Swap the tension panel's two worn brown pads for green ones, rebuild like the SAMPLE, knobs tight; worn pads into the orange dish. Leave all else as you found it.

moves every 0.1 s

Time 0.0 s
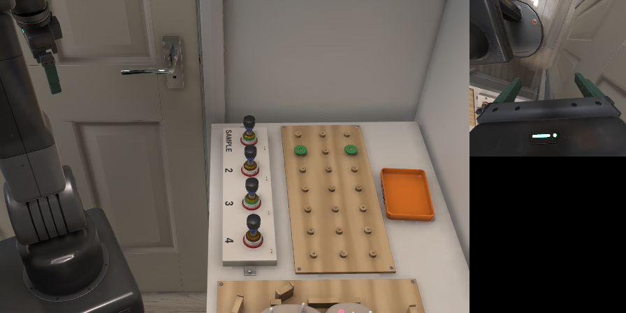C544 R404687502500600500455500589110e419588420

R501500499
B500501496
B500502487
B500503475
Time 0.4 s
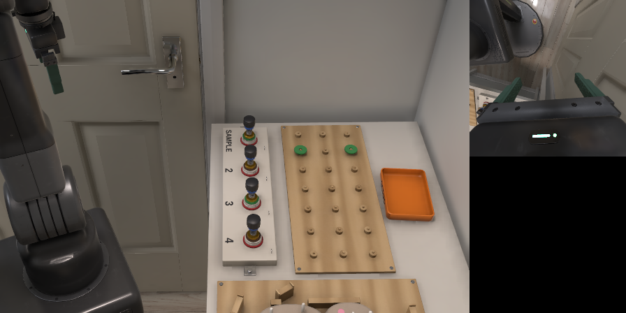C544 R406687502500600500457500590110e419588420

B501505462
B501507451
B501509442
B501510435
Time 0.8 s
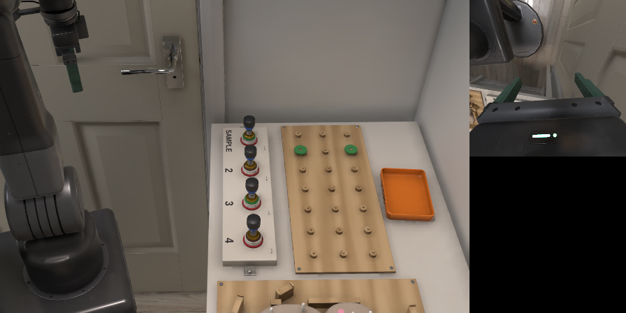C544 R419687504500600500471500596110e419588421

B501510429
B501510425
B501511424
B502511425
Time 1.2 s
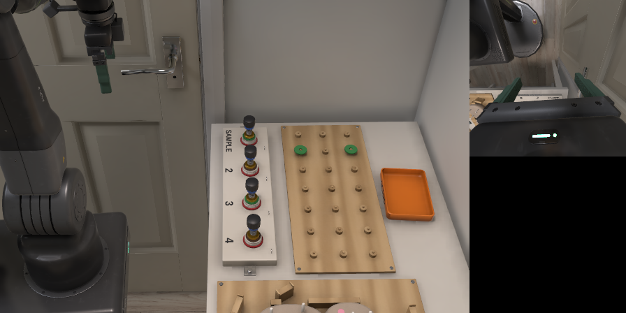C544 R437687503500600500494500600110e419588422

B502510429
B501509435
B501508442
B501507451
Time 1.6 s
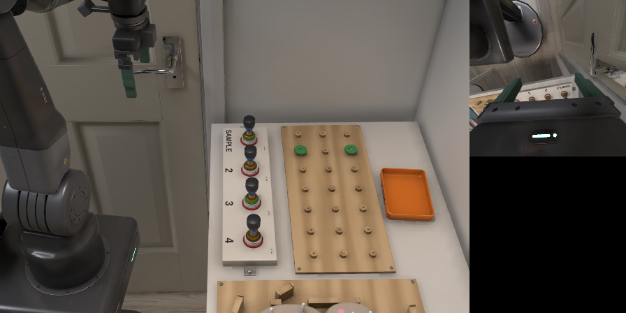C544 R452687499500600500513500599110e419588423

B501506462
B500504474
B500502487
R500499499
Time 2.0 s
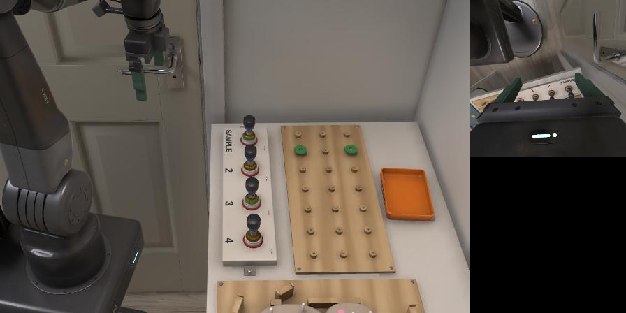C544 R458687497500600500520500598110e419588423

hold
hold
R501499499500501500460
R508496498500508500460
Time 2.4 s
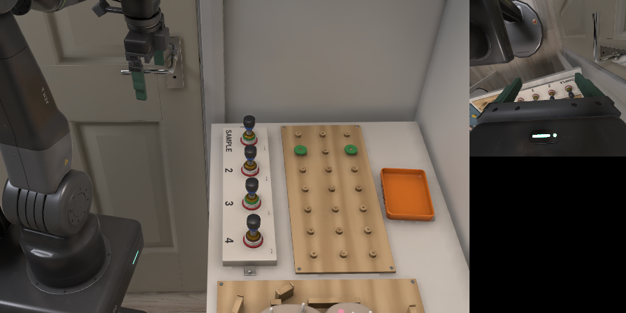C544 R458687497500600500521500598110e419588424

R517493496500516500460
R531497493500519500460
R543504491500519500460
R549508491500519500500
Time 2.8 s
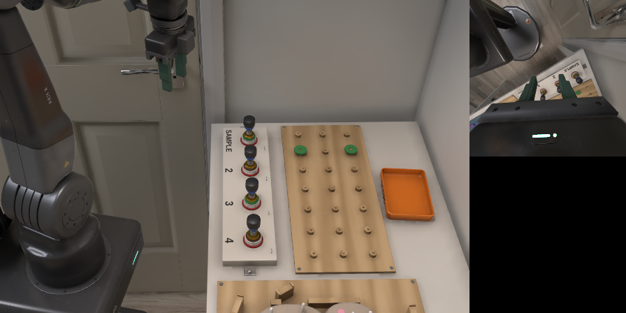C544 R473687495500600500548500588043e421588428

R551509490500519500500
R551513489500519499500
R550518489500519499500
R546524491500519499500
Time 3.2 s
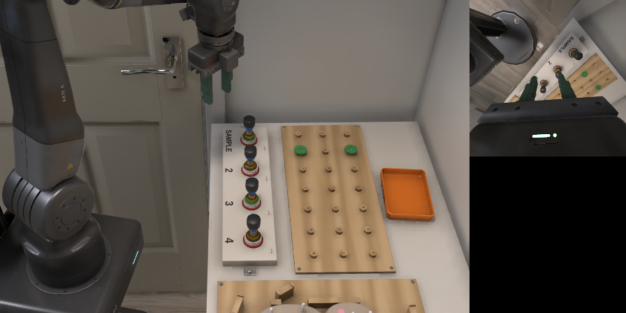C544 R495693490499600500571500570043e430589438

R541531492500519499500
R533540493500519499500
R525545494500519500500
R516545496500519500500
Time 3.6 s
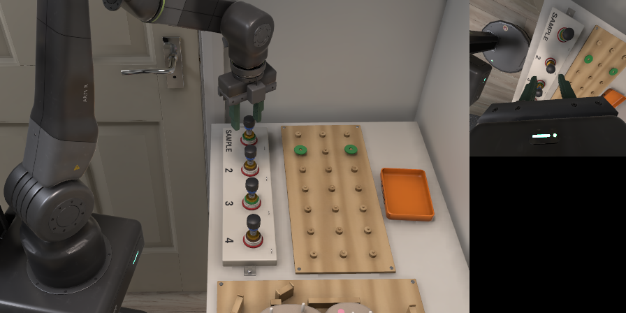C544 R508711488499600500588501547043e445594449

R509541497500520499500
R503530498500519499500
R500518499500518499500
R499508499500511499500
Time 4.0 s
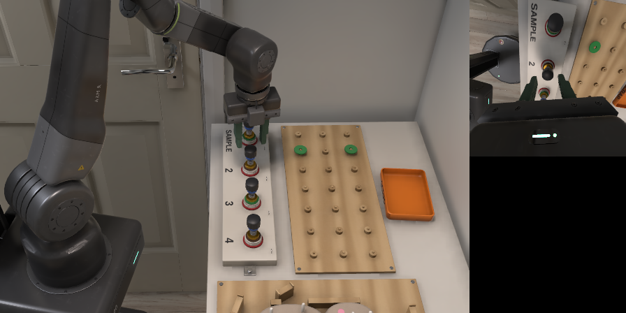C544 R510723488500600500598500521043e453598456

hold
hold
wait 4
R499499498
hold
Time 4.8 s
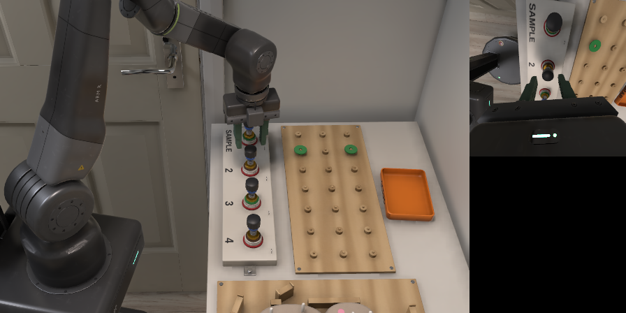C544 R510723488500600500598500521043e453598456

hold
hold
R500506499500508500500
R500513499500517500500
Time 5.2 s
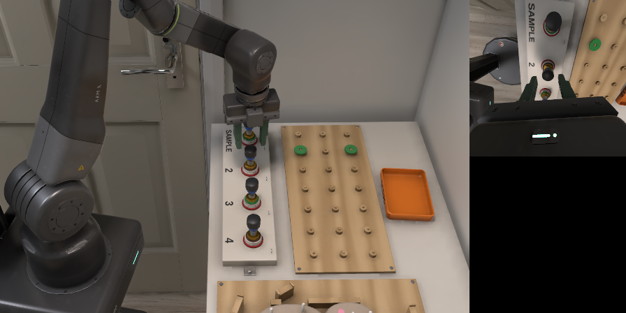C544 R510724488500600500599500516043e453599456

R500516499500520500500
R499515499500518500500
R499509499500511500500
hold
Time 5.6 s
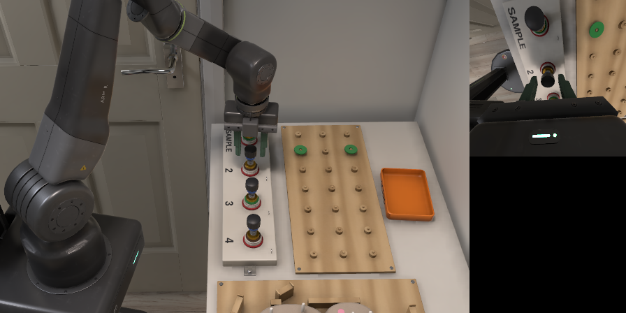C544 R510730488500600500600500492043e457601460

hold
R500499499501500500460
R500499499501500500460
R499499499500499500460
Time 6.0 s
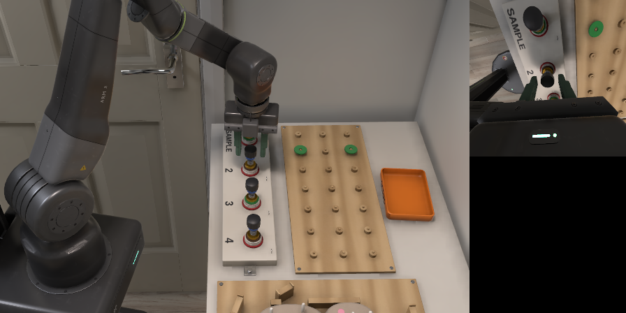C544 R510730488500600500600500491040e457601459

R499500499500499500461
R499500500500500500500
hold
hold
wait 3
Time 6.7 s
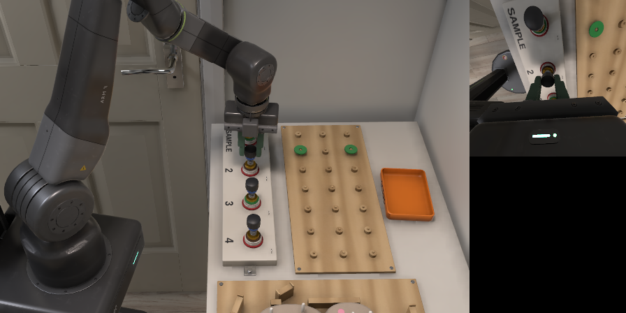C544 R510730488500600500600500492026e457601459

R500500499500477500500
R500500499500455500500
R499500499500446500500
R499500500500445500500
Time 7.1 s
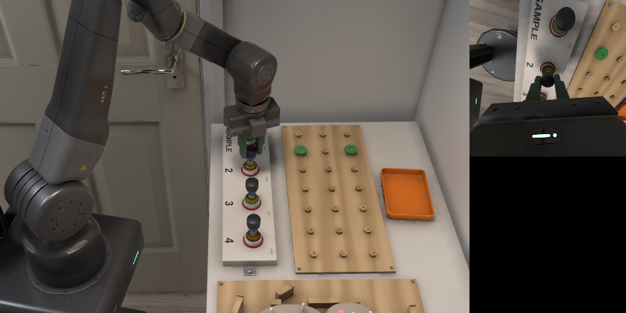C544 R510730488500600500590500544026e457601459

R499500499501446500500
R498500499501446500500
R498500499500445500500
R498500499500445500500
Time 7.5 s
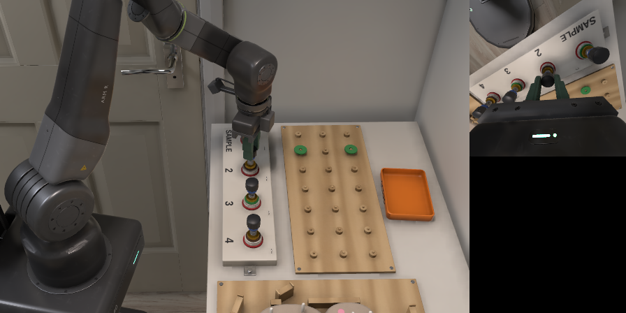C544 R510730488500600500529500596026e457601460

R498500499500446500500
R498500498501446500500
R498500498501446500500
R498500498500446500500
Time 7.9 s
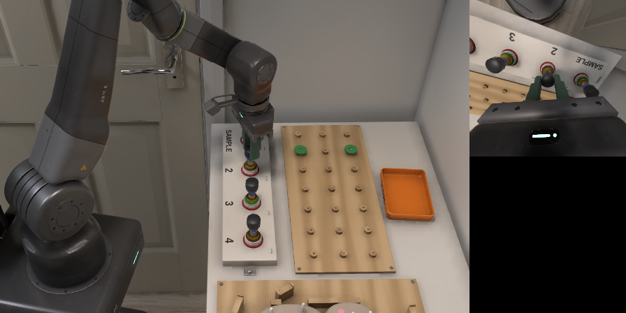C544 R510730488500600500450500587026e457601459

R498500498500445500500
R498500497500445500500
R498500497500446500500
R499500497500446500500
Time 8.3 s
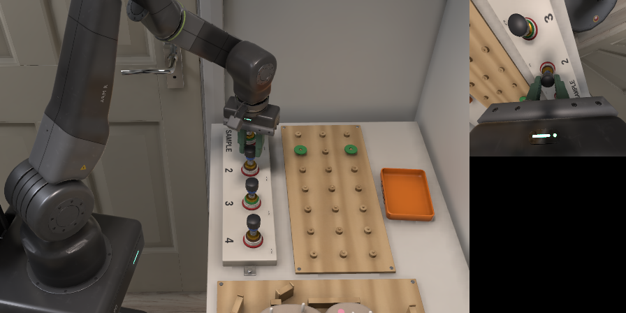C544 R510730488500600501403500523026e456601459

R499500497500446500500
R499500497500446500500
R500500497500446500500
R500500497500445499500
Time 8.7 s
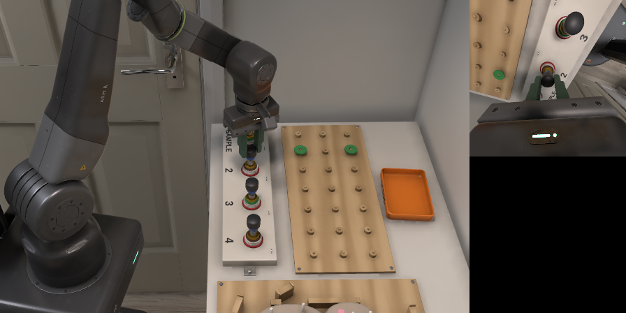C544 R509730488499600501417500445026e457601459

R500500497500445499500
R500500497500446499500
R501500497500446499500
R501500498500445499500
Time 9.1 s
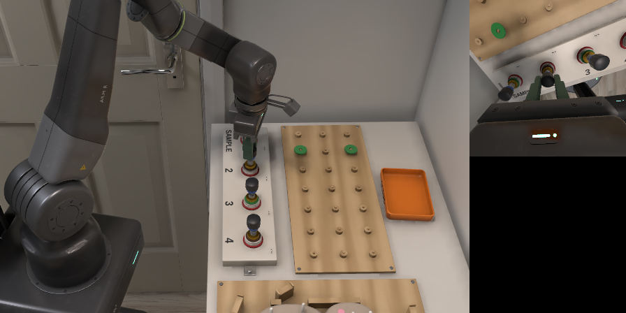C544 R509730488499600500484500401026e457601459

R501500498500445499500
R501500498501450500500
R501500498501469500500
R501500498500489500500
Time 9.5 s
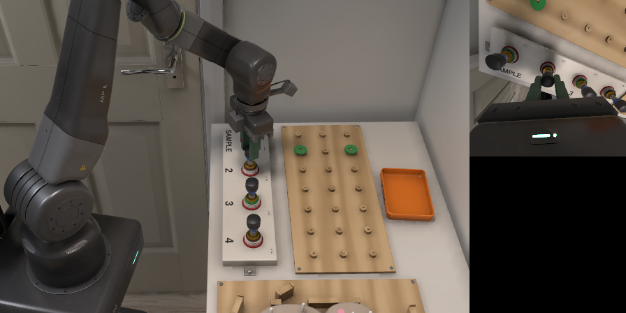C544 R509730488500600500549500413026e457601459

R501500499500498500500
hold
R501500499500500500510
R501500499500501500507
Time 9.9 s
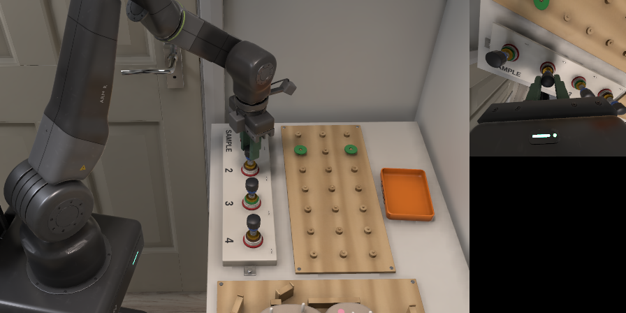C544 R509730488500600500551500414026e457601459

hold
hold
hold
hold
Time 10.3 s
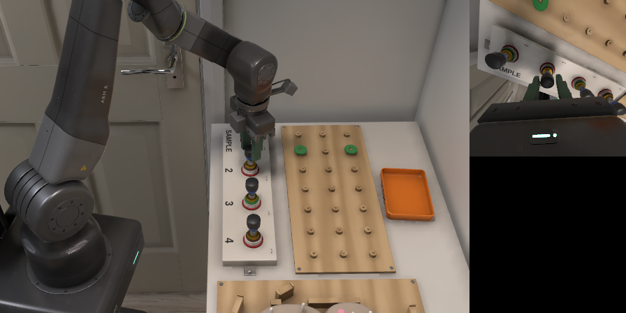C544 R510730488500600500551500414033e457601460

R499499499501504500500
R499499499500522500500
R499499499500541500500
R499499499500550499500
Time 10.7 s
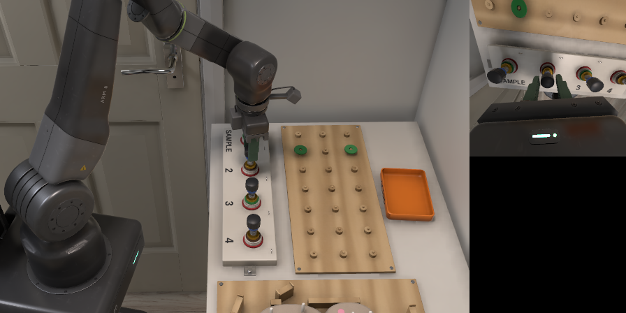C544 R510730488500600500511500401033e457601459

R499499499500552500500
R499500499500552500500
R500500499500553500500
R500499499500553500500
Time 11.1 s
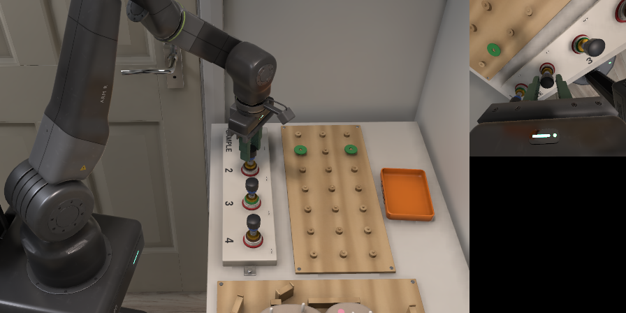C544 R510730488500600500437500422033e457601459

R500499499500552500500
R499500499499552500500
R499500500500552500500
R499499500500552500500
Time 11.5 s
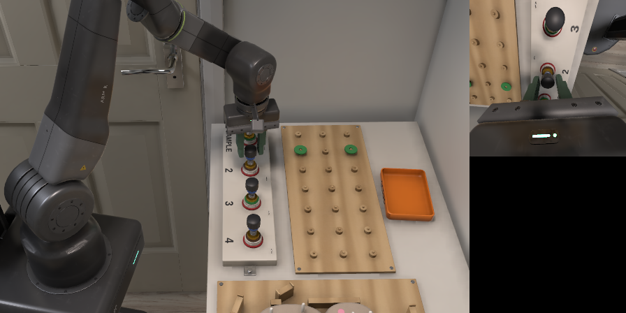C544 R510730488500600500401500489033e457601459

R499499499500552500500
R500499499500552500500
R500499499500552500500
R500500499500553500500
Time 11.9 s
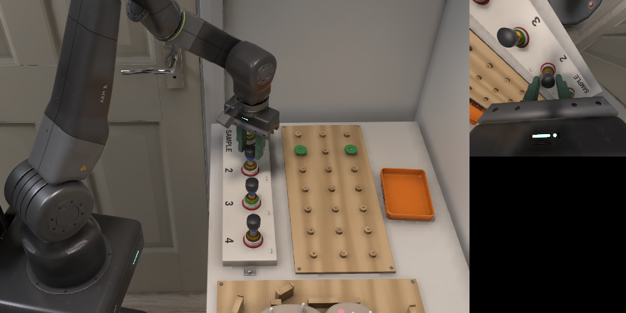C544 R510730488500600500422500563033e456601459

R499500499500553500500
R499499499500552500500
R499499499500552500500
R499500499500552500500
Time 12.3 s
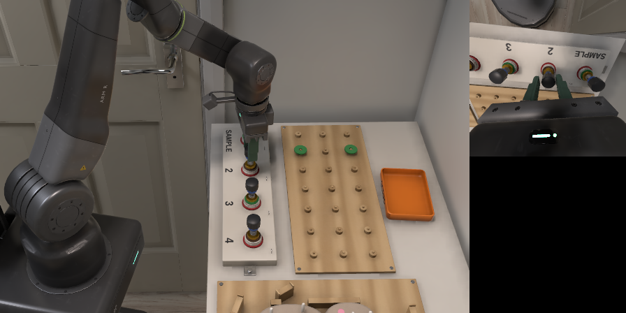C544 R510730488500600500490500600033e456601459

R499500499500552500500
R500499499500552500500
R500499500500552500500
R499500500500553500500
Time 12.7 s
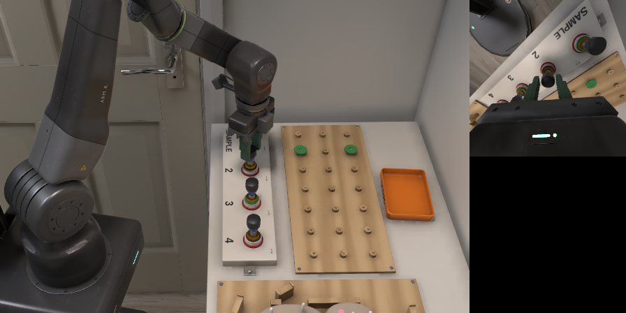C544 R510730488500600500564500577033e457601459

R499500499500553500500
R499499499500552500500
R500499499500548500500
R500499499500530499500
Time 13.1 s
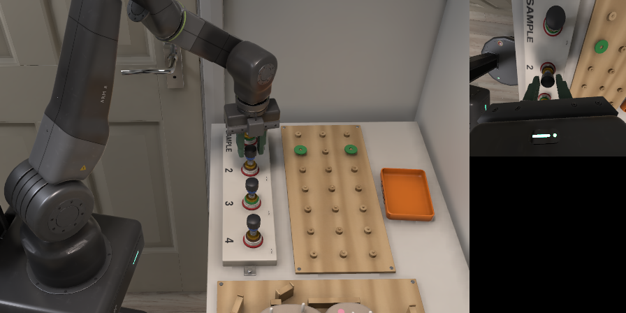C544 R510730488500600500599500515033e457601459

R499500499500511499500
hold
hold
R500499499500500500467
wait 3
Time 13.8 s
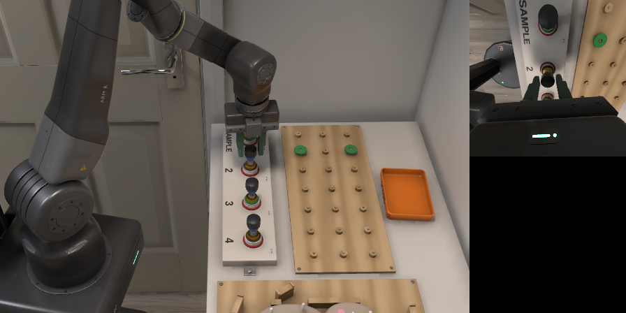C544 R510730488500600500599500511033e456601459

hold
hold
R499499499500496500500
R499499499501478500500
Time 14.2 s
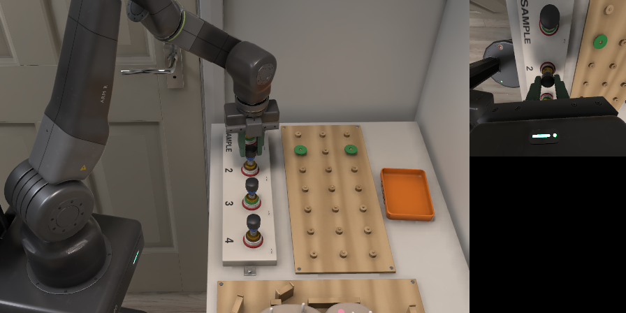C544 R510730488500600500598500518026e456601459

R499499499501458500500
R499499499500449500500
R499499499500448500500
R499499499500448500500
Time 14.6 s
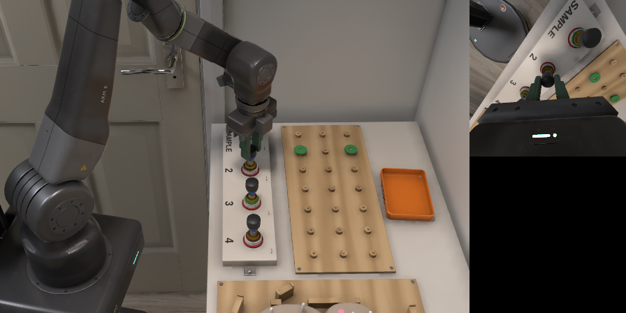C544 R510730488500600500560500580026e457601459

R498499499500447500500
R498499499500447500500
R498499499500448500500
R498499498500448500500
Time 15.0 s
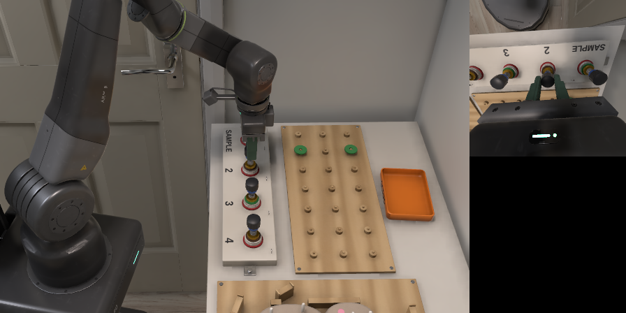C544 R510730488500600500485500599026e457601459

R498499498500448500500
R498499498500447500500
R498499498500447500500
R498499497500448500500
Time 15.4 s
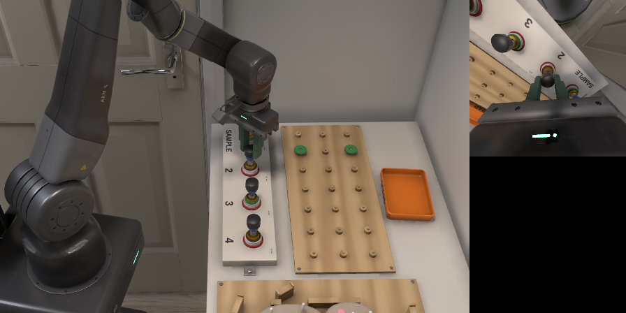C544 R510730488500600500419500559026e456601460

R498499497500448501500
R499499497500447501500
R499499497500447500500
R499499497500448500500
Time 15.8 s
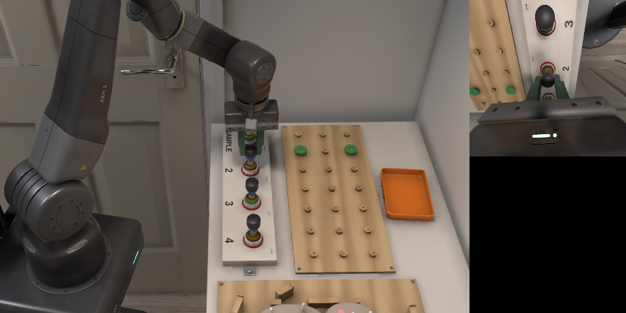C544 R510730488500600500401500484026e456601459

R499499497500448500500
R500499497500448500500
R500499497500448500500
R500499497500447500500
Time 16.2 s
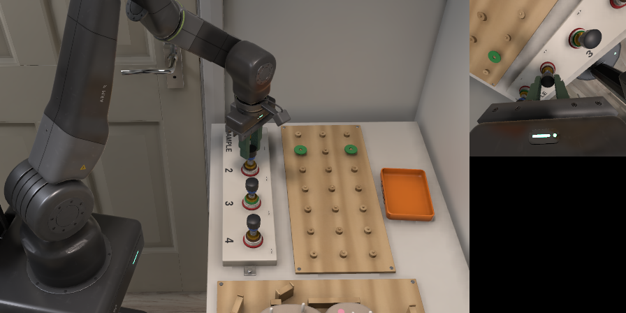C544 R509730488500600500442500419026e456601459

R500499497500447500500
R500499497500448500500
R501499498500448500500
R501499498500447500500
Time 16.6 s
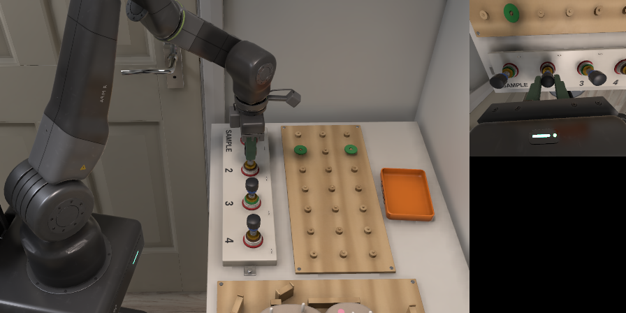C544 R509730488500600500517500401026e456601459

R501499498500451500500
R501499498500470500500
R501499498500489500500
hold
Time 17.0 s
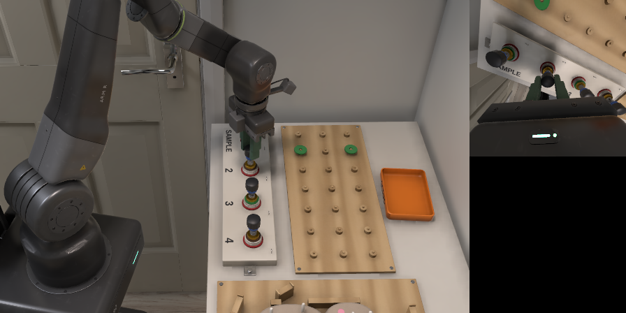C544 R509730488500600500552500415026e456601459

hold
R500499499501501500510
R500499499501501500507
hold
R500500499
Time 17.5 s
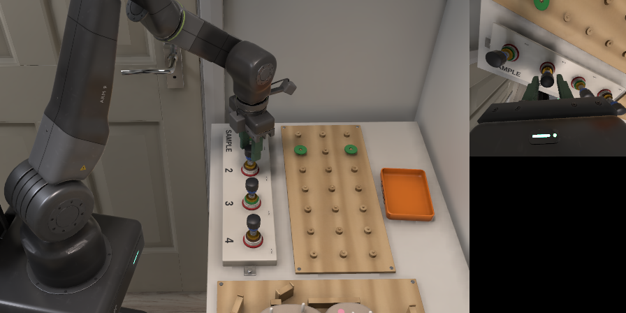C544 R510730488500600500552500414036e456601459

R500500499500504500500
R500499499500522500500
R499499499500541500500
R499499499500550500500
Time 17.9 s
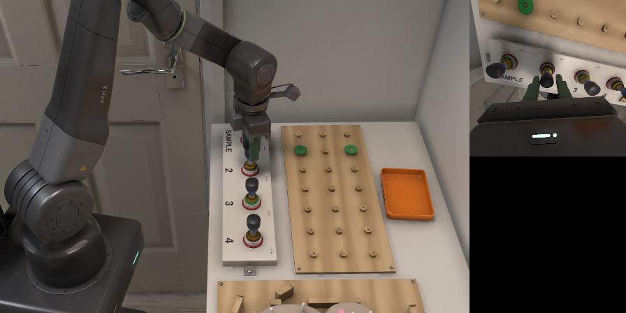C544 R510730488500600500522500402033e456601459

R499500500500552500500
R500500500500552500500
R500499499500552500500
R499499499500553500500
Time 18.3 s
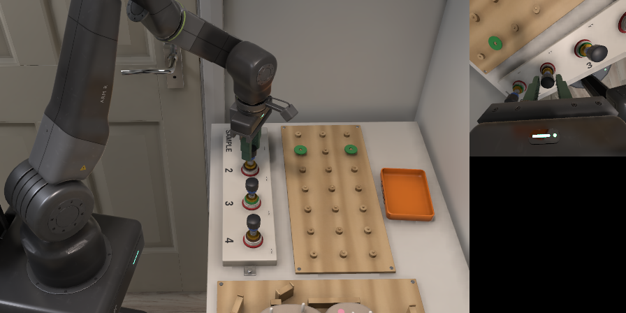C544 R510730488500600500447500415033e456601459

R499499499499553500500
R499500499499552500500
R500500499500552500500
R499499499500552500500
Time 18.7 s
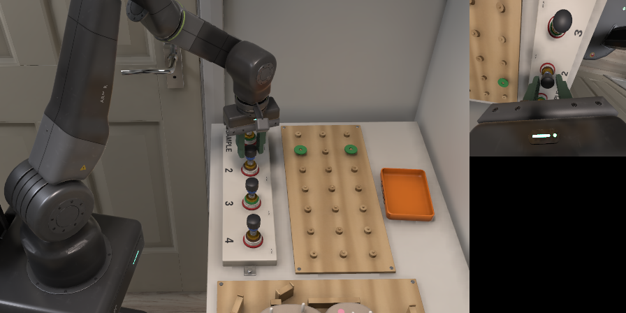C544 R510730488500600500402500478033e456601459

R499499499500552500500
R499499499500552500500
R500500499500553500500
R500500499500553500500
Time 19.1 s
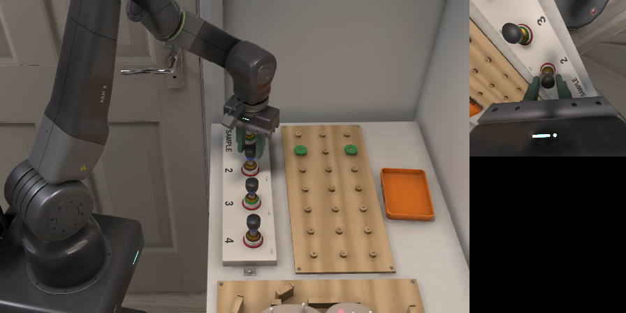C544 R510730488500600500416500554033e456601459

R499499499500552500500
R499499499500552500500
R499499500500552500500
R500500500500552500500
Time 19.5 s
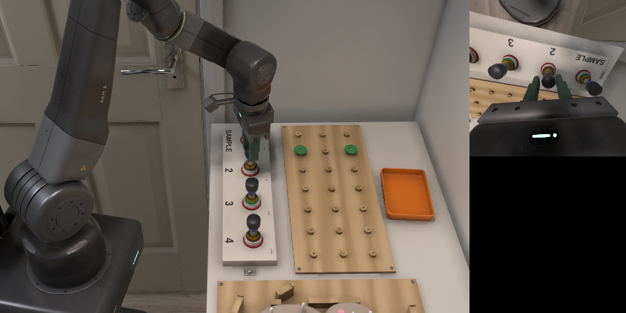C544 R510730488500600500479500598033e456601459

R500500499500552500500
R499499499500552500500
R499499499500552500500
R499499499500552500500
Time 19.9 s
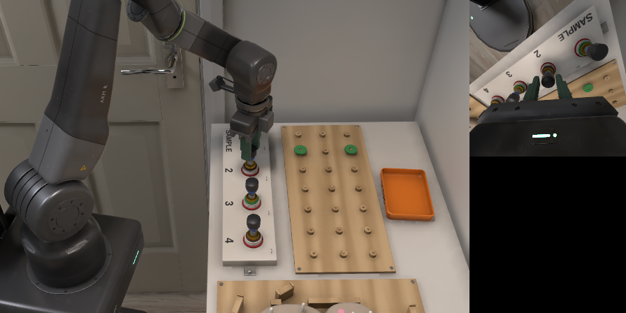C544 R510730488500600500555500584033e456601459

R500500499500553500500
R500500499500553500500
R499499499500549500500
R499499499500530500500
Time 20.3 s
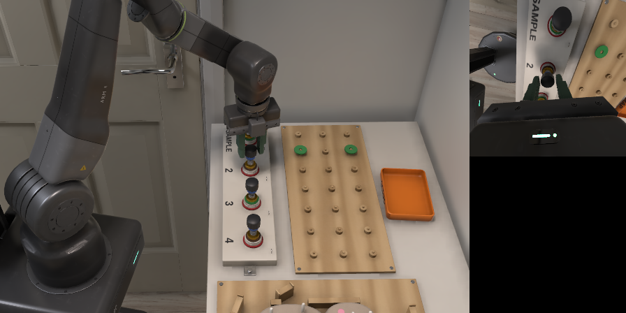C544 R510730488499600500598500522033e457601459

hold
R500500499500501499500
hold
R499499500500500500500
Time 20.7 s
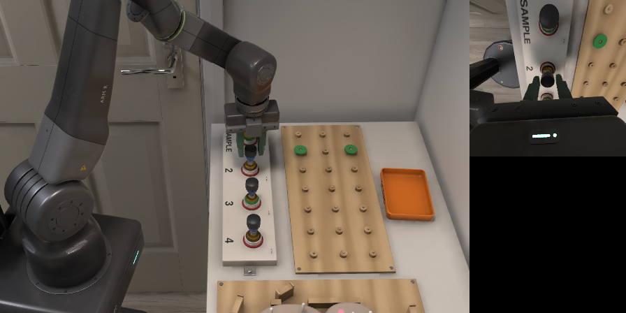C544 R510730488500600500599500513033e456601459

hold
hold
R499500499500500500467
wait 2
R500499499
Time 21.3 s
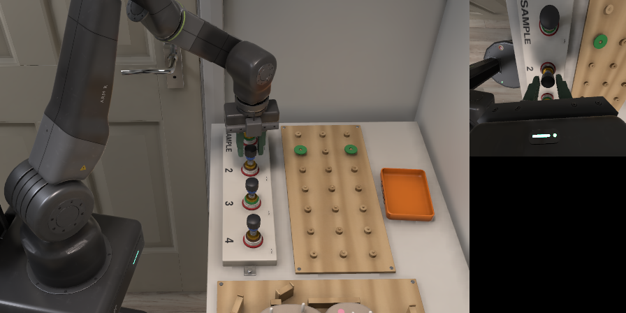C544 R510730488500600500599500513026e456601459

hold
hold
R499499499500496500500
R499499499500478500500
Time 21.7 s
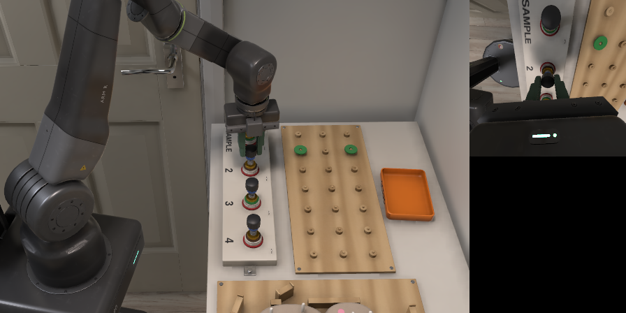C544 R510730488500600500598500519026e456601459

R499499499500459500500
R499499499500450500500
R499499499500448500500
R499499499500448500500
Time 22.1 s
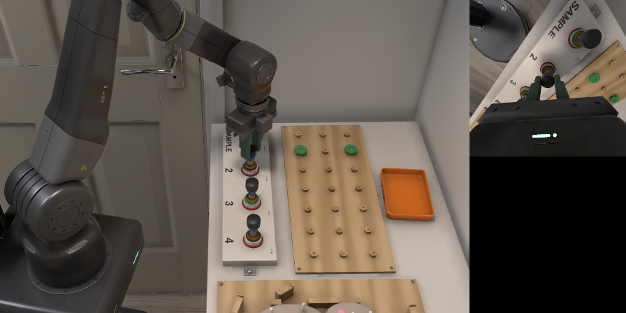C544 R510730488500600500559500581026e456601459

R499499499500448500500
R499499498501447500500
R499499498501447500500
R499499498500448500500
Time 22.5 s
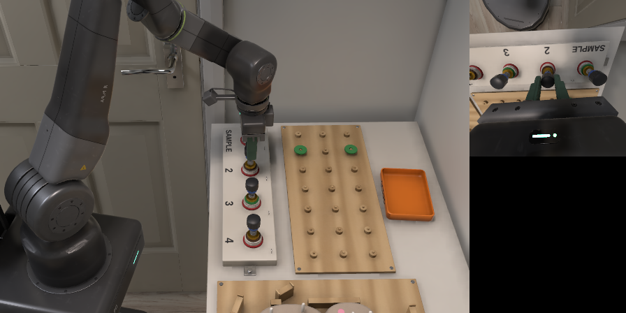C544 R510730488500600500484500599026e456601459

R499499498500448500500
R499499498500448500500
R499499498500448500500
R499499498500448500500
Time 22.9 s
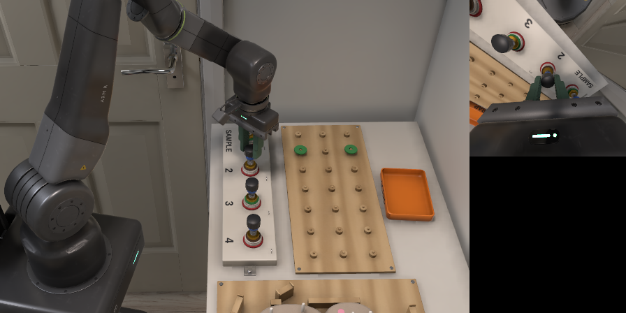C544 R510730488500600500419500559026e456601459

R499499498500448500500
R499499497500448500500
R499499497500448500500
R499499497500447500500
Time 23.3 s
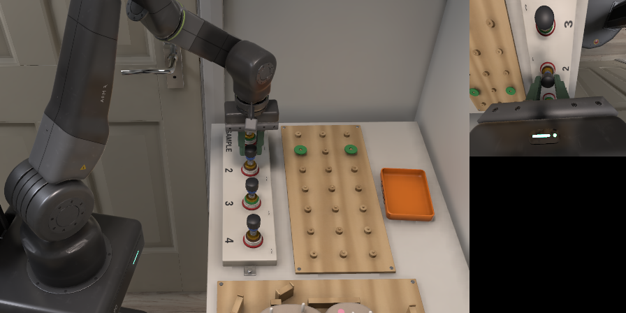C544 R510730488500600500401500484026e456601459

R499499497500447500500
R499499497500448500500
R500499497500448500500
R500499497500448500500
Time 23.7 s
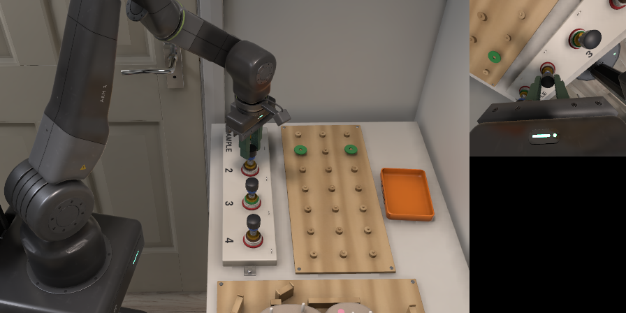C544 R510730488500600500442500419026e456601459

R500499498500448500500
R500499498500448500500
R500499498500448500500
R500499498500448500500
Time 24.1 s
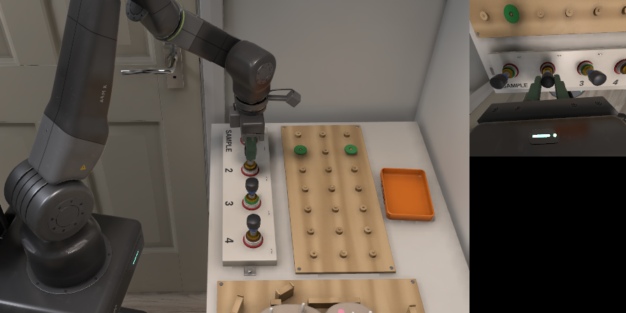C544 R510730488500600500516500401026e456601459

R500499498500451500500
R500499498500469500500
hold
hold
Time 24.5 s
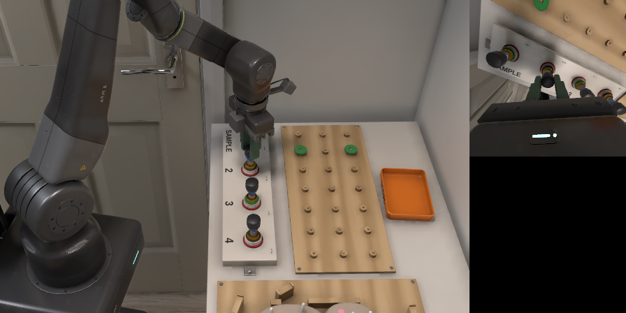C544 R510730488500600500551500414026e456601459

hold
R500499498500500500510
R500499498500500500507
hold
hold
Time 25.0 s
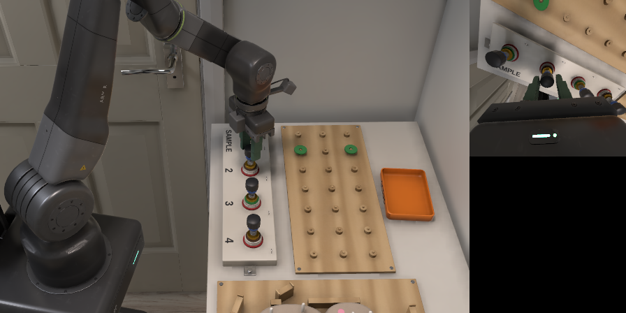C544 R510730487500600500552500414033e456601459

hold
hold
R500499500500512500500
R500499500500533500500
R499500499500547500500
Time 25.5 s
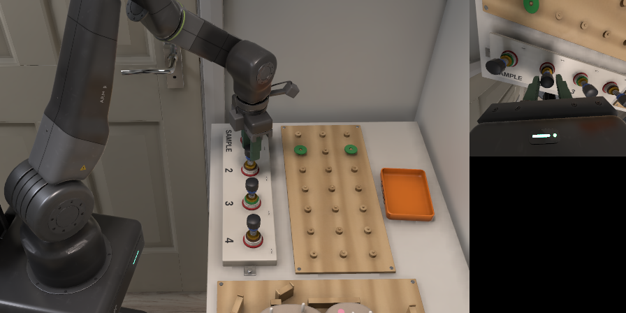C544 R510729488500600500531500405033e456601459

R499500499500552500500
R499499499500553500500
R499499499500552500500
R499499499500552500500
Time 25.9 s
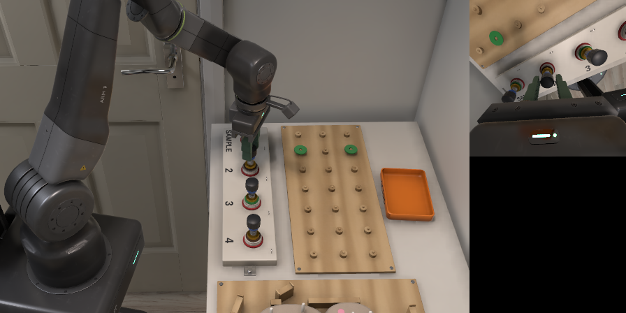C544 R510729488500600500454500411033e456601459

R500500499500552500500
R500500499500552500500
R499499499500552500500
R499499499500553500500
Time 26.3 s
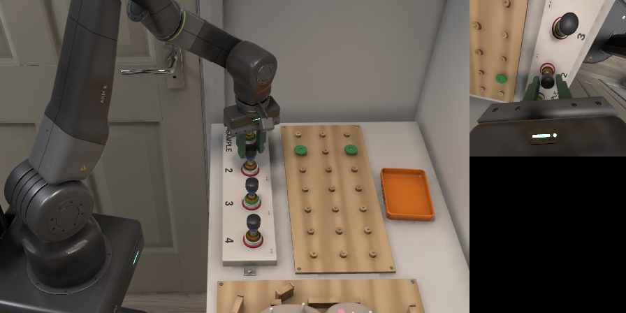C544 R510729488500600500405500469033e456601459

R499499500500553500500
R500500500500552500500
R500500499500552500500
R499499499500552500500
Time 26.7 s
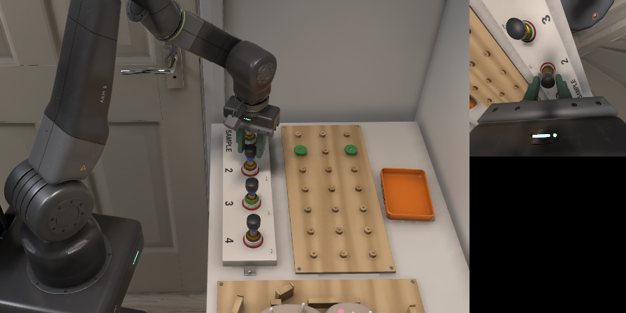C544 R510730488500600500411500546033e456601459

R499499499500552500500
R499499499500552500500
R500500499500552500500
R500499499500552500500
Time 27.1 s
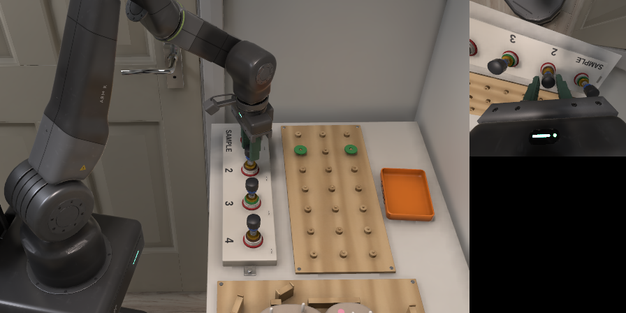C544 R510729488500600500470500595033e456601459

R499499499500553500500
R499499499500553500500
R499500500500552500500
R500500500500552500500
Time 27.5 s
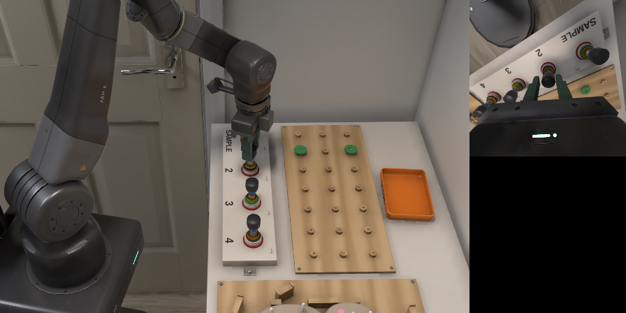C544 R510729488500600500547500588033e456601459

R500499499500552500500
R499499498500552500500
R499500499500552500500
R499500499500541500500
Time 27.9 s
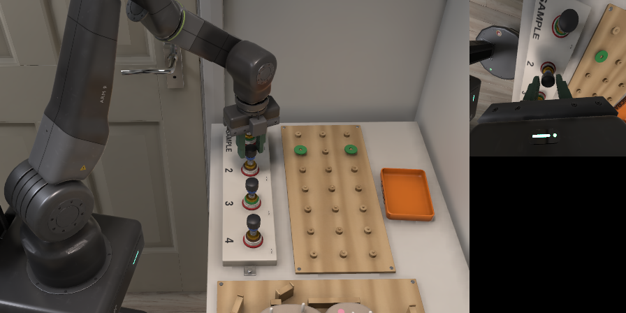C544 R510729488500600500596500529033e456601459

R500499499500520500500
R499499499
hold
hold
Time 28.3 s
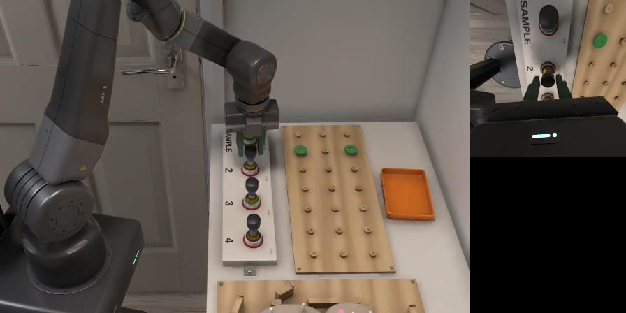C544 R510729488500600500599500512033e456601459

R500499499500500500467
hold
hold
hold
hold
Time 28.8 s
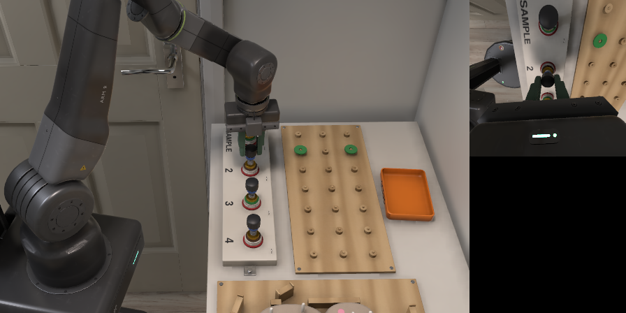C544 R510729488500600500599500512026e456601459

hold
R499500499501488500500
R499500499501467500500
R499500499500453500500
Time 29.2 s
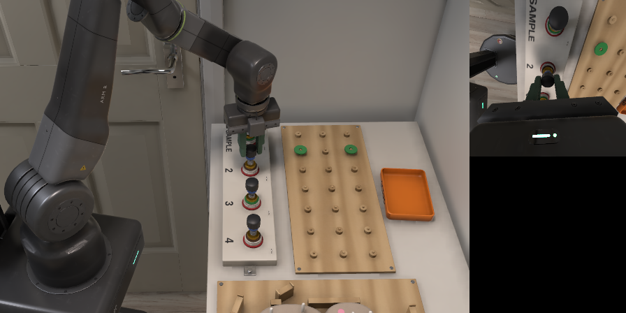C544 R510729488500600500594500534026e456601459

R499500499500448500500
R499500499500447500500
R499500499500448500500
R498500499501448500500
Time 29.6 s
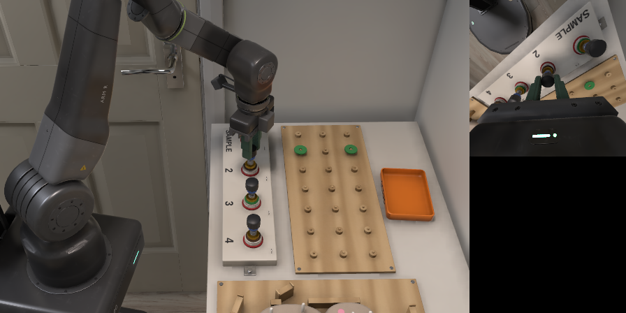C544 R510729488500600500543500590026e456601459

R498500499501448500500
R498500498501448500500
R498500498500447500500
R498500498500447500500
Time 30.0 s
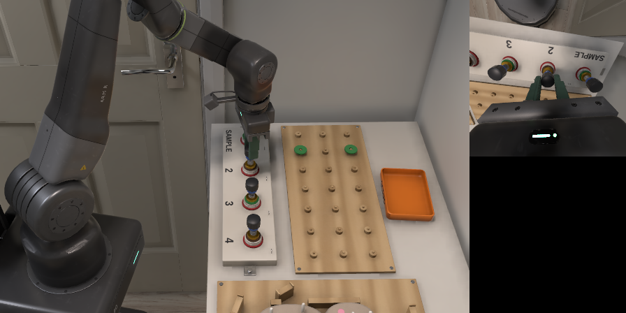C544 R510729488500600500466500594026e456601459

R498500498500448500500
R498500497500448500500
R498500497500448500500
R498500497500448500500
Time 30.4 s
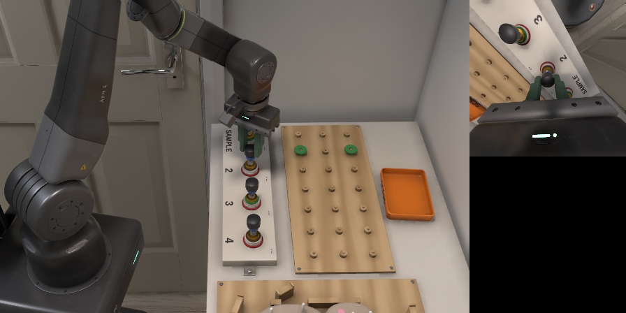C544 R510729488500600500409500542026e456601459

R499500497500448500500
R499500497500447500500
R499500497500447500500
R499500497500448500500
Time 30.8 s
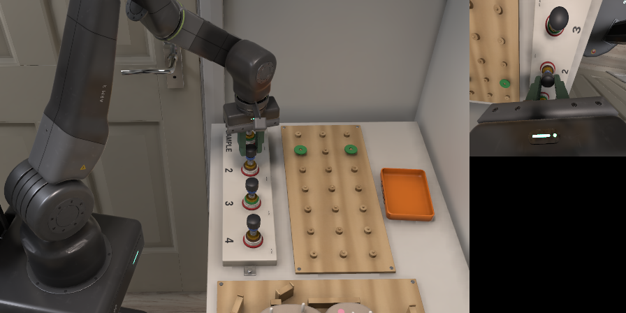C544 R510729488500600500406500465026e456601459

R500500497500448500500
R500500497500448500500
R500500497500448500500
R500500497500447500500
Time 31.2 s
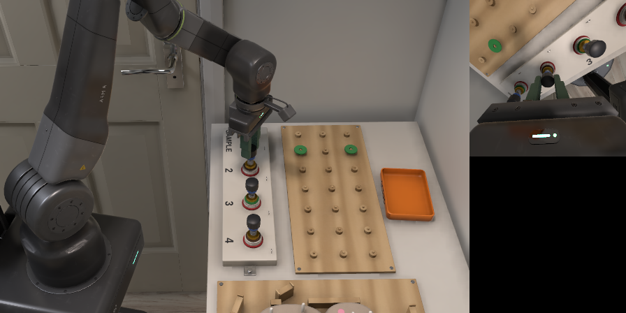C544 R509729488500600500459500409026e456601459

R501500497500447500500
R501500498500448500500
R501500498500448500500
R501500498500459500500
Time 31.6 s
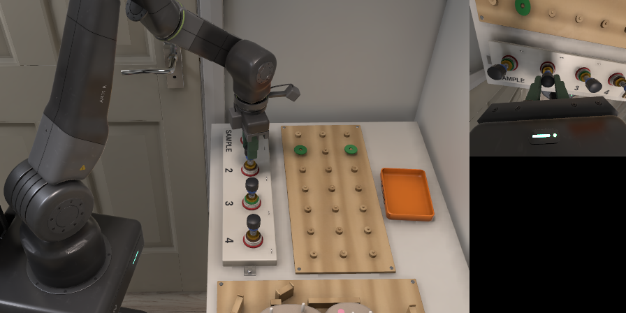C544 R509729488500600500536500407026e456601459

R501500498501480500500
hold
hold
R500500499500501500510
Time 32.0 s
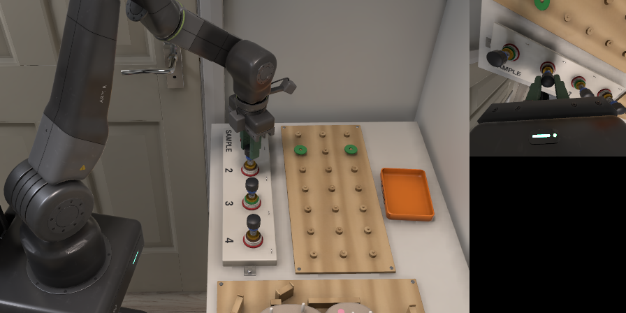C544 R509729488499600500552500415026e456601459

R500500499500501500507
hold
hold
R500499499500504499500
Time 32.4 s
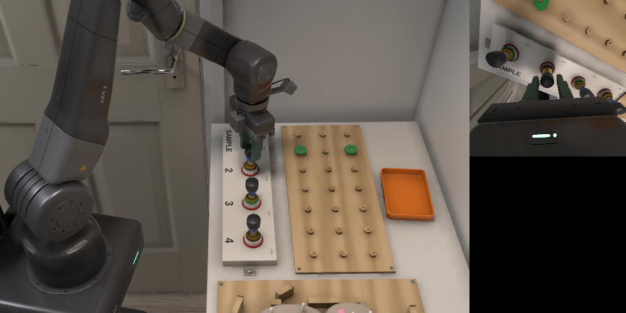C544 R510729488499600500551500414033e456601459

R500499499500522499500
R499499499500541500500
R499499499500550500500
R500499499500552500500
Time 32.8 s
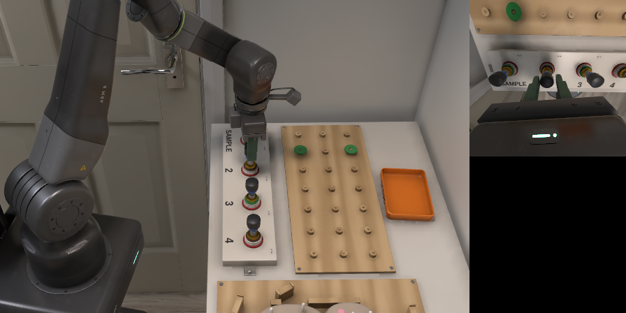C544 R510729488500600500502500400033e456601459

R500500500500553500500
R500500500500553500500
R499499499500552500500
R499499499500552500500
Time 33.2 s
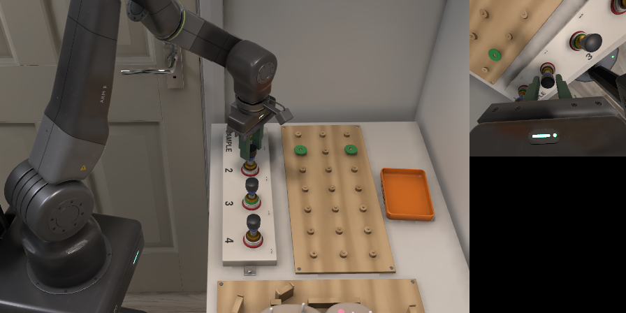C544 R510729488500600500430500428033e456601459

R499500499500552500500
R499500499500552500500
R499499499500552500500
R500499499500552500500
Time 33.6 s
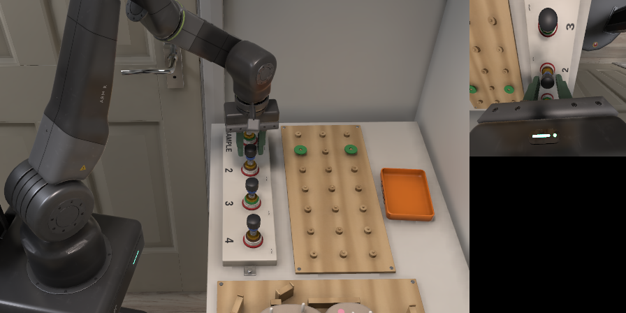C544 R510729488500600500400500498033e456600459

R500499499500552500500
R500500499500553500500
R499500499500553500500
R499499500500552500500
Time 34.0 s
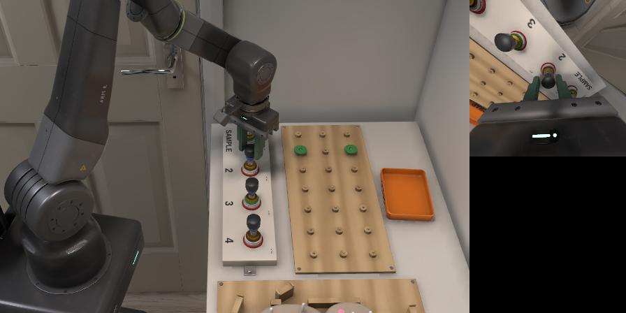C544 R510729488500600500429500570033e456601459

R499499500500552500500
R499499499500552500500
R500500499500552500500
R500500499500552500500
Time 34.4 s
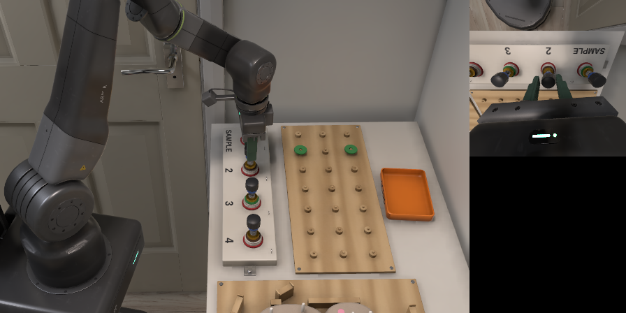C544 R510729488500600500499500600033e456601459

R499499499500552500500
R499499499500553500500
R499499499500553500500
R500500499500552500500
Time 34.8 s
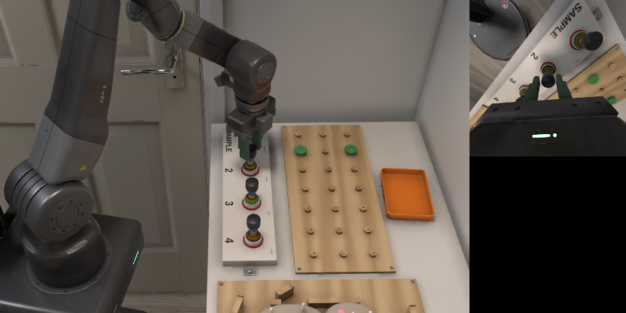C544 R510729488500600500571500571033e456601459

R500500499500552500500
R499499499500549500500
R499499499500530500500
R499499499500510500500
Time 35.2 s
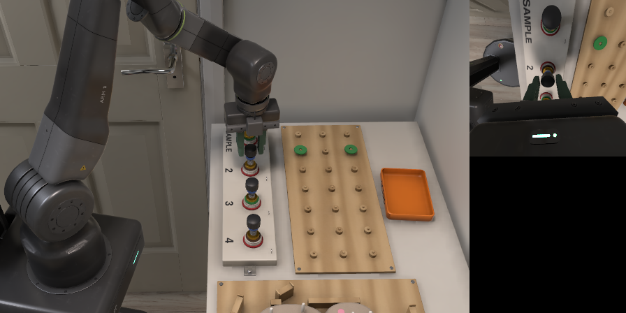C544 R510729488500600500599500513033e456601459

hold
hold
R499500500500500500467
hold
hold
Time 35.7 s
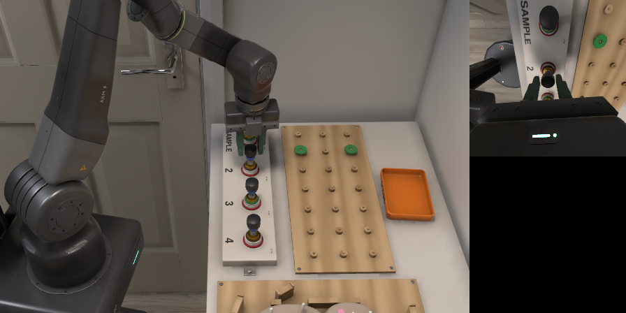C544 R510729488499600500599501512030e456601459

hold
hold
hold
R499499498501488499500
R499499498501467499500
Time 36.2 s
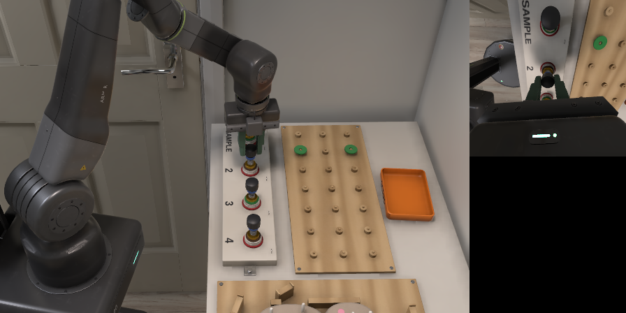C544 R510729488500600500598500519026e456601459

R499499498500453500500
R499499498500448500500
R499499499500447500500
R499499498500447500500
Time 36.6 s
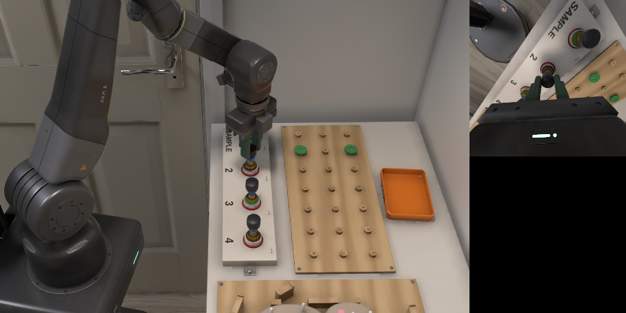C544 R510729488500600500560500580026e456601459

R499499498501447500500
R499499498501448500500
R499498498500448500500
R499498498500448500500
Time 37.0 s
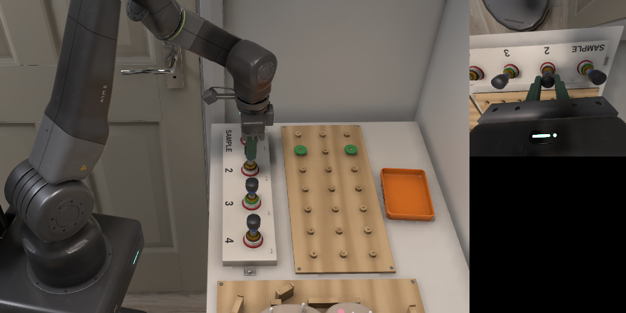C544 R510729488500600500485500599026e456601459

R499498498501448500500
R499498498501447500500
R499498498500447500500
R499498498500448500500
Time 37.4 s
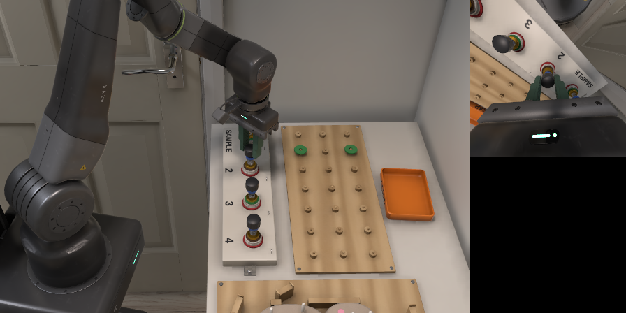C544 R510729488500600500419500559026e456601459

R499498498500448500500
R499498498500447500500
R499498498500447500500
R499498498500448500500
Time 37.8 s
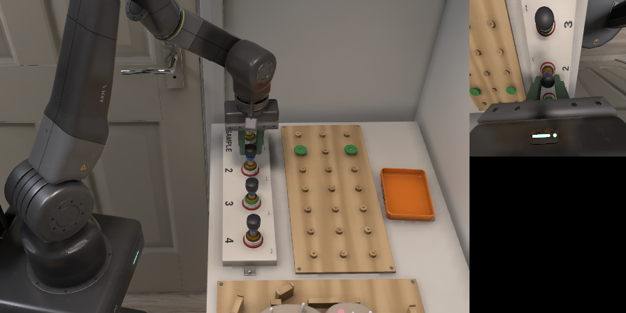C544 R510729488500600500401500484026e456600459

R499498498500448500500
R499498498500448500500
R500498498500447500500
R500497498500447500500
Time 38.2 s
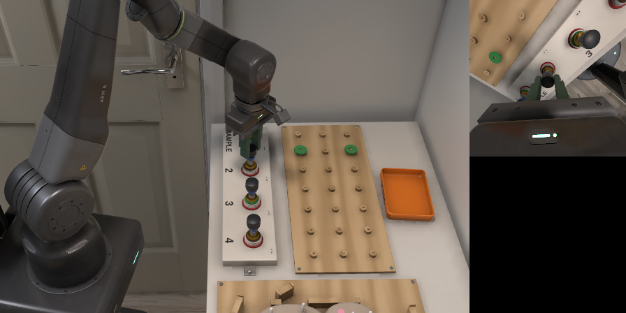C544 R510729488500600500441500419026e456600459

R500497498500448500500
R500497498500448500500
R500497498500448500500
R500497498500447500500
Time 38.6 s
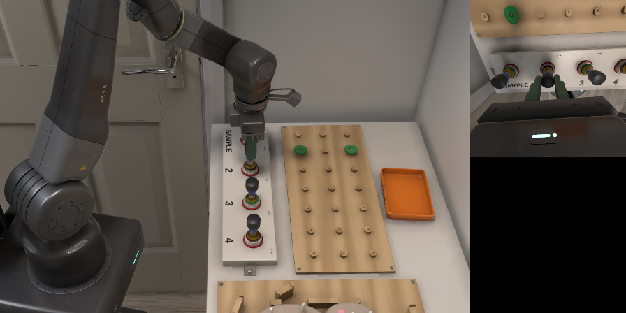C544 R510729488500600500516500401026e456600459

R500498498500459500500
R500499499500481500500
R499499499500495500500
hold
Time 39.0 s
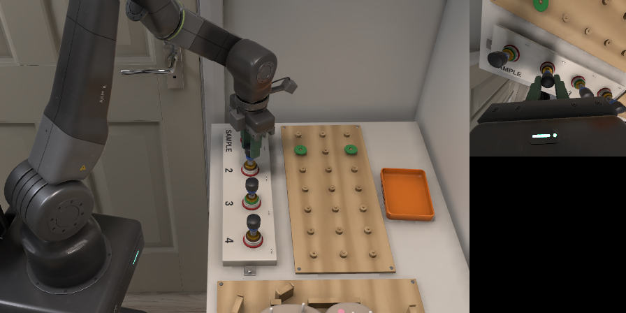C544 R510729488500600500551500414026e456600459

hold
R500495499500508500500
R501491501500516500500
R509490509500519500500
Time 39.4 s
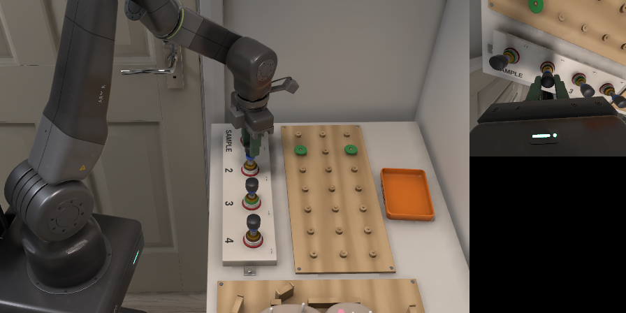C544 R510727488500600500541500409026e455600458

R518493520500520500500
R527500529500520500500
R531506534500519500500
R533509536500519500500
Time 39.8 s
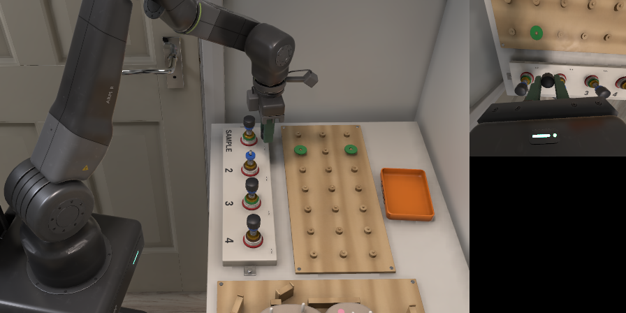C544 R521726500499600500512500401026e462605465

R533509536500519499500
R533510536501519499500
R531513534501519499500
R524520526500519500500
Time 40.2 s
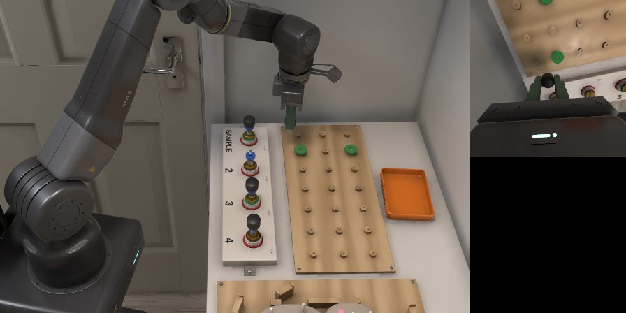C544 R535732516500600500483500402026e472617476

R516525518500519500500
R507523509501519499500
R502515503501517499500
R499507499500510500500
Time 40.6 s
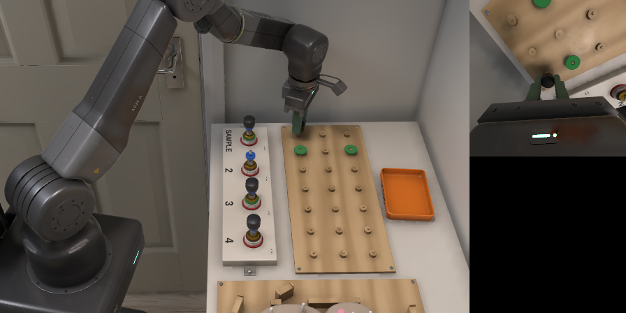C544 R540741521500600500456500410026e478625482

R499501499500504500500
hold
hold
hold
hold
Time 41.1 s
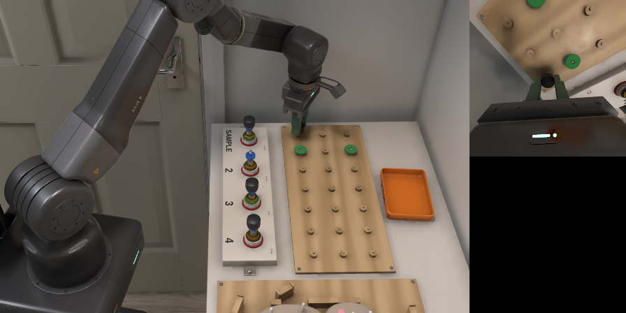C544 R540742521500600500453500412026e478626482

R499505499
R499509499
R499507499
hold
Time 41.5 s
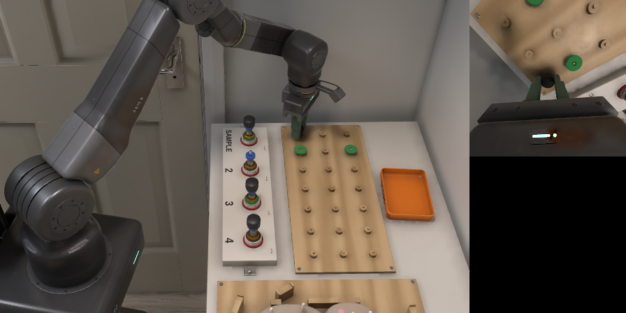C544 R540744521500600500453500412026e479627483

hold
R499500499500500500510
R499500499500500500509
hold
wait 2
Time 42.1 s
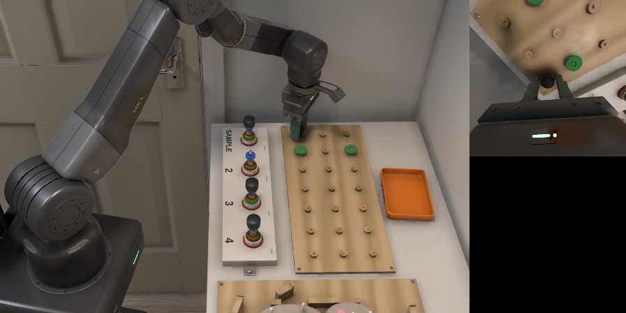C544 R540745521500600500453500412035e479627483

hold
R499493499500504500500
R499483499500512500500
R495473495500517500500
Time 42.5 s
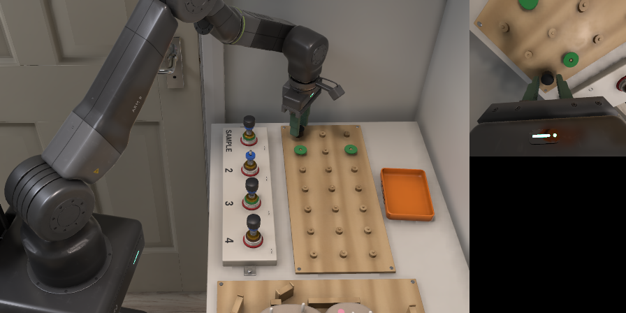C544 R540740521500600500443500418035e478625482

R488468488500519500500
R480471478500519500500
R472481470500519500500
R468488466500519500500
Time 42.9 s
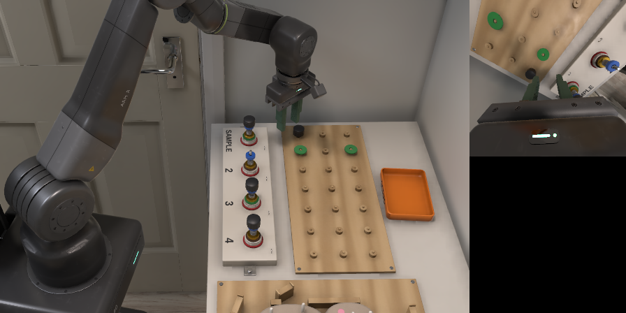C544 R530730510500600501422500438035e470614474

R467490464500519500500
R467490464500519500500
R467490464499519501500
R469494466499519501500
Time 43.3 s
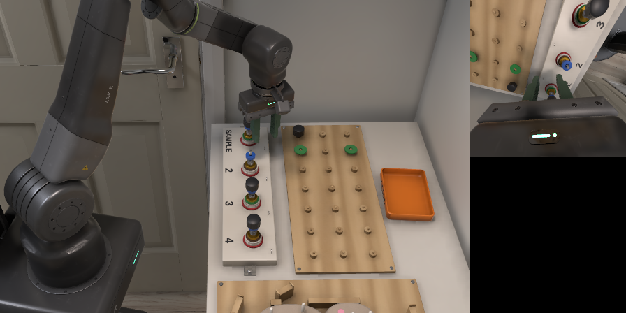C544 R516726495500600500407500463035e460604463

R473500470500519500500
R481509479500519500500
R491520490500519501500
R498520498499515501500
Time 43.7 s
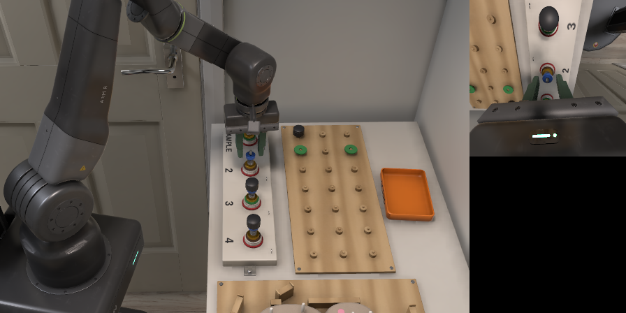C544 R510732488500600501400500491035e457601460

R500510500499507500500
hold
hold
hold
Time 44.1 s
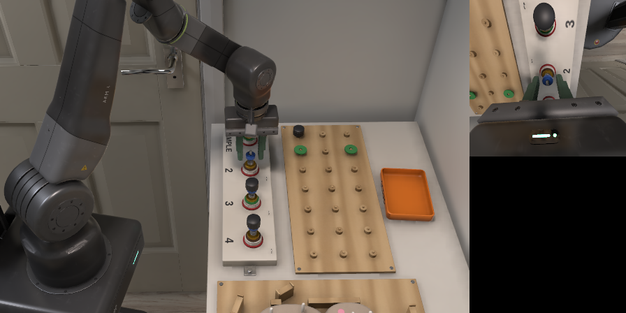C544 R510733488500600500400500494035e458602461

R500499499501500500481
hold
R499499499500500500500
hold
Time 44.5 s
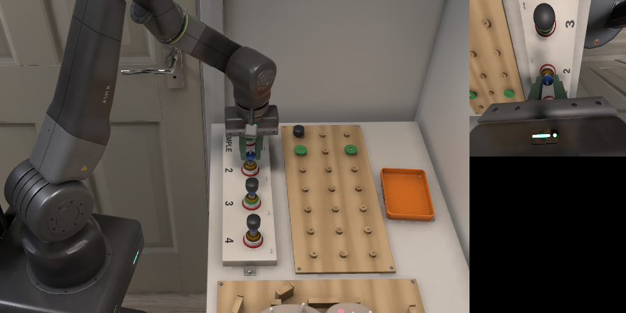C544 R510733488500600500400500494021e458602461

hold
R500500499
R500500499500500500493
R500499499500500500504
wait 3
R499500500
hold
hold
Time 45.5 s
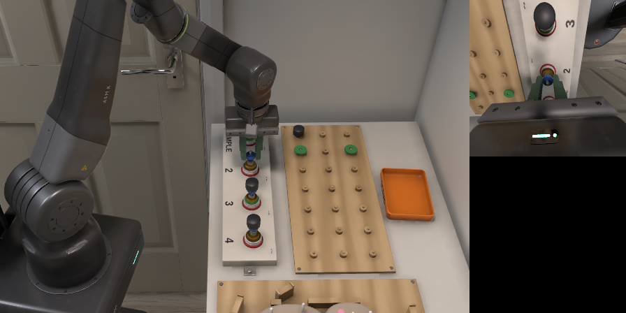C544 R510733488500600500400500494021e458602461

hold
R499488499
R501477497
R510479490500501500500
R520490481
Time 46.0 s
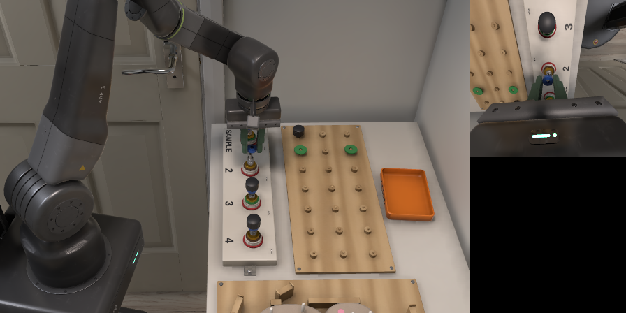C544 R511726486500600500400500494021e456600457

R528501474500501500500
R533507470
R535509468500501499500
R534510468
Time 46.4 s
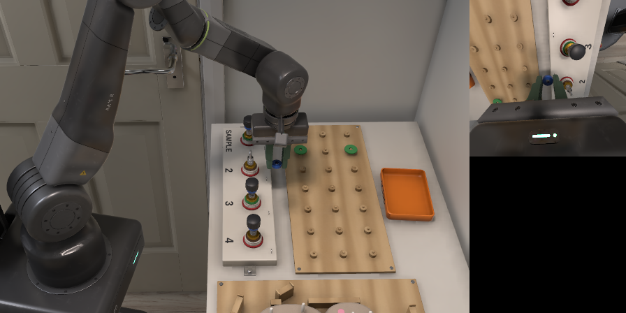C544 R525728474500600500400500496021e465603454

R533512469500501500500
R531515471500501500500
R523521478
R514525486500501499500
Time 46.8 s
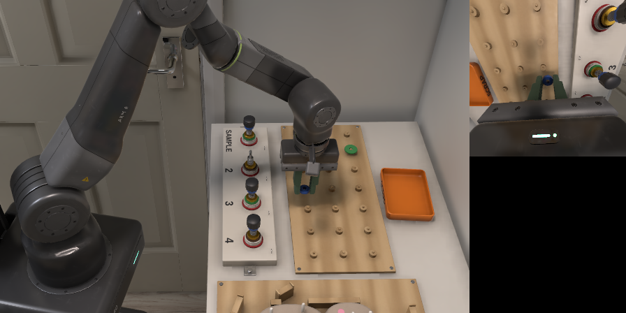C544 R539736463499600501400499497021e477609451

R506522493
R501514498
R499506499
R499501499500501500500
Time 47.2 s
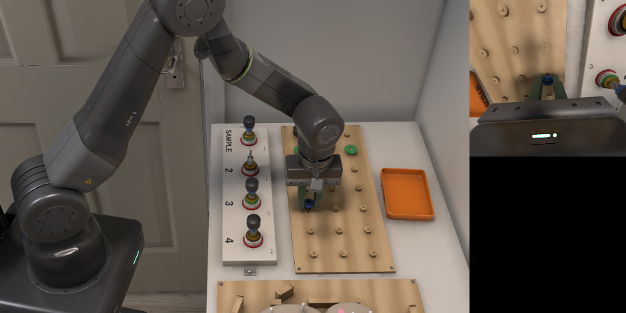C544 R541743461500600501400500498021e482613452

hold
hold
R499504500
R498509500
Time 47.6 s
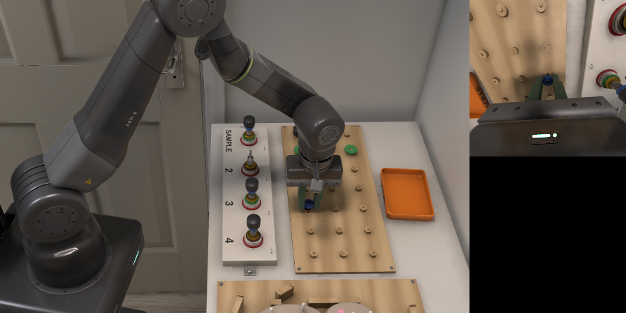C544 R541744461500600501400500498021e483613452

hold
R499501499
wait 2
R499500499500500500510
R499500499500500500509
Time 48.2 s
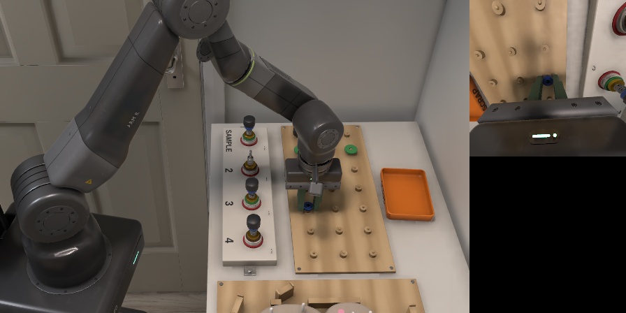C544 R541745461500600501400500498021e484614453

hold
hold
R499495499
R499488500
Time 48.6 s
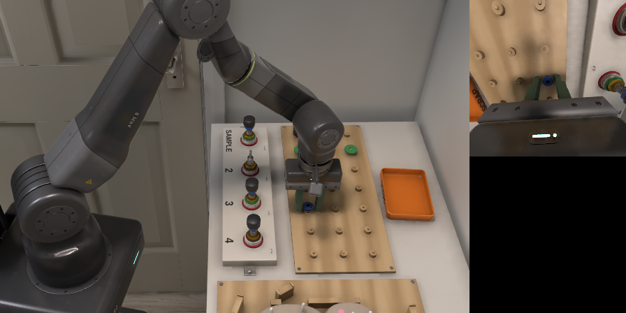C544 R541745461500600500400500498030e484614453

R497479502
R492469505
R484468512
R474475522
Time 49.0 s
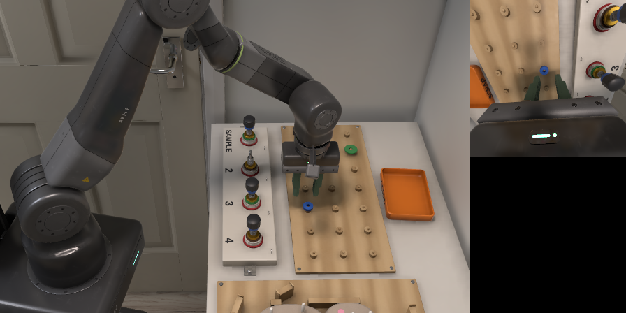C544 R537734464500600501400500498030e475607451

R467483528
R464487530
R463489530500500500500
R464490530
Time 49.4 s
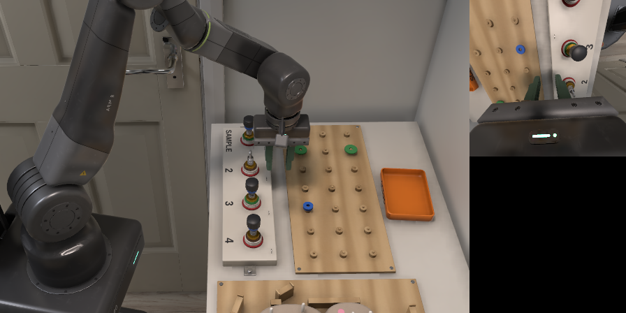C544 R523728477500600500400500498030e463602454

R466493528
R470500525
R479509517
R490519508
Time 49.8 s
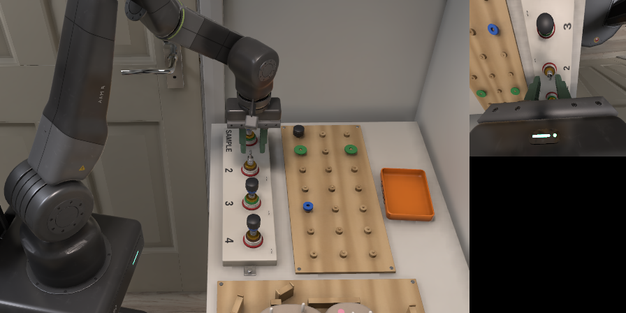C544 R510728488500600500400500498030e456600458

R498523501
R500521499
R500514498
hold
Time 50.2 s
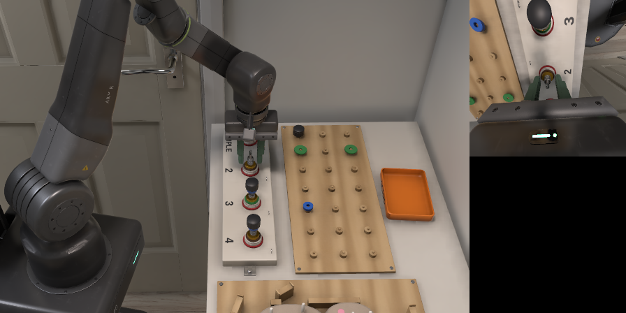C544 R510737488500600500400500498030e460604463

hold
hold
R499499500500500500479
hold
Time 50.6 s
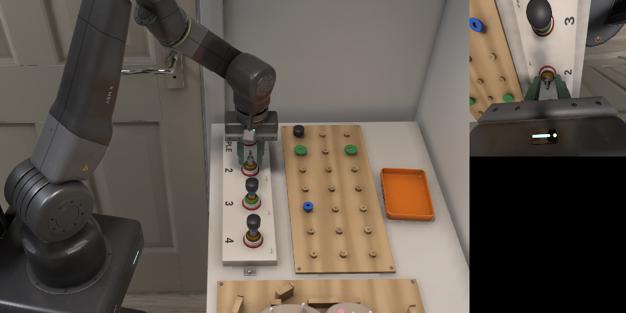C544 R510737488500600500400500498030e460604463

hold
R500500499
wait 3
R500500499500500500495
hold
hold
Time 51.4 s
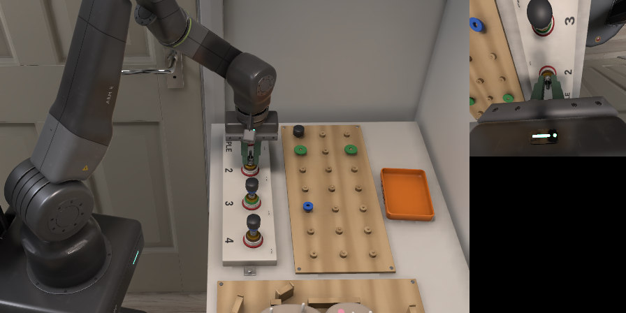C544 R510737488500600500400500498014e460604463

R499491499
R499481499
R499474499
R502474498
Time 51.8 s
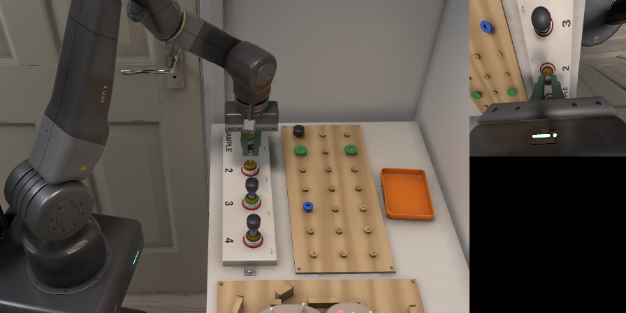C544 R510728488500600500400500498014e457601459

R513481494
R526492489
R537503485
R543510482
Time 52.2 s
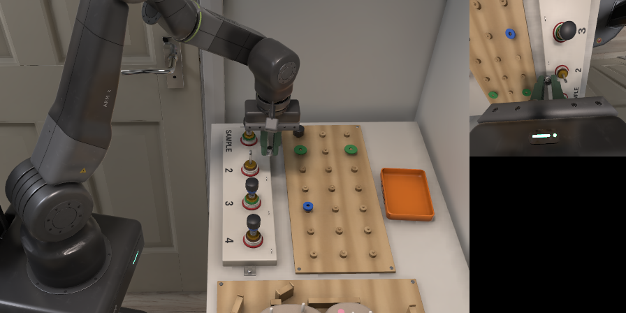C544 R522726483499600500400499499014e461602457

R544514481
R542517482
R532523486
R520527491
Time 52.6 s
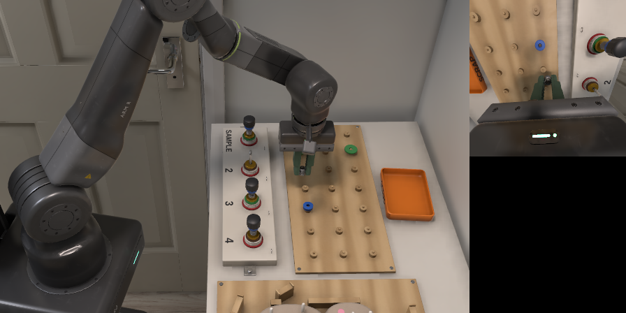C544 R539736477499600500400499498014e475610458

R509522495
R503515498
R499507499
hold
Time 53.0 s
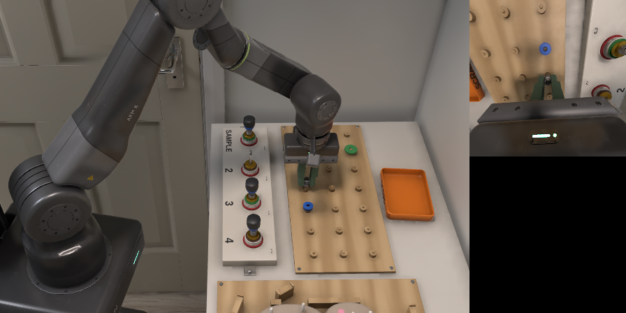C544 R541742476500600500400500498014e481614460

hold
hold
R499504500
R499509500
hold
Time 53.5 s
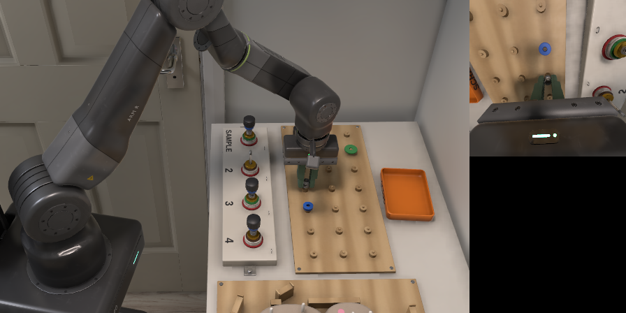C544 R541744476500600500400500498014e482615460

R499501499
hold
hold
R499500499500500500523
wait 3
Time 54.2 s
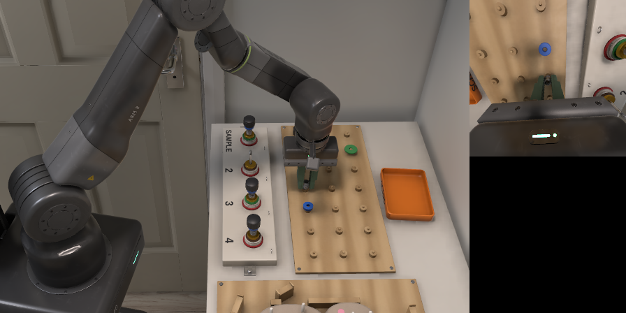C544 R541744476500600500400500498017e482615460

hold
hold
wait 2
R499493500
R499483500
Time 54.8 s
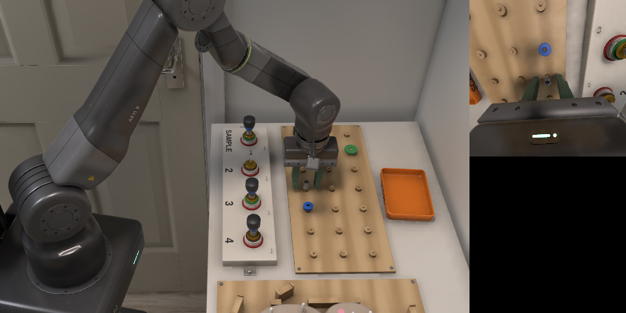C544 R541743476500600500400500498037e481615460

R494474501
R485470505
R473472509
R463479513
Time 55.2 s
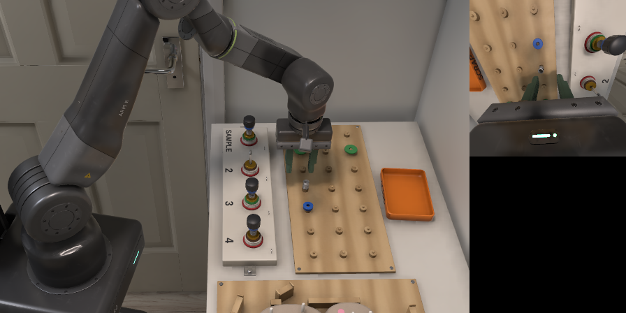C544 R535732478500600500400500498037e472608458

R458485516
R457487517
R459491515
R463498513
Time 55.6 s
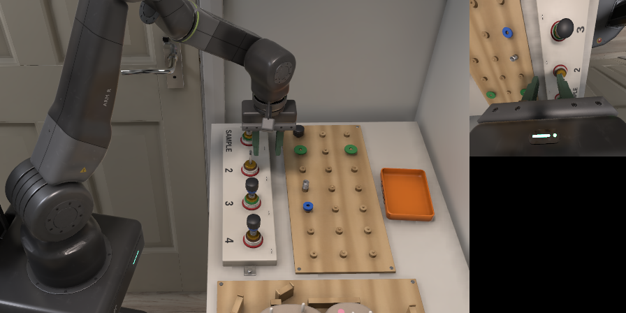C544 R516726486500600500400500498037e459601457

R474509509
R488521503
R498527500
R500526499
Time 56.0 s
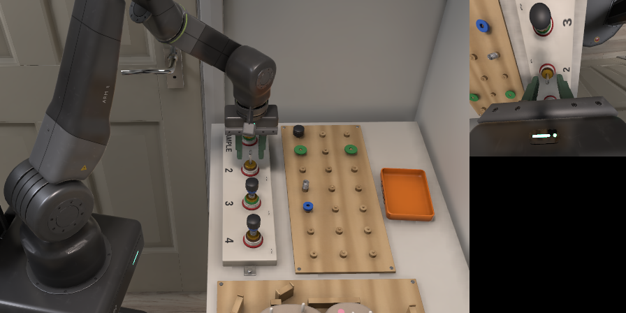C544 R510734488500600500400500498037e459603462

R500518499
hold
R499501499
hold
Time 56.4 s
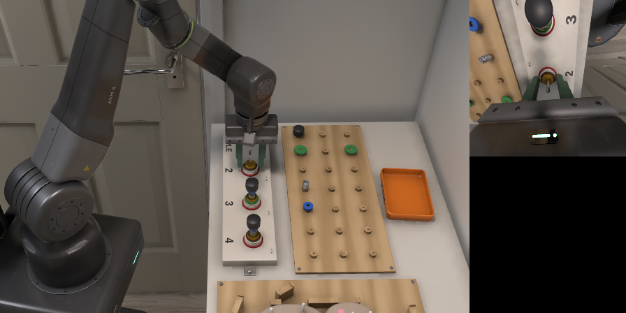C544 R510739488500600500400500498037e462605464

hold
R500499499500500500482
hold
hold
hold
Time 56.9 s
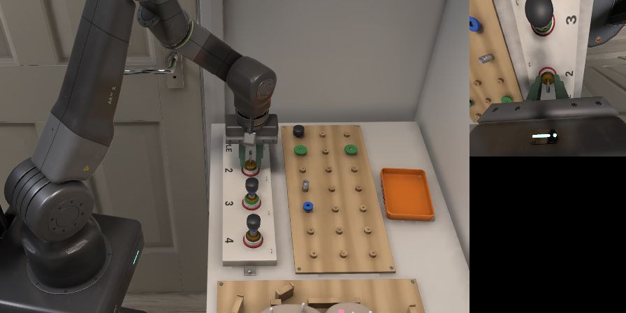C544 R510739488500600500400500498024e462605464

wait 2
R499500499500500499493
R499500499500500499504
R499499499500500500500
hold
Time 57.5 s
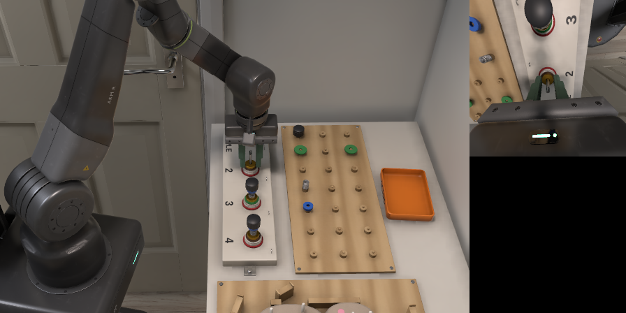C544 R510739488500600500400500498024e461605464

hold
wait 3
R499489499
R499478499
R499471499
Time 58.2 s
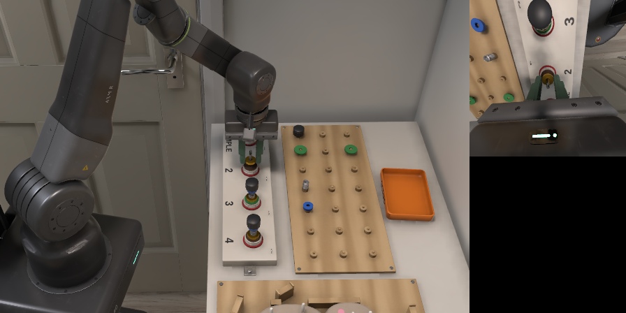C544 R510734488500600500400500498024e459603462

R502471500
R514479501
R527491502
R538503503
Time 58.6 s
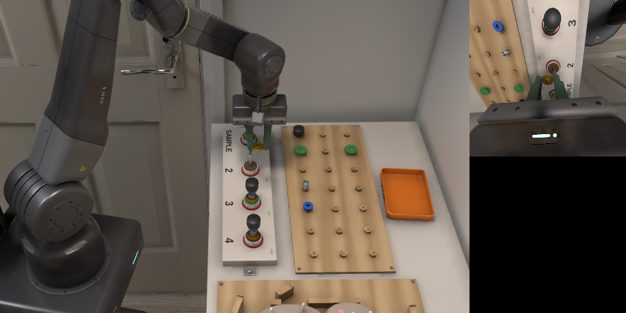C544 R516726489500600500400500498024e458601459

R543511503
R545515503
R542518503
R531523502
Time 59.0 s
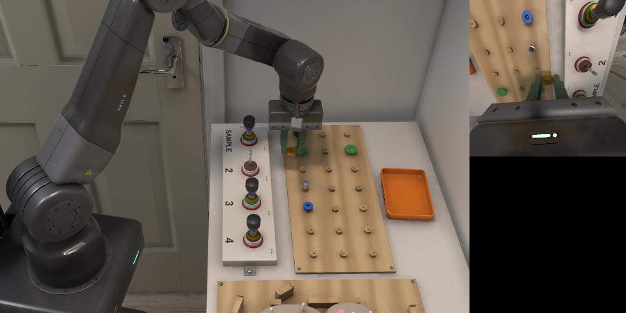C544 R535732490499600500400499498024e472610464

R519526501
R508521500
R502514500
R499506500
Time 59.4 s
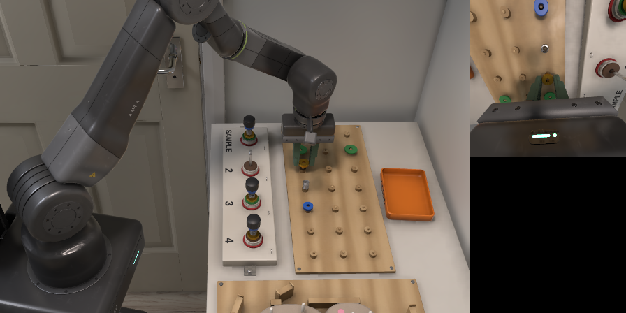C544 R540742491500600500400500499024e479617467

hold
hold
hold
R499504499
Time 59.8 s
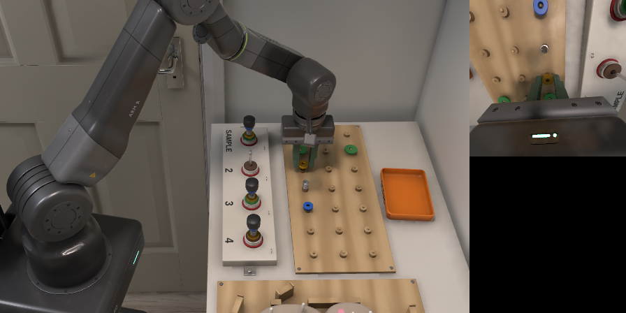C544 R540742491500600500400500498024e480617467

R499509499
hold
R499501500
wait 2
R499499499500500500519
hold
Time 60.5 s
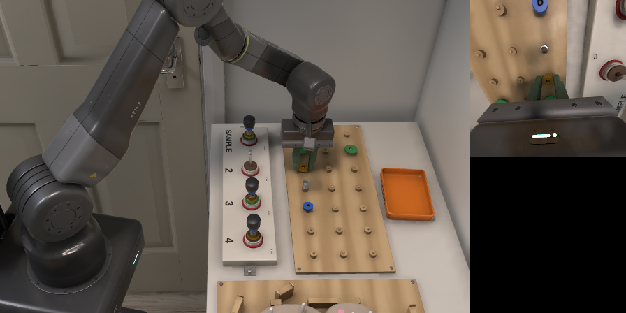C544 R540745491500600500400500498024e481619468

hold
hold
hold
hold
hold
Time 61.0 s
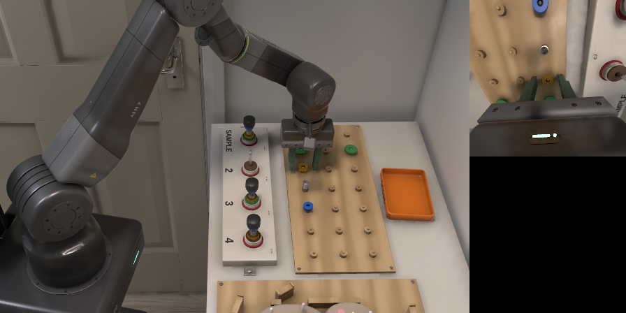C544 R540745491500600500400500498043e481619468

R499495499
R498488499
R494476499
R488468499
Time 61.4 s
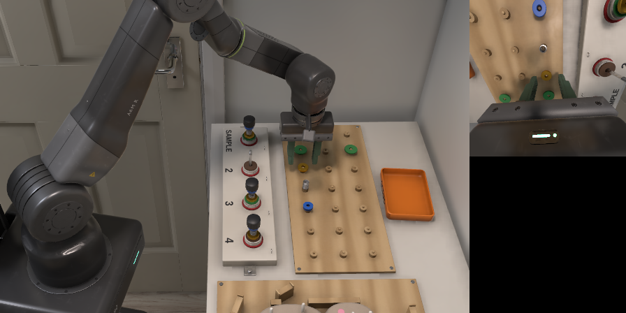C544 R539738491500600500400500498043e478616466

R474469497
R461475496
R454480495
R453485495
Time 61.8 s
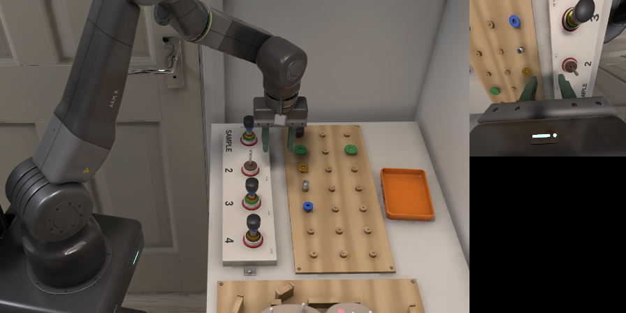C544 R522728489500600500400500498043e465605461

R456493495
R463502496
R479515497
R493527499
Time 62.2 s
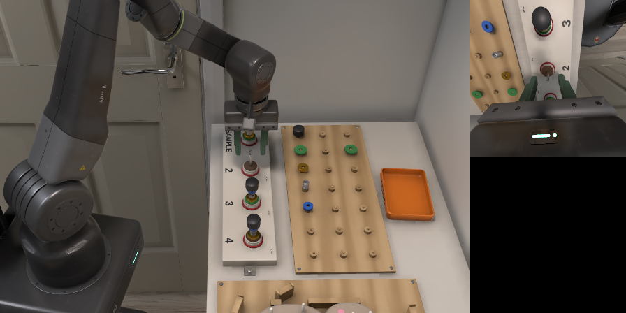C544 R510731488500600500400500498043e456601459

R499530499
R500525499
R500514499
hold
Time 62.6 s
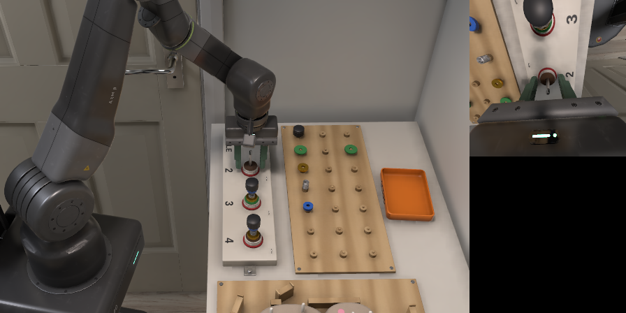C544 R510740488500600500400500498043e462605465

hold
R499499499
R499499499500500500482
hold
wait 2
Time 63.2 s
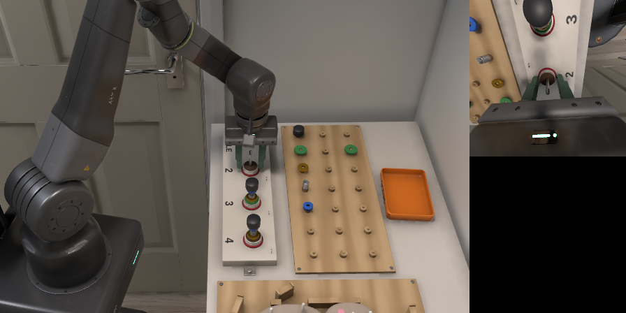C544 R510740488500600500400500498030e462605465

hold
hold
R500500499500500500494
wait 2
R499488499
R499476499
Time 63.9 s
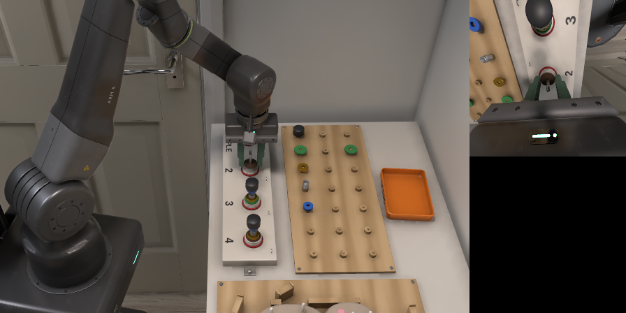C544 R510737488500600500400500498030e461604464

R499469499
R502469499
R516476496
R531486491
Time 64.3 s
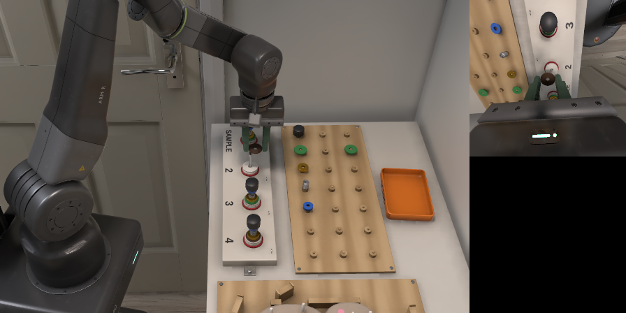C544 R514725487500600500400500498030e456600458

R543496488
R549502486
R552505486
R552505485
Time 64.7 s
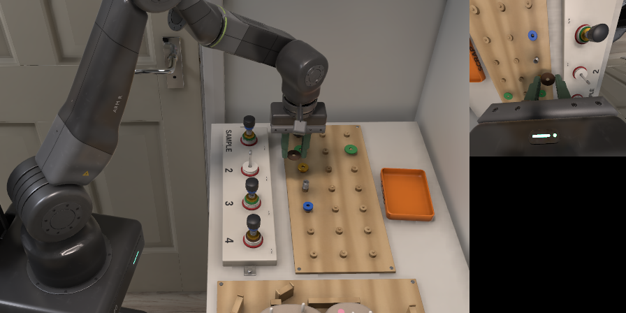C544 R536726481499600500400499498030e469606458

R551505485
R551505486
R551505486
R551505486
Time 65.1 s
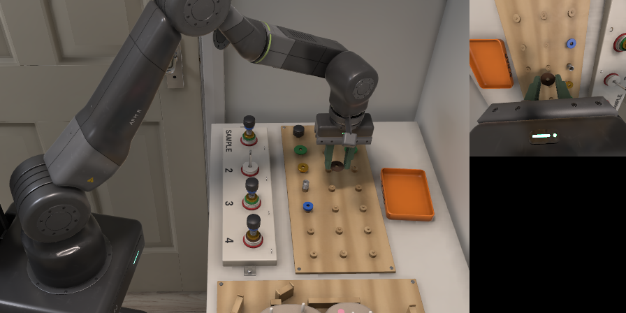C544 R559729475499600500400499498030e484616457

R551504486
R551504486
R551504486
R549506486
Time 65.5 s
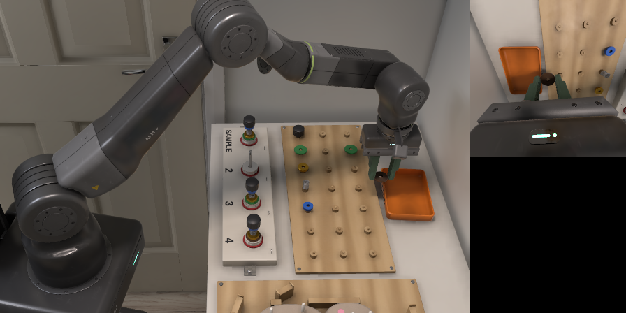C544 R582731470499600500400499498030e498629456

R543511487
R535516490
R521516494
R507513498
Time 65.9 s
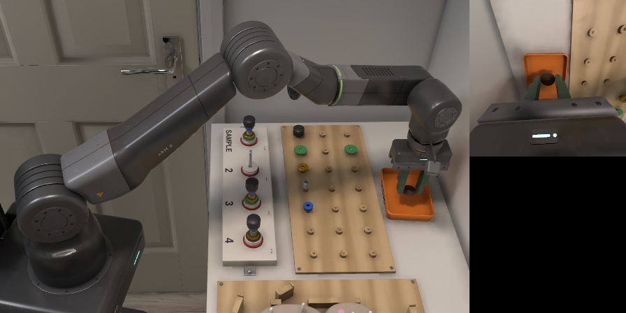C544 R595738466499600500400499498030e509644455

R500507499
hold
hold
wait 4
R498498499
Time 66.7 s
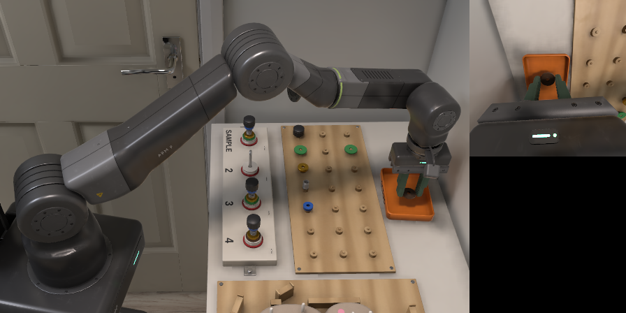C544 R595739466500600500400500499030e510645455

hold
hold
hold
R499509500
R499519500
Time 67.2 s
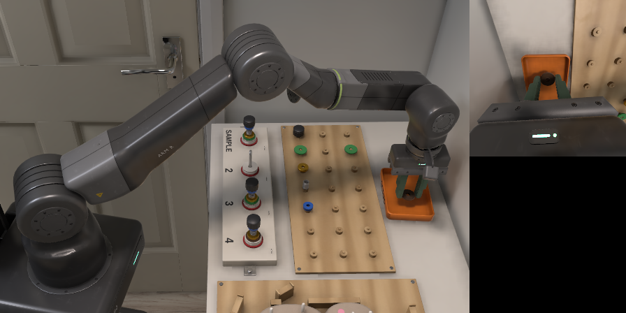C544 R595742466500600500400500499030e510646455

R499521499
R499515499
R499507499
hold
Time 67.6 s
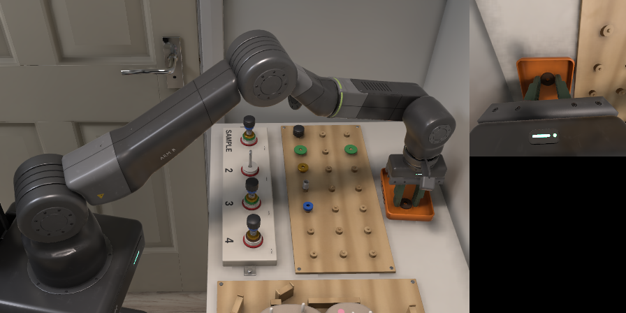C544 R595748466500600500400500498030e512649455

hold
R499500499501500500513
hold
hold
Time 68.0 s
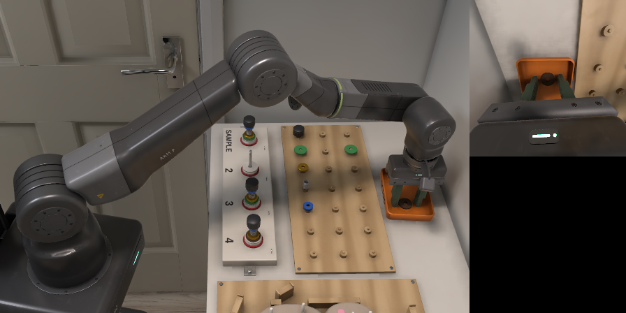C544 R595748466500600500400500498043e512649455

hold
R499492500
R498482500
R491477505
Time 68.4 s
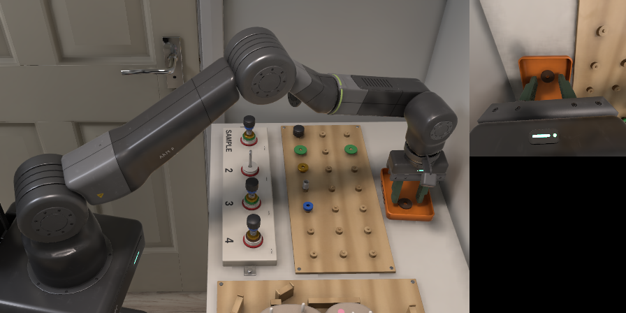C544 R594743467500600500400500499043e511647455

R477480515
R464487525
R458494530
R456498531
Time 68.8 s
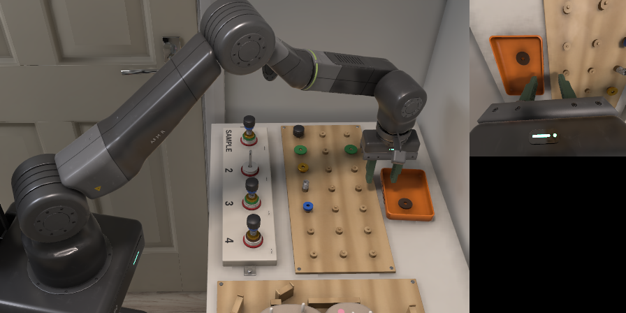C544 R579739478500600500400500498043e502635459

R456499530
R456499530
R456499531
R456499531
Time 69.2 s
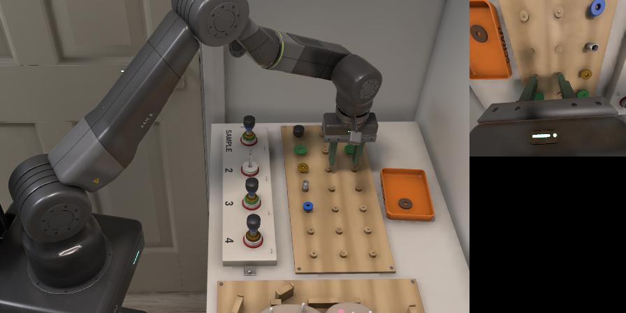C544 R560739491500600500400500498043e491626466

R456499531
R458500529500500500500
R462501526
R470503520
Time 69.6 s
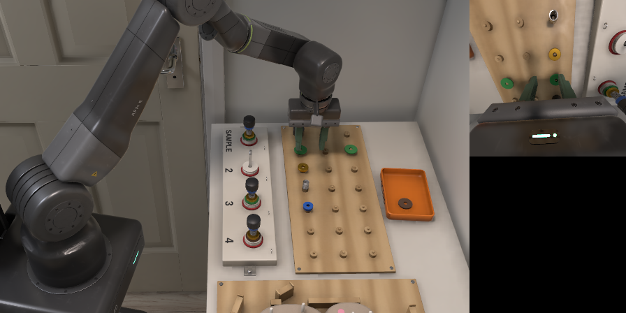C544 R543740504500600500400500499043e480621472

R482507512
R492507505
R497503501
hold
hold
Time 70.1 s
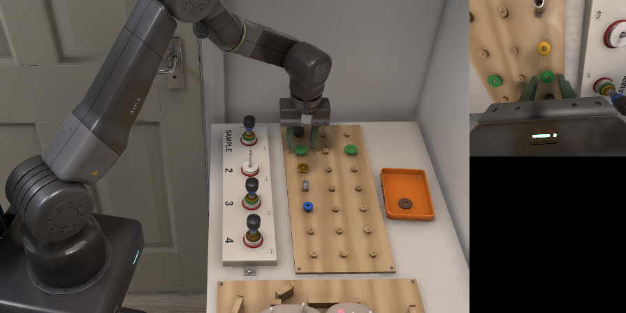C544 R540742506500600500400500499043e479621475

R499504499
R499509499
R499507499
hold
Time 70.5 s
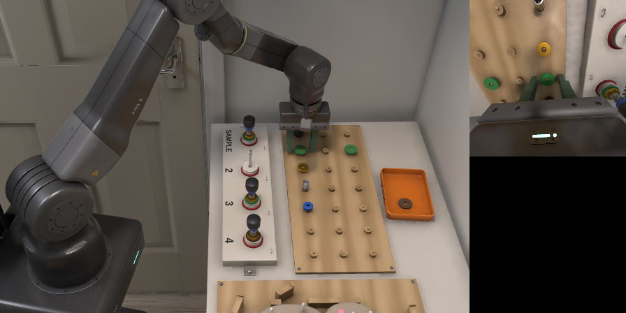C544 R540745506500600500400500499043e480622475

hold
R499499499500500500483
hold
hold
hold
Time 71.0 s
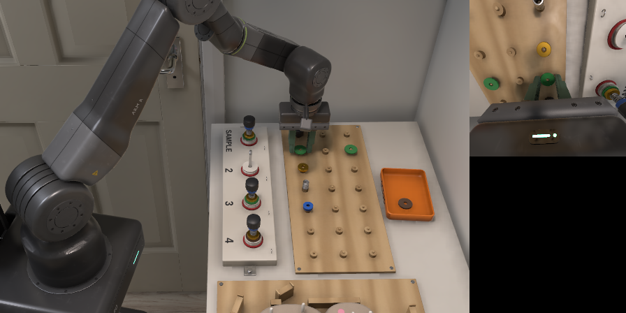C544 R540745506500600500400500499030e480622475

hold
hold
R499499500500500500494
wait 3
R499494499
R499488499
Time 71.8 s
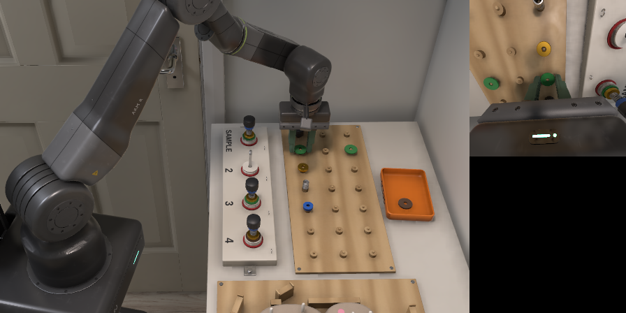C544 R540744506500600500400500499030e479622475

R495477497
R489468493
R476467485
R464474479
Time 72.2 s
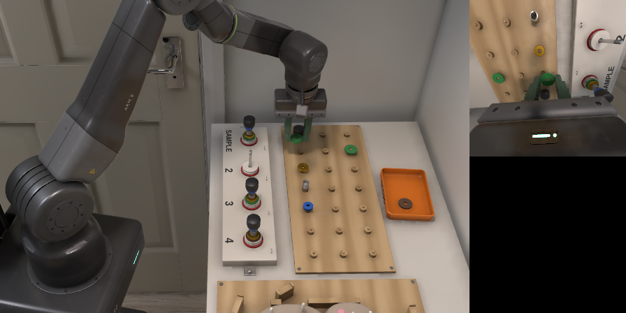C544 R535733503500600500400500499030e472613470

R457481475
R456485474
R459489475
R464493479
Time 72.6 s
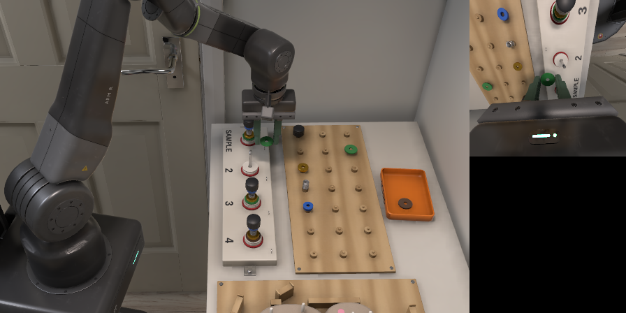C544 R517726492500600500400500499030e459602460

R475499485
R487504491
R495504496
hold
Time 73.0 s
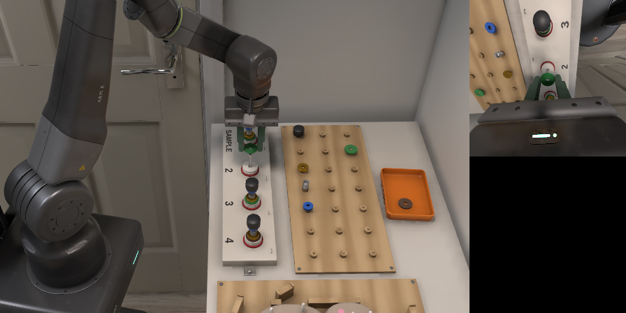C544 R510727488500600500400500498030e455600458

R499500499
hold
hold
hold
R500500499
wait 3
R500504499
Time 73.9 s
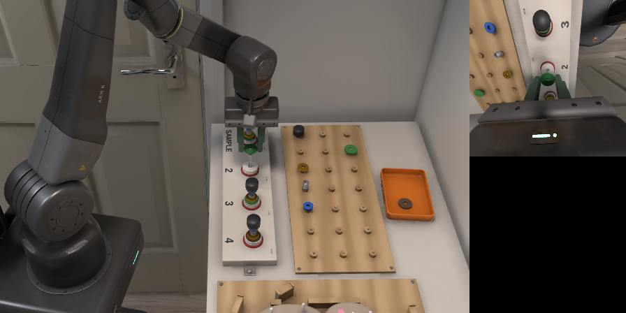C544 R510727488500600500400500499030e455600458

R500510499
R500518499
R499523499
R499524499
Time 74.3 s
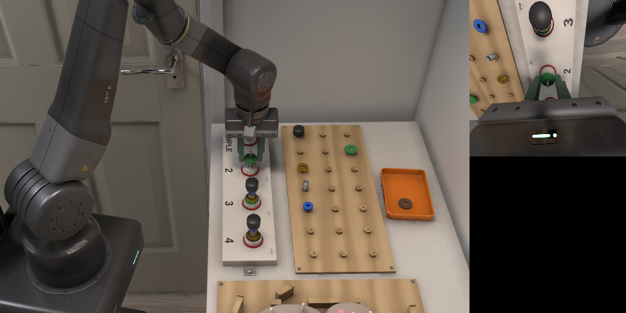C544 R510736488500600500400500499030e459603462

R500521499
R500512499
hold
hold
R499500499500500500510
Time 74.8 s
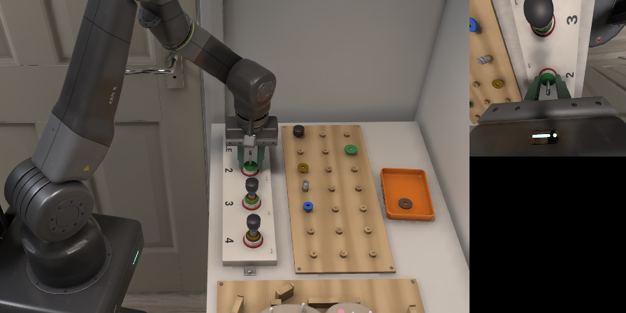C544 R510740488500600500400500499030e462605465

R499500500500500500509
hold
hold
R500498499
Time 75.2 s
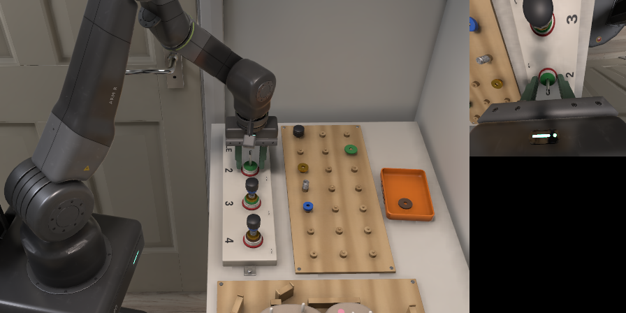C544 R510740488500600500400500499039e462606465

R500491499
R499482499
R499471499
R502465499
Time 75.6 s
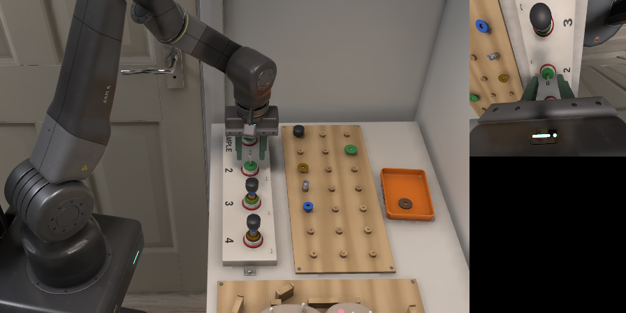C544 R510731488500600500400500499039e458602461

R517475501
R532491503
R541504504
R543510503
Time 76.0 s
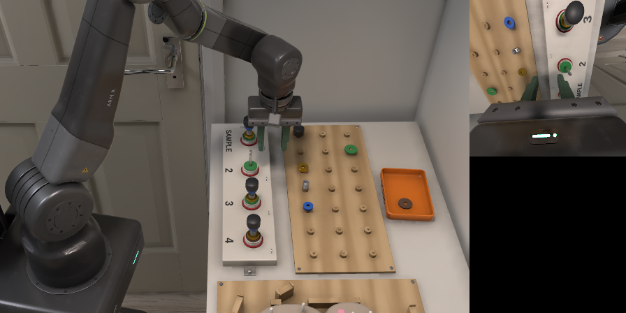C544 R524728489499600500400499499039e463604460

R542514503
R539517503
R529522502
R517524501
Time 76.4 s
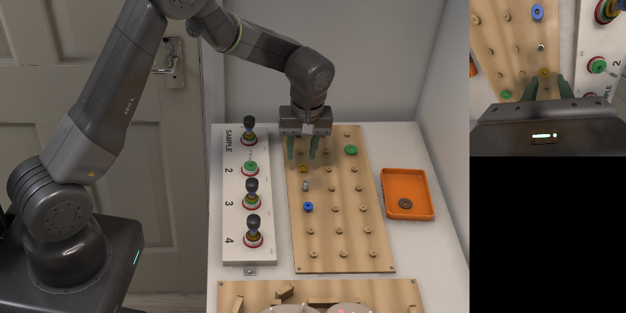C544 R539737491499600500400499499039e476613465

R507519500
R501512500
R499506500
hold
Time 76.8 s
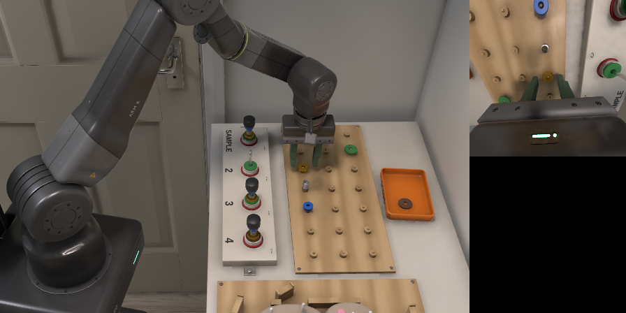C544 R540742491500600500400500499039e480617467

R499499499
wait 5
R498498500
hold
hold
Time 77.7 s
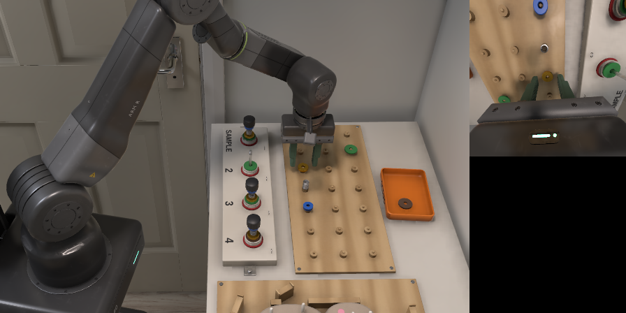C544 R540742491500600500400500499039e479617467

hold
R499506499
R499511499
R500508499
hold
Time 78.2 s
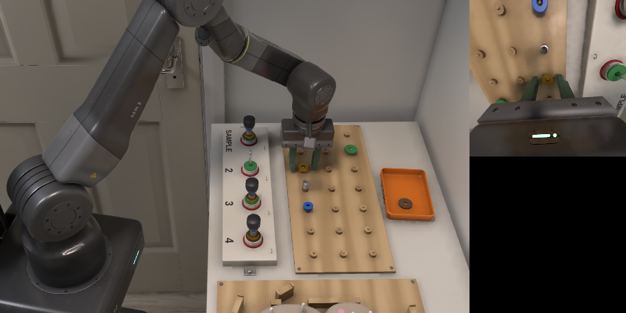C544 R540745491500600500400500499039e481619468

hold
hold
R499499500500500499480
hold
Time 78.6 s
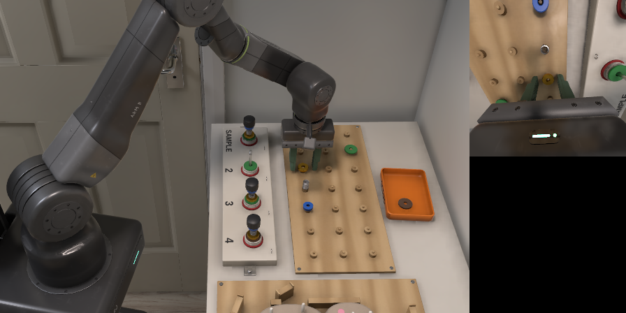C544 R540745491500600500400500499039e481619468

hold
hold
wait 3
R498499499500500500493
R498499499500500500504
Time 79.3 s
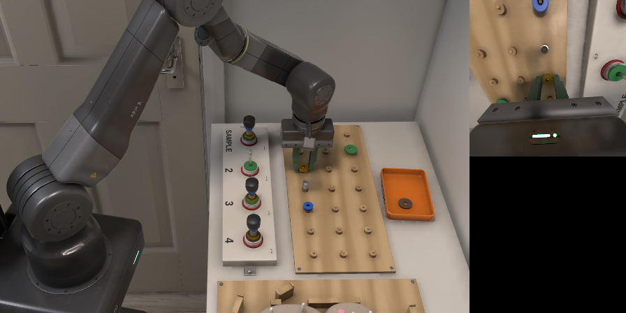C544 R540745491500600500400500499024e481619468

hold
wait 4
R499495499
R499489499
R496478499
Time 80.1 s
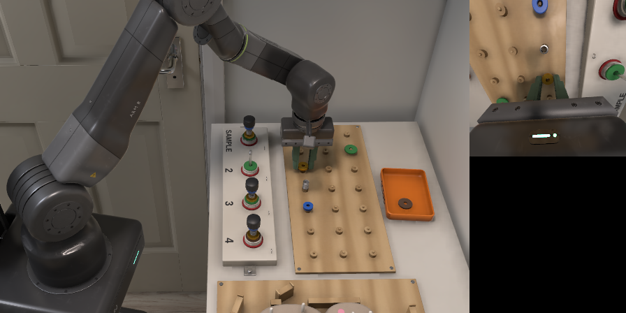C544 R540743491500600500400500499024e480618468

R490469499
R476468497
R464473496
R456479496
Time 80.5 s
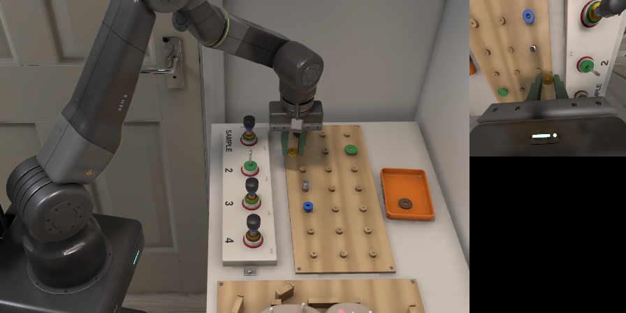C544 R531730490501600500400501499024e469608463

R454484496
R457489496
R464493496
R476499497
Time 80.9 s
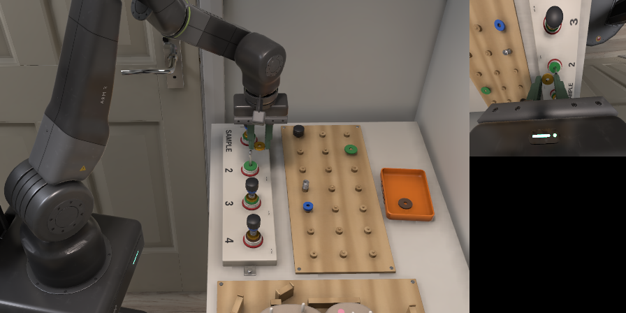C544 R513725489501600500400501499024e456600458

R487504498
R495504498
R498501499
hold
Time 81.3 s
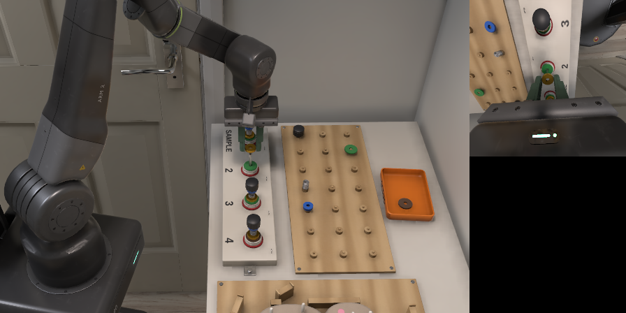C544 R509727488500600500400500499024e455600458

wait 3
R500500499
hold
R500500499
hold
hold
R500504499
R500509499
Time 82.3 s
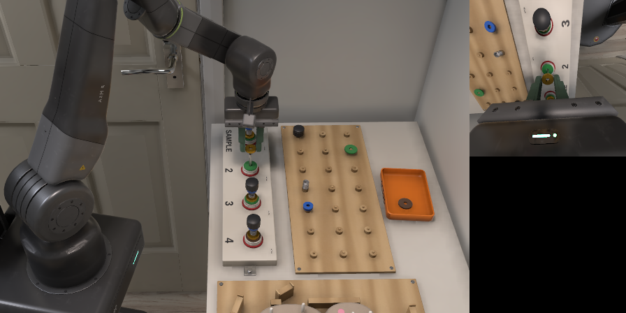C544 R510728488500600500400500499024e455600459

R499516499
R499522499
R499523500
R500519500
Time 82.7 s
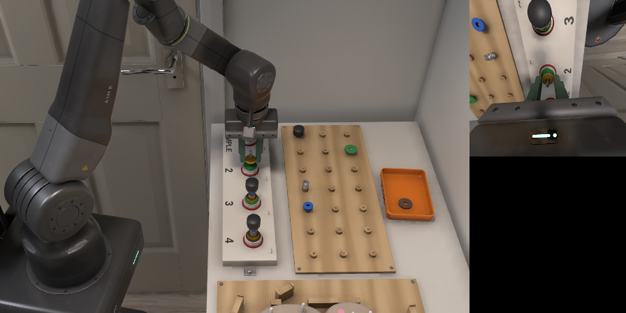C544 R510737488500600500400500499024e460604463

R500510499
hold
hold
R499500499500500500510
R499500499500500500509
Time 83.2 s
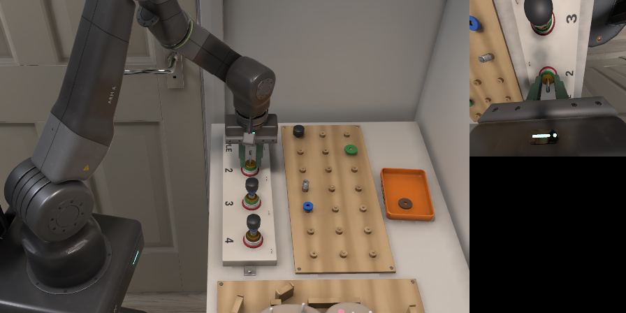C544 R510739488500600500400500499024e462605465

hold
hold
R500495499
R500488499
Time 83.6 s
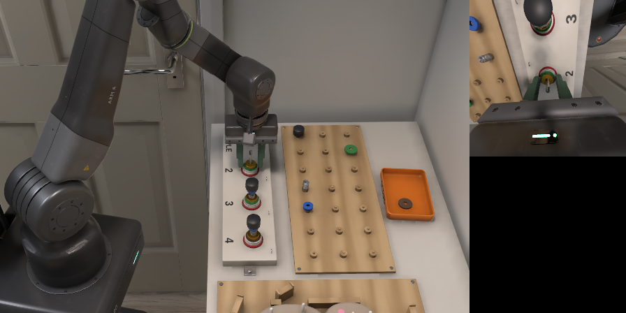C544 R510739488500600500400500499033e461605464

R499478499
R499469499
R508471496
R523483490
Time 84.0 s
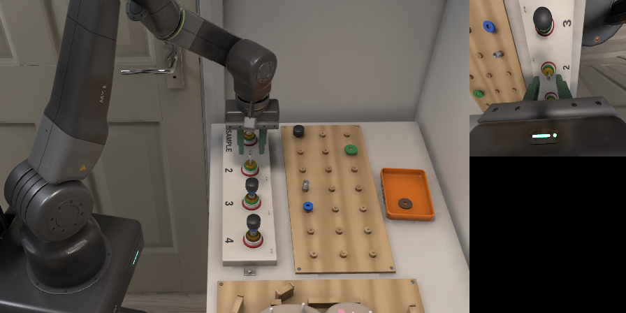C544 R511728488501600500400501498033e456600459

R535497486
R539507484
R540511483
R540511482
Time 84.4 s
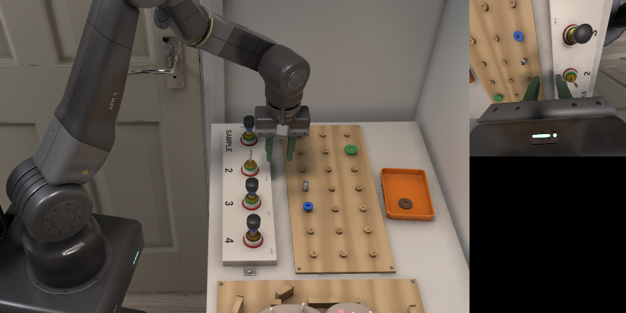C544 R528729482500600500400500499033e467605458

R535513484
R527516488
R517516493
R507513496
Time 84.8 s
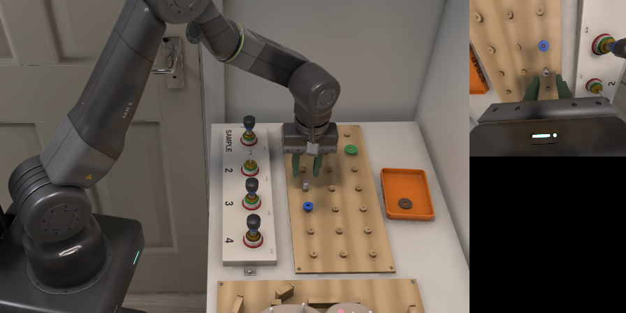C544 R540736477500600500400500499033e478611458

R501508498
R499503499
hold
hold
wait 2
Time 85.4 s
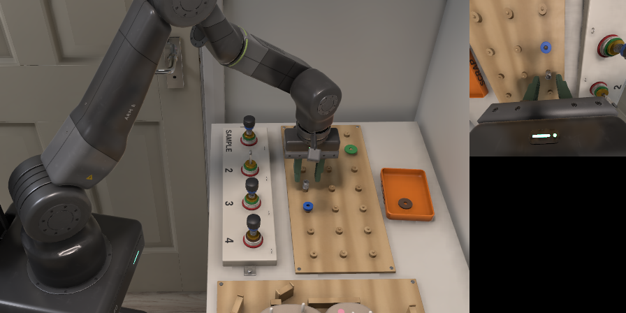C544 R541738476500600500400500499033e479613459

R498499499
hold
hold
hold
R499504500
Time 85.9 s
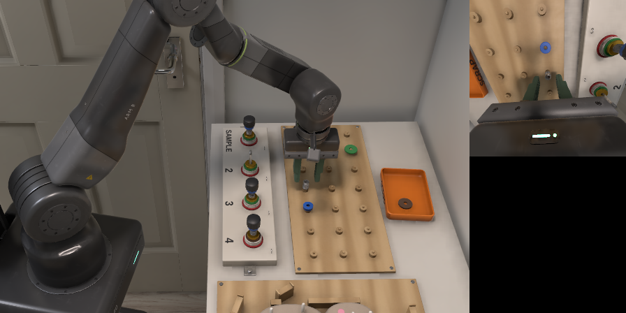C544 R541738476500600500400500499033e479613459

R499510500
R499513499
R499511499
R499506499
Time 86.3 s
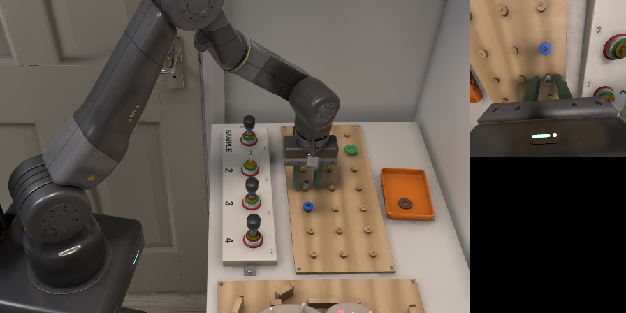C544 R541744476500600500400500499033e481615460

hold
hold
R499499499500500500476
hold
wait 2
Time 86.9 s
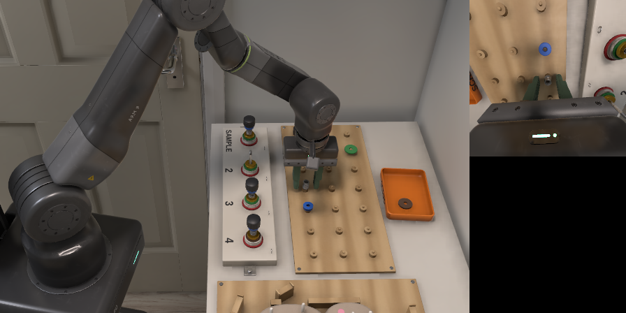C544 R541744476500600500400500499028e482615460

hold
hold
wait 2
R499495500501499500495
R498489500
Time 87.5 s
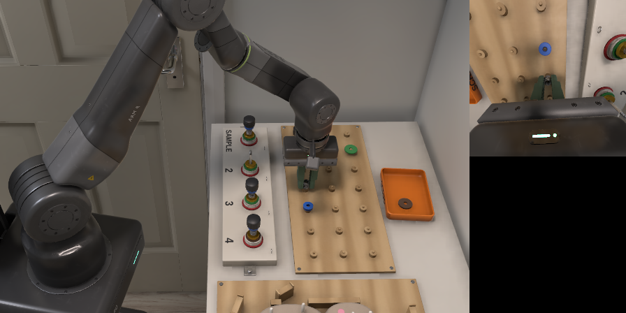C544 R541743476500600500400500498014e481615460

R495477501500500500500
R489469503
R476468508
R464474513
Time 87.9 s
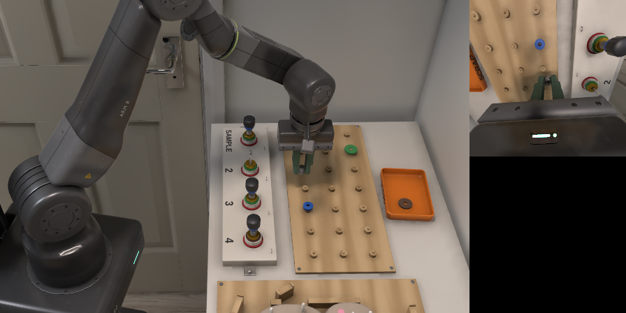C544 R536732478500600500400500498014e473608458

R456480516
R454485517
R458489516
R464492513
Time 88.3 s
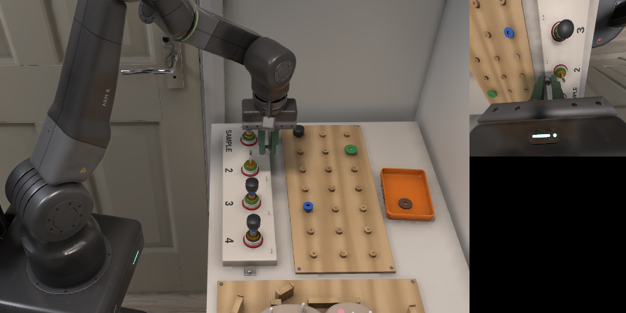C544 R517725486500600500400500498014e458601457

R475499508
R486504504
R494504501
hold
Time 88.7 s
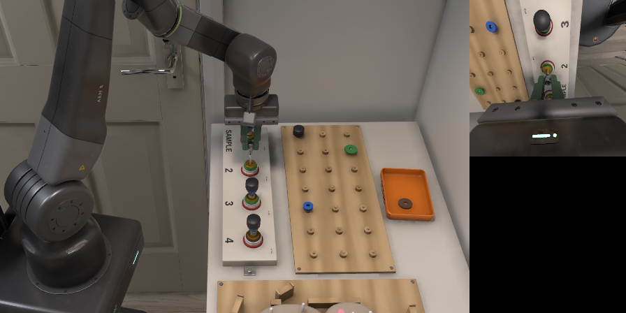C544 R509726488500600500400500498014e454599458

R500500499
hold
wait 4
R500500499
hold
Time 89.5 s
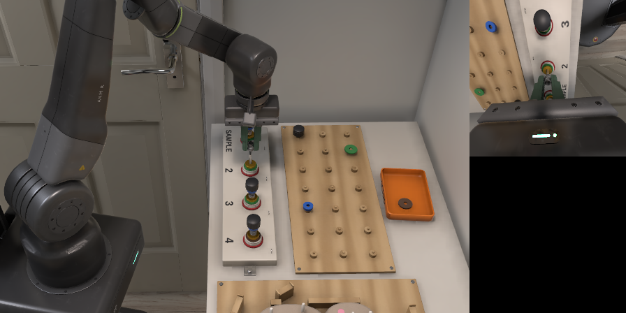C544 R510726488500600500400500498014e455599458

hold
hold
R499503499
R499509499
R500515499
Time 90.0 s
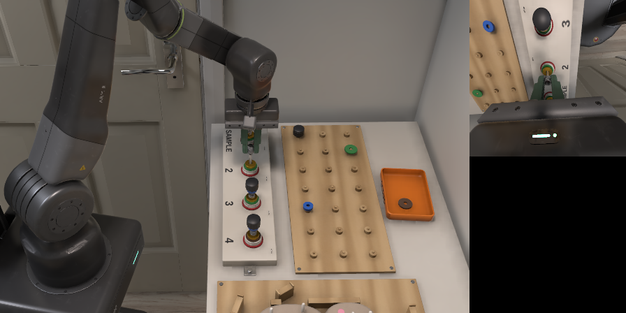C544 R510729488500600500400500498014e456600459

R500519499
R499519499
R499516499
R499509499
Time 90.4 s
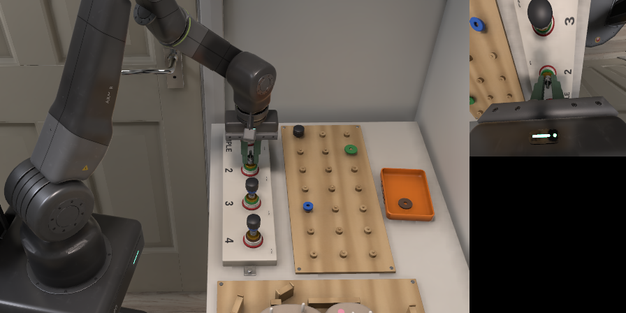C544 R510737488500600500400500498014e460604463

hold
hold
R500500499500500500521
hold
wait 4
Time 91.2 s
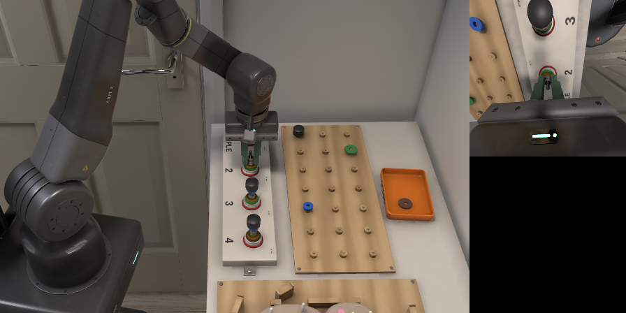C544 R510737488500600500400500498014e460604463

hold
R499499500
R499489500
R499471499
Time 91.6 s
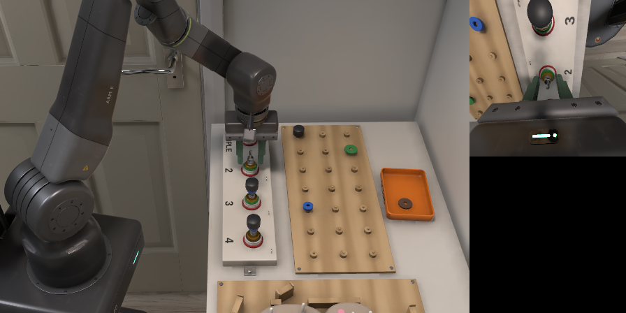C544 R510735488500600500400500498035e460603462

R508467491
R523480478
R534497469
R539506466
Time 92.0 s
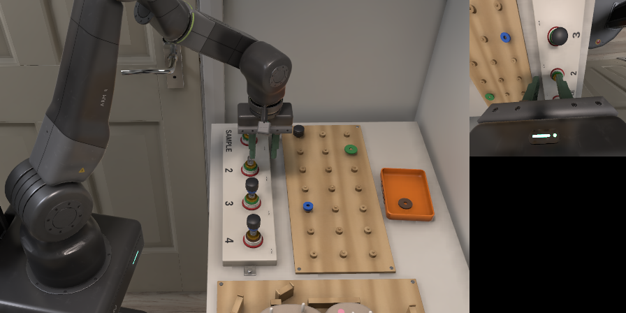C544 R519727480500600500400500498035e460601455

R539510464
R539511463
R535515467
R528523474
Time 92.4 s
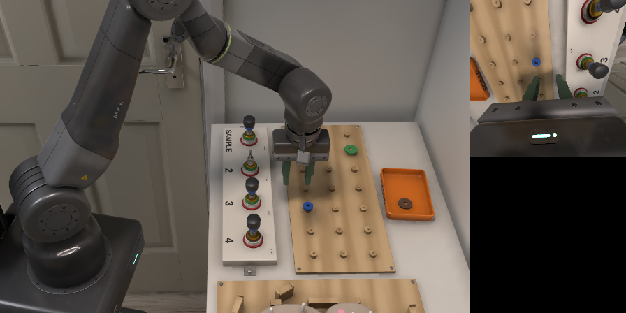C544 R536732466499600500400499498035e473606452

R518525483
R508520492
R502512497
hold
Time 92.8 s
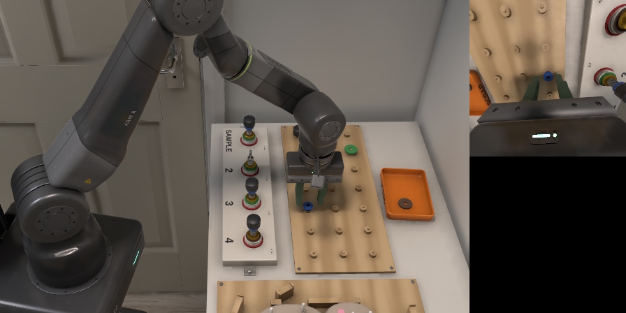C544 R541741461500600500400500498035e482612452

hold
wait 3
R498499500
hold
hold
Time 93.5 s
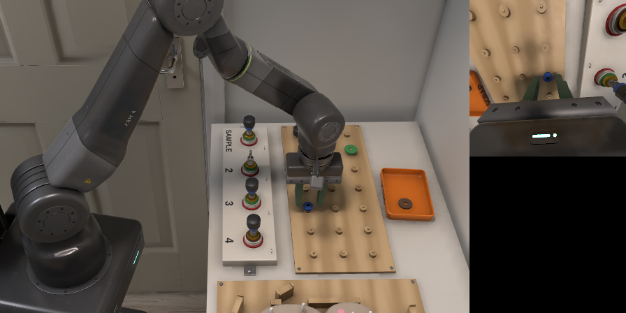C544 R541741461500600500400500498035e482612452

hold
R499507500
R499513500
R499510499
hold
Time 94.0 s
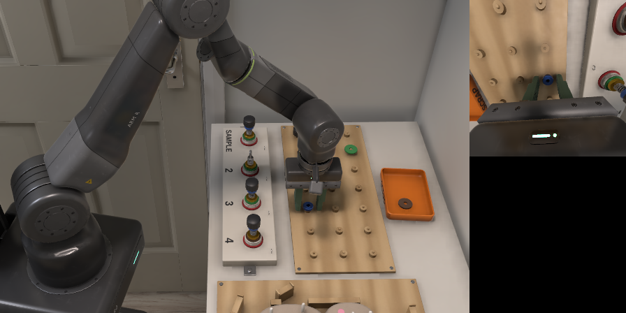C544 R541745461500600500400500498035e484614453

hold
hold
R499499500500500500482
hold
hold
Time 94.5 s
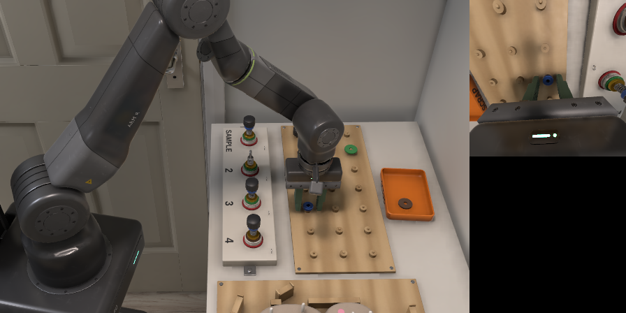C544 R541745461500600500400500498035e484614453

hold
hold
hold
hold
R499499499500500499493
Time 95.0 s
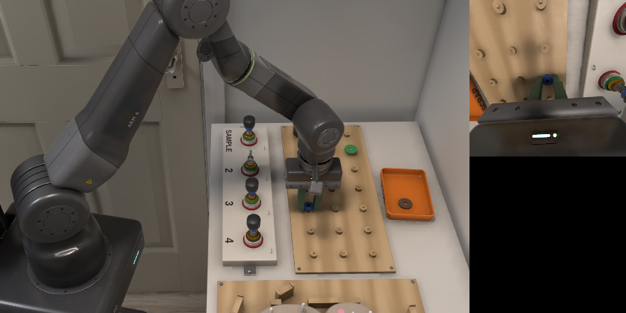C544 R541745461500600500400500498021e484614453

R499499499500500499504
hold
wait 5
R499494499
R498488500
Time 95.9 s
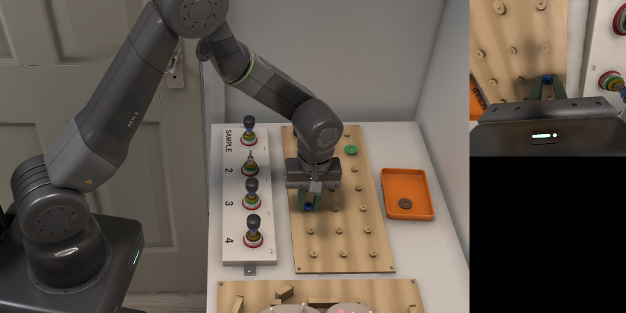C544 R541744461500600500400500498021e483614453

R495478502
R491470506
R481470515
R472476523
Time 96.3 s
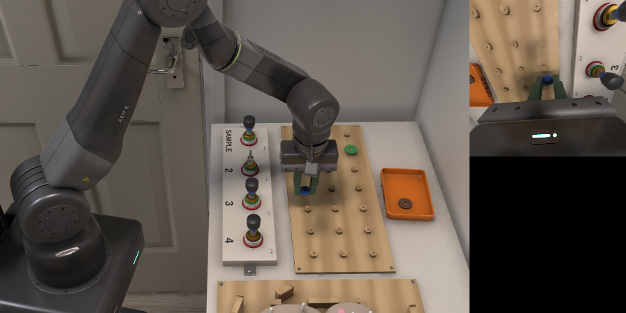C544 R537734465501600500400501498021e474607452

R467483528
R465488530
R464490530
R464490530
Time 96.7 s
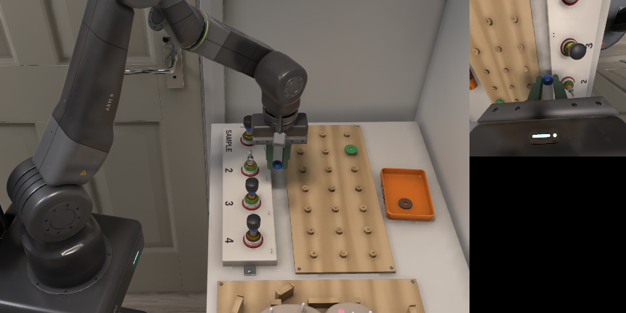C544 R522728478501600500400501498021e462602455

R467492527
R473495522
R482501514
R491505507
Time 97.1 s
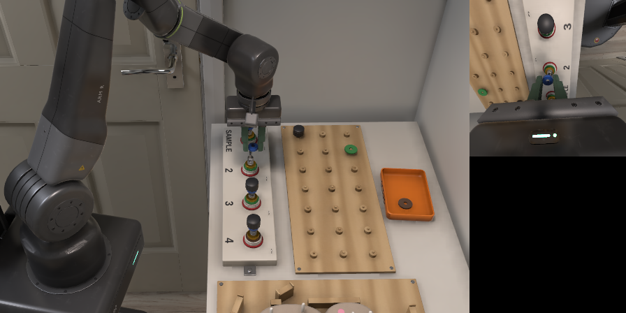C544 R510726488501600500400501498021e455599457

R496504502
hold
hold
R500500499
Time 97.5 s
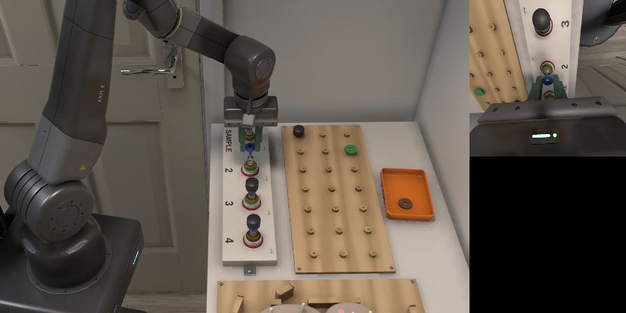C544 R509727488500600500400500498021e455600458

hold
hold
hold
R500500498
hold
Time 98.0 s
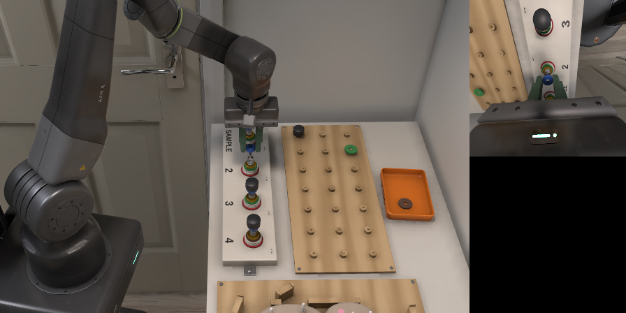C544 R510727488500600500400500498021e455600458

R500500499
hold
hold
R499503499
R499508499
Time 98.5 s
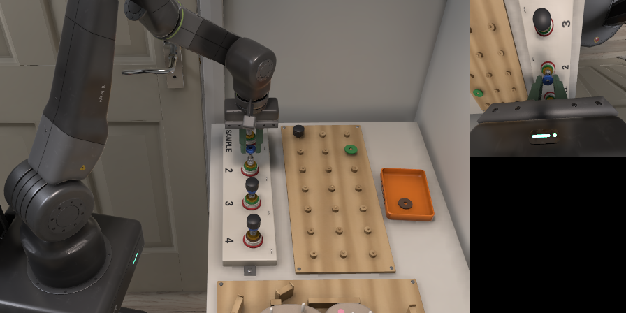C544 R510729488500600500400500498021e455600459

R500513499
R500514499
R499509499
hold
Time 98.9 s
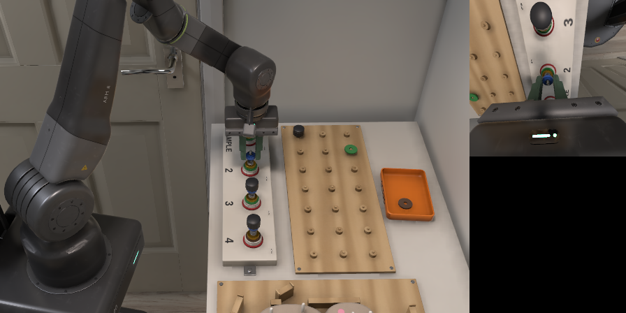C544 R510733488500600500400500498021e458602461

hold
R500500500500500500518
hold
hold
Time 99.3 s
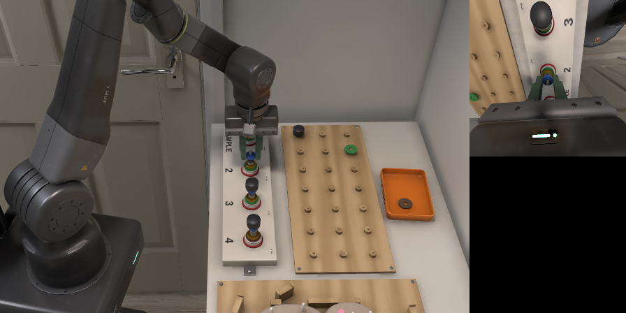C544 R510733488500600500400500498021e458602461

hold
hold
R499499499
R499492498501496500500
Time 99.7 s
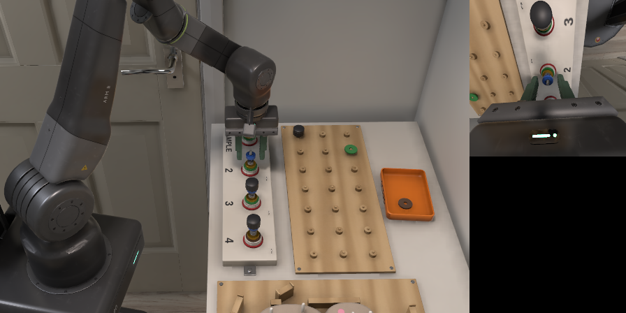C544 R510733488500600500400500497039e458602461

R499481499500488500500
R507479507500483500500
R520487522500481500500
R531497533500481500500
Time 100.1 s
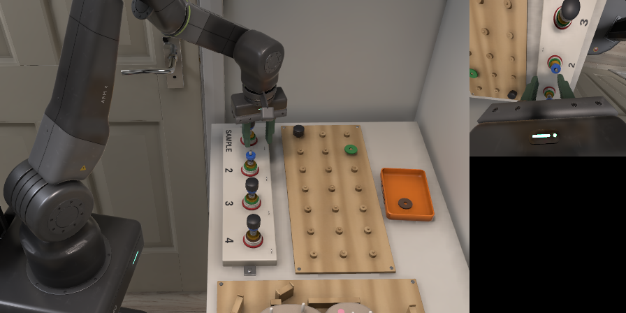C544 R516726495500600500404500472039e457602461

R536506538500481500500
R537510539500481500500
R537510539500481500500
R534512537501481500500
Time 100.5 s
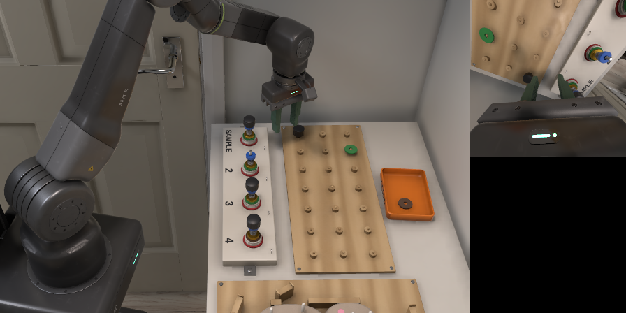C544 R532730512500600500416500446039e469613472

R530515533501481500500
R522517524501481499500
R511516512501481499500
R503511503500485499500
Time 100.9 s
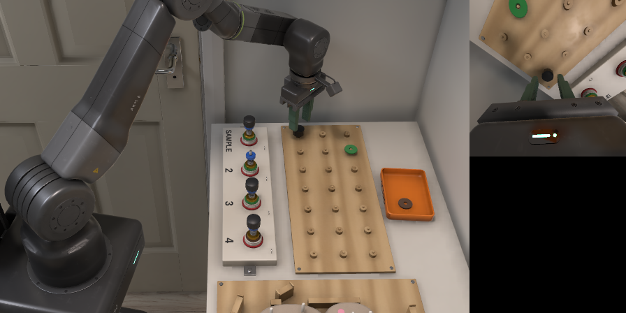C544 R540738521500600500435500424039e477624481

R500504500500493499500
hold
hold
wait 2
R498499499
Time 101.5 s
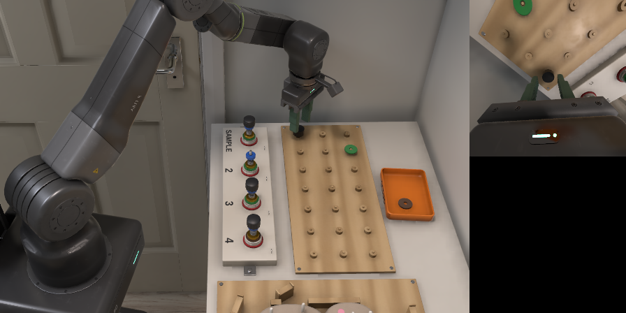C544 R540739521500600500437500422039e477624481

hold
hold
R499499499
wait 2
R499505499
R499510499
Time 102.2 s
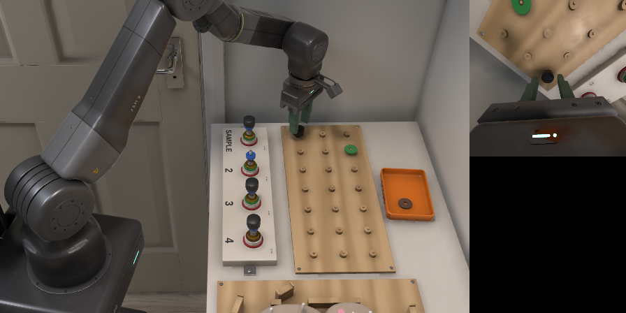C544 R540740521500600500437500422039e477624481

R499513499
R499512499
R499507499
hold
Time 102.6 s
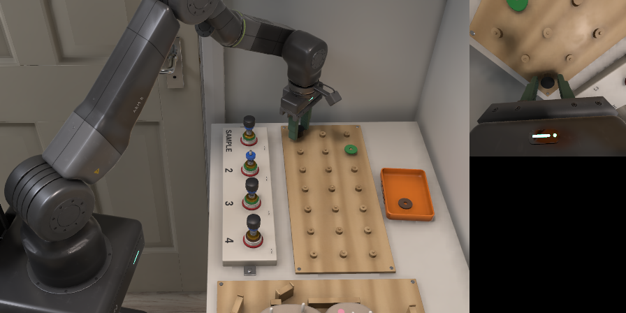C544 R540744521500600500437500422039e479627483

hold
R499499500500500500461
hold
hold
R499499499
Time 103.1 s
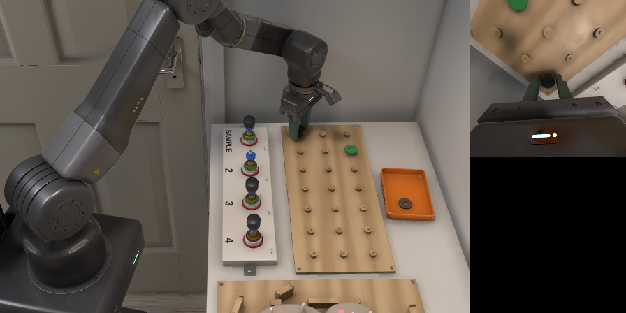C544 R540744521500600500437500422026e479627483

hold
hold
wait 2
R499494499500492500500
R499488499500484500500
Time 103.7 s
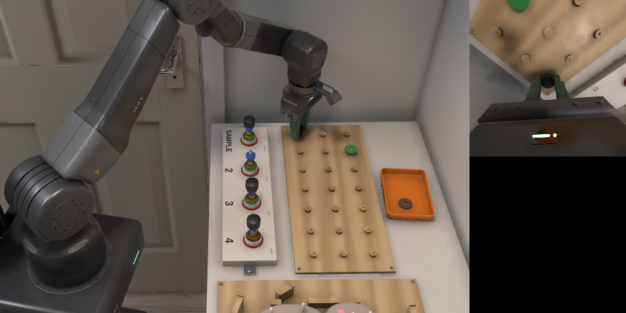C544 R540744521500600500441500419026e478627483

R496477496500481500500
R491469491500480500500
R482470480500481500500
R473476471500481500500
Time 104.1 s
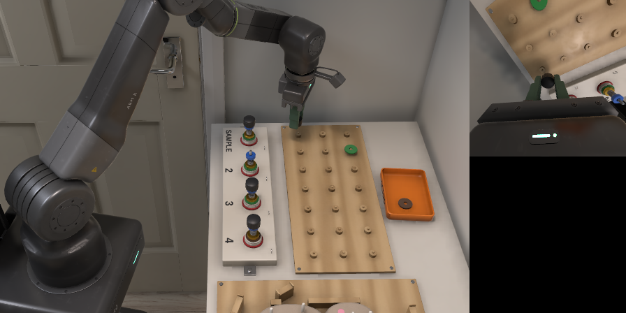C544 R536733517500600500467500406026e473618477

R467483465500481500500
R465487463500481501500
R465489463500481501500
R466490464500481500500
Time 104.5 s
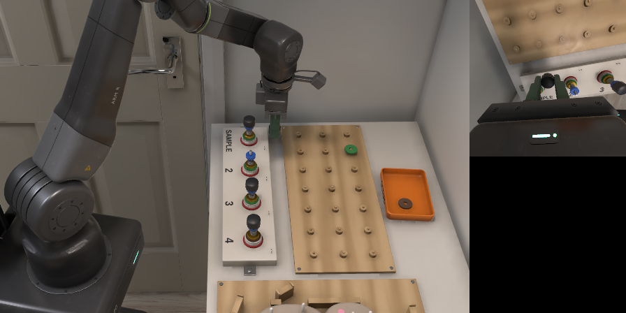C544 R522727501500600500495500400026e462606466

R469492466500481500500
R473495471500481500500
R482501480499481500500
R490505489499482500500
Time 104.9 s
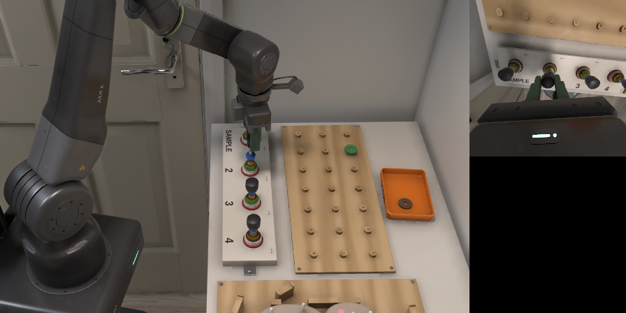C544 R511725489501600500524500403026e455599458

R496505495500489501500
hold
hold
hold
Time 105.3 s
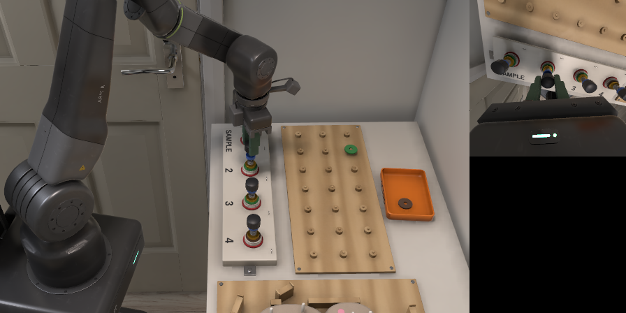C544 R510726488500600500534500406026e455600458

R499502499
R499505499
R499507500
R500506500
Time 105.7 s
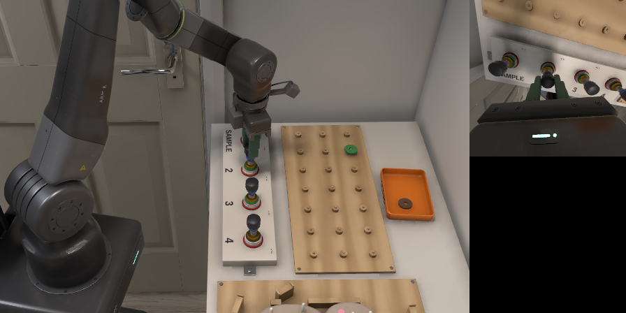C544 R510729488500600500534500406026e456600459

R499503499
hold
hold
R499500499500522500500
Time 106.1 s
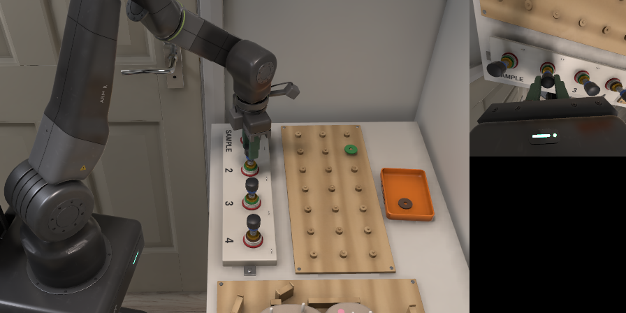C544 R510729488500600500530500405026e456601459

R499500499500545500500
R499500499500553500500
R499500499500553500500
R499500499500553500500
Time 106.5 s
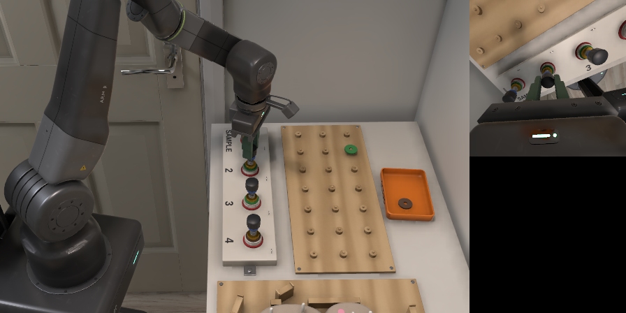C544 R510729488500600500453500412026e456601459

R499500499500554500500
R499500499500554500500
R499500499500553500500
R499500499500553500500
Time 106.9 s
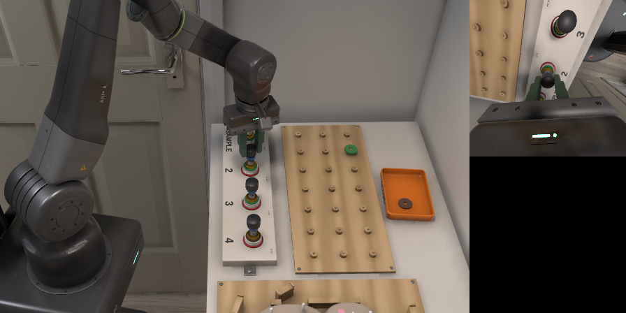C544 R510729488500600501404500472026e456601459

R499500499500554500500
R499500499500554500500
R499500499500553500500
R499500499500553500500
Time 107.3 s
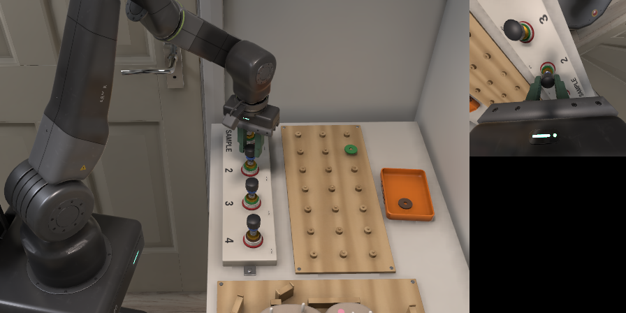C544 R510729488500600501414500550026e456601459

R499500499500553500500
R499500499500554501500
R499500499500554501500
R499500499500553500500
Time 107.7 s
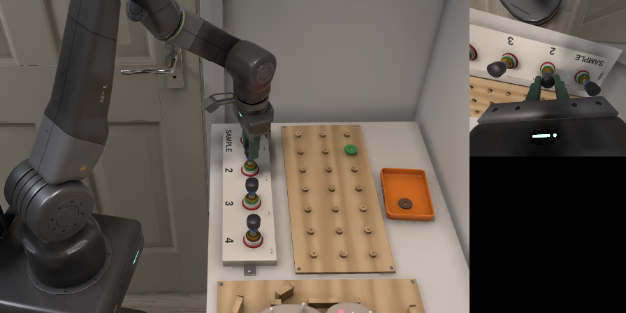C544 R510729488500600500477500597026e456601459

R499500499500553500500
R499499499500554501500
R499499499500554500500
R499499499500553500500
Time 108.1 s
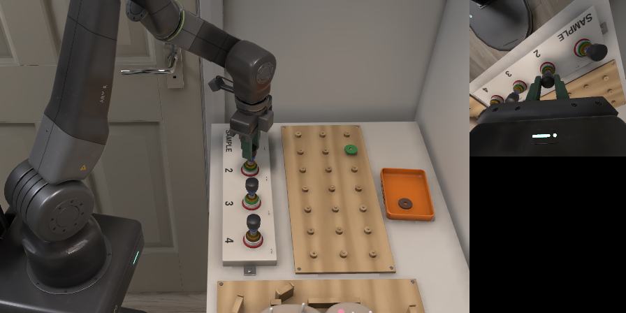C544 R510729488500600500554500584026e456601459

R499499499500553500500
R499499499500554500500
R499499499500554500500
R499499499500553500500
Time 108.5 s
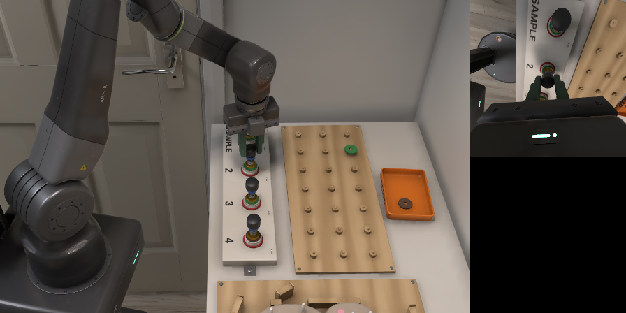C544 R510729488500600500598500519026e456601459

R499499499500553500500
R499499500500554500500
R499499500500550500500
R499499499500531500500
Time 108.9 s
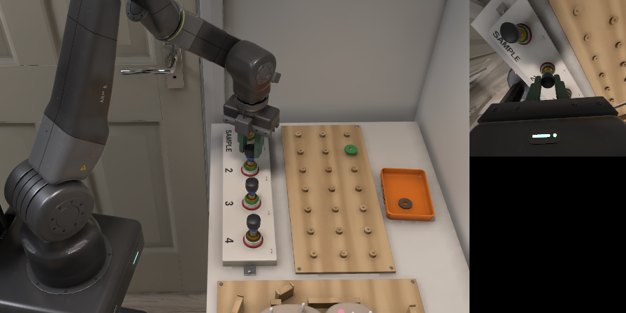C544 R510729488500600500585500448026e456601459

R499499499500511500500
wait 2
R499499499500500500510
R499499499500500500507
hold
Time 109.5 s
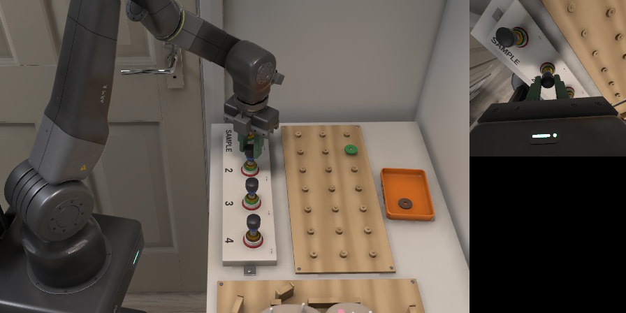C544 R510729488500600500583500444026e456601459

hold
R499499500500496500500
R500499500501477500500
R500500499501457500500
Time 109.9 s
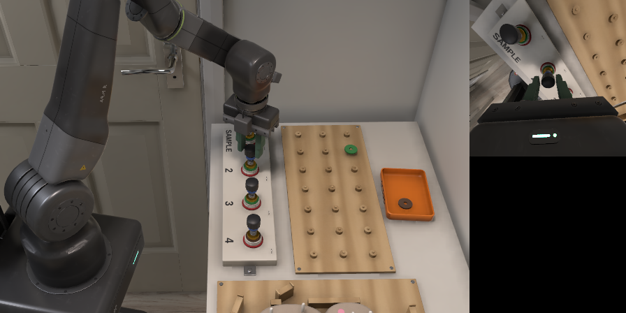C544 R510729488500600500590500457033e456601459

R500500499500448500500
R499499499500446500500
R499499499500446500500
R499499499500446500500
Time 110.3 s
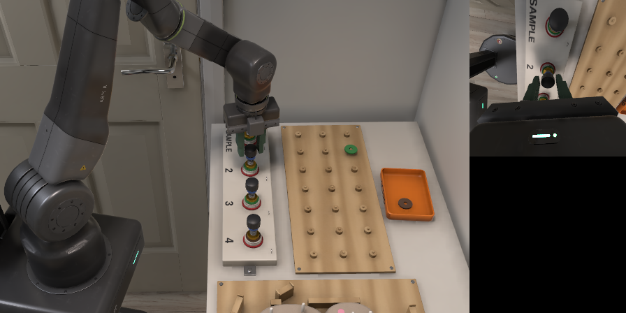C544 R510729488500600500594500535033e456601459

R499500499500446500500
R500500499500446500500
R500499499500446500500
R499499499500446500500
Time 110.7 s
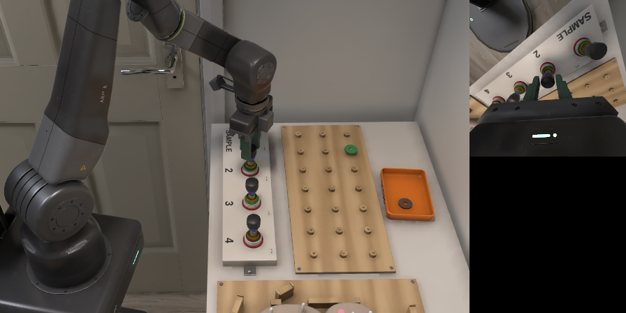C544 R510729488500600500539500592033e456601459

R499499499500446500500
R499500500500446500500
R500500500500446500500
R500499499500446500500
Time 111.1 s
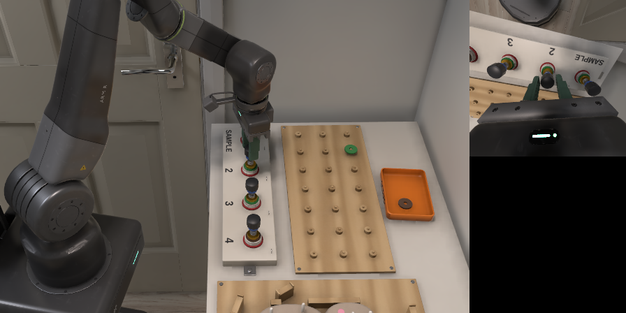C544 R510729488500600500459500591033e456601459

R499499499501446500500
R499499499501446500500
R500500499500446500500
R500500499500446500500
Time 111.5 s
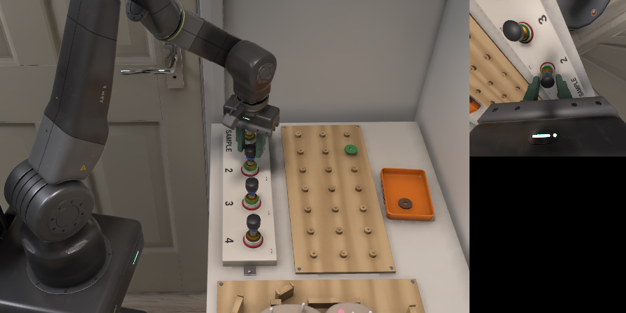C544 R510729488500600500406500533033e456601459

R499499499500445500500
R499499499500445499500
R499499499500446499500
R499499499500446500500
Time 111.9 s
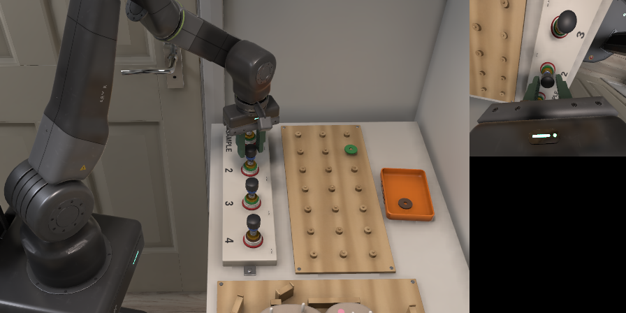C544 R510729488500600500411500453033e456601459

R500499499500446500500
R500500499500446500500
R499500499500446500500
R499500499500450500500
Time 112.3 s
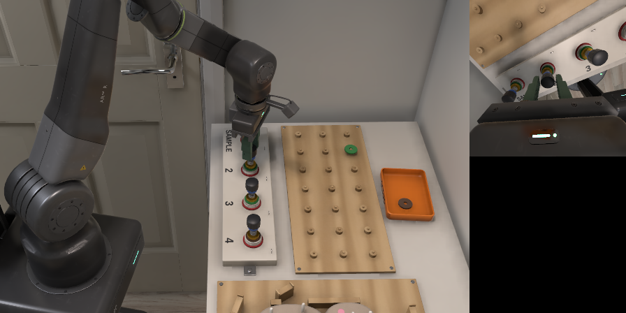C544 R510729488500600500473500404033e456601459

R499499499501469500500
R500499500501489500500
hold
hold
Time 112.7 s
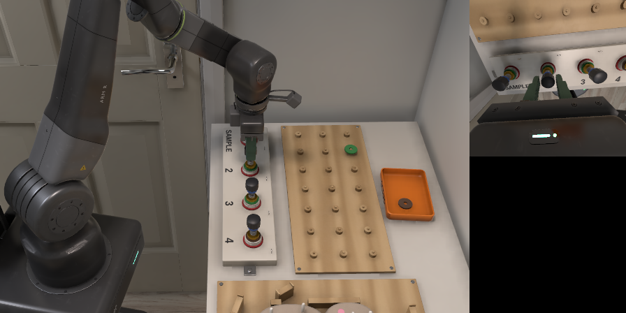C544 R510729488500600500501500400033e456601459

R499500499500500500467
hold
hold
R499499499
hold
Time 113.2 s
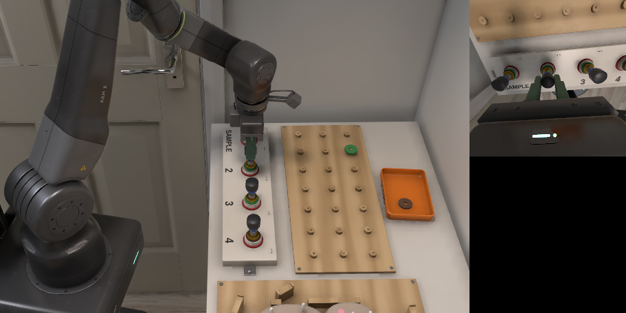C544 R510729488500600500501500400026e456601459

hold
R499499499500504500500
R499499499500523500500
R499499499500543500500
R499499499500552500500
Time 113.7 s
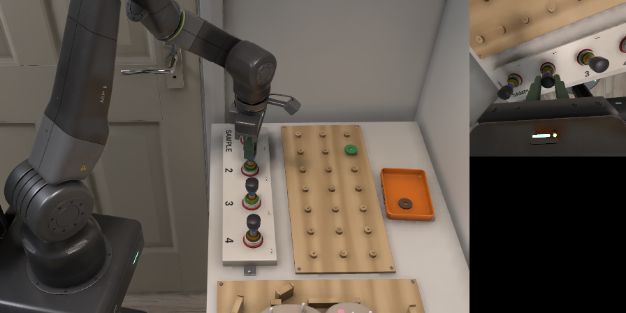C544 R510729488500600500468500405026e456601459

R499499499500554500500
R499499499500554500500
R499499499500554500500
R499499499500554500500
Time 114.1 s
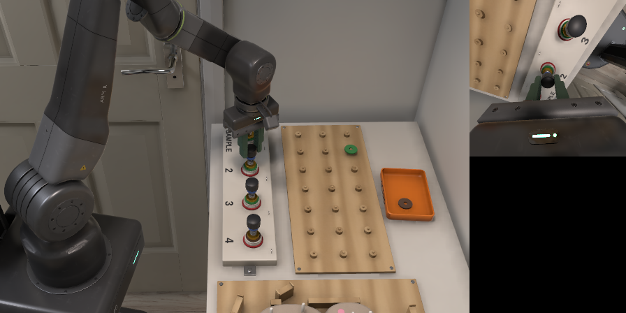C544 R510730488500600500409501458026e456601459

R499499499500554501500
R499499499500554501500
R499499499500554500500
R499499499500554500500
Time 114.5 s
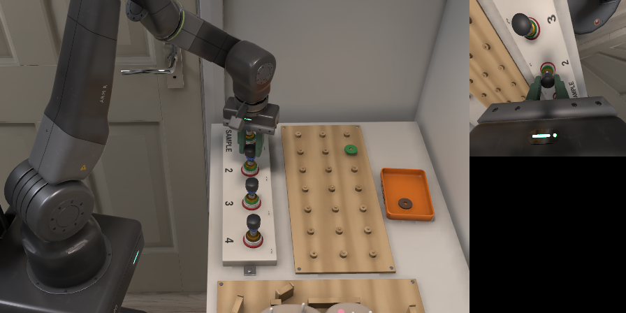C544 R510730488501600500407500537026e456601459

R499499499500554501500
R499499499500554501500
R499499499500554500500
R499499499500554500500
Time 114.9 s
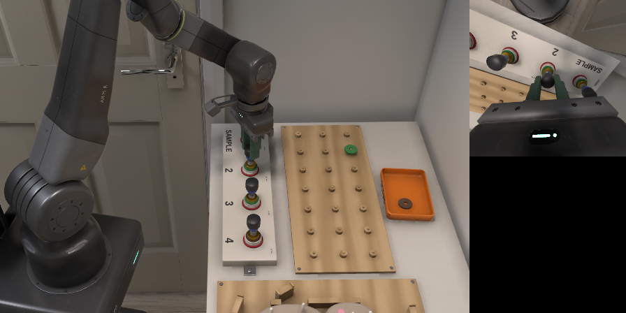C544 R510730488500600500463500593026e456601459

R499499499500555500500
R499499499500555500500
R499499499500554500500
R499499499500554500500
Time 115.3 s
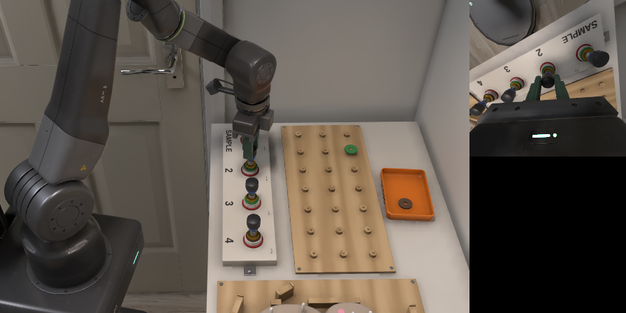C544 R510730488500600500543500590026e456601459

R499499499500554500500
R499499499500554500500
R499499499500554500500
R499499499500554500500
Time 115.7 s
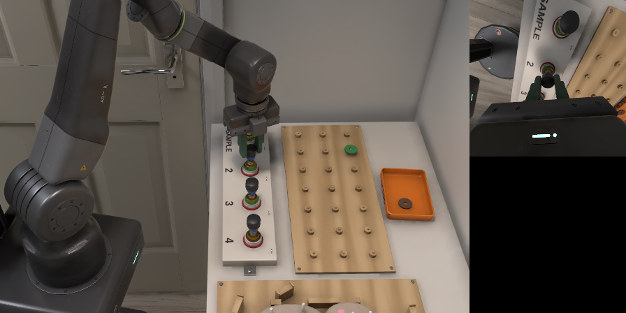C544 R510730488500600500595500531026e456601459

R499499500500554500500
R499499500500554500500
R499499500500550500500
R499499499500532500500
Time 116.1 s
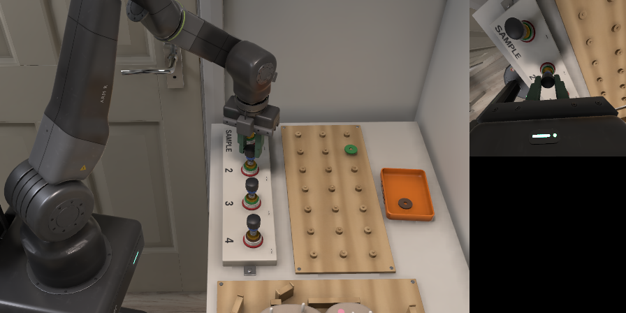C544 R510730488500600500589500454026e456601459

hold
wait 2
R499499499500500500510
R499499499500500500507
hold
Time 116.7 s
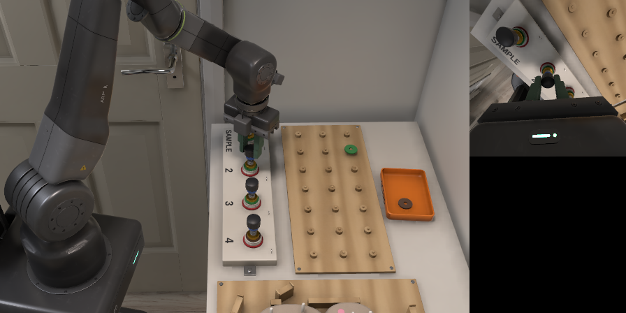C544 R510730488500600500583500445026e456601459

hold
hold
hold
R500499500500488500500
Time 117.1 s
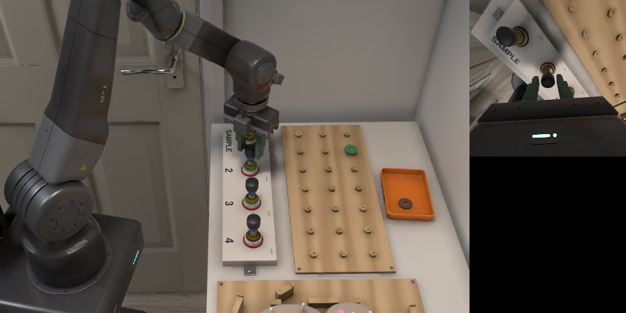C544 R510730488500600500585500447034e456601459

R500499500500466500500
R499500499500451500500
R499500499501447500500
R499499499501446500500
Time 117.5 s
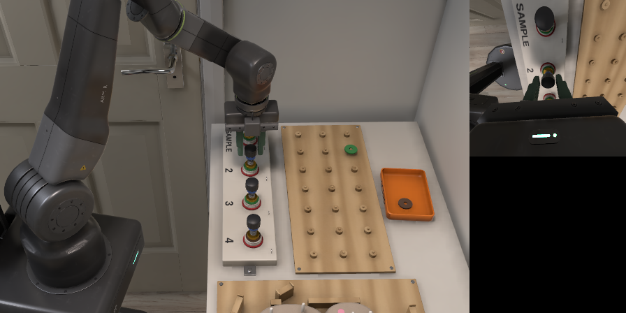C544 R510730488500600500599500515033e456601459

R500499499500446500500
R500499499500446500500
R499500499500446500500
R499500499500446500500
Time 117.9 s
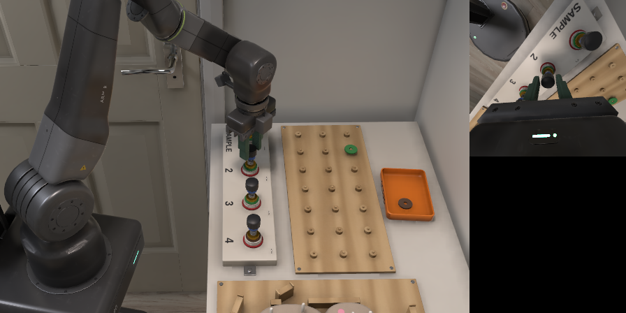C544 R510730488500600500556500583033e456601459

R499499499500446500500
R500499499500446500500
R500499499501446500500
R499500500501446500500
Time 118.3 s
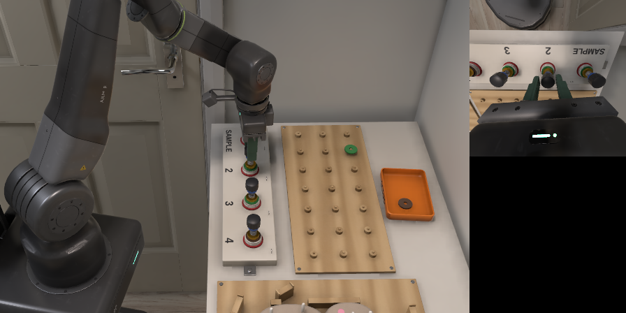C544 R510730488500600501479499598033e456601459

R499500499500446500500
R499499499500446500500
R500499499500446500500
R500499499500446499500
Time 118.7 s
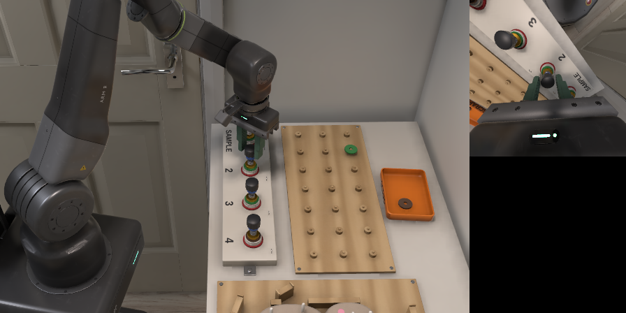C544 R510730488500600500414500551033e456601459

R499500499500446499500
R499499499500446500500
R500499500500446500500
R500500500500446500500
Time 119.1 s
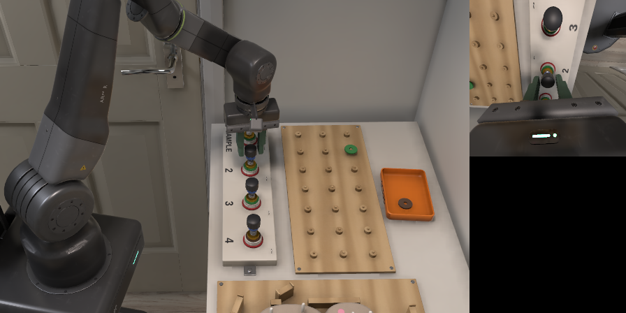C544 R510730488500600500404500473033e456601459

R499500499500446500500
R499499499500446500500
R499499499500446500500
R499499499500446500500
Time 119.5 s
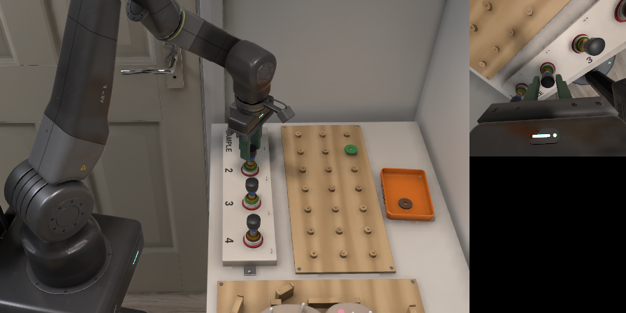C544 R510730488500600500454500411033e456601459

R500500499501446500500
R500500499501459500500
R500499499500480500500
R499499499
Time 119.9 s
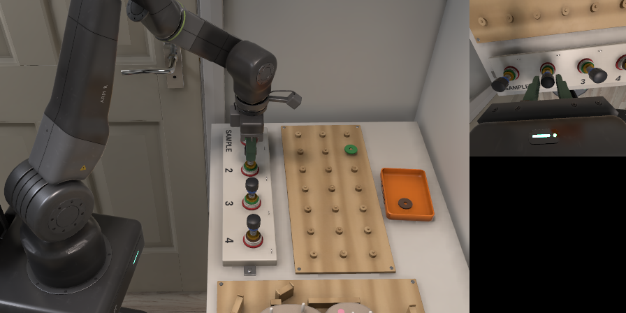C544 R510730488500600500501500400033e456601459

hold
hold
R499499499500500500467
hold
hold
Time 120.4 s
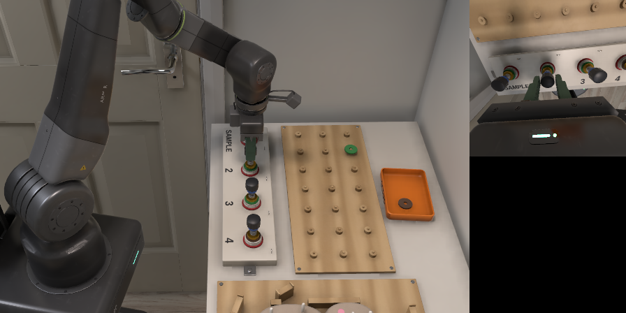C544 R510729488500600500501500400026e456601459

hold
hold
hold
R500500499500513500500
R500500499500534500500
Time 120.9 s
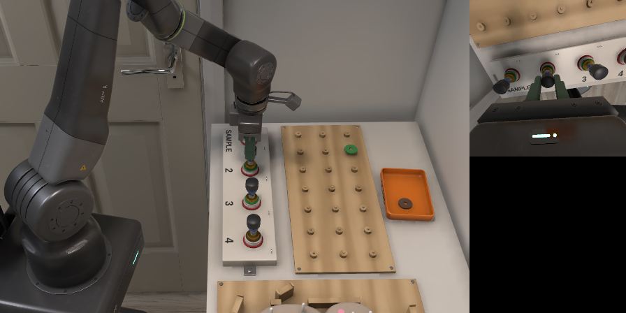C544 R510730488500600500486500401026e456601459

R500500499500549500500
R500500499500553500500
R500500499500554500500
R500500499500554500500
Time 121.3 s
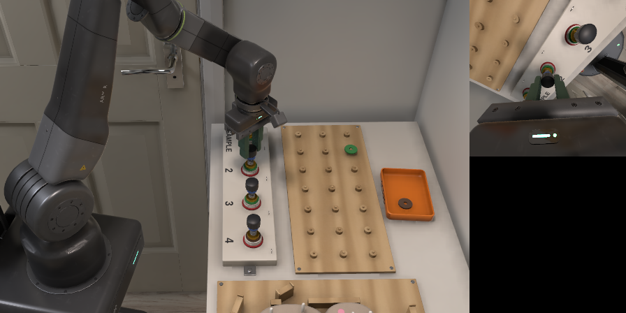C544 R510730488500600500419500441026e456601459

R499500499500554500500
R499500499500554500500
R499500499500554500500
R499500499500554500500
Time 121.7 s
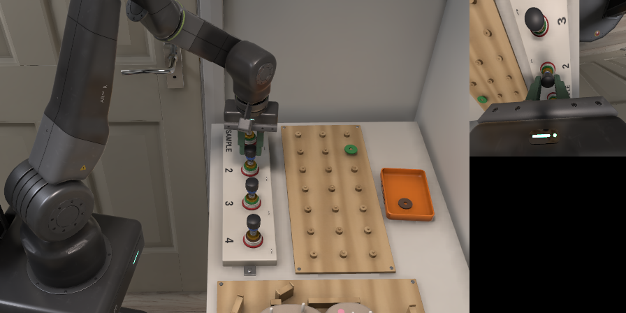C544 R510730488500600501402500518026e456601459

R499500499500554500500
R499500499500554501500
R499500499500555501500
R499500499500555501500
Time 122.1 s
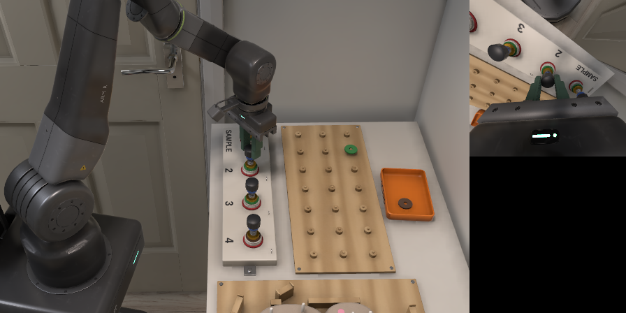C544 R510730488501600500446500584026e456601459

R499500499500554501500
R499500499500554501500
R498500499500554501500
R498500499500554500500
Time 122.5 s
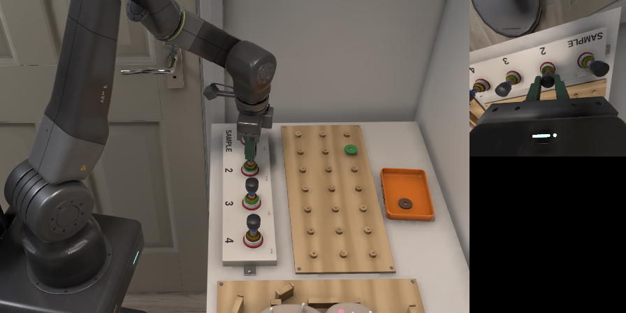C544 R510730488500600500524500597026e456601459

R498500499500554500500
R499500499500554500500
R499500500500554500500
R499500500501554500500
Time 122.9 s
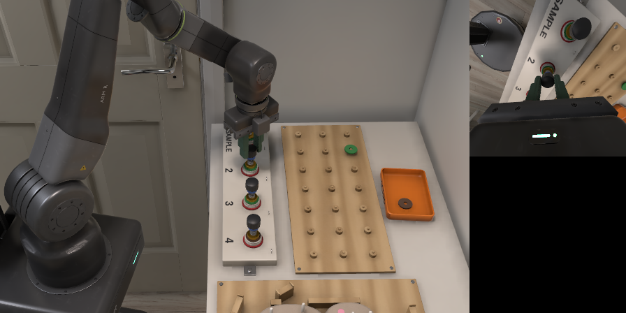C544 R510730488500600500587500549026e456601459

R499500500501554500500
R499500500500554500500
R499500500500554500500
R499500500500555500500
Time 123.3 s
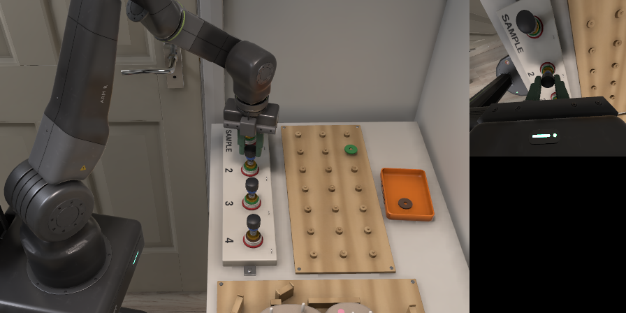C544 R510730488500600500595500470026e456601459

R499500500500542500500
R499500500500520500500
hold
hold
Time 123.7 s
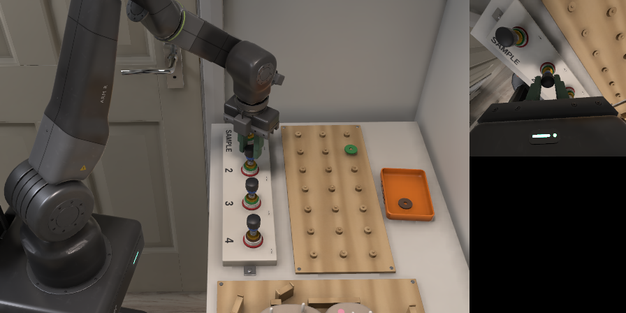C544 R510730488500600500583500444026e456601459

R499500500500500500510
R499500500500500500507
hold
hold
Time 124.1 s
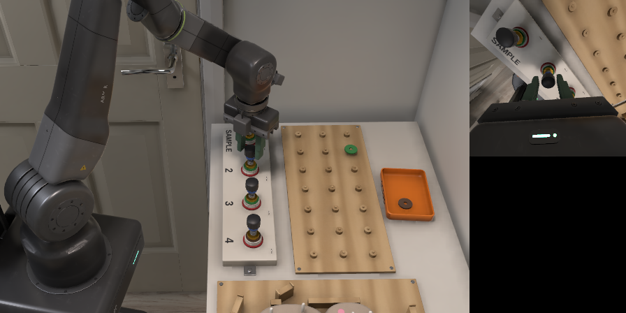C544 R509730488500600500583500444036e457601460

R500499499500496499500
R500499499500477499500
R500499499500457500500
R500499499500448500500
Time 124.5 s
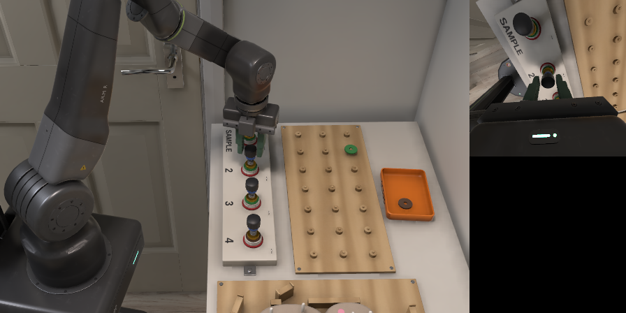C544 R510730488500600500599500484033e456601460

R499499499501446500500
R499499499500446500500
R499500499500446500500
R500500499500446500500
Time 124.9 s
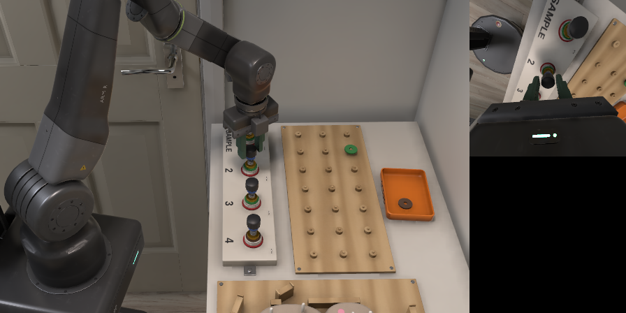C544 R510730488500600500579500561033e456601459

R500499499500446500500
R499499499500446500500
R499499499500446500500
R499500499500446500500
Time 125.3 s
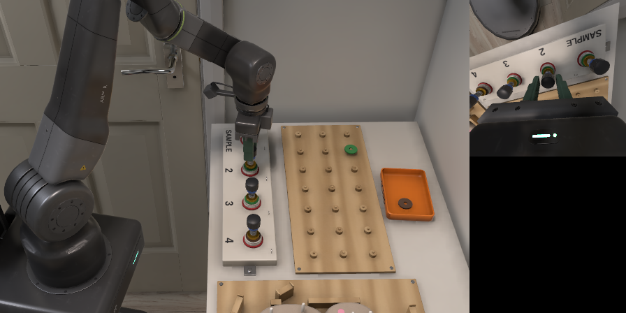C544 R510730488500600500510500600033e456601459

R500500500500446500500
R500499500500446500500
R499499499500445500500
R499499498500446500500
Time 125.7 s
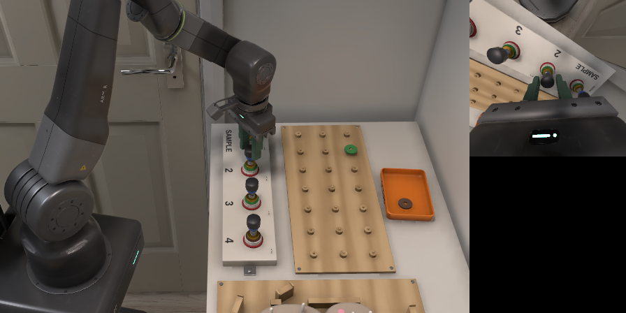C544 R510730488500600500434500575033e456601459

R499500499500446500500
R500500500500446500500
R500500499500446500500
R499499499500446500500
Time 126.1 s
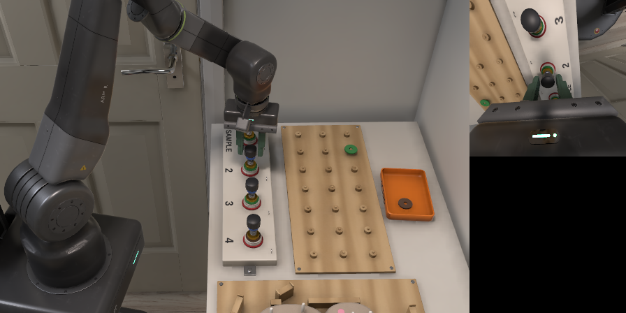C544 R510730488500600500400500503033e457601460

R499499499500446500500
R499499499500446500500
R500500499500446500500
R499500499501446500500
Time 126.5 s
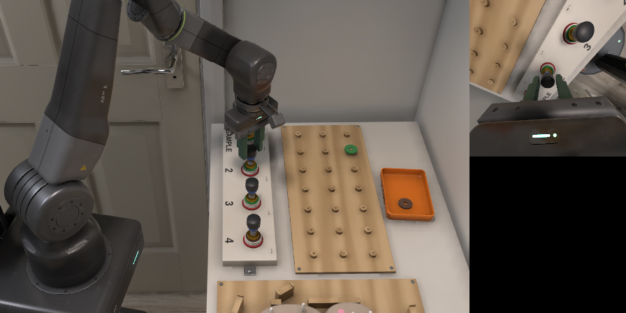C544 R510730488500600500429500429033e457601460

R499499499501446500500
R500499499500446499500
R500499499500449499500
R499500499500468500500
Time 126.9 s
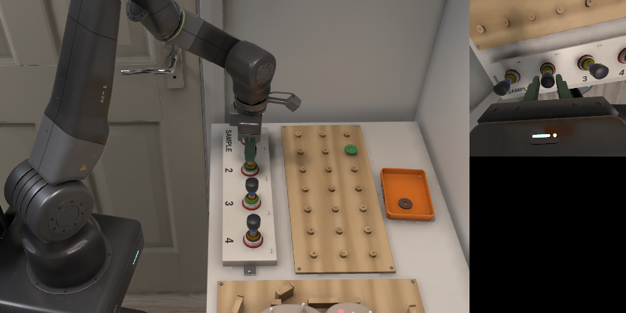C544 R510730488500600500497500400033e456601459

hold
hold
hold
R500499500500500500467
hold
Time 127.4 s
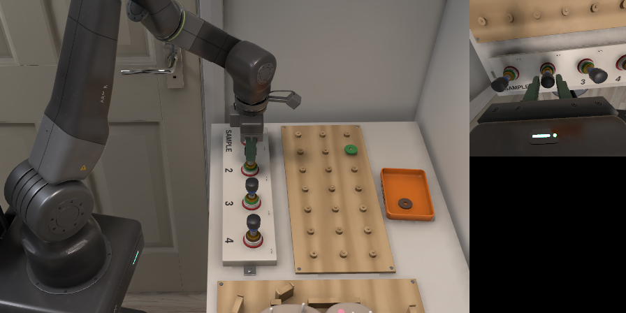C544 R510730488500600500501500400033e456601460

hold
hold
hold
hold
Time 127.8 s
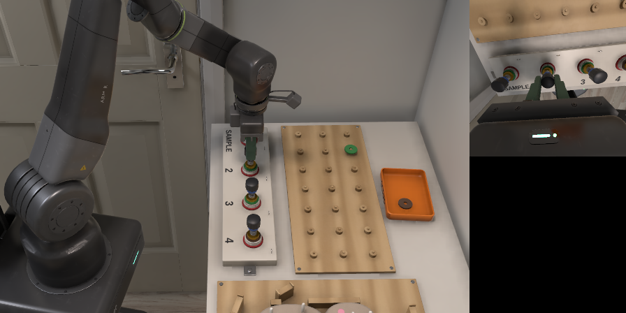C544 R510730488500600500500500400026e457601460

R499499499501512500500
R499499499501534500500
R499499499500549500500
R499499499500553500500
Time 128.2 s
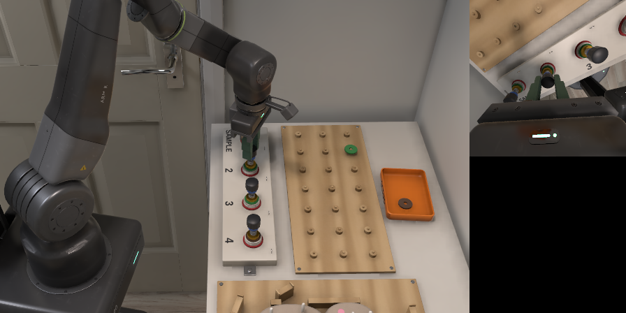C544 R510730488500600500450500414026e456601459

R499499499500554500500
R499499499500554500500
R499499499500554500500
R499499500500554500500
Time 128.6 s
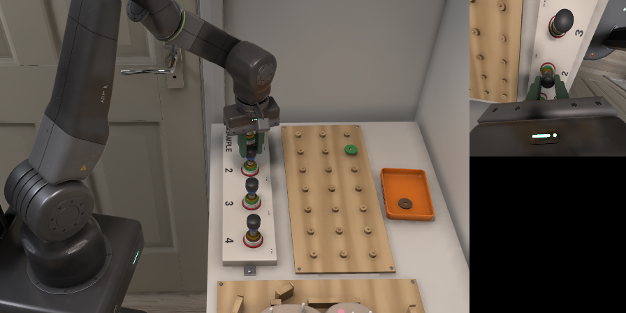C544 R510730488500600500403500478026e456601459

R499499500500554500500
R499499500500554500500
R499499499500554500500
R499499499500554500500
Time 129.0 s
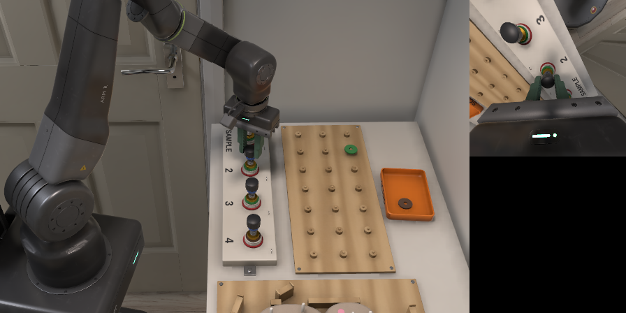C544 R510730488500600500417500555026e456601459

R499499499500554500500
R499499499500555500500
R499499499500555500500
R499499499500554500500
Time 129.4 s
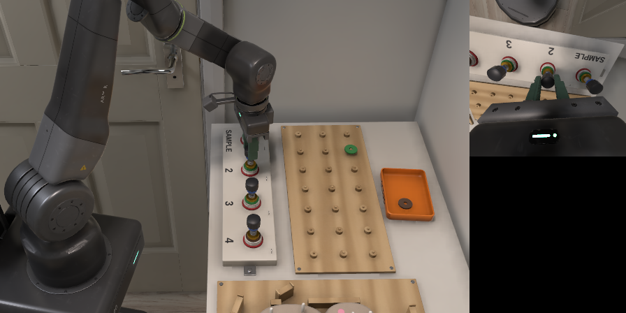C544 R510730488500600500484500599026e456601459

R499499499500554500500
R499499499500554500500
R499499499500554500500
R499499499500554500500
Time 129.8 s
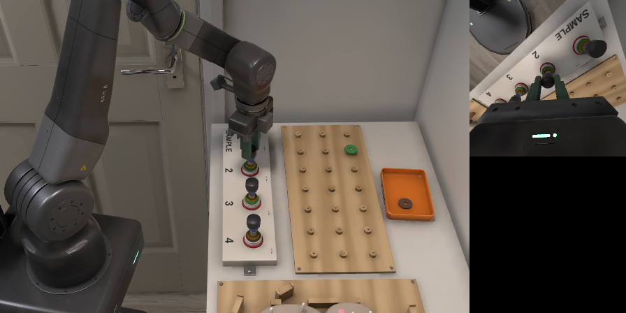C544 R510730488500600500561500579026e456601459

R499499499500554500500
R499499499500554500500
R499499499500554500500
R499499499500554500500
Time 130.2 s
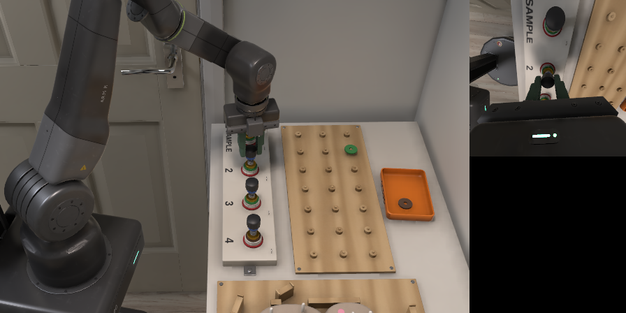C544 R510730488500600500599500510026e456601460

R499499499500554500500
R499499499500554500500
R499499499500542500500
R499499499500521500500
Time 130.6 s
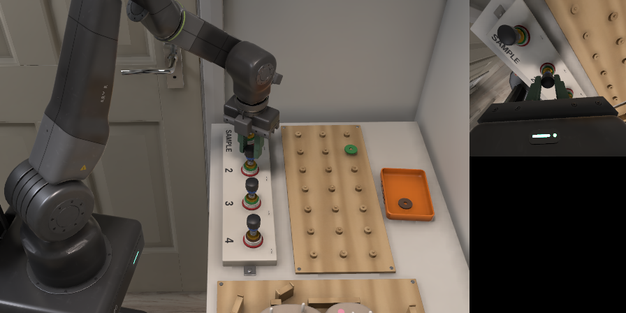C544 R510730488500600500584500446026e456601460

hold
hold
R499499499500500500510
R499499499500500500507
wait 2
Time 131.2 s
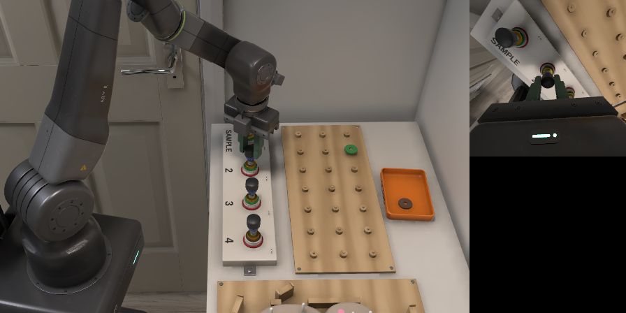C544 R510730488500600500583500444034e456601460

hold
hold
R500500499500496500500
R499500499500476500500
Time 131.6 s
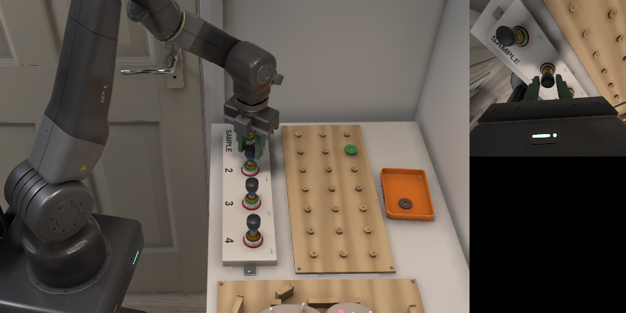C544 R510730488500600500587500450033e457601460

R499499499500456500500
R499499500501447500500
R500499500501445500500
R500500499500445500500
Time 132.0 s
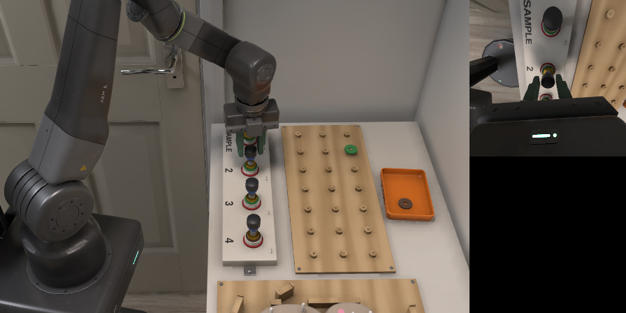C544 R510730488500600500596500527033e456601459

R500500499500445500500
R499499499500444500500
R499499499500444500500
R499499499500445500500
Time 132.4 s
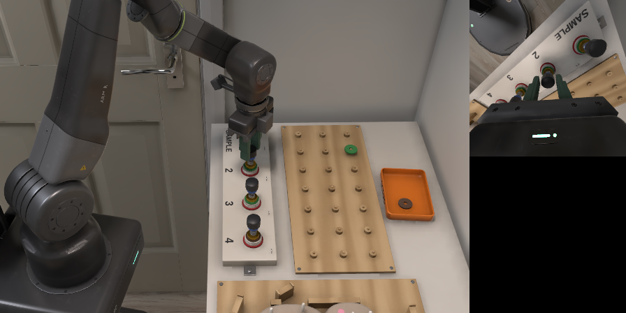C544 R510730488500600500545500590033e456601460

R500500499500445500500
R500500499500445500500
R499499499500445500500
R499499499500444500500
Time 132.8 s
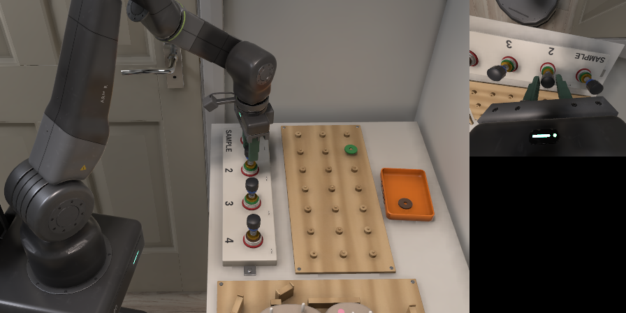C544 R510730488500600500464500593033e457601460

R499499499500444500500
R500500500500445500500
R500500500501445500500
R499499499501445500500
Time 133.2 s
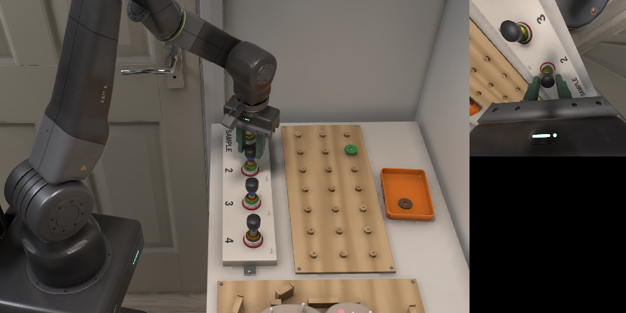C544 R510730488500600501407500536033e457601460

R499499498500445500500
R499499499500445499500
R500500500500444499500
R499499499500444500500
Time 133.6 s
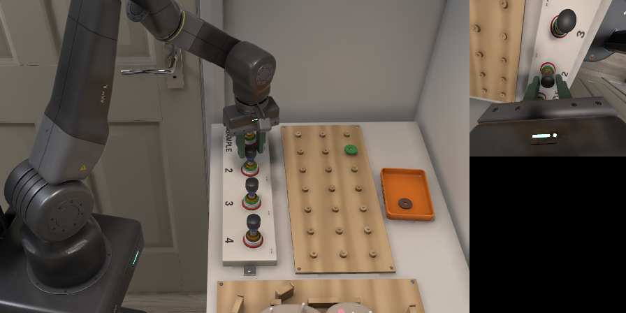C544 R510730488500600500411500454033e456601460

R499499499500445500500
R500499499500445500500
R500500499500445500500
R499500499500445500500
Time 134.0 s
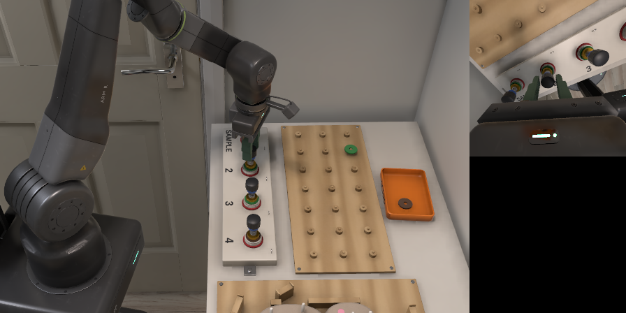C544 R510730488500600500474500404033e457601460

R499500499500445500500
R499499499501444500500
R500499500501448500500
R500499499500468500500
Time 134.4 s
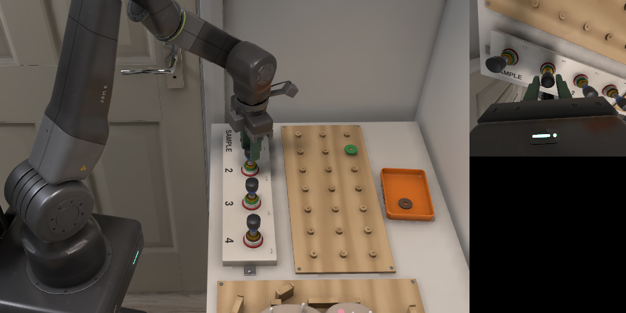C544 R510730488500600500548500412033e457601459

R499500499500489500500
hold
hold
R500499499500500499467
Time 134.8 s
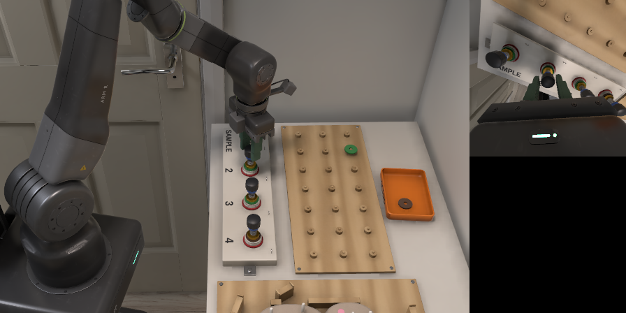C544 R510730488500600500552500414033e457601460

hold
R499499500500500500500
hold
R499499499500504500500
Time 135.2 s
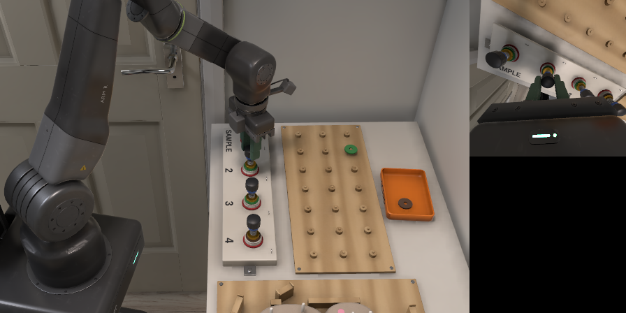C544 R510730488500600500551500414026e456601460

R499499499500523500500
R499499499500542500500
R499499499500551500500
R499499499500553500500
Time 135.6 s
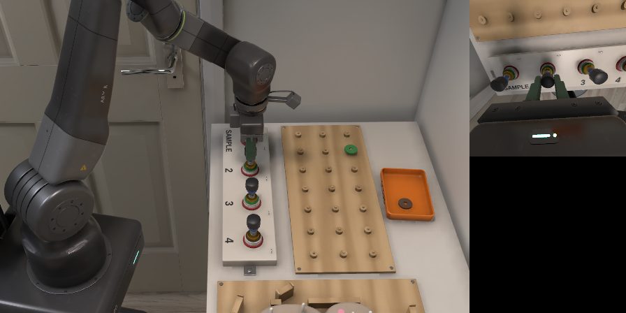C544 R510730488500600500492500400026e456601460

R499499499500554500500
R499499499500554500500
R499499499500553500500
R499499499500553500500
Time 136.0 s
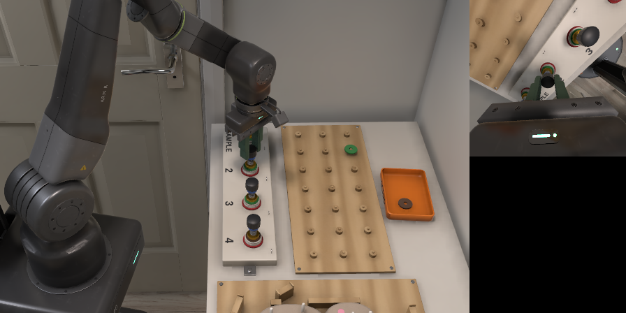C544 R510730488500600500422500437026e456601460

R499499499500554500500
R499499499500554500500
R499499499500553500500
R499499499500553500500
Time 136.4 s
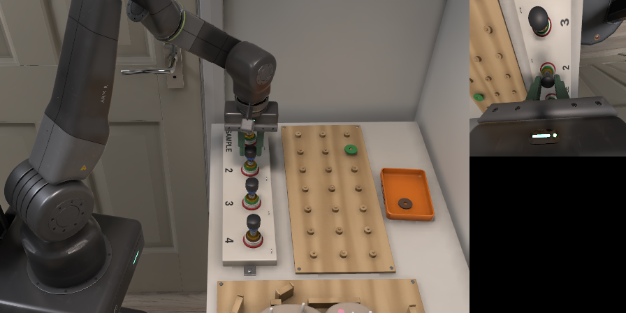C544 R510730488500600500401500512026e457601460

R499499499500553500500
R499499499500554500500
R499499499500554500500
R499499499500553500500
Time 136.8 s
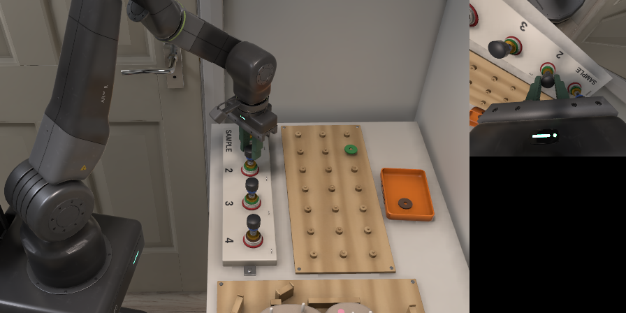C544 R510730488500600500440500580026e457601460

R499499499500553500500
R499499499500554500500
R499499499500554500500
R499499499500553500500
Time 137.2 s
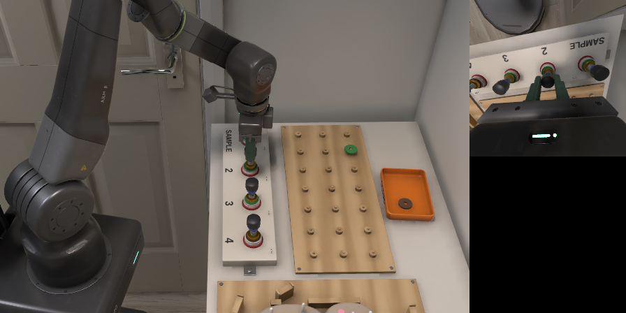C544 R510730488500600500517500599026e457601460

R499499499500553500500
R499499499500554500500
R499499499500554500500
R499499499500553500500
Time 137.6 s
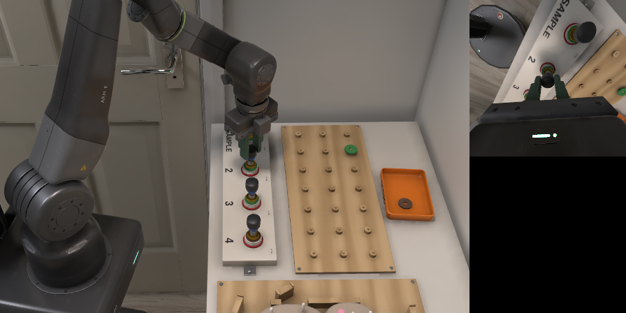C544 R510730488500600500583500556026e457601460

R499499500500553500500
R499499500500550500500
R499499499500532500500
R499500499500513500500
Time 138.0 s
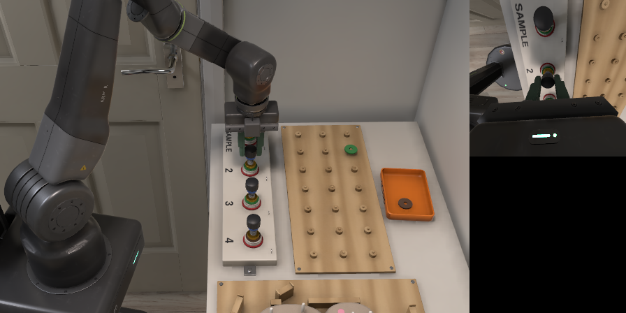C544 R510730488500600500600500503026e457601460

hold
hold
R499500499500523500500
R499500499500541500500
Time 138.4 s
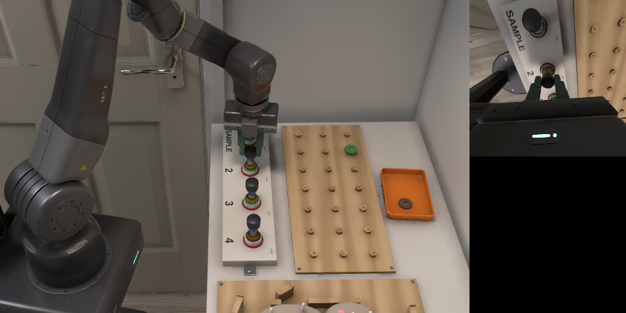C544 R510730488500600500598500480027e457601460

R499500499500530500500
R499499498500512500500
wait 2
R499499499500501500514
hold
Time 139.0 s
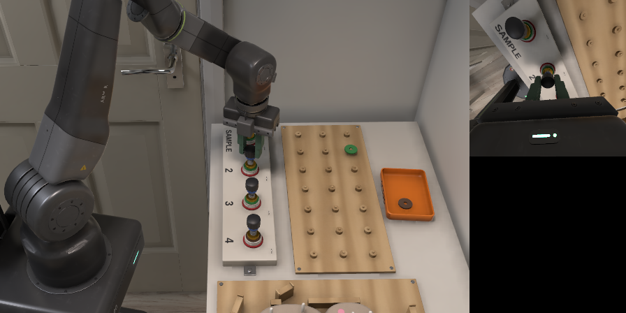C544 R510730488500600500593500463026e457601460

hold
hold
hold
hold
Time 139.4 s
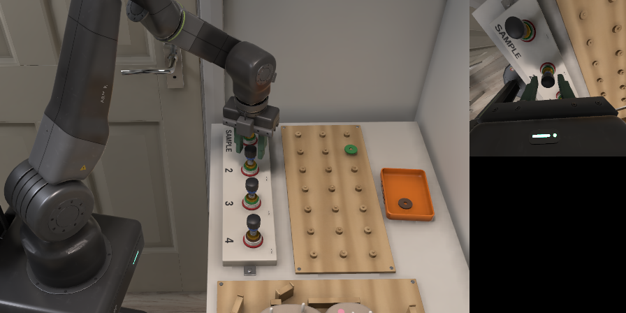C544 R510730488500600500593500463040e457601460

R500498500
R499487499500505500500
R499476496500510500500
R499475481500512500500
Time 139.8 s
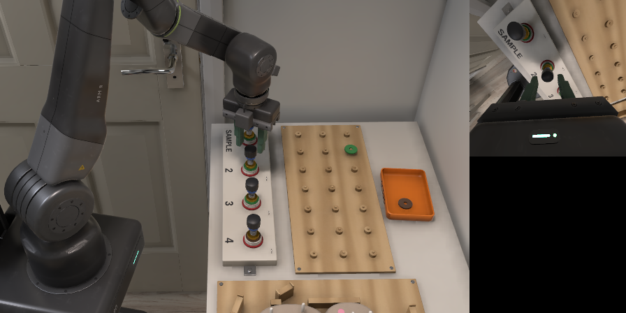C544 R510723487500600500589500454040e454599457

R500482465500512500500
R500491455500512500500
R500497451500512500500
R500500449500512500500
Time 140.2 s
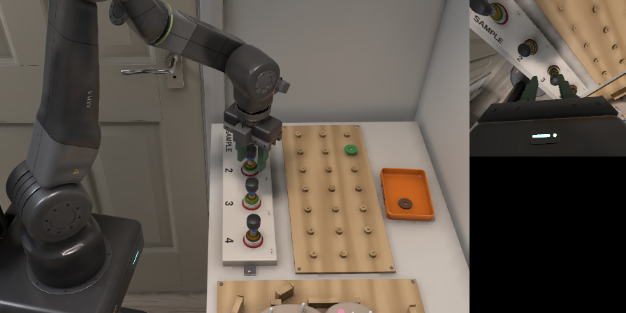C544 R510720467500600500579500438040e450595446

R500500449500512500500
R500500449500512500500
R500500450499512500500
R500505455499512500500
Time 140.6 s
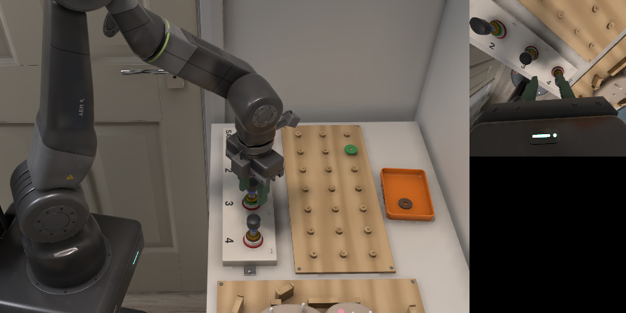C544 R510721445500600501566501425040e449593438

R500512464499512500500
R500521479499512500500
R500526493499511500500
R500518500
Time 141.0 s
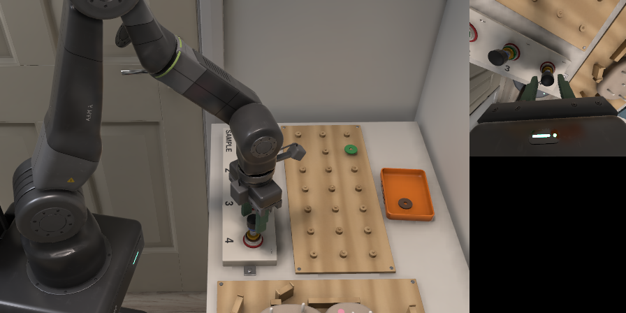C544 R511730438499600500553500415040e456595437

R499506500500502499500
hold
hold
R500499500500500500460
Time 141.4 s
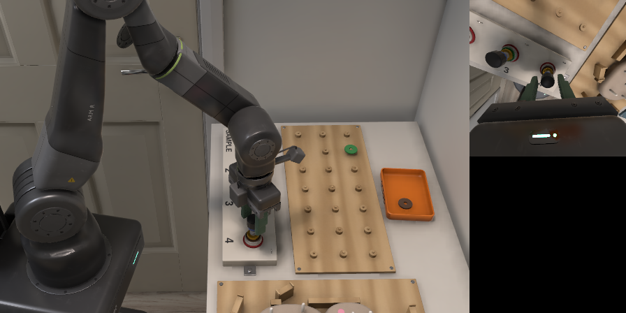C544 R510730438500600500552500414040e457596437

hold
hold
R499500500
hold
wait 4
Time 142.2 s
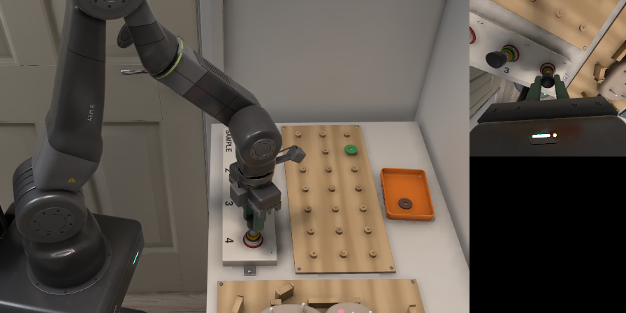C544 R511730438500600500552500414026e457596437

R499500500500477500500
R499500500500453500500
R499500500500445500500
R499500500500445500500
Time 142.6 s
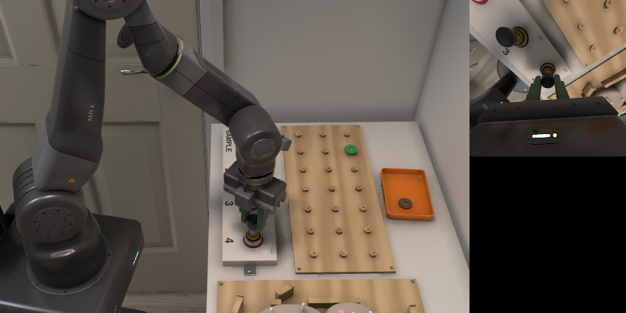C544 R511730438500600500589500454026e457596437

R499500500500445500500
R499500500500445500500
R499500500500444500500
R499500500500444500500
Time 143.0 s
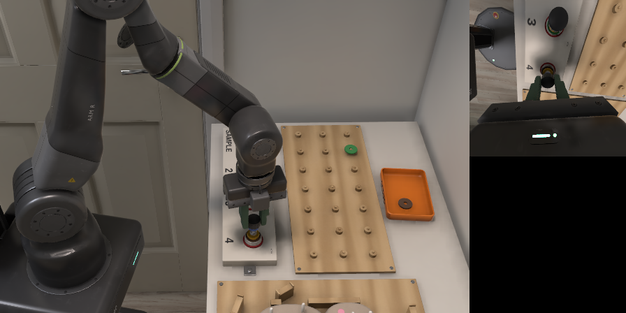C544 R511730438500600500594500535026e457596437

R499500500500445500500
R499500500500445500500
R499500500500445500500
R499500500500445500500
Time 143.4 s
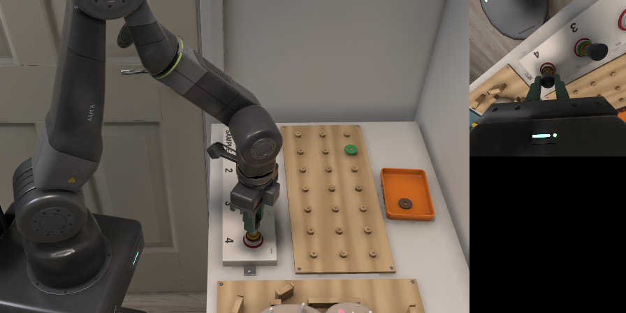C544 R511730438500600500537500593026e457596437

R499500500500444500500
R499500500500444500500
R499500500500445500500
R499500500500445500500
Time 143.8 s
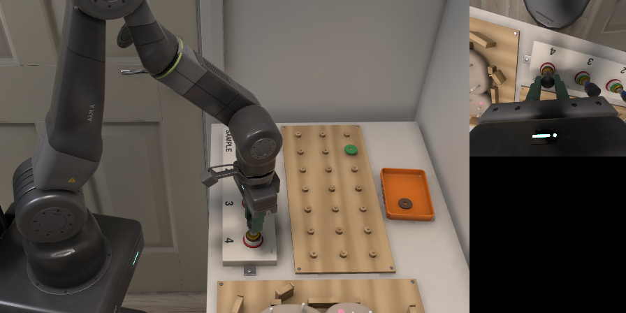C544 R511730438500600500456500590026e457596437

R499500500500445500500
R499500500500444500500
R499500500500444500500
R499500500500445500500
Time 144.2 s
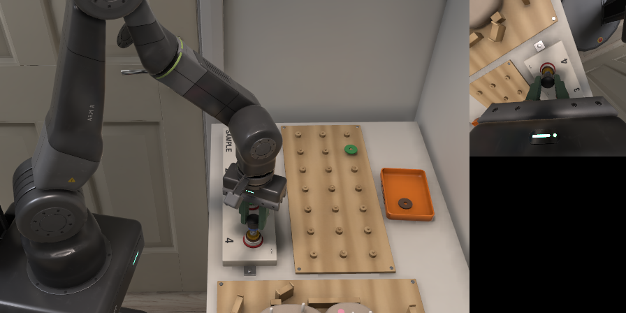C544 R511730438500600500404500528026e457596437

R499500500500445500500
R499500500500445500500
R499500500500445500500
R499500500500444500500
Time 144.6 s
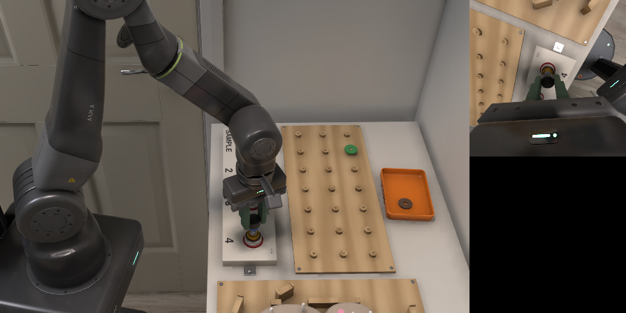C544 R511730438500600500415500448026e457596437

R499500500500444500500
R499500500500445500500
R499500500500445500500
R499500500500448500500
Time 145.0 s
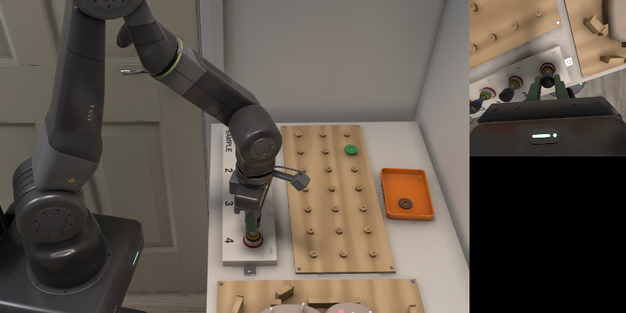C544 R511730438500600500482500402026e457596437

R499500500500468500500
R499500500500489500500
hold
hold
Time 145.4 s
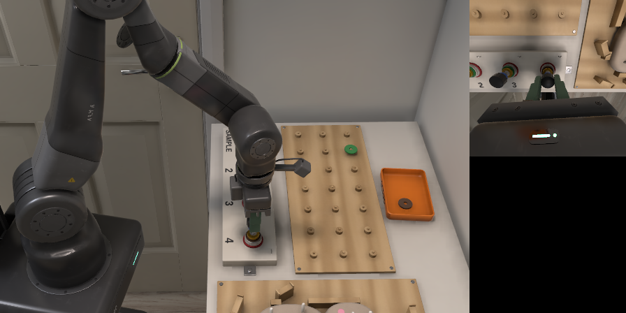C544 R511730438500600500510500401026e457596437

R499500500500500500510
R499500500500500500507
hold
hold
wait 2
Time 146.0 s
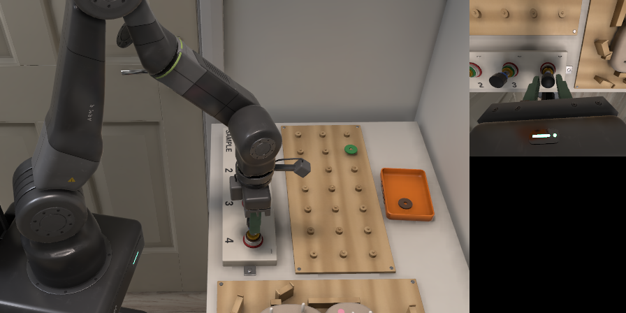C544 R510730438500600500510500401033e457596437

R500499499500504500500
R500499499500523500500
R499500500500544500500
R499500500500553500500
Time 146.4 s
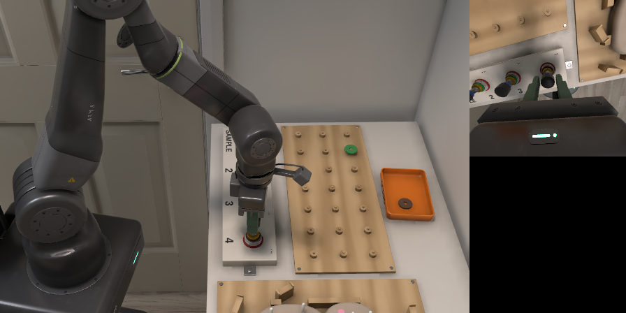C544 R510730438500600500477500403033e457596437

R499500499500555500500
R500499499500555500500
R500499500500555500500
R499500500500555500500
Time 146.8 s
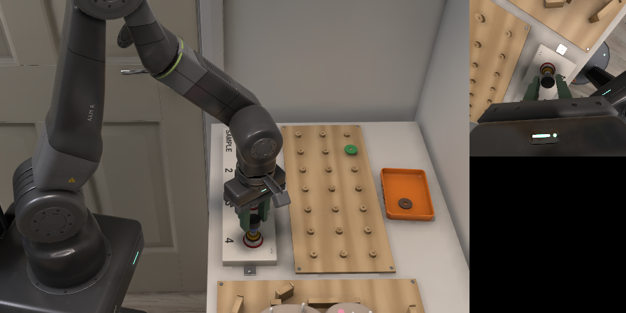C544 R511730438500600500413500452033e457596437

R499500500500555500500
R499500499500556500500
R500499499500556500500
R499499500500555500500
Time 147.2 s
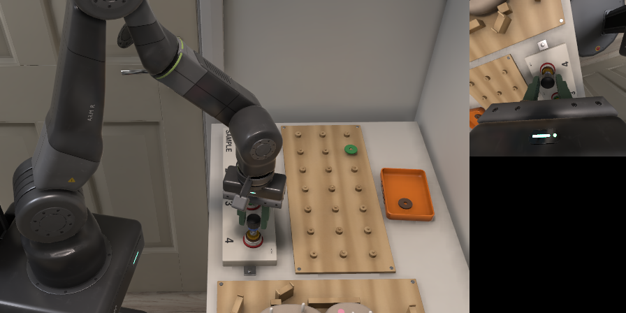C544 R511730438500600500405500533033e457596437

R499500500500555500500
R499500500500555500500
R500500499500555500500
R499499499500555500500
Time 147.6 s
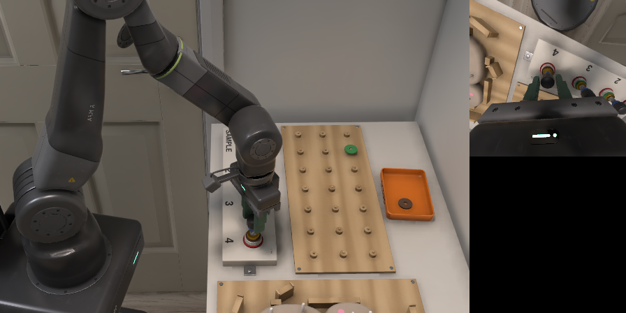C544 R511730438500600500460500592033e457596437

R499499500500555500500
R499499500500555500500
R500500500500556500500
R500500500500556500500
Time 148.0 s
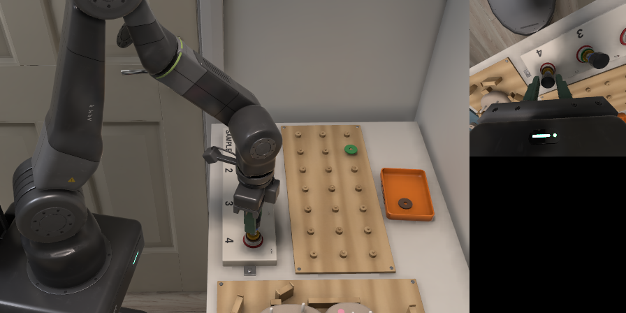C544 R511730438500600500541500591033e457596437

R499500500500555500500
R499499499500555500500
R499499499500555500500
R500500500500555500500
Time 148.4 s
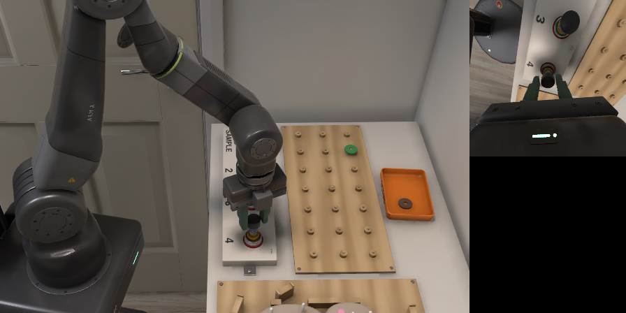C544 R510730438500600500595500531033e457596437

R500500500500551500500
R499500500500532499500
R499499499500512499500
hold
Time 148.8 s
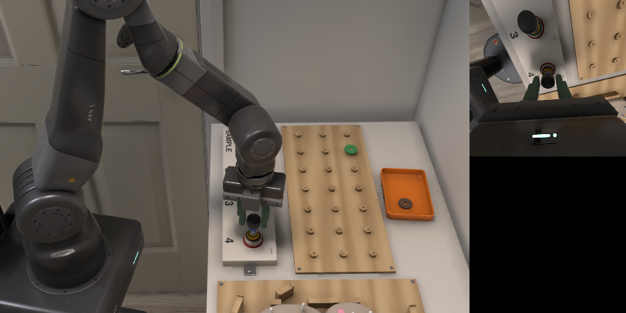C544 R510730438500600500598500481033e457596437

hold
R499500500500499500467
hold
hold
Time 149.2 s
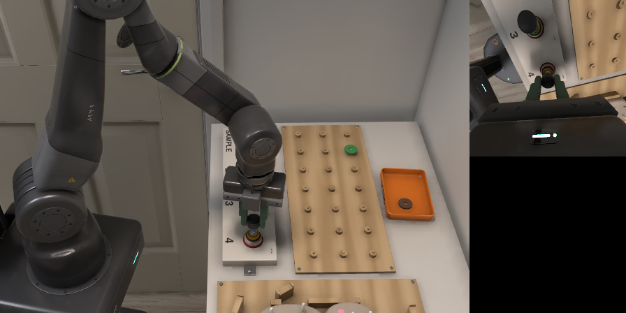C544 R511730438500600500598500482026e457596437

hold
R499500500500497500500
R499500500500477500500
R499500500500456500500
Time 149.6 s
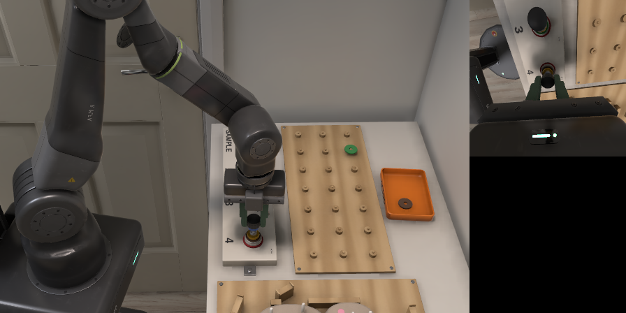C544 R511730438500600500600500506026e457596437

R499500500500447500500
R499500500500445500500
R499500500500445500500
R499500500500445500500
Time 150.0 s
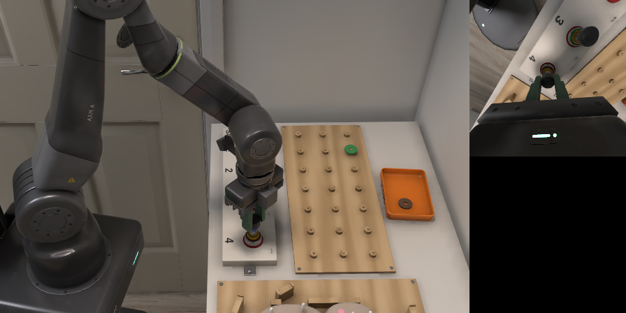C544 R511730438500600500564500577026e457596437

R499500500500444500500
R499500500500444500500
R499500500500445500500
R499500500500445500500
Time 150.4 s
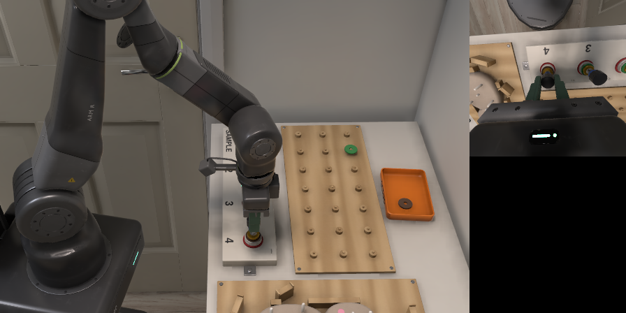C544 R511730438500600500486500599026e457596437

R499500500500445500500
R499500500500445500500
R499500500500444500500
R499500500500444500500
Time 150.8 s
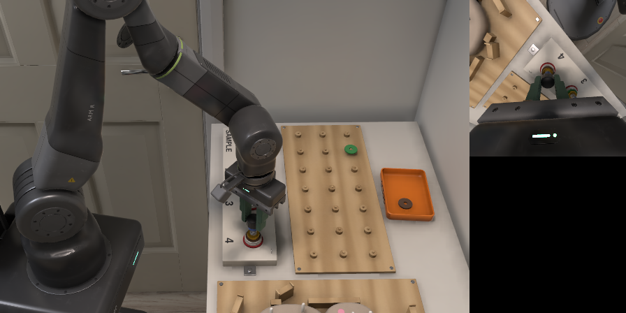C544 R511730438500600500417500555026e457596437

R499500500500445500500
R499500500500445500500
R499500500500445500500
R499500500500444500500
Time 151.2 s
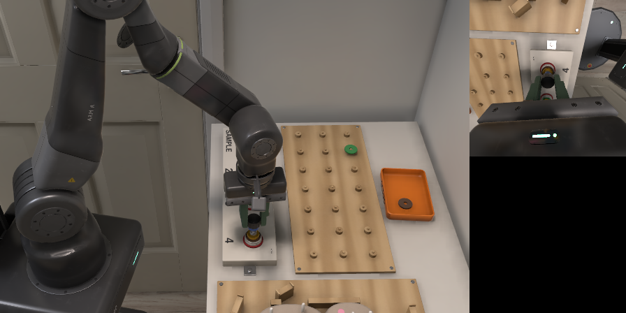C544 R511730438500600500403500476026e457596437

R499500500500444500500
R499500500500445500500
R499500500500445500500
R499500500500445500500
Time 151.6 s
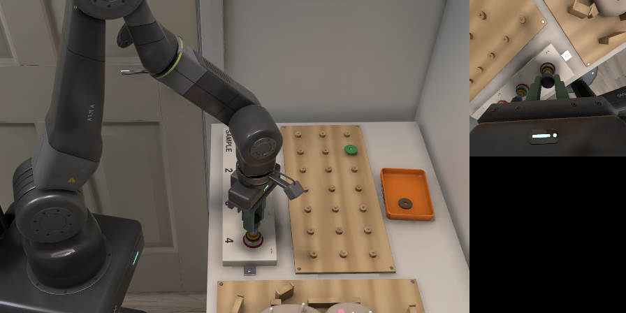C544 R511730438500600500453500412026e457596437

R499500500500445500500
R499500500501448500500
R499500500501467500500
hold
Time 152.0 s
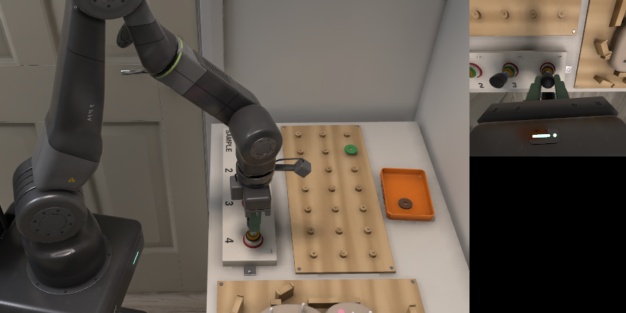C544 R511730438500600500511500401026e457596437

hold
hold
R499500500500500500510
R499500500500500500507
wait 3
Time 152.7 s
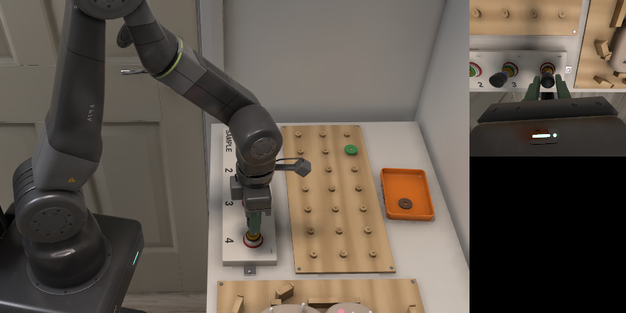C544 R510730438500600500511500401033e457596437

hold
R500499499500512500500
R500499499500535500500
R499499500500550500500
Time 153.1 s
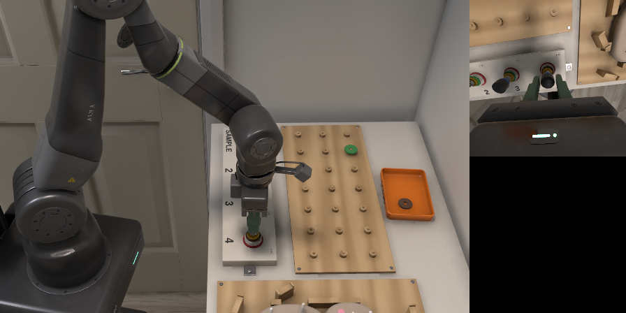C544 R511730438500600500487500401033e457596437

R499500500500554500500
R499500500500555500500
R500500499500556500500
R500499499500556499500
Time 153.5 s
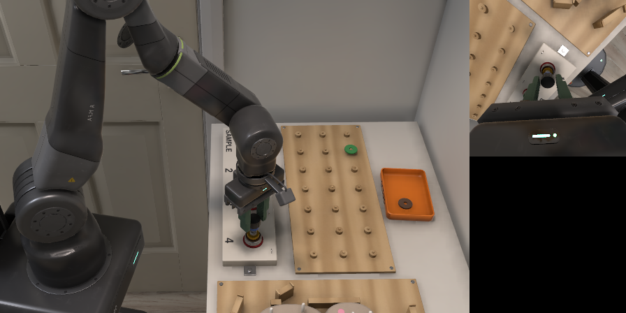C544 R511730438500600500418500443033e457596437

R499499500500555500500
R499499500500555500500
R499500499500555500500
R499500500500555500500
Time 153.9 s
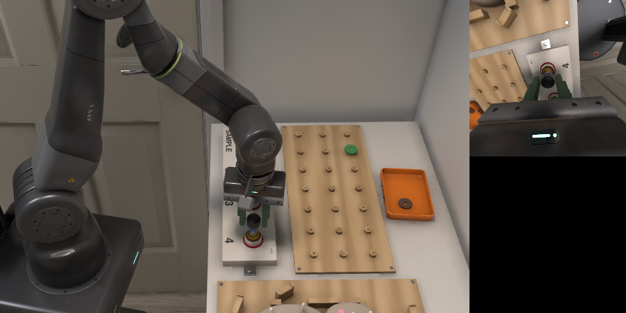C544 R510730438500600500402500522033e457596437

R499500500500555500500
R500500500500555500500
R499500499500555500500
R499499499500555500500
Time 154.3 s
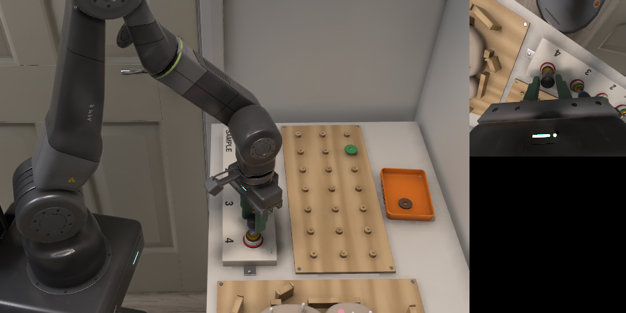C544 R511730438500600500450500587033e457596437

R499499500500556500500
R500499500500556500500
R500500500500555500500
R499500499501555500500
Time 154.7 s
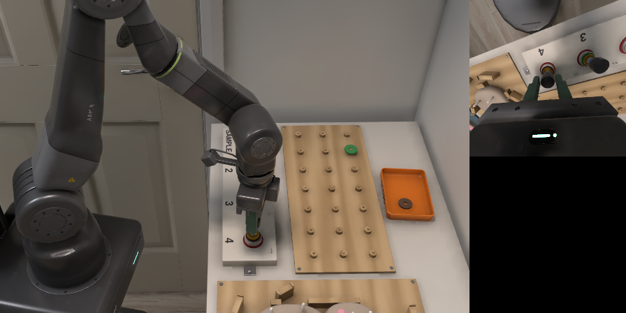C544 R511730438500600500531500595033e457596437

R499500499501555500500
R499499500500555500500
R500499500500555500500
R500500500500555500500
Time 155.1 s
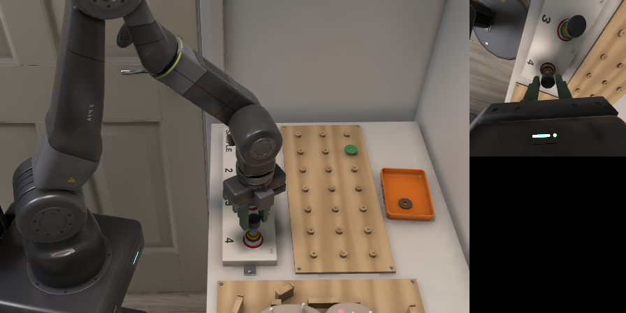C544 R511730438500600500591500541033e457596437

R499500499500555500500
R499500500500543500500
R499499500500521500500
hold
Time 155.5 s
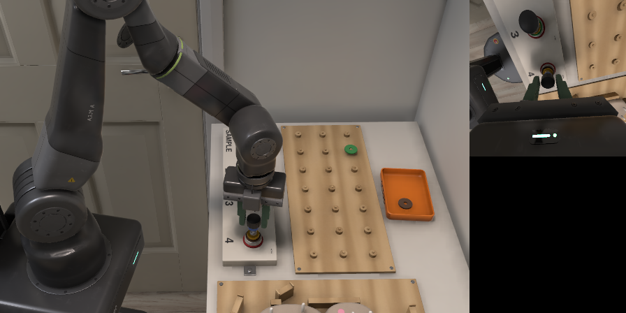C544 R510730438500600500598500482033e457596437

hold
hold
R499500499500500500467
hold
hold
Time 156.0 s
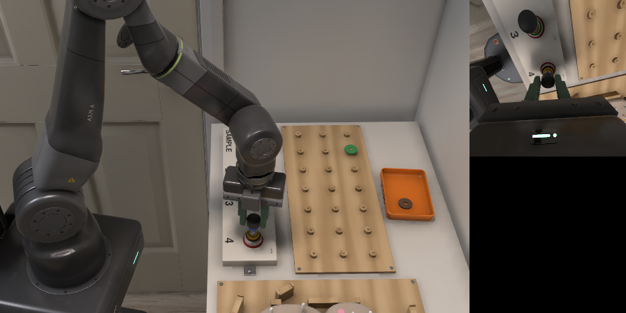C544 R511730438500600500598500482026e457596437

hold
hold
hold
R499499500500488500500
R499499500500465500500
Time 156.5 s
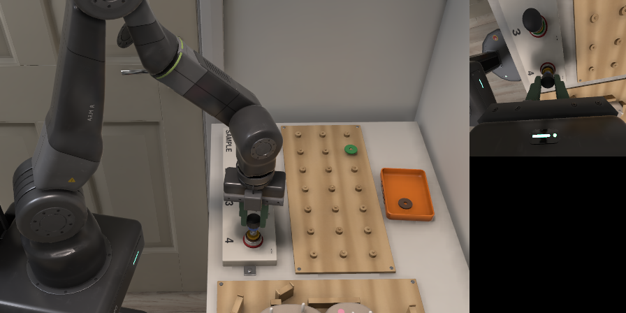C544 R511730438500600500600500496026e457596437

R499499500500450500500
R499499500500446500500
R499499500500445500500
R499499500500444500500
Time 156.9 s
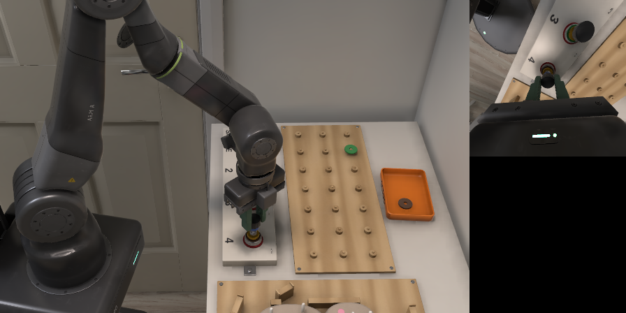C544 R511730438500600500571500570026e457596437

R499499500500445500500
R499499500500445500500
R499499500501445500500
R499499500501445500500
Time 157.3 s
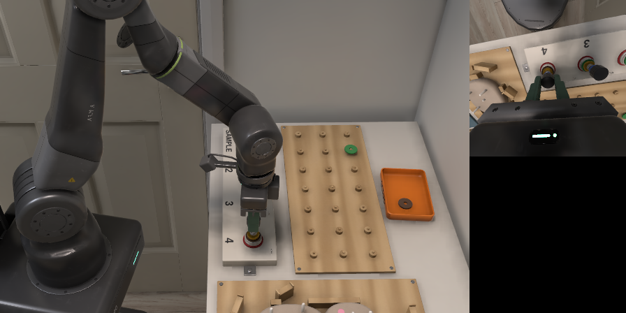C544 R511730438500600500496500600026e457596437

R499499500500445500500
R499499500500445500500
R499499500500444500500
R499499500500444500500
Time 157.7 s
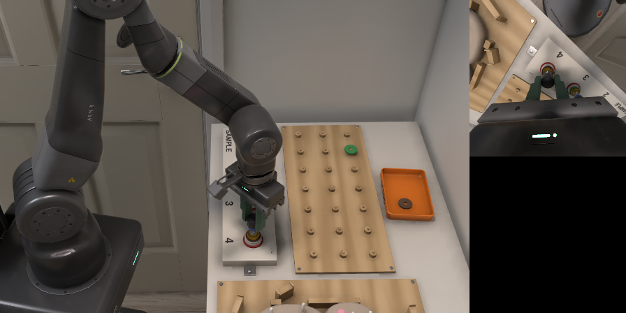C544 R511730438500600500423500564026e457596437

R499499499500445500500
R499499499500445500500
R499499499500445500500
R499499500500445500500
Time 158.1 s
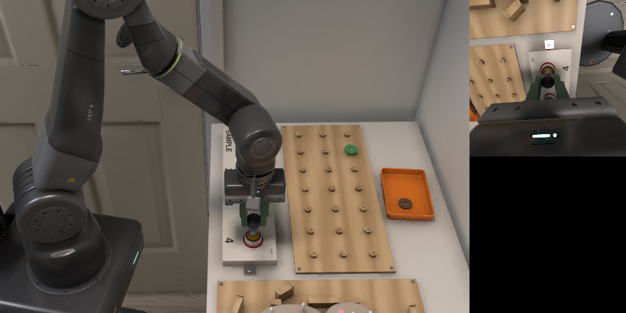C544 R511730438500600500401500486026e457596437

R499499500500445500500
R499499500500445500500
R499499499500444500500
R499499499500444500500
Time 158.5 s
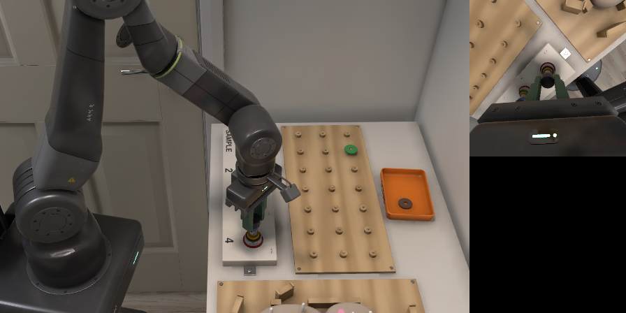C544 R510730438500600500444500417026e457595437

R499499499500445500500
R499499500500445500500
R499499500500457500500
R499499500500479500500
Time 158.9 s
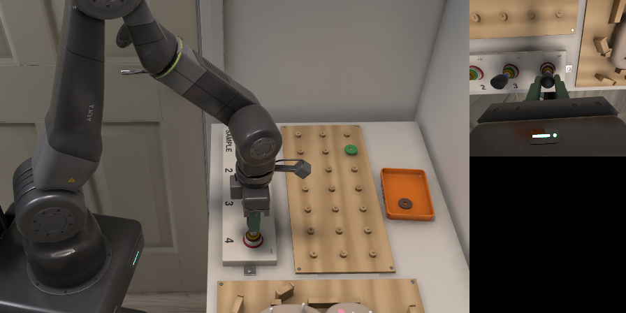C544 R510730438500600500509500400026e457595437

hold
hold
hold
hold
R499499500500500500510
R499499500500500500507
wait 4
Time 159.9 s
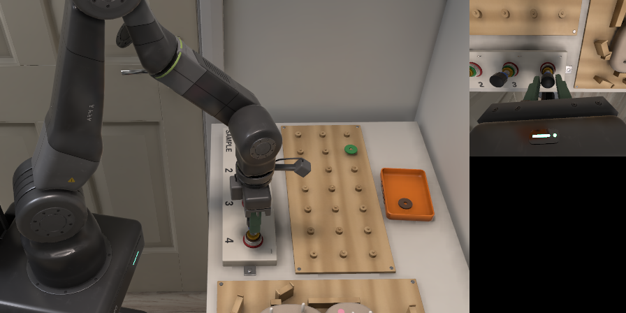C544 R510730438500600500511500401033e457595437

hold
R500500499
R500500499500513500500
R499500499500535500500
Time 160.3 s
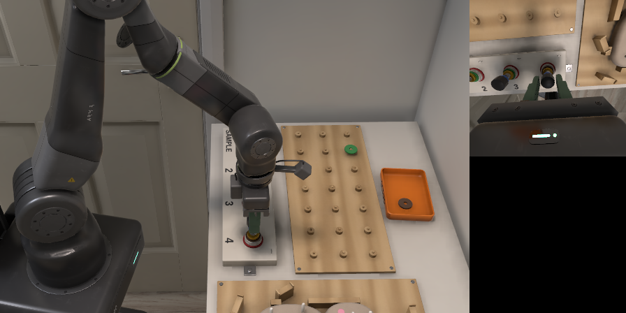C544 R511730438500600500496500400033e457595437

R499500500500550500500
R499499500500554500500
R500499500500555500500
R500500499500555500500
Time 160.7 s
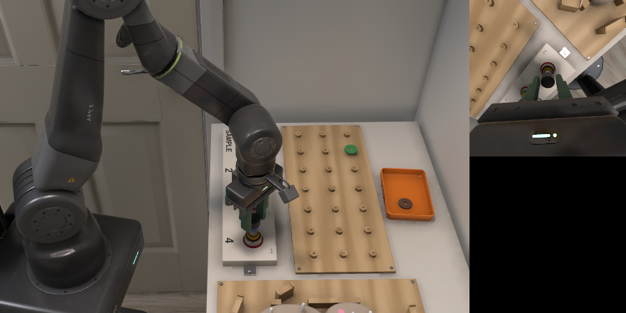C544 R511730438500600500424500435033e457595437

R499500499500555500500
R499499500500555500500
R499499500500556500500
R499500500500556500500
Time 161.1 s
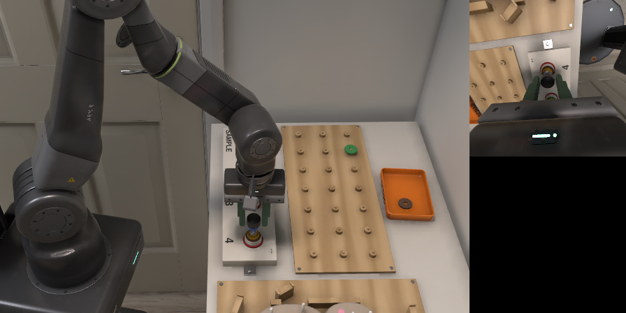C544 R510730438500600500401500512033e457595437

R499500499500555500500
R500500499500555500500
R500499500500555500500
R499499500500555500500
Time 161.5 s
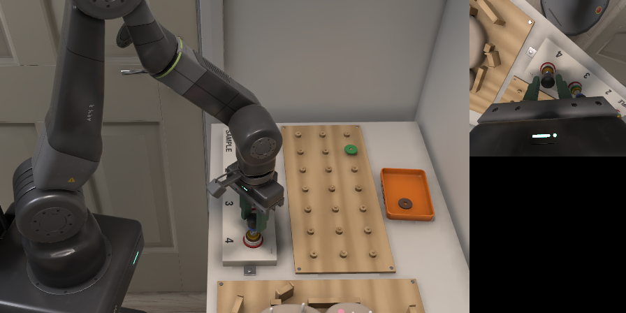C544 R511730438500600500442500582033e457595437

R499500500500555500500
R499500500500555500500
R500499500500555500500
R499499499501555500500
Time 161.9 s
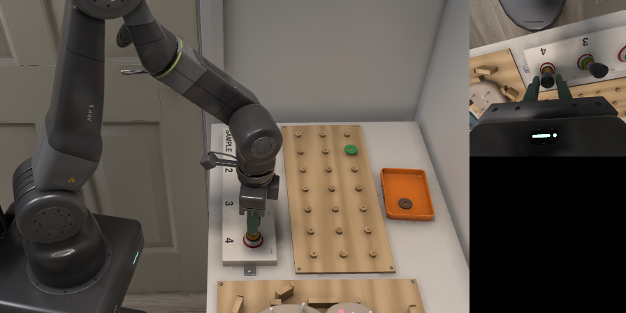C544 R511730438500600500521500598033e457596437

R499500499501556500500
R499500499500556500500
R500500500500555500500
R499499500500555500500
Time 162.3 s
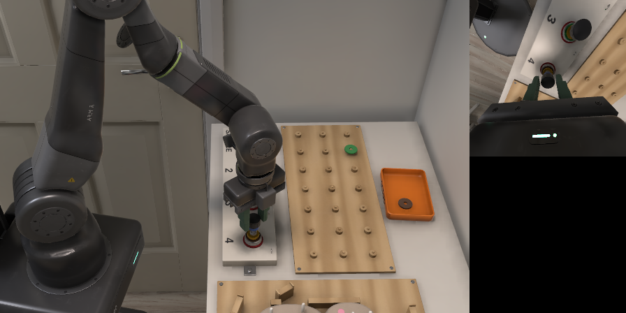C544 R511730438500600500587500550033e457596437

R499499500500555500500
R499500500500555500500
R500500500500543500500
R500500499500521500500
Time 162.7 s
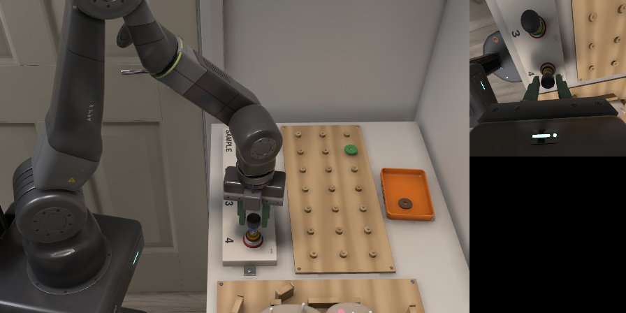C544 R511730438500600500599500483033e457596437

R499499499
hold
hold
R500500500500500500467
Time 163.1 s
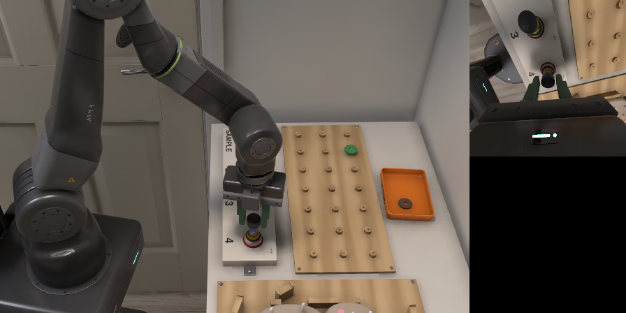C544 R510730438500600500598500481033e457595437

hold
hold
hold
hold
hold
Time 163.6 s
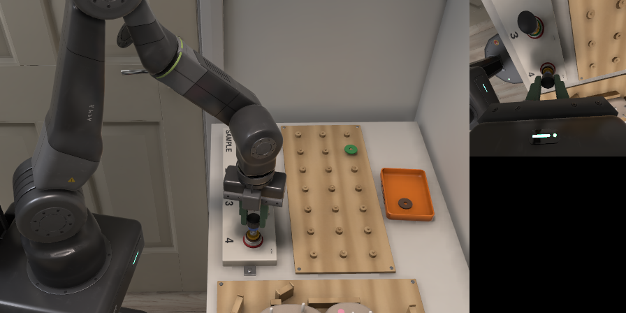C544 R511730438500600500598500481026e457596437

R499499499500487500500
R499499499500465500500
R499499499500450500500
R499499499500446500500
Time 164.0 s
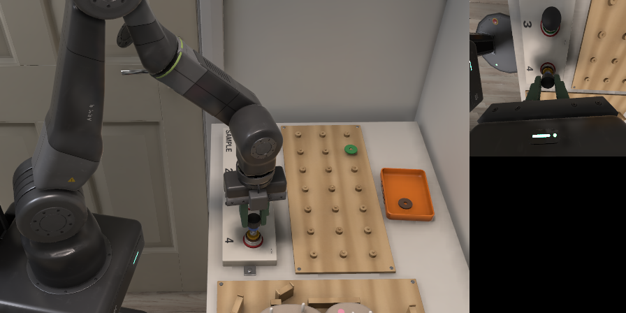C544 R511730438500600500597500526026e457596437

R499499499500445500500
R499499500500445500500
R499499500500445500500
R499499500501444500500
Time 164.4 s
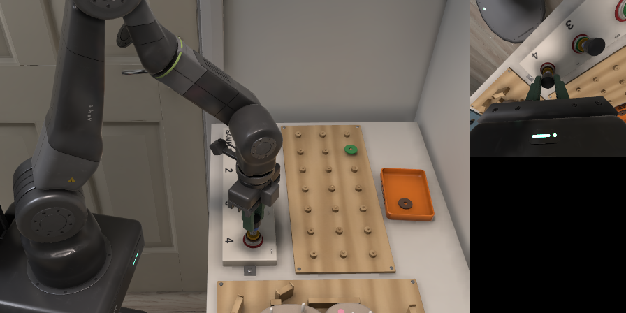C544 R510730438500600500547500589026e457595437

R499499500501444500500
R499499500500445500500
R499499500500445500500
R499499500500445500500
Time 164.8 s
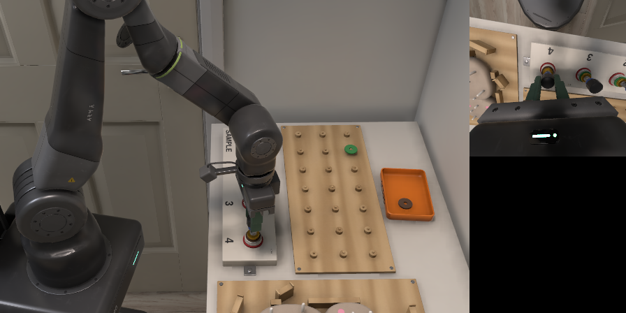C544 R510730438500600500465500594026e457595437

R499499500501445500500
R499499500501445500500
R499499500500444500500
R499499500500444500500
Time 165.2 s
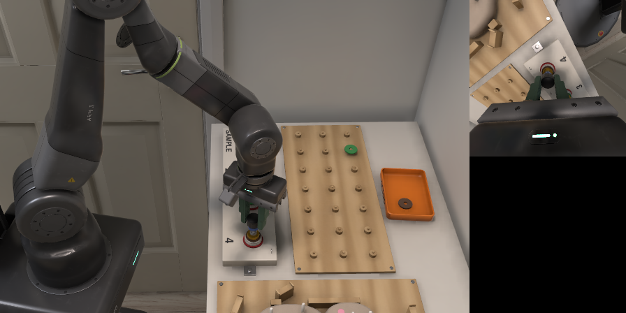C544 R511730438500600500407500537026e457595437

R499499500500445500500
R499499500500445500500
R499499500500445500500
R499499500500445500500
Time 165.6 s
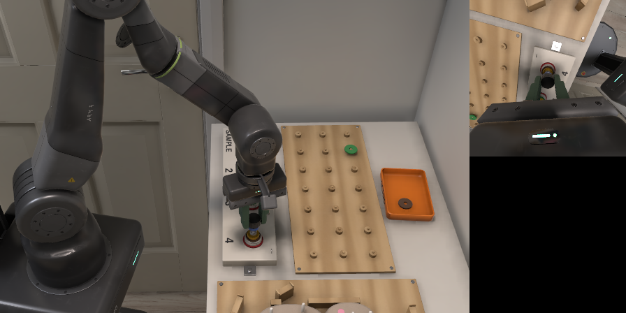C544 R511730438500600500410500457026e457595437

R499499500500445500500
R499499500500445500500
R499499500500445500500
R499499500500444500500
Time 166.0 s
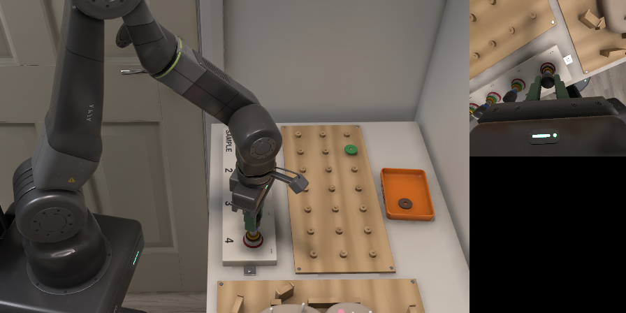C544 R511729438500600500471500404026e457595437

R499499500500457500500
R499499500500479500500
hold
hold
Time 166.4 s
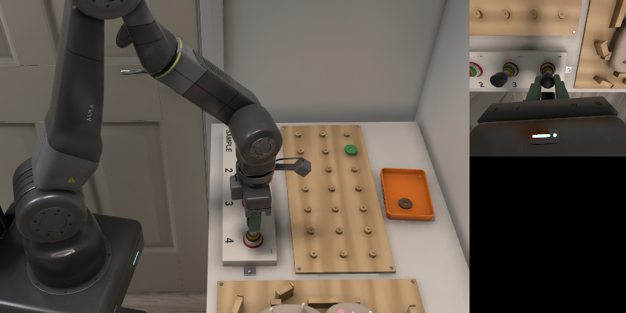C544 R511729438500600500511500401026e457595437

R499499500500500500510
R499499500500500500507
hold
hold
hold
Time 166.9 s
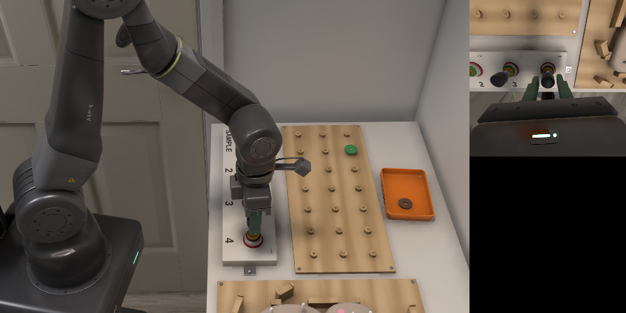C544 R511729438500600500511500401033e457595437

hold
R499500499500504500500
R499500499500523500500
R499500499500544500500
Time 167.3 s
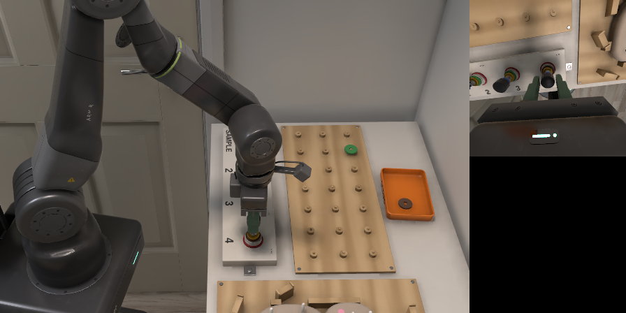C544 R510729438500600500487500401033e457595437

R500500500500554500500
R500500500500555500500
R499499500500555500500
R499499499500555500500
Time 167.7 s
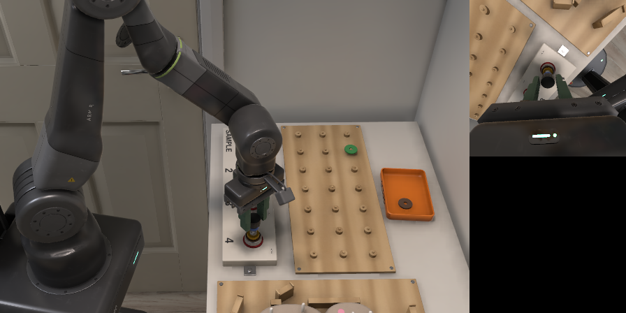C544 R510729438500600500418500443033e457595437

R499499499500555500500
R499500500500555500500
R499500500500555500500
R500500500500556500500
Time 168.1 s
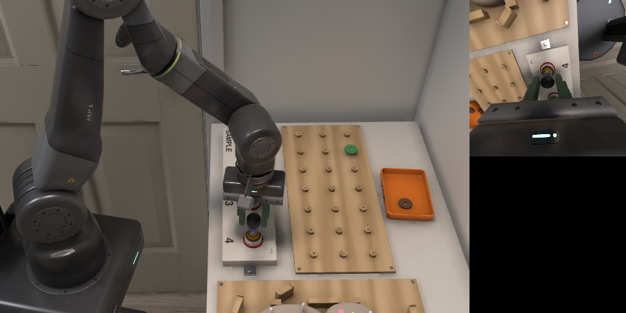C544 R510729438500600500402500522033e457595437

R500499500500556500500
R499499500500555500500
R499500499500555500500
R499500499501555500500
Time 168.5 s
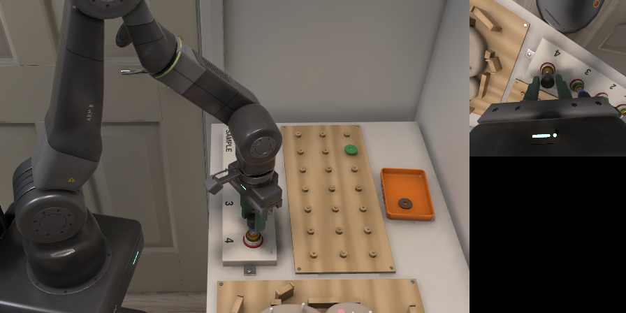C544 R510730438500600500451500587033e457595437

R500500500501555500500
R499499500500555500500
R499499499500555500500
R499499499500555500500
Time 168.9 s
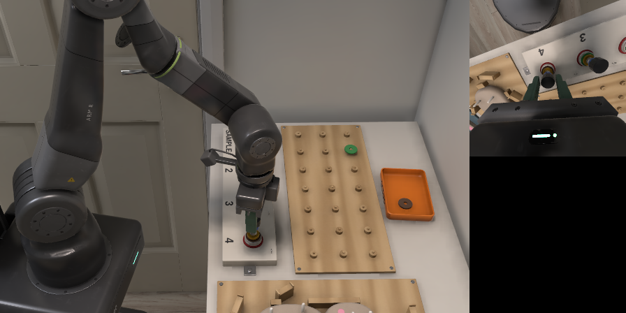C544 R510729438500600500531500595033e457595437

R500500500500556500500
R500500500500556500500
R499500500500555500500
R499499500500555500500
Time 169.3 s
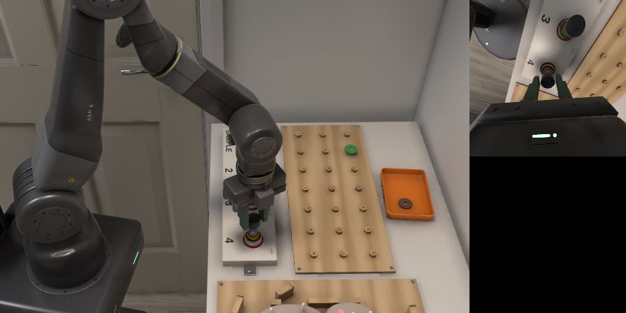C544 R510729438500600500592500540033e457595437

R499499500500555500500
R499500499500551500500
R499500499500532500500
R500500500500512500500
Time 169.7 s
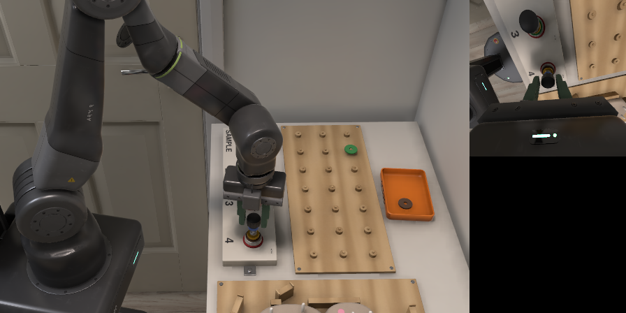C544 R510729438500600500598500482033e457595437

R500499500
hold
R499499499500499499467
hold
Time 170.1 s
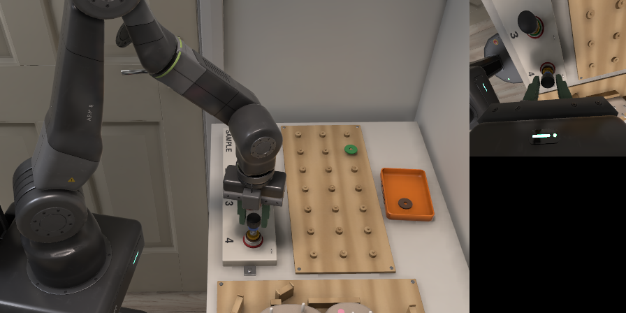C544 R511729438500600500598500482033e457595437

R499500500
hold
hold
hold
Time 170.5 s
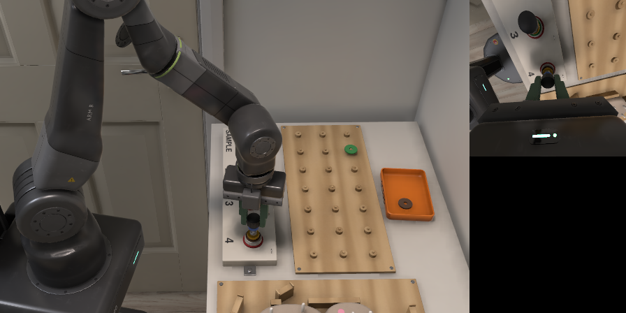C544 R511729438501600500598499482026e457595437

R499500499501496500500
R499499499500477500500
R499499499500457500500
R499499500500447500500
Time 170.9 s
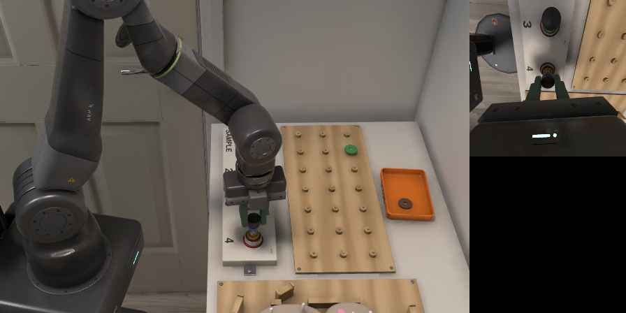C544 R511729438501600500597499525026e457595437

R499499500500445500500
R499499499500444500500
R499499499500444500500
R499499499500445500500
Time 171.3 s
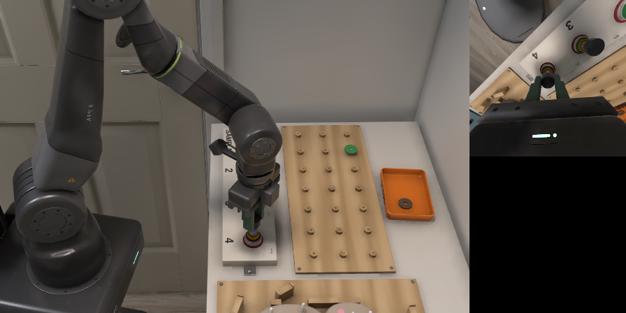C544 R510729438500600501546499589026e457595437

R499499500500445500500
R499499500500445500500
R499499500500445500500
R499499500500444500500
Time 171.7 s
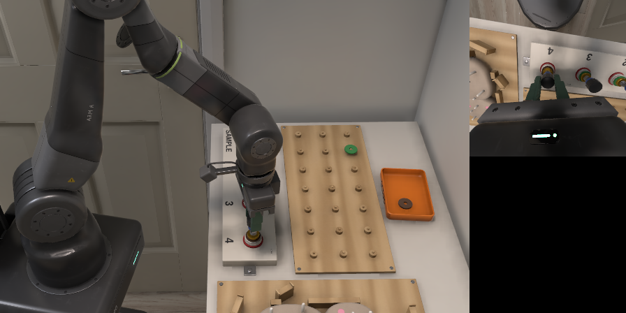C544 R510729438500600500465500594026e457595437

R499499500500444499500
R499498500500445499500
R499498500500445500500
R499498500500445500500
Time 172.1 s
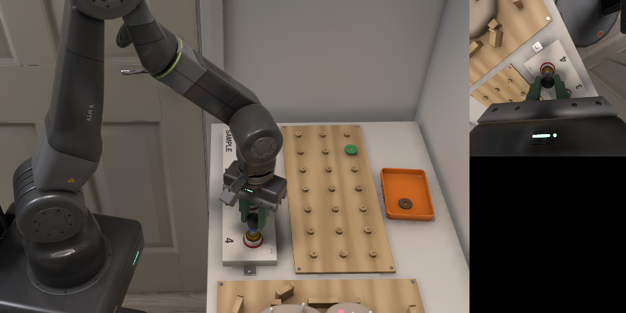C544 R511729438500600500407500537026e457595437

R499498500500444499500
R499498500500444499500
R499498500500445500500
R499498500500445500500
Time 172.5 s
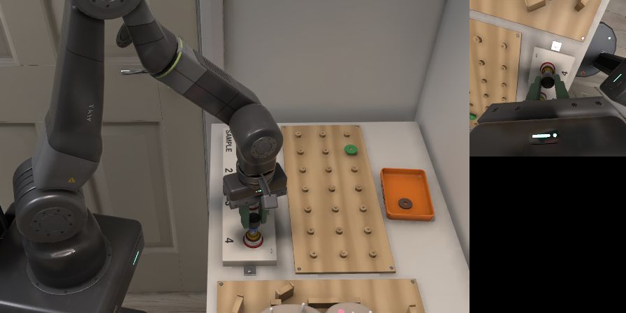C544 R511729438500600500410500456026e457595437

R499498500500445500500
R499498500501445500500
R499498500501444500500
R499498500500444500500
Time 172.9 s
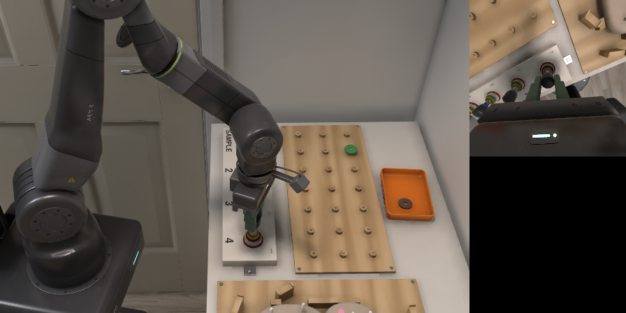C544 R511729438500600500473500404026e457595437

R499498500500449500500
R499498500501468500500
hold
R499500499500498500500
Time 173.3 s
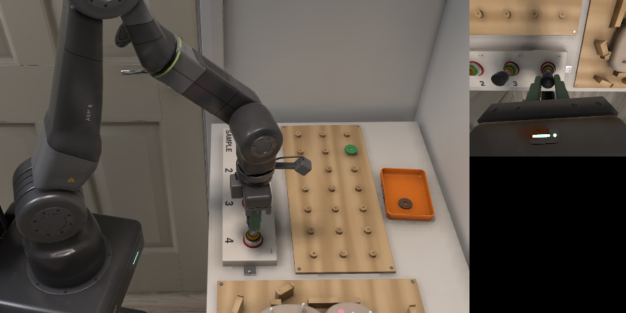C544 R510729438500600500511500401026e456595437

hold
hold
R499495500500509500500
R502490500500516500500
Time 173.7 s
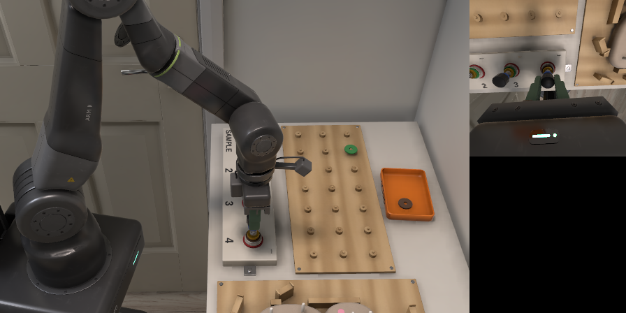C544 R511728438500600500503500400026e456595436

R514490502500519500500
R528493505500519500500
R540500507500519500500
R547506508500519499500
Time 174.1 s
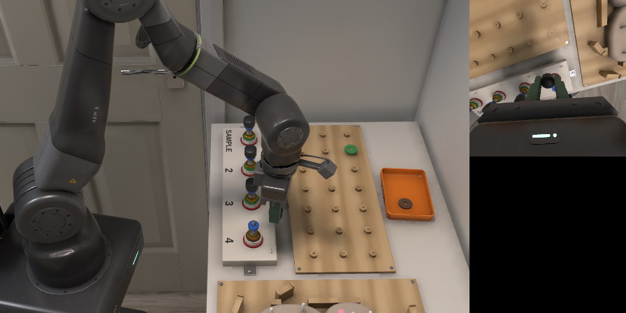C544 R524726440500600500474500403026e461597437

R549509509500519499500
R549509509500519500500
R549510508500519500500
R547513508500519499500
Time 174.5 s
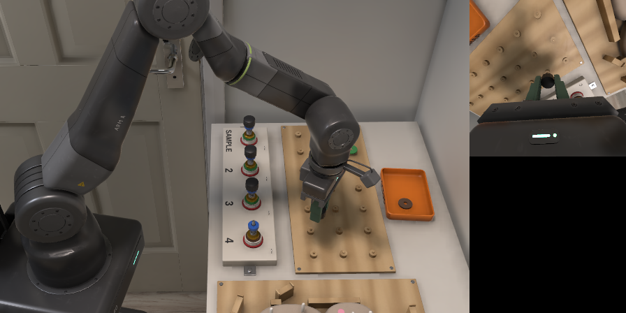C544 R546731444499600500448500415026e478607441

R537520506500519499500
R525526504500519499500
R512523502500519499500
R503515501500518499500
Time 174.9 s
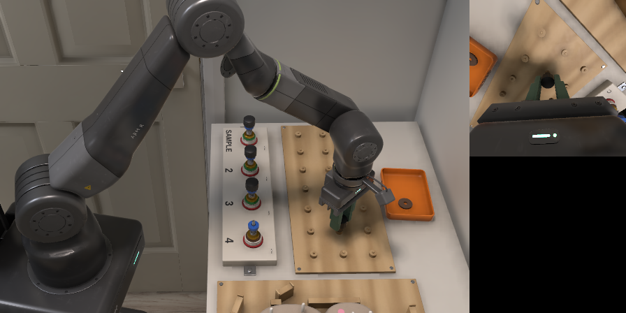C544 R556741446500600500425500434026e490616444

R500507500500511499500
hold
hold
hold
R499504499
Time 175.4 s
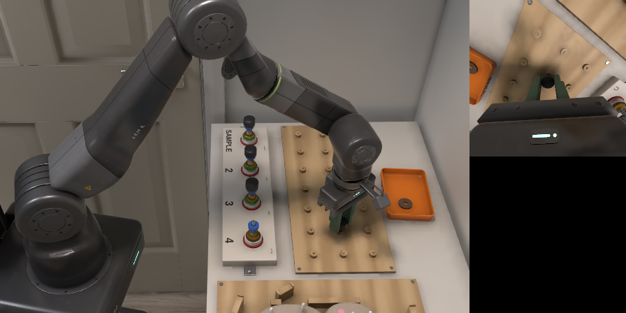C544 R556742446500600500421500438026e491617445

R499509499
R499507500
hold
hold
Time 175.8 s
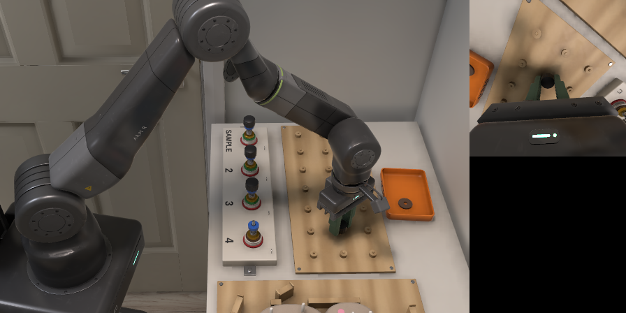C544 R556744446500600500421500438026e492619445

R498500500501500500510
R498500500501500500509
hold
hold
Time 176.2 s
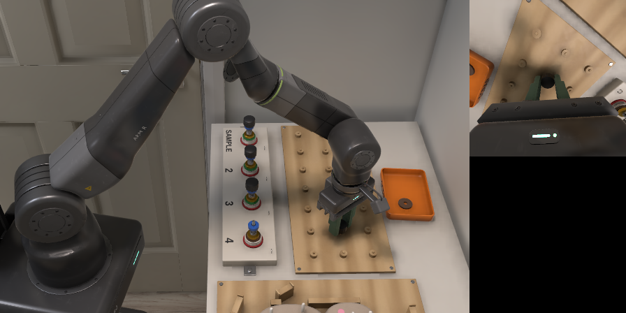C544 R556745446500600500421501438035e492618445

hold
hold
R499497499500501500500
R499488499500505500500
R497477499500510500500
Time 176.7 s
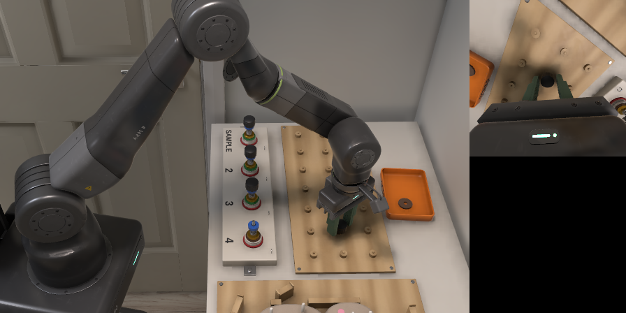C544 R556743446500600500419500441035e491618445

R488470497500512500500
R476469495500512500500
R463476493500512500500
R454485492500512500500
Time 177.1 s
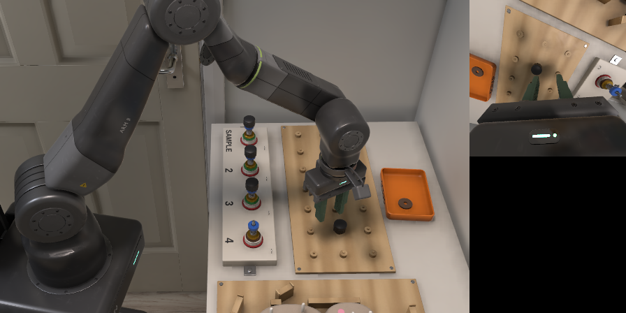C544 R546731445501600500410501457035e479608442

R452490491500512500500
R451490490500512501500
R451490491500512501500
R452491491500512500500
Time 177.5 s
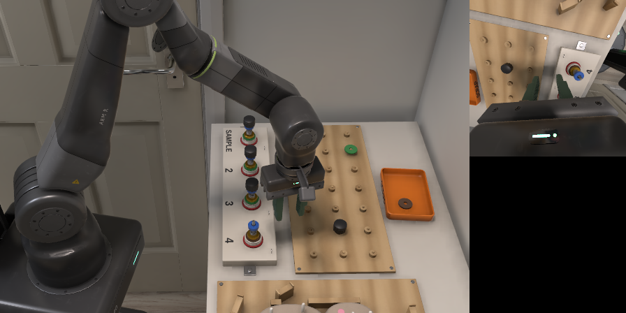C544 R526727441500600500403500474035e464599438

R456497492500512500500
R463505493500512501500
R479515496500512501500
R493521499500511500500
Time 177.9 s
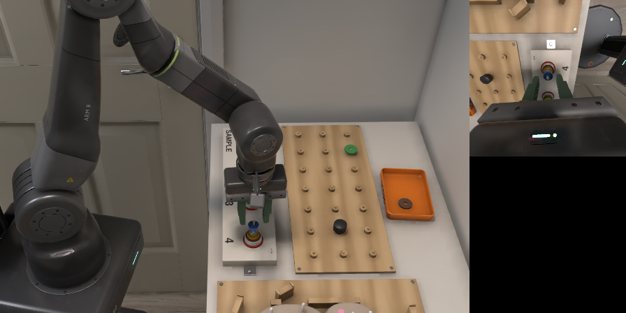C544 R510729438500600500400500492035e456595437

R500516500500507500500
hold
hold
hold
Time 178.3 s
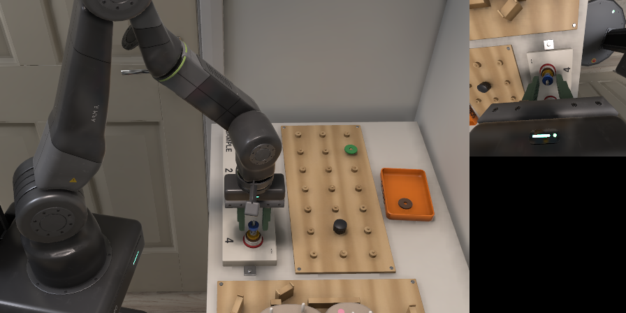C544 R510733438500600500400500498035e460597438

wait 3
R500500500
hold
hold
R499500500
hold
R499500500500500500481
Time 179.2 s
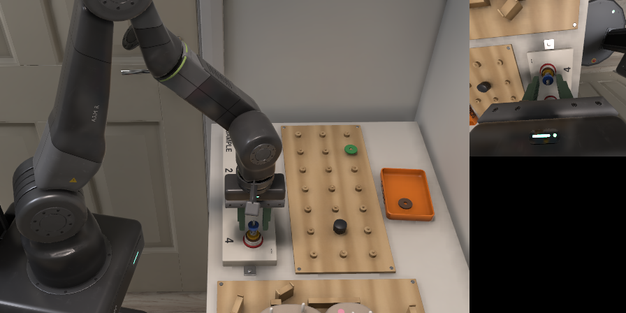C544 R511733438500600500400500498035e460597438

hold
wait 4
R499499499500500500493
R499499499500500500504
hold
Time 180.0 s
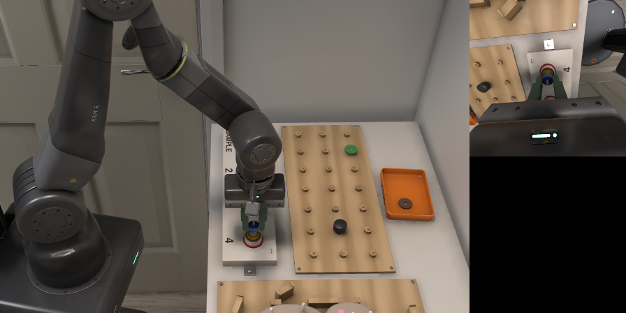C544 R511733438500600500400500498021e460597438

hold
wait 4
R500488500
R502478501
R512481510
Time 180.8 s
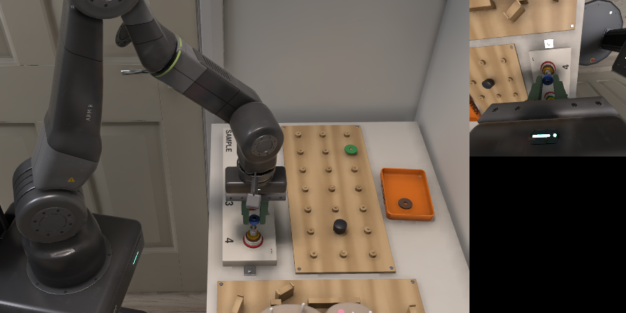C544 R511727439500600500400500498021e456595437

R526491520
R536502527
R541509531
R542513532
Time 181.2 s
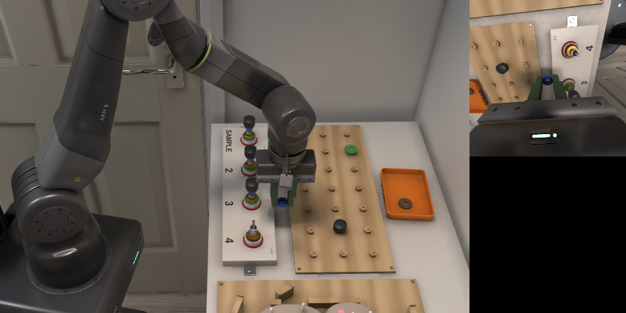C544 R528729451500600500400500498021e465600442

R540515531
R532522525
R522528517
R511526508
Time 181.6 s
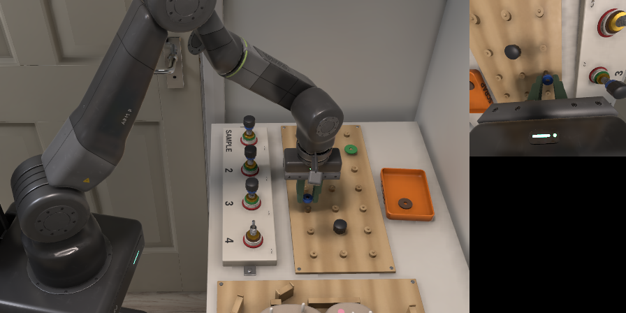C544 R540739461500600500400500498021e479610451

R503518503
R500508500
hold
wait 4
R498498499
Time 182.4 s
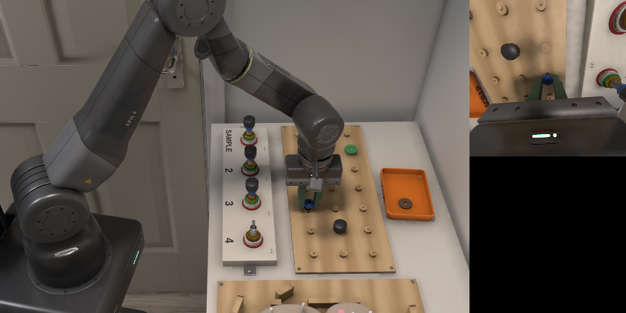C544 R541743461500600500400500498021e482613453

hold
hold
hold
R499505499
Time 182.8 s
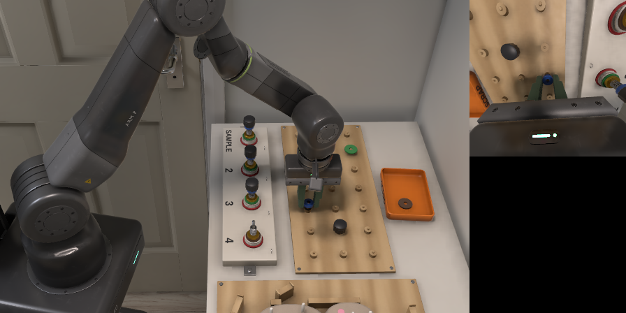C544 R541743461500600500400500498021e482613452

R499509499
R499507499
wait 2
R498499499500500500510
R498499499500500500509
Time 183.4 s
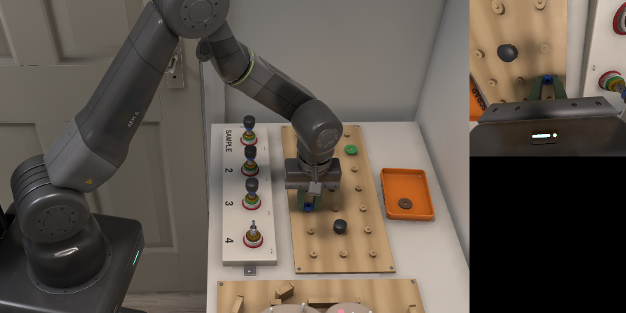C544 R541745461500600500400500498021e484614453

R499499500
hold
hold
hold
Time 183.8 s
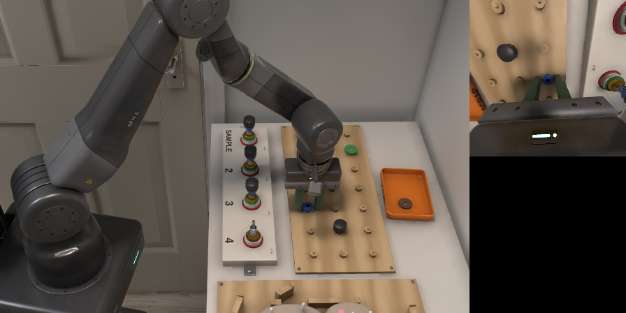C544 R541745461500600500400500498030e484614453

R499495499
R499489499
R497479498
R493470495
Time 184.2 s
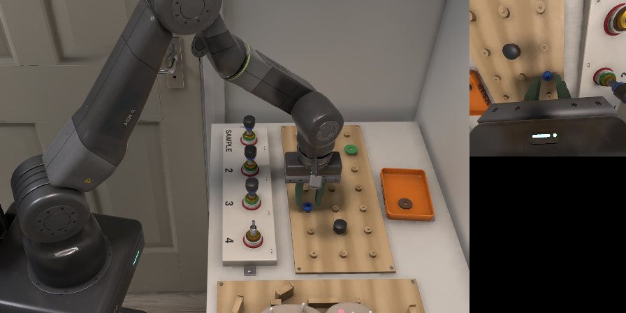C544 R540739461500600500400500498030e481611452

R484469488
R474475480
R468482475
R465487473
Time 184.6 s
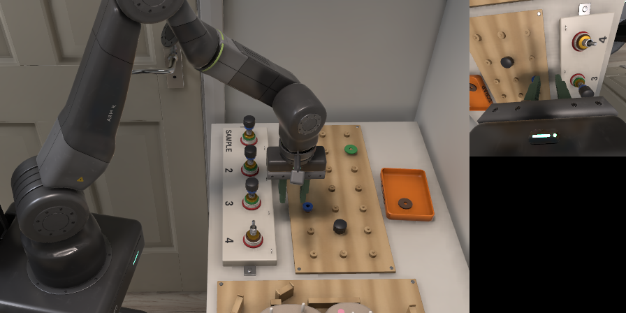C544 R529729452501600500400501498030e469602445

R464489473
R464489473
R466493474
R470500477
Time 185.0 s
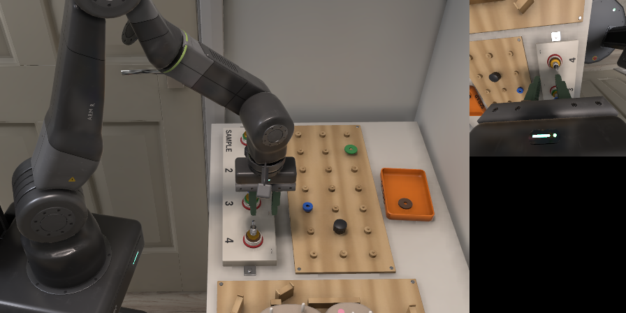C544 R514726441501600500400501498030e457596438

R479509484
R491519493
R498523499
R500521500
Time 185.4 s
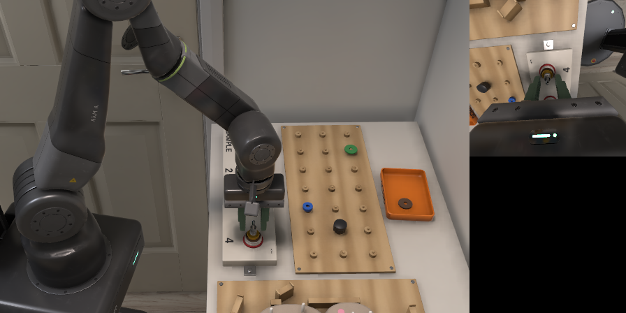C544 R510734438500600500400500498030e460597438

R500514500
hold
R499501500
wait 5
R500500500
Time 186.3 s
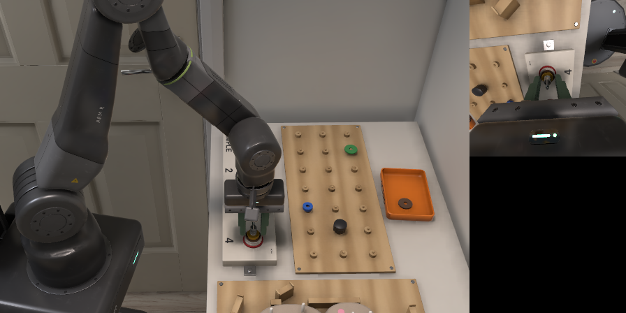C544 R510737438500600500400500498030e463598439

hold
hold
hold
R499499499500500500479
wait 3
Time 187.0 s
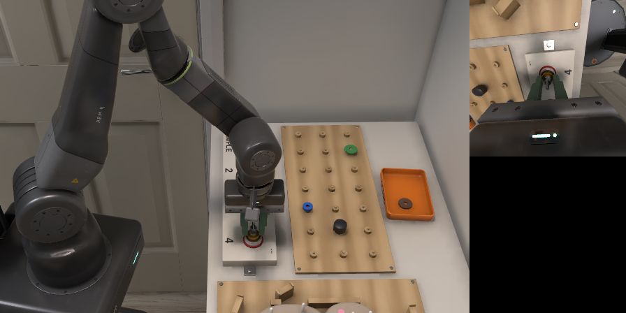C544 R511737438500600500400500498014e463598439

hold
hold
hold
R500500500500500500495
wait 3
R499491500
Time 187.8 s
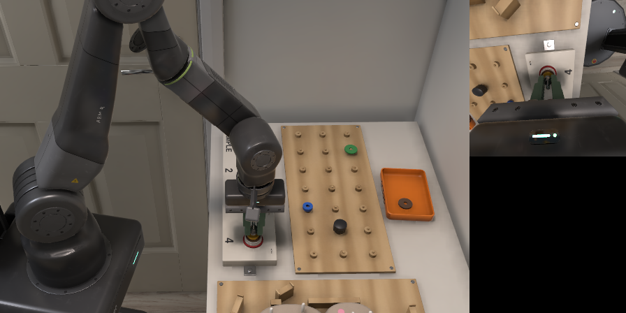C544 R511737438500600500400500498014e464599439

R499481500
R498475499
R501474499
R513482496
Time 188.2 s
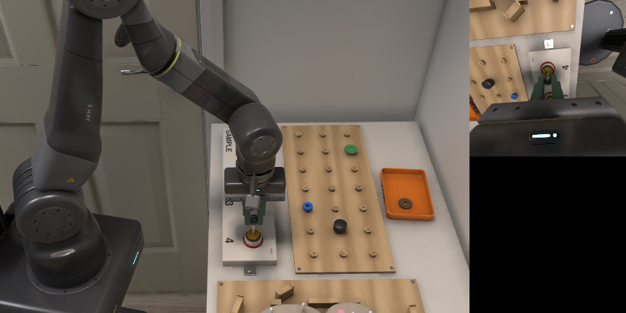C544 R511727438500600500400500498014e455595436

R527492493
R538503491
R543511490
R545516489
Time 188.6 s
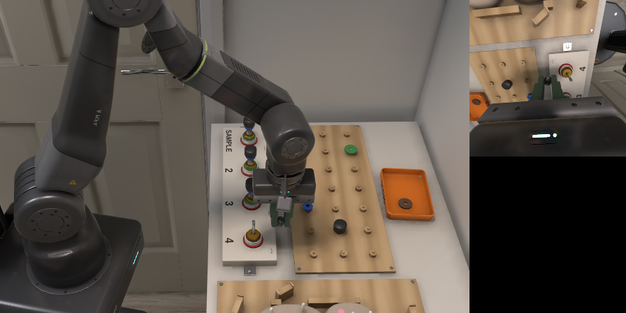C544 R526728435500600500400500498014e466599436

R542518489
R531523492
R519526495
R508522498
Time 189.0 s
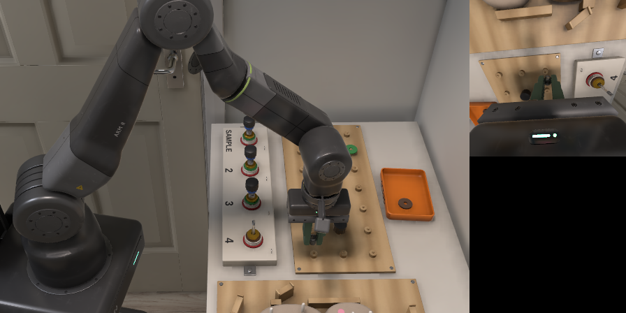C544 R540738431499600500400499498014e481608436

R502514499
R499506499
hold
R499500500
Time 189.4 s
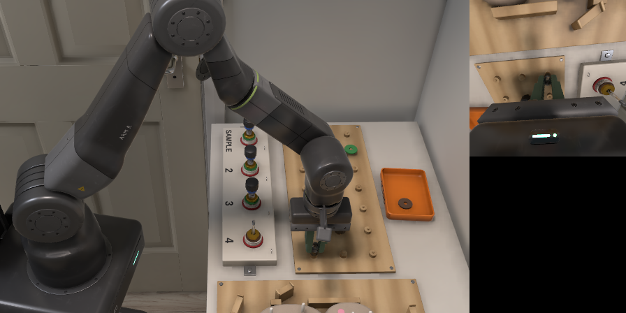C544 R541742431500600500400500498014e484610436

hold
R499500500
R499504500
R499508500
R499506499
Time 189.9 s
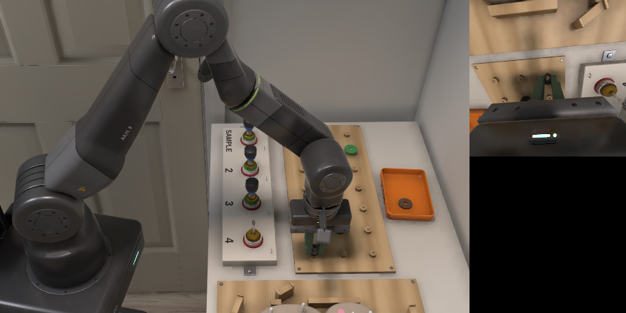C544 R541744431500600500400500498014e485611437

hold
R499500500
hold
R499500500500500500523
hold
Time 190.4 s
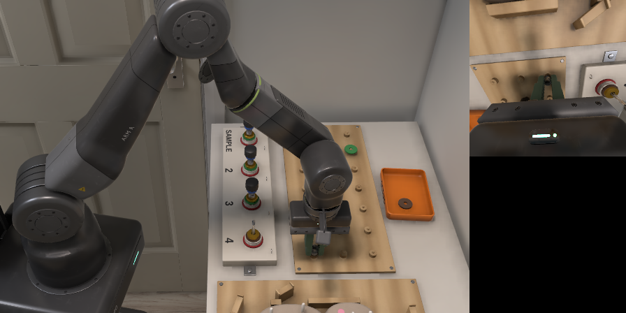C544 R541744431500600500400500498014e486612437

hold
hold
R499498500
R499489500
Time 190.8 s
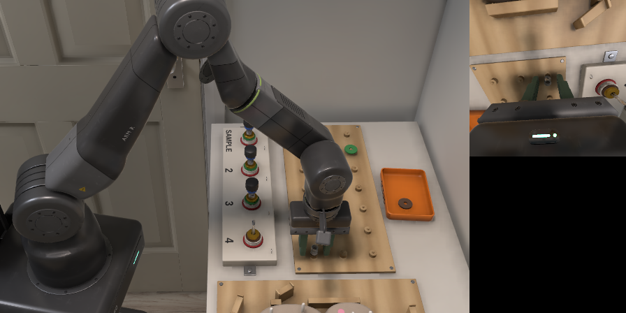C544 R541744431500600500400500498037e486612437

R498478500
R490470501
R480469504
R468475507
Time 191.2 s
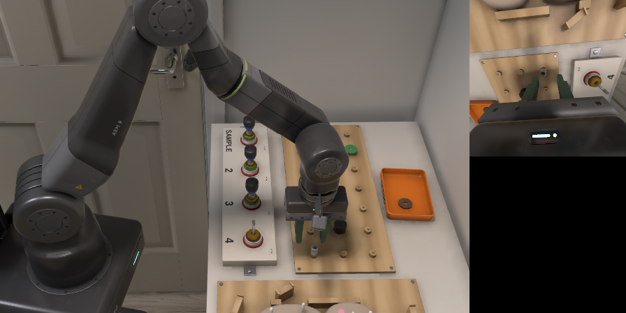C544 R537733432500600500400500498037e476605436

R460483509
R456487510
R457489509
R461494508
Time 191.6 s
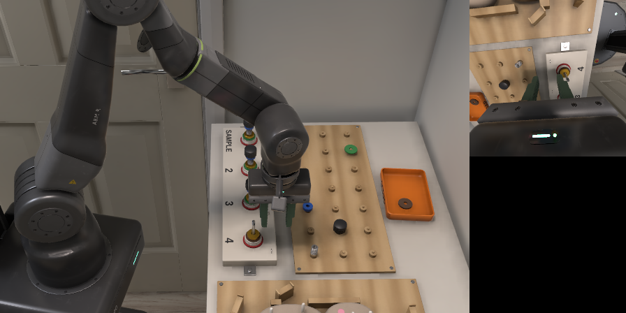C544 R519727436500600500400500498037e460597436

R468502507
R481515504
R493526501
R500528500
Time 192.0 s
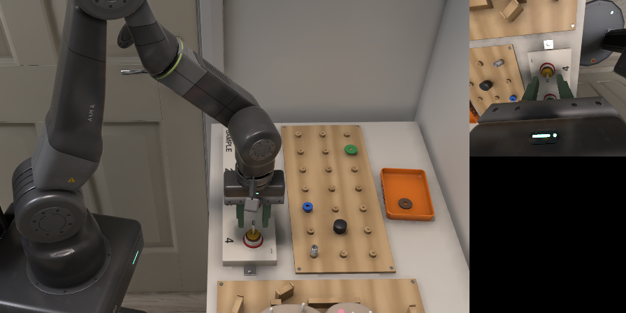C544 R510733438500600500400500498037e460597438

R500523500
R499513499
hold
hold
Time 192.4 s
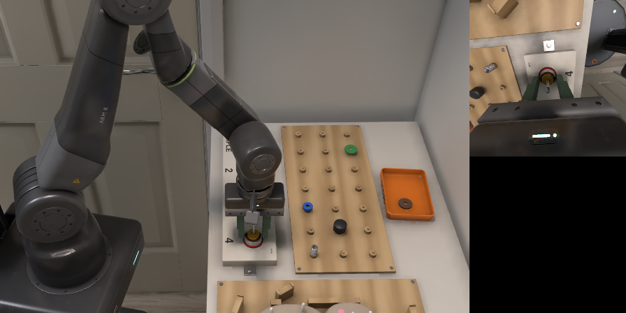C544 R510739438500600500400500498037e466600440

hold
R500500500500500500482
hold
hold
hold
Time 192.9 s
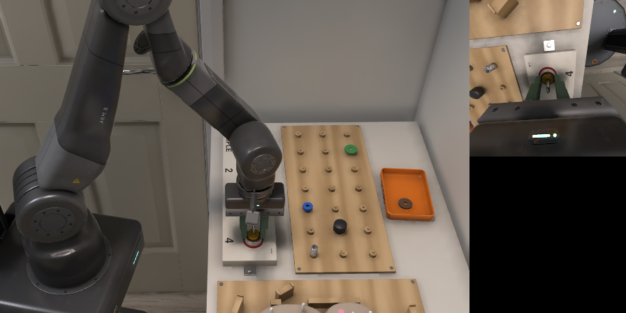C544 R511739438500600500400500498025e466600440

hold
hold
R499499500500500500493
R499499500500500500504
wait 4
R499489499
R499478499
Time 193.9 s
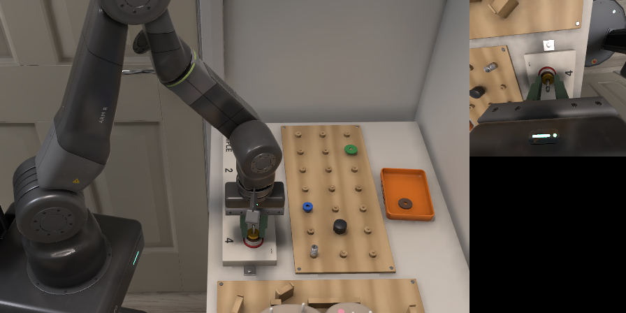C544 R511738438500600500400500498024e464599439

R499471500
R502472500
R513480503
R527491507
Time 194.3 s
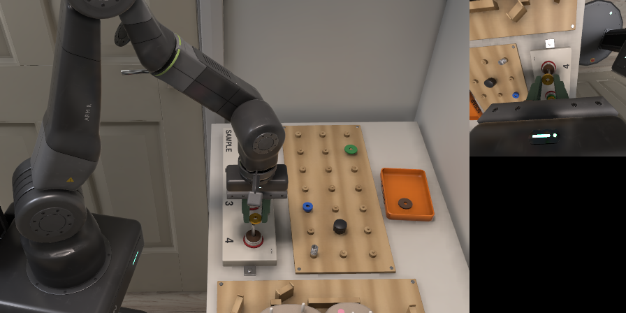C544 R513726439500600500400500498024e456595437

R538503510
R543511511
R544515511
R541518510
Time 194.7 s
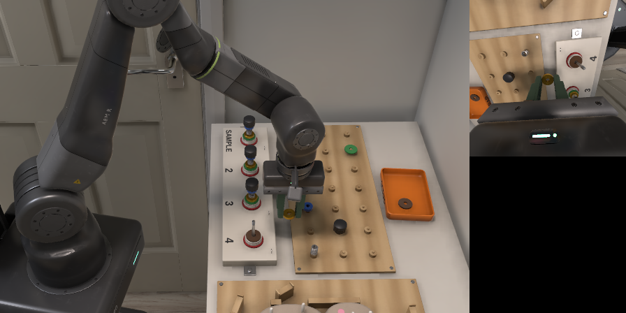C544 R531730443499600500400499498024e470602441

R531523508
R520526505
R509522502
R502515500
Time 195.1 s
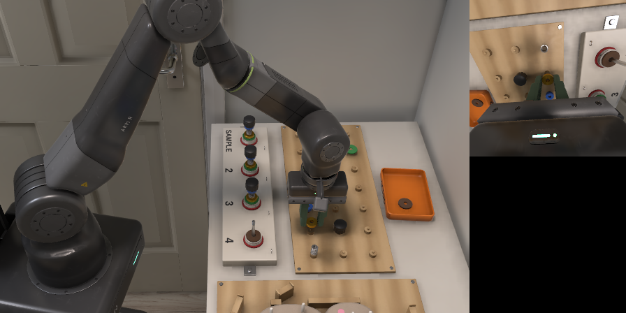C544 R541741446499600500400499498024e482610444

R499506500
hold
hold
hold
R499505499
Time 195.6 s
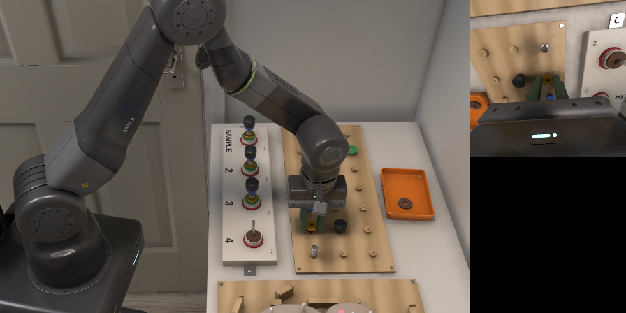C544 R541742446500600500400500498024e483611445

R499509499
R499506499
hold
R498500500
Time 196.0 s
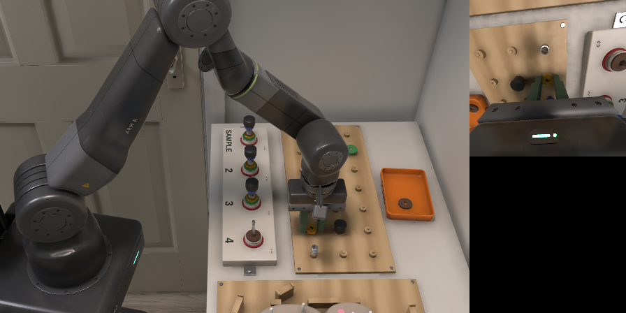C544 R541745446500600500400500498024e485613445

hold
R499500500500500500519
hold
hold
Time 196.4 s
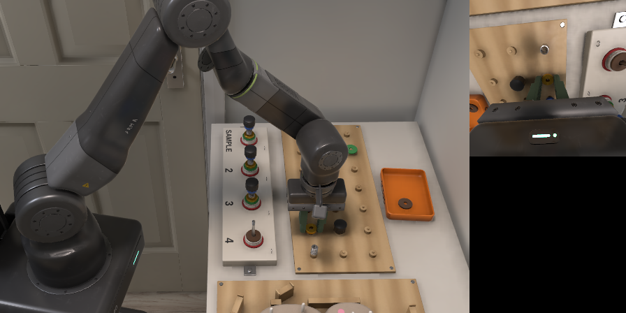C544 R541745446500600500400500498034e485613445

hold
R499498499
R499493499
R498487499
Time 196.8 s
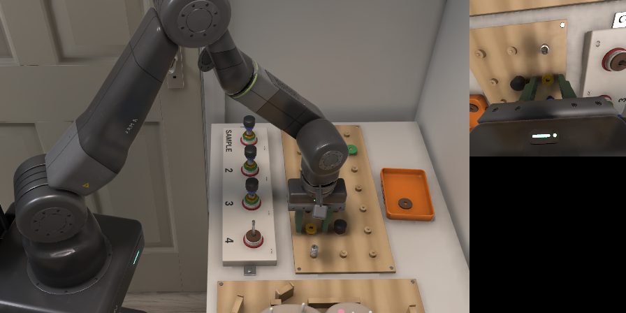C544 R541744446500600500400500498043e484612445

R494476498
R487468497
R473469493
R461475489
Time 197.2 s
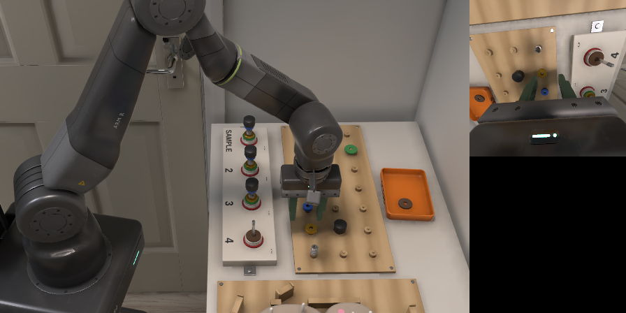C544 R535733445500600500400500498043e474604442

R454480487
R453485488
R457493489
R464502490
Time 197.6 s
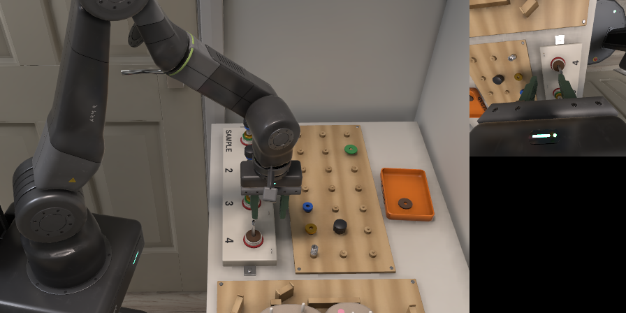C544 R516726439500600500400500498043e458596437

R479516494
R493528498
R500531500
R500525500
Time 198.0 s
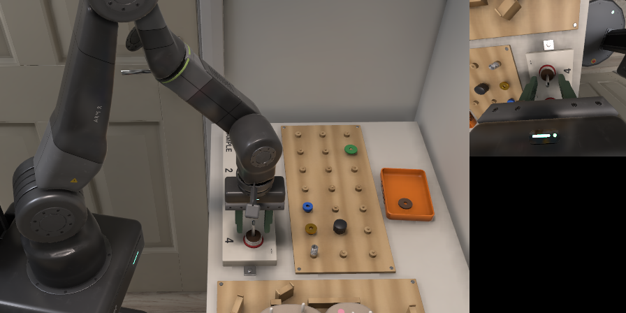C544 R511737438500600500400500498043e463598439

R499514499
hold
hold
hold
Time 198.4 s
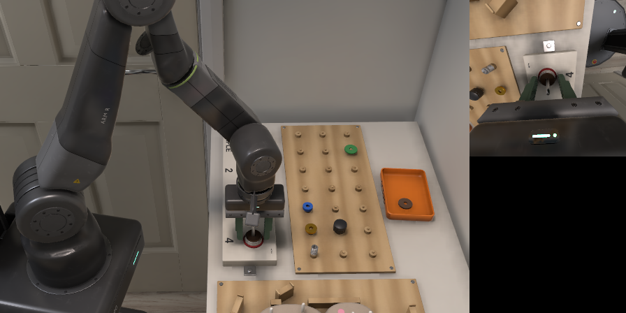C544 R511740438500600500400500498043e467600440

R499499500500500500482
hold
hold
hold
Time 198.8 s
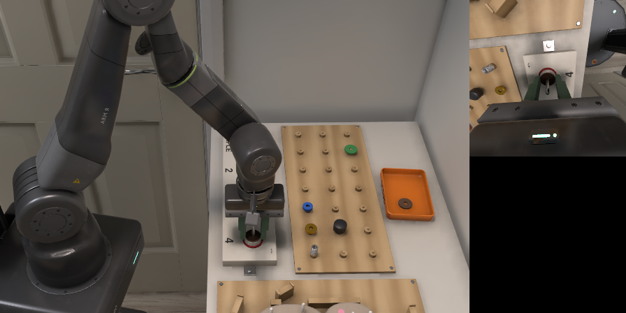C544 R510740438500600500400500498030e467600440

R500500500
R500500500500500499494
hold
hold
R499488499
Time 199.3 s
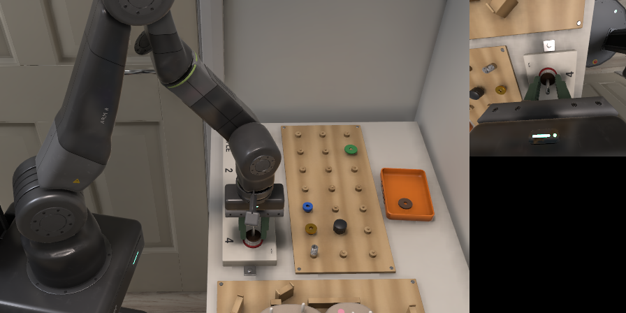C544 R511740438500600500400500498030e466600440

R499476499
R499469500
R502469501
R514476506
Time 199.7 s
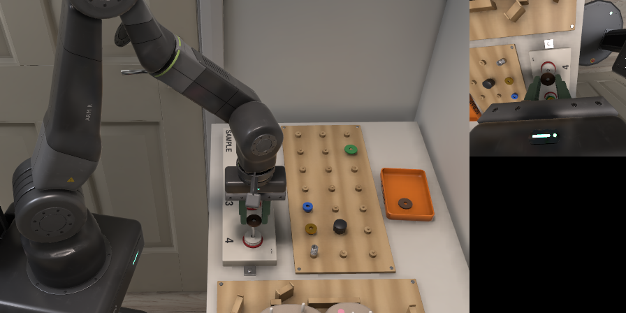C544 R511727438500600500400500498030e456595437

R528486513
R539496518
R545503521
R547505522501500500500
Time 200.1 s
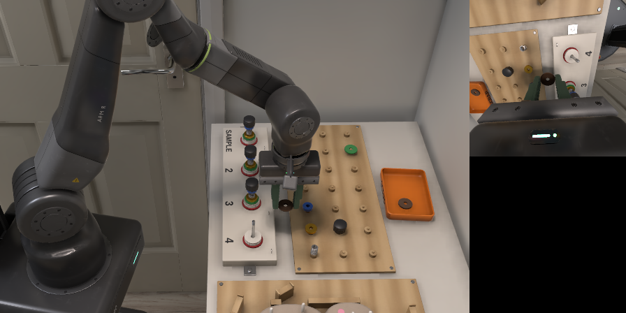C544 R529726447500600500400500498030e464599440

R547505522
R547504522
R547504522
R547504521
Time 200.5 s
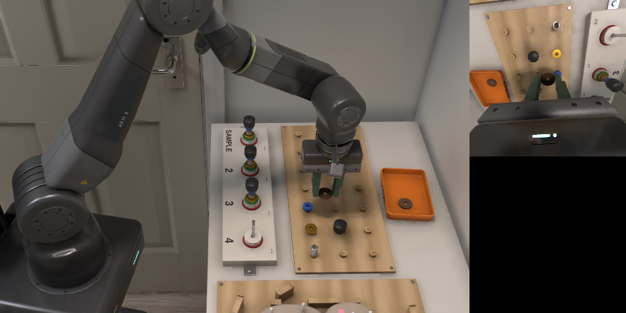C544 R550728457500600500400500498030e478608446

R547504521
R546504522
R546504522
R546504522
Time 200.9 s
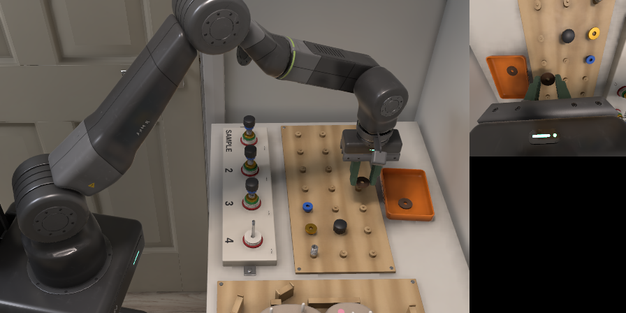C544 R571730467500600500400500498030e492621452

R547504521
R547503521
R546504521
R540510518
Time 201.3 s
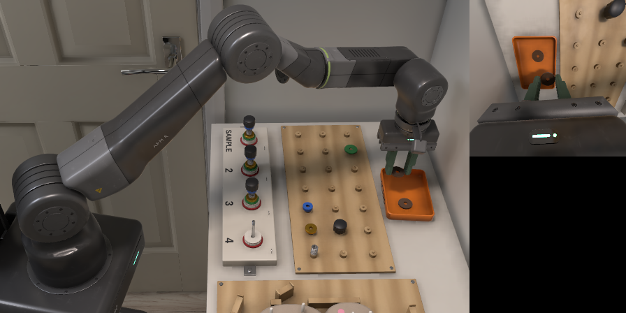C544 R591732476500600500400500498030e505639458

R531515514
R518516508
R507513503
R501506500
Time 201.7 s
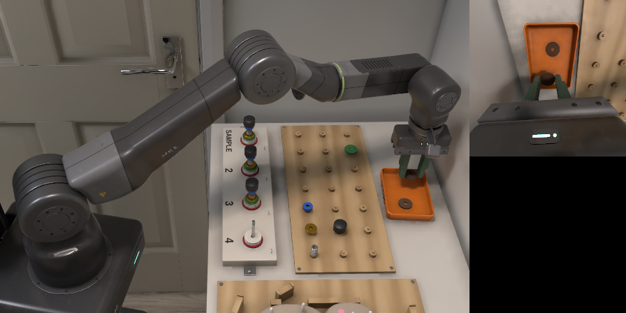C544 R599739480500600500400500498030e511653461

hold
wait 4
R498499499
hold
hold
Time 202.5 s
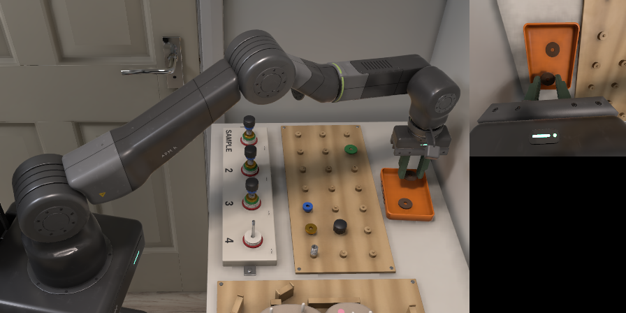C544 R598739480500600500400500498030e511653461

hold
R494507495
R490516492
R492519494
R497516498
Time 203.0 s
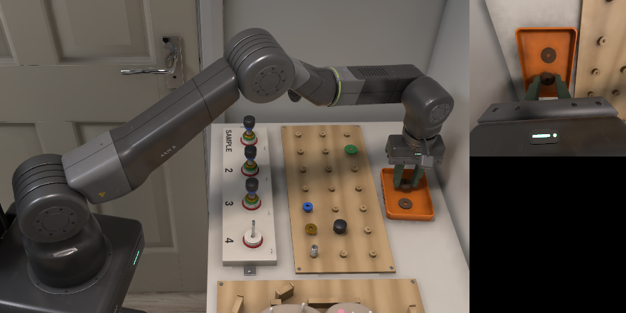C544 R596745478500600500400500498030e511652461

R499510499
hold
hold
R499499499500500500513
hold
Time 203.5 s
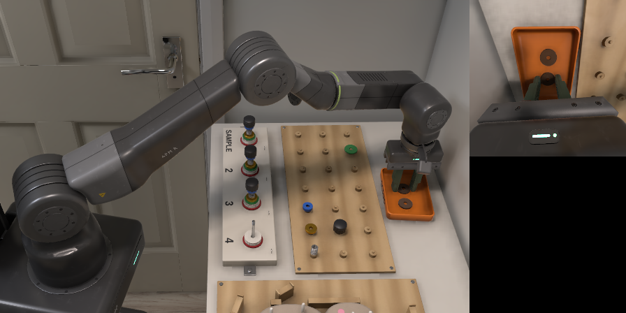C544 R596748477500600500400500498030e512653461

hold
hold
hold
hold
R499497500
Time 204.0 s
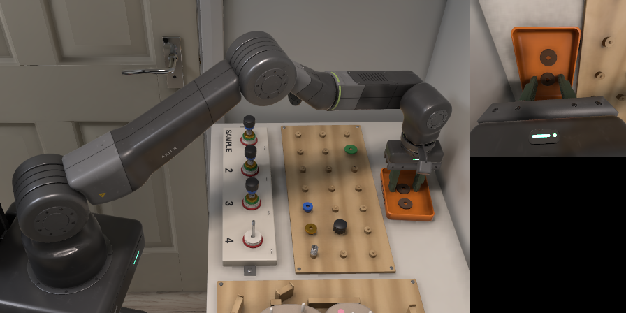C544 R596748477500600500400500498043e512653461

R499488500
R497479502
R487478511
R477483523
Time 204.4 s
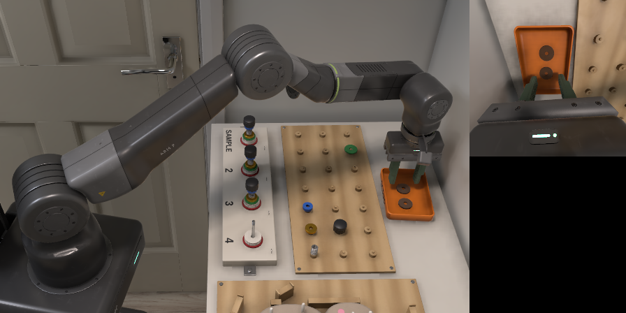C544 R594741480500600500400500498043e509648461

R470490532
R468496535
R467499535
R467500534
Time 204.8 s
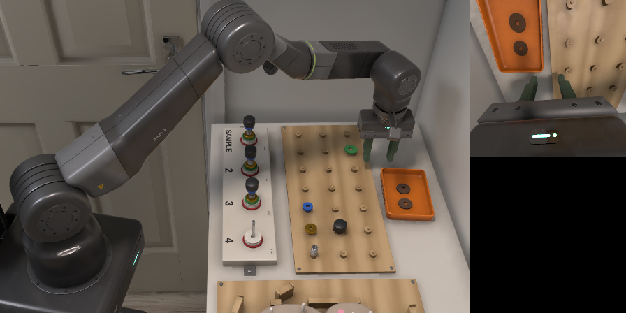C544 R581739494500600500400500498043e501640469

R470501531
R476502526
R484505517
R491507508
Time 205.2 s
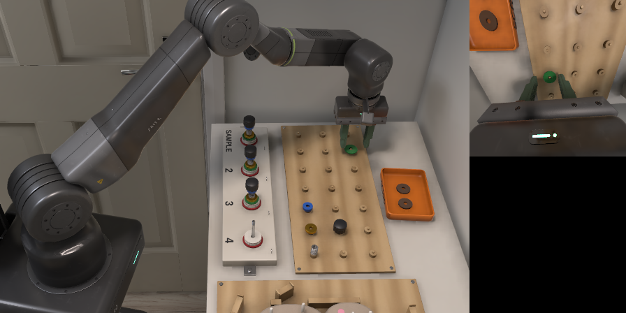C544 R571741506500600500400500498043e495637475

R496505502
hold
hold
hold
R499504500
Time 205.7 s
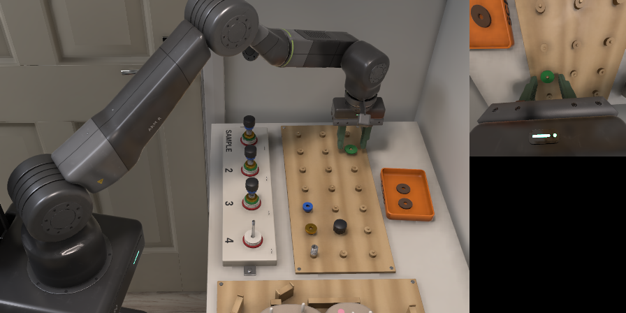C544 R570742506500600500400500498043e495638475

R499509500
R499507499
hold
R499498499
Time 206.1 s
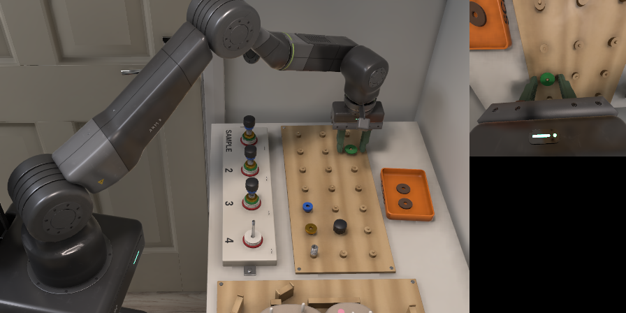C544 R570745506500600500400500498043e496639476

hold
R499499500500500500483
hold
hold
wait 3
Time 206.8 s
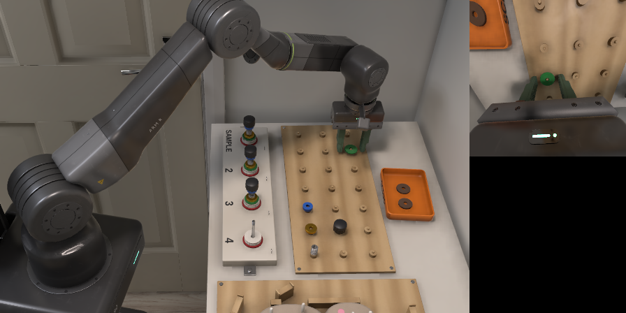C544 R570745507500600500400500498043e496639476

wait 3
R499499499500500500494
hold
hold
R499494499
R498488499
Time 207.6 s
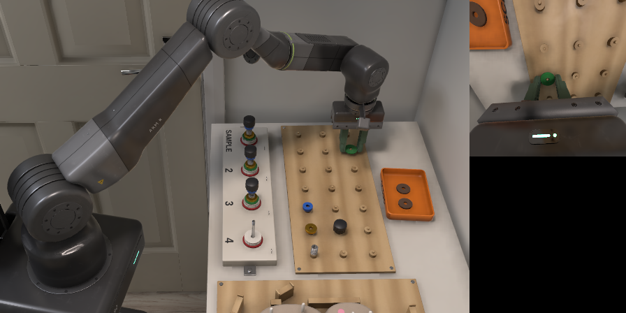C544 R570744507500600500400500498030e496639476

R496477496
R491470490
R481472478
R472480469
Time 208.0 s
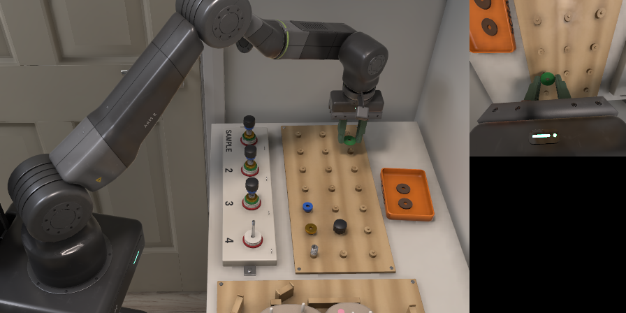C544 R566734502500600500400500498030e491629471

R467487463
R465492461
R465494461
R466494462
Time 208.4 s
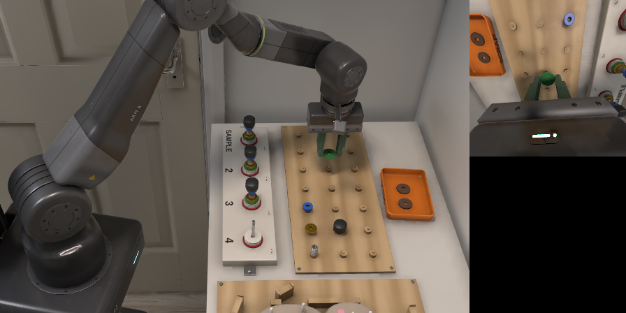C544 R552730486500600501400500498030e481615461

R466494461
R465494461
R465494461
R466495461
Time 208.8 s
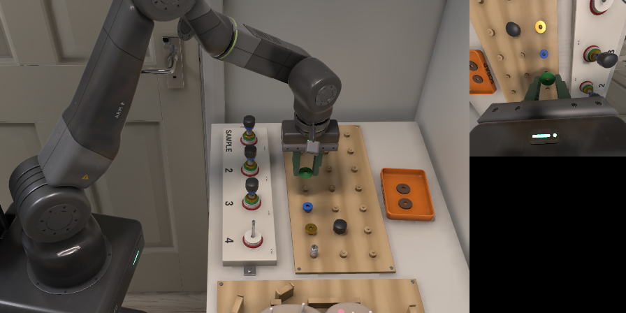C544 R537728469500600501400500498030e471605452

R466495461
R465494461
R465494461
R466495462
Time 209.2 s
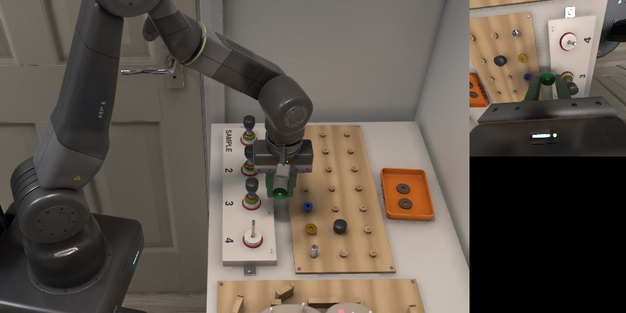C544 R522726452500600501400500498030e461598442

R469496465
R474498470
R482503480
R490507489
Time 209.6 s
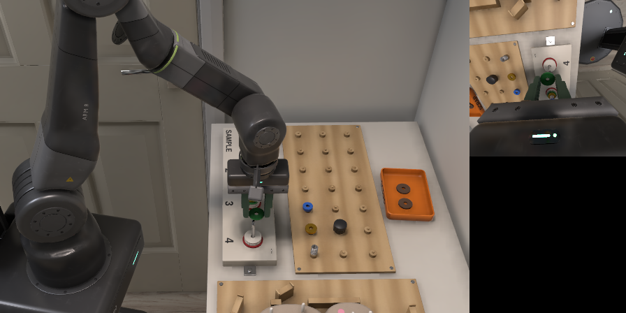C544 R511725439500600501400500498030e454594436

R496505496
hold
hold
R500500500
hold
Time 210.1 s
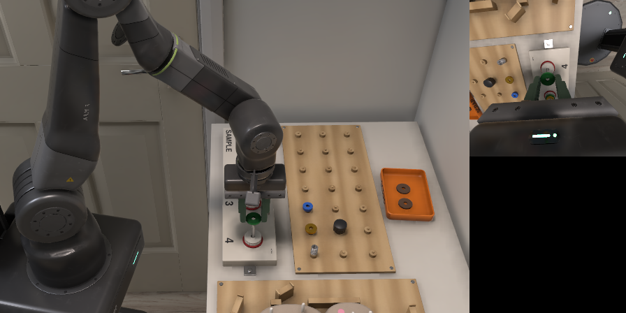C544 R510727438500600500400500498030e454594436

R499502500
R499506500
R500513500
R500522499
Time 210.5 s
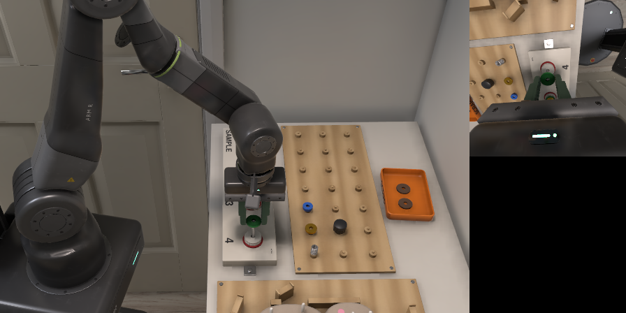C544 R511730438500600500400500498030e457596437

R499526499
R499524500
R499516500
R500507500
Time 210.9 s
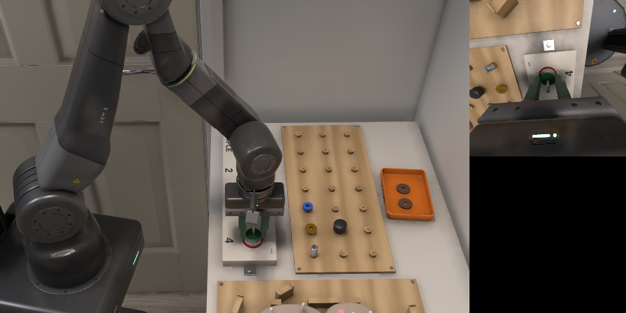C544 R511740438500600500400500498030e466600440

hold
hold
R499499499
R499499499500500500510
R499500500500500500509
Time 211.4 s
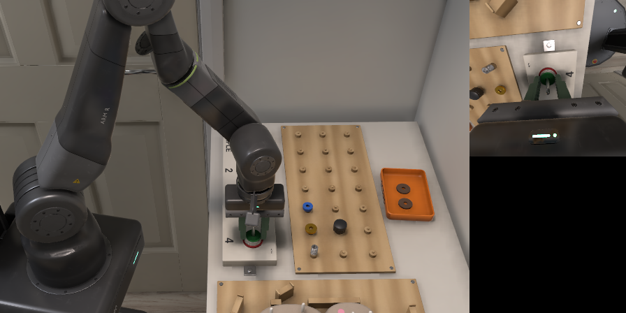C544 R511740438500600500400500498030e467600440

R499500500
hold
R499495499
R500487499
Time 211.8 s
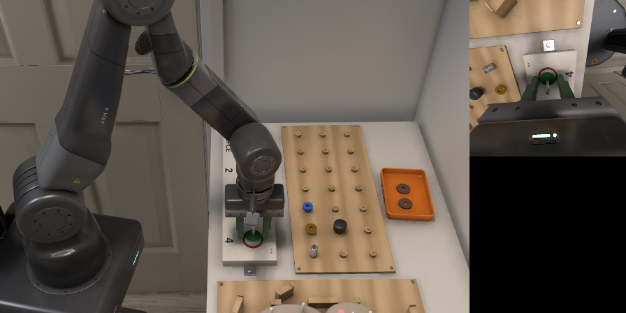C544 R510740438500600500400500498039e466600440

R500476500
R499466500
R508469502
R524483506
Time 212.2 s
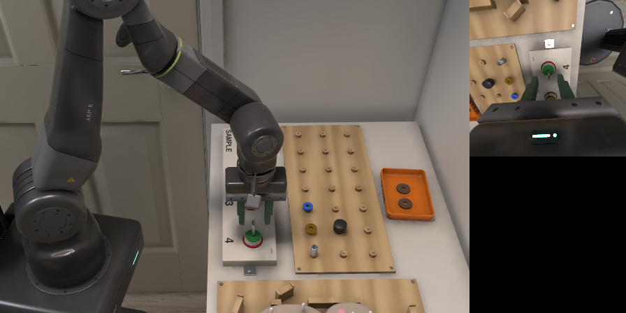C544 R512727438500600500400500498039e456595437

R537499509
R542508510
R543513510
R542515510
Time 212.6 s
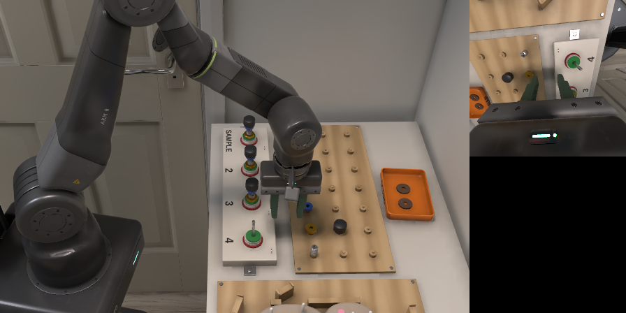C544 R530729443499600500400499498039e469601440

R534519508
R523523506
R512523503
R504517501
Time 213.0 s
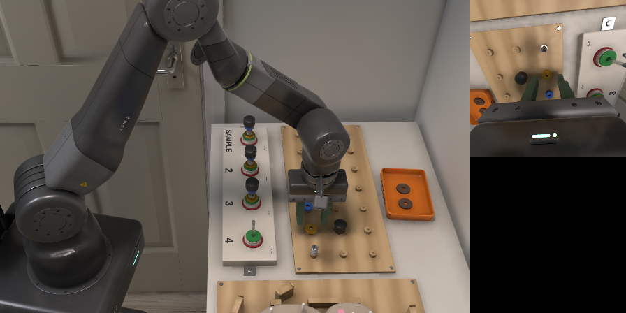C544 R541739446499600500400499498039e481610444

R500509500
hold
hold
hold
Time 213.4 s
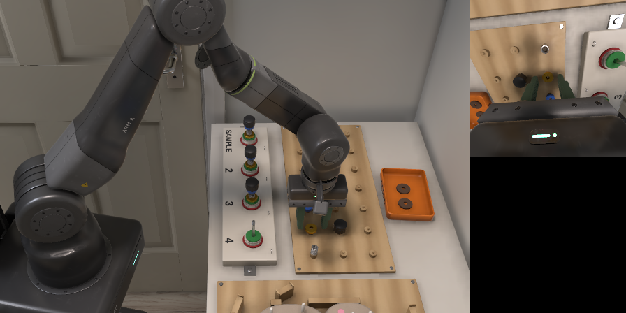C544 R541742446500600500400500498039e483611444

R499505500
R499511500
R499508499
R499502499
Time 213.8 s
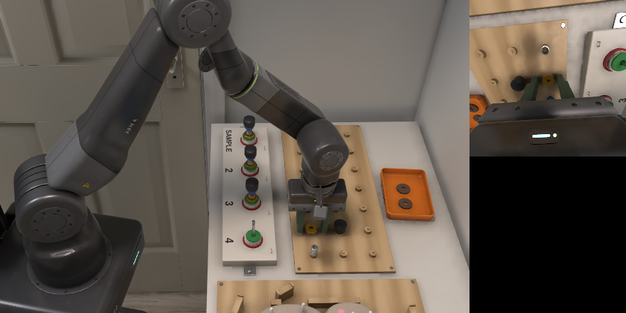C544 R541745446500600500400500498039e485613445

hold
hold
R499499500500500500480
hold
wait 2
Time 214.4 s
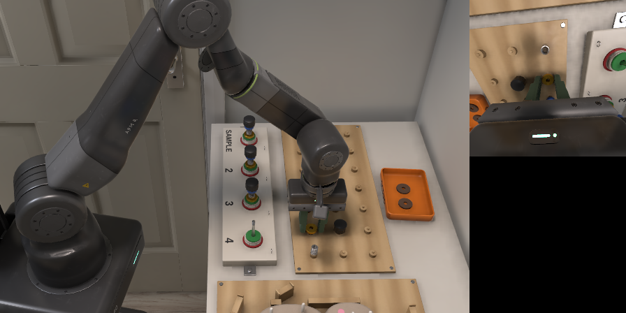C544 R541745446499600500400499498025e485613445

R499499499
hold
R499499499500500499493
R499499499500500499504
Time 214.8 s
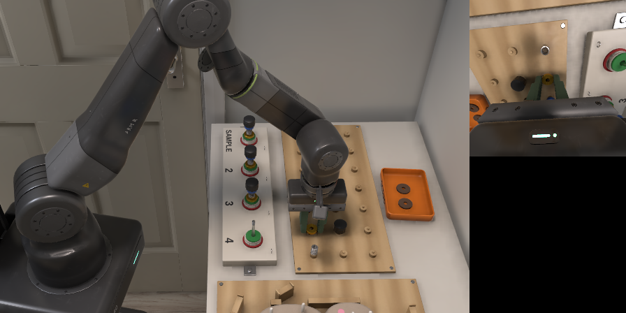C544 R541745446500600500400500498024e485613445

hold
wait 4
R499495500
R498488500
R495477499
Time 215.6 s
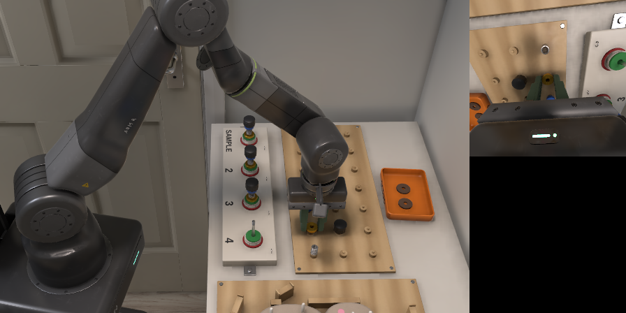C544 R541743446500600500400500498024e483611445

R489469497
R476469493
R464474490
R457480489
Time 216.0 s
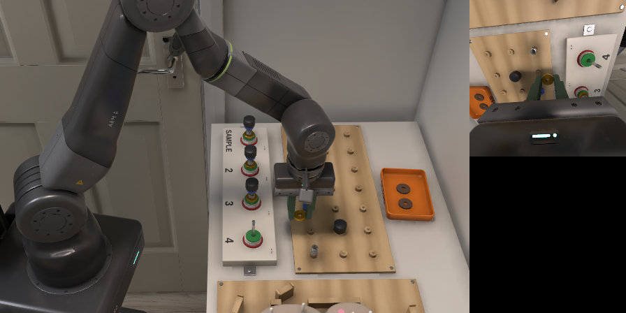C544 R532730443501600500400501498024e470602441

R455484489
R458489489
R463493490
R475499493
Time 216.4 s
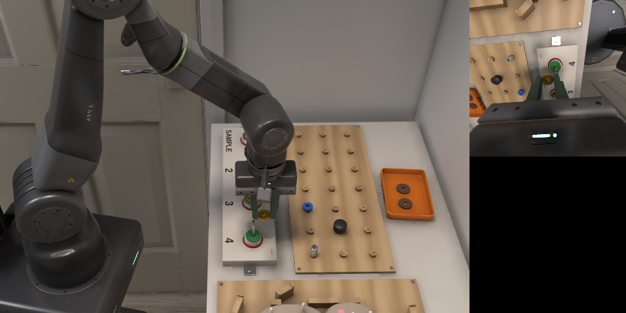C544 R514725439501600500400501498024e455595436

R487504496
R495504499
hold
R499500500
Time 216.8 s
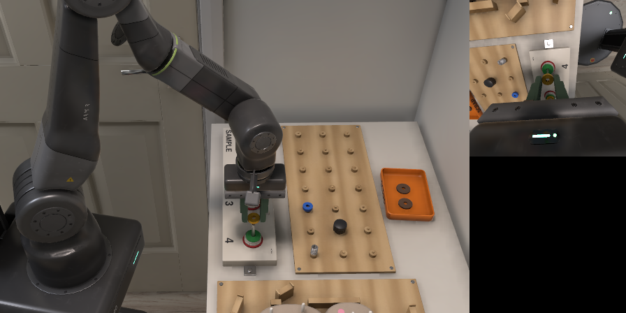C544 R510727438500600500400500498024e454594436

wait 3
R500500500
hold
R500500500
hold
hold
R499504499
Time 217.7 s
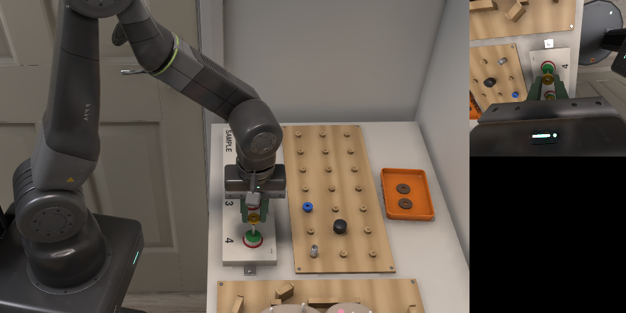C544 R511727438500600500400500498024e455595436

R499509499
R500517500
R500522500
R499523500
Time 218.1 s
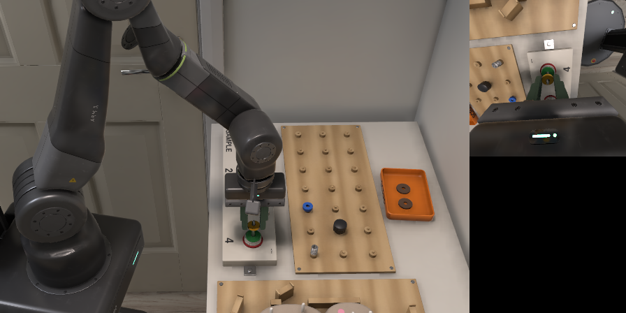C544 R511734438500600500400500498024e461597438

R499519500
R499511500
hold
hold
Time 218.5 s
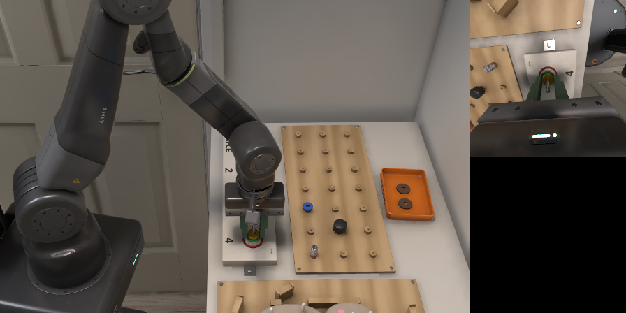C544 R511739438500600500400500498024e466600440

hold
R500500499500500500510
R500500499500500500509
hold
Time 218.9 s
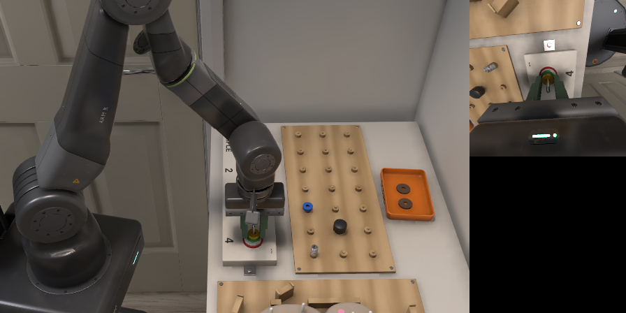C544 R511739438500600500400500498024e466600440

R499500500
hold
hold
R499498499
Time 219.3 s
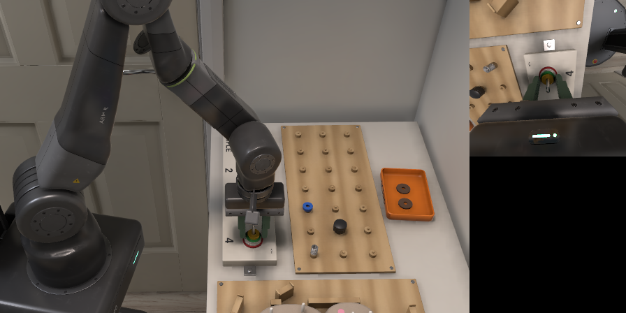C544 R511739438500600500400500498033e466600440

R499492499
R500484500
R499473500
R503468499
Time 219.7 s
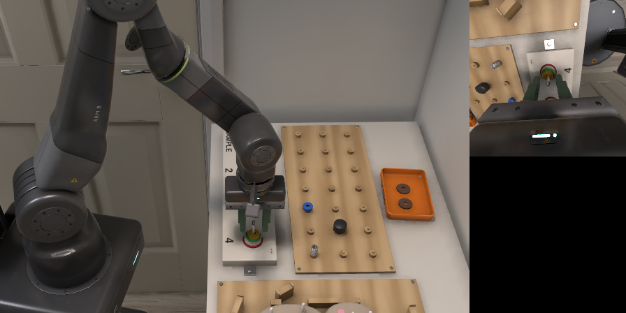C544 R511733438500600500400500498033e460597438

R519478495
R538494490
R549506488
R550513488
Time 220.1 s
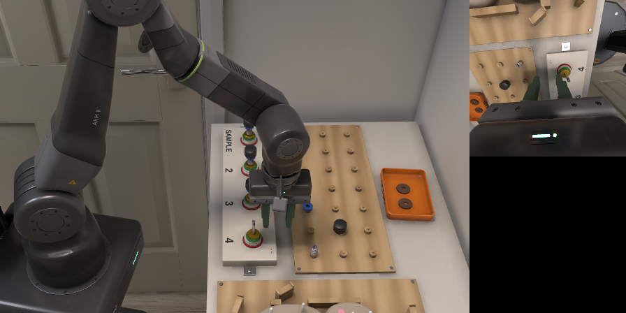C544 R525728435500600500400500498033e465599436

R545517489
R537519491
R522518494
R508515497
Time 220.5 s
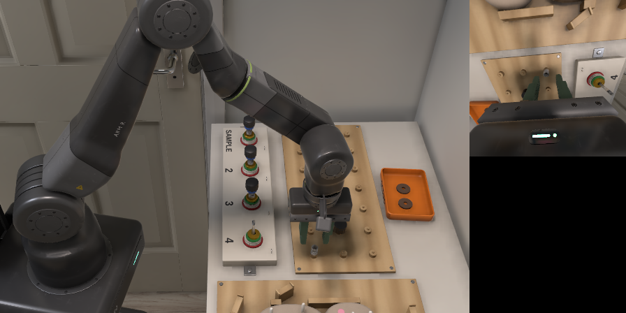C544 R541736431500600500400500498033e480608436

R501508499
hold
hold
hold
hold
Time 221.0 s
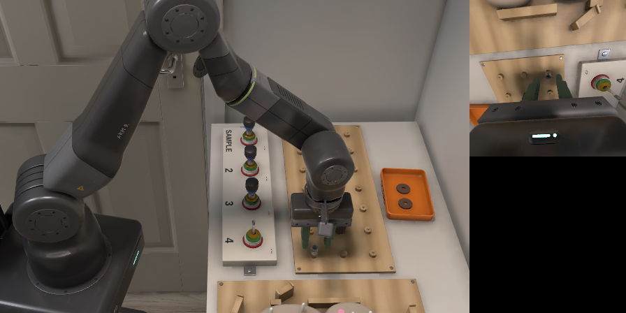C544 R541739431500600500400500498033e482609436

hold
R498499500
hold
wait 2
R499504499
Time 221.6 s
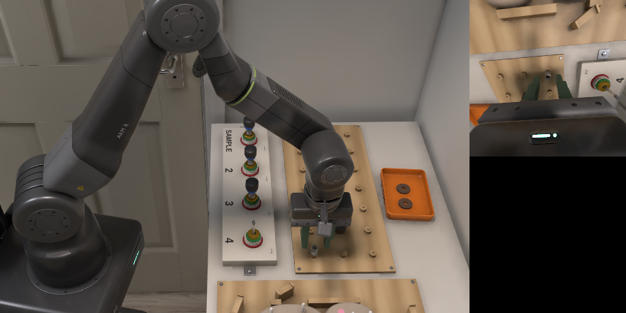C544 R541739431500600500400500498033e482609436

R499510499
R499513500
R499511500
R499506500
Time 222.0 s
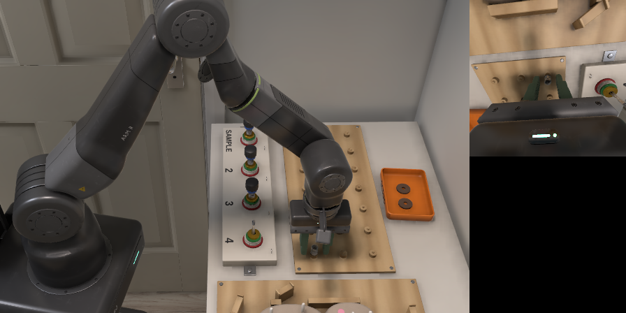C544 R541744431500600500400500498033e485611437

hold
hold
R499499499500500500476
hold
hold
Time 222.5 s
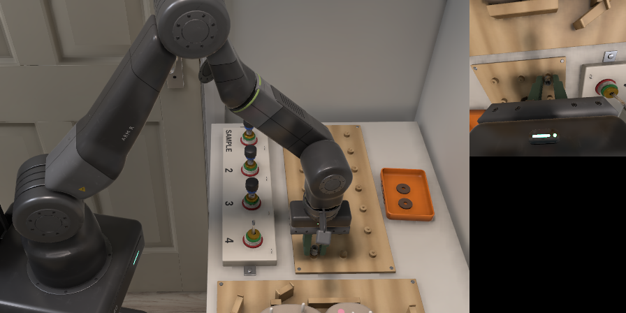C544 R541744431500600500400500498014e485611437

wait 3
R499500500500500500495
hold
hold
R499495500
R498489500
R495478501
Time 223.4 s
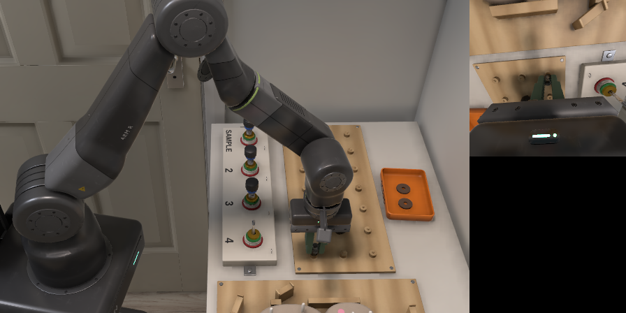C544 R541742431500600500400500498014e484610437

R489470502
R477468505
R464473507
R456479509
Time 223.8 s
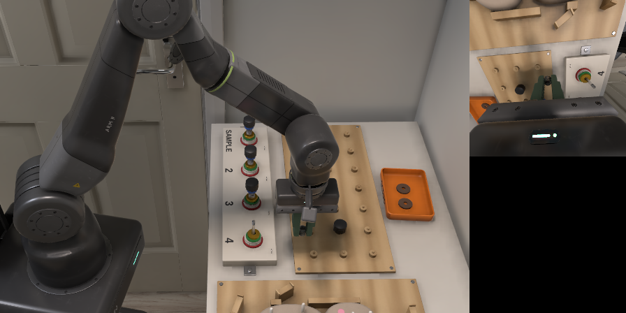C544 R532729433500600500400500498014e470601436

R454485510
R458489510
R464493508
R475499505
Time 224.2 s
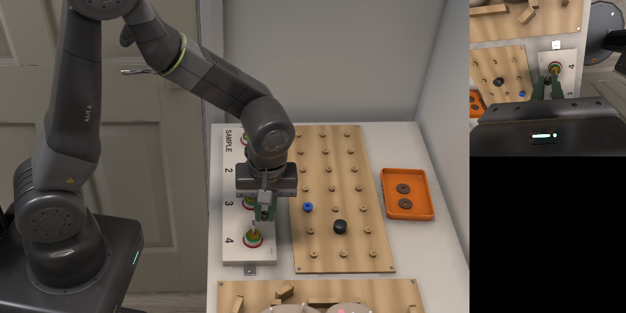C544 R514724437500600500400500498014e455595436

R486504502
R495505501
R499502500
hold
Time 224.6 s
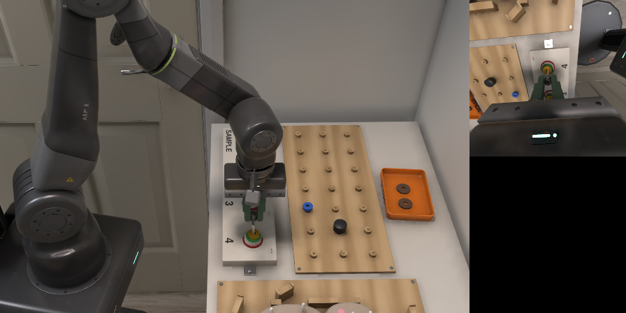C544 R510726438500600500400500498014e454594436

hold
R499504500
R499509500
R500515500
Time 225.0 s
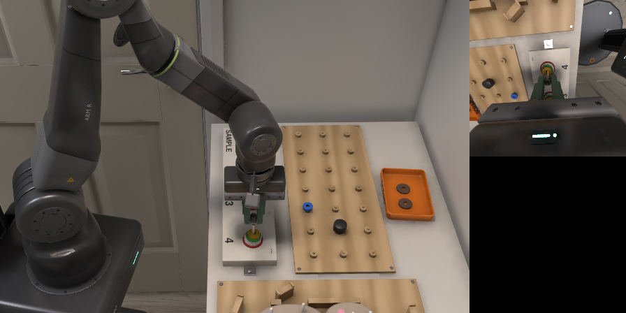C544 R510729438500600500400500498014e455595436

R500519499
R499520499
R499516500
R499509500
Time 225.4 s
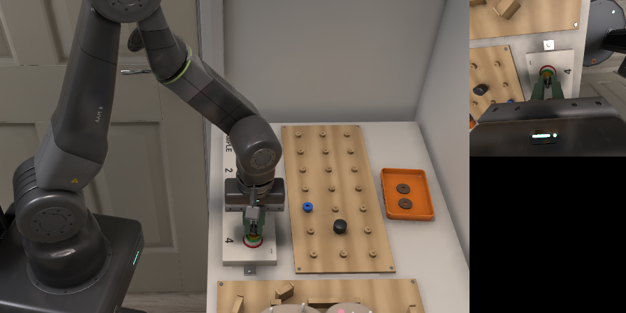C544 R510736438500600500400500498014e463598439

hold
hold
hold
R500500500500500500521
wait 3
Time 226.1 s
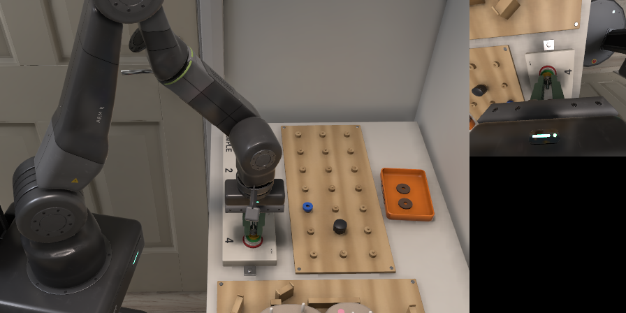C544 R510737438500600500400500498014e463598439

hold
hold
R499489499
R499471499
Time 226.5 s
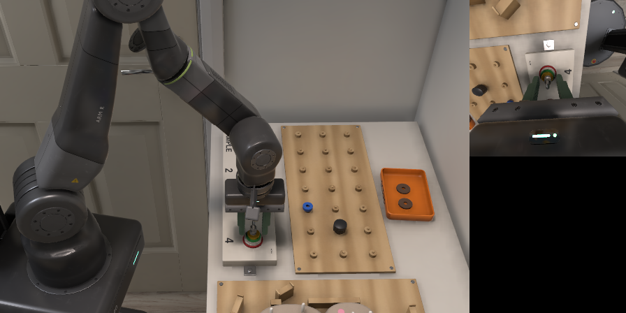C544 R511735438500600500400500498035e462598439

R507467506
R522481517
R535497526
R540507530
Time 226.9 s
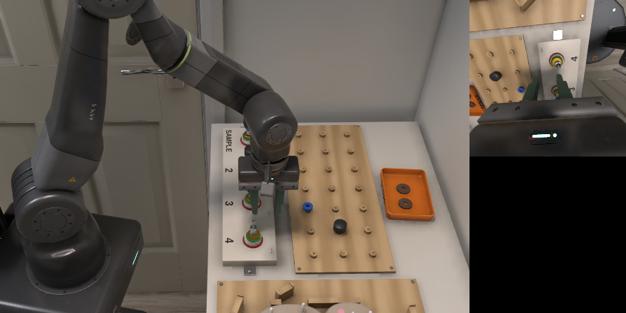C544 R519727445500600500400500498035e460597440

R540511530
R539512530
R534516526
R526523520
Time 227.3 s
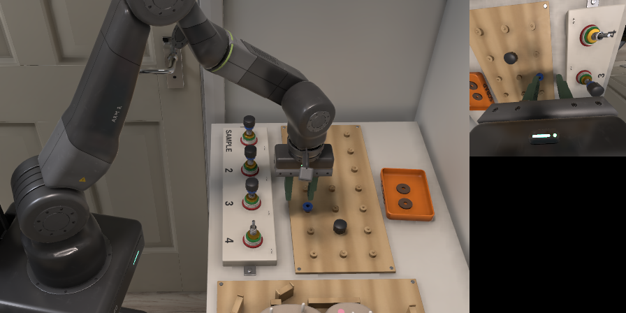C544 R536732458499600499400499498035e474606448

R516524512
R507519505
R501511501
hold
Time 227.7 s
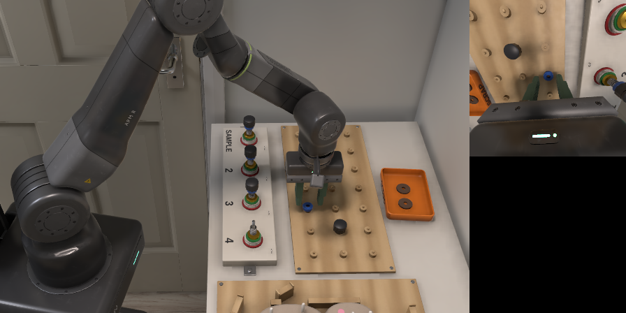C544 R541741461500600500400500498035e481612452

hold
hold
R499507499
R499514499
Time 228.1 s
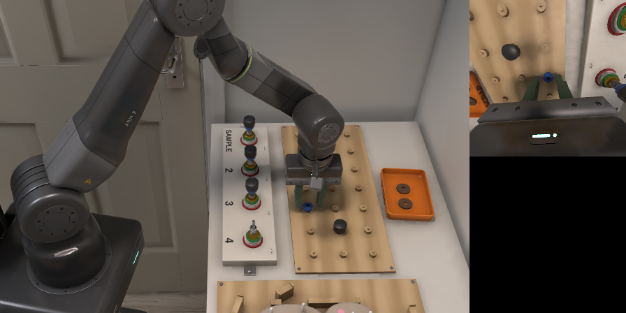C544 R541744461500600500400500498035e482613452

R499510499
R499502500
hold
hold
R499499499500500500482
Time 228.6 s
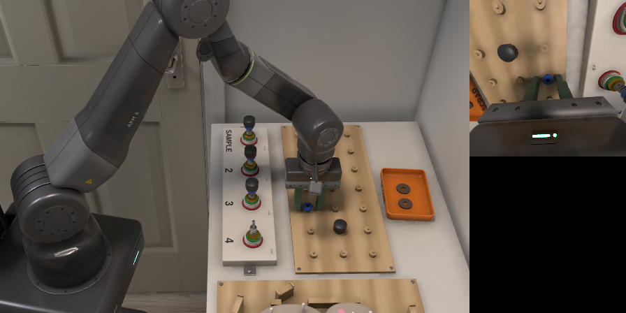C544 R541745461500600500400500498035e484614453

hold
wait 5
R499499499500500500493
R499499499500500500504
hold
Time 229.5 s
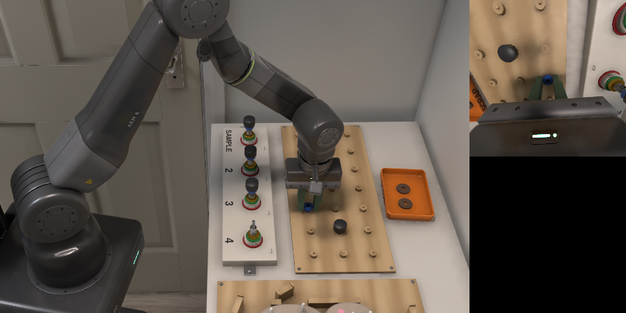C544 R541745461500600500400500498021e484614453

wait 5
R499494500
R498488499
R494476496
R488466491
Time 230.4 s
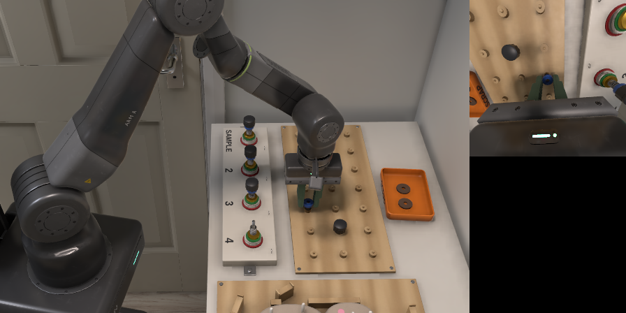C544 R540740461500600500400500498021e480611452

R476468482
R464476473
R458482468
R457486468500500500500
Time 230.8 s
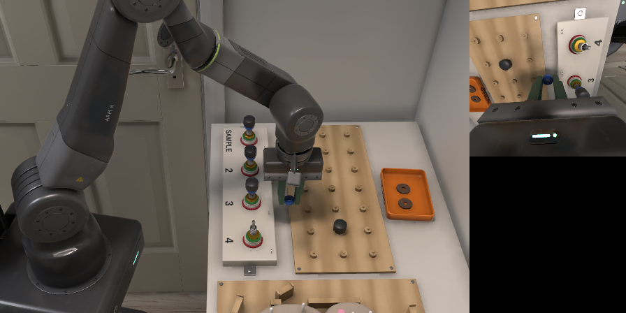C544 R527729450500600500400500498021e466600443

R459490470
R464492474
R475499482
R486505490
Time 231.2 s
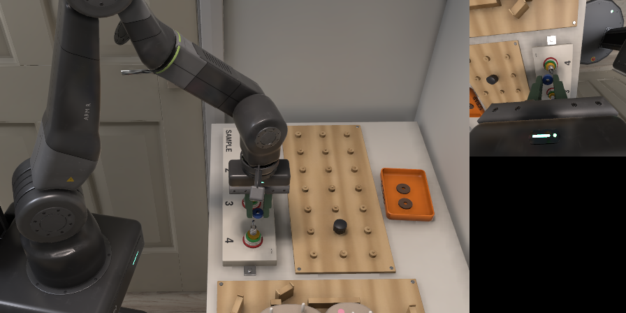C544 R512726439500600500400500498021e455595437

R495505496
hold
hold
R499499499
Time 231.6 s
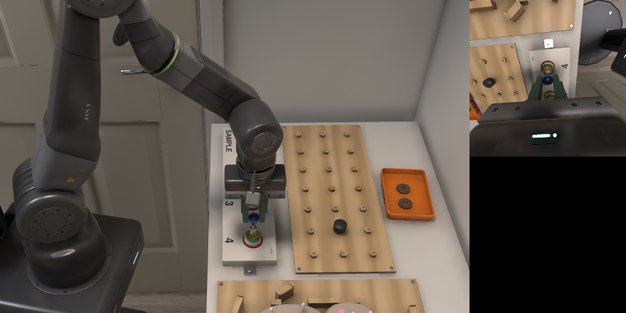C544 R511727438500600500400500498021e455595436

R499500499
R499504500
R500508500
R500512500
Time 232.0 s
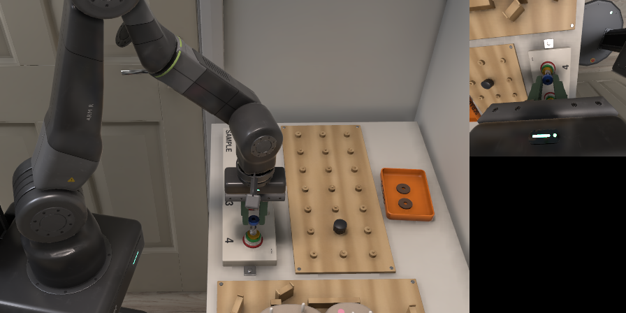C544 R511730438500600500400500498021e456595437

R499514499
R499509500
R499503500
hold
hold
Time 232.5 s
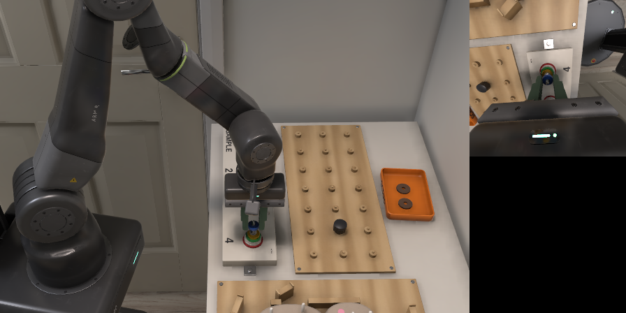C544 R510733438500600500400500498021e460597438

R499499499500500500518
hold
hold
R500500500
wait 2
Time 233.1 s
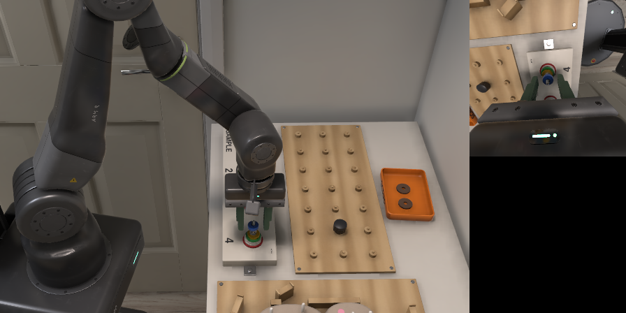C544 R511733438500600500400500498039e460597438

R499498500500498500500
R499488500500492500500
R502478500500486500500
R516481502501483500500
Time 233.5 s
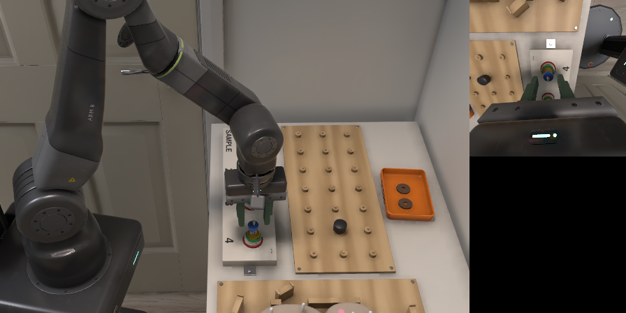C544 R511728438500600500401500487039e456595437

R532490505501482500500
R542500507500482500500
R545506507500482500500
R546509507500482499500
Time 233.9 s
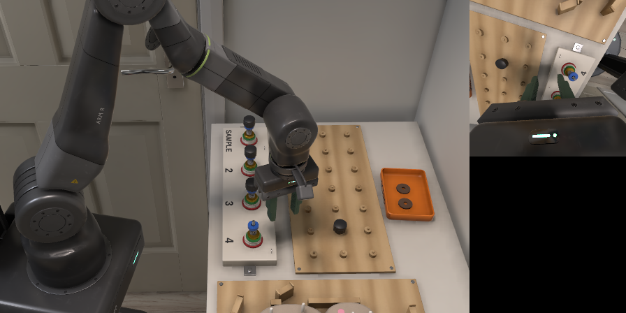C544 R528727441499600500408500461039e466600439

R546509507500482499500
R545508508500482500500
R544509507500483499500
R537513506500483499500
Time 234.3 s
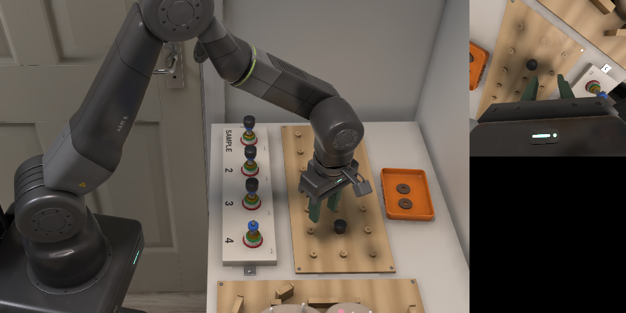C544 R548731445500600500422500437039e481609442

R527516504500482499500
R515515502500482499500
R505512501500484499500
R500506500501490500500
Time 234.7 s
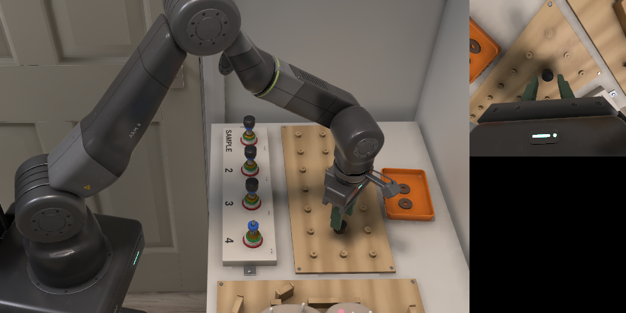C544 R556738446500600500441500419039e489615444

hold
hold
hold
R499505500
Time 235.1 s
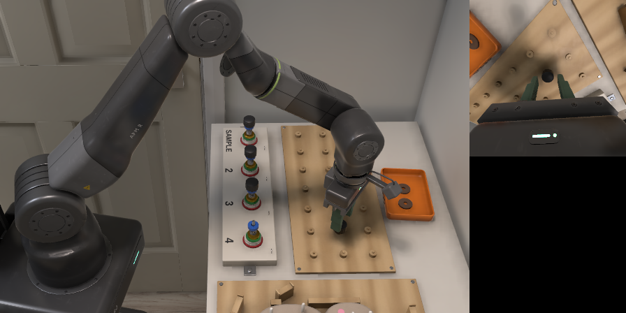C544 R556739446500600500444500417039e489616444

R499511500
R499513499
R499512499
R499507499
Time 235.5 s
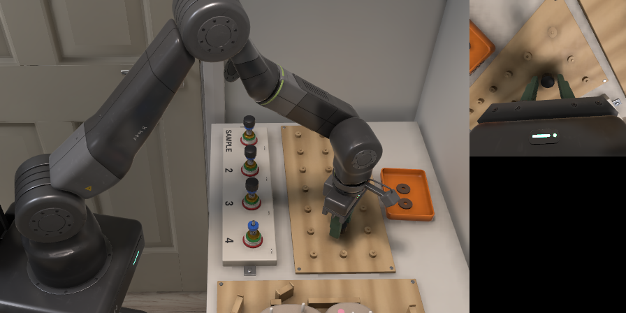C544 R556744446500600500444500417039e492618445

hold
hold
R499499500500500499461
hold
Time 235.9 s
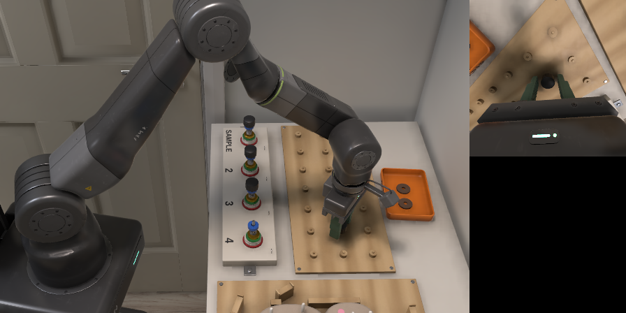C544 R556745446500600500444501417039e492619445

hold
hold
hold
hold
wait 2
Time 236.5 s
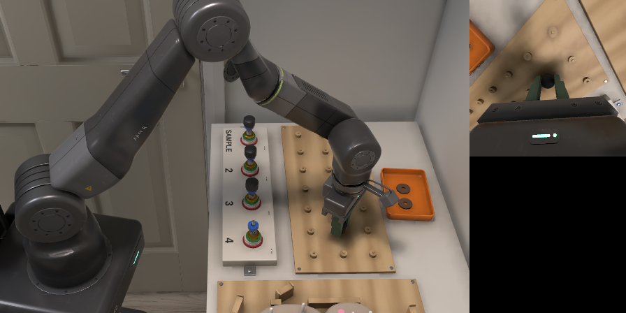C544 R556745446500600500444500417026e492619445

R499495499500494500500
R499489499500489500500
R494477499500487500500
R487468498500487500500
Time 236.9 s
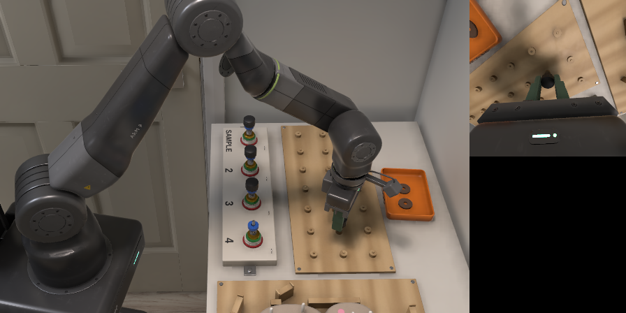C544 R555738446500600500457500410026e489616444

R472469495500487500500
R459477492500487500500
R452484490500487500500
R449488490500486500500
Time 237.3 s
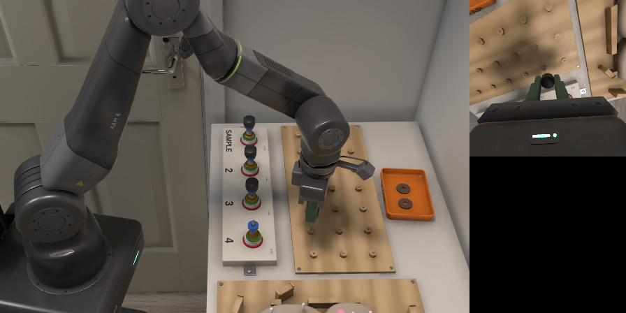C544 R537729443501600500476500403026e474604441

R449490491500487501500
R449490491500487501500
R453492491500487500500
R459495492500487500500
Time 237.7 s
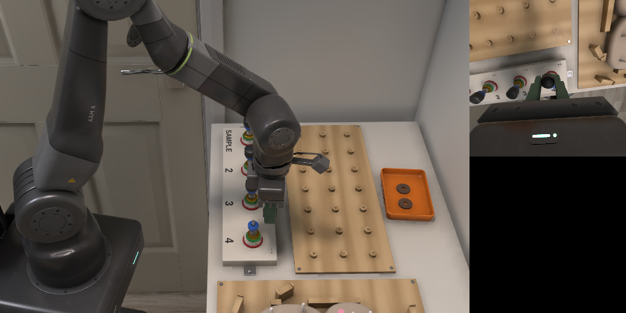C544 R516725439501600500496500400026e458596437

R472501495500487501500
R485505498500488501500
R494505499500492500500
hold
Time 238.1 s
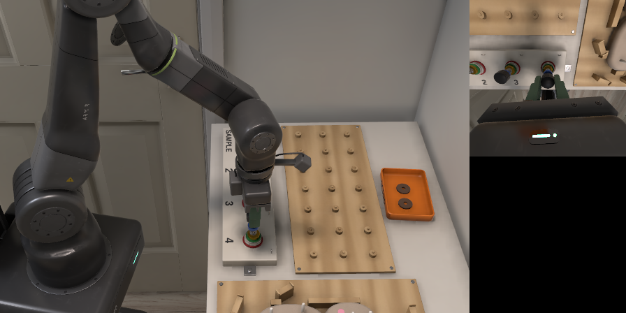C544 R510727438500600500511500401026e454594436

R500499499500500500500
hold
hold
R500503500
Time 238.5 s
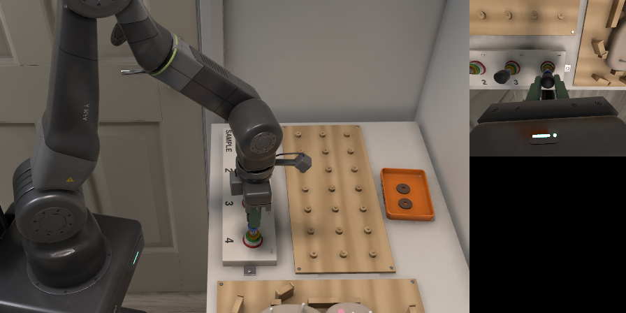C544 R510727438500600500511500401026e454594436

R499506500
R499507500
R499506500
R499504499
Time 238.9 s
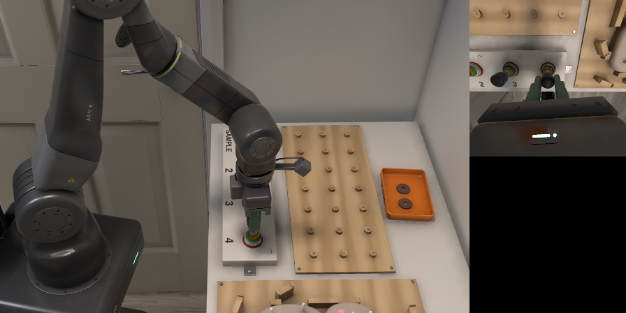C544 R511729438500600500511500401026e457595437

hold
R499501500
hold
R499501500500504500500
R499501500500523500500
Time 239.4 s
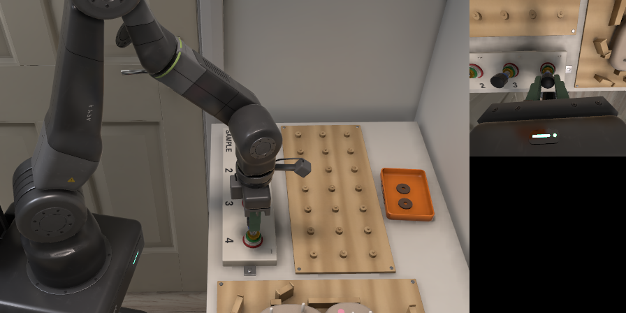C544 R511729438500600500504500400026e457595437

R499501500500544500500
R499501500500554500500
R499501500500556500500
R499501500500556500500
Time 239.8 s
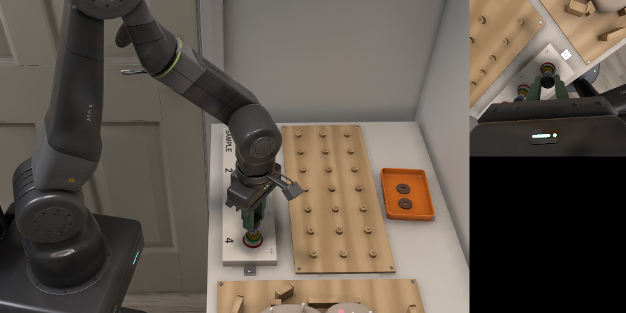C544 R511729438500600500432500427026e457595437

R499501500500556500500
R499501500500556500500
R499500500500556500500
R499500500500556500500
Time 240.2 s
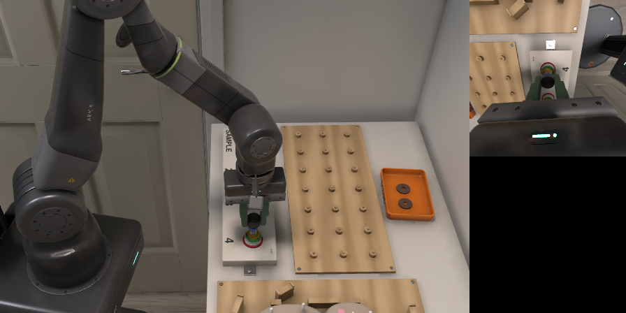C544 R511729438500600500400500502026e457595437

R499500500500556500500
R499500500500555500500
R499500500500555500500
R499500500500556500500
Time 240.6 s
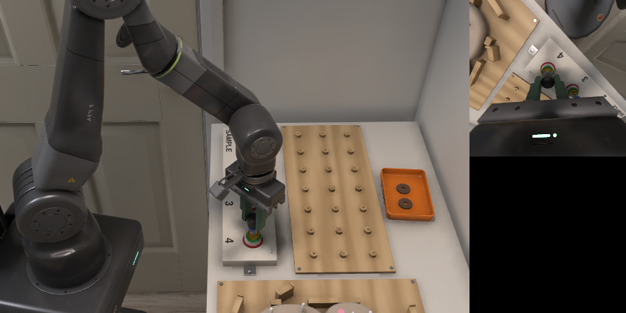C544 R511729438500600500434500575026e457595437

R499500500500556500500
R499500500500555500500
R499500500500555500500
R499500500500555500500
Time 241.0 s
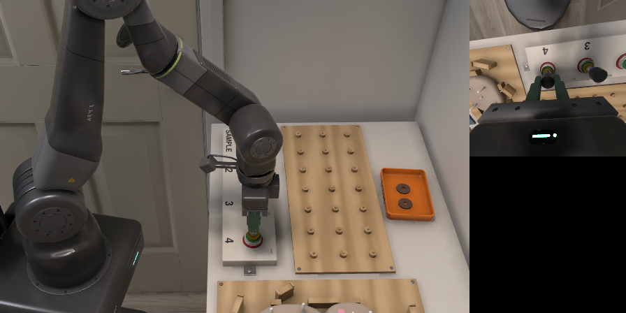C544 R511730438500600500512500599026e457595437

R499500500500556500500
R499500500500556500500
R499500500500555500500
R499500500500555500500
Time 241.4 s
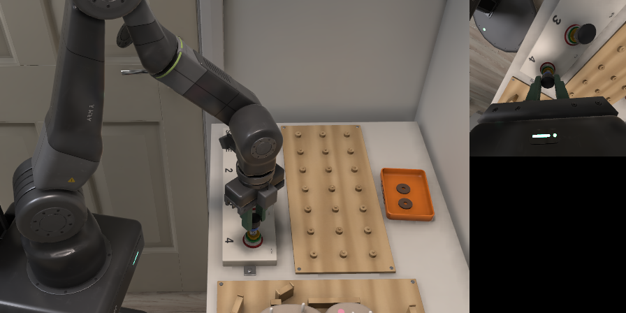C544 R511730438500600500581500558026e457595437

R499500500500556500500
R499500500500556500500
R499500500500555500500
R499500500500555500500
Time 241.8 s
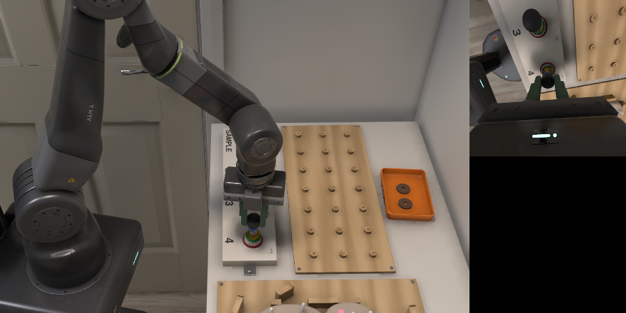C544 R511730438500600500598500478026e457596437

R499499500500555500500
R499499500500555500500
R499499500500552500500
R499499500500533500500
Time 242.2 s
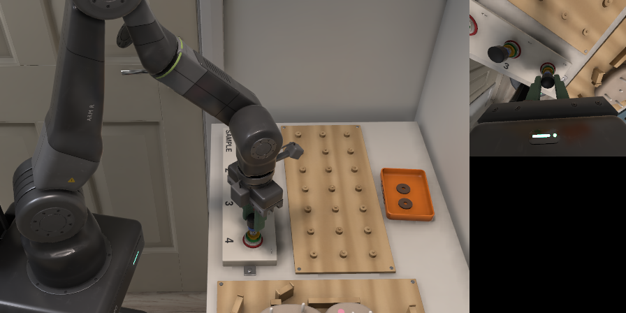C544 R511730438500600500555500416026e457595437

hold
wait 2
R499499500500500500510
R499499500500500500507
hold
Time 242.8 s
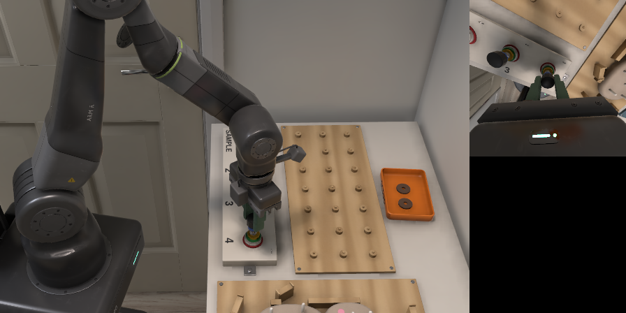C544 R511730438500600500552500414031e457595437

hold
hold
hold
R500500499500488500500
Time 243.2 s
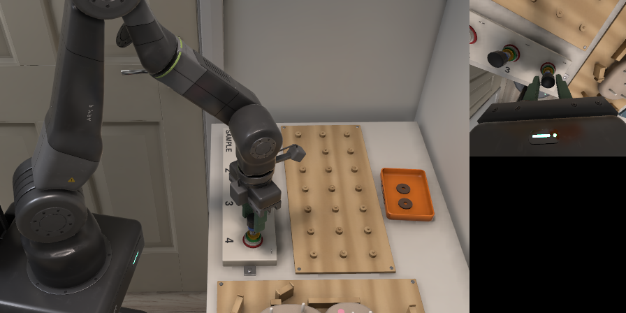C544 R510729438500600500554500416033e457595437

R500500499500467500500
R499500500500452500500
R499500500500447500500
R499499500500447499500
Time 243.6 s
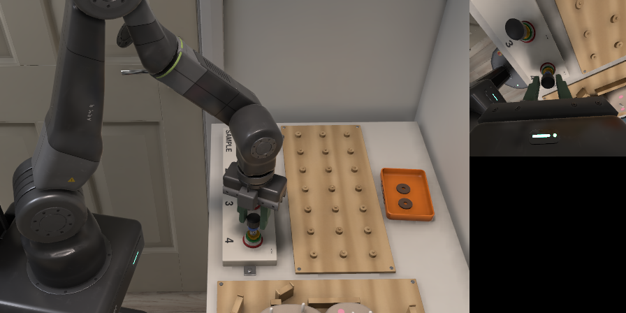C544 R511730438500600500596500471033e457596437

R499499500500447500500
R499500499500446500500
R500500499500446500500
R500499500500447500500
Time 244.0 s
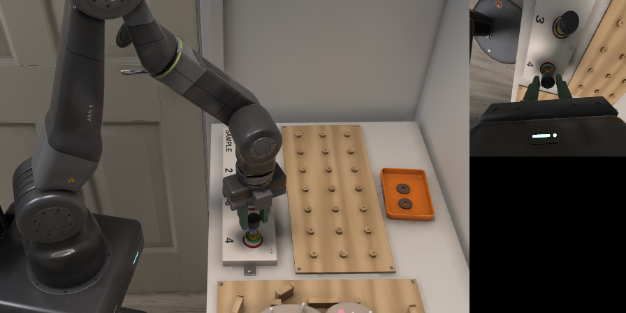C544 R511730438500600500587500549033e457595437

R499499500500447500500
R499500500500447500500
R499500499500447500500
R500500499500447500500
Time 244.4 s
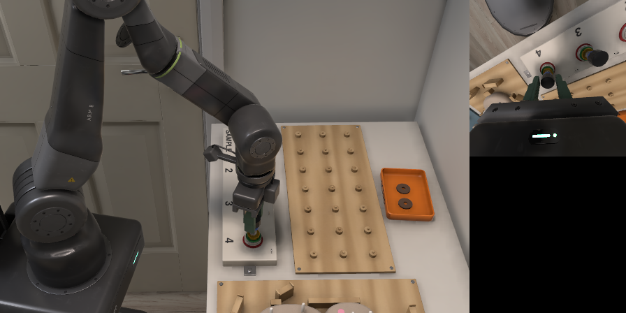C544 R510730438500600500526500597033e457595437

R499499500500446500500
R499499500500446500500
R499500500500447500500
R500500499500447500500
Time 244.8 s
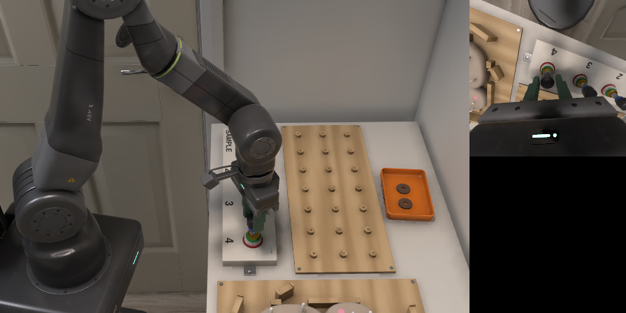C544 R510730438500600500448500585033e457595437

R500500499500447500500
R499499500500447500500
R499499500500446500500
R499500500500446500500
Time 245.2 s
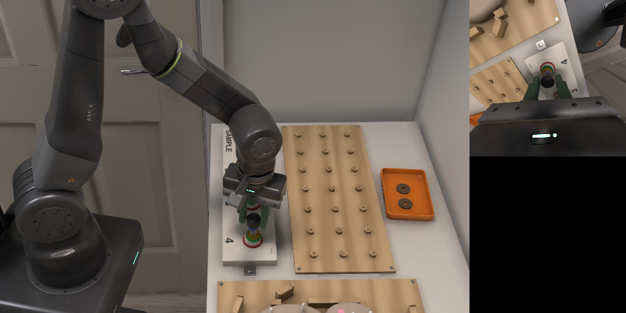C544 R510729438500600500402500521033e457595437

R499500499500447500500
R500499499500447500500
R500499499500447499500
R499500500500447499500
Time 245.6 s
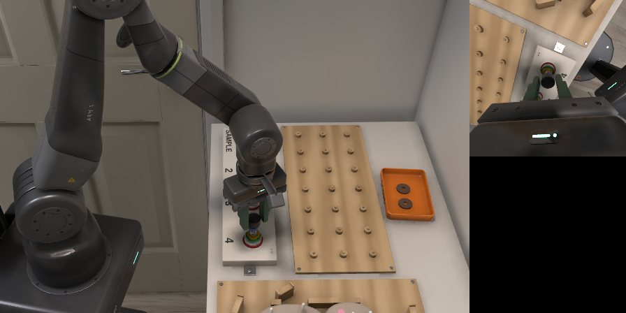C544 R511730438500600500417500445033e457595437

R499500500500446500500
R499500500500458500500
R499500500500480500500
R499499500
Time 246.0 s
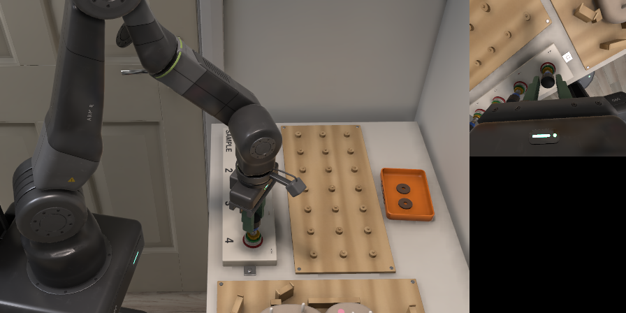C544 R510730438500600500452500412033e457595437

hold
hold
R500500499500500500467
hold
hold
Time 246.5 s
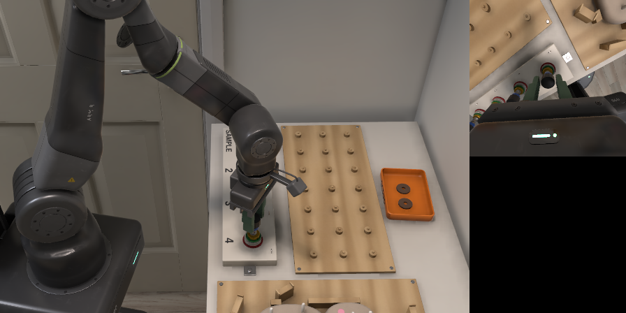C544 R511730438500600500452500412033e457596437

hold
hold
hold
R499499500500512500500
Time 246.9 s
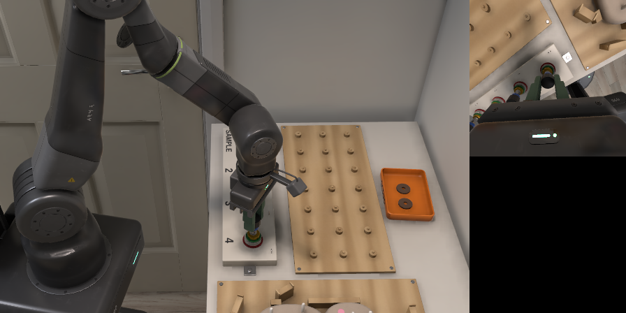C544 R511730438500600500452500412026e457596437

R499499500500534500500
R499499500500549500500
R499499500500553500500
R499499500500553500500
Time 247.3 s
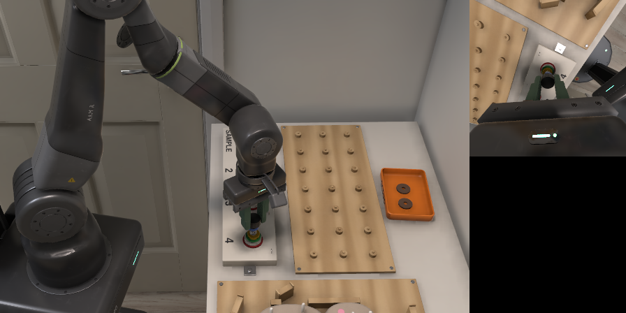C544 R511730438500600500409500458026e457596437

R499499500500553500500
R499499500500553500500
R499499500500554500500
R499499500500554500500
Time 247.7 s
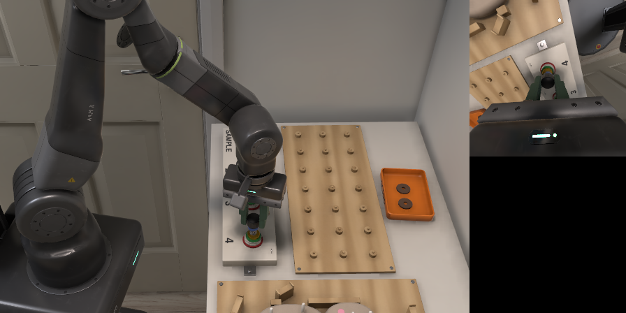C544 R511730438500600500407500536026e457596437

R499499500500553500500
R499499500500553500500
R499499500500553500500
R499499500500554500500
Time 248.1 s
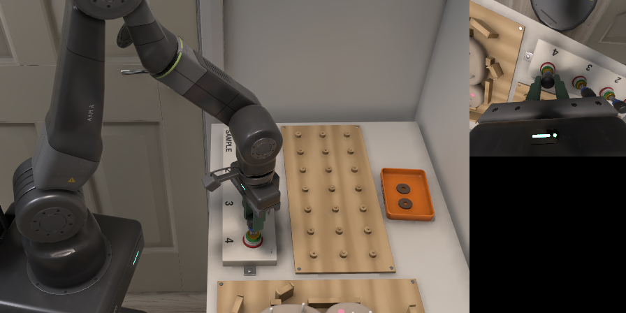C544 R511730438500600500461500592026e457596437

R499499500500554500500
R499499500500553500500
R499499500500553500500
R499499500500554500500
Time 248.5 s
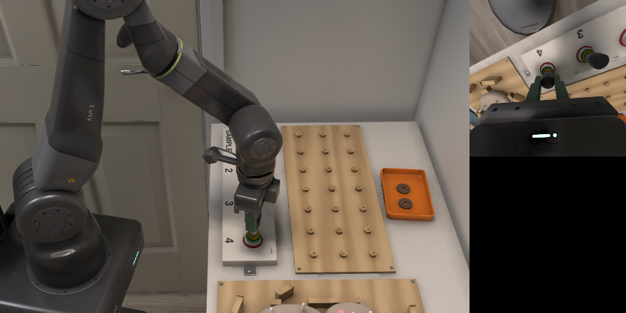C544 R511730438500600500540500592026e457596437

R499499500500554500500
R499499500500553500500
R499499500500553500500
R499499500500553500500
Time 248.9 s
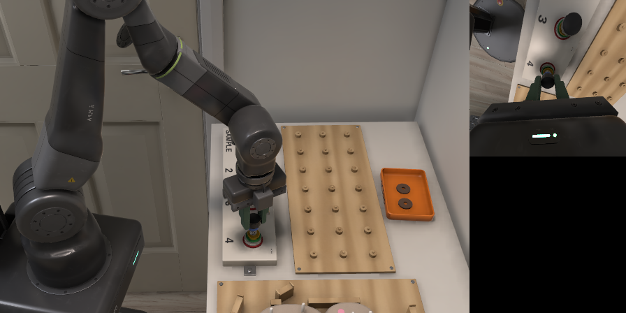C544 R511730438500600500594500535026e457596437

R499499500500554500500
R499499500500554500500
R499499500500553500500
R499499500500553500500
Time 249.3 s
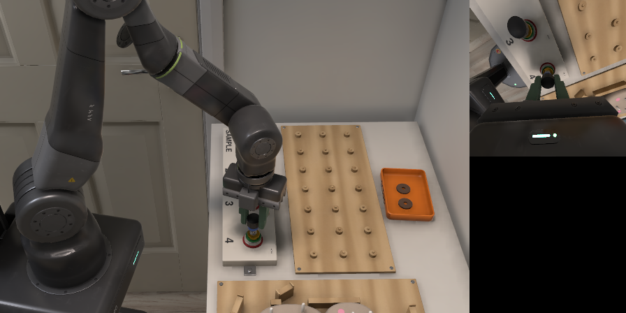C544 R511730438500600500590500457026e457596437

R499499500500554500500
R499499500500542500500
R499499500500520500500
hold
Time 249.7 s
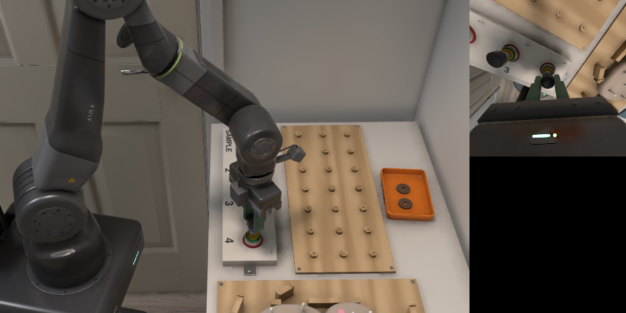C544 R511730438500600500552500414026e457596437

hold
R499499500500500500510
R499499500500500500507
hold
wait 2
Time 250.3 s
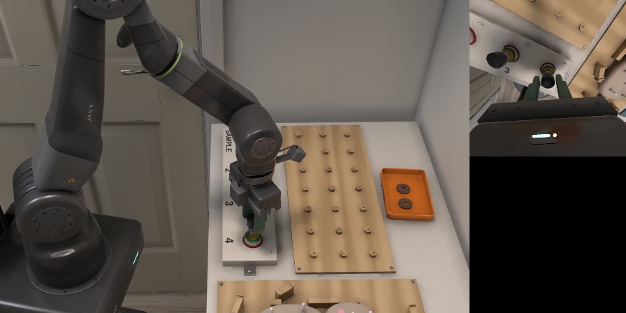C544 R510730438500600500551500414033e457596437

hold
R500500499500496500500
R500500499500477500500
R499500500500458500500
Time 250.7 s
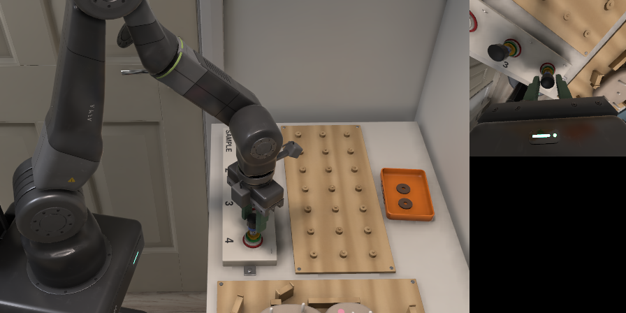C544 R511730438500600500570500428033e457596437

R499499500500449500500
R499499500500446500500
R499500499500446500500
R499500499500447500500
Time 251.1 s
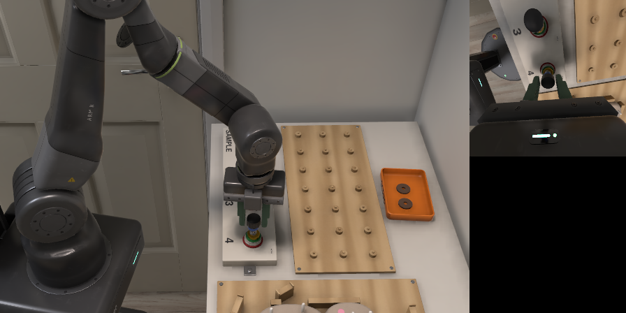C544 R510730438500600500600500500033e457596437

R500499500500447500500
R500499500500446500500
R499500500500446500500
R499500499500447500500
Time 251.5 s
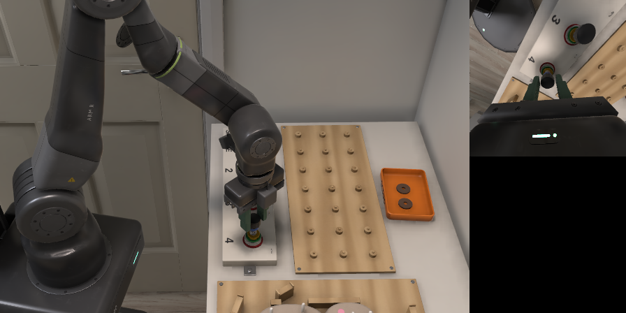C544 R511730438501600500569500573033e457596437

R499500499500447500500
R499499500500446500500
R499499500500446501500
R499499500500447500500
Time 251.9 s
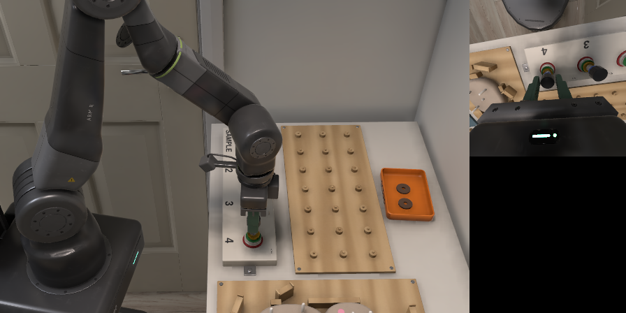C544 R510730438500600500495500600033e457595437

R500500499500447500500
R500500499500446500500
R500500500500446500500
R499499500500447500500
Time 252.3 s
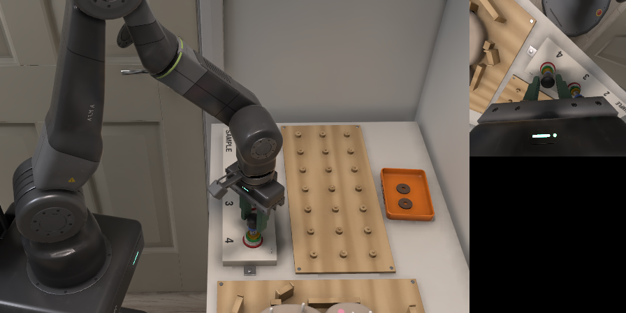C544 R511730438500600500424500565033e457596437

R499499500500447500500
R499500499500446500500
R499500499500446500500
R499500500500447500500
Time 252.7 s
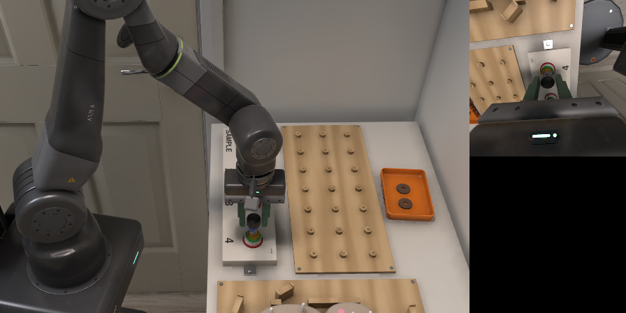C544 R510730438500600500400500490033e457596437

R500499500500447500500
R500499499500447500500
R499500499500446500500
R499500500501450499500
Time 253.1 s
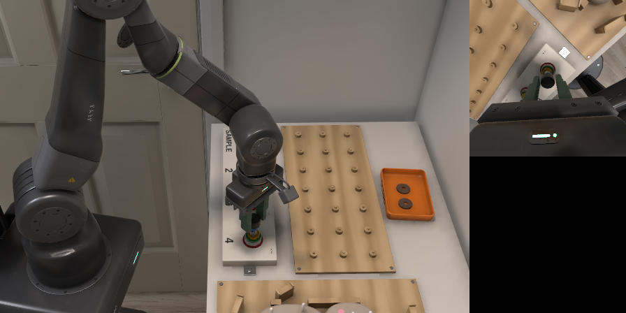C544 R510730438500600500438500422033e457596437

R499499500501469500500
R499499499500489500500
hold
hold
R500500500500500500467
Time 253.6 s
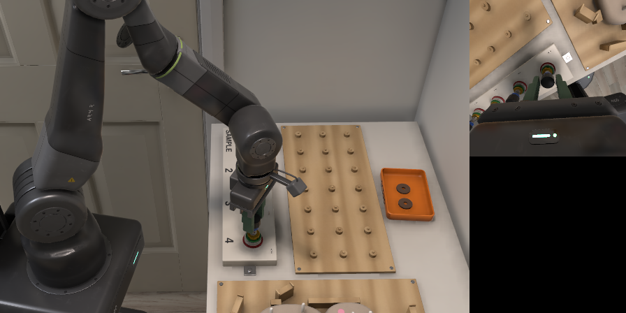C544 R510730438500600500453500412033e457596437

hold
hold
hold
R499499500
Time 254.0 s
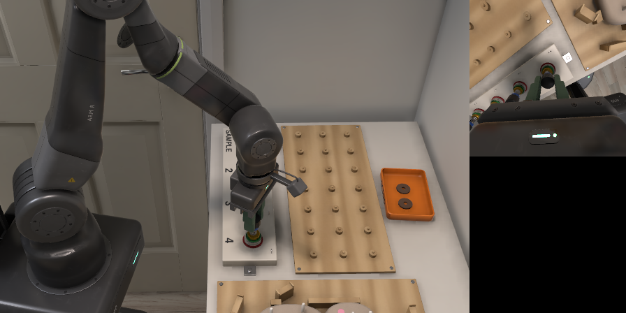C544 R511730438500600500453500412026e457596437

hold
R499499500500504500500
R499499500500523500500
R499499500500543500500
R499499500500551500500
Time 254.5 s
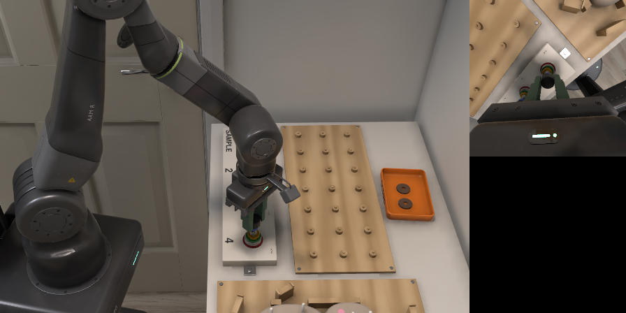C544 R511730438500600500427500432026e457596437

R499499500500553500500
R499499500500554500500
R499499500500553500500
R499499500500553500500
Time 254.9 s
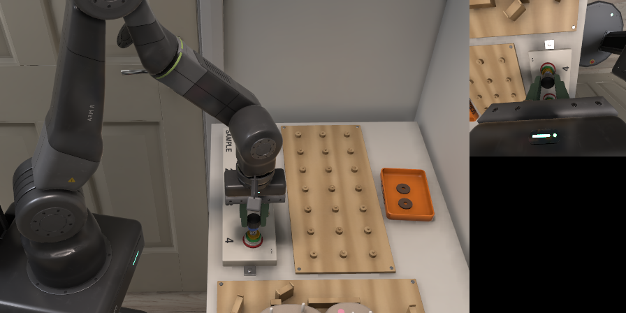C544 R511730438500600500400500505026e457596437

R499499500500554500500
R499499500500554500500
R499499500500553500500
R499499500500553500500
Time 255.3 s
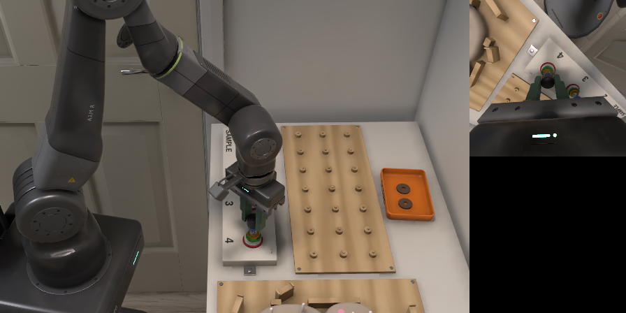C544 R511730438500600500435500576026e457596437

R499499500500553500500
R499499500500553500500
R499499500500554500500
R499499500500554500500
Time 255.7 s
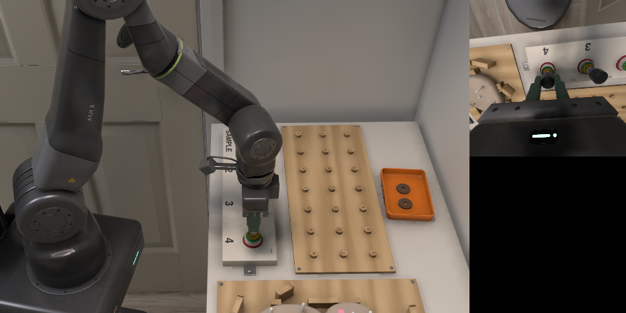C544 R511730438500600500510500600026e457596437

R499499500500553500500
R499499500500553500500
R499499500500554500500
R499499500500554500500
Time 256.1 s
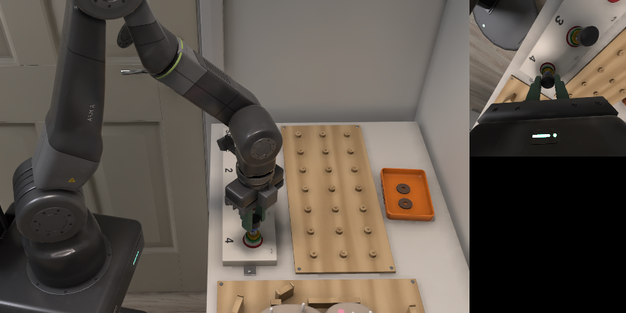C544 R511730438500600500578500562026e457596437

R499499500500553500500
R499499500500553500500
R499499500500554500500
R499499500500554500500
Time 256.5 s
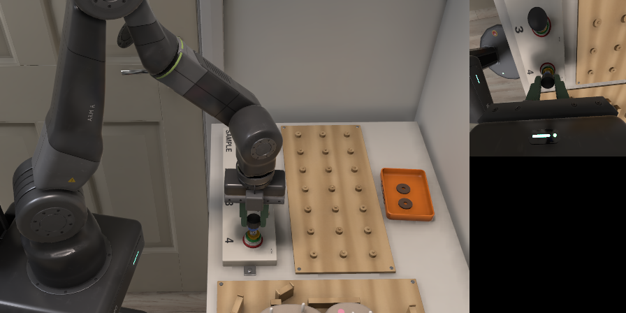C544 R511730438500600500599500486026e457596437

R499499500500553500500
R499499500500553500500
R499499500500550500500
R499499500500531500500
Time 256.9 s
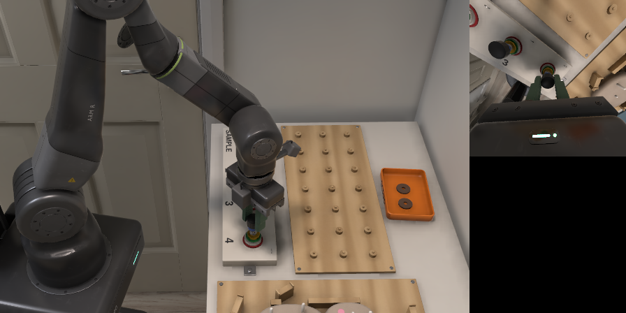C544 R511730438500600500560500420026e457596437

R499499500500511500500
hold
hold
R499499500500500500510
R499499500500500500507
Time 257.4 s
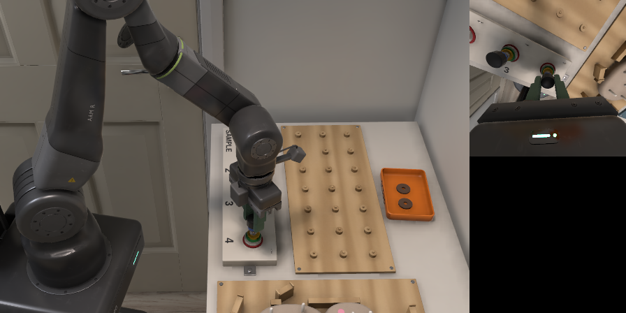C544 R511730438500600500552500415026e457596437

hold
hold
R499499500500496500500
R500500499500478500500
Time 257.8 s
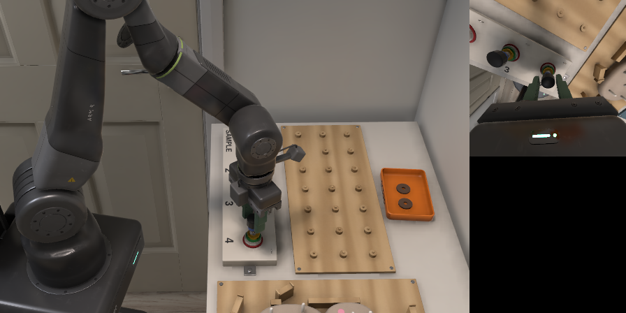C544 R510730438500600500554500416033e457596437

R500500499500458500500
R499500500500448500500
R499499500500446500500
R499499499501447500500
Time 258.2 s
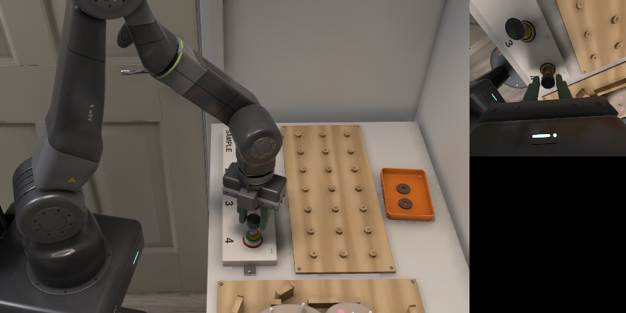C544 R510730438500600500596500472033e457596437

R499500499501447500500
R500500500500447500500
R500499500500447500500
R499499500500446500500
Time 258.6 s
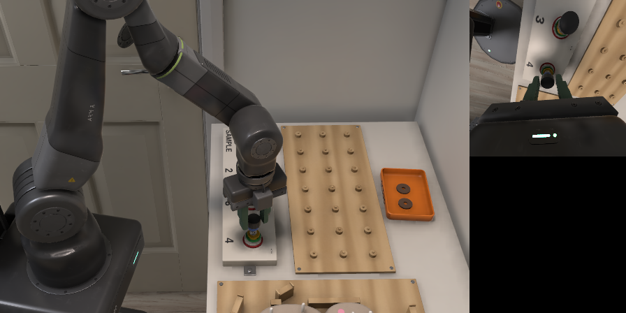C544 R511730438500600500587500549033e457596437

R499500499500446500500
R499500499500447500500
R499500500500447500500
R499499500500447500500
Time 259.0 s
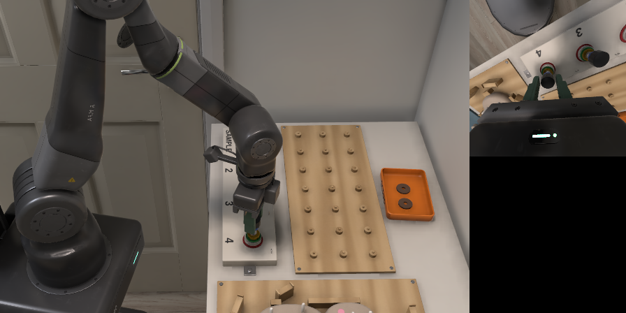C544 R510730438500600500525500597033e457596437

R500499500500447500500
R500499499500447500500
R499500499500446500500
R499500500500446500500
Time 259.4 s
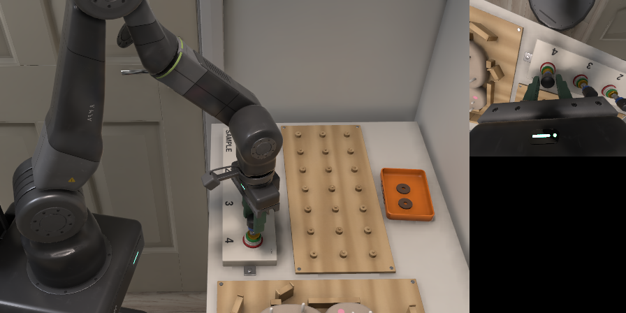C544 R511730438500600500447500585033e457596437

R499500500500447500500
R499500500500447500500
R499499499500447500500
R500499499500447500500
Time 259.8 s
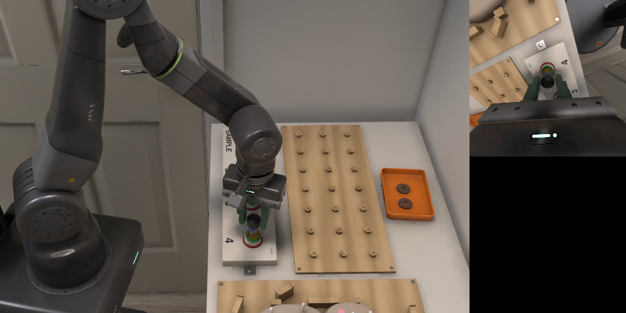C544 R510730438500600500402500521033e457596437

R500499500500447500500
R499500500500446500500
R499500500500446500500
R499500499500447500500
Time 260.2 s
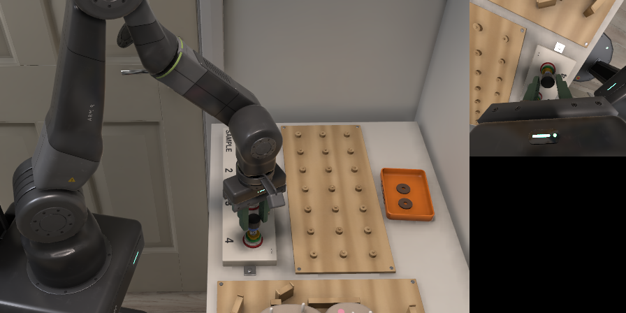C544 R510730438500600500417500444033e457596437

R500499499500451500500
R500499500501469500500
R499500500501489500500
hold
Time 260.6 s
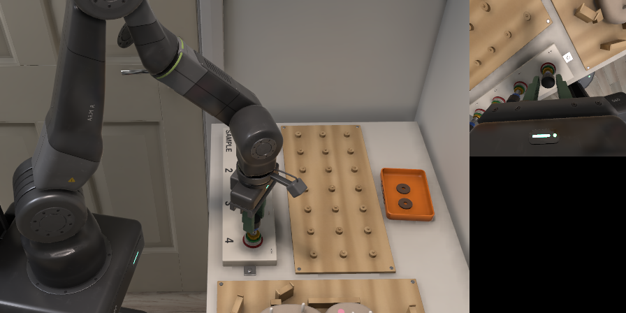C544 R511730438500600500452500412033e457596437

hold
R500499499500500500467
hold
hold
R499500500
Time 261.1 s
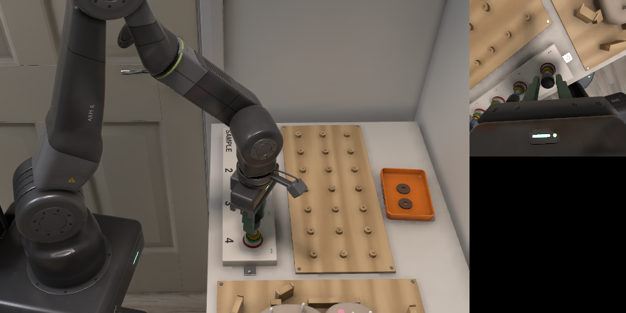C544 R511730438500600500452500412027e457596437

hold
hold
R499500500500504500500
R499500500500522500500
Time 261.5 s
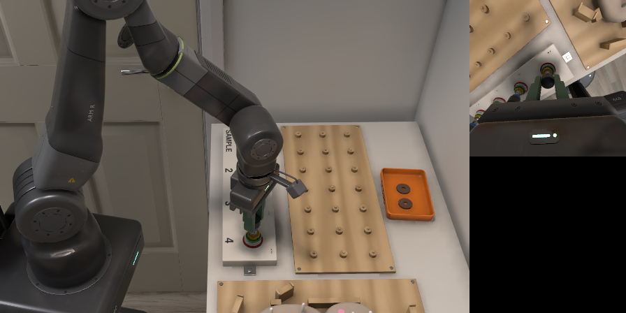C544 R511730438500600500447500415026e457596437

R499500500500542500500
R499500500500552500500
R499500500499553500500
R499500500499553500500
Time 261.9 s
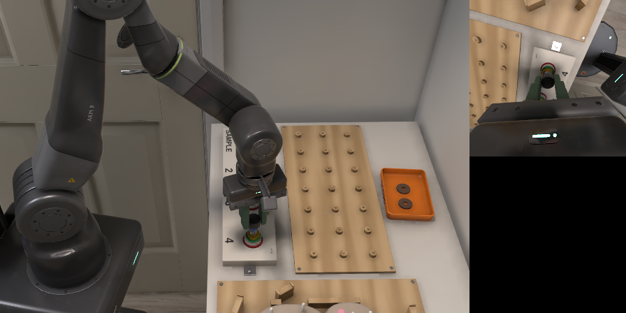C544 R511730438500600500403500476026e457596437

R499500500500554500500
R499500500500554500500
R499500500500553500500
R499500500500553500500
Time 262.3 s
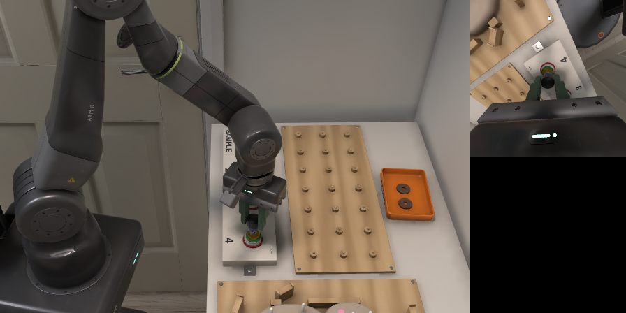C544 R510730438500600500415500553026e457596437

R499500500500553500500
R499500500500554500500
R500500500500554500500
R500500500500553500500
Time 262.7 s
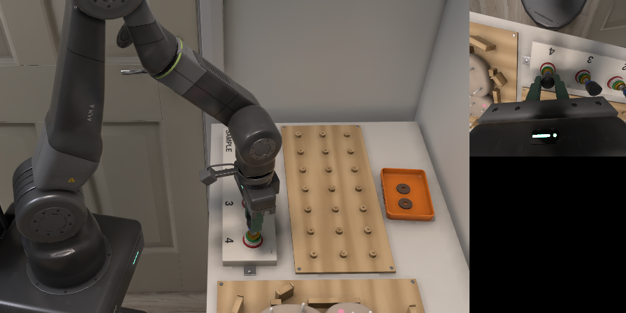C544 R510730438500600500480500598026e457596437

R500500500500553500500
R500500500500554500500
R500500500500554500500
R500500500500553500500
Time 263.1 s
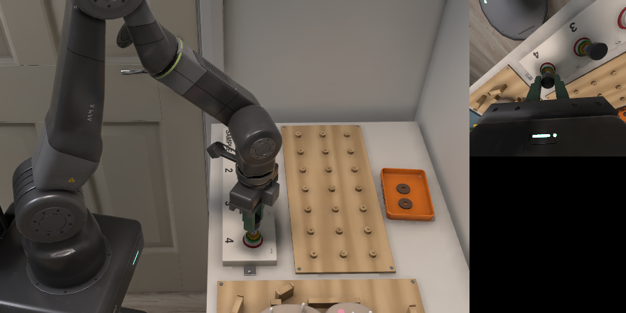C544 R510730438500600500557500582026e457596437

R500500500500553500500
R500500500500553500500
R499500500500554500500
R499500500500554500500
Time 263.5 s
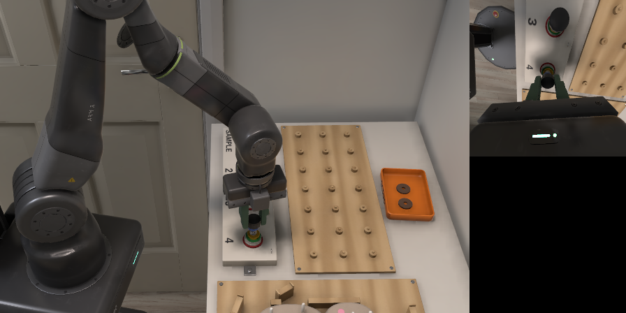C544 R511730438500600500599500516026e457596437

R499500500500553500500
R499500499500553500500
R499500499500554500500
R499500500500554500500
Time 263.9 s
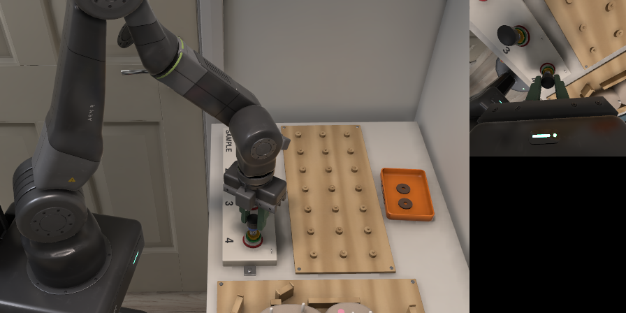C544 R511730438500600500580500440026e457596437

R499500500500550500500
R499500500500531500500
hold
hold
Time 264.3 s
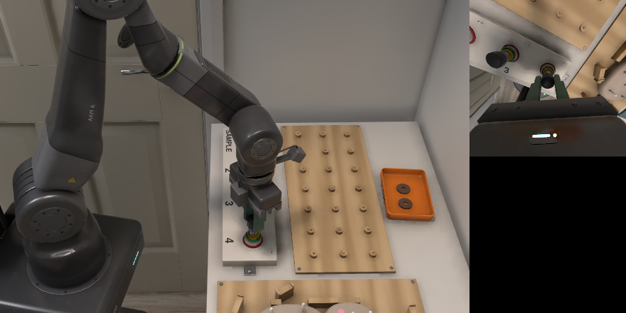C544 R511730438500600500552500415026e458596437

R499500500500500500500
R499500500500500500510
R499500500500500500507
hold
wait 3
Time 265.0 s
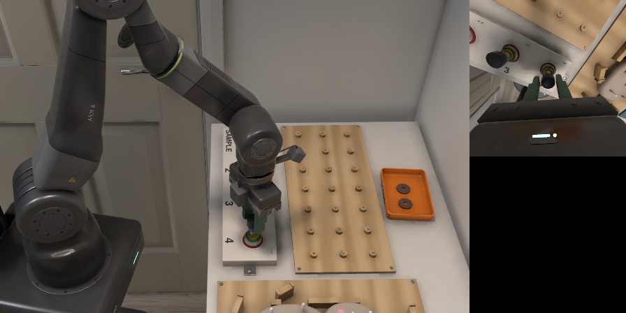C544 R510730438500600500552500415033e458596437

R499499499500496500500
R499499499500477500500
R500499499500456500500
R500500500500447500500
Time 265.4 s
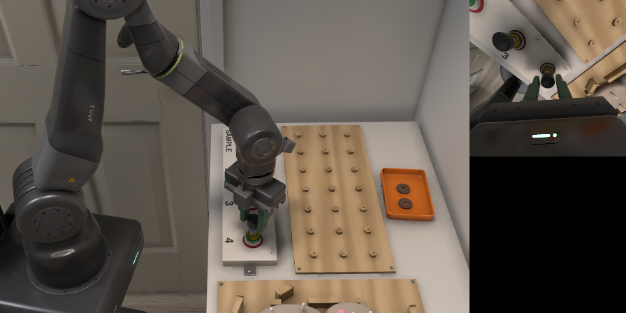C544 R511730438500600500584500445033e457596437

R499500500500445500500
R499499500501445500500
R499499500501445500500
R500500499500445500500
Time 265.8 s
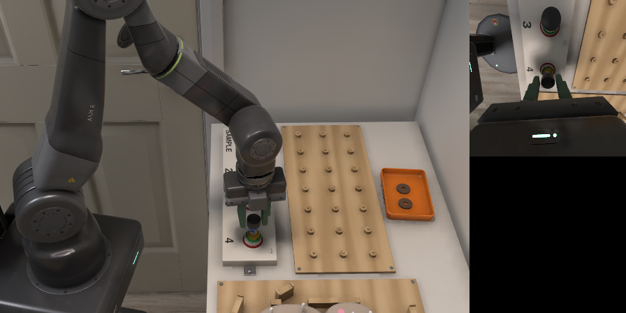C544 R510730438500600500597500525033e457596437

R500500499500445500500
R499499500500445500500
R499499500500444500500
R499500500500444500500
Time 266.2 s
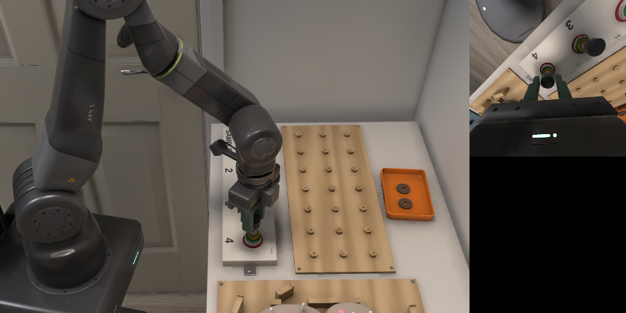C544 R510730438500600500546500589033e457596437

R500500499500445500500
R499500499500445500500
R499499500500445500500
R499499500500445500500
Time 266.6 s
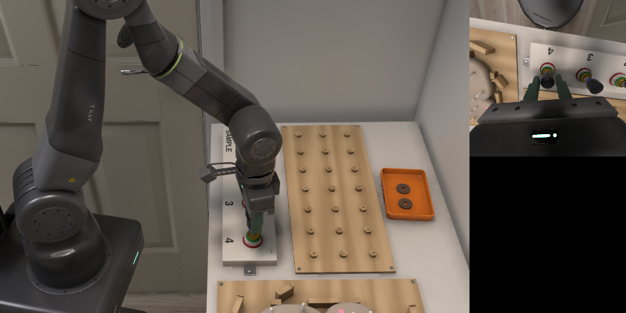C544 R510730438500600500466500594033e457596437

R500500500500445500500
R499500499500445500500
R499500499500445500500
R499499499500445500500
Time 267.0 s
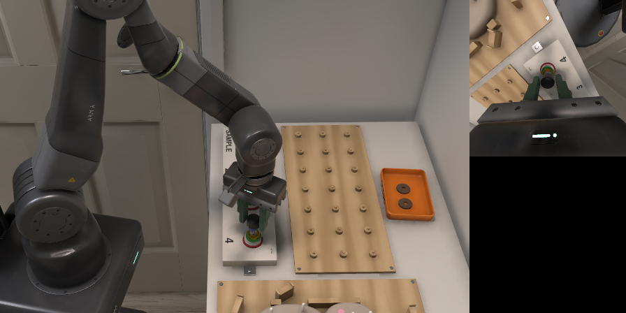C544 R510730438500600500408500538033e457596437

R500499500500444500500
R500499500500444500500
R499500500500445500500
R499500500500445500500
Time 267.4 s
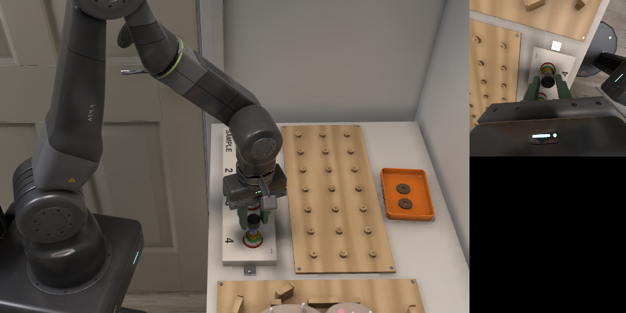C544 R510730438500600500410500457033e457596437

R499500499500445500500
R499500499500445500500
R499499500501445500500
R500499500501445500500
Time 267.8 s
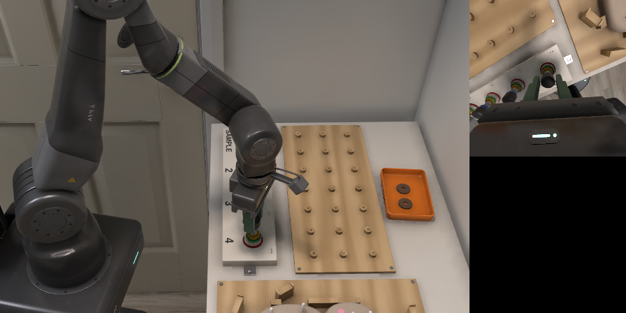C544 R510730438500600500471500404033e457596437

R500499499500448500500
R499500499500468500500
R499500500500489500500
hold
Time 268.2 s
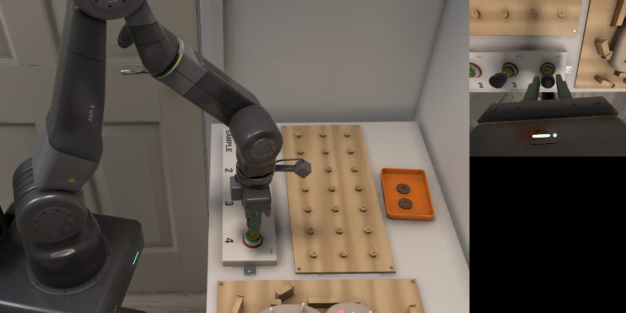C544 R510730438500600500510500401033e458596437

hold
R499499500500500499467
hold
hold
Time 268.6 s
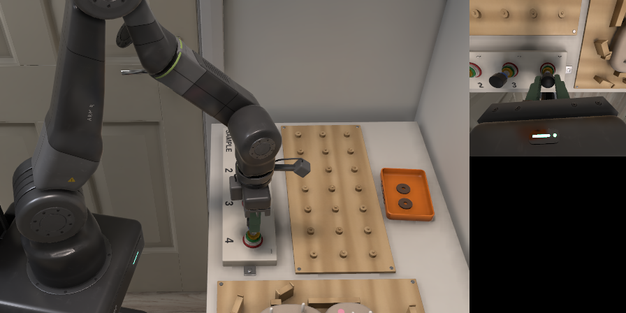C544 R510730438501600500510500401026e457596437

R500500500
hold
hold
R500500500500512500500
R500500500500533500500
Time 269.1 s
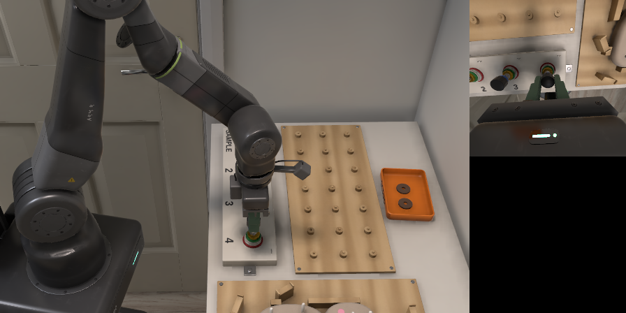C544 R510730438501600500496500400026e457596437

R500500500501548500500
R500500500501553500500
R500500500500554500500
R500500500500554500500
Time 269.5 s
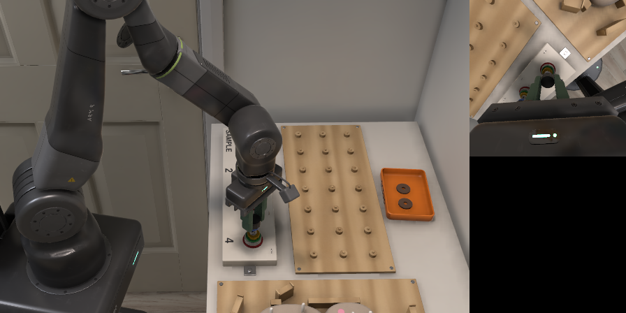C544 R510730438500600500426500433026e457596437

R500500500500553500500
R500500500500553500500
R499500500500554500500
R499500499500554500500
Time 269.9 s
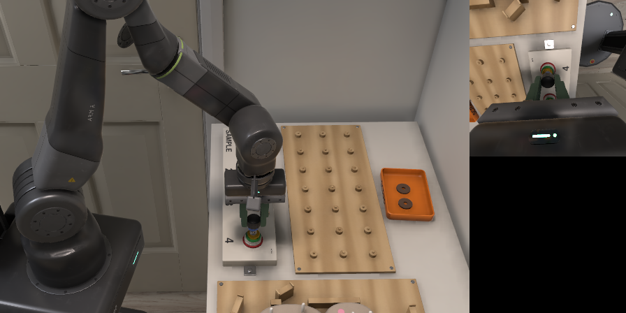C544 R511730438500600500400500507026e457596437

R499500499500553500500
R499500499500553500500
R499500500500554500500
R499500500500554500500
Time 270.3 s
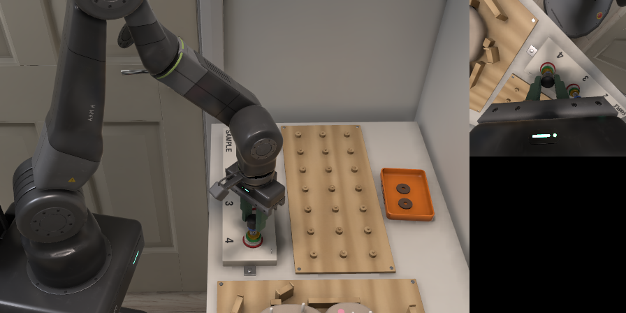C544 R511730438500600500436500577026e458596437

R499500500500553500500
R499500500500553500500
R499500500500553500500
R499500500500554500500
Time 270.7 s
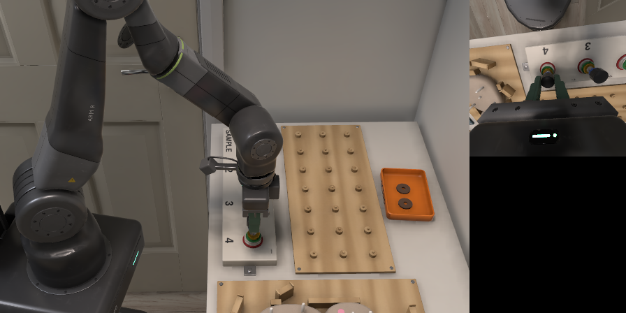C544 R511730438500600500510500599026e458596437

R499500500500554500500
R499500500500553500500
R499500500500553500500
R499500500500554500500
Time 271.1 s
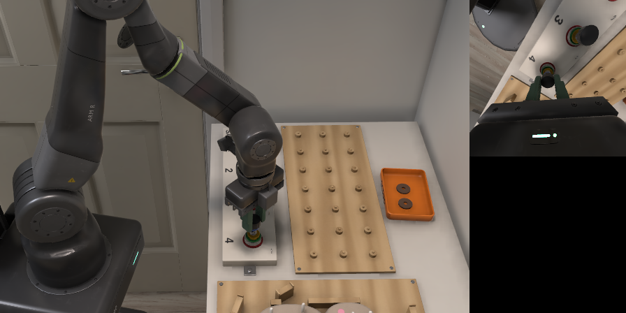C544 R511730438500600500579500561026e457596437

R499500500500554500500
R499500500500553500500
R499500500500553500500
R499500500500553500500
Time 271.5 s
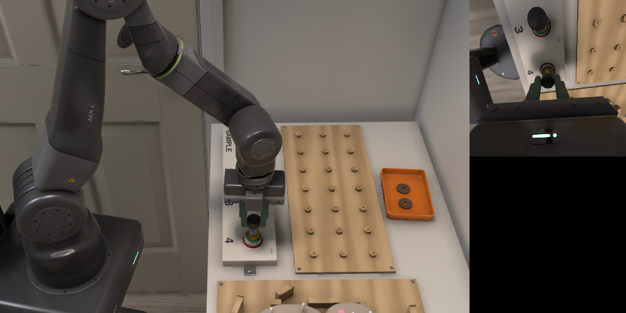C544 R511730438500600500599500487027e457596437

R499500500500542500500
R499500500500522500500
hold
hold
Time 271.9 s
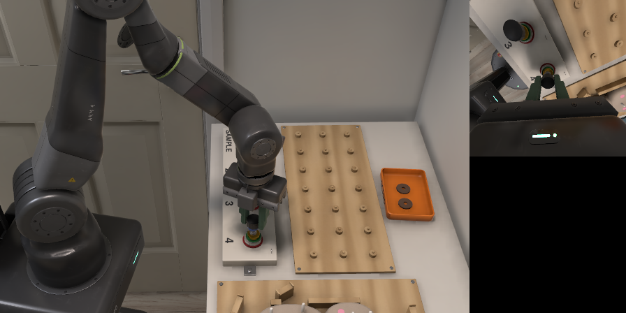C544 R511730438500600500591500459026e457596437

R499500499500523500500
R499500499500541500500
R499500500500531500500
R499500500500512500500
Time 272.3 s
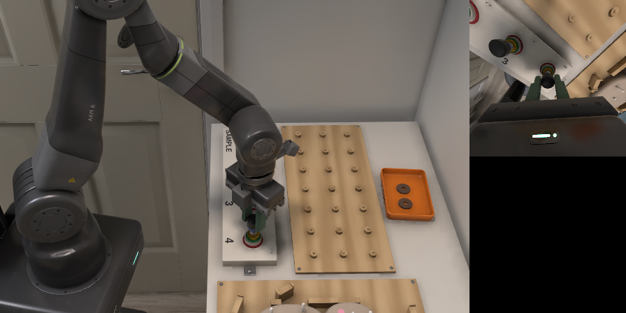C544 R511730438500600500569500427027e458596437

hold
hold
R499500500500501500519
hold
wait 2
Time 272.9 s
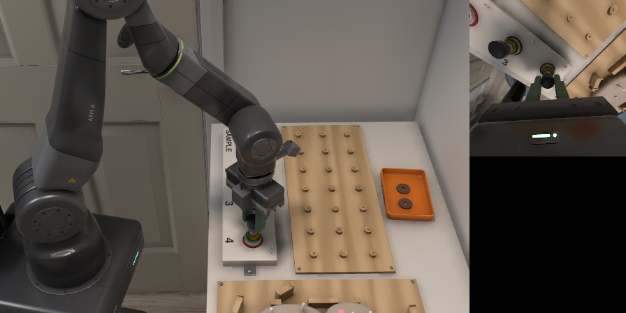C544 R511730438500600500568500427032e458596437

hold
hold
R499492499
R499479499
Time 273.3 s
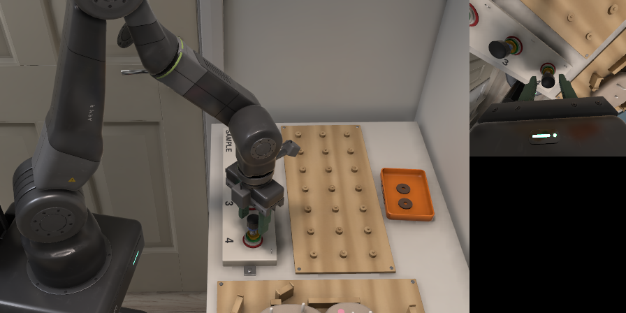C544 R510729438500600500568500426045e456595437

R497466499
R494457500
R486454500
R476458499
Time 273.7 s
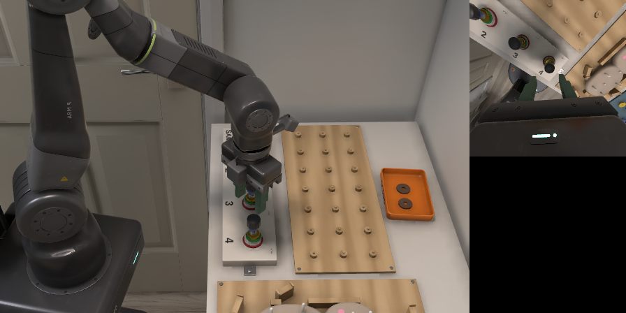C544 R508712438500600500568500426045e440590432

R473467499
R477477500
R486487500
R495495500
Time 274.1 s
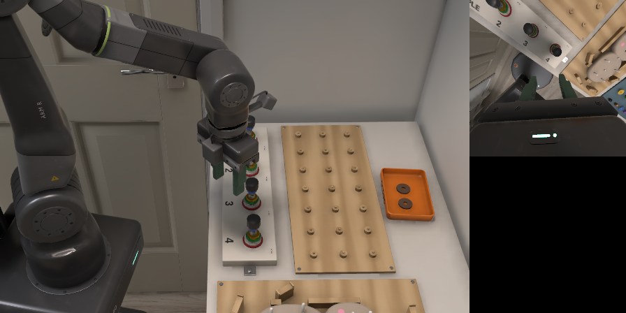C544 R498701438501600500568499426045e424588426

R499499500
hold
hold
R500500499
hold
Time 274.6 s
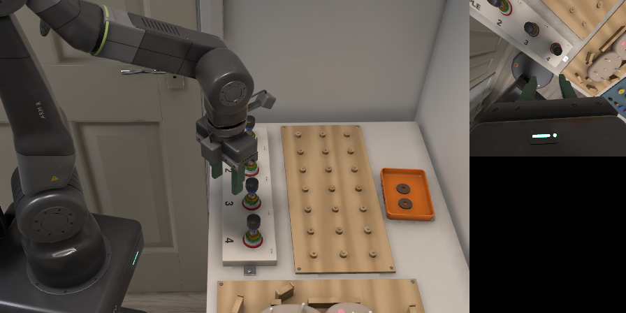C544 R498701438500600500568500426045e424588426

hold
hold
hold
hold
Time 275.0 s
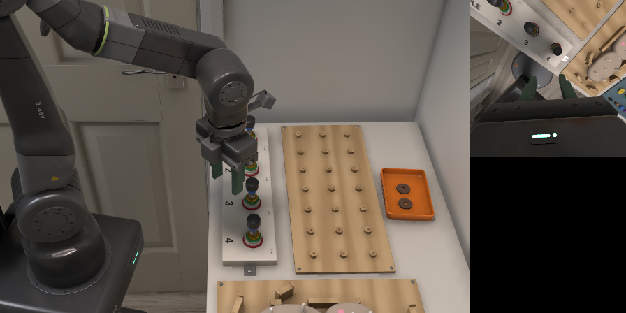C544 R498701438500600500568500426045e424588426

hold
hold
hold
hold
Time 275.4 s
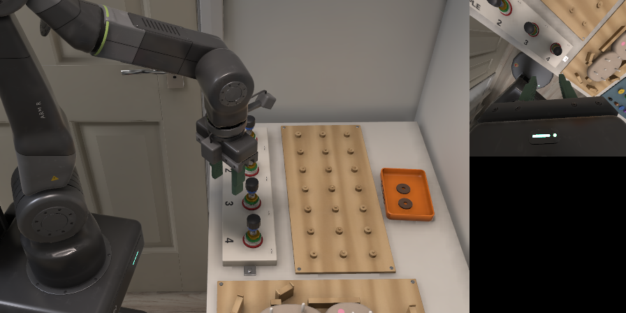C544 R498701438500600500568500426045e424588426

done
